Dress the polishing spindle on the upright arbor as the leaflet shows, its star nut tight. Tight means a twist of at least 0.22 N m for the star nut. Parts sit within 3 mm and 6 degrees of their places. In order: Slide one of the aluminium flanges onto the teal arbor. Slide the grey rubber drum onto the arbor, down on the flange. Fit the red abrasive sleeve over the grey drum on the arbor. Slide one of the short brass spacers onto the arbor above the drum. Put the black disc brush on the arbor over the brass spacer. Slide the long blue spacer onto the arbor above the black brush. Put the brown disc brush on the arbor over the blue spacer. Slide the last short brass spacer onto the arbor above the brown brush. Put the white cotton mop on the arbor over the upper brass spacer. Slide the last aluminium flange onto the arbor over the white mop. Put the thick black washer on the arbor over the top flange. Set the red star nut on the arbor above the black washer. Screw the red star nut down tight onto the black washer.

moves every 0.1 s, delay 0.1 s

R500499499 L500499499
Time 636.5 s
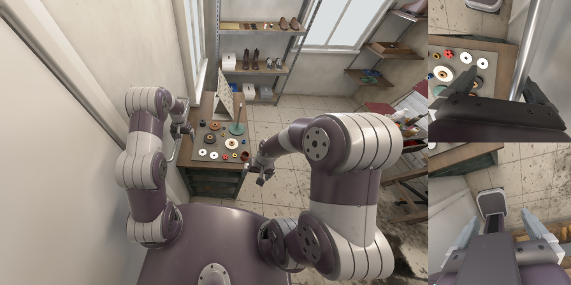C552 R547657323500600499599500487094e549541286 L455661381500600500401500513094e456557329

R508499500500503500500 L500493499
R520500500500509500500 L500485499
R530500500500514500500 L501478498
R537499500501517500500 L501473498
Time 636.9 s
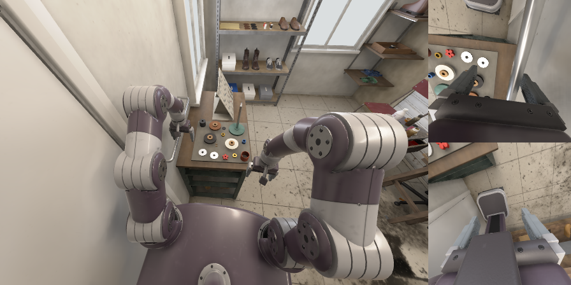C552 R553657323500600499598500478094e551541287 L455656381500600500401500513094e456556328

R540499499501518500500 L501471499
R541500497500518499500 L500471499
R540500495500518499500 L500474499
R538499493500518499500 L500477499
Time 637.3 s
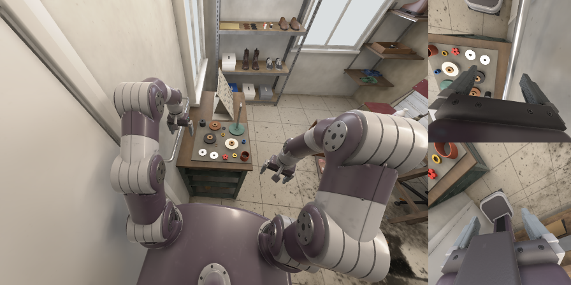C552 R568657324499600500590501456094e558541287 L455645381500600500401500513094e456550323

R538499489500519499500 L500482499
R537499485500519499500 L500487500
R536499481500518499500 L500492499
R535499477500518499500
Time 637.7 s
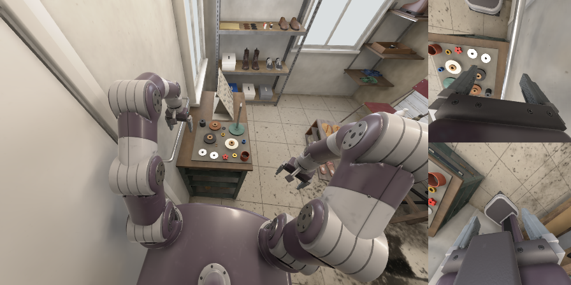C552 R586657318498600500571501430094e566542286 L455637381500600500401500513094e456547320

R533499473499519499500
R531500471499519499500
R529500469500518499500
R527499467500518499500
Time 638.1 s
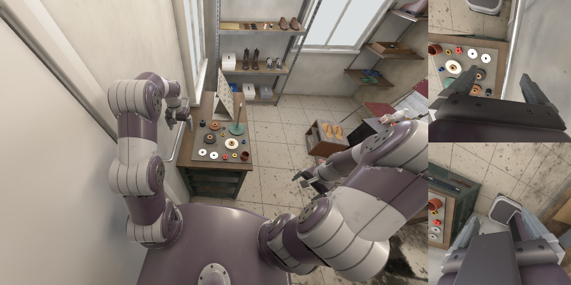C552 R601657307498600501549501413094e572542281 L455637381500600500401500513094e456547320

R524499466499519499500
R523499465499519499500
R522499463499518499500
R521499462499518499500
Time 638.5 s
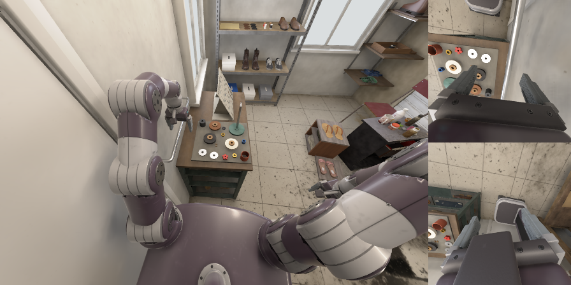C552 R611657293499600501522501403094e577542274 L455637381500600500401500513094e456547320

R518499467499516499500
R514499474499513499500
R509499483499508499500
hold
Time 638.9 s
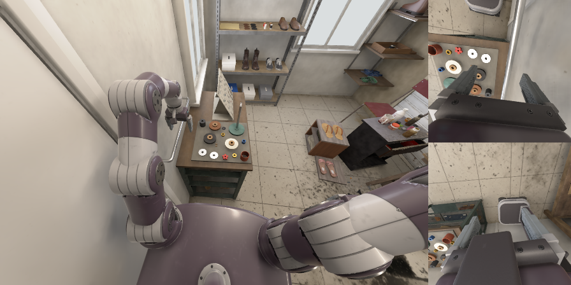C552 R619657280500600501501501400094e581542268 L455637381500600500401500513094e456547320

R500500498499501500500
R499500499
hold
hold
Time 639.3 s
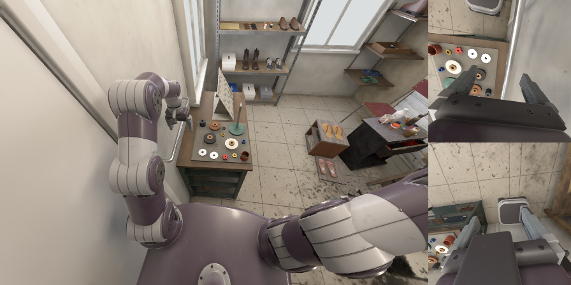C552 R619658279500600500499500400094e582543268 L455637381500600500401500513094e456547320

hold
R499498498 L498498498
hold
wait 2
R499499499
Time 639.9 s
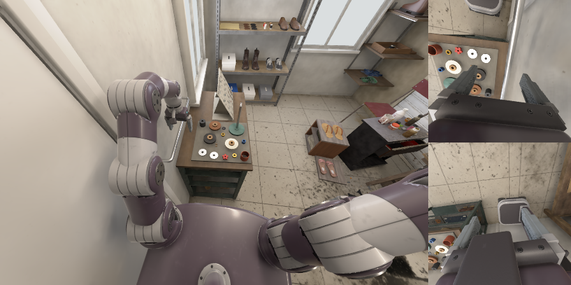C552 R619657279500600500499500400094e581543268 L455637381500600500401500513094e456547320

B500497502
B501493506
B501489510
B502485514
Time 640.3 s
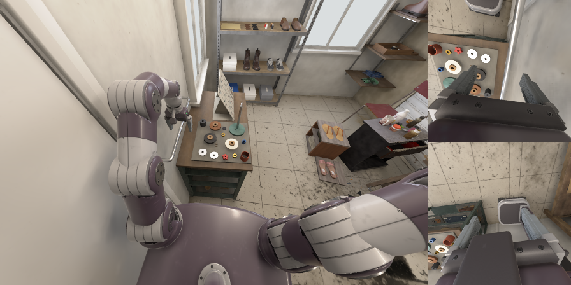C552 R619657279500600500499500400094e581542268 L455637381500600500401500513094e456547320

B503480517
B503476521
B503471525
B504467528
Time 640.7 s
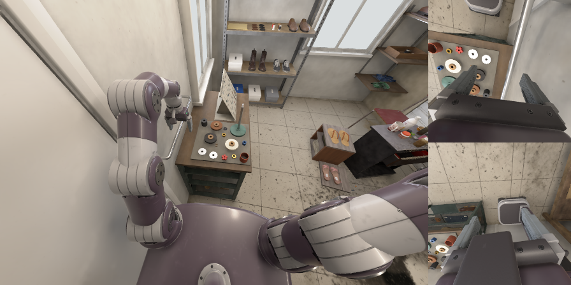C552 R619657279500600500499500400094e580542267 L455637381500600500401500513094e455547320

B505464531
B506461535
B506456539
B507453541
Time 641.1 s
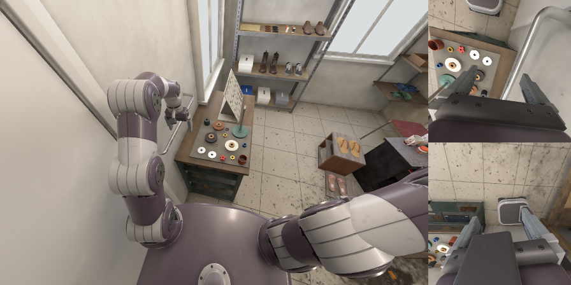C552 R619657279500600500499500400094e579542267 L455637381500600500401500513094e455547321

B507450544
B508447547
B508443550
B509441551
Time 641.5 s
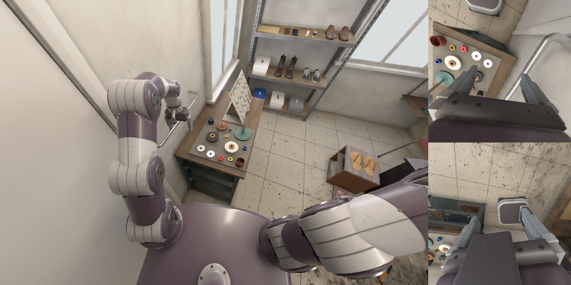C552 R619657279500600500499500400094e579542267 L455636381500600500401500513094e454547321

B510438554
B510437555
B510434558
B511433559
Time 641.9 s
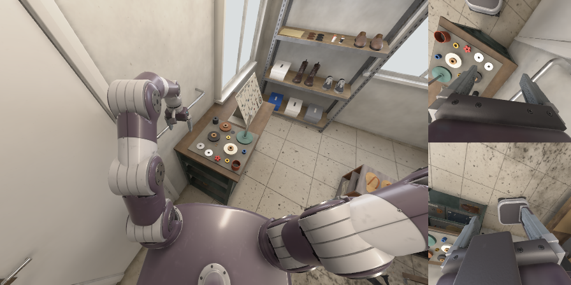C552 R619657279500600500499500400094e578542266 L455636381500600500401500513094e454547321

B511431561
B511430562
B512429562
B512428563
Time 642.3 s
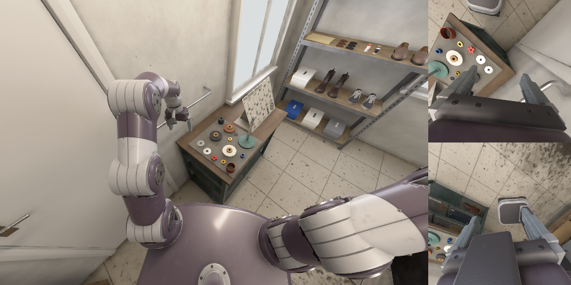C552 R619657279500600500499500400094e578542267 L455636381500600500401500513094e453547321

B512427564
B512428564
B512428564
B512428564
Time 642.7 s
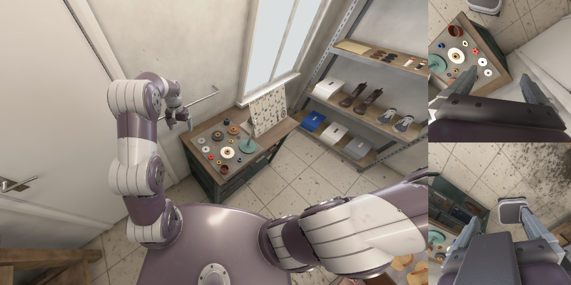C552 R619657279500600500499500400094e577542266 L455636381500600500401500513094e453547322

B512428563
B511429562
B511430561
B511431560
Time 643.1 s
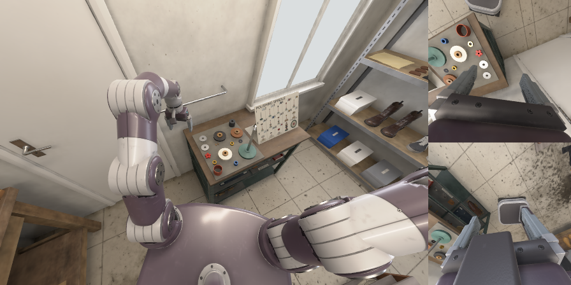C552 R619657279500600500499500400094e581542268 L455636381500600500401500513094e455547320

B511434559
B511435558
B510437555
B509440552
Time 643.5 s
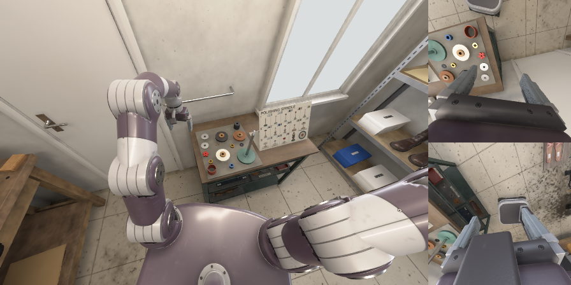C552 R619657279500600500499500400094e581542268 L455636381500600500401500513094e455547320

B509442551
B508445548
B507447546
B507451543
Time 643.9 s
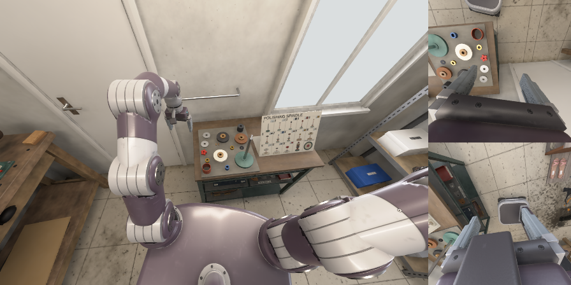C552 R619657279500600500499500400094e578542267 L455636381500600500401500513094e454547321

B507455540
B506458537
B505462534
B505466530
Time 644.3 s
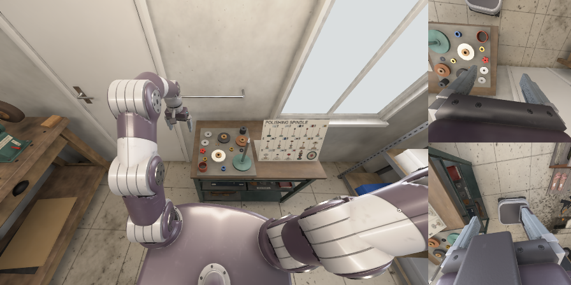C552 R619657279499600500499500400094e581542268 L454636381500600500401500513094e455547320

B504469527
B503474523
B503478519
B502482515
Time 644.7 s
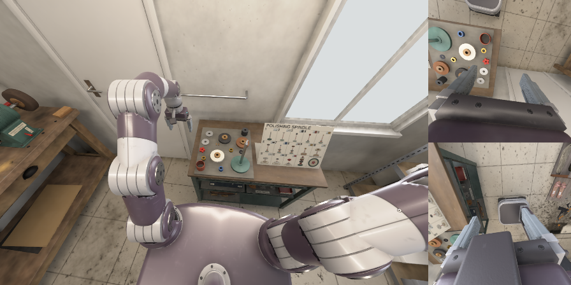C552 R619657279499600500499500400094e579542267 L454636381500600500401500513094e454547320

B501486512
B501491508
B501495504
hold
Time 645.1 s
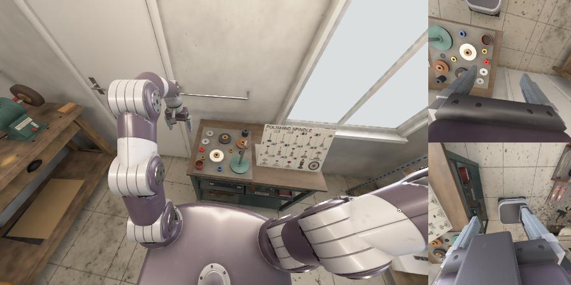C552 R619657279499600500499500400094e580542268 L454636381500600500401500513094e455547320

hold
hold
hold
hold
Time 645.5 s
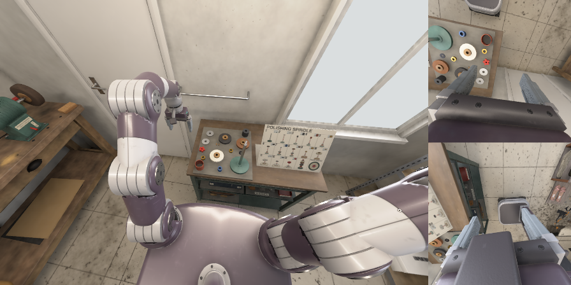C552 R619657279500600500499500400094e581542268 L455637381500600500401500513094e456547320

B501500500
B508498500
B522493500
B537489500
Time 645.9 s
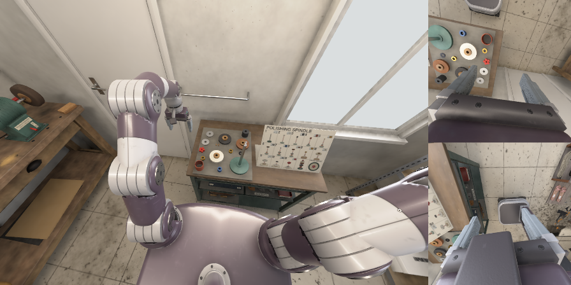C552 R619657280500600500499500400094e582542269 L455636382500600500401500513094e456547321

B546487500
B551485500
B550485499
B543487499
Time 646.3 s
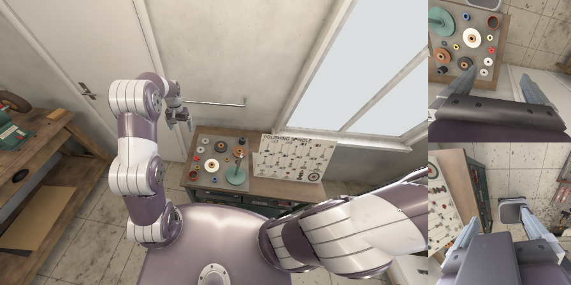C552 R619657279500600500499500400094e580543264 L455637381500600499401500513094e454547316

B531491500
B516496500
hold
hold
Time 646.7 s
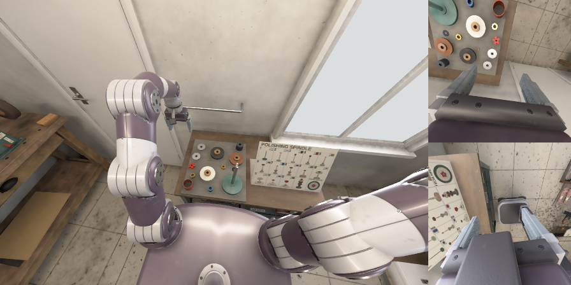C553 R618657278499600500499500400094e580542265 L454637379500600499401500513094e454546317

hold
hold
hold
hold
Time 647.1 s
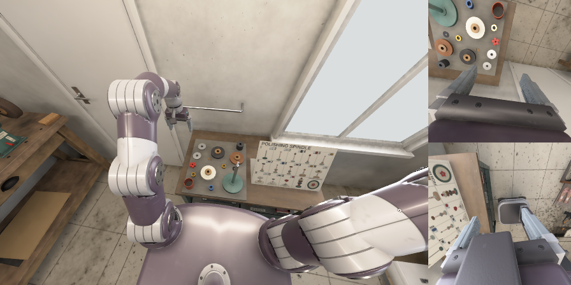C552 R619657279500600500499500400094e581542268 L455636381500600500401500513094e456547320

hold
hold
R499500498 L499500498
R499505499e500506500 L499505499e500506501
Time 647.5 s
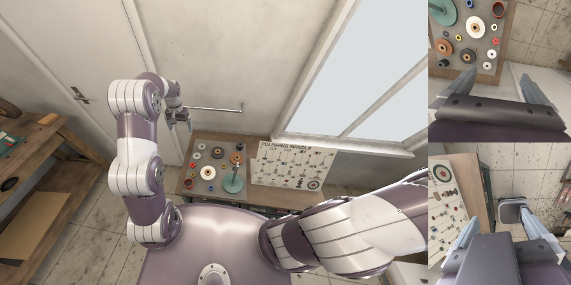C552 R619657279500600500499500400094e581542268 L455636381500600500401500513094e456547320

R500513500e500514500 L500513500e500515500
R500520500e500520500 L500520500e500521500
R499523499e501523501 L499523499e500522501
R499523499e502522501 L499524499e500522501
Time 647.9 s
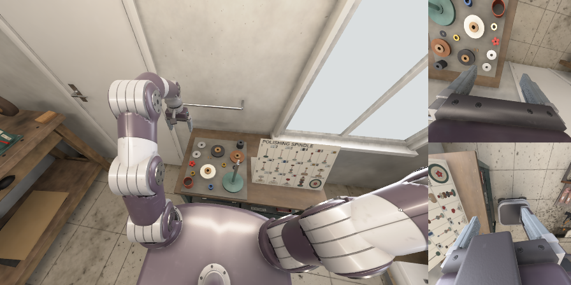C552 R619658279500600500499500400094e582541268 L455637381500600500401500513094e456546320

R500520499e500520500 L499520499e500521500
R500513499e496517499 L499513499e500518498
R499504499
hold
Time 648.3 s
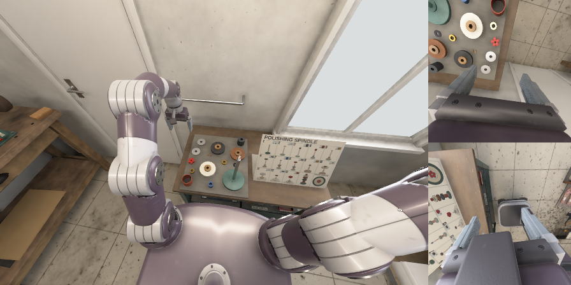C552 R619657279500600500499500400094e581542268 L455637381500600500401500513094e455546320

hold
hold
L500500499
L501501497500499500480
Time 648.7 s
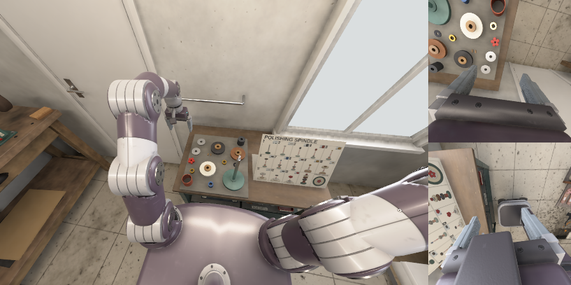C552 R619657279500600500499500400094e581542268 L455637381500600500401500513094e456547320

L506503492498494500500
L511506486497490500500
L514509482496486500500
L516510482495484500500
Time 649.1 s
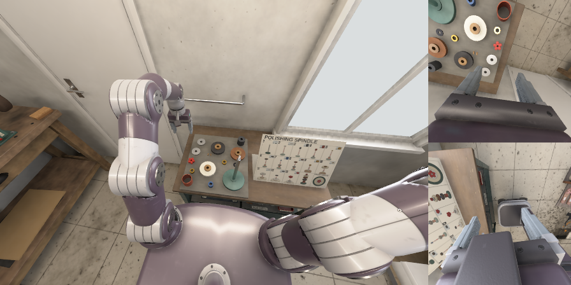C552 R619657279500600500499500400094e581542268 L458639377500600496400500502074e457547319

Re499500500 L515510484495484499500e506499504
L513510486494483499500
L511511488494483499500
L510511490495483498500
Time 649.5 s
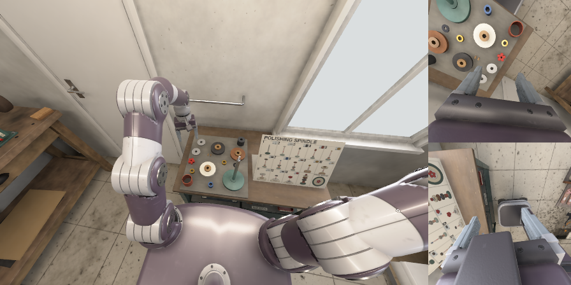C552 R619658279500600500499500400094e581543268 L465645371502599488403499476074e460548321

L509511492495483498500
L508511494495483498500
L507510496496483497500
L505510497496484497500
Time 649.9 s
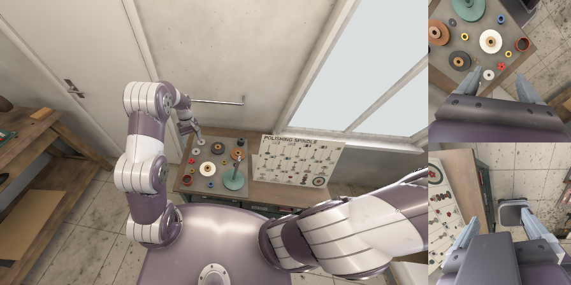C552 R619658279500600500499500400094e581543268 L469650368509598482413499452074e460550323

L504511499496483497500
L504510501496483496500
L503510502497484496500
L501511503497483496500
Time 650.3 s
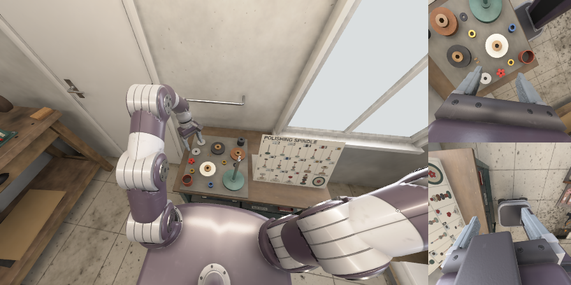C552 R619658279500600500499500400094e581543268 L472655368519596479428499431074e459554327

L500511504497483496500
L500510506498484495500
L500510507498483495500
L499510507498483495500
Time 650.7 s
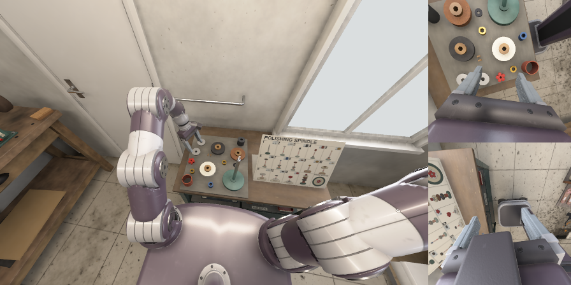C552 R619658279500600500499500400094e581543268 L472659370529594481445500416074e456558330

L498510507498484495500
L499511508498483495500
L499511508499483495500
L498510508499483495500
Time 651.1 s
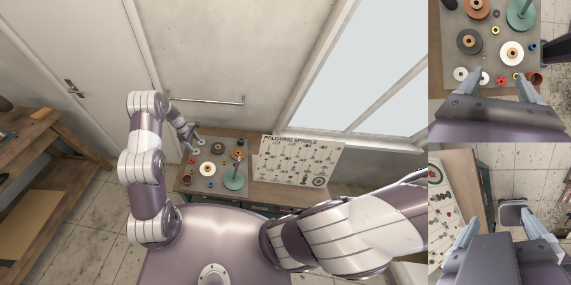C552 R619658279500600500499500400094e581543268 L472665374541590488472499404074e452562334

L498510507500483495500
L499511508500483495500
L499510508500483495500
L498510508501483495500
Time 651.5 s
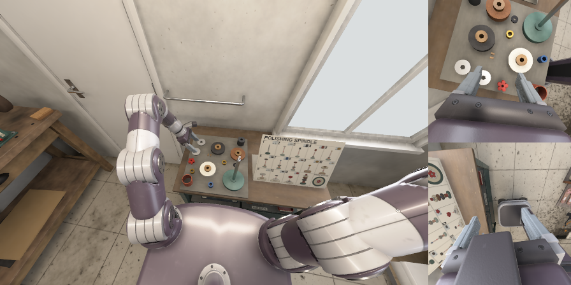C552 R619658279500600500499500400094e581543268 L472670378550587499498499400074e448566335

L498511508501483495500
L498510508501484495500
L498510508502483494500
L498510509502483495500
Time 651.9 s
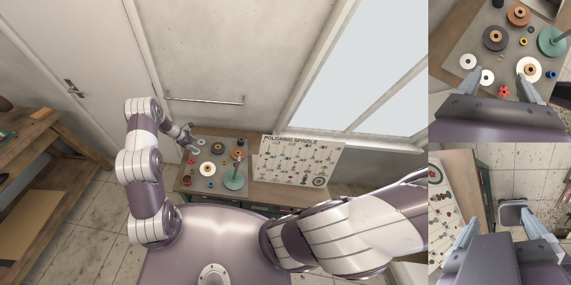C552 R619658279500600500499500400094e581543268 L471675382555582513524500403074e446570336

L497510508502483495500
L497510508503483495500
L497510508503483496500
L498510508503483496500
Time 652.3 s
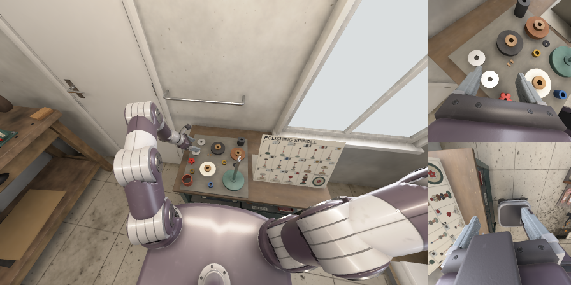C552 R619658279500600500499500400094e581543268 L470680387555577531549500413074e444574336

L498510508504484496500
L497510507504484496500
L497508506503486497500
L497506505503488498500
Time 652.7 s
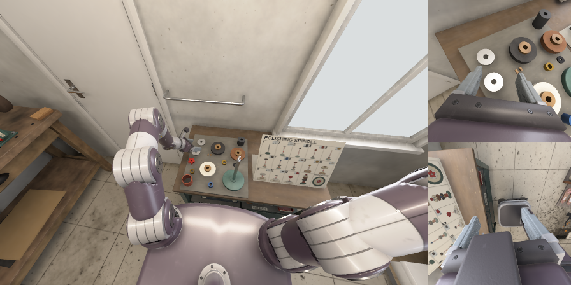C552 R619658279500600500499500400094e581543268 L469685390551573546567500426074e444579336

L498504503503491498500
L499503502502495499500
L499501501501498500500
L500499500500499500500
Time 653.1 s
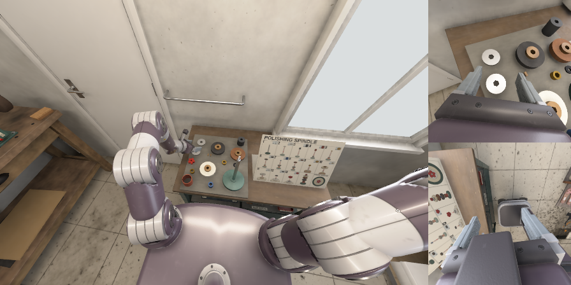C552 R619658279500600500499500400094e581543268 L468688392546570555577500436074e445582336

L500498499
hold
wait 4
L500499500
hold
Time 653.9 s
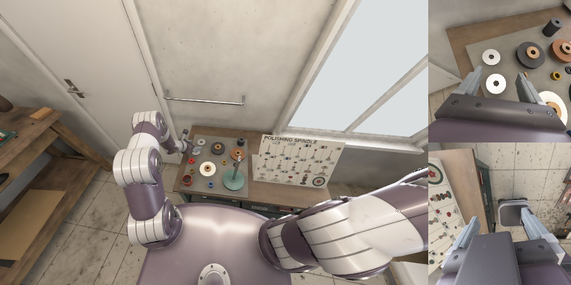C552 R619658279500600500499500400094e581543268 L468687392546570555577500436074e446582335

hold
L500501499
L500509500
L500517500
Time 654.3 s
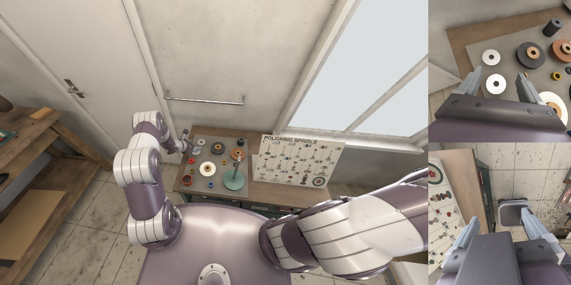C552 R619658279500600500499500400094e581543268 L468688392546570555577500436074e446583336

L499522500
L499522500
L499518499
L499514499
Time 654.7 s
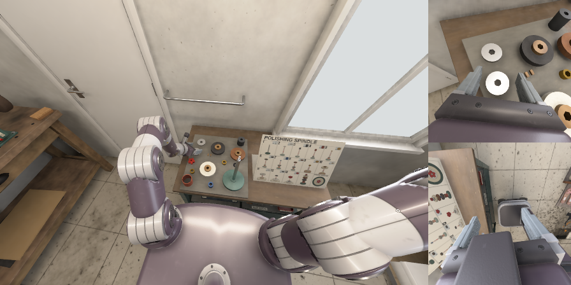C552 R619658279500600500499500400094e581543268 L468696392546570555577500436074e445591338

L499511499
L499508499
hold
L500500499
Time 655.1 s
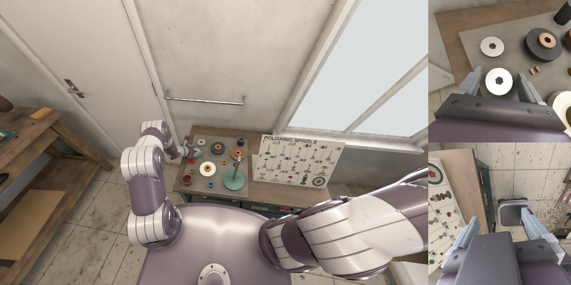C552 R619658279500600500499500400094e581543268 L468702393546570555577500436074e445596339

hold
hold
L499499499500500499460
L499499499500500499460
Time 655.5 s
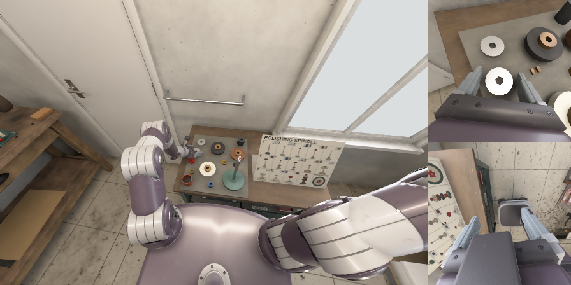C552 R619658279500600500499500400094e581543268 L468703393546570555577500436074e445597339

L500499499501500500460
L500499499501500500490
L500497500500500500490
L500488500500500500490
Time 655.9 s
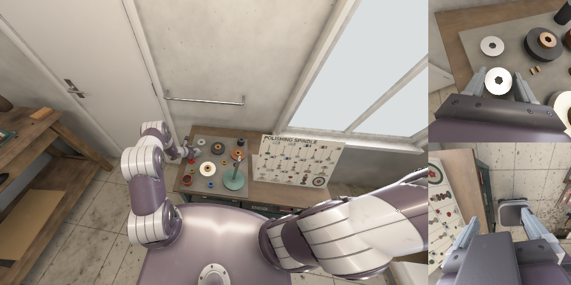C552 R619658279500600500499500400094e581543268 L468703392546569556577500436057e445597339

L500476498
L503466495500502500500
L507460491500504500500
L514459483500508500500
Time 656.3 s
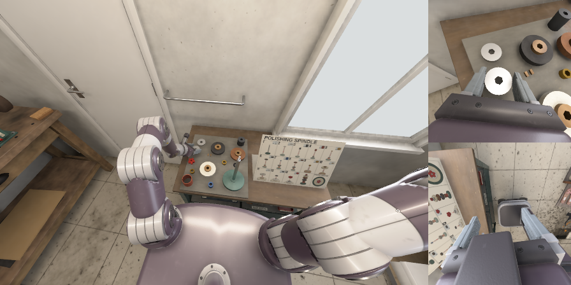C552 R619658279500600500499500400094e581543268 L469693392546569555576500435057e446588337

L520460475500512499500
L524462471499514499500
L526463468499515500500
L526464467500515499500
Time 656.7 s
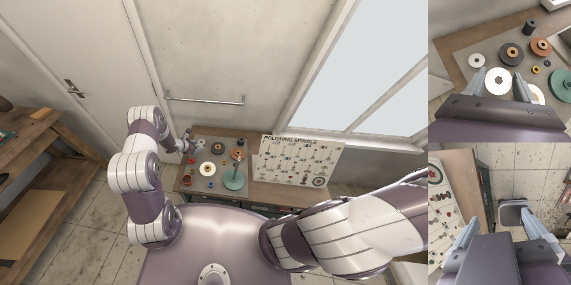C552 R619658279500600500499500400094e581543268 L477676382554570547566500425057e449571330

L526464467500515499500
L527465467500515499500
L526465467500515499500
L526464467499516500500
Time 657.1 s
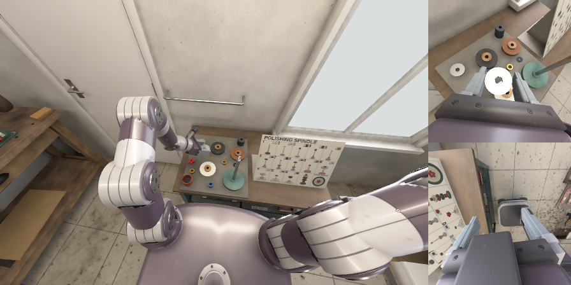C552 R619658279500600500499500400094e581543268 L489661368563569535548501412057e453557320

L526464466499516500500
L526465467500515499500
L525465468500515499500
L523468470499514499500
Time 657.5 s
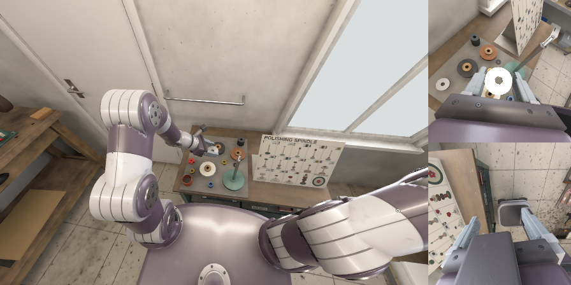C552 R619658279500600500499500400094e581543268 L500645354569570520527501404057e458545308

L520472473499512499500
L516476479500510499500
L513480483500509499500
L509486487499506500500
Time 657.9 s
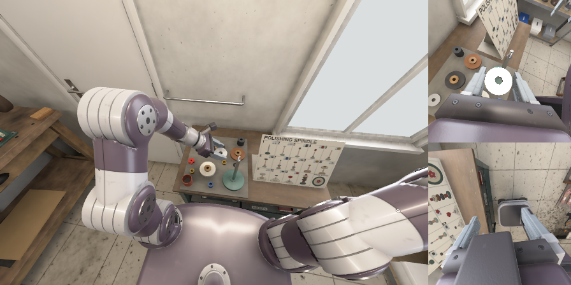C552 R619658279500600500499500400094e581543268 L509633343571570507510501400057e460538297

L506491492499504500500
L502494496
L500498499
hold
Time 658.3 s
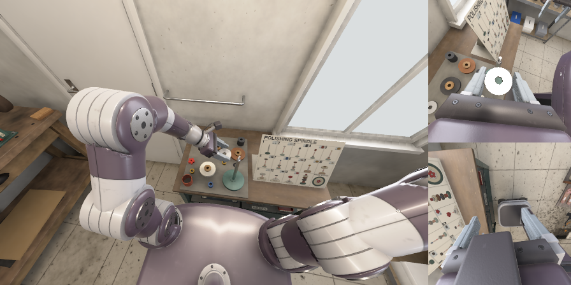C552 R619658279500600500499500400094e581543268 L513629339572570502503500400057e461536294

hold
hold
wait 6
L509500500
L520500500
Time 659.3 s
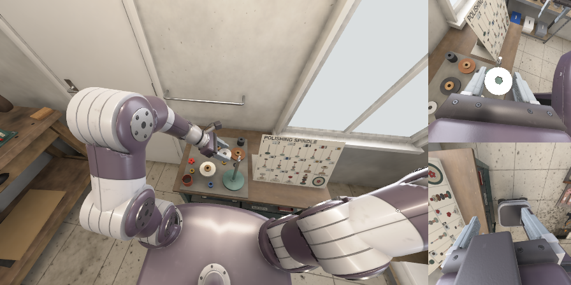C552 R619658279500600500499500400094e581543268 L513629339572570502503500400057e461536294

L526500501
L527501501
L526503501501500499500
L522507500
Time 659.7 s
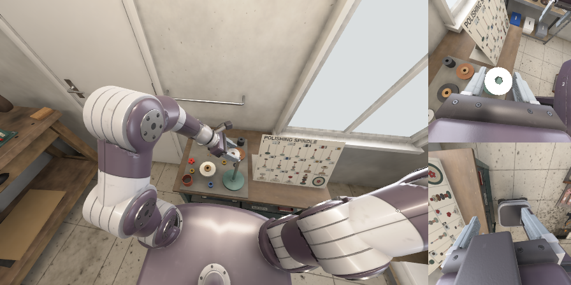C552 R619658279500600500499500400094e581543268 L523630339571570502503500400057e465537296

L512514500
L503519500
L499517500
L498514500
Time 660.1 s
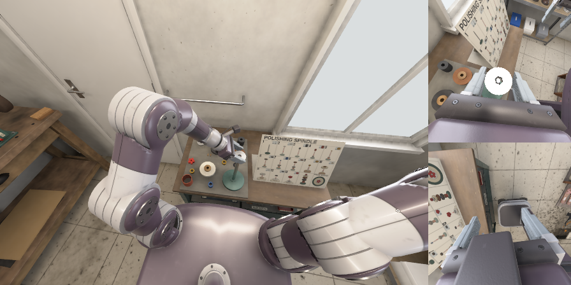C552 R619658279500600500499500400094e581543268 L530636340572569502503500400057e470541300

L498513500
L499515499
L499523499
L499532500
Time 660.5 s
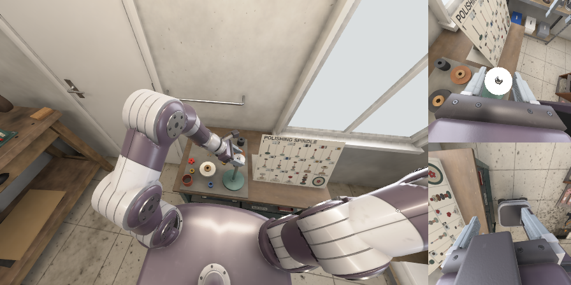C552 R619658279500600500499500400094e581543268 L530643340572569502503500400057e472544305

L498537500
L498539500
L498539499
L498540499
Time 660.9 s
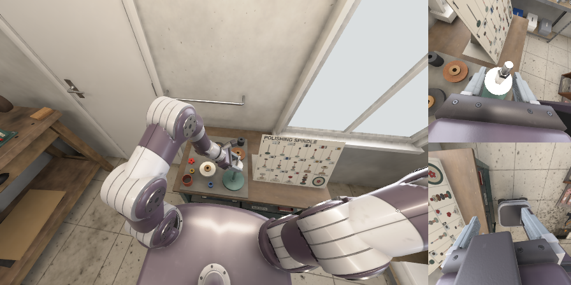C552 R619658279500600500499500400094e581543268 L530659340572569502503500400057e476555313

L498540500
L498539500
L498539500
L498538500
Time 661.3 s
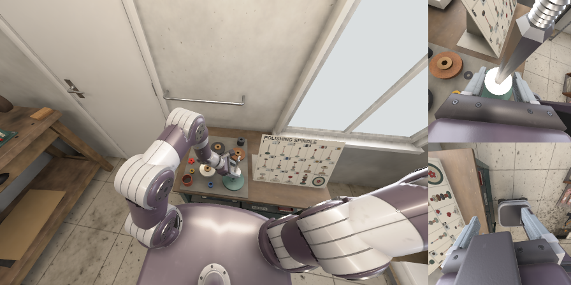C552 R619658279500600500499500400094e581543268 L530677340572569502503500400057e480570322

L498533500
L498528500
L498519500
L498511500
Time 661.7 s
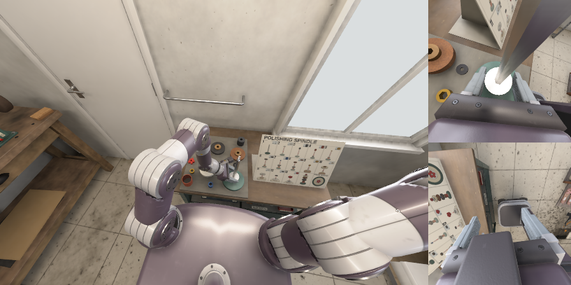C552 R619658279500600500499500400094e581543268 L530692340572569502503500400057e482584327

L498507500500500501500
L498506500e502504504
Le501502503
L498501500
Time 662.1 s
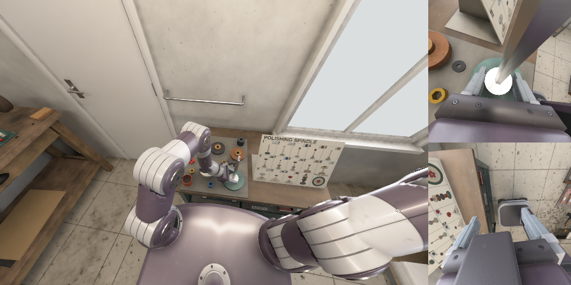C552 R619658279500600500499500400094e581543268 L530696340572569502503500400057e483588328

hold
hold
R499499500 L498501500500500500517
hold
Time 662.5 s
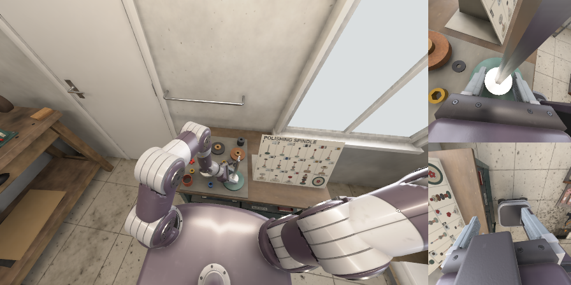C552 R619659279500600500499500400094e581544268 L530697340572569502503500400059e483589329

hold
hold
L496494499
L488487499
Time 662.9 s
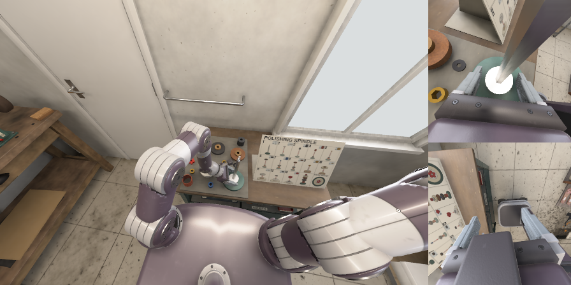C552 R619659279500600500499500400094e581544268 L529697340572569502503500400074e483589328

L481482503
L477481509500499500500
L478484521500498500500
L483491537500496500500
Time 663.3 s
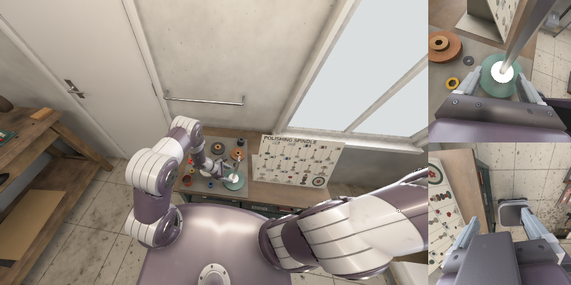C552 R619658279500600500499500400094e581544268 L521690343572569503504500400074e476582329

L492496548500495500500
L503498551500494500500
L512498551500493500500
L519497549500493500500
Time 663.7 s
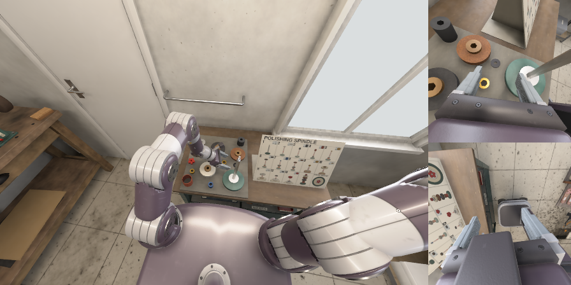C552 R619658279500600500499500400094e581544268 L520688364572569508512500401074e472583334

L524496546501493500500
L527496544501493500500
L529497543501493500500
L529497543501493500500
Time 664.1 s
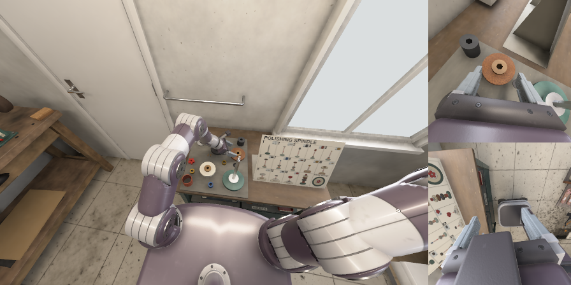C552 R619658279500600500499500400094e581544268 L530687384570569515521499402074e477588339

L528496541501493500500
L526496536501494500500
L522497530501495499500
L518498525501495499500
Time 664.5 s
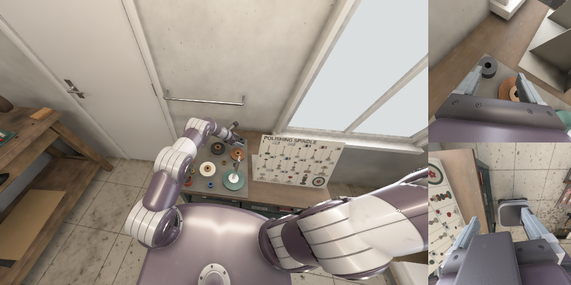C552 R619659279500600500499500400094e581544268 L542686402568570521530500405074e483597342

L514498519
L510498513501498500500
L505498507500498500500
L502498503
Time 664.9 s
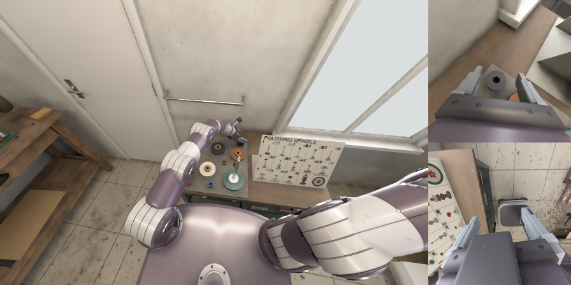C552 R619659279500600500499500400094e581544268 L547686409567570524534500406074e486605343

hold
hold
hold
hold
L499506500501500499492
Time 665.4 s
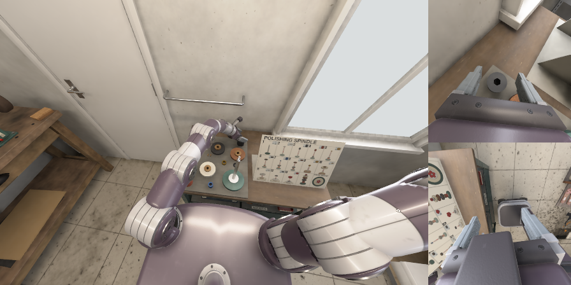C552 R619659279500600500499500400094e581544268 L548686410567570525534500406074e487606343

L499513500
L499515500500500500500
L499514500
L499513500
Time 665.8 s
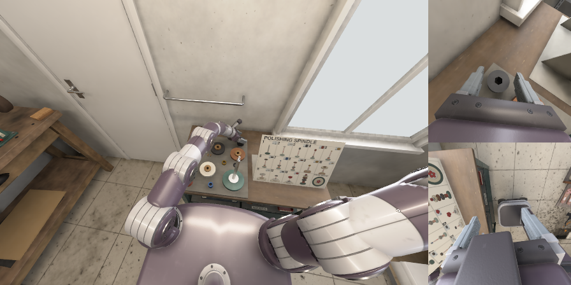C552 R619658279500600500499500400094e581544268 L548691410568569525534500406066e487611344

L499512499
L499511499
L499509499
L499504500
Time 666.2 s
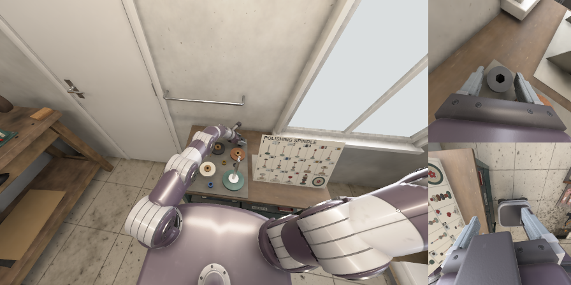C552 R619659279500600500499500400094e581544268 L548697410568570525534500406066e486618343

L499501499
hold
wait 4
L499498499
hold
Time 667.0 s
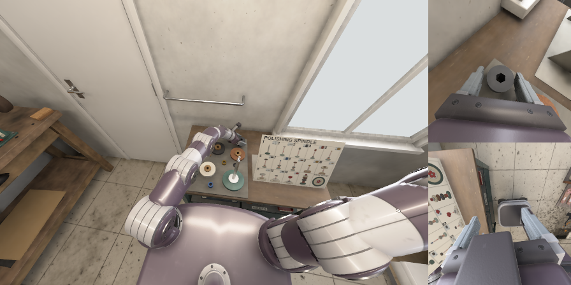C552 R619659279500600500499500400094e581544268 L548698410568569525534500406066e486619343

hold
hold
L499499499500500500495
hold
L499498499500500500495
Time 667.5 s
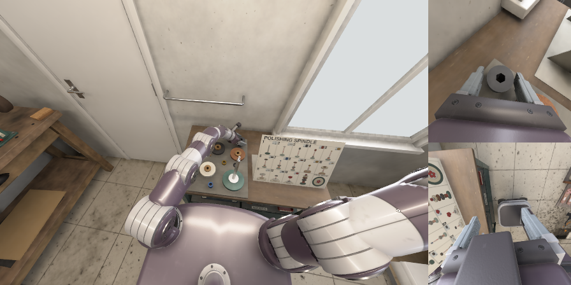C552 R619659279500600500499500400094e581544268 L548698410567570525534500406062e486619343

hold
L499499499500500499495
hold
L498499499500500500495
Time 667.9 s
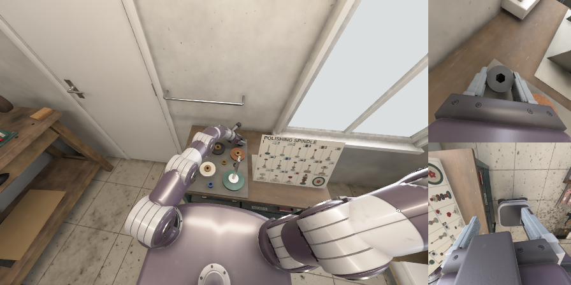C552 R619659279500600500499500400094e581544268 L548698410568569525534500406052e486619343

hold
L499499499501500500495
hold
L499492499500500500495
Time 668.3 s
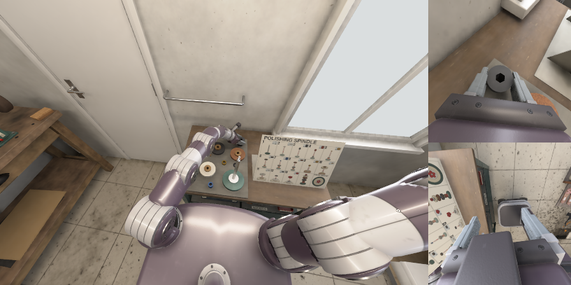C552 R619659279500600500499500400094e581544268 L548698410568569525534500406049e486619343

L499481499
L498469496500500500505
L495461490
L490459482
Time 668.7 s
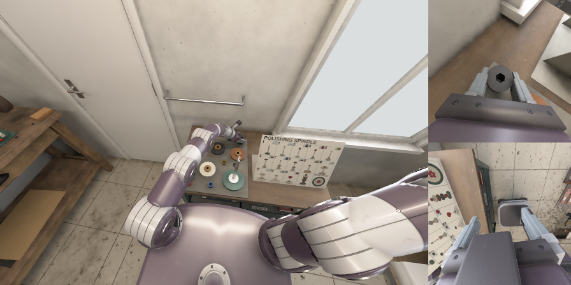C552 R619659279500600500499500400094e581544267 L547691410568569525535501406049e486610343

L485461471
L481464463499501500500
L479467460
L479469459
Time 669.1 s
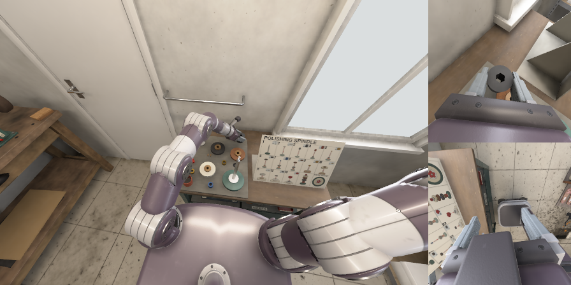C552 R619659279499600500499500400094e581544268 L542674399568569526535501406049e484585338

L479469459
L479469459499502500500
L479469459
L480470460
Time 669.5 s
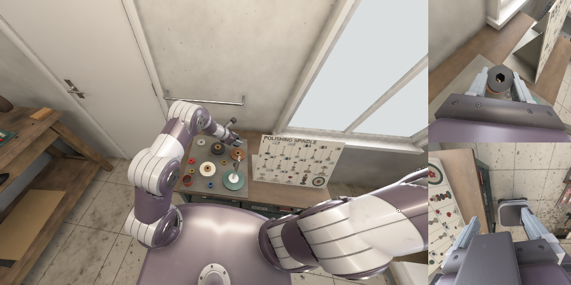C552 R619659279499600500499500400094e581544268 L533661381568569525534501406049e478566327

L480469460
L479469459
L479470459
L479470460499502500500
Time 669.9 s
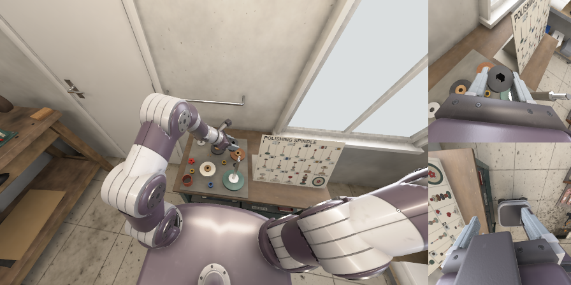C552 R619659279499600500499500400094e581544268 L524647364568569525534501406049e471551312

L479469460
L481471462
L482474465
L485477470
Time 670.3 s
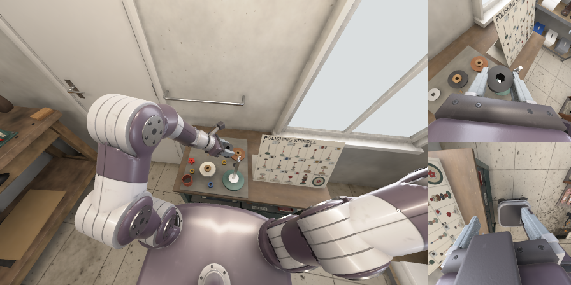C552 R619658279499600500499500400094e581544268 L516634347568569524533500406049e463539293

L488481476500501500500
L490486482
L493490487
L496494492
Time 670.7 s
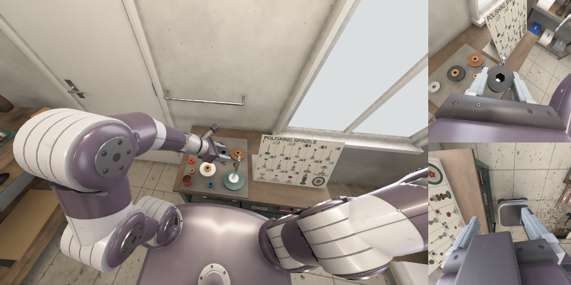C552 R619658279500600500499500400094e581544268 L510626336568569524532501405049e458534278

hold
hold
hold
hold
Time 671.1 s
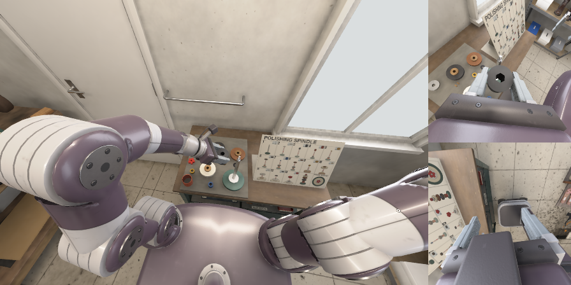C552 R619658279500600500499500400094e581544268 L510624334568569523532500405049e457533276

L498499500
hold
hold
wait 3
L500499501
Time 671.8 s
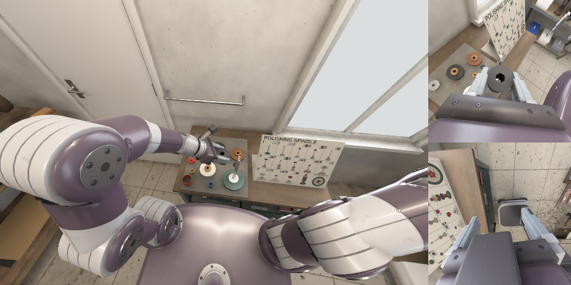C552 R619658279500600500499500400094e581544268 L509624334568569523532500405049e457533275

hold
hold
hold
L509500503
L520500506500501500500
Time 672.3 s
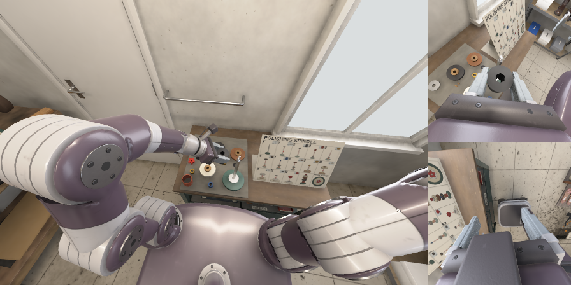C552 R619658279500600500499500400094e581544268 L510624334568569523532500405049e457533276

L525501508
L527500509
L528499509
L527501508
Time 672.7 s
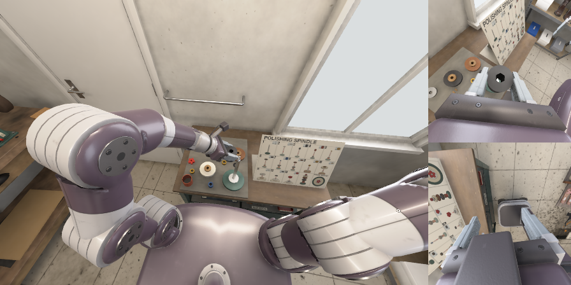C552 R619658279500600500499500400094e581544268 L520625338568570522531500405049e461534282

L520508506
L511514503
L504517501
L500517500
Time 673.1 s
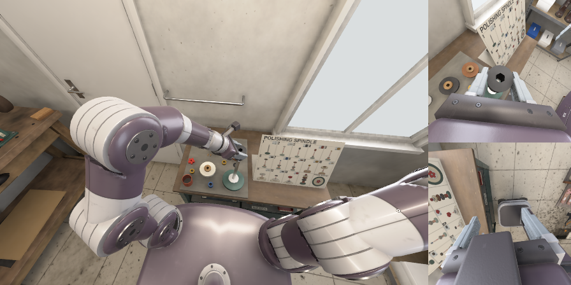C552 R619659279500600500499500400094e581544268 L529628341568570522531500405049e466537288

L499515500
L498514499
L498518499
L499524500e509513515
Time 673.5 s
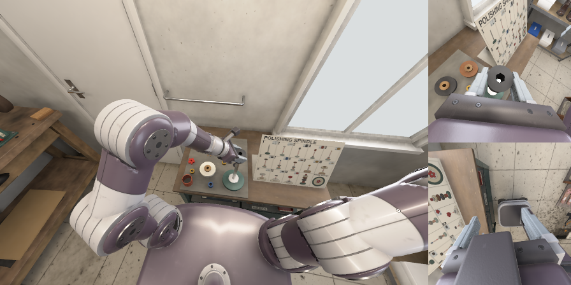C552 R619658279500600500499500400094e581544268 L530635341569569523531500405049e468541292

L499533501
L499539500
L499541500500500500500
L499541500
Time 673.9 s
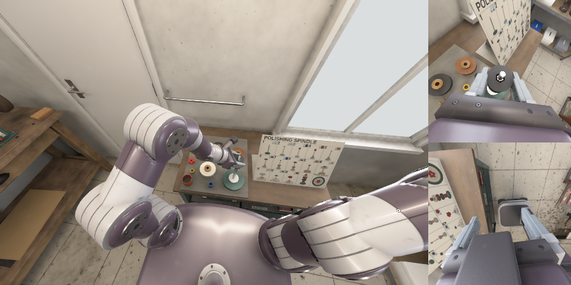C552 R619658279500600500499500400094e581544268 L530650341569569523531500405048e473549300

L499540501
L499540501
L499540501
L499540501
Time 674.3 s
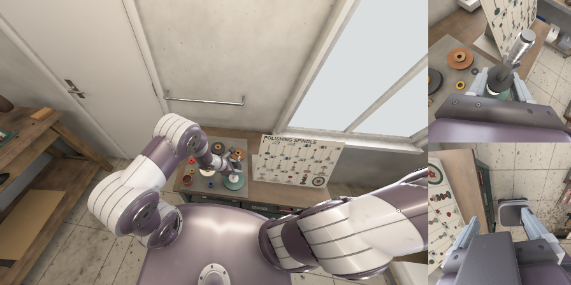C552 R619658279500600500499500400094e581544269 L530669341569569522531500405048e478564309

L499535501
L499528501500500500505
L499520501
L499512501
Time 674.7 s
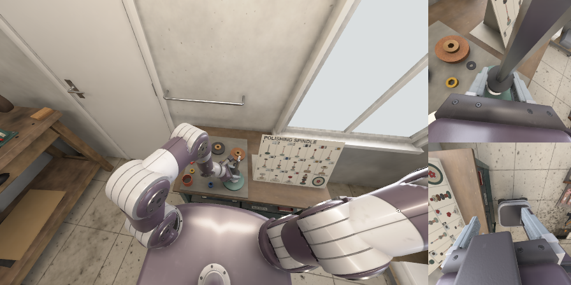C552 R619658279500600500499500400094e581544268 L530685341569569522531500405048e482577315

L499508501
L499506501
L499503501
hold
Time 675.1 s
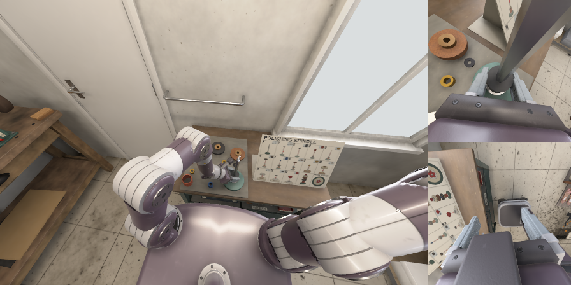C552 R619658279500600500499500400094e581544268 L530689341569569522531500405048e482582316

hold
L499500501500500501524
hold
hold
hold
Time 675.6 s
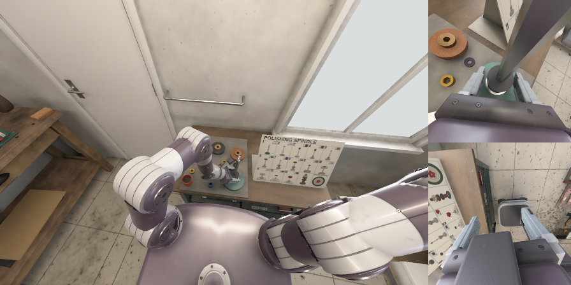C552 R619658279500600500499500400094e581544268 L530690341568569523531500405073e483582316

L496494498
L489487495
L481483494
L475483494
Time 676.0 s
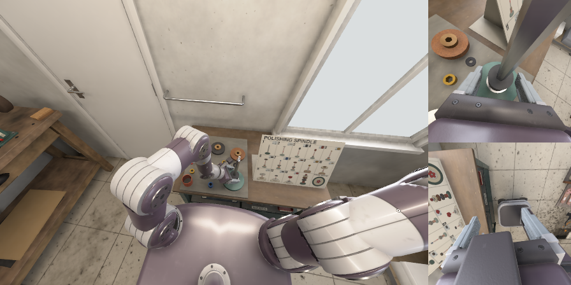C552 R619659279499600500499500400094e581544268 L528687340568570523531501405072e481579315

L467487495499501499500
L459495498499502500500
L453501500500503500500
L450504499500503500500
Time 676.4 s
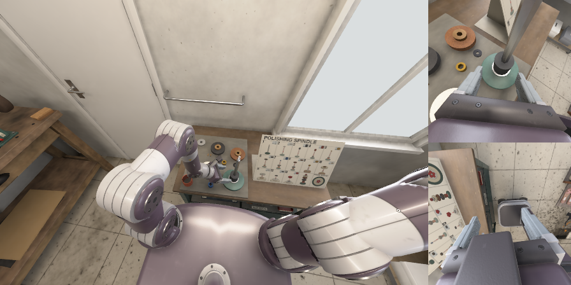C552 R619658279499600500499500400094e581544268 L516682339569569522530500405072e470574316

L449505499500503500500
L449505500499503500500
L449505500499503501500
L450505500500502501500
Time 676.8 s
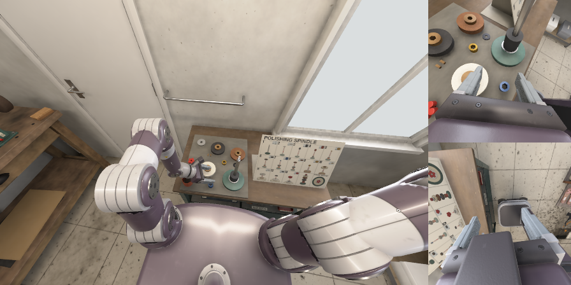C552 R619658279499600500499500400094e581544268 L495684338570569519526500403072e451575321

L453505499500502500500
L458504499500503501500
L464503500
L470503500499501501500
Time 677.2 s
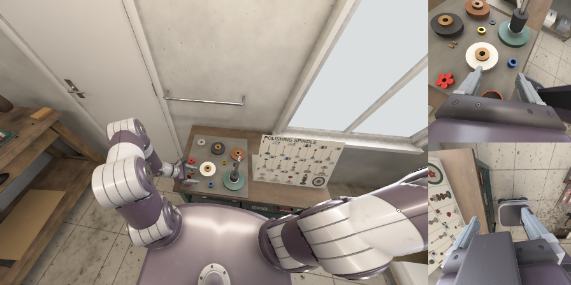C552 R619658279500600500499500400094e582544268 L472686338571569516521501402072e434577321

L478502500499501500500
L484501500500501500500
L490501499
hold
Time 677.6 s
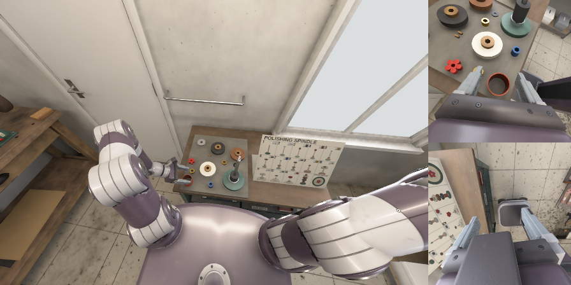C552 R619658279500600500499500400094e582544268 L462687338571569515520500402072e426579320

hold
hold
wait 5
L501500500
hold
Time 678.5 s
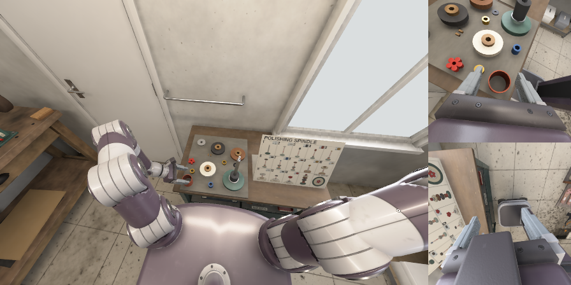C552 R619658279500600500499500400094e582544268 L461687338571569514520500402072e425579320

hold
hold
L501505498
L502512497
L501513498
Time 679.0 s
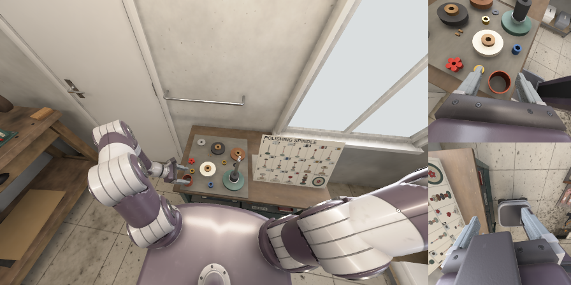C552 R619658279500600500499500400094e582544268 L461688338571569514520500402072e426580320

L500513499
L500513499
L500512499
L500510500
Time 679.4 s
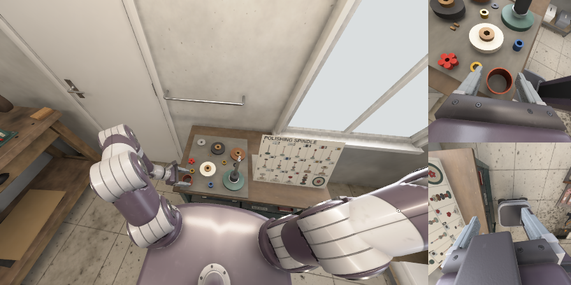C552 R619658279500600500499500400094e582544268 L462694337571569514520500402072e425586322

L500509500
hold
hold
hold
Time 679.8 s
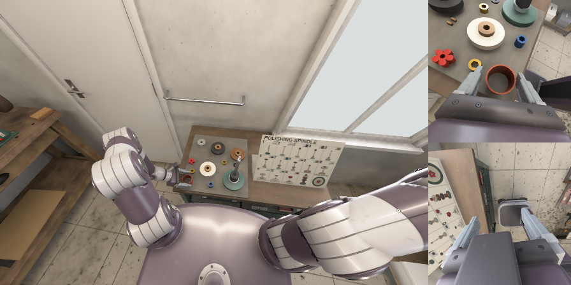C552 R619658279500600500499500400094e582544268 L462698337571569514520500402072e424590323

L500500499500500500496
hold
L499499500500500500496
hold
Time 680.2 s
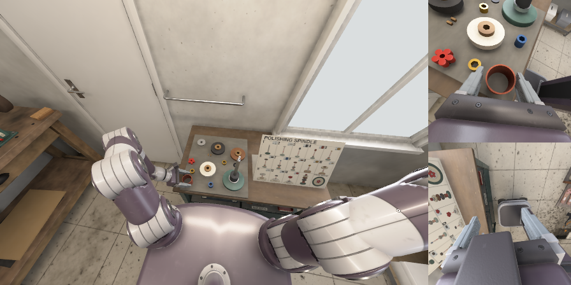C552 R619658279500600500499500400094e582544268 L462698337571569514520500402064e424590323

L500499499500500500496
hold
L500500500500500500496
hold
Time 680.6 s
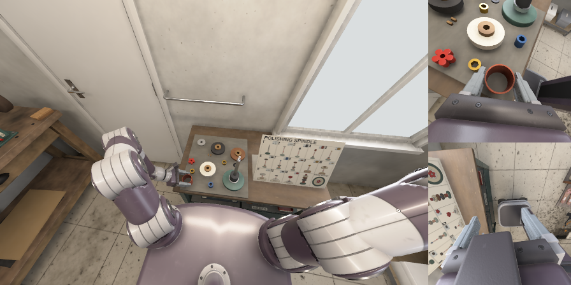C552 R619658279500600500499500400094e582544268 L462698337571569514520500402060e424589323

L500500500500500500496
hold
L500498499500500500496
L500488499
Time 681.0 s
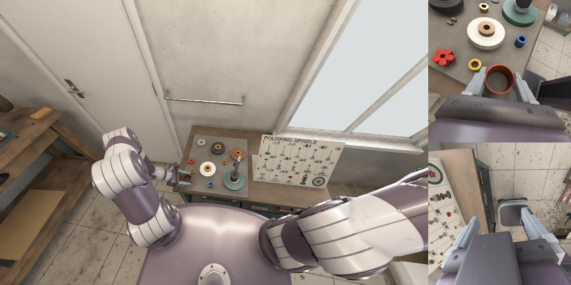C552 R619658279500600500499500400094e582544268 L462698337571569514520500402056e424590323

L500476500
L504466500500501500500
L509459499
L518456499500502499500
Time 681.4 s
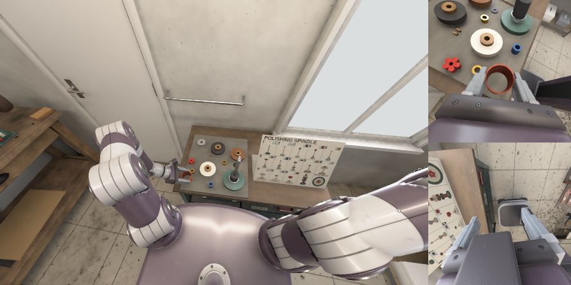C552 R619658279500600500499500400094e582544268 L463687337570570514519500402056e427580320

L525457500500503499500
L531457500500503499500
L533457501500503499500
L533458501500504499500
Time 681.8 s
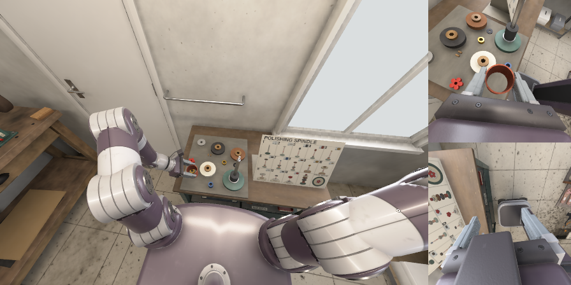C552 R619658279500600500499500400094e581544268 L472670338570570512517501401056e438563315

L534458500499504498500
L533459500500503498500
L533458500500503499500
Re499500500 L533458500500504499500e518474480
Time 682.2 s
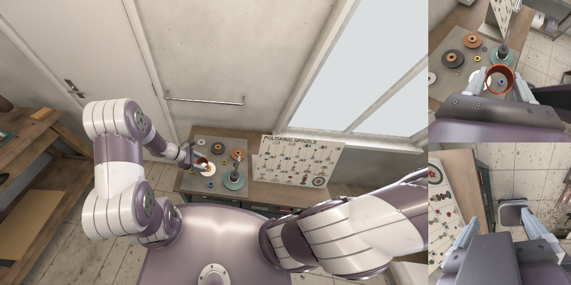C552 R619658279500600500499500400094e581544268 L489650338571570509512500401056e450549305

L533459500500504499500
L534459501500503498500
L535460501500503498500
L537461501500504499500
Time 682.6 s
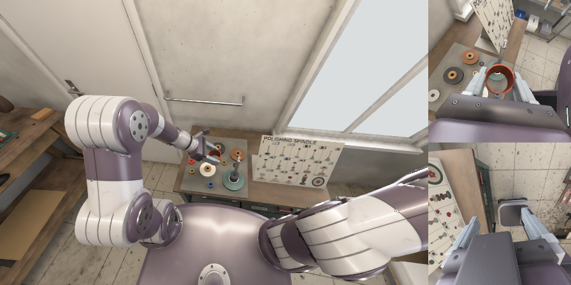C552 R619659279500600500499500400094e581545268 L504633339571570505507501400056e457539295

L539465501499504499500
L543478501500504499500
L544493501500504499500
L534513502500503499500
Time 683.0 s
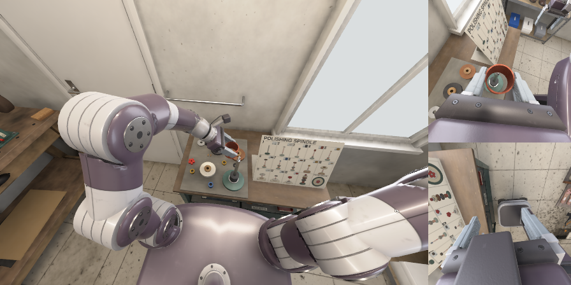C552 R619659279500600500499500400094e581545268 L519621340571570501502500400056e462535290

L520530501
L509539500500501499500
L501542500
L499543500
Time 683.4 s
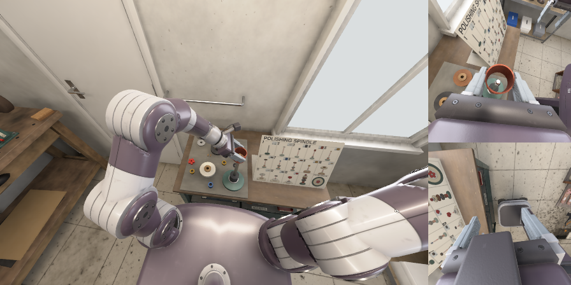C552 R619659279500600500499500400094e581545268 L530635340572570498498500400056e468541299

L498543500
Re499500500 L498543499e512525526
L499543499
L499542499
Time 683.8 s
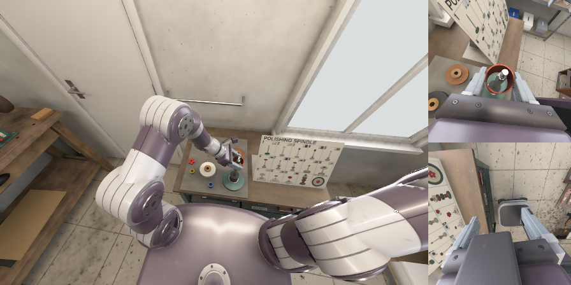C552 R619659279500600500499500400094e581545268 L530654340572570498498500400056e474551310

L498540499
L498534499
L499527499
L499520499
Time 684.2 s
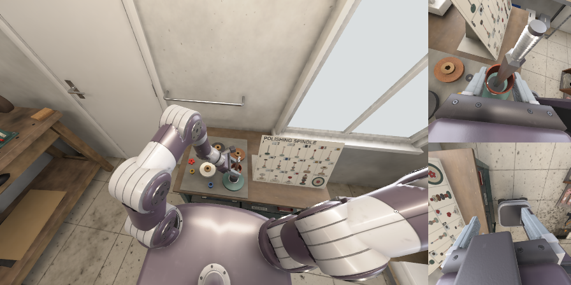C552 R619659279500600500499500400094e581545268 L530670340572569498498500400056e477564318

L498513499
L498506500
hold
hold
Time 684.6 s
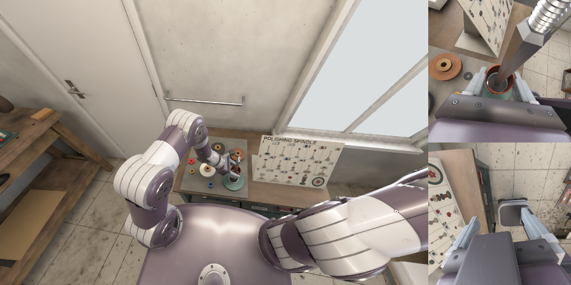C552 R619659279500600500499500400094e581545268 L530675340572570499498500400056e479569321

L499499499
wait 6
L498499499
hold
hold
hold
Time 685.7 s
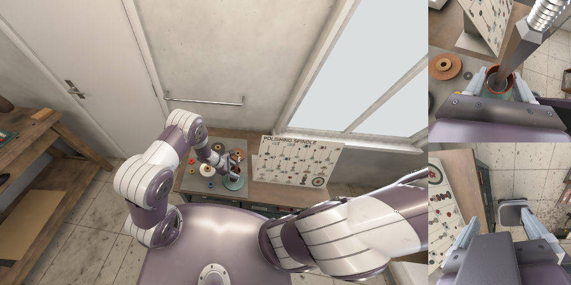C552 R619659279500600500499500400094e581545268 L529675340572570499498500400056e479569321

Re494505498 L500502499
L500504499
L499504499
L499505500
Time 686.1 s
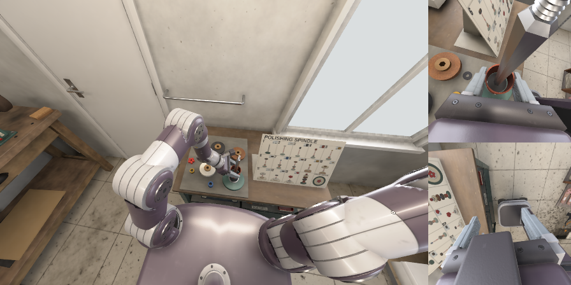C552 R619657279500600500499500400094e579544267 L530674340572570499498500400056e479568320

L499506500
L499504499
L499503499
hold
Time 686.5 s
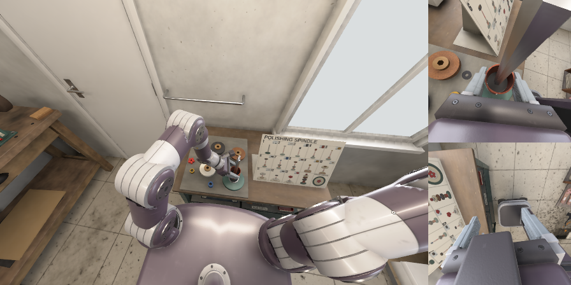C552 R619657279500600500499500400094e579544267 L530677340572569499498500400056e479571321

hold
hold
L499506499
L499514499
L499517500
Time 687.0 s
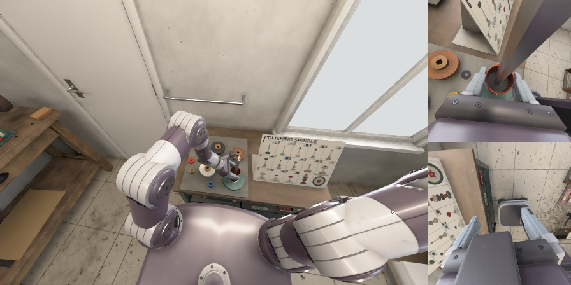C552 R619657279500600500499500400094e579544268 L530679340572570499498500400056e479572322

L499517500
L499514499
L499510499
L499508499
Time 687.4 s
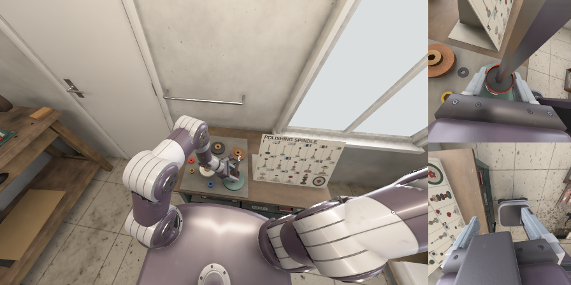C552 R619657279500600500499500400094e579544267 L530686339572570499498500400056e480579324

L499506499
L499503500
hold
hold
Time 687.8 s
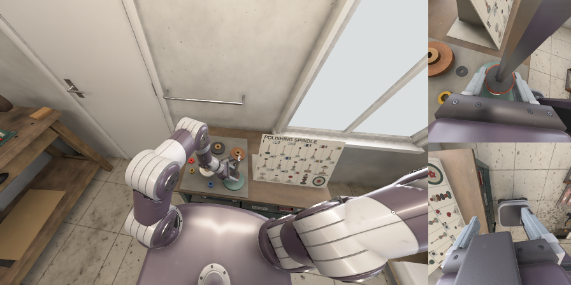C552 R619657279500600500499500400094e579544268 L530689340572569499498500400056e481581325

hold
L499500500500500500516
hold
L499500500
hold
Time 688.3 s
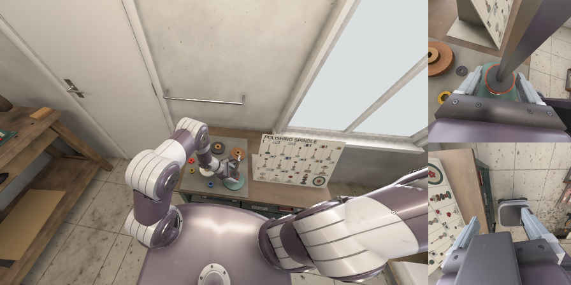C552 R619657279500600500499500400094e579544267 L530689340572570499498500400072e481581325

L494494499
L487486499
L478483501500499500500
L471483503500498500500
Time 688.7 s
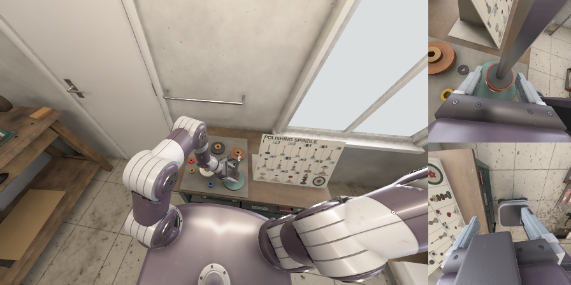C552 R619657279500600500499500400094e579544267 L527686339572570499498500400072e479579325

L463489506500496500500
L455498511500494500500
L449504514500493500500
L447507514499492500500
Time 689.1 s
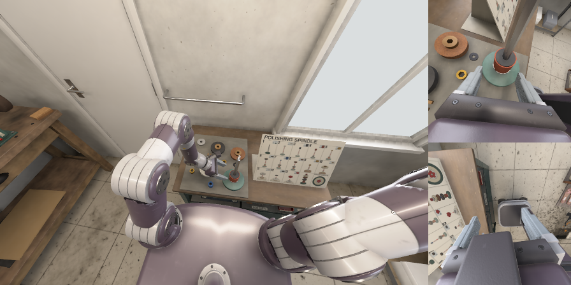C552 R619657279499600500499500400094e579544268 L511682343572569504504501400072e466574326

L447508514500491500500
L447508514500491500500
L450507513500492501500
L454507512500493501500
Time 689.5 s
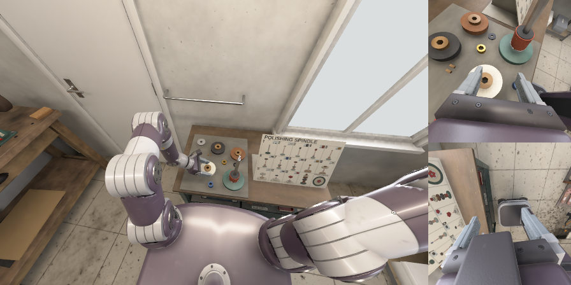C552 R619657279499600500499500400094e580544267 L491684348572569511516500401072e448577328

L461506511500493500500
L467504509500494500500
L475503506500496501500
L483503505500497501500
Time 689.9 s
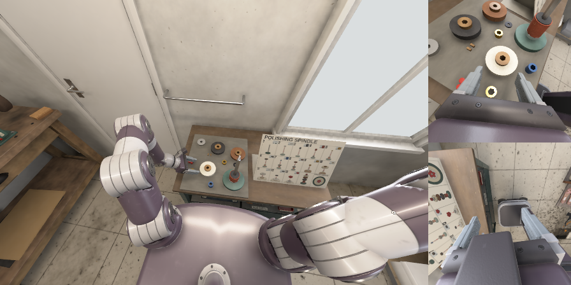C552 R619657279500600500499500400094e580544267 L471687353570569519527500404072e435580328

L490502503
hold
hold
hold
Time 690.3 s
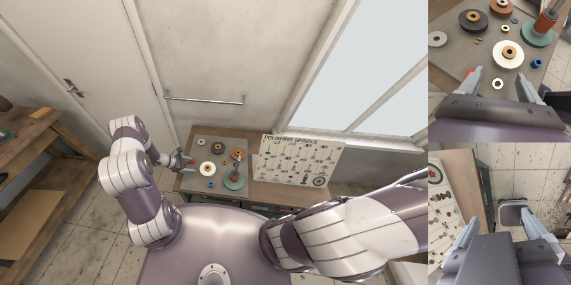C552 R619657279500600500499500400094e580544267 L466688355569569521529500404072e432581328

L499499499
hold
hold
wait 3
L501499499
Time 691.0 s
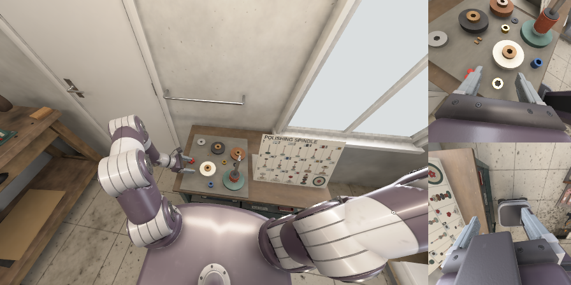C552 R619657279500600500499500400094e580544267 L466688355569569521529500404072e432581328

hold
hold
L500500500
hold
L500501499500500500496
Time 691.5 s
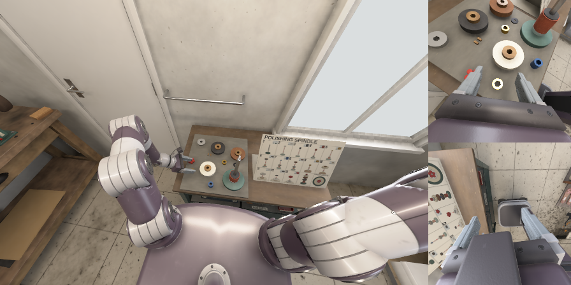C552 R619657279500600500499500400094e580544267 L466688355569569521529500404072e432581328

L500508499
L500515499500500500496
L499519499
L499520499500500500496
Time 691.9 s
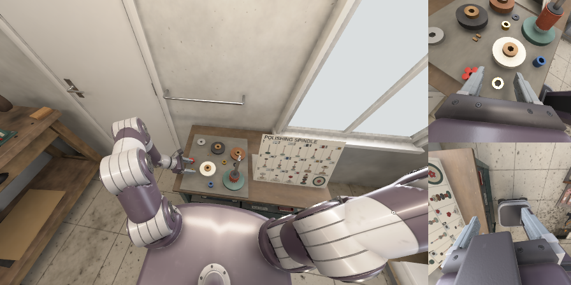C552 R619657279500600500499500400094e580544267 L466692355569569521529500404065e432584329

L499516499
L500513499501499500496
L500510499
L500507500500500501496
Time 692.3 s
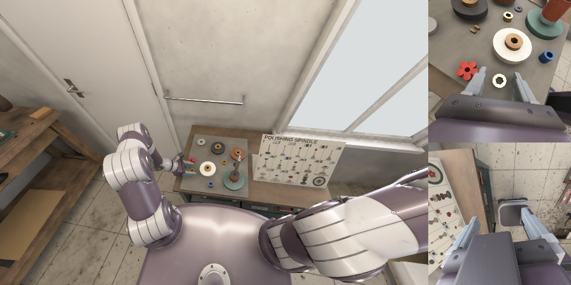C552 R619657279500600500499500400094e580544267 L466700354569569521530500404057e431592331

L500504499
L499501499500500500496
hold
L500499500500500500496
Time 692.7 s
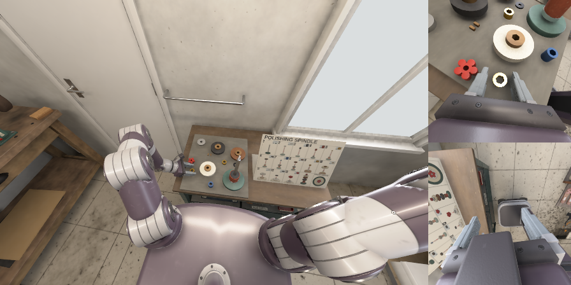C552 R619657279500600500499500400094e580544267 L466702354569569521529500404049e431594331

L500499500500500500460
L500499499500500500460
L500499499500500500490
L500499500500500500490
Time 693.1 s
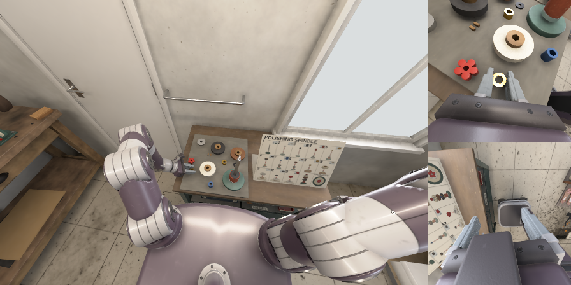C552 R619657279500600500499500400094e580544267 L466702354569569521529500404029e431594331

L500497500500500500490
L500487499
L500475499
L504465498
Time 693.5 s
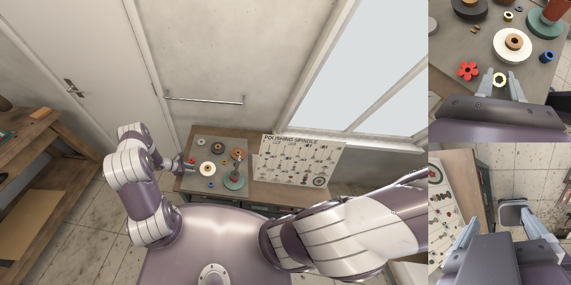C552 R619657279500600500499500400094e580544267 L466700354569569521530500404029e431591331

L510459496500502500500
L519456493500504499500
L528456491500505499500
L533458490500506499500
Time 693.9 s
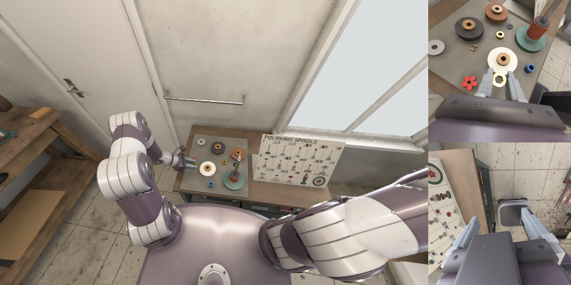C552 R619657279500600500499500400094e580544267 L472680353569570519527500404029e436575326

L535459489500507499500
L535460489500507499500
L535459489500506499500
L534459489500506499500
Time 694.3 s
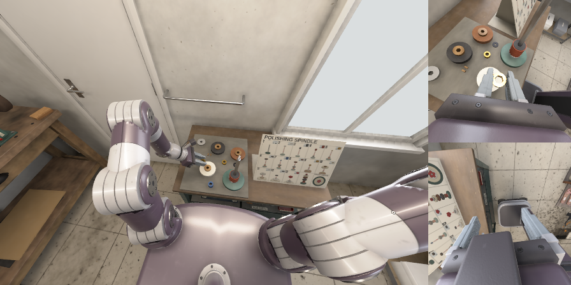C552 R619657279500600500499500400094e579544267 L487663349570570513518501402029e448559318

L535459489500507499500
L535459490500507499500
L534460490499506499500
L531463490499506499500
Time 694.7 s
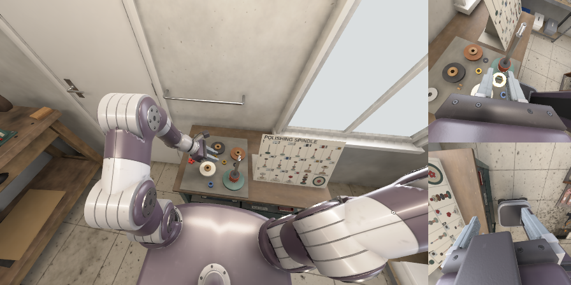C552 R619657279500600500499500400094e579544268 L503645344571570507509501400029e458546307

L528466491500505499500
L523472493500504499500
L518478494500504499500
L513483496500503499500
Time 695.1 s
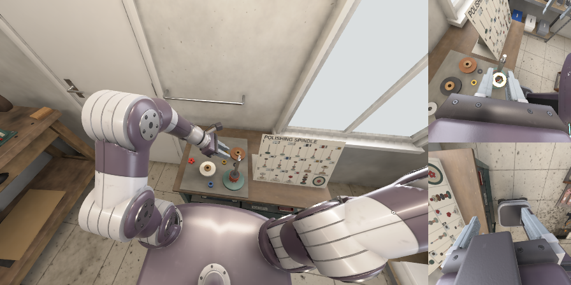C552 R619657279500600500499500400094e579544268 L514632341571570502502500400029e462539297

L508489497
L503494499
hold
hold
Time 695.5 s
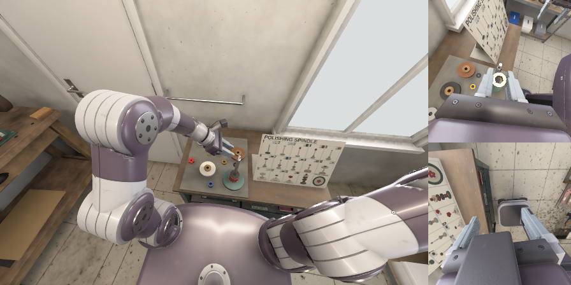C552 R619657279500600500499500400094e579544268 L518628340572570500500500400029e462537294

hold
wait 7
L509501499
L519502498
L524503498
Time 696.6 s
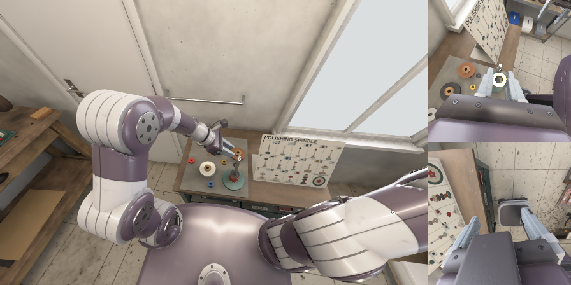C552 R619657279500600500499500400094e580544268 L520628340572570500500500400029e463538295

L524504499
L516511499
L507517499
L501518500
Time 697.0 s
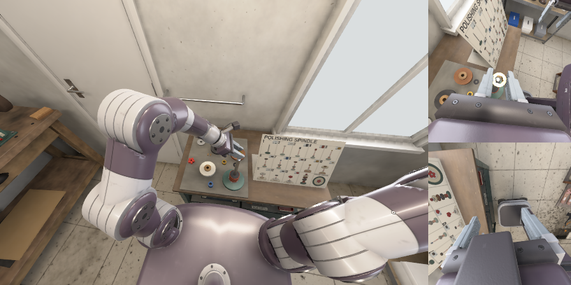C552 R619657279500600500499500400094e579544268 L529631340572570500500500400029e468540297

L499516500
L498513500
L498512499
L499517499
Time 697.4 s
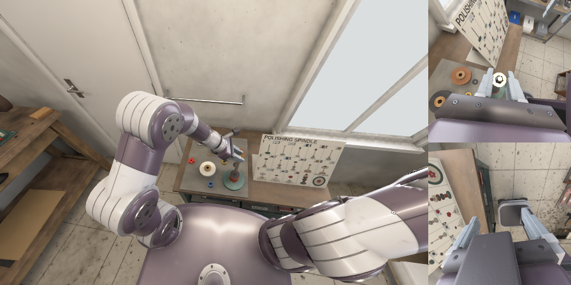C552 R619657279500600500499500400094e579544267 L530638340572570500500500400029e470544302

L499524499
L498531499
L498537499
L498539499
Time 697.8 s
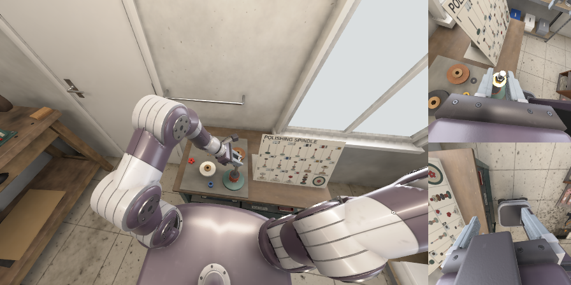C552 R619657279500600500499500400094e579544268 L530649340572569500500500400029e473550307

L498538499
L498537499
L498536499
L498531499
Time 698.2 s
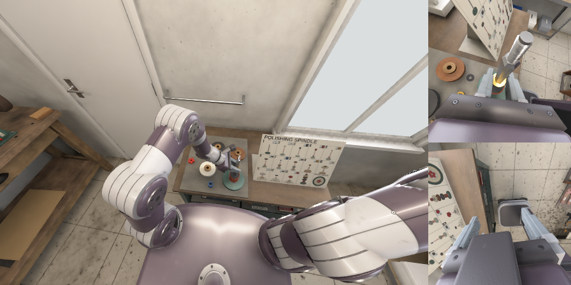C552 R619657279500600500499500400094e579544267 L530665340572569500500500400029e477563316

L498525499
L498517499
L498511499
L498507499
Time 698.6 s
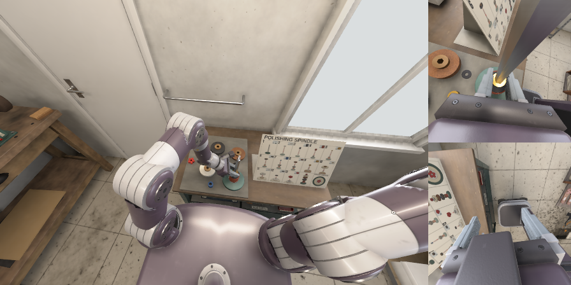C552 R619657279500600500499500400094e579544267 L530679339572569501501500400029e479573321

L498506499
hold
hold
hold
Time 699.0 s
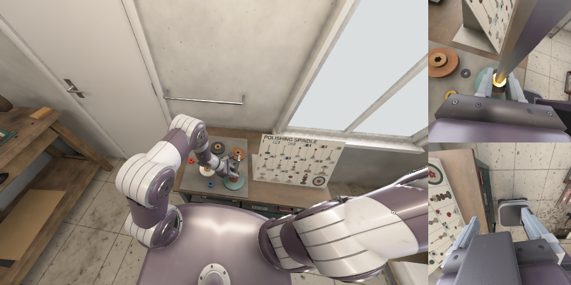C552 R619657279500600500499500400094e579544268 L530681340572569501501501400029e479575322

L499502499499500500530
hold
L499501499500500501500
hold
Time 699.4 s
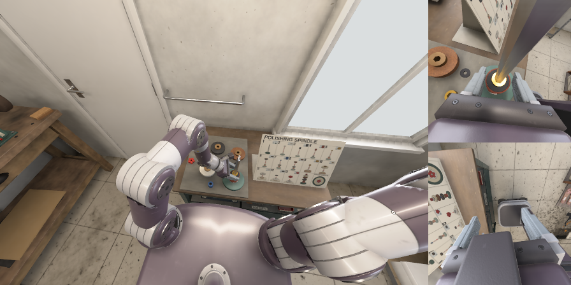C552 R619657279500600500499500400094e579544268 L530682339572569500501500400059e479575322

L498497500
L492491499
L485485500
L480483506500498500500
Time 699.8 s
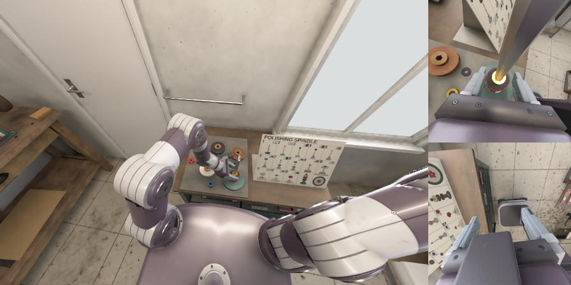C552 R619657279500600500499500400094e579544267 L527679339572570501501500400059e478574321

L478485514500495500500
L482494527500490500500
L486503539500485500500
L488508544500483500500
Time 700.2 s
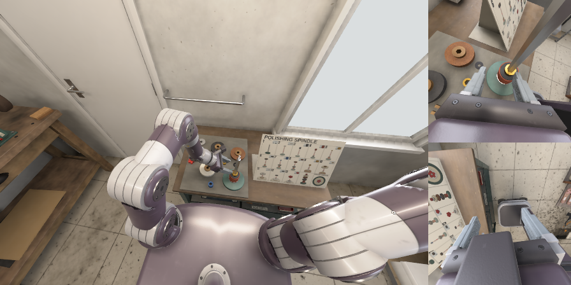C552 R619657279500600500499500400094e580544268 L520675349571569509512500401059e472569322

L488509545500483500500
L488509545500483500500
L487509545500482500500
L487509545501482500500
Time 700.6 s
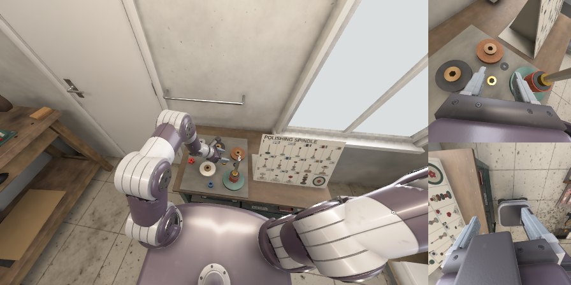C552 R619657279500600500499500400094e579544267 L514679368567569526537499407059e469574327

L488508544501482500500
L489507541501484500500
L489507537500485501500
L491506531500487501500
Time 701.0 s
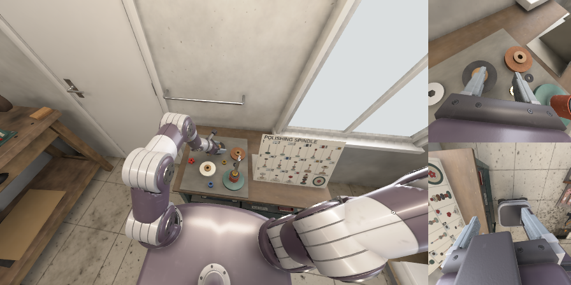C552 R619657279500600500499500400094e579544267 L509684387559569541558499419059e469581331

L493504524501490500500
L494502517501493500500
L496501512501495500500
L498501506
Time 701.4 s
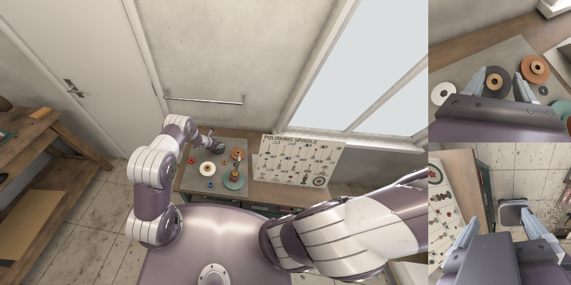C552 R619657279500600500499500400094e579544267 L507685397553569549568500427059e469585334

hold
L499499499500499500500
hold
hold
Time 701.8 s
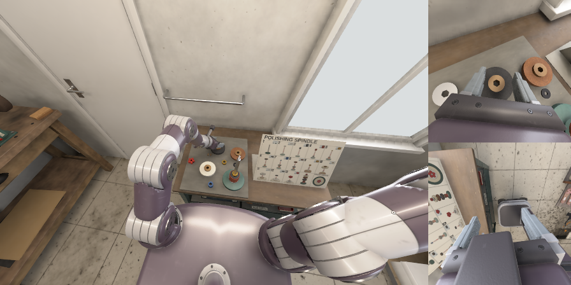C552 R619657279500600500499500400094e579544267 L506686398552569550570500428059e469586334

hold
L498507500
L498515500
L498517500
L498514500
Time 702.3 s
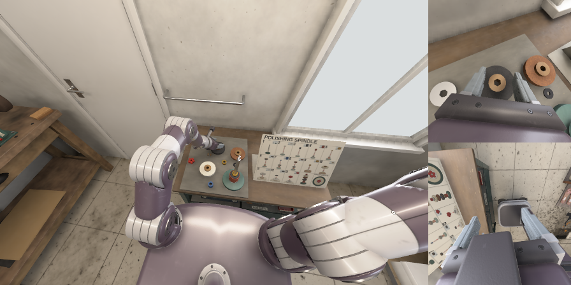C552 R619657279500600500499500400094e579544267 L506689398552569550570500428059e469589335

L498511499
L499509498
hold
hold
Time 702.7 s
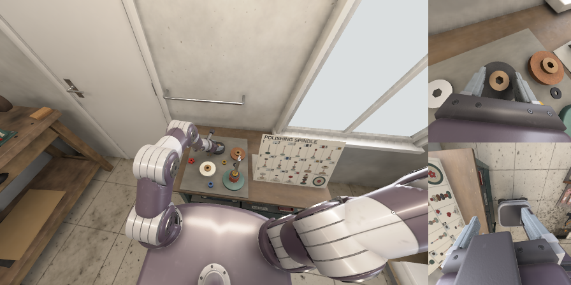C552 R619657279500600500499500400094e579544267 L506695398552569550570500428059e469594336

hold
L499500499
L499500499500500500460
L499499499500500500460
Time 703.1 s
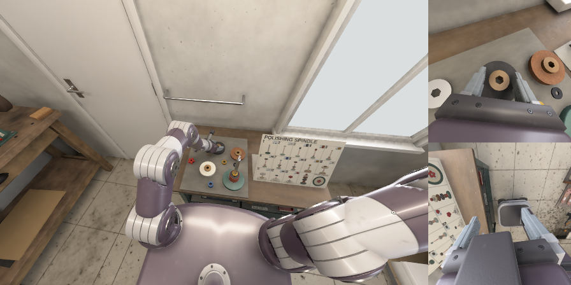C552 R619657279500600500499500400094e579544267 L506695398552569550570500428059e469594336

L499499500500500500460
L499499500500500500490
L500497499500500500490
L500488499500500500490
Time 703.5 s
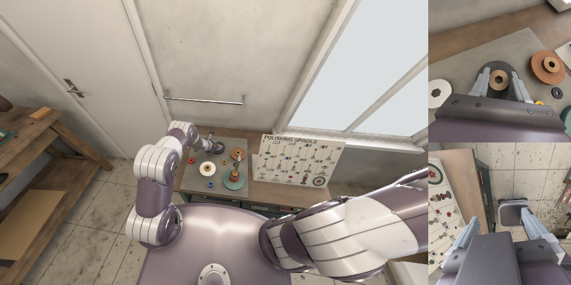C552 R619657279500600500499500400094e579544267 L506696398552569550570500428043e469594336

L499477499
L499467496500501500500
L499461490500503500500
L499459481500506500500
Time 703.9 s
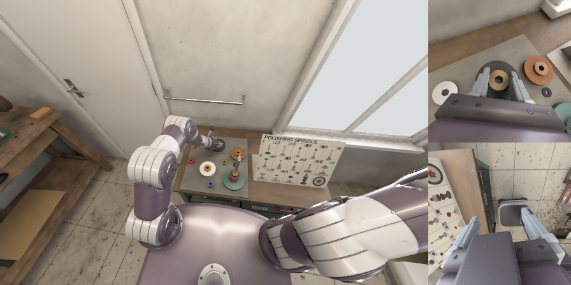C552 R619657279500600500499500400094e579544267 L506685396552570550569500428042e469586334

L499460472500508500500
L499462466500509499500
L499463463500510499500
L498464462499511500500
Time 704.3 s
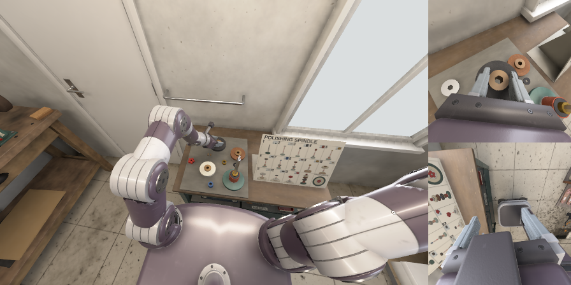C552 R619657279500600500499500400094e579544267 L505667384557569544561500420042e466569326

L498464462499511500500
L499465461500511500500
L499464461500511500500
L499464461499511500500
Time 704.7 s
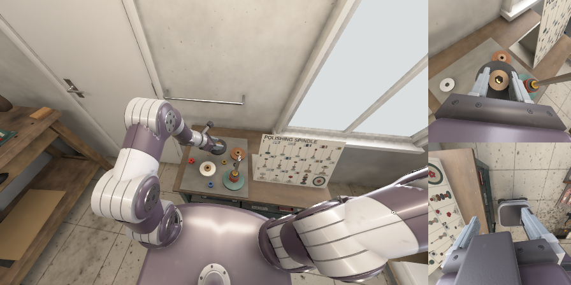C552 R619657279500600500499500400094e579544267 L505652368563569535548501412042e463554313

L499465461499511499500
L498465462499511499500
Re499500500 L498466463499511500500e494475468
L499469466499510500500
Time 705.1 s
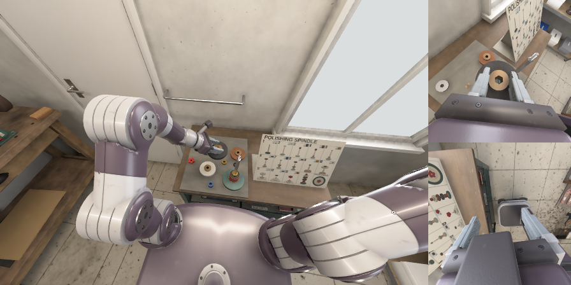C552 R619658279500600500499500400094e579544268 L505636351568569525534501406042e460542298

L499472470500509500500
L499477476500507500500
L498482481499506500500
L499487486499505499500
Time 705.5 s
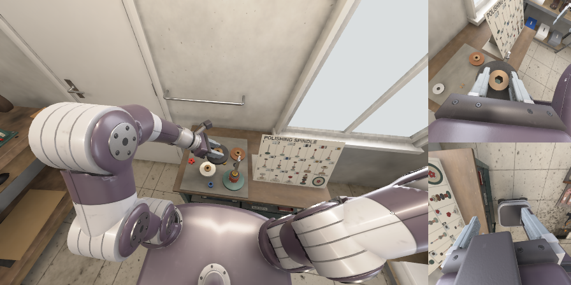C552 R619658279500600500499500400094e579545268 L504626339570570517523501403042e458535284

L499491491
L499495495500501500500
hold
hold
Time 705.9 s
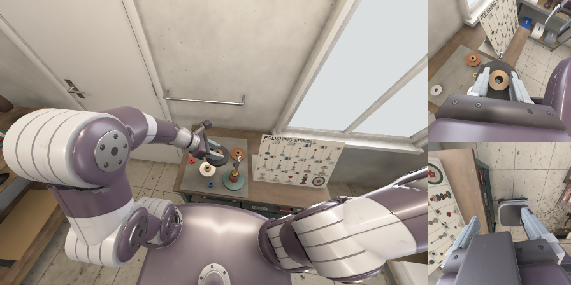C552 R619658279500600500499500400094e579545268 L504622336571569514519500402042e457534279

hold
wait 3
L510500501
Re499500500 L521500503e505498510
L526500505
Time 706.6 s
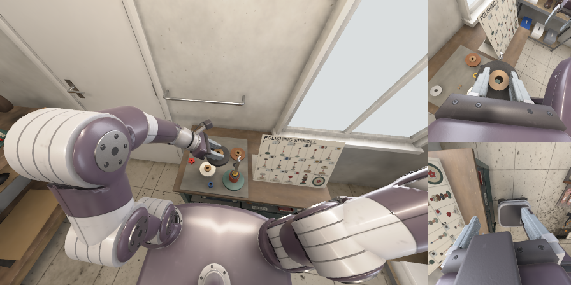C552 R619658279500600500499500400094e579545268 L505622336571569514519500402042e457534280

L528500505
L529501504
L528500504
L528501504
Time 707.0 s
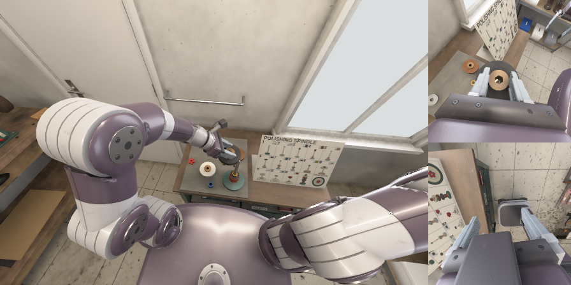C552 R619659279500600500499500400094e579546267 L517624338570570514519500402042e461534285

L525504504
L515512503
L505519501
L500518500
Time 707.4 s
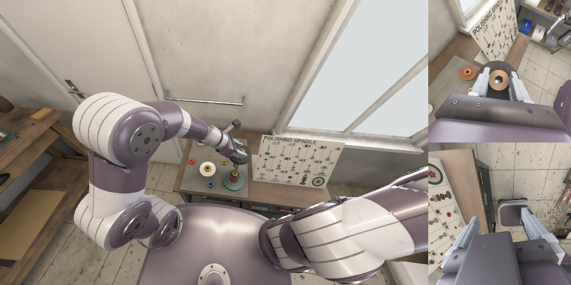C552 R619659279500600500499500400094e579546268 L529626340570570514519500402042e466536290

L498515499
L498513499
L498515499
L499522500
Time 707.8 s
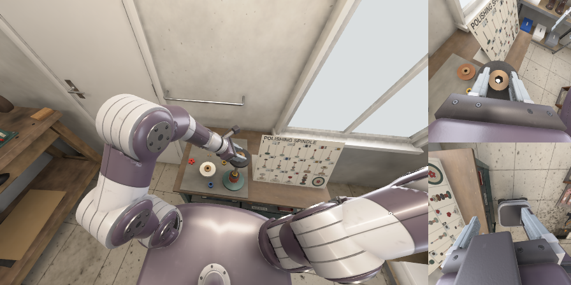C552 R619659279500600500499500400094e579546267 L530634340571569514519500402042e468540294

Re499500500 L499531500e512515522
L499537499
L499540499
L499540499
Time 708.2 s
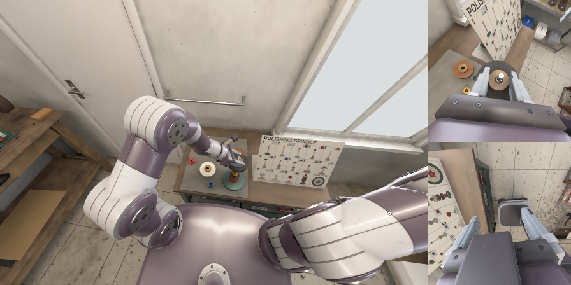C552 R619659279500600500499500400094e579546267 L530648340571569514519500402043e473547303

L499539499
L499535499
L499529500
L498520499
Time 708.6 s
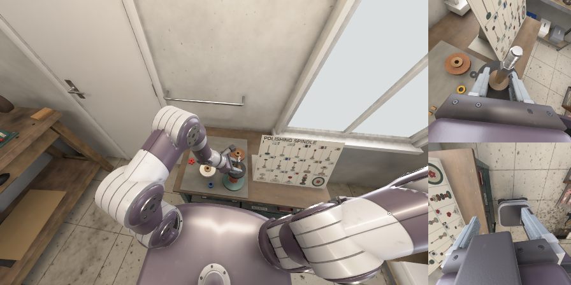C552 R619659279500600500499500400094e579546267 L530665340571569514519500402043e477560311

L498511499
L499508499
L499506500
L499503500
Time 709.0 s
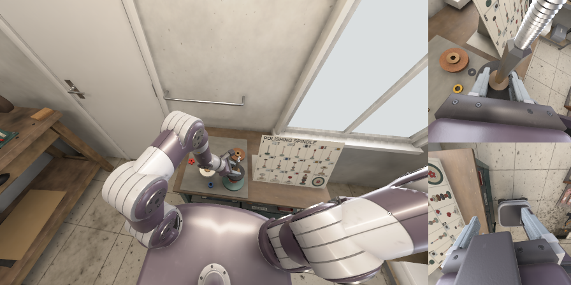C552 R619659279500600500499500400094e579546267 L530672340571569514519500402042e479566314

hold
L499501499
hold
L499501499500500500516
hold
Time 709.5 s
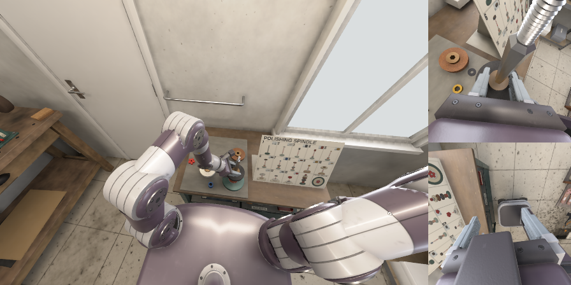C552 R619659279500600500499500400094e579546268 L530673340571569514519500402042e479567315

hold
hold
L497499499
L491492498
L483485496499500501500
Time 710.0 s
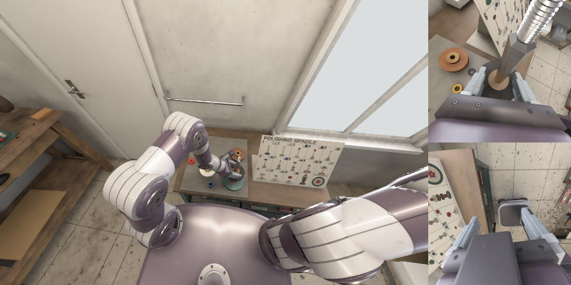C552 R619659279500600500499500400094e579546267 L529673340571569514519501402058e479567315

L474488494499500502500
L466497493500501503500
L462515492499502505500
L461530491498502506500
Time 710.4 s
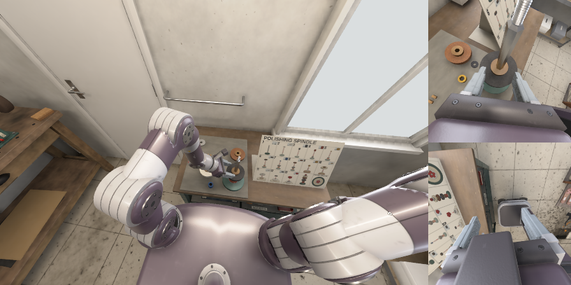C552 R619659279500600500499500400094e579546267 L521669338569571514519500402058e472561313

L463535491499502507500
L466532492499502507500
L471526493499502506500
L477520493500501505500
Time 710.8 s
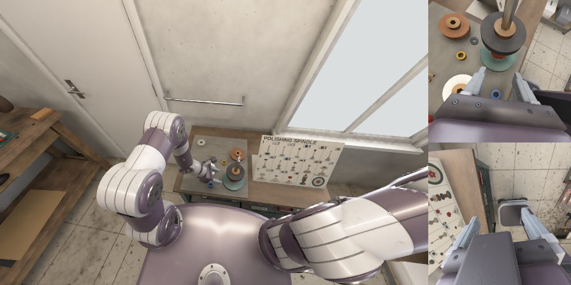C552 R619659279500600500499500400094e579546267 L505681334563577510516500401058e465569319

L483515495
L489510497500500502500
L494505498
hold
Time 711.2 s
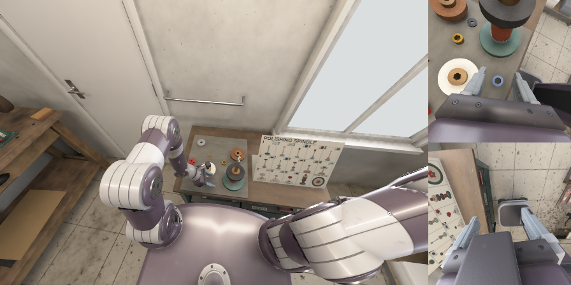C552 R619659279500600500499500400094e579546267 L496690332559580509515500401058e461575322

hold
hold
hold
Re495504499 L500508500500500500486
L501517501
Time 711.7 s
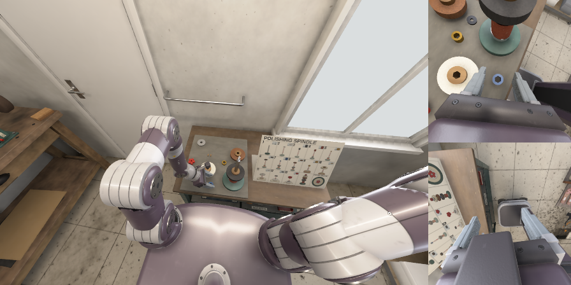C552 R619659279500600500499500400094e579546267 L495690332559581509515500401058e460575322

L500518501
L500515500
L500514499
L499513499
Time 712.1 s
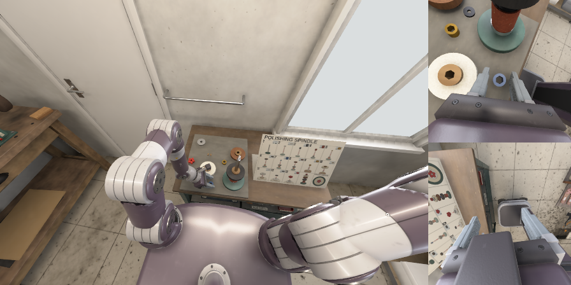C552 R619657279500600500499500400094e578545267 L496697332559581508514500401044e461580324

L499511499500500501500
L499508500
L499504500
hold
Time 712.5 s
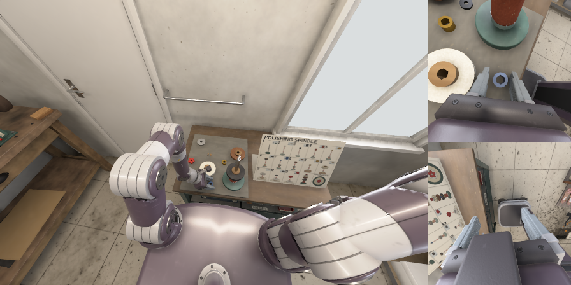C552 R619657279500600500499500400094e578545267 L496702332558581508514500401044e462585325

hold
L500499500500500500460
L500499500500500500460
L499500499500500500470
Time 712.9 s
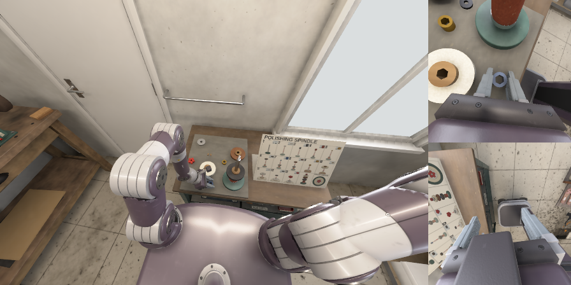C552 R619657279500600500499500400094e578545267 L496702332558581508514500401029e462586326

L499500499
L499498499
L500488499
L500476500
L502466500
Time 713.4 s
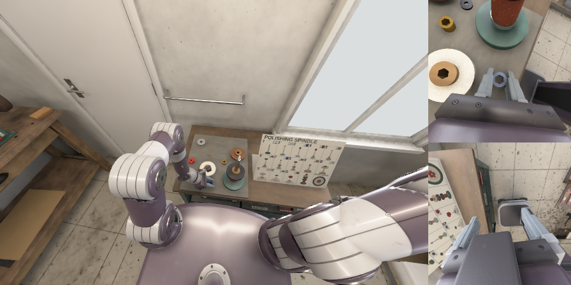C552 R619657279500600500499500400094e578545267 L496699332558581508514500401028e462583325

L504460500500500499500
L509455502
L514452503500499499500
L518451504
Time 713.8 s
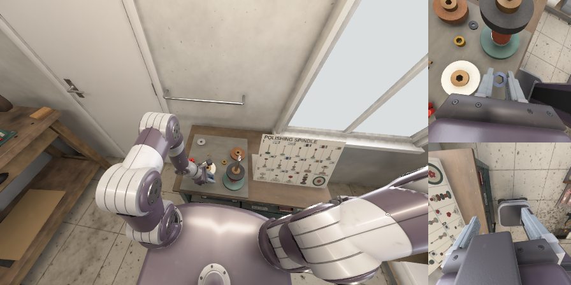C552 R619657279500600500499500400094e578545267 L498682333558581509515501401028e463567318

L520452504499499500500
L520452505
L519452505500499499500
L519452505
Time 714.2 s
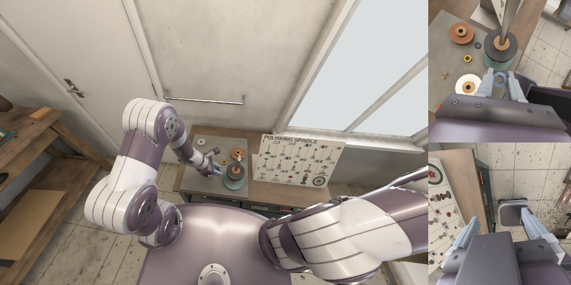C552 R619657279500600500499500400094e578545267 L505664335557581510517500401028e466549306

L519452505500499499500
L518456504
L516462504499499499500
L513468504
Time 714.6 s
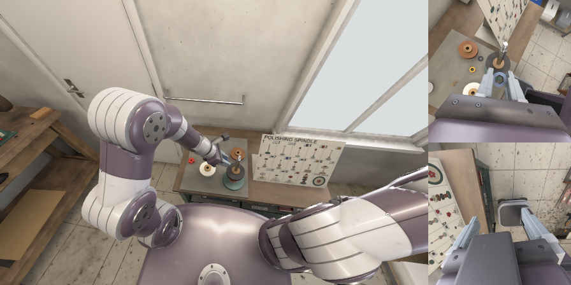C552 R619657279500600500499500400094e578545267 L514641337557581512519501402028e466537294

L510474503500499500500
L507482502
L504488501
L501493501
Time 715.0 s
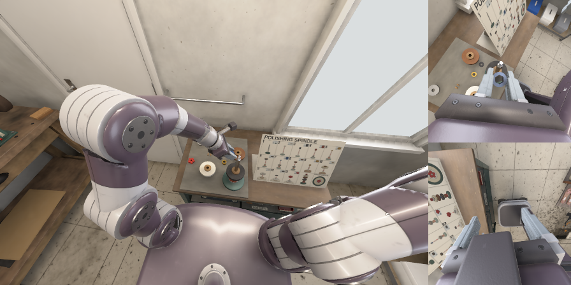C552 R619657279500600500499500400094e578545267 L519629338557581512521500402028e465532289

L500497500
hold
hold
hold
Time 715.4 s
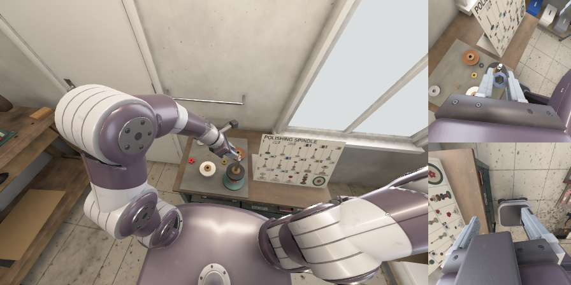C552 R619657279500600500499500400094e578545267 L520628339557581512520500402028e464532288

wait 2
L509501501
L519502502
L521505503
L519510503
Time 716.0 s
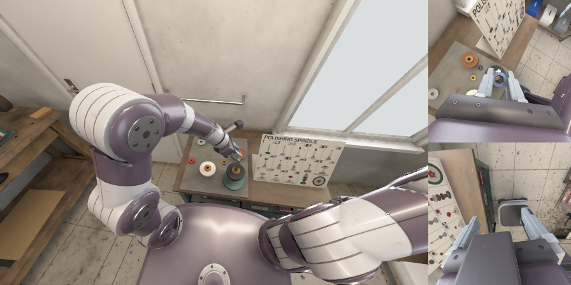C552 R619657279500600500499500400094e578545267 L526629339557581512520500402028e467533290

L510516502
L502519500
L498517500
L498513500
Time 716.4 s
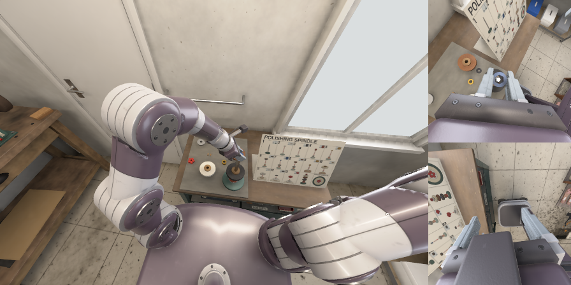C552 R619657279500600500499500400094e578545267 L530636340557581512520500402028e471536295

L498513499
L499515499
L499524499
L499533499500501500500
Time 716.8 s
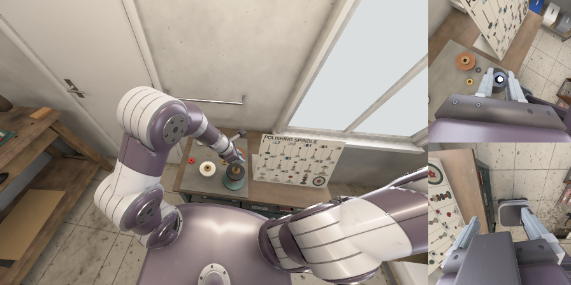C552 R619657279500600500499500400094e578545267 L530643340557581512520500402028e474539298

L499537500
L499536500
L498532499
L498527499
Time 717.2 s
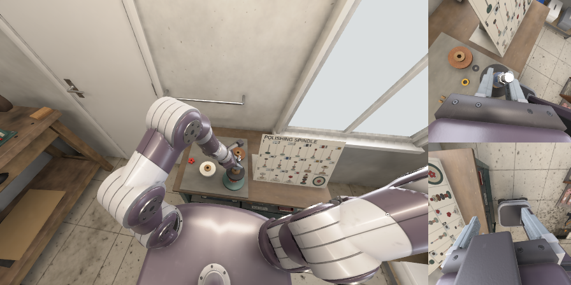C552 R619657279500600500499500400094e578545267 L530660340558581511519500402028e479550306

L499518500
L499511500
L499508499
L499506499
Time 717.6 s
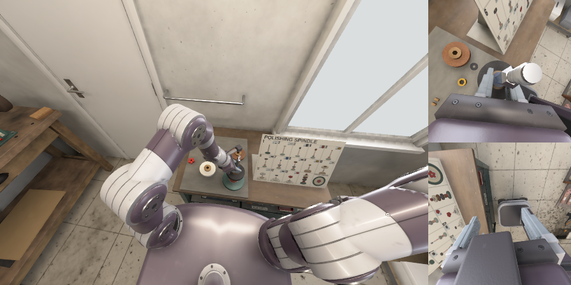C552 R619657279500600500499500400094e578545267 L530667340557581512520500402028e481557310

hold
hold
hold
L499502500500500500531
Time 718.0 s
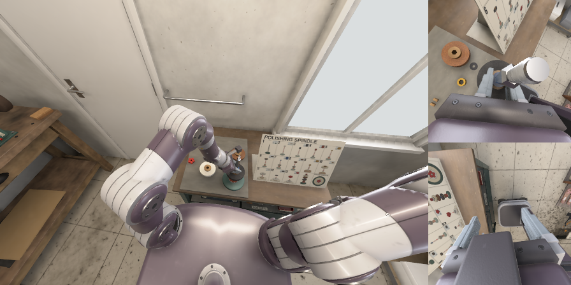C552 R619657279500600500499500400094e578545267 L530668340558581512520500402028e481558310

hold
hold
hold
L495494498
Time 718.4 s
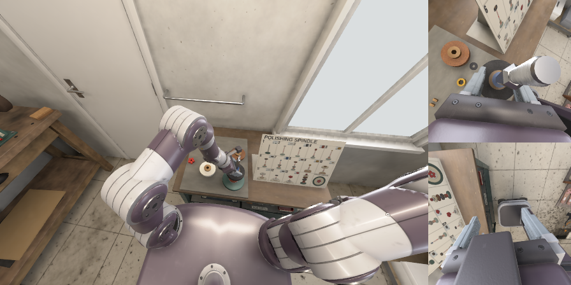C552 R619657279500600500499500400094e578545267 L530669340557581512519500402059e481558310

L489486497
L481482501500499500500
L474483507
L471492517499497500500
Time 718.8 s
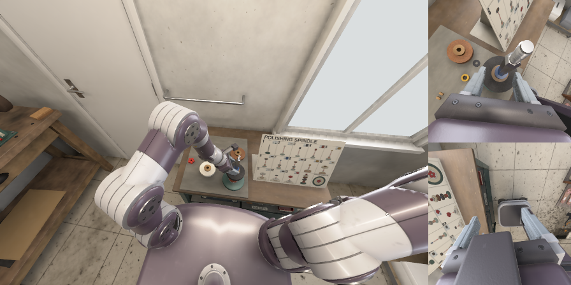C552 R619657279500600500499500400094e578545267 L525664340557581512520501402059e477554308

L469504530499495500500
L477514539500493500500
L491520545501491500500
L506522544501489500500
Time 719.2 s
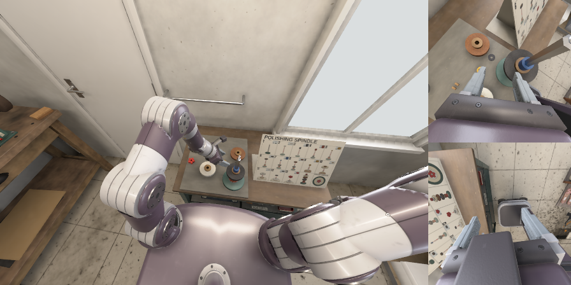C552 R619657279500600500499500400094e578545267 L513666354557581516529500404059e471555315

L518522540500489500500
L528522535500489501500
L533521531501489500500
L534518528502490500500
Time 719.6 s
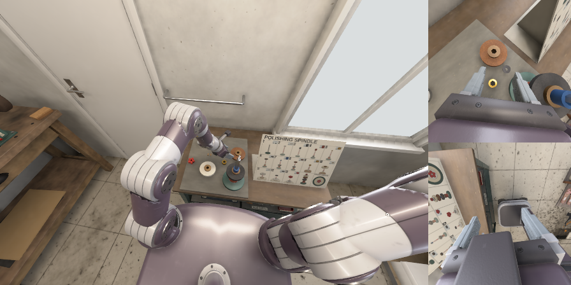C552 R619657279500600500499500400094e578545267 L523676371553581525543499410059e477567325

L531516524501491500500
L527514520501492500500
L521510516501494500500
L516507512501496499500
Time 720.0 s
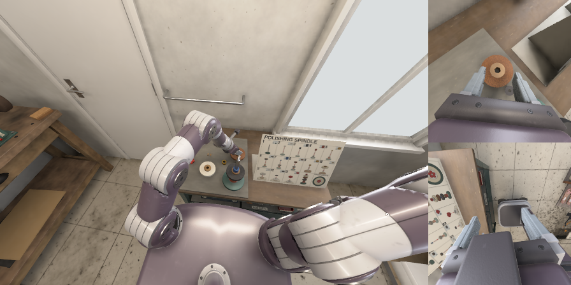C552 R619657279500600500499500400094e577545267 L535684381549581531554500416059e487578329

L511505508501497499500
L507503505
L503501502500499500500
L500499500
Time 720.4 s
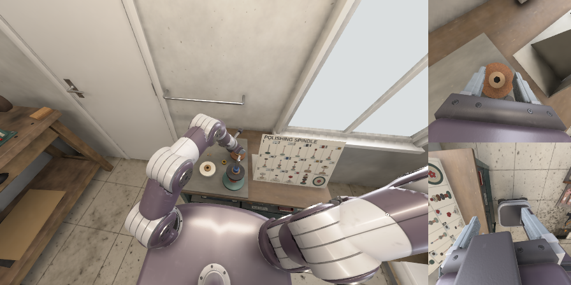C552 R619657279500600500499500400094e577545267 L540686385548581533557500418059e491583331

hold
hold
hold
L498508500
L498516500
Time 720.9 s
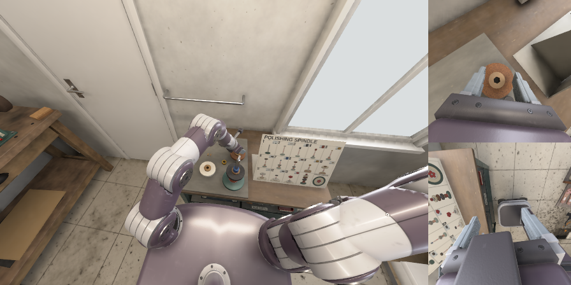C552 R619657279500600500499500400094e578545267 L540686385548581534557500418059e491583331

L498517501
L498514500
L499511499
L499508499
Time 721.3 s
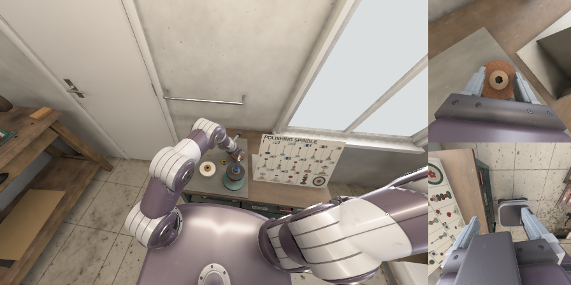C552 R619657279500600500499500400094e577545267 L539693385548581533557500418059e492589332

L499504499
hold
hold
hold
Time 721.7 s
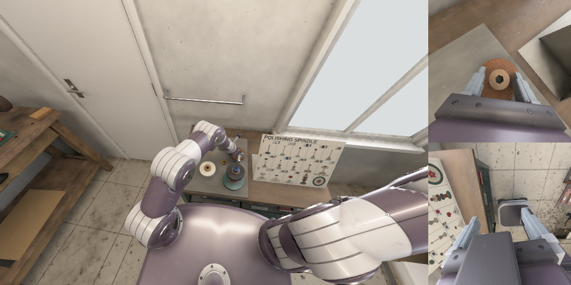C552 R619657279500600500499500400094e578545267 L539696385548581533557500418059e492592332

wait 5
L499498499500500500460
L499498499500500500460
L500499499501500500460
L500500499501500500490
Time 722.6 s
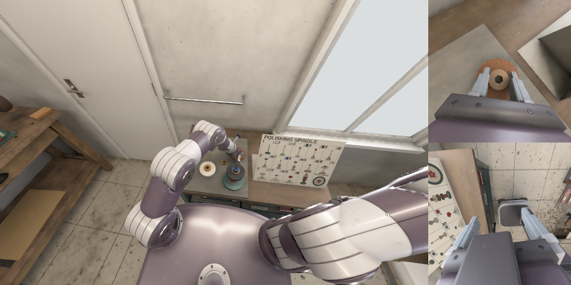C552 R619657279500600500499500400094e578545267 L539696385548581534558500418042e492591332

L499493499500500500490
L498481499499500500490
L497468498
L494460494500501500500
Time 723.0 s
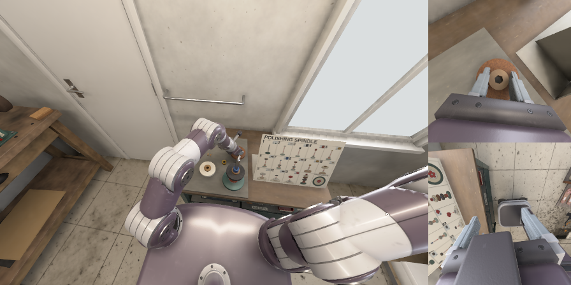C552 R619657279500600500499500400094e577545267 L539690385548581534558500418042e491588331

L488457487500504500500
L480457479500506500500
L474458473500507500500
L472461471499508500500
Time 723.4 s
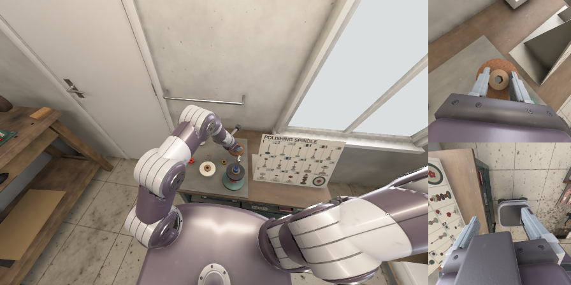C552 R619657279499600500499500400094e577545267 L533672379550581532553501415042e486571326

L473462470499509500500
L474462469499510500500
L475461468499511500500
L476460467499511500500
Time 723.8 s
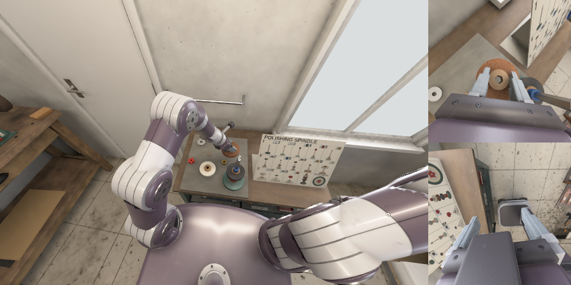C552 R619657279499600500499500400094e578545267 L522655366554581524541501409042e476553317

L478460467499511500500
L480460466499512500500
L482462467499512500500
L485466470499511500500
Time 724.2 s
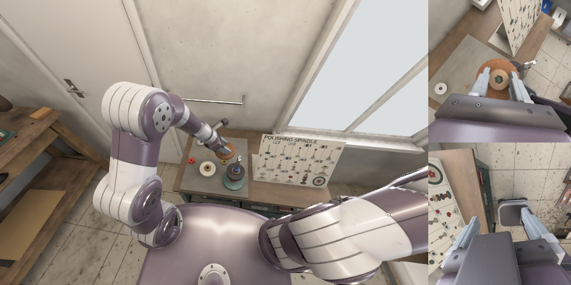C552 R619657279500600500499500400094e578545267 L513637352557580515525500403042e466539302

L488470473500510501500
L490475478500508500500
L493481483499507500500
L495486488499505500500
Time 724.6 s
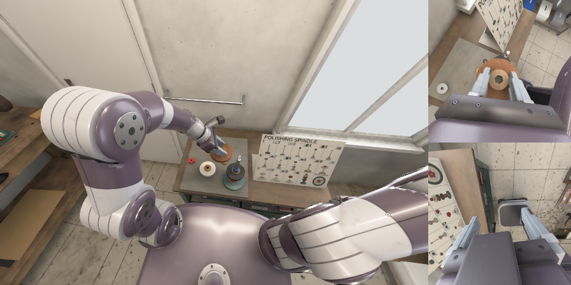C552 R619657279500600500499500400094e578545267 L508625341559581508512501401042e461532288

L497491493499503500500
hold
hold
hold
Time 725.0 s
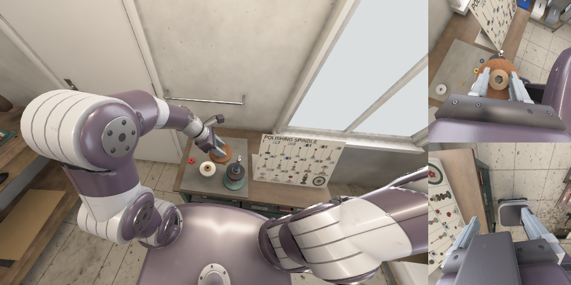C552 R619657279500600500499500400094e578545267 L508622338559581504508500400042e459531284

hold
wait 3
L509500500
L520500500
L527499501
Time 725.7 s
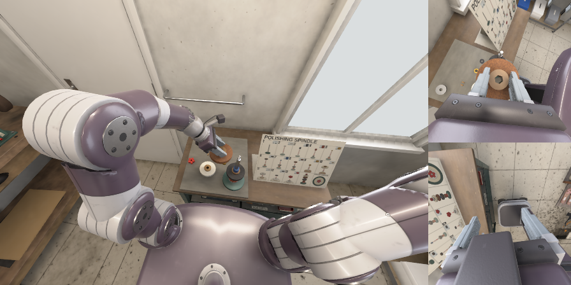C552 R619657279500600500499500400094e578545267 L509622339559581504508500400042e460531285

L529499501
L529500501
L528501501
L522505501501501499500
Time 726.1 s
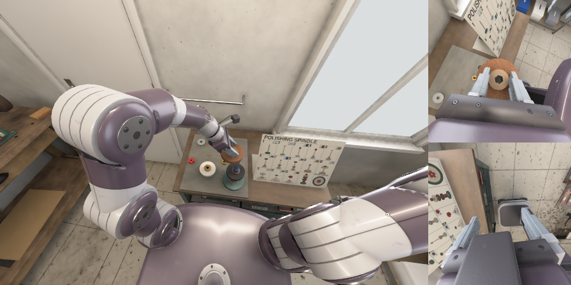C552 R619657279500600500499500400094e578545267 L520622339558581504508500400042e464532288

L515511501
L507516500
L501518499
L499515499
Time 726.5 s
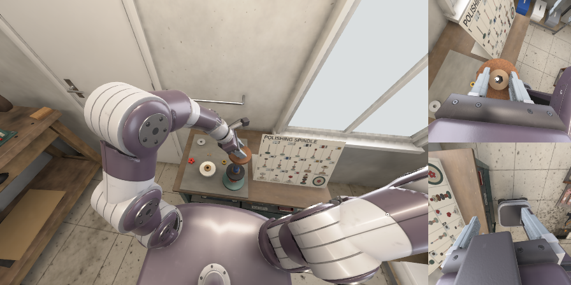C552 R619657279500600500499500400094e578545267 L529628340558581504507500400042e469535293

L499513500
L499515500
L499519500
L498528499
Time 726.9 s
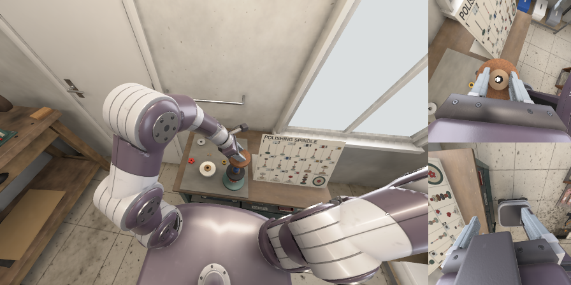C552 R619657279500600500499500400094e578545267 L530635340559581504507500400042e471537297

L498534499e513516520
L499533499e513516520
L499528499
L498519499
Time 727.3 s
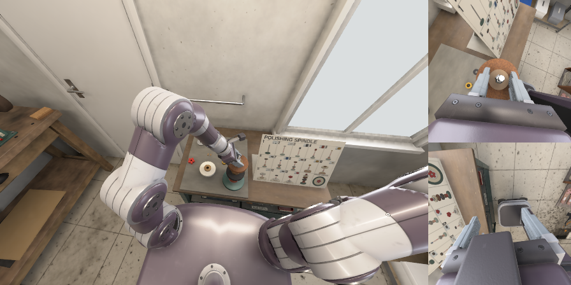C552 R619658279500600500499500400094e578545267 L530649340559581504507500400042e476544305

L498511499
L499508499
L499506499
L499503499
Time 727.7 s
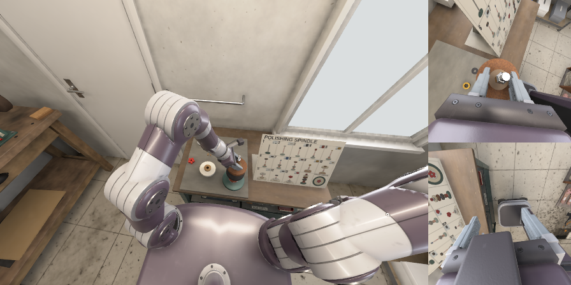C552 R619657279500600500499500400094e578545267 L530655340559581504507500400042e478548308

hold
hold
L499501499500500500517
hold
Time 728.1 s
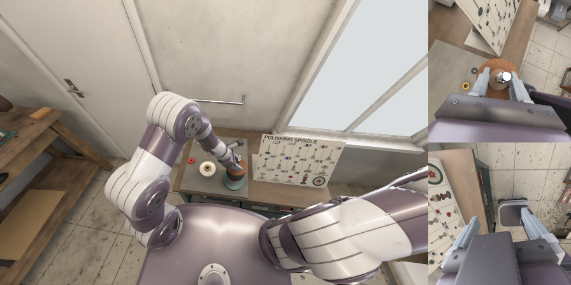C552 R619657279500600500499500400094e578545267 L530656340559581504507500400043e478548309

L499500500
hold
L495494499
L488486499
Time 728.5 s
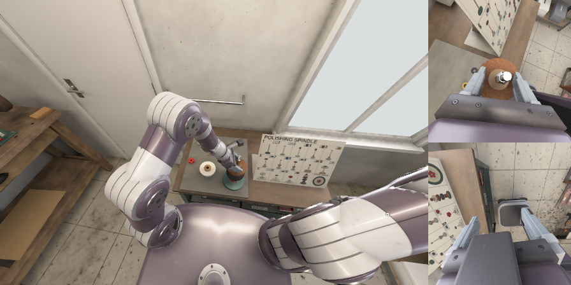C552 R619657279500600500499500400094e578545267 L529656340559581504507500400059e478549309

L481481504500499500500
L476482512
L474492524500499500500
L474505537500497500500
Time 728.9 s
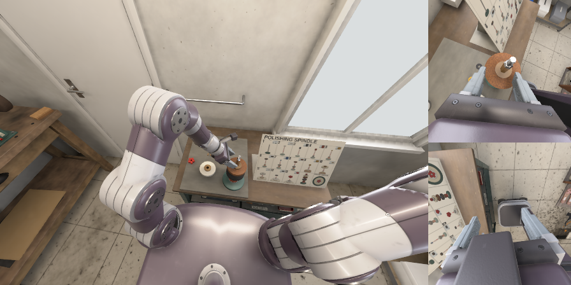C552 R619657279500600500499500400094e578545267 L521649344559581505508500400059e473544307

L478518542
L484530540500497501500
L492539533
L499545525501498500500
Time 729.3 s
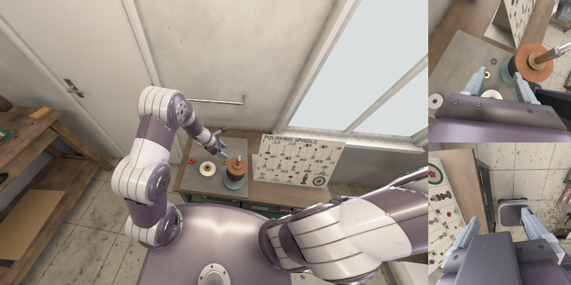C552 R619657279500600500499500400094e578545267 L513659360558581506512500401059e469551319

L503545518501498500500
L505542513
L506536508501499500500
L506530506
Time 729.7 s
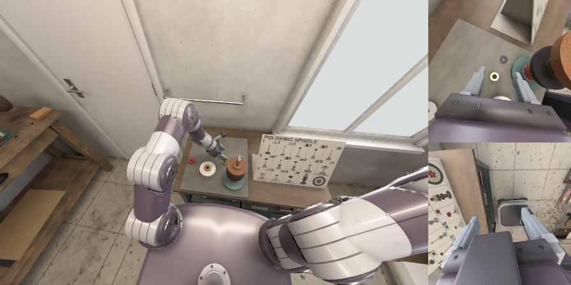C552 R619657279500600500499500400094e578545267 L515679368558581507513499401059e472568332

L505523504
L503516502
L501510501500499500500
hold
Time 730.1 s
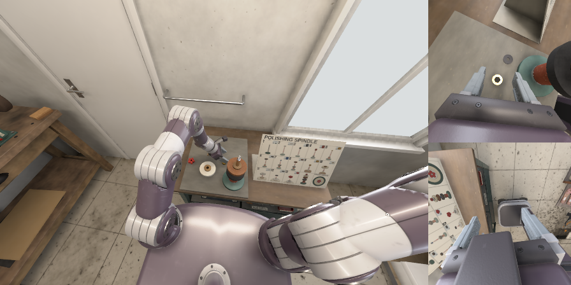C552 R619657279500600500499500400094e578545267 L517688370558581508514500401059e474578336

hold
hold
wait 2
L500508499501500500486
L500516499
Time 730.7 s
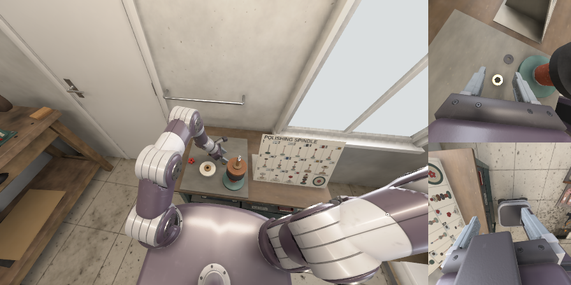C552 R619657279500600500499500400094e578545267 L517688370558581508514500401059e475579337

L500519499
L499519500
L499516500
L499513499
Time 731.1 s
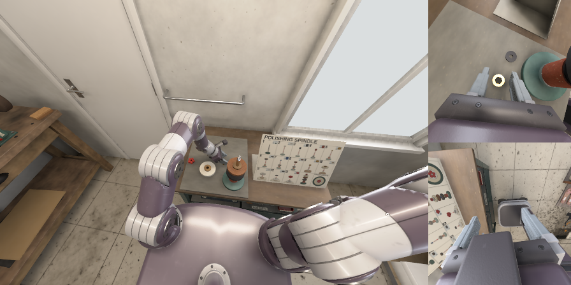C552 R619657279500600500499500400094e578545267 L517697370558581508514500401045e476586338

L499509499
L499507499
L499504499
hold
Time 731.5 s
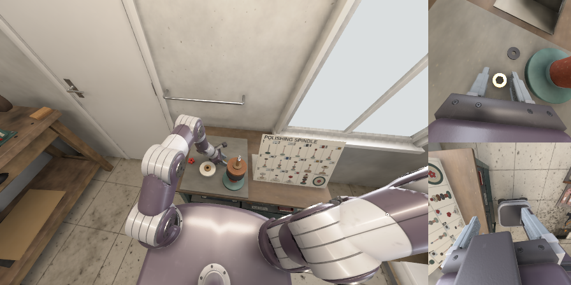C552 R619657279500600500499500400094e578545267 L517702370558581509514500401045e476591339

hold
hold
L499499500500500500460
L499499500500500500460
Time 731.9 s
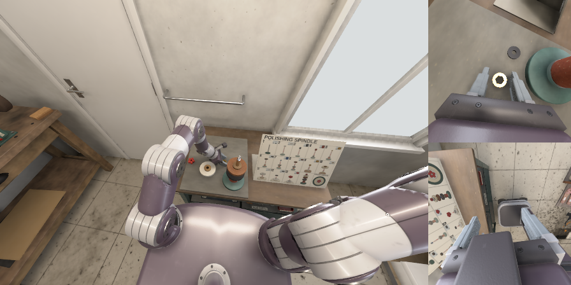C552 R619657279500600500499500400094e578545267 L517702370558581509514500401041e476591339

L500499499500500500471
hold
L499492499
L499481500
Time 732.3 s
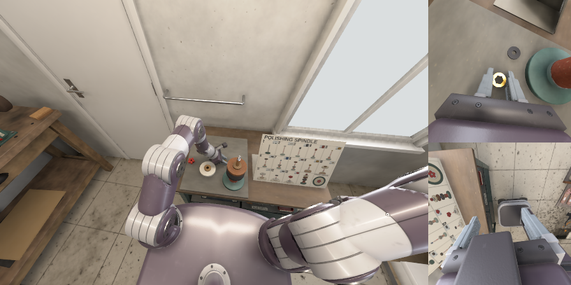C552 R619657279500600500499500400094e578545267 L517702370558581509514500401029e476591339

L498469498
L496460496500501499500
L492455492499502499500
L489452487499503500500
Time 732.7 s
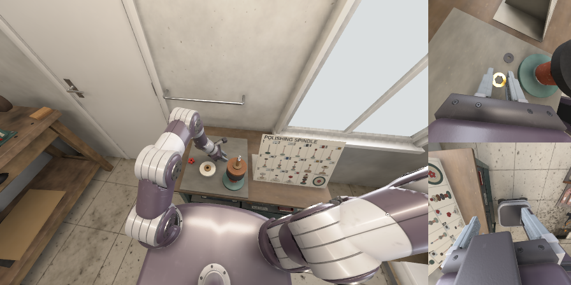C552 R619657279500600500499500400094e578545267 L516690369558581509514501401029e475580336

L489451482500504500500
L494451479500505500500
L499451476499506500500
L503452474499506500500
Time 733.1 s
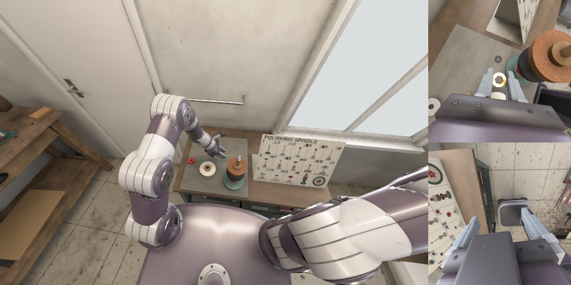C552 R619657279500600500499500400094e578545267 L513666361559581506508501400029e470561327

L506453474499506500500
L509453474499507500500
L509456475499507500500
L508460476499506500500
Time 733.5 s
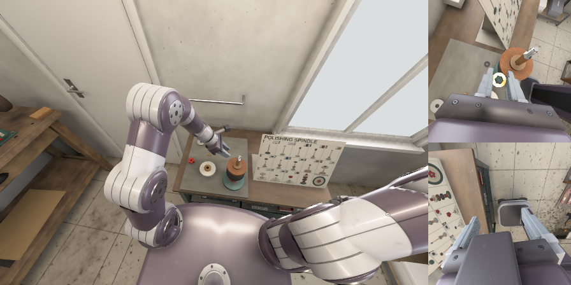C552 R619657279500600500499500400094e578545267 L516645350558581500499501400029e469545312

L508465480499505499500
L506472484500504499500
L504478488500503500500
L503484491499502500500
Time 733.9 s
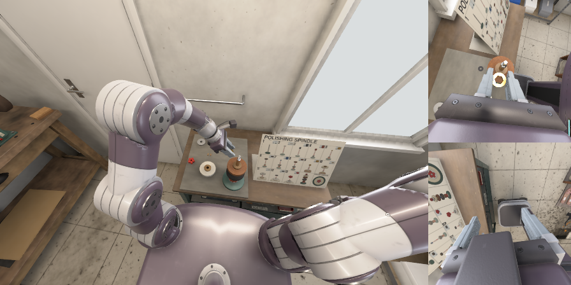C552 R619657279500600500499500400094e578545267 L519631342559581497493501400029e467537300

L501491495
L500496498500501500500
hold
hold
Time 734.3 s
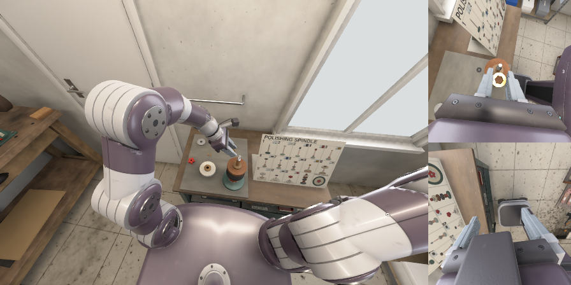C552 R619657279500600500499500400094e578545267 L520628341558581495491500400029e466535296

hold
L499499499
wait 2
L510500498
L520502497
L521507497
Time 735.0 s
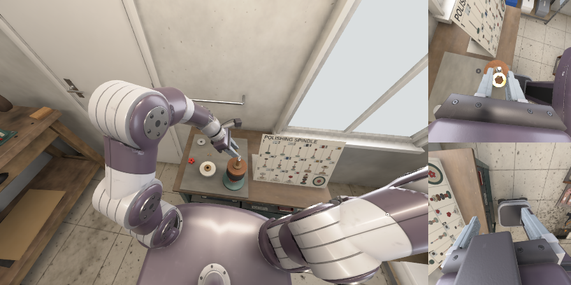C552 R619657279500600500499500400094e578545267 L524629340558581495491500400029e467535296

L517511498
L509516499
L502519500
L498517500
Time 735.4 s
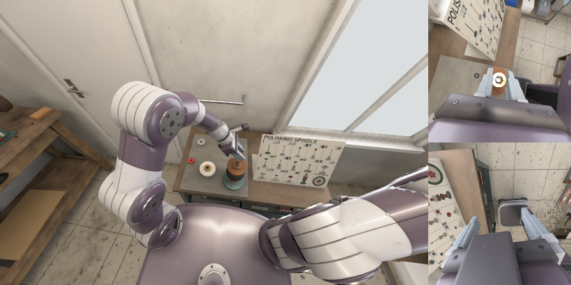C552 R619657279500600500499500400094e578545267 L530635339558581495491500400029e472538300

L498513499
L498514499
L499517499
L499522500
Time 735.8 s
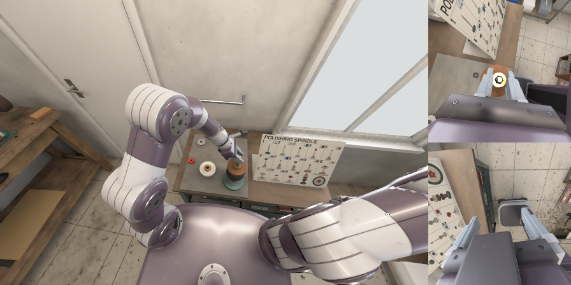C552 R619657279500600500499500400094e578545267 L530641339558581495491500400029e474541304

L499525499
L499519499
L499512499
L499508499
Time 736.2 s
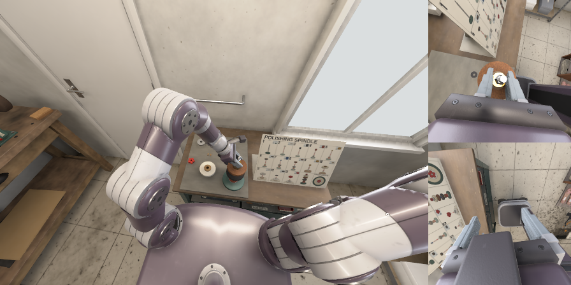C552 R619657279500600500499500400094e578545267 L530651339558581495491500400029e477546309

L499506499
L499503499
hold
hold
L499501499500500500530
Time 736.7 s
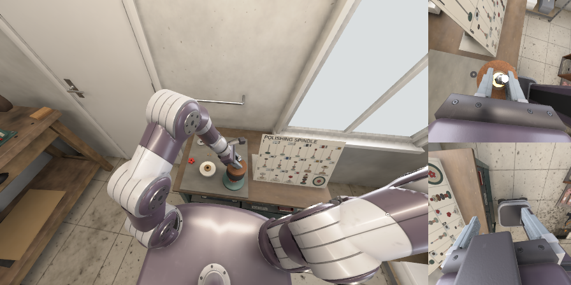C552 R619657279500600500499500400094e578545267 L530654339558581495491500400029e478548310

hold
L499500500
hold
L495494500
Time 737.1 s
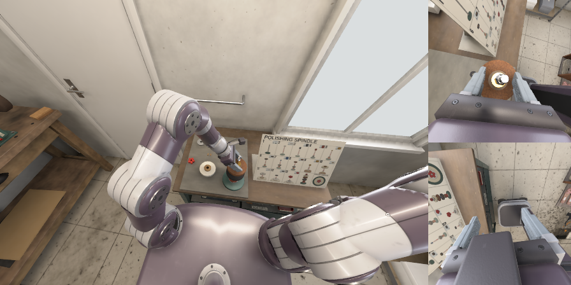C552 R619657279500600500499500400094e578545267 L530654339558581495491500400059e478548310

L489486500
L481483502
L474484506
L469497511
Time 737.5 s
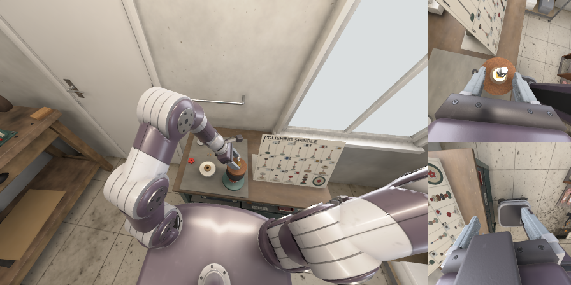C552 R619657279500600500499500400094e578545267 L525649340558581495491500400059e474545308

L467518515500499500500
L467534516
L469539515
L470540514
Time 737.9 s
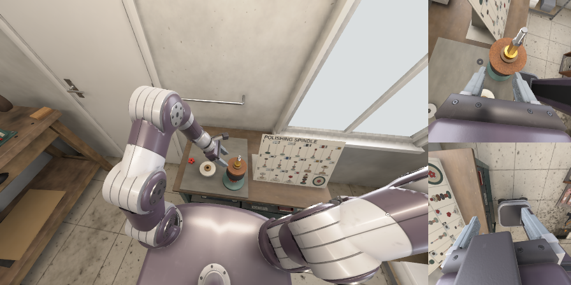C552 R619657279500600500499500400094e578545267 L512655346559581496492500400059e468549315

L471540514500499500500
Re500501500 L472538513e486530530
L475534512
L479530510
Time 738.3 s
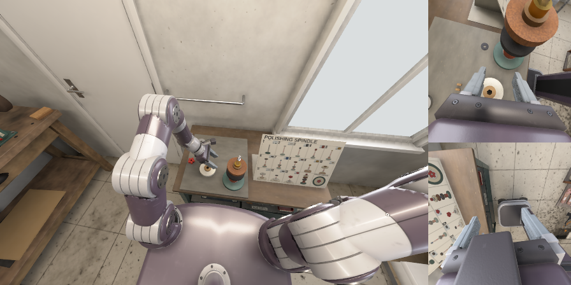C552 R619657279500600500499500400094e578545267 L501671351559580495492500400059e462562328

L483525508
L487519505
L490513503
L494507502
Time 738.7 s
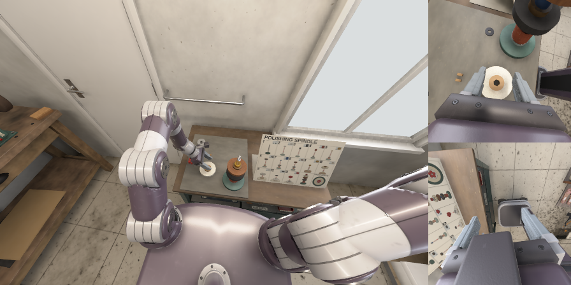C552 R619658279500600500499500400094e578546267 L492683355559580495492500400059e457572335

hold
hold
hold
L499499499500499500500
hold
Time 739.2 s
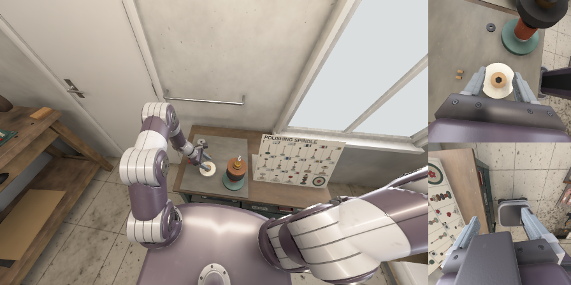C552 R619658279500600500499500400094e578546267 L491686356559581496493500400059e456574336

hold
hold
L500509499
L500517498
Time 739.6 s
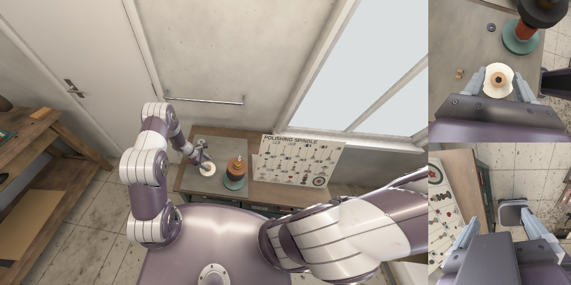C552 R619658279500600500499500400094e578546267 L490686356559581496494500400059e456574336

L500518498
L499515499
L499511499
L500509499
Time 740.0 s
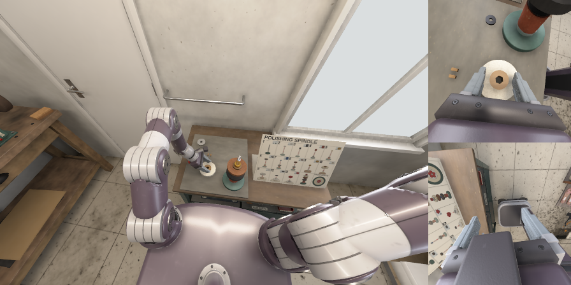C552 R619658279500600500499500400094e578546267 L491695356559581496493500400059e456581338

L500505499
hold
hold
hold
L499499499500500500460
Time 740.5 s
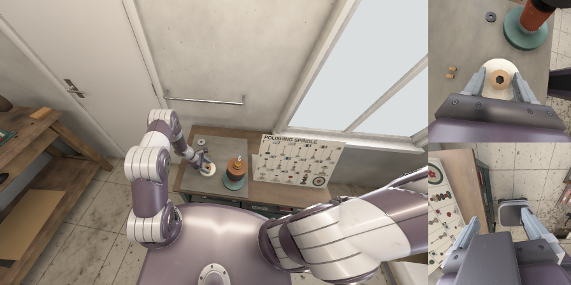C552 R619658279500600500499500400094e578546267 L491697356559581496494500400059e456583339

L499499499500500500460
L499499500501500500460
L500499500501500500490
L500497499500500500490
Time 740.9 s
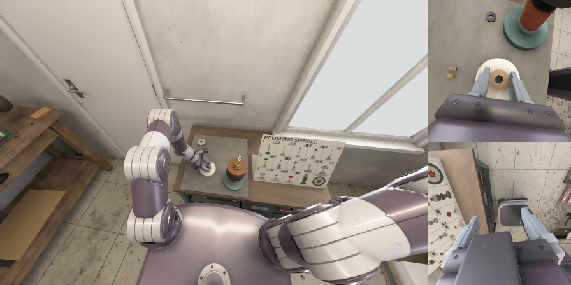C552 R619658279500600500499500400094e578546267 L490696356559581497493501400042e456583339

L499487499500500500490
L499476499
L501466497
L504458495499499500500
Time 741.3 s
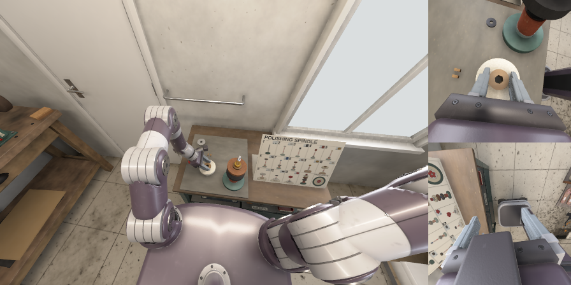C552 R619658279500600500499500400094e578546267 L491689356559581497494501400042e456578337

L507454491499498500500
L510452488500497499500
L512451486500497499500
L513451484499497499500
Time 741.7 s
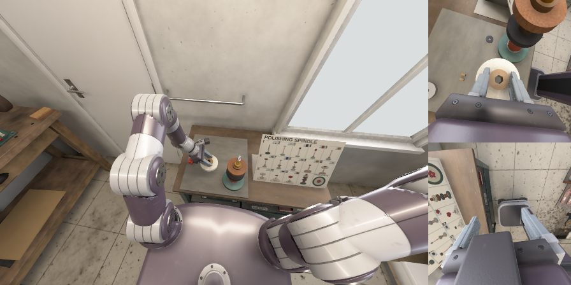C552 R619658279500600500499500400094e578546267 L493672353559581499497501400042e458561327

L514452483499497500500
L514451484499496500500
L513451484499496499500
L513453484500496499500
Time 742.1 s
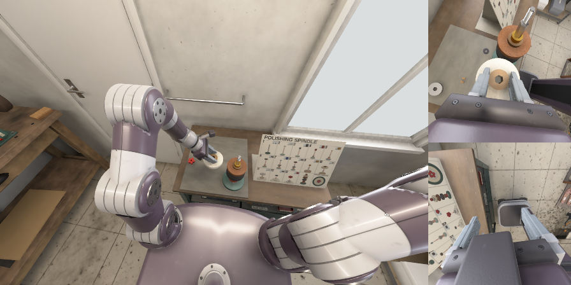C552 R619658279500600500499500400094e578546267 L499650346558581502503501400042e461544310

L512456486500497499500
L511461488499497499500
L509468490499497500500
L507474492
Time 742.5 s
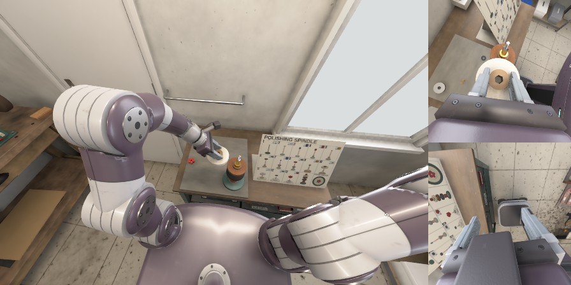C552 R619658279500600500499500400094e578546267 L505631341559581506509500400042e460534292

L504482494500499499500
L503487496500499499500
L501493498
hold
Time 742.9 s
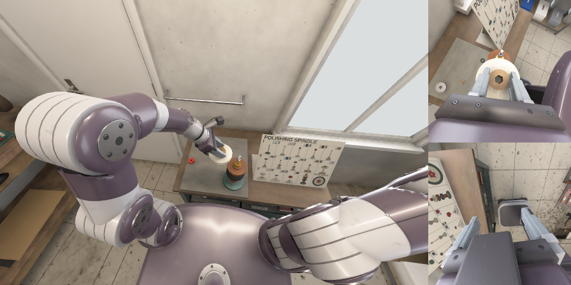C552 R619658279500600500499500400094e578546267 L508622338558581507512500401042e459531283

hold
hold
L499499500
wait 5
L499500500
hold
hold
hold
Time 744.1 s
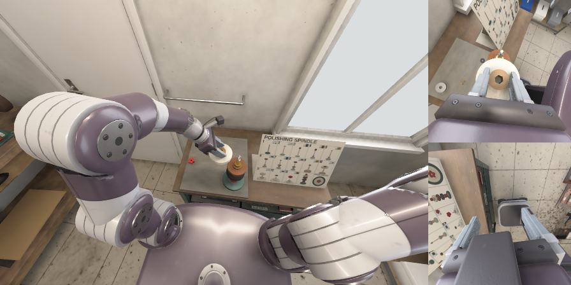C552 R619658279500600500499500400094e578546267 L508622338559581507512500401042e459531283

L509500501
L519500502
L525500502
L527501502
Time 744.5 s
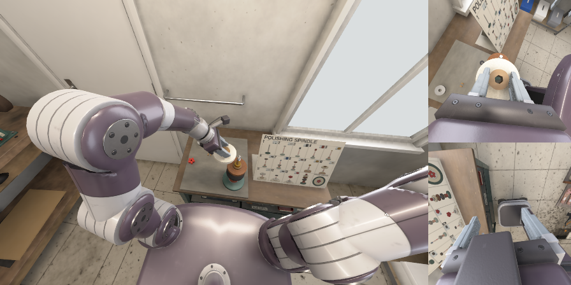C552 R619658279500600500499500400094e578546267 L513623338558581507511500401042e461531284

L528500503
L527501502
L523504502
L518508502500499499500
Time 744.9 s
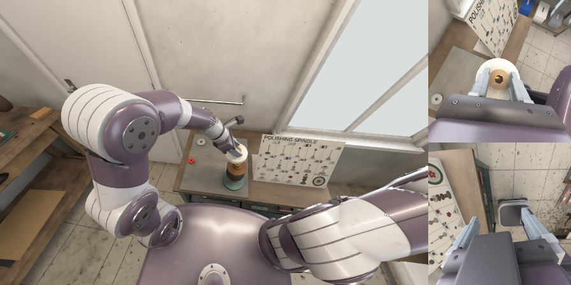C552 R619658279500600500499500400094e578546267 L526624340558581507511500401042e465532289

L510514500
L502518500
L498517500500500500500
L498513500
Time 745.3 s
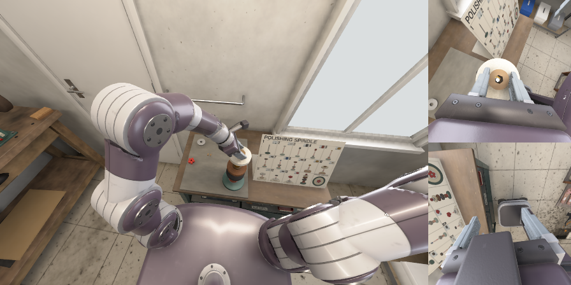C552 R619658279500600500499500400094e577546267 L530631340559581507512500401042e469535293

L499512499
L499513499
L499516500
L499519500
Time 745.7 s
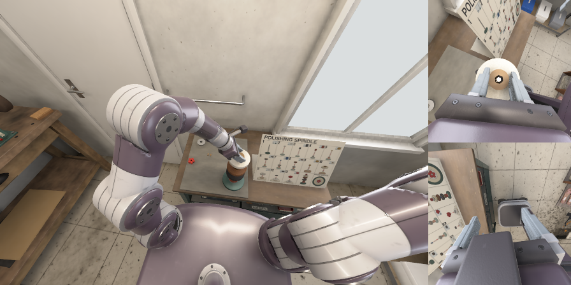C552 R619658279500600500499500400094e578546267 L530637340558581507512500401042e472538297

L499515499
L499509499
L499507499
L499506500
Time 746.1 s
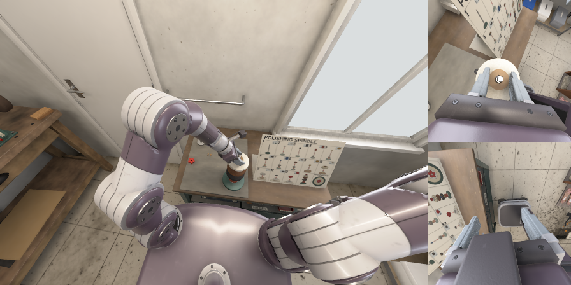C552 R619658279500600500499500400094e578546267 L530643340558581507512500401042e474541300

L499503500
hold
hold
L499502500500500500531
hold
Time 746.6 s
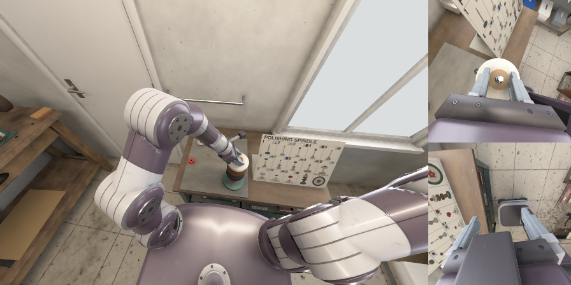C552 R619658279500600500499500400094e578546267 L530644340559581507512500401042e474542301

hold
hold
L496497500
L489489499
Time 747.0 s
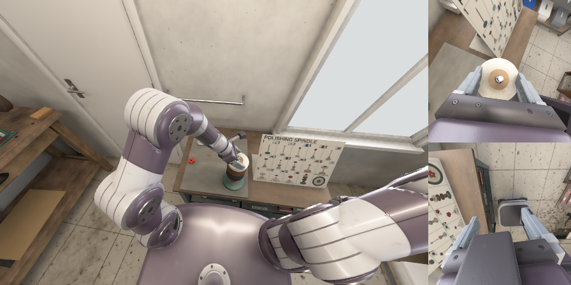C552 R619658279500600500499500400094e578546267 L530644340559581507512500401073e474542301

L482483503500499500500
L477484510500498500500
L474493521500497500500
L473506533500495500500
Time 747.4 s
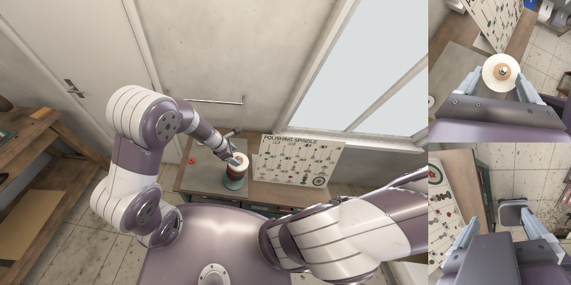C552 R619658279500600500499500400094e578546267 L524640341559581508513500401073e469538298

L474517540500494500500
L475523540500494501500
L475525539500494501500
L476526538501494500500
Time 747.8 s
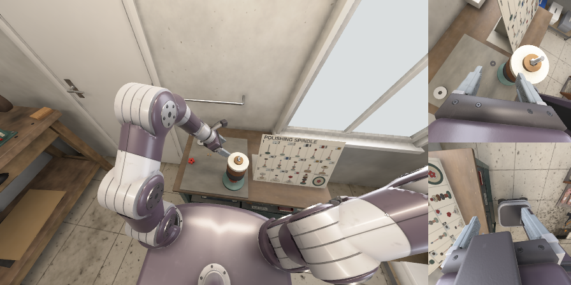C552 R619658279500600500499500400094e578546267 L513643356558581512520500402073e467544310

L476527537501493500500
L476528537500493500500
L476529536501494500500
L476529536501494501500
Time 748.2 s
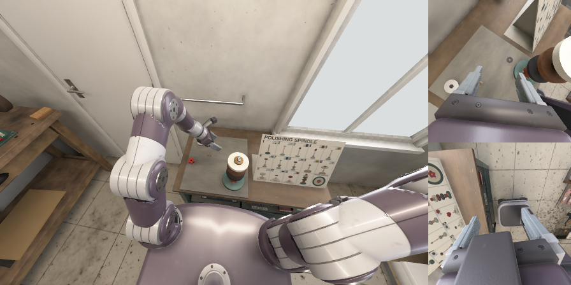C552 R619658279500600500499500400094e578546267 L502657374557581517530499405073e463554324

L477529536501494501500
L477529536501494500500
L477528536501494500500
L477528536501494500500
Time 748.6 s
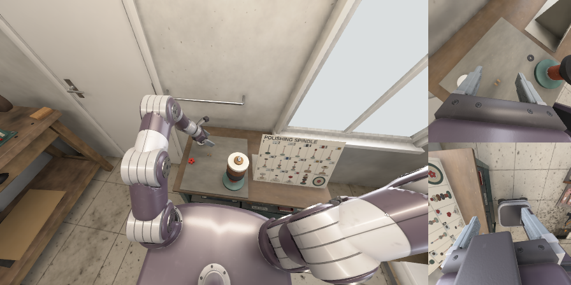C552 R619658279500600500499500400094e578546267 L491670390555581522537499407073e458568336

L479526533501494500500
L481523530501495500500
L483520526501495500500
L486517521501496501500
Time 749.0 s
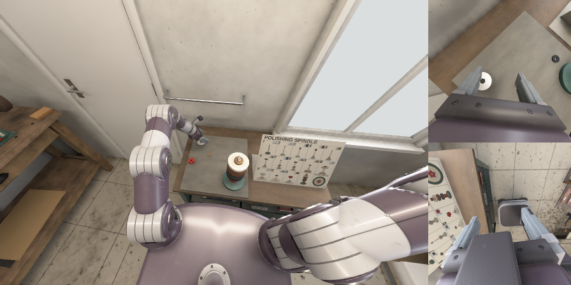C552 R619658279500600500499500400094e578546267 L482682405553581525544499410073e453583344

L489512516501497501500
L492508511501498500500
L496504506
L498501502500499500500
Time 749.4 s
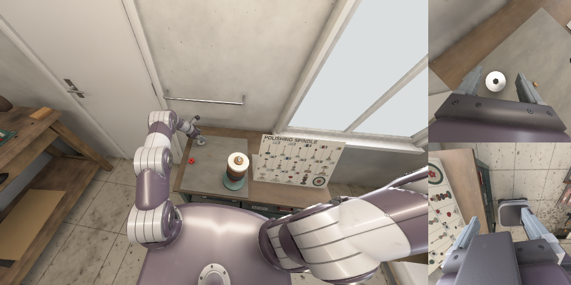C552 R619658279500600500499500400094e578546266 L478688412552581528548500412073e451592347

hold
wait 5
L500499499
hold
hold
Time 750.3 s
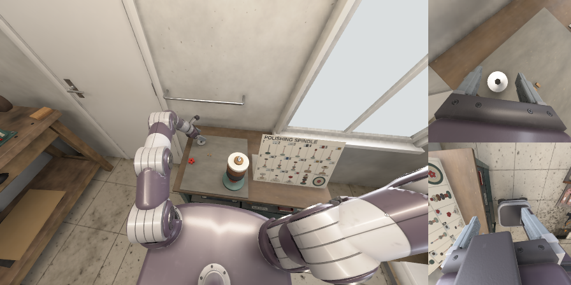C552 R619658279500600500499500400094e578546267 L477689413551581528549500413073e451593347

L500508498
L499516497
L498519497
L498520498
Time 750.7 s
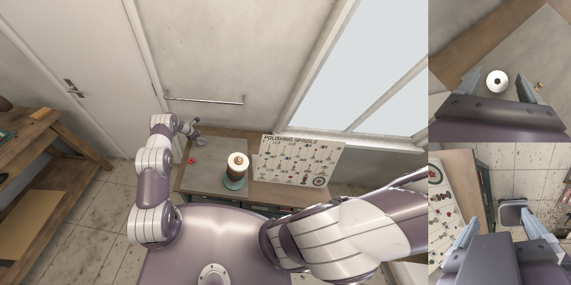C552 R619658279500600500499500400094e578546267 L477693412551581528549500413073e451596348

L499517499
L499512499
L499509499
L500507499
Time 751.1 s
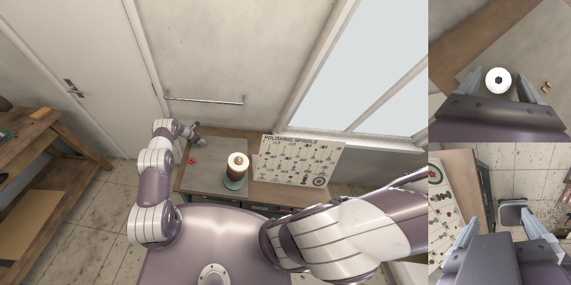C552 R619658279500600500499500400094e578546266 L477701412552581528549499413073e450603348

L500504499
hold
hold
hold
L499499499501500500460
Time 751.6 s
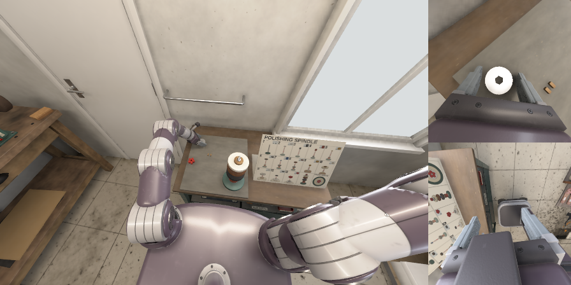C552 R619658279500600500499500400094e578546267 L477703412551581528549500413073e450605348

L499499499501500500460
L500499499500500500460
L500499500500500500490
L500493500500500500490
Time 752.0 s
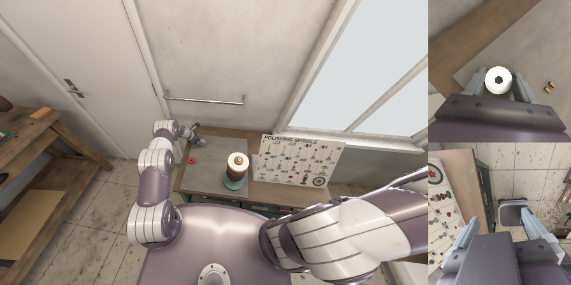C552 R619658279500600500499500400094e578546267 L477703412551581529549500413057e450605348

L500481499500500500490
L501470496
L503462492500501500500
L508460483500503500500
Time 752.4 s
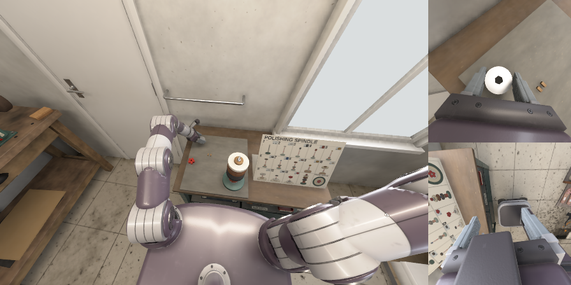C552 R619658279500600500499500400094e578546266 L477693411551581529549501413057e451598347

L514462472499504500500
L518464464499505500500
L519467461499506499500
L520469460499507499500
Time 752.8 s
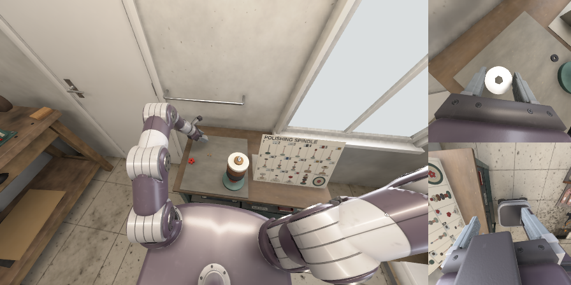C552 R619658279500600500499500400094e578546267 L482679401552581527545501411057e454579341

L520469460499507500500
L521469460499507500500
L520469460499506500500
L520469460499506499500
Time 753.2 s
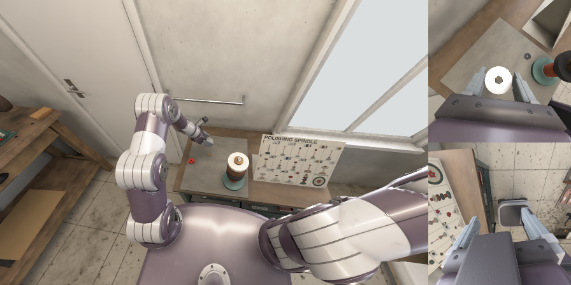C552 R619658279500600500499500400094e578546267 L493664382555581521535501406057e458562331

L520469459499507499500
L520469459499507500500
L520469460499507500500
L520469460500507499500
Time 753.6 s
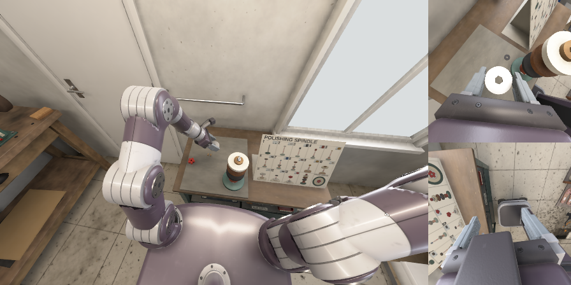C552 R619658279500600500499500400094e578546267 L502650365556581516527501404057e462549317

L519469460500506499500
L518470462499506500500
L517473466499506500500
L514478471499505499500
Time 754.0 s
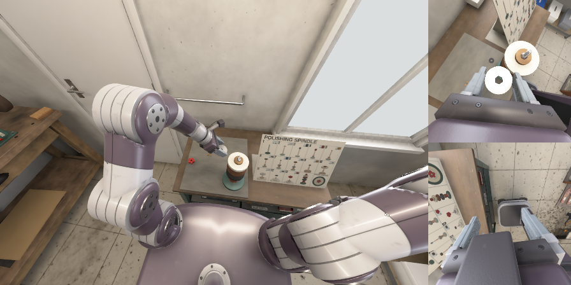C552 R619658279500600500499500400094e578546267 L510637349557581512519501402057e464539301

L511481476499504499500
L509485482
L506490487499502500500
L503494492
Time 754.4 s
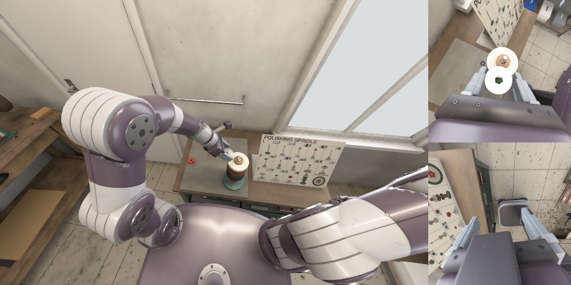C552 R619658279500600500499500400094e578546267 L515630340558581509515501401057e463534290

L500497497500501500500
hold
hold
hold
hold
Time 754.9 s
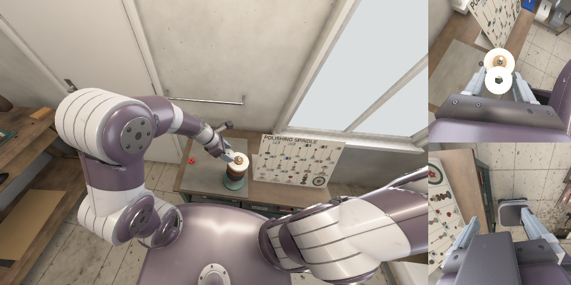C552 R619658279500600500499500400094e578546267 L516629338558581508513500401057e463533288

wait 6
L509500501
L519500502
L524500503
L525501503
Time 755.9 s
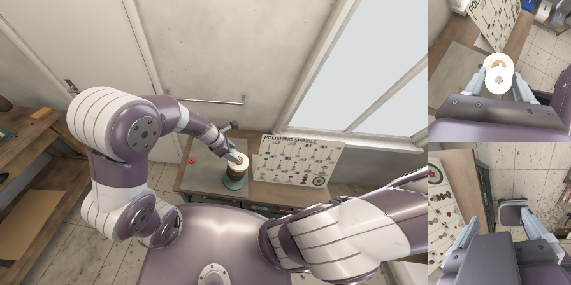C552 R619658279500600500499500400094e578546267 L520629339558581508513500401057e465534290

L520505502
L514510501
L507514500
L501516500
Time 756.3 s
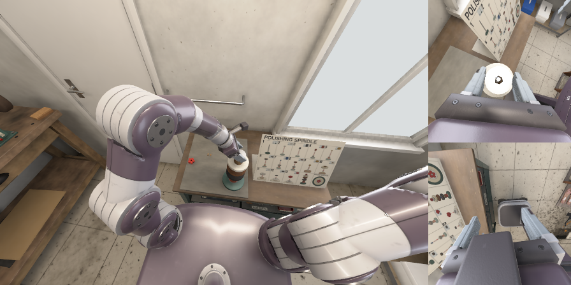C552 R619658279500600500499500400094e577546267 L530633340558581507513500401057e470536294

L499513500
L498509499
L498507499
L499507499
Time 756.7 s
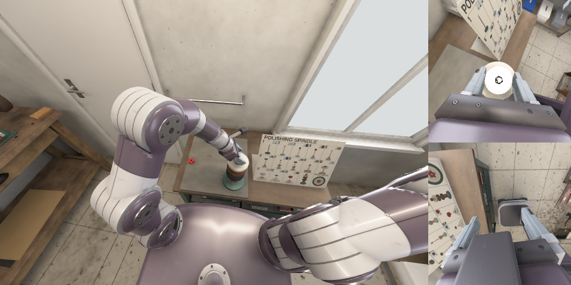C552 R619658279500600500499500400094e578546267 L530639340558581508513500401057e472539297

L499507500
L499506500
hold
hold
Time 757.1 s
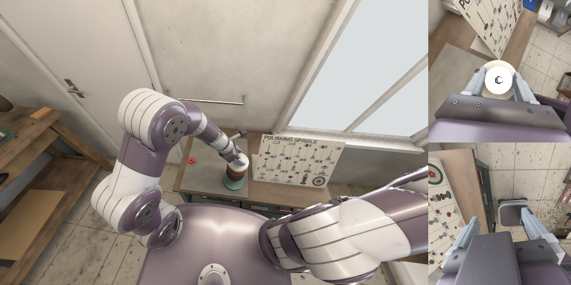C552 R619658279500600500499500400094e578546267 L530641340558581508513500401057e473541299

L499501500
hold
L499502500500501500517
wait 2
L499499500
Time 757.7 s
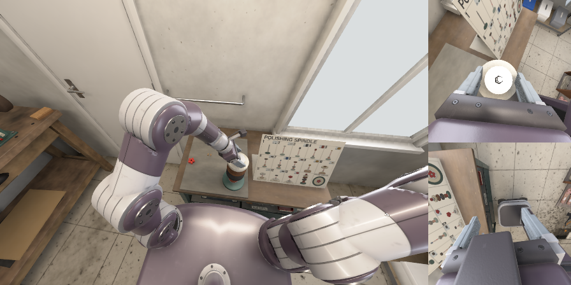C552 R619658279500600500499500400094e578546267 L530642340558581507512500401071e473541300

L497497499
L491490498
L485483499
L479486506500505501500
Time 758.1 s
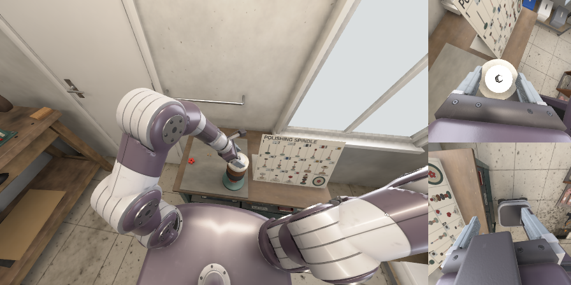C552 R619658279500600500499500400094e577546267 L529641340558581507512500401074e472540298

L474495515500510503500
L475507522500514505500
L477517526500517506500
L479522528500517506500
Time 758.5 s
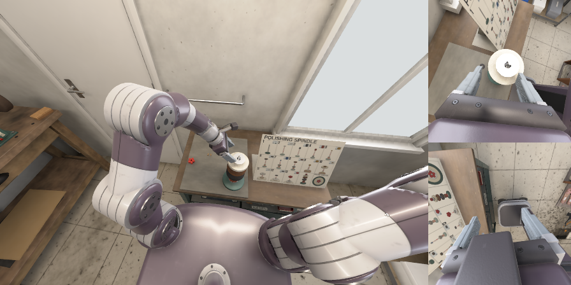C552 R619658279500600500499500400094e578546267 L519638346556583500499501400074e469539302

L480522527501517506500
L483523524502517506500
L488523521503517506500
L493524519503517506500
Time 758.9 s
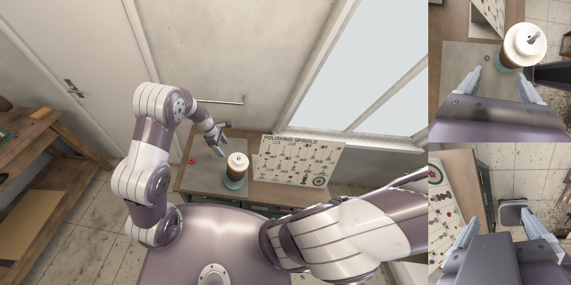C552 R619658279500600500499500400094e578546267 L511647356547587488475500403074e470548318

L498525517503517505500
L504527514503517505500
L508528511504517505500
L513528507505517505500
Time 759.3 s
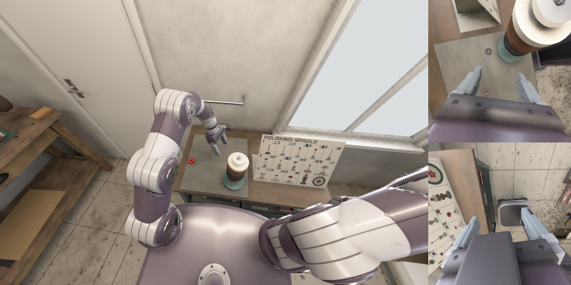C552 R619658279500600500499500400094e578546267 L509659365534592479448500415074e474560329

L518529505505517504500
L524530502505518504500
L528531500505517504500
L530531499505516503500
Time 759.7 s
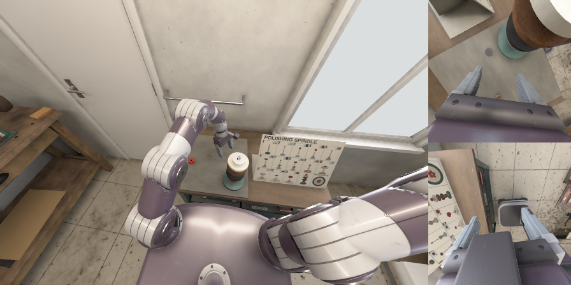C552 R619658279500600500499500400094e578546267 L516671368523595477429500429074e484572334

L529528498505515502500
L524524498504513502500
L519519498504511501500
L514514498503508500500
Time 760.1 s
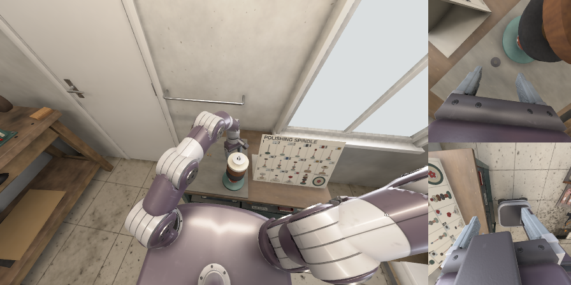C552 R619658279500600500499500400094e577546267 L528684367512597479414499449074e495585334

L510509499502505500500
L504504499
L501501499
hold
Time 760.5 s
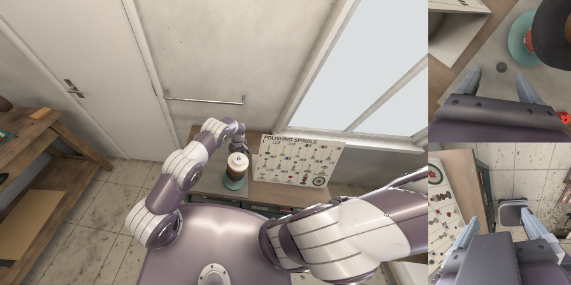C552 R619658279500600500499500400094e577546267 L534690367508598481409499459074e499590334

hold
hold
hold
L498507496501500500473
L498516493
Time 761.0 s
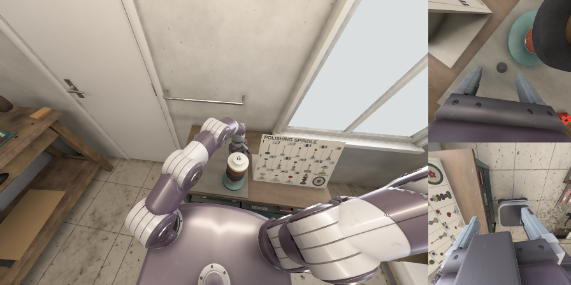C552 R619658279500600500499500400094e577546267 L534690367509598481409500458074e499590334

L498520492
L498520492
L499518494
L499514497
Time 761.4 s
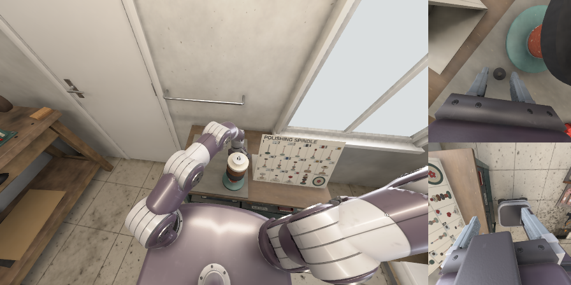C552 R619658279500600500499500400094e577546267 L534700364508598482409500458047e500595334

L499510499
L499505500
L499503499
L499502499
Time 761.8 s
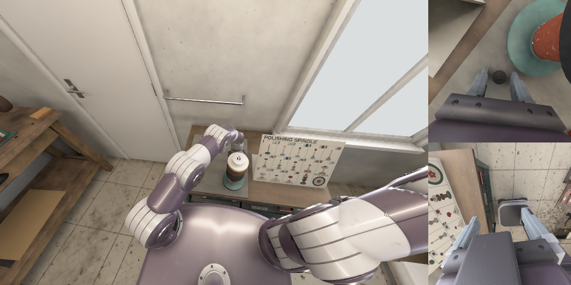C552 R619658279500600500499500400094e577546267 L534704364508598482409500458047e500598334

hold
hold
L499500500500500500495
hold
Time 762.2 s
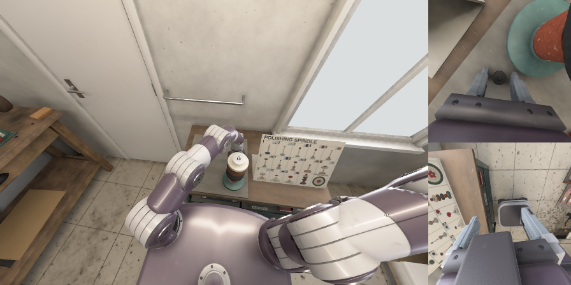C552 R619658279500600500499500400094e577546267 L534705364508598482409500458047e501599334

L499500499500500500495
hold
L499500499500500500495
hold
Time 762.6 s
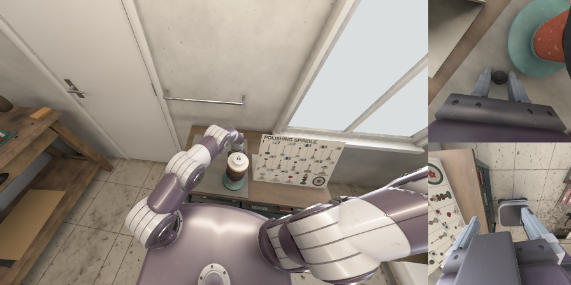C552 R619658279500600500499500400094e577546267 L534705364509598482409500458032e501599334

L499500499500500500495
hold
L499499499500500500495
hold
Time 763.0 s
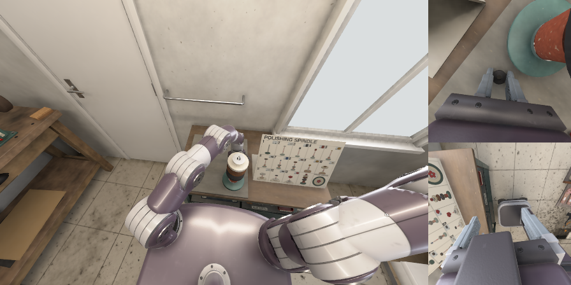C552 R619658279500600500499500400094e577546267 L534705364508598482409500458029e501599334

L499498499
L499489501
L500477504
L499467506499499500500
L497461507499497500500
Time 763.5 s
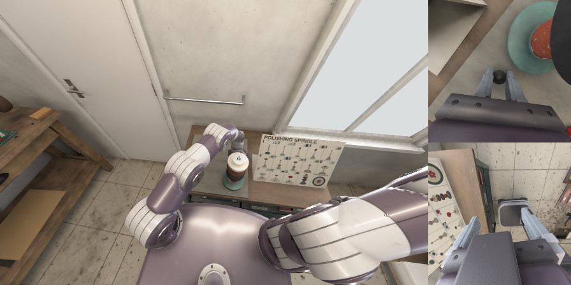C552 R619658279500600500499500400094e577546267 L534700365509598482409500458029e500596334

L491458502500492500500
L485457496500487500500
L480458492500485500500
L478459491499484500500
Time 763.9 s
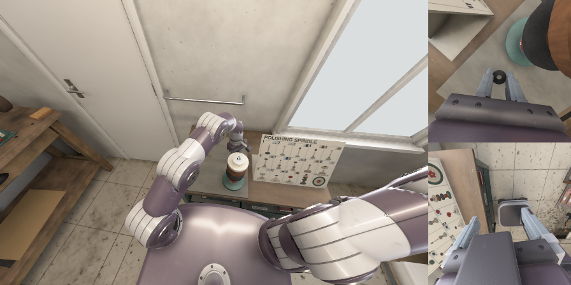C552 R619658279500600500499500400094e577546267 L530682366511598483415501448029e495580332

L478460490499483500500
L478460490499482500500
L478460491499482501500
L478460490499483501500
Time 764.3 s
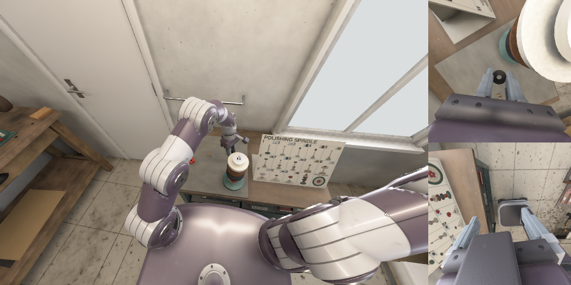C552 R619658279500600500499500400094e577546267 L522667363515598486429501430029e487562325

L479461489499483500500
L481463489500483500500
L486466488500483501500
L492468485499483501500
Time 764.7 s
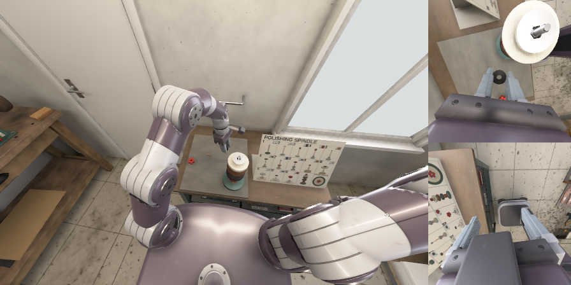C552 R619658279499600500499500400094e578546267 L513647358519598491453501412029e478548314

L499471482499483500500
L506475480499483500500
L514480477499484500500
L519486476500485500500
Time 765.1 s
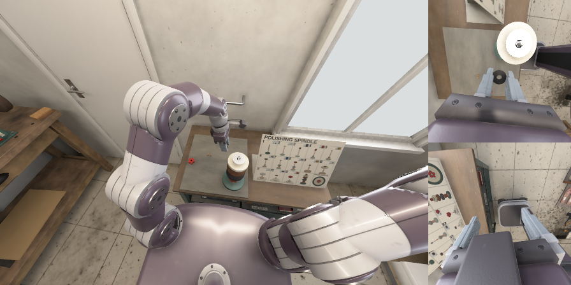C552 R619658279500600500499500400094e578546267 L512635351520598496477501403029e473539303

L520492479500488499500
L518496484500492499500
L513498489499494500500
L509499493
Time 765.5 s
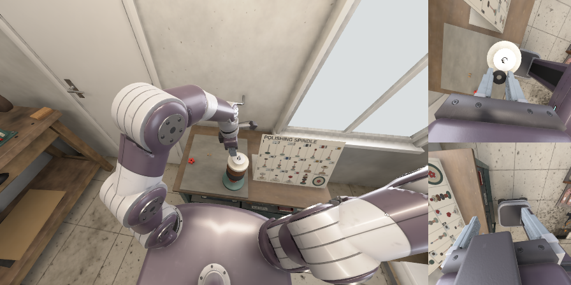C552 R619658279500600500499500400094e577546267 L521631342521598500496501400029e474537296

L504499496500499499500
hold
hold
hold
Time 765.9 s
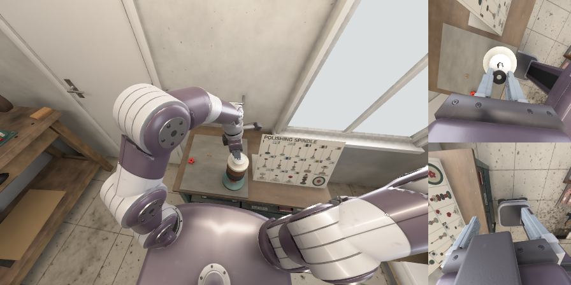C552 R619658279500600500499500400094e577546267 L524631340521598500499500400029e475536295

hold
hold
hold
L506501499
L512503499
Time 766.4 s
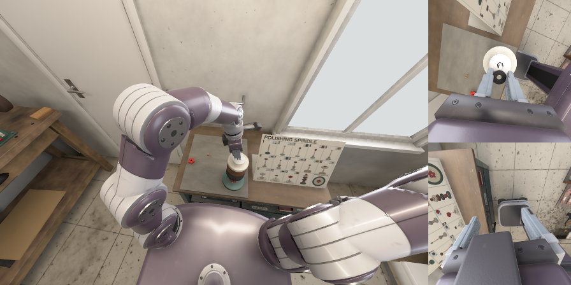C552 R619658279500600500499500400094e578546267 L524631340521598500499500400029e475536295

L511503499
L506503499
L501504499
L499505499
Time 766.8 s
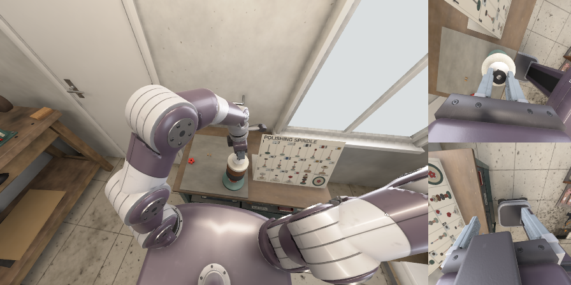C552 R619658279500600500499500400094e577546267 L528633340521598500499500400029e478538296

L499506500
L499506500
L499505500
L498504499
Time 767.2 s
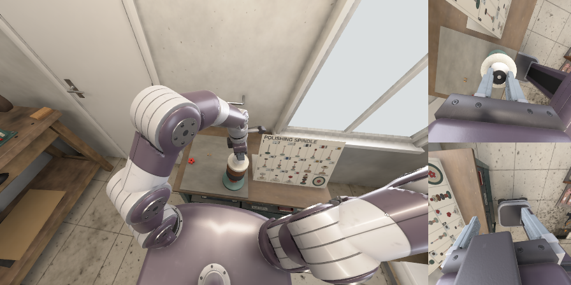C552 R619658279500600500499500400094e578546267 L529635340521598500499500400029e479539297

L498502499
hold
hold
L500505500
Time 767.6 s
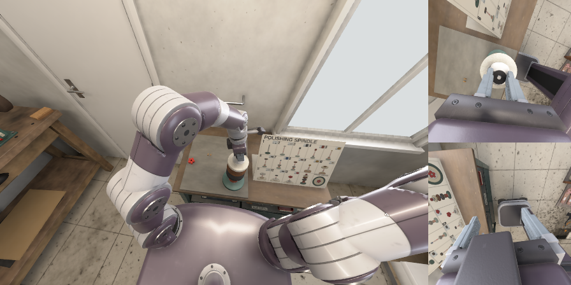C552 R619658279500600500499500400094e577546267 L528636340521598500499500400029e479539298

L499510500
L499510500
L499507499
L499503499
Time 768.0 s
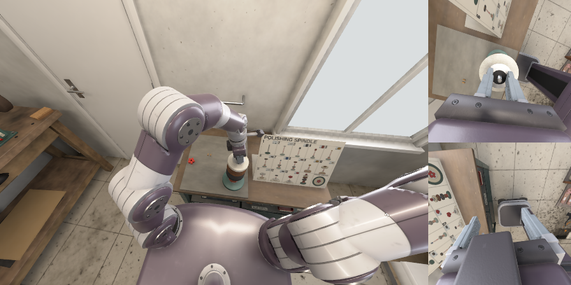C552 R619658279500600500499500400094e577546267 L529640340521598500499500400029e481540299

hold
hold
L499500500500500500528
hold
hold
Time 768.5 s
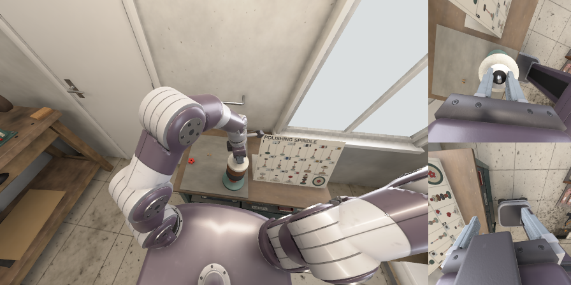C552 R619658279500600500499500400094e578546267 L529641340521598500499500400037e481541299

L498500499
L496495499
L493486500
L485485504500499500500
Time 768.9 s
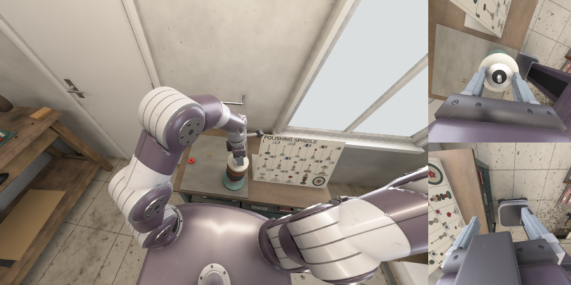C552 R619658279500600500499500400094e577546267 L528640340521598500499500400057e480540299

L474495509500498500500
L467509514500497500500
L463520518500497500500
L462526519500497500500
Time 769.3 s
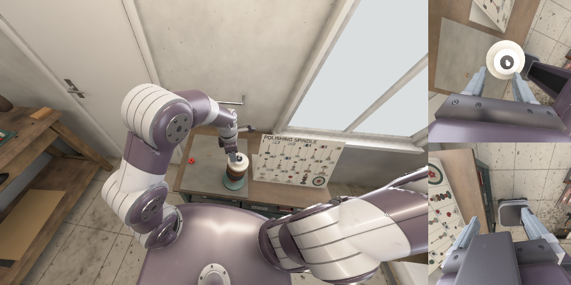C552 R619658279500600500499500400094e577546267 L518638344521598500502500400057e475539299

L461528519500497501500
L462529519501497501500
L463530518501497500500
L463531518501497501500
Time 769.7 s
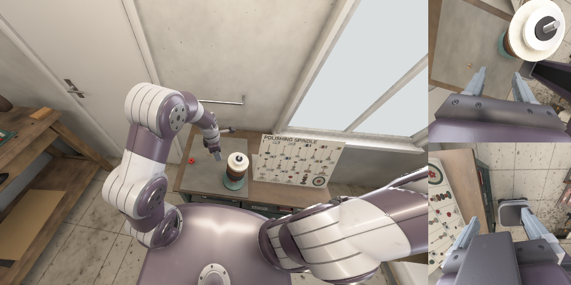C552 R619658279500600500499500400094e578546267 L502650352521598501506500400057e471543308

L463531518501496501500
L464532517501496500500
L465533517500497500500
L466533517500497501500
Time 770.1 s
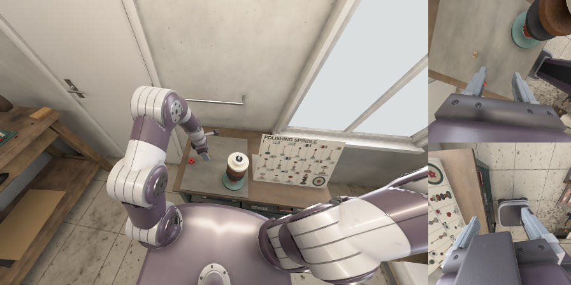C552 R619658279500600500499500400094e578546267 L486665360522598502511500401057e466551319

L466533516501497501500
L469532514501497501500
L472529513501498501500
L476525511501498501500
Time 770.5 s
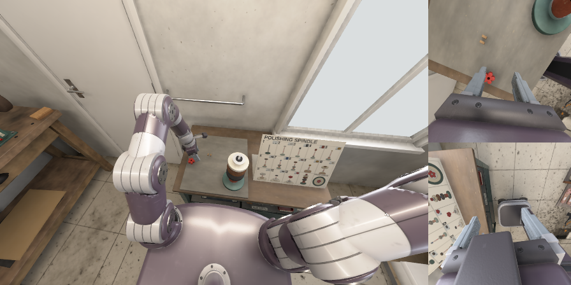C552 R619658279500600500499500400094e578546267 L472679367521598502515499401057e458563330

L481520509501498500500
L486515507
L490510505501499501500
L493506502
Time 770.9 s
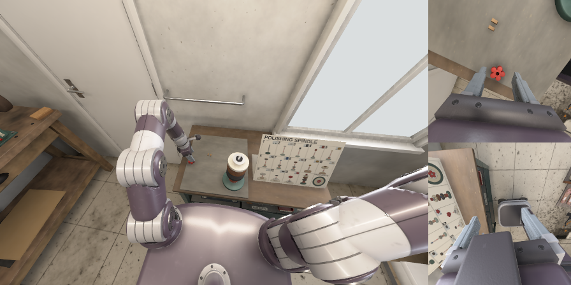C552 R619658279500600500499500400094e578546267 L464688371521598503517500402057e453571335

hold
L499500499
hold
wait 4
L500499499
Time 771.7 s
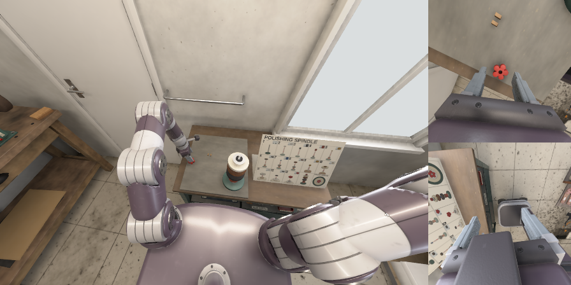C552 R619658279500600500499500400094e578546267 L462690372520598504518500402057e452573336

hold
L500499499
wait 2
L500508498
L500517497
L500519497
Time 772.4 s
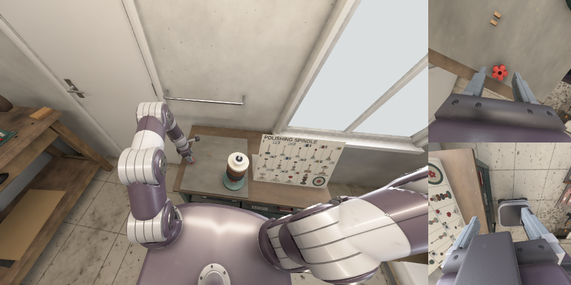C552 R619658279500600500499500400094e578546267 L462692371520598504518500402057e452574337

L500517498
L500514499
L499512499
L499510499
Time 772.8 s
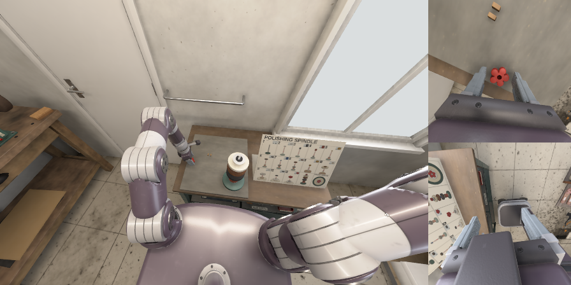C552 R619658279500600500499500400094e578546267 L462700371520598504518500402057e452580339

L499508499
L500504499
L500501499
hold
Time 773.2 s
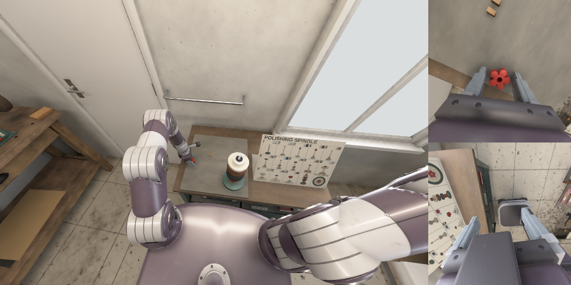C552 R619658279500600500499500400094e578546267 L462704371520598504518500402057e452584340

hold
L499499500500500500460
L499499499500500500460
L500499499500500499460
L500499499500500499490
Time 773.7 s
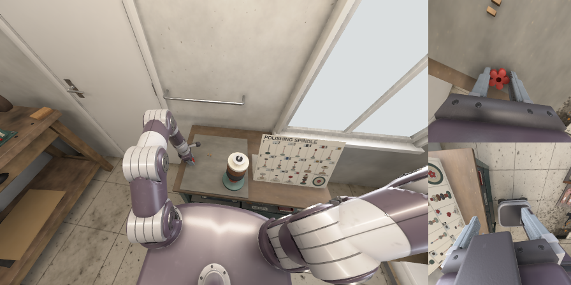C552 R619658279500600500499500400094e578546267 L462704371520598504518500402041e452584340

L499497499500500500490
L499487499500500500490
L501475499
L504465497
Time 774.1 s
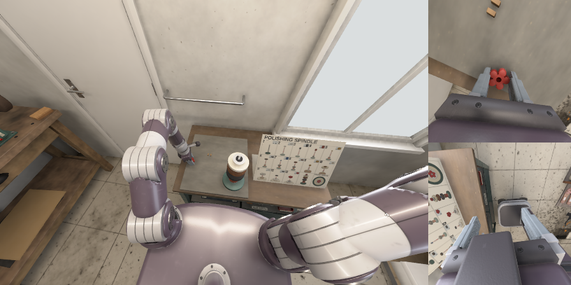C552 R619658279500600500499500400094e578546267 L462701371521598504518500402041e452582339

L508460494
L517459489
L525459485
L530460482
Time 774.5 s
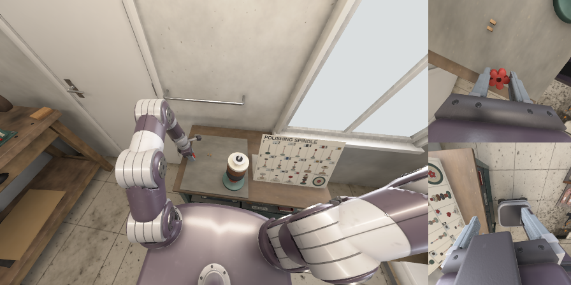C552 R619658279500600500499500400094e578546267 L465687369521598505518501402040e455567333

L532461481
L532462480
L532462481
L532463481499499500500
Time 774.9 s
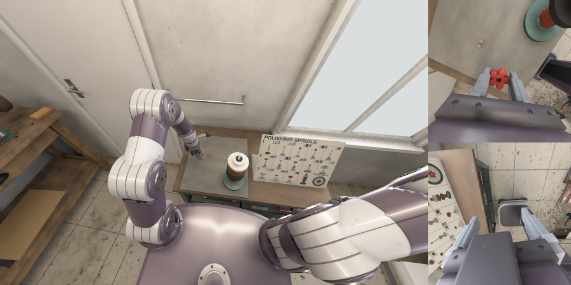C552 R619658279500600500499500400094e578546267 L480668361520598505518501402041e463553321

L533463481
L533463481
L534463480
L534464479
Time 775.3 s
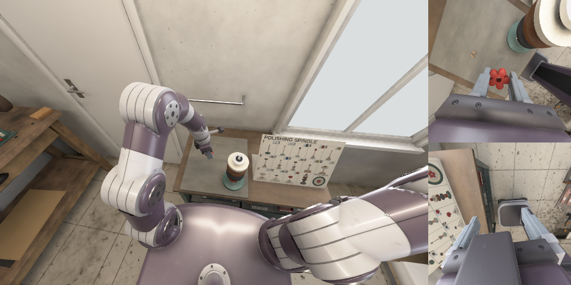C552 R619658279500600500499500400094e578546267 L495651353520598505519501402040e468542307

L534466480
L532471481
L530475483
L525480485
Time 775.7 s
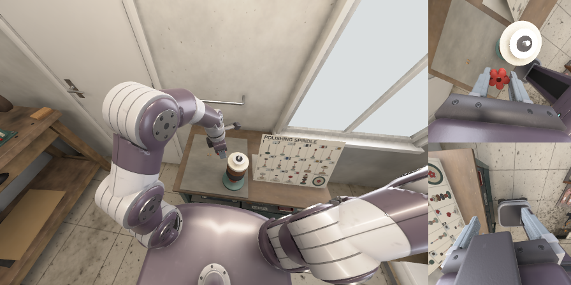C552 R619658279500600500499500400094e578546267 L508638346520598505519501402041e471536296

L521485488
L515490491
L510493494500500499500
hold
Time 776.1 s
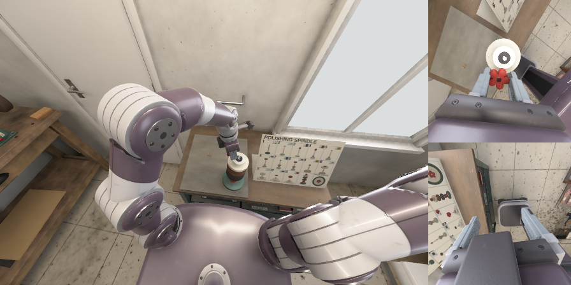C552 R619658279500600500499500400094e577546267 L519630339520598504519500402041e472535292

L500499499
hold
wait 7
L498500500
hold
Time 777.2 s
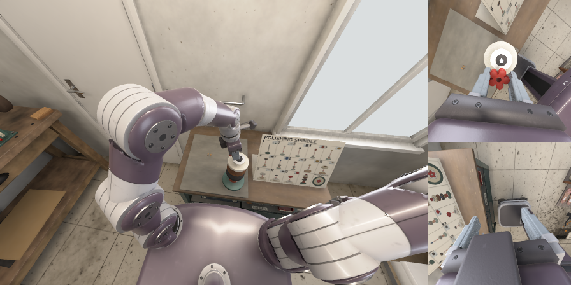C552 R619658279500600500499500400094e578546267 L521629339520598504519500402041e472535291

hold
hold
L506500500
L513501501
L515502502
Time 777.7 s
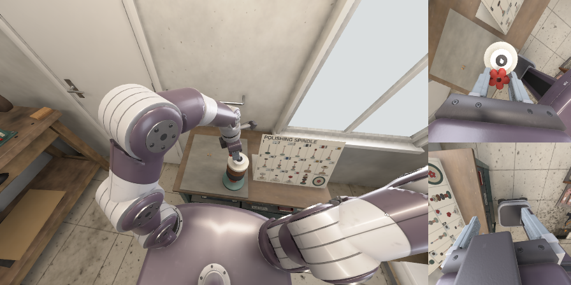C552 R619658279500600500499500400094e578546267 L522630339520598504519500402040e473535292

L514502501
L510502500
L504504500
L500504500
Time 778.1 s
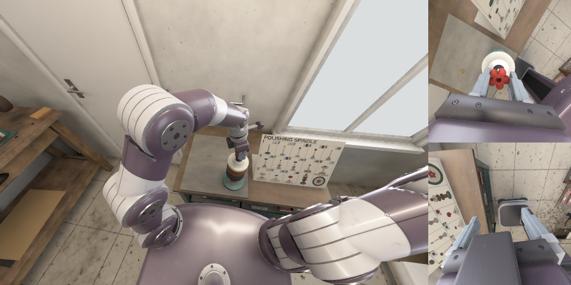C552 R619658279500600500499500400094e577546267 L527631339520598504519500402041e477537294

L499504500
L499505500
L499506499
L499505499
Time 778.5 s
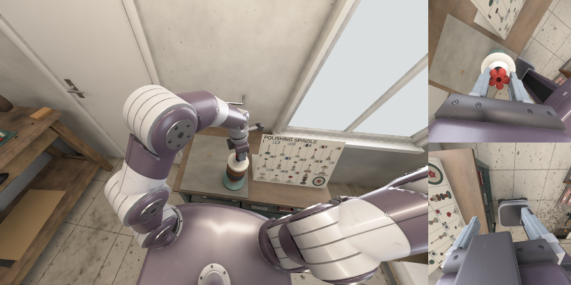C552 R619658279500600500499500400094e578546267 L528634340520598504519500402041e478537295

L499504500
hold
L498500499
hold
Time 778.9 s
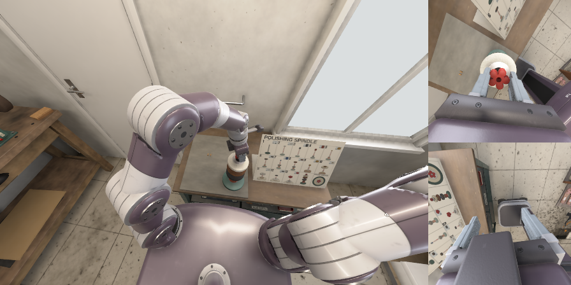C552 R619658279500600500499500400094e577546267 L528636340520598504519500402040e479538296

hold
L499502500
L499504500
L499504500
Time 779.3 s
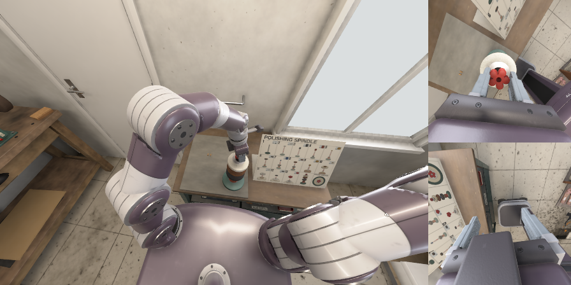C552 R619658279500600500499500400094e577546267 L528636340520598504519500402041e479538296

L499504499
hold
hold
L498501499500509500500
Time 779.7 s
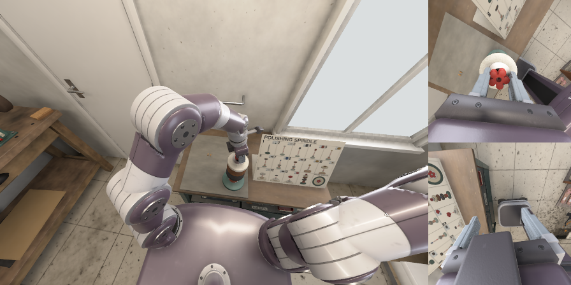C552 R619658279500600500499500400094e577546267 L528638340520598505519501402041e479539297

L498501499500518500500
L498501498500525500500
L498501498500529500500
L498501498500531500500
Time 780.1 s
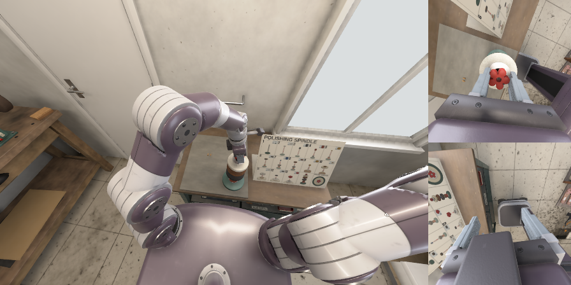C552 R619658279500600500499500400094e577546267 L528638339521598500495501400041e479539298

L498501498500532500500
L497501499500532500500
L497501499500530500500
L497501499500525500500
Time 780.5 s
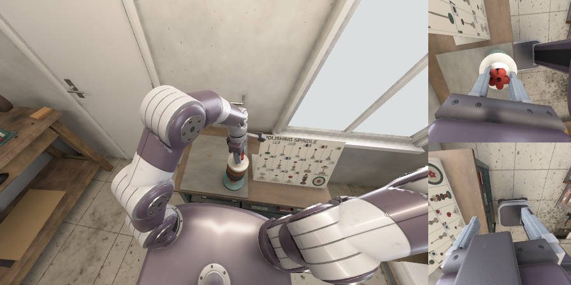C552 R619658279500600500499500400094e577546267 L528638339519598491455500411041e481541301

L498501499500519500500
L498501499500510500500
hold
L498501500500501500500
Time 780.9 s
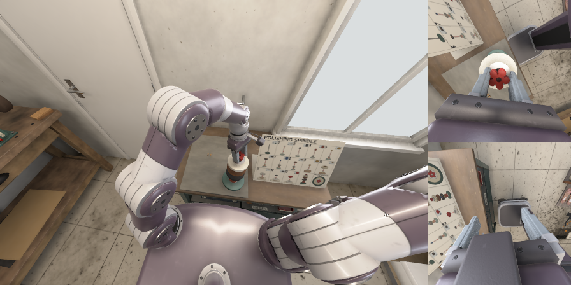C552 R619658279500600500499500400094e577546267 L528638339515598485428501431041e482542303

hold
hold
L498501500500500500515
hold
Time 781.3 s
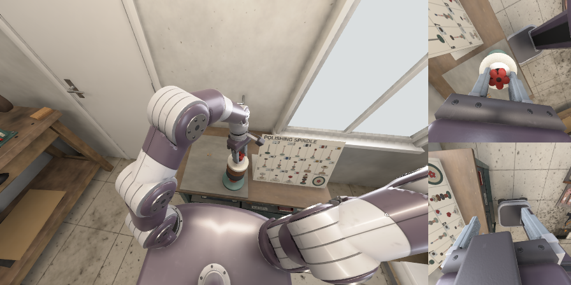C552 R619658279500600500499500400094e577546267 L527638339515598485427500431041e482542303

hold
L499499499
L500499499500498500500
L500499500501489502500
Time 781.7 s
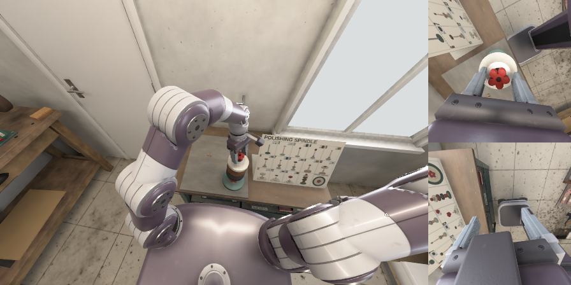C552 R619658279500600500499500400094e577546267 L527638339515598485428500431056e483542303

L499500500503479503500
L498500500503470504500
L499499501503464505500
L499500501502461506500
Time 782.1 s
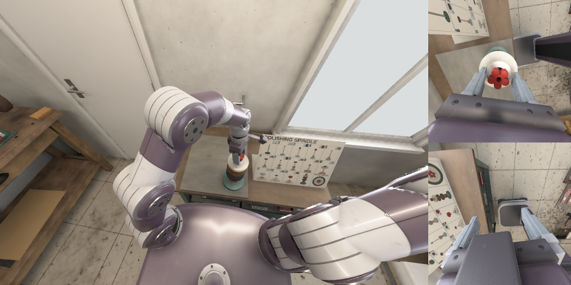C552 R619658279500600500499500400094e577546267 L527638339513599493457500410056e482541301

L498500501501461506500
L498500500501461506500
L498500500500462506500
L498500499499469505500
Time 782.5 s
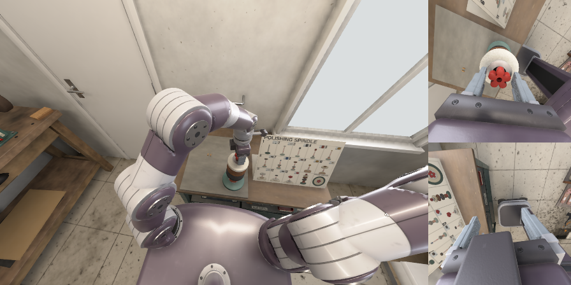C552 R619658279500600500499500400094e577546267 L527639339505600501516500401056e484541299

L498500499499478504500
L499499500499488502500
L499499499500496500500
L499500499
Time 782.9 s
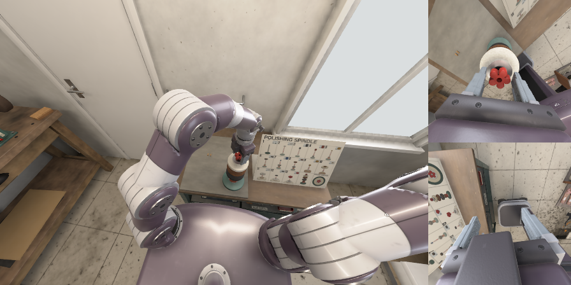C552 R619658279500600500499500400094e577546267 L527639340500600500543500410056e486542300

hold
hold
L499499500500500500460
L499499500500500500460
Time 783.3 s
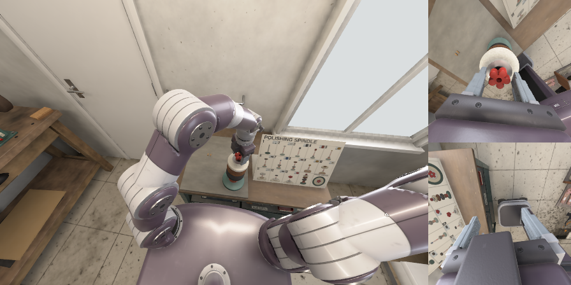C552 R619658279500600500499500400094e577546267 L527639339500600500543500410056e486542300

L499499499500500500460
L499499500500500500490
L499499500500502500490
L499498499500511500490
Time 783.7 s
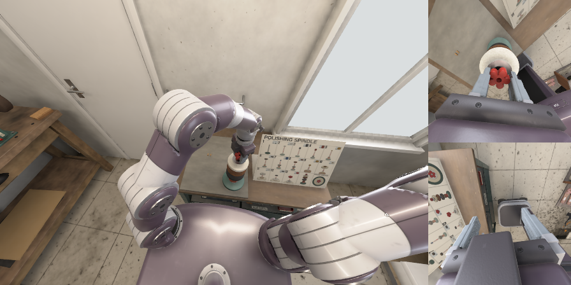C552 R619658279500600500499500400094e577546267 L527639339500600500543500410041e486542300

L499498499500523500500
L498498499500536500500
L498498499500547500500
L498498499500552500500
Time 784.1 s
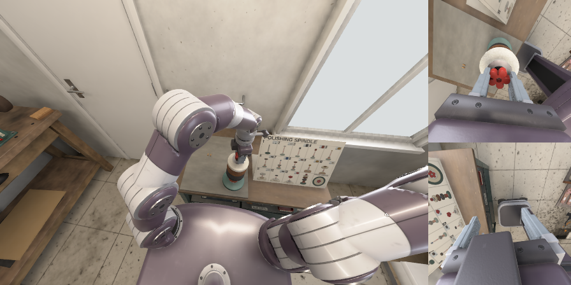C552 R619658279500600500499500400094e577546267 L527639339500600500501500400041e486542299

L498498499500554500500
L498498499500555500500
L498498499500555500500
L498498499500555500500
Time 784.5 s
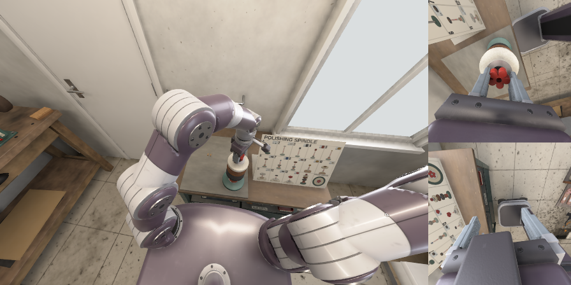C552 R619658279500600500499500400094e577546267 L527639339500600500426500432041e485542299

L498498499501556500500
L499498499501556500500
L499498499500556500500
L499498499500555500500
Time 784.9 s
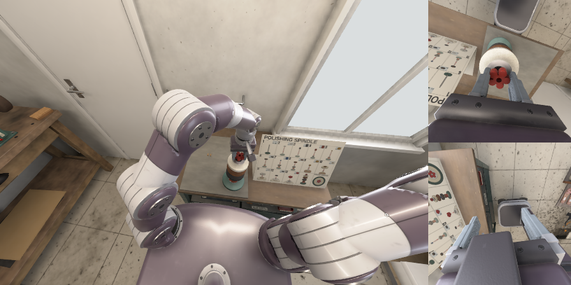C552 R619658279500600500499500400094e577546267 L527639339500600500400500501041e485542299

L499498499501556500500
L499498499501555500500
L499498499500555500500
L499498499500555500500
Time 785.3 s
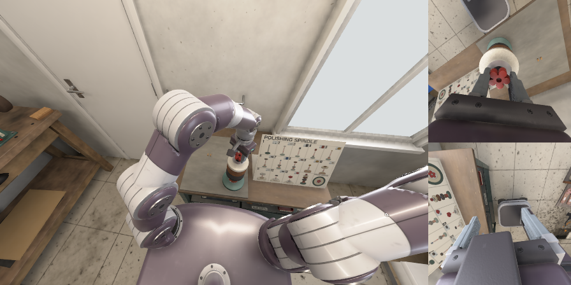C552 R619658279500600500499500400094e577546267 L527639340500600500443500582040e485542299

L499498499501555500500
L499498499501556500500
L499498499500556500500
L499498499501555500500
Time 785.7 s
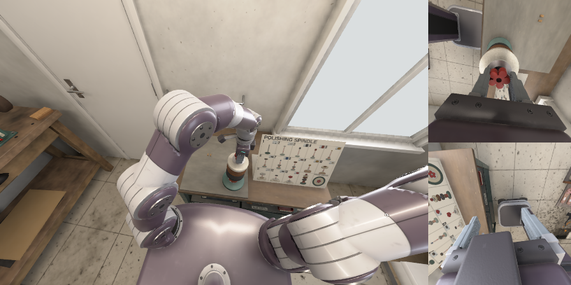C552 R619658279500600500499500400094e577546267 L527639340500600500525500597040e486542300

L499498499501555500500
L499498499500555500500
L499498499500555499500
L499498499501555499500
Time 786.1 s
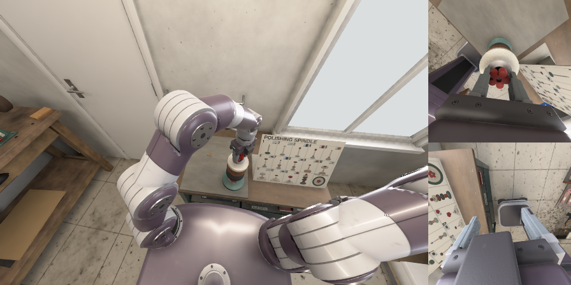C552 R619658279500600500499500400094e577546267 L527639340500600500589500545041e486543300

L499498499500554500500
L499498499500550500500
L499498499500543499500
L499498499500533499500
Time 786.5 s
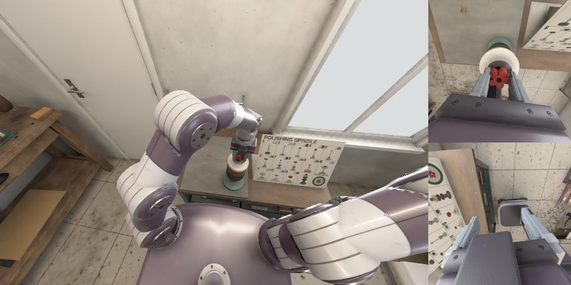C552 R619658279500600500499500400094e577546267 L527639340500600500597500476041e486543300

L499498499500523499500
L499498499500512499500
L499498499500504499500
hold
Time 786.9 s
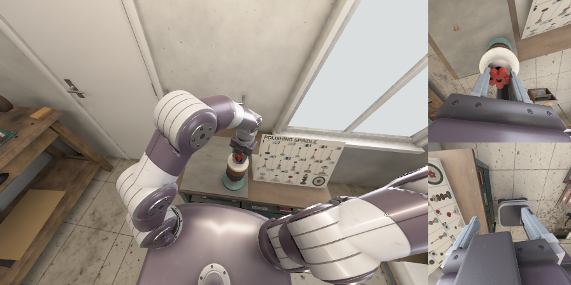C552 R619658279500600500499500400094e577546267 L527639339500600500582500443041e486543299

hold
hold
L499497499
hold
L499496498
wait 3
L499496498500500499515
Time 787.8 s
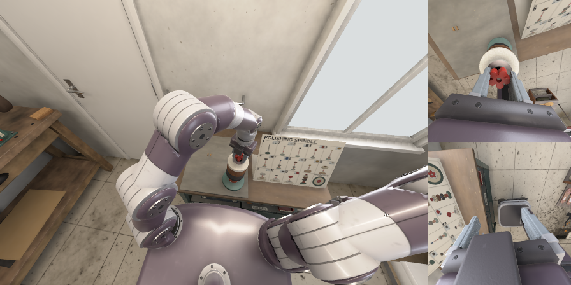C552 R619658279500600500499500400094e577546267 L527639339500600500581500442041e486542299

hold
hold
L499500500
L499500500500494500500
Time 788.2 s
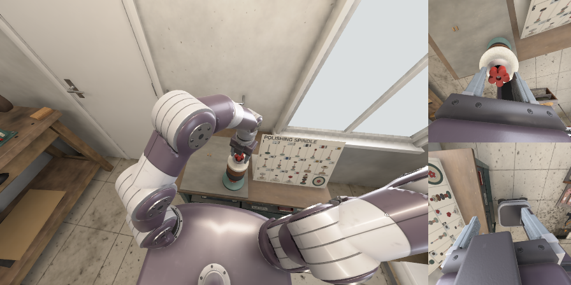C552 R619658279500600500499500400094e577546267 L527638339500600500581500442056e485542299

L499500500500484500500
L499500500500471500500
L499499499500458500500
L498499499500451500500
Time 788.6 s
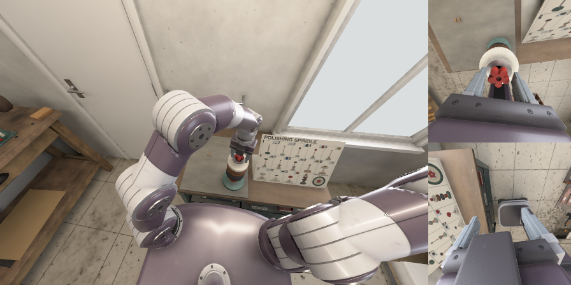C552 R619658279500600500499500400094e577546267 L527638339500600500590500457056e485542299

L498500500500448500500
L499500500500447500500
L499499500500445499500
L499499499500445499500
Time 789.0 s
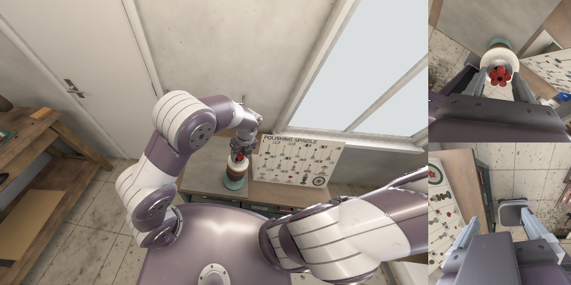C552 R619658279500600500499500400094e577546267 L527638339500600500595500531056e486542299

L499499499499446500500
L499499500499446500500
L498500500500445500500
L498500499500446500500
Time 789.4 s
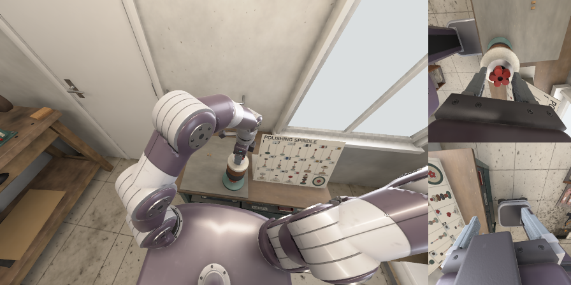C552 R619658279500600500499500400094e577546267 L527638339500600500541500591056e486542299

L499499499500446500500
L499499500500446500500
L499499500500445500500
L499499500500445499500
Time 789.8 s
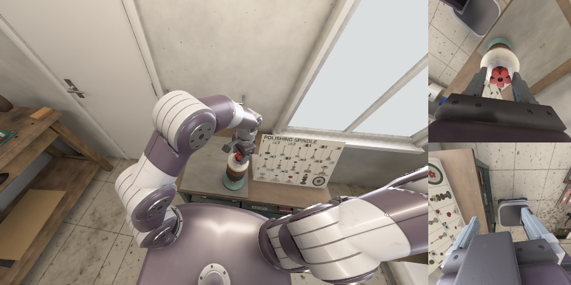C552 R619658279500600500499500400094e577546267 L527638339500600500450500587056e485542299

L499499500500446499500
L498499499500446500500
L499500499500446500500
L499500500500446499500
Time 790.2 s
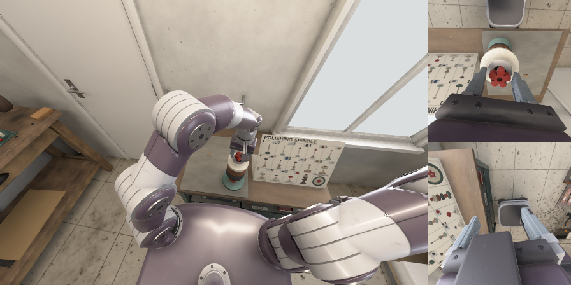C552 R619658279500600500499500400094e577546267 L527638340500600500405500531056e485542299

L499499500500445499500
L499499500500446500500
L499499500500446500500
L499499500500446499500
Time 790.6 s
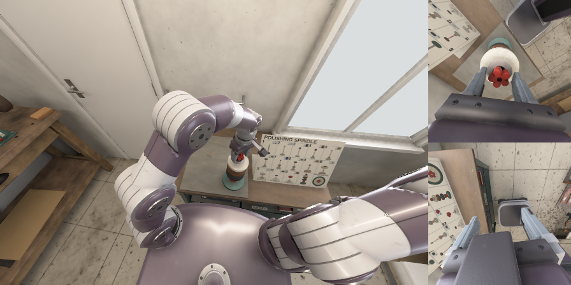C552 R619658279500600500499500400094e577546267 L527638340500600500419500441056e486543299

L498499499500446499500
L498499499500449500500
L499499500500455500500
L499499500500464500500
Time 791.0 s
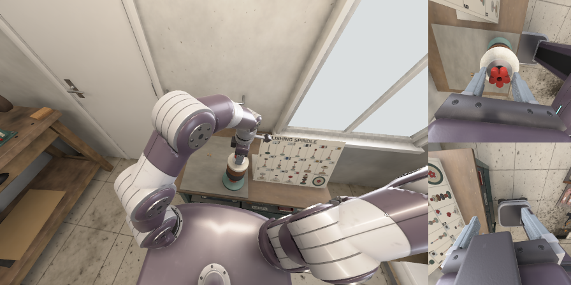C552 R619658279500600500499500400094e577546267 L527638340500600500488500401056e485542299

L499500500500472500500
L499500500500483500500
L499499499500493500500
hold
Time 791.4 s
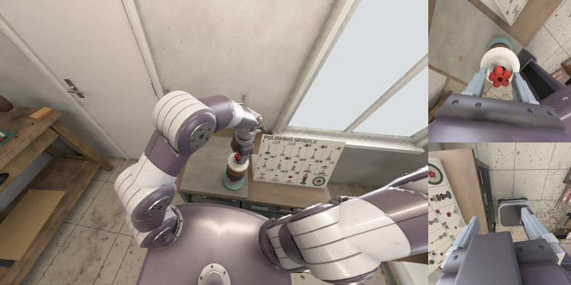C552 R619658279500600500499500400094e577546267 L527638340500600500531500405056e485543300

hold
hold
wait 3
L499500500
L499501500
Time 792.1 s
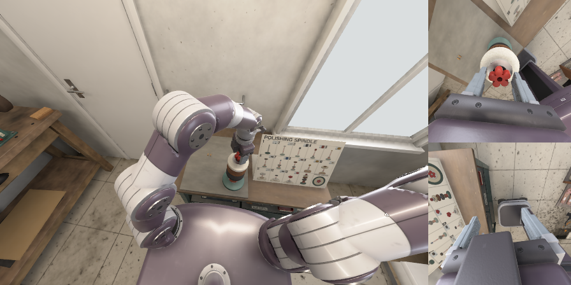C552 R619658279500600500499500400094e577546267 L527638340500600500532500405056e485543299

hold
hold
hold
L498499500500500499460
L499499500500500499460
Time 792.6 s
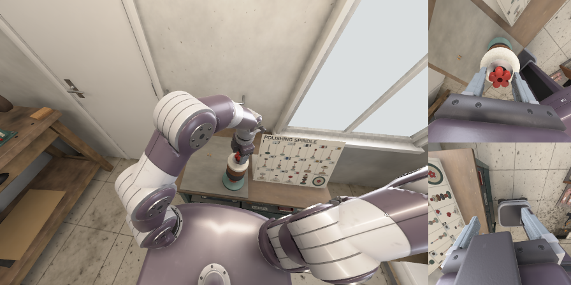C552 R619658279500600500499500400094e577546267 L527639340500600500532500405056e486543300

L499499499500500500460
L499499499500500500490
L499499499500506500490
L499499500500517500490
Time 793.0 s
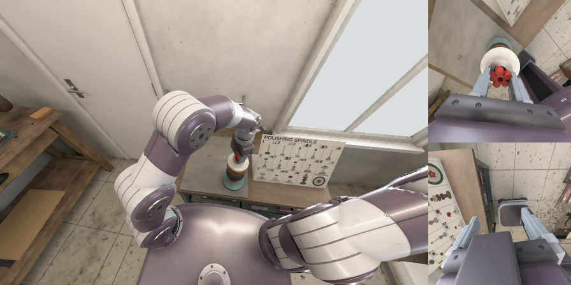C552 R619658279500600500499500400094e577546267 L527639340500600500531500405041e485543299

L499500500500530500500
L499500500501541500500
L499500500501549500500
L500500499501552500500
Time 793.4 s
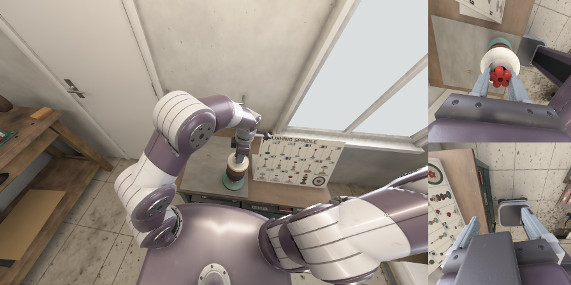C552 R619658279500600500499500400094e577546267 L527639340500600500480500402040e485543300

L500500499501554500500
L499500499501554500500
Re500501500 L499500499501555500500e502497501
L499500499501555500500
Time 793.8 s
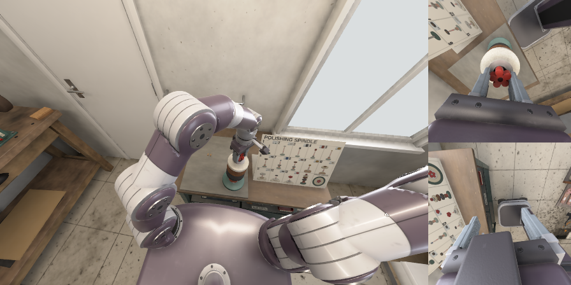C552 R619658279500600500499500400094e577546267 L527639340500600500420500440040e486543300

L499500499500554500500
L499500498500554500500
L498500498500554499500
L498500498500554500500
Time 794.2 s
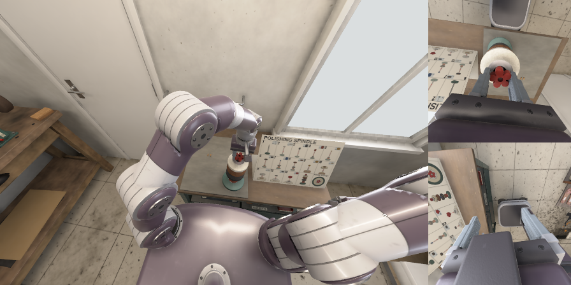C552 R619659279500600500499500400094e577547267 L527640340500600500404500529040e486543300

L498500498500554500500
L498500499500554499500
L498500499500554500500
L497500499500554500500
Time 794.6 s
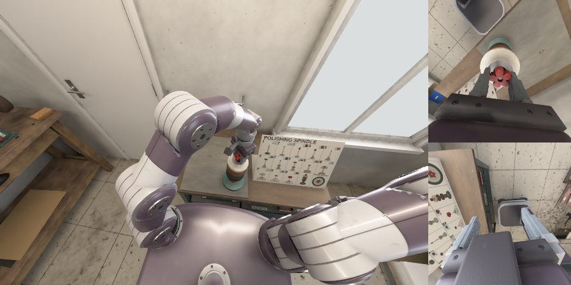C552 R619659279500600500499500400094e577547267 L527640340500600500458500591040e486543300

L497500499500554500500
L497500499500555500500
L497500500500554500500
L497500500500554500500
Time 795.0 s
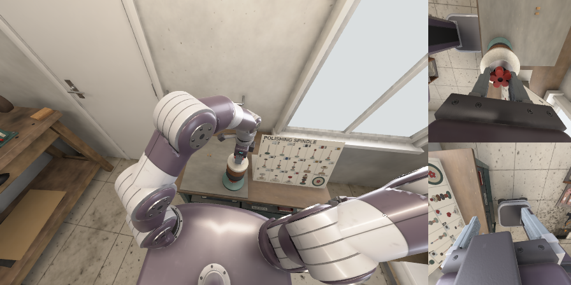C552 R619659279500600500499500400094e577547267 L527640339500600500539500592040e485543300

L497500500500555500500
L497500500500554500500
L498500500500554500500
L498500501501554500500
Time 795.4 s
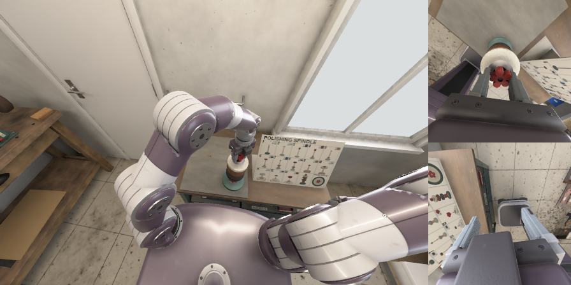C552 R619659279500600500499500400094e577547267 L527640340500600500594500533041e485543300

L498500501501552500500
L498500501500546500500
L498500501500537500500
L499500500501528500500
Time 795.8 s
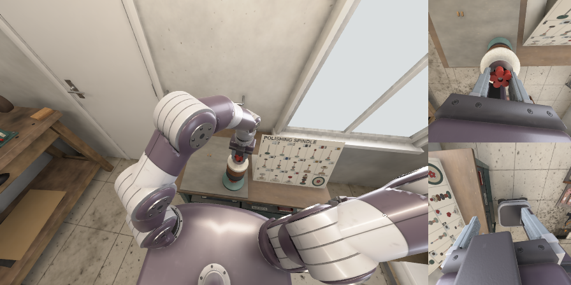C552 R619659279500600500499500400094e577547267 L527640340500600500595500467041e485543300

L499500500500517500500
L499500500500507500500
hold
hold
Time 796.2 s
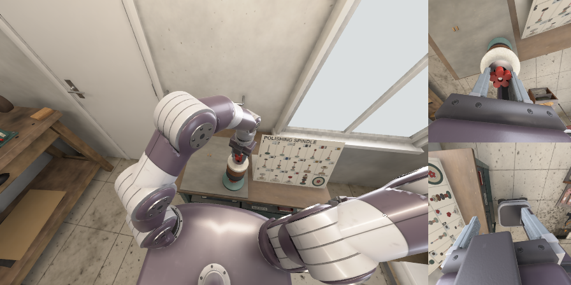C552 R619659279500600500499500400094e577547267 L527640340500600500581500442040e486543300

L499500500500500500515
hold
hold
hold
L499499500500494500500
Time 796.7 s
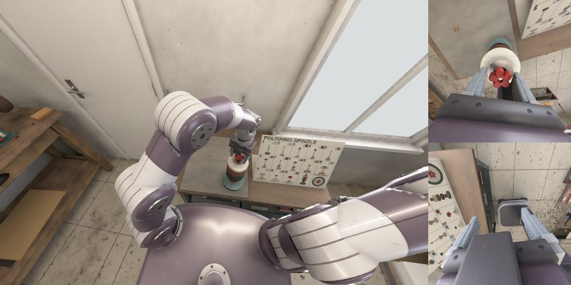C552 R619659279500600500499500400094e577547267 L527640340500600500581500442055e486543300

L499499499500483500500
L499499499500471500500
L499499499500459500500
L499499500501451500500
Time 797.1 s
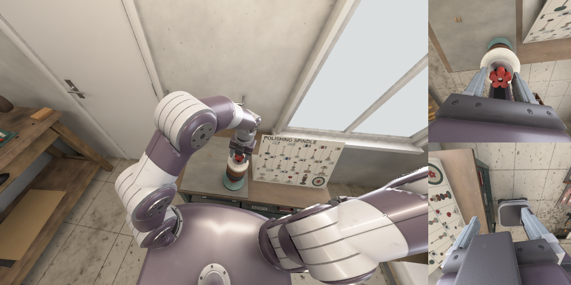C552 R619659279500600500499500400094e577547267 L527640340500600500593500464055e486543300

L499499500501448500500
L499499499500446499500
L499499499500446499500
L498499499500446500500
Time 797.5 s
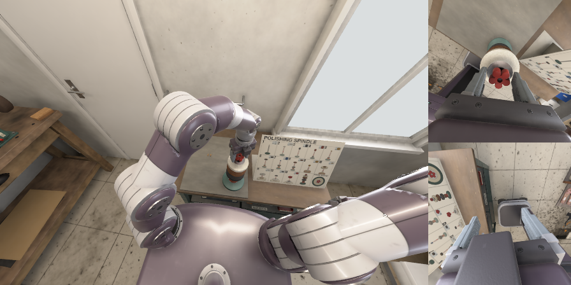C552 R619659279500600500499500400094e577547267 L527640340500600500591500541056e486543300

L499500499499446500500
L499500499499445500500
L499499500500446500500
L499499500500447500500
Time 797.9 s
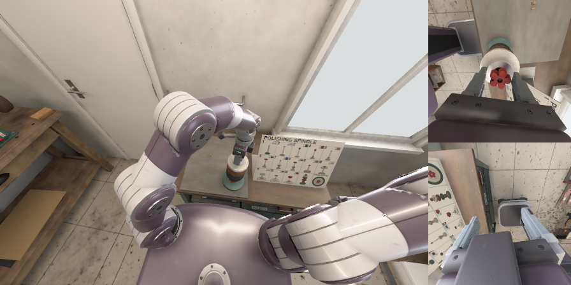C552 R619659279500600500499500400094e577547267 L527640340500600500540500592056e486543300

L499499499500446500500
L499499499500446500500
L499499499500446499500
L499499499500445499500
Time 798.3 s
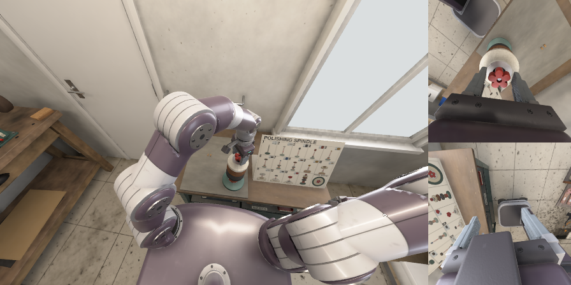C552 R619659279500600500499500400094e577547267 L527640340500600500450500587055e486543300

L499500499500445500500
L499500499500446500500
L499499500500446500500
L499499500500446499500
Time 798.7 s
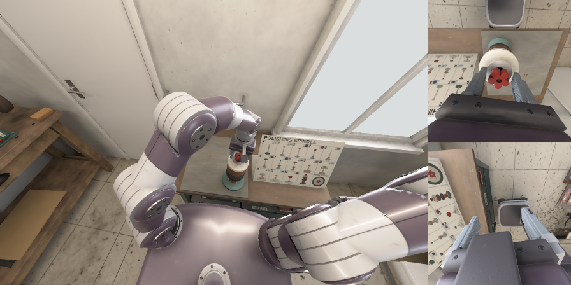C552 R619659279500600500499500400094e577547267 L527640339500600501402500521055e486543299

L499499499500446499500
L499499499499446500500
L500499499500445500500
L500500499500446500500
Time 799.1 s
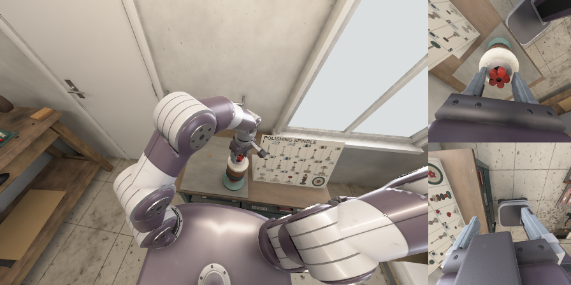C552 R619659279500600500499500400094e577547267 L527640339500600500413500450056e486543300

L499500499500446499500
L499499500500449499500
L499499499500455500500
L499499499500463500500
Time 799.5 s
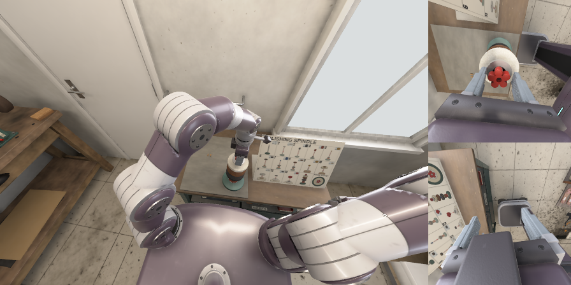C552 R619659279500600500499500400094e577547267 L527640339500600500488500401055e486543300

L499500499500473500500
L499500500500483500500
hold
hold
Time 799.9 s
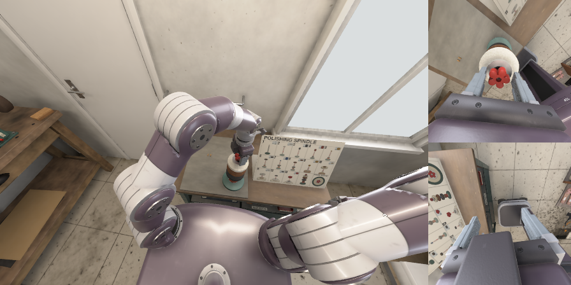C552 R619659279500600500499500400094e577547267 L527640339500600500531500405055e486543300

L498499499
hold
hold
hold
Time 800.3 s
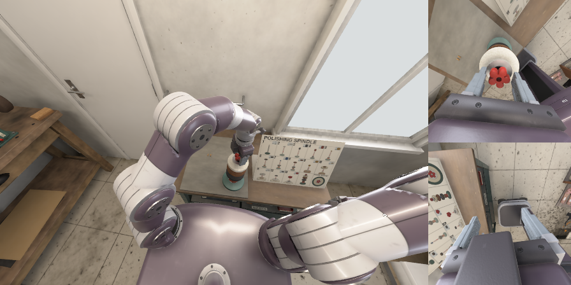C552 R619659279500600500499500400094e577547267 L527640339500600500532500405055e486543299

L499499500500500500460
L499499500500500500460
L499499499500500500460
hold
L499499499500506500500
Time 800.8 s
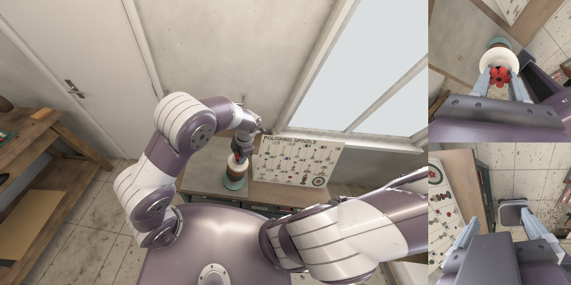C552 R619659279500600500499500400094e577547267 L527640339500600500532500405041e486543300

L499499499500516500500
L499498499500529500500
L499498499500541500500
L499498499500549500500
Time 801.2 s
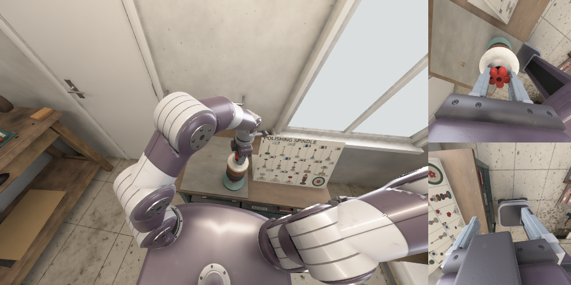C552 R619659279500600500499500400094e577547267 L527640339500600500507500400041e486543299

L499498499500553500500
L499498499500554500500
L498498499500554500500
L498498499500554500500
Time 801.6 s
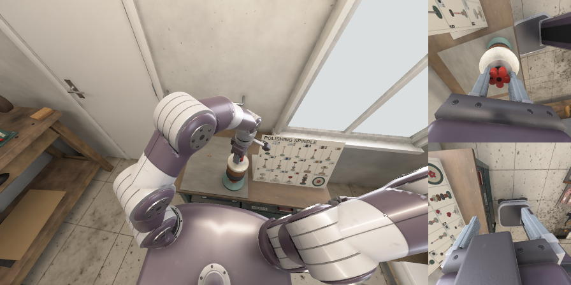C552 R619659279500600500499500400094e577547267 L527640339500600500442500418041e486543299

L498498499500554500500
L498498499500554500500
L498498499500554500500
L498498499500554500500
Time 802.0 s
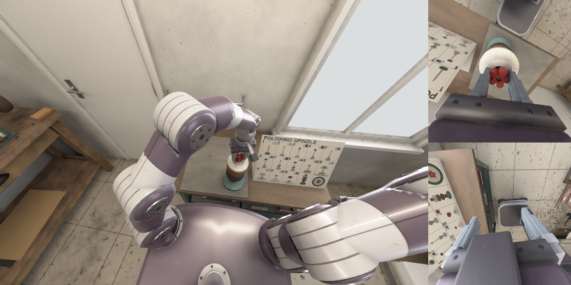C552 R619659279500600500499500400094e577547267 L526640340500600500401500488041e485543299

L498498499500554500500
L498498499500554500500
L498498499500554500500
L498498499500554500500
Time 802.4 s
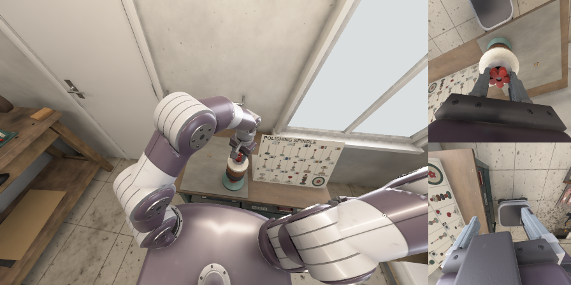C552 R619659279500600500499500400094e577547267 L527640340500600500432500573041e485543300

L498498499500554500500
L498498499500554500500
L498498499500554500500
L498498499500554500500
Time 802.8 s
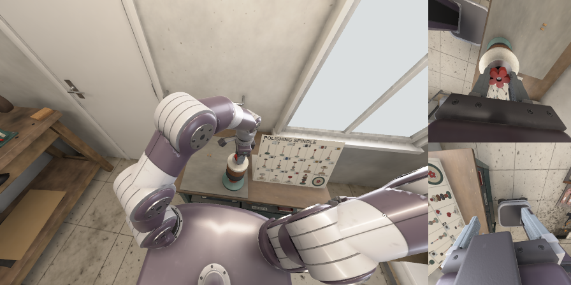C552 R619659279500600500499500400094e577547267 L527640340500600500508500600041e485544300

L498498499500554500500
L498498499500554500500
L498498499500554500500
L498498499500554500500
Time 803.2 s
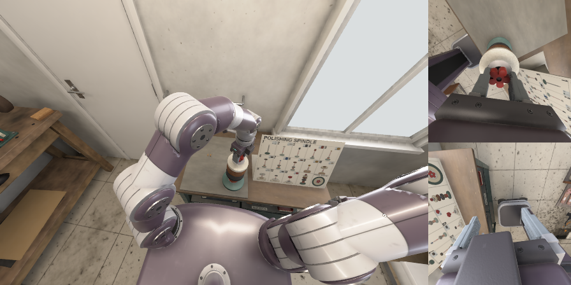C552 R619659279500600500499500400094e577547267 L527640340500600500573500569041e486544300

L498498499500554500500
L498498499500552500500
L498498499500546500500
L498498500501537500500
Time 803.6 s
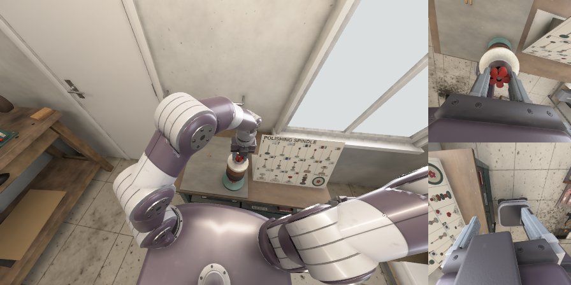C552 R619659279500600500499500400094e577547267 L527640339500600500600500493041e486544300

L499498500501527500500
L499498500500517500500
hold
hold
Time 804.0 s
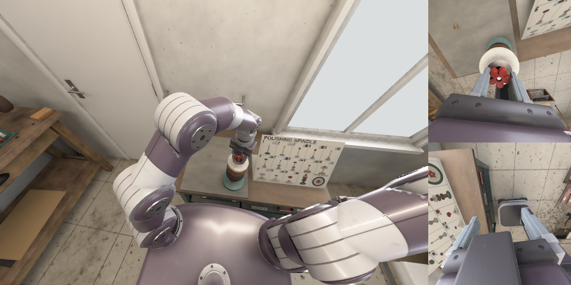C552 R619659279500600500499500400094e577547267 L527640339500600500582500443041e486544300

hold
L499498500500500500515
hold
hold
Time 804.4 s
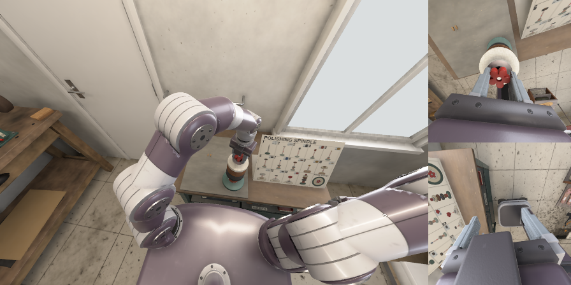C552 R619659279500600500499500400094e577547267 L527640339500600500582500442054e486544300

hold
L499500499500494500500
L499500499500484500500
L498500499500472500500
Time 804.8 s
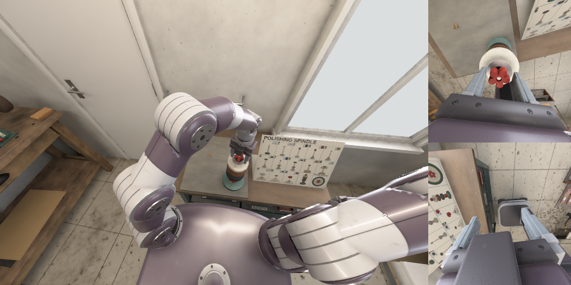C552 R619659279500600500499500400094e577547267 L527640339500600500584500446056e486544300

L498499499500459500500
L499499500500451500500
L499499500500447500500
L499500500500445500500
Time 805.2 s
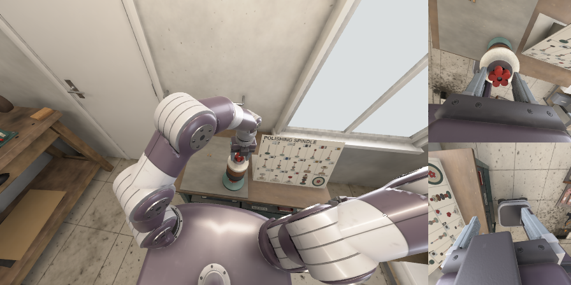C552 R619659279500600500499500400094e577547267 L527640339500600500600500500056e486544300

L499500500500446500500
L499499500500446500500
L498499499500446500500
L498499499500446500500
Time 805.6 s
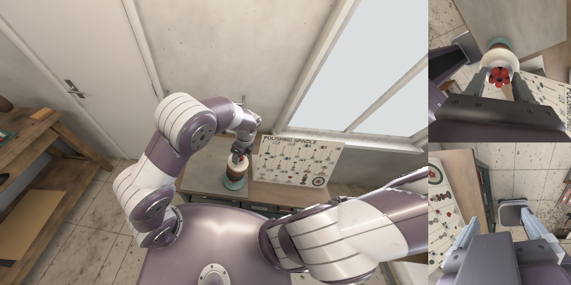C552 R619659279500600500499500400094e577547267 L527640340500600500558500581056e486544300

L499499500500445500500
L499499500500446500500
L499500500500446500500
L499500499500446500500
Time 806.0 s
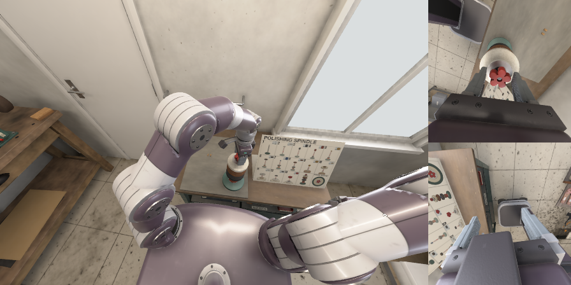C552 R619659279500600500499500400094e577547267 L527640340500600500479500598056e486544300

L499499499500446499500
L499499500500446499500
L498499500500446500500
L498499500500446500500
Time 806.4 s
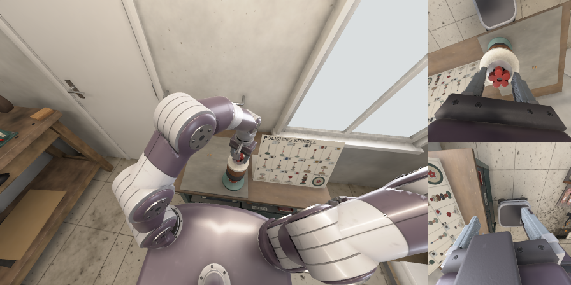C552 R619659279500600500499500400094e577547267 L527640340500600500413500550056e486544300

L499499500500446500500
L499500499500445499500
L499500499500446499500
L499499500500446500500
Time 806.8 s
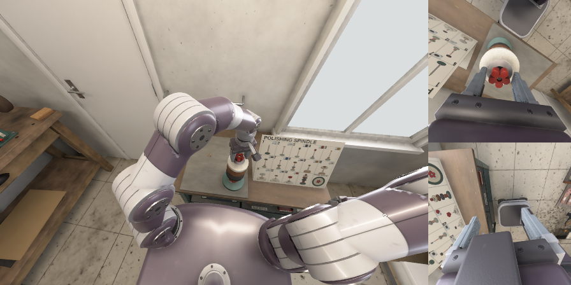C552 R619659279500600500499500400094e577547267 L527640340500600501405500468056e485544299

L499499500500446500500
L499499500500446499500
L499499500500446499500
L498499499500449500500
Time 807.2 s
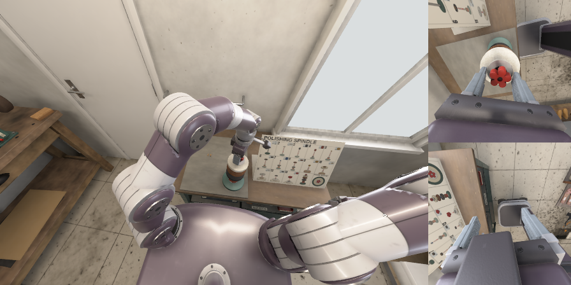C552 R619659279500600500499500400094e577547267 L527640340500600500450500413056e485544300

L498500499500455500500
L499500500500463500500
L499499500500472500500
L499499500500483500500
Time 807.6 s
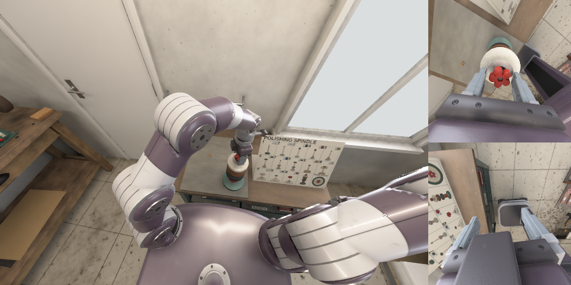C552 R619659279500600500499500400094e577547267 L527640340500600500522500402056e486544300

L499499499500493499500
hold
hold
hold
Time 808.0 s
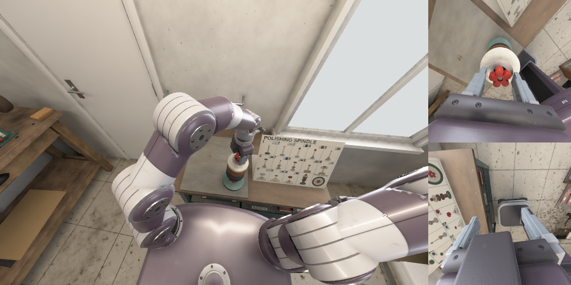C552 R619659279500600500499500400094e577547267 L527640340501600500533500406056e485544300

hold
L499500500500500500460
L499500500500500500460
L499499500500500500460
L499499500500500500490
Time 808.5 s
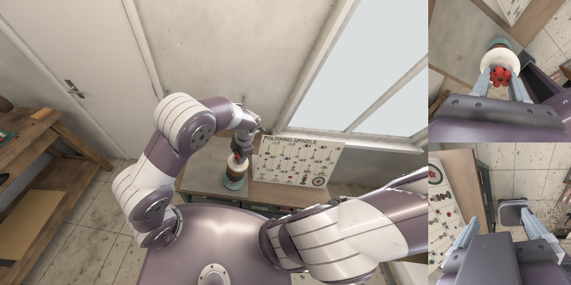C552 R619659279500600500499500400094e577547267 L527640340500600500533500405041e485544300

L499499500500506500490
L499499500500517500490
L499499500500530500500
L500499500500541500500
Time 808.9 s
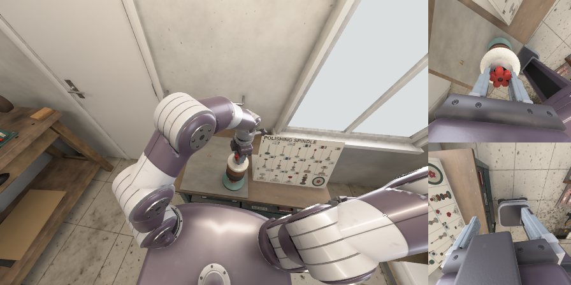C552 R619659279500600500499500400094e577547267 L527640340500600500515500401041e485544300

L500499500501549500500
L500499499501553500500
L500499499501554500500
L500499499501554500500
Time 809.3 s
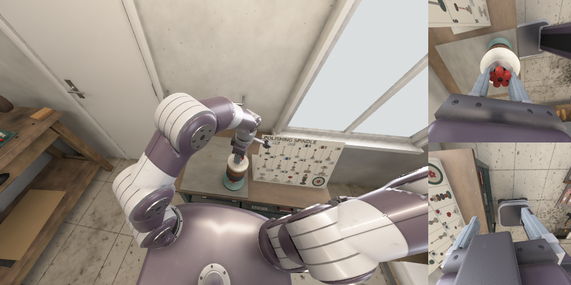C552 R619659279500600500499500400094e577547267 L527640340500600500442500418040e486544300

L499499499501554500500
L499499499501554500500
L499499499501554500500
L499499499501554500500
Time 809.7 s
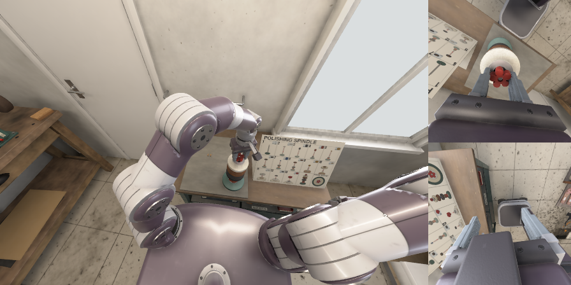C552 R619659279500600500499500400094e577547267 L527640340500600500401500487041e486544300

L499499499501555500500
L499499499500554500500
L498500499500554500500
L498500499500554500500
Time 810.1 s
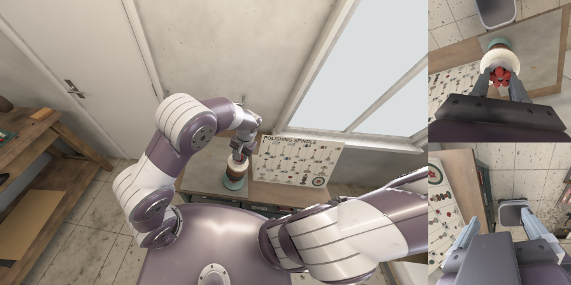C552 R619659279500600500499500400094e577547267 L527640340500600500424500565040e486544300

L498500499500555500500
L498500499500555500500
L498500499500554500500
L498500499500554500500
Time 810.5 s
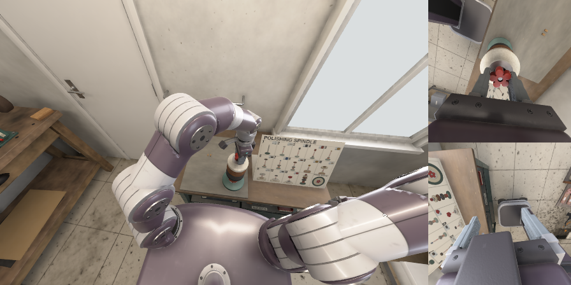C552 R619659279500600500499500400094e577547267 L527640339500600500498500600040e486544300

L498500500500554500500
L498500500500554500500
L498500500500554500500
L498500500500555500500
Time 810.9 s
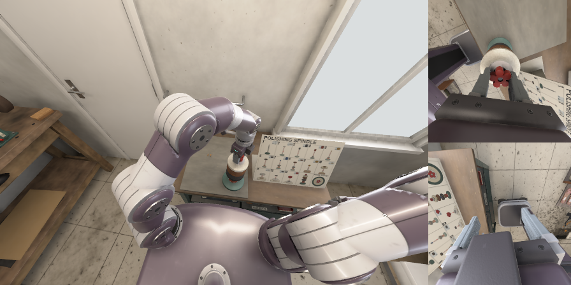C552 R619659279500600500499500400094e577547267 L527640340500600500573500569040e486544300

L498500500500554500500
L498500500500554500500
L499500500500551500500
L499499500500545500500
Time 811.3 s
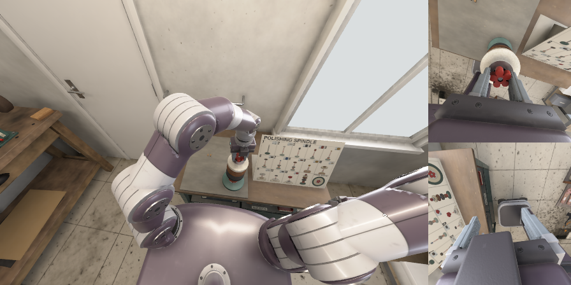C552 R619659279500600500499500400094e577547267 L527640340500600500600500502041e485544300

L499499500500537500500
L499499500500527500500
L499499500500517500500
hold
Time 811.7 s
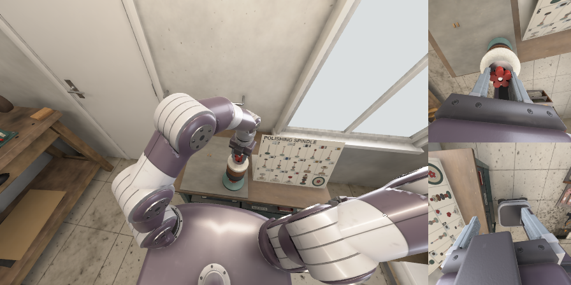C552 R619659279500600500499500400094e577547267 L527640340500600500584500445040e486544300

hold
hold
L499499500500500500515
hold
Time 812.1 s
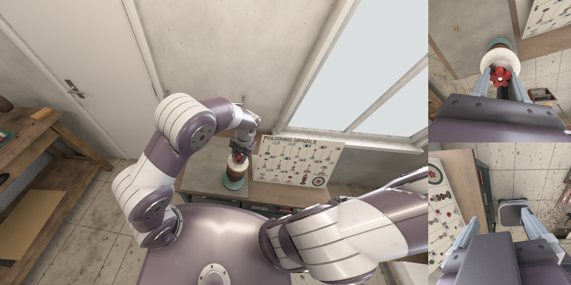C552 R619659279500600500499500400094e577547267 L527640340500600500582500443041e486544300

hold
hold
L499500499500495500500
L499500499500484500500
L498500499500471500500
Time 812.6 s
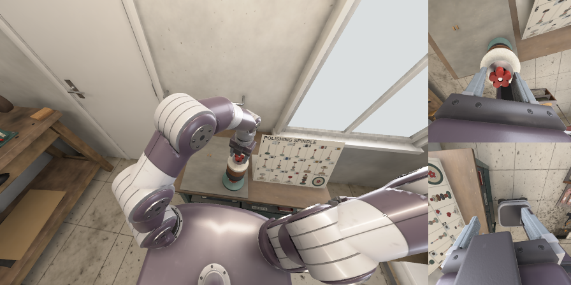C552 R619659279500600500499500400094e577547267 L527640340500600500584500445055e486544300

L498499499500459500500
L499499500500451500500
L499499500500448500500
L499499499500447500500
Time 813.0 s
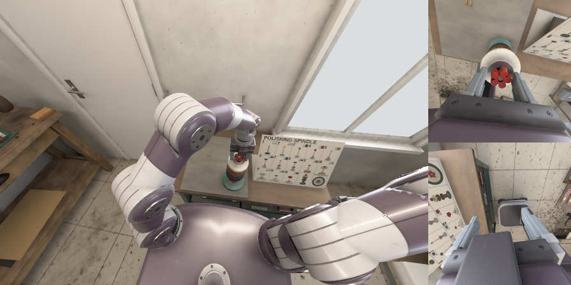C552 R619659279500600500499500400094e577547267 L527640340500600500600500501056e486544300

L499499499500446500500
L499500499500445500500
L499500499500445500500
L499499499500446500500
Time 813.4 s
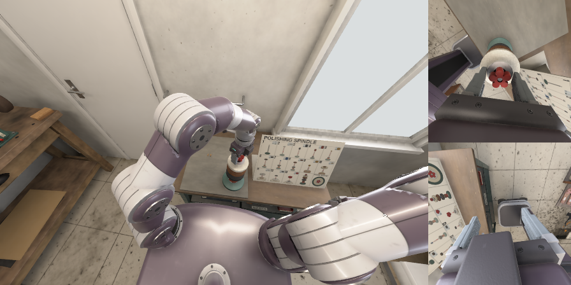C552 R619659279500600500499500400094e577547267 L527640340500600500574500567056e486544300

L499499500500446500500
L499499500500446500500
L499499499500445500500
L499499499500446500500
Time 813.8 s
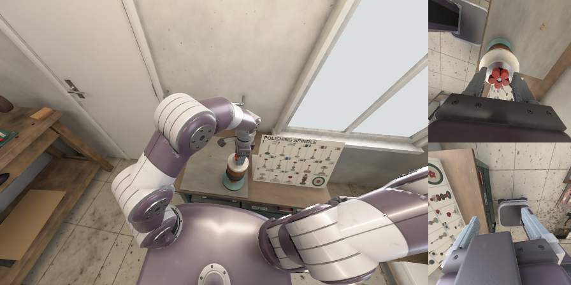C552 R619659279500600500499500400094e577547267 L527640340500600500489500599056e486544300

L499500499500446499500
L499500499500446499500
L499499499500446500500
L499499500500446500500
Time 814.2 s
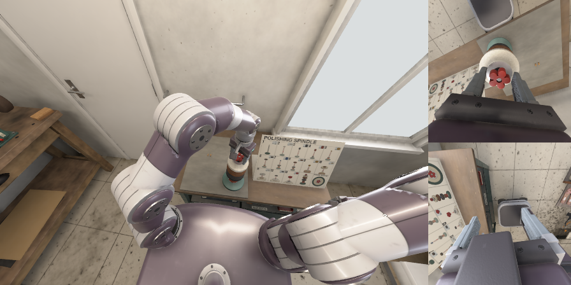C552 R619659279500600500499500400094e577547267 L527641340500600500419500558056e485544299

L499499500500446500500
L499499499500449500500
L499499499500454499500
L499499499500463499500
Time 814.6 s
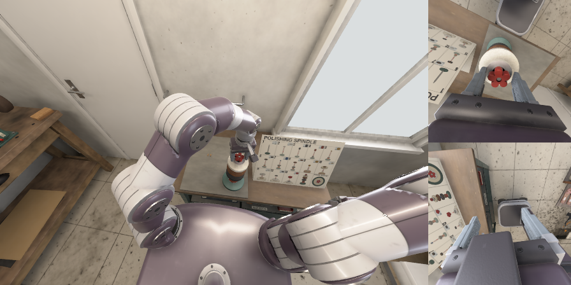C552 R619659279500600500499500400094e577547267 L527640340500600500400500490056e486544299

L499499499500473500500
L499499500500483500500
hold
hold
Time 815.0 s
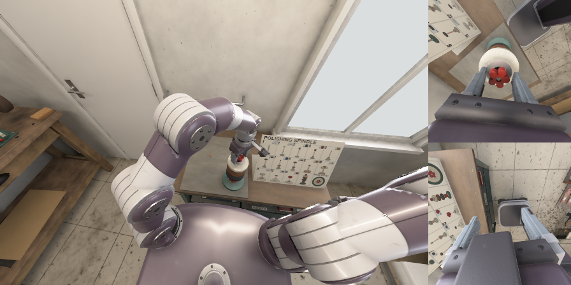C552 R619659279500600500499500400094e577547267 L527640339500600500418500443055e486544299

L499500499500500500500
hold
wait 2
L498499500500500500493
hold
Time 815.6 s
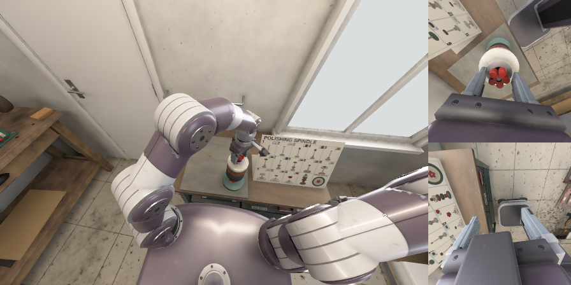C552 R619659279500600500499500400094e577547267 L527640339500600500420500440055e486544299

L499499499500500499493
hold
L499499499500500500493
hold
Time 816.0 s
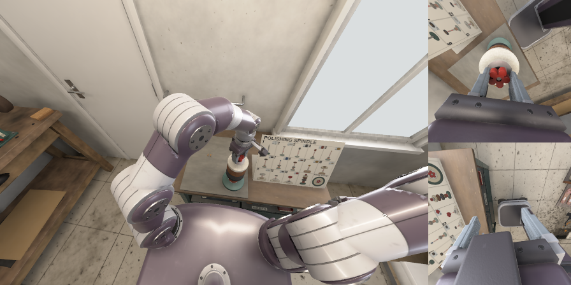C552 R619659279500600500499500400094e577547267 L527640339500600500420500440042e485544299

L499499499500500500493
hold
L499499499500506500500
L498500499500515500500
L498500499500527500500
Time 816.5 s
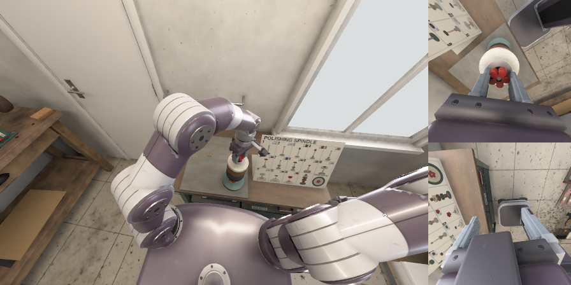C552 R619659279500600500499500400094e577547267 L527640339500600500418500443041e485544299

L498500499500539500500
L498500500500546500500
L498500500500549500500
L499500500501550500500
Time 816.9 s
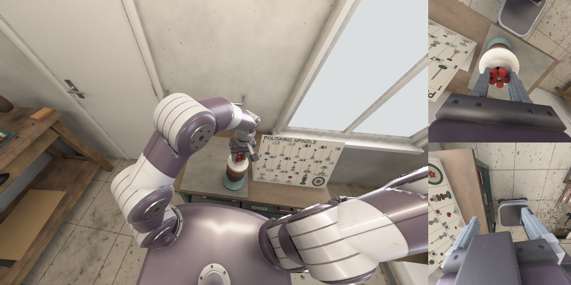C552 R619659279500600500499500400094e577547267 L527640340500600500400500494041e485544299

L499500500501550500500
L499500500501551500500
L499500499500551500500
L499500499500551500500
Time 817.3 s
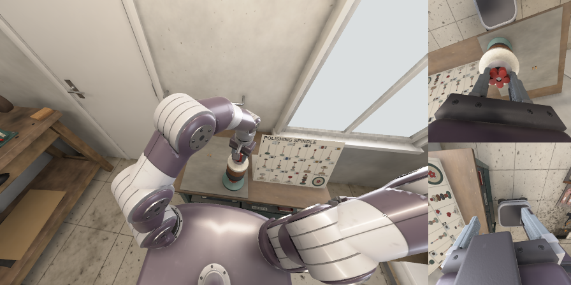C552 R619659279500600500499500400094e577547267 L527640340501600500424500565041e485544300

L499500499501550500500
L499500499501548500500
L499500499501545500500
L499501499501541500500
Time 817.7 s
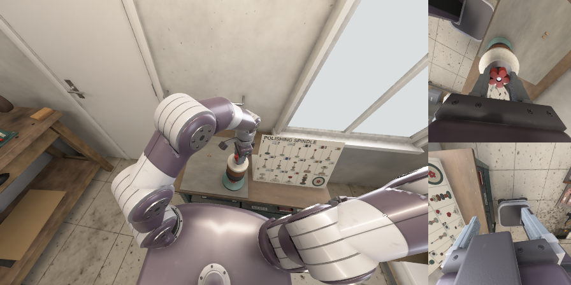C552 R619659279500600500499500400094e577547267 L527641340501600500481500598041e485544300

L499501499501536500500
L499501499501533500500
L499501499501529500500
L499501499500525500500
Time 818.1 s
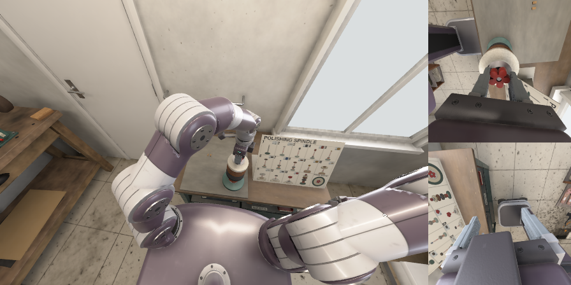C552 R619659279500600500499500400094e577547267 L527641340500600500544500590041e486544300

L499501499500521500500
L498501499500516500500
L498501499500512500500
L498500499500508500500
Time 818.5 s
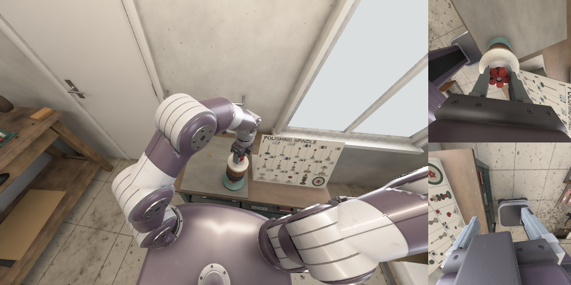C552 R619659279500600500499500400094e577547267 L527641340500600500568500574041e486544300

hold
L498500499500502500500
hold
hold
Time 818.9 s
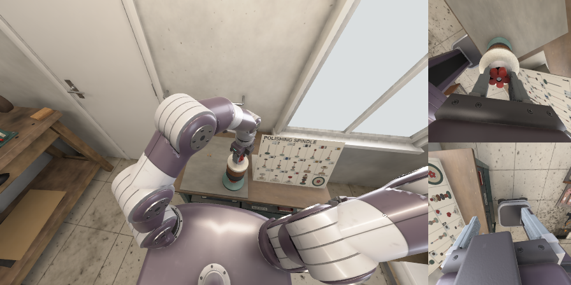C552 R619659279500600500499500400094e577547267 L527641340500600500574500568041e486544300

hold
L499500499500510500500
L499500499501518500500
L499500499501519500500
L499500499500517500500
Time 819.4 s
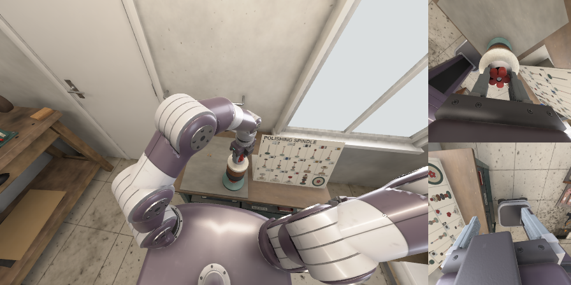C552 R619659279500600500499500400094e577547267 L527641340500600500583500555041e486544300

L499500500500511500500
L499500500500505500500
hold
hold
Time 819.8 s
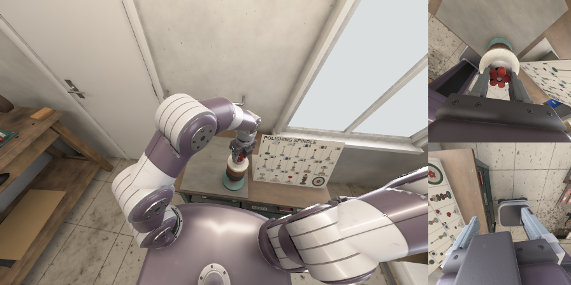C552 R619659279500600500499500400094e577547267 L527641340500600500589500545042e486544300

hold
L499500500500502500528
hold
hold
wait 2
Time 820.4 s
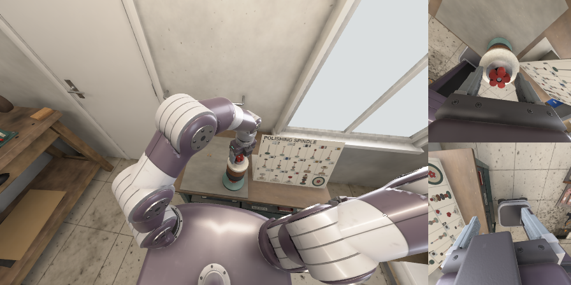C552 R619659279500600500499500400094e577547267 L527641340500600500590500544070e486544300

hold
L499493499
L499483499
L489478500500497500500
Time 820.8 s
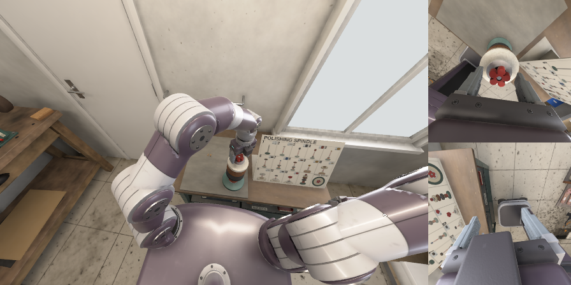C552 R619659279500600500499500400094e577547267 L527639340500600500590500543070e486544299

L473480501500491500500
L459486502500487500500
L451493502500485500500
L448497502500484500500
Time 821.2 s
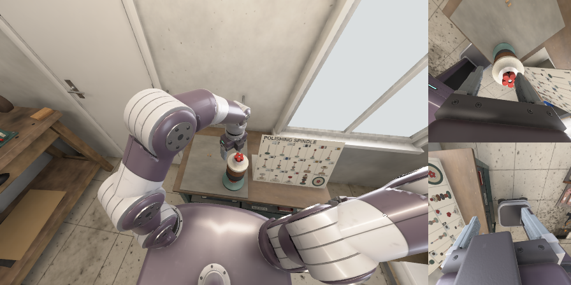C552 R619659279499600500499500400094e577547267 L517632340500600500584499553070e477539295

L448497502500483501500
L449497502500483501500
L447497502499483501500
L447497503499484501500
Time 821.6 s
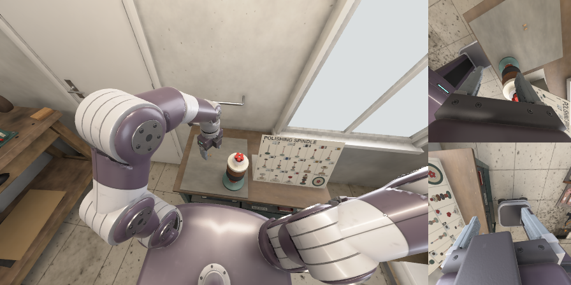C552 R619659279499600500499500400094e578547267 L495630341501600501568499573070e466535290

L447497503500484501500
L447497502500484501500
L450498502500484501500
L458498502500486502500
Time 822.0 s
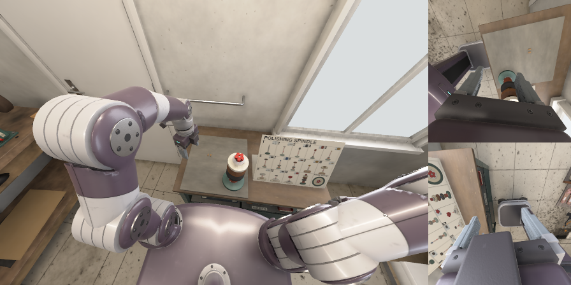C552 R619659279500600500499500400094e578547267 L472629342502600500549499587070e459534286

L469498502500490502500
L481499501500495501500
L492500500500498501500
hold
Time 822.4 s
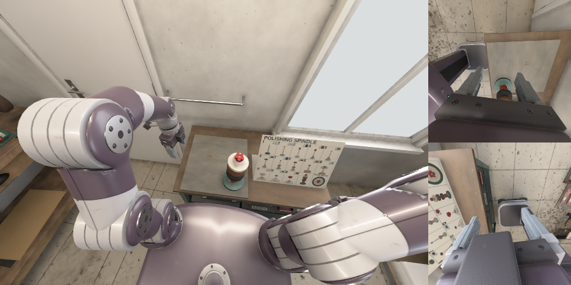C552 R619659279500600500499500400094e578547267 L458628343501600500534499594070e456533285

hold
hold
hold
Le500493507
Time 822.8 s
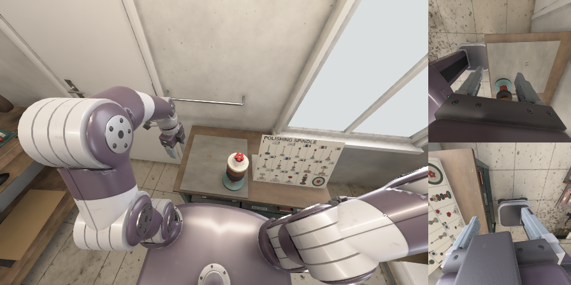C552 R619659279500600500499500400094e578547267 L458628343500600500534500594070e456533285

Le500493507
Le500493507
Le500493507
Le500493507
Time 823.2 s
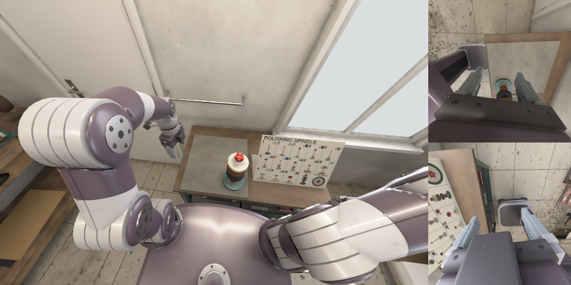C552 R619659279500600500499500400094e578547267 L458628343500600500534500594070e456533285

hold
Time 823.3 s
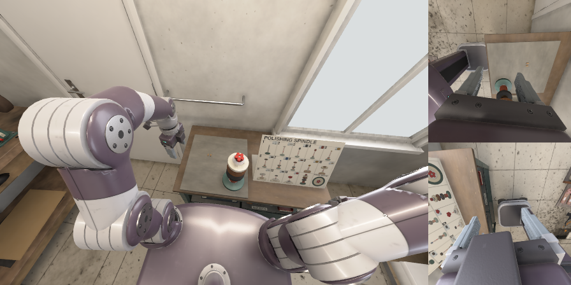C552 R619659279500600500499500400094e578547267 L458628343500600500534500594070e456533285

hold
hold
hold
hold
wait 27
done
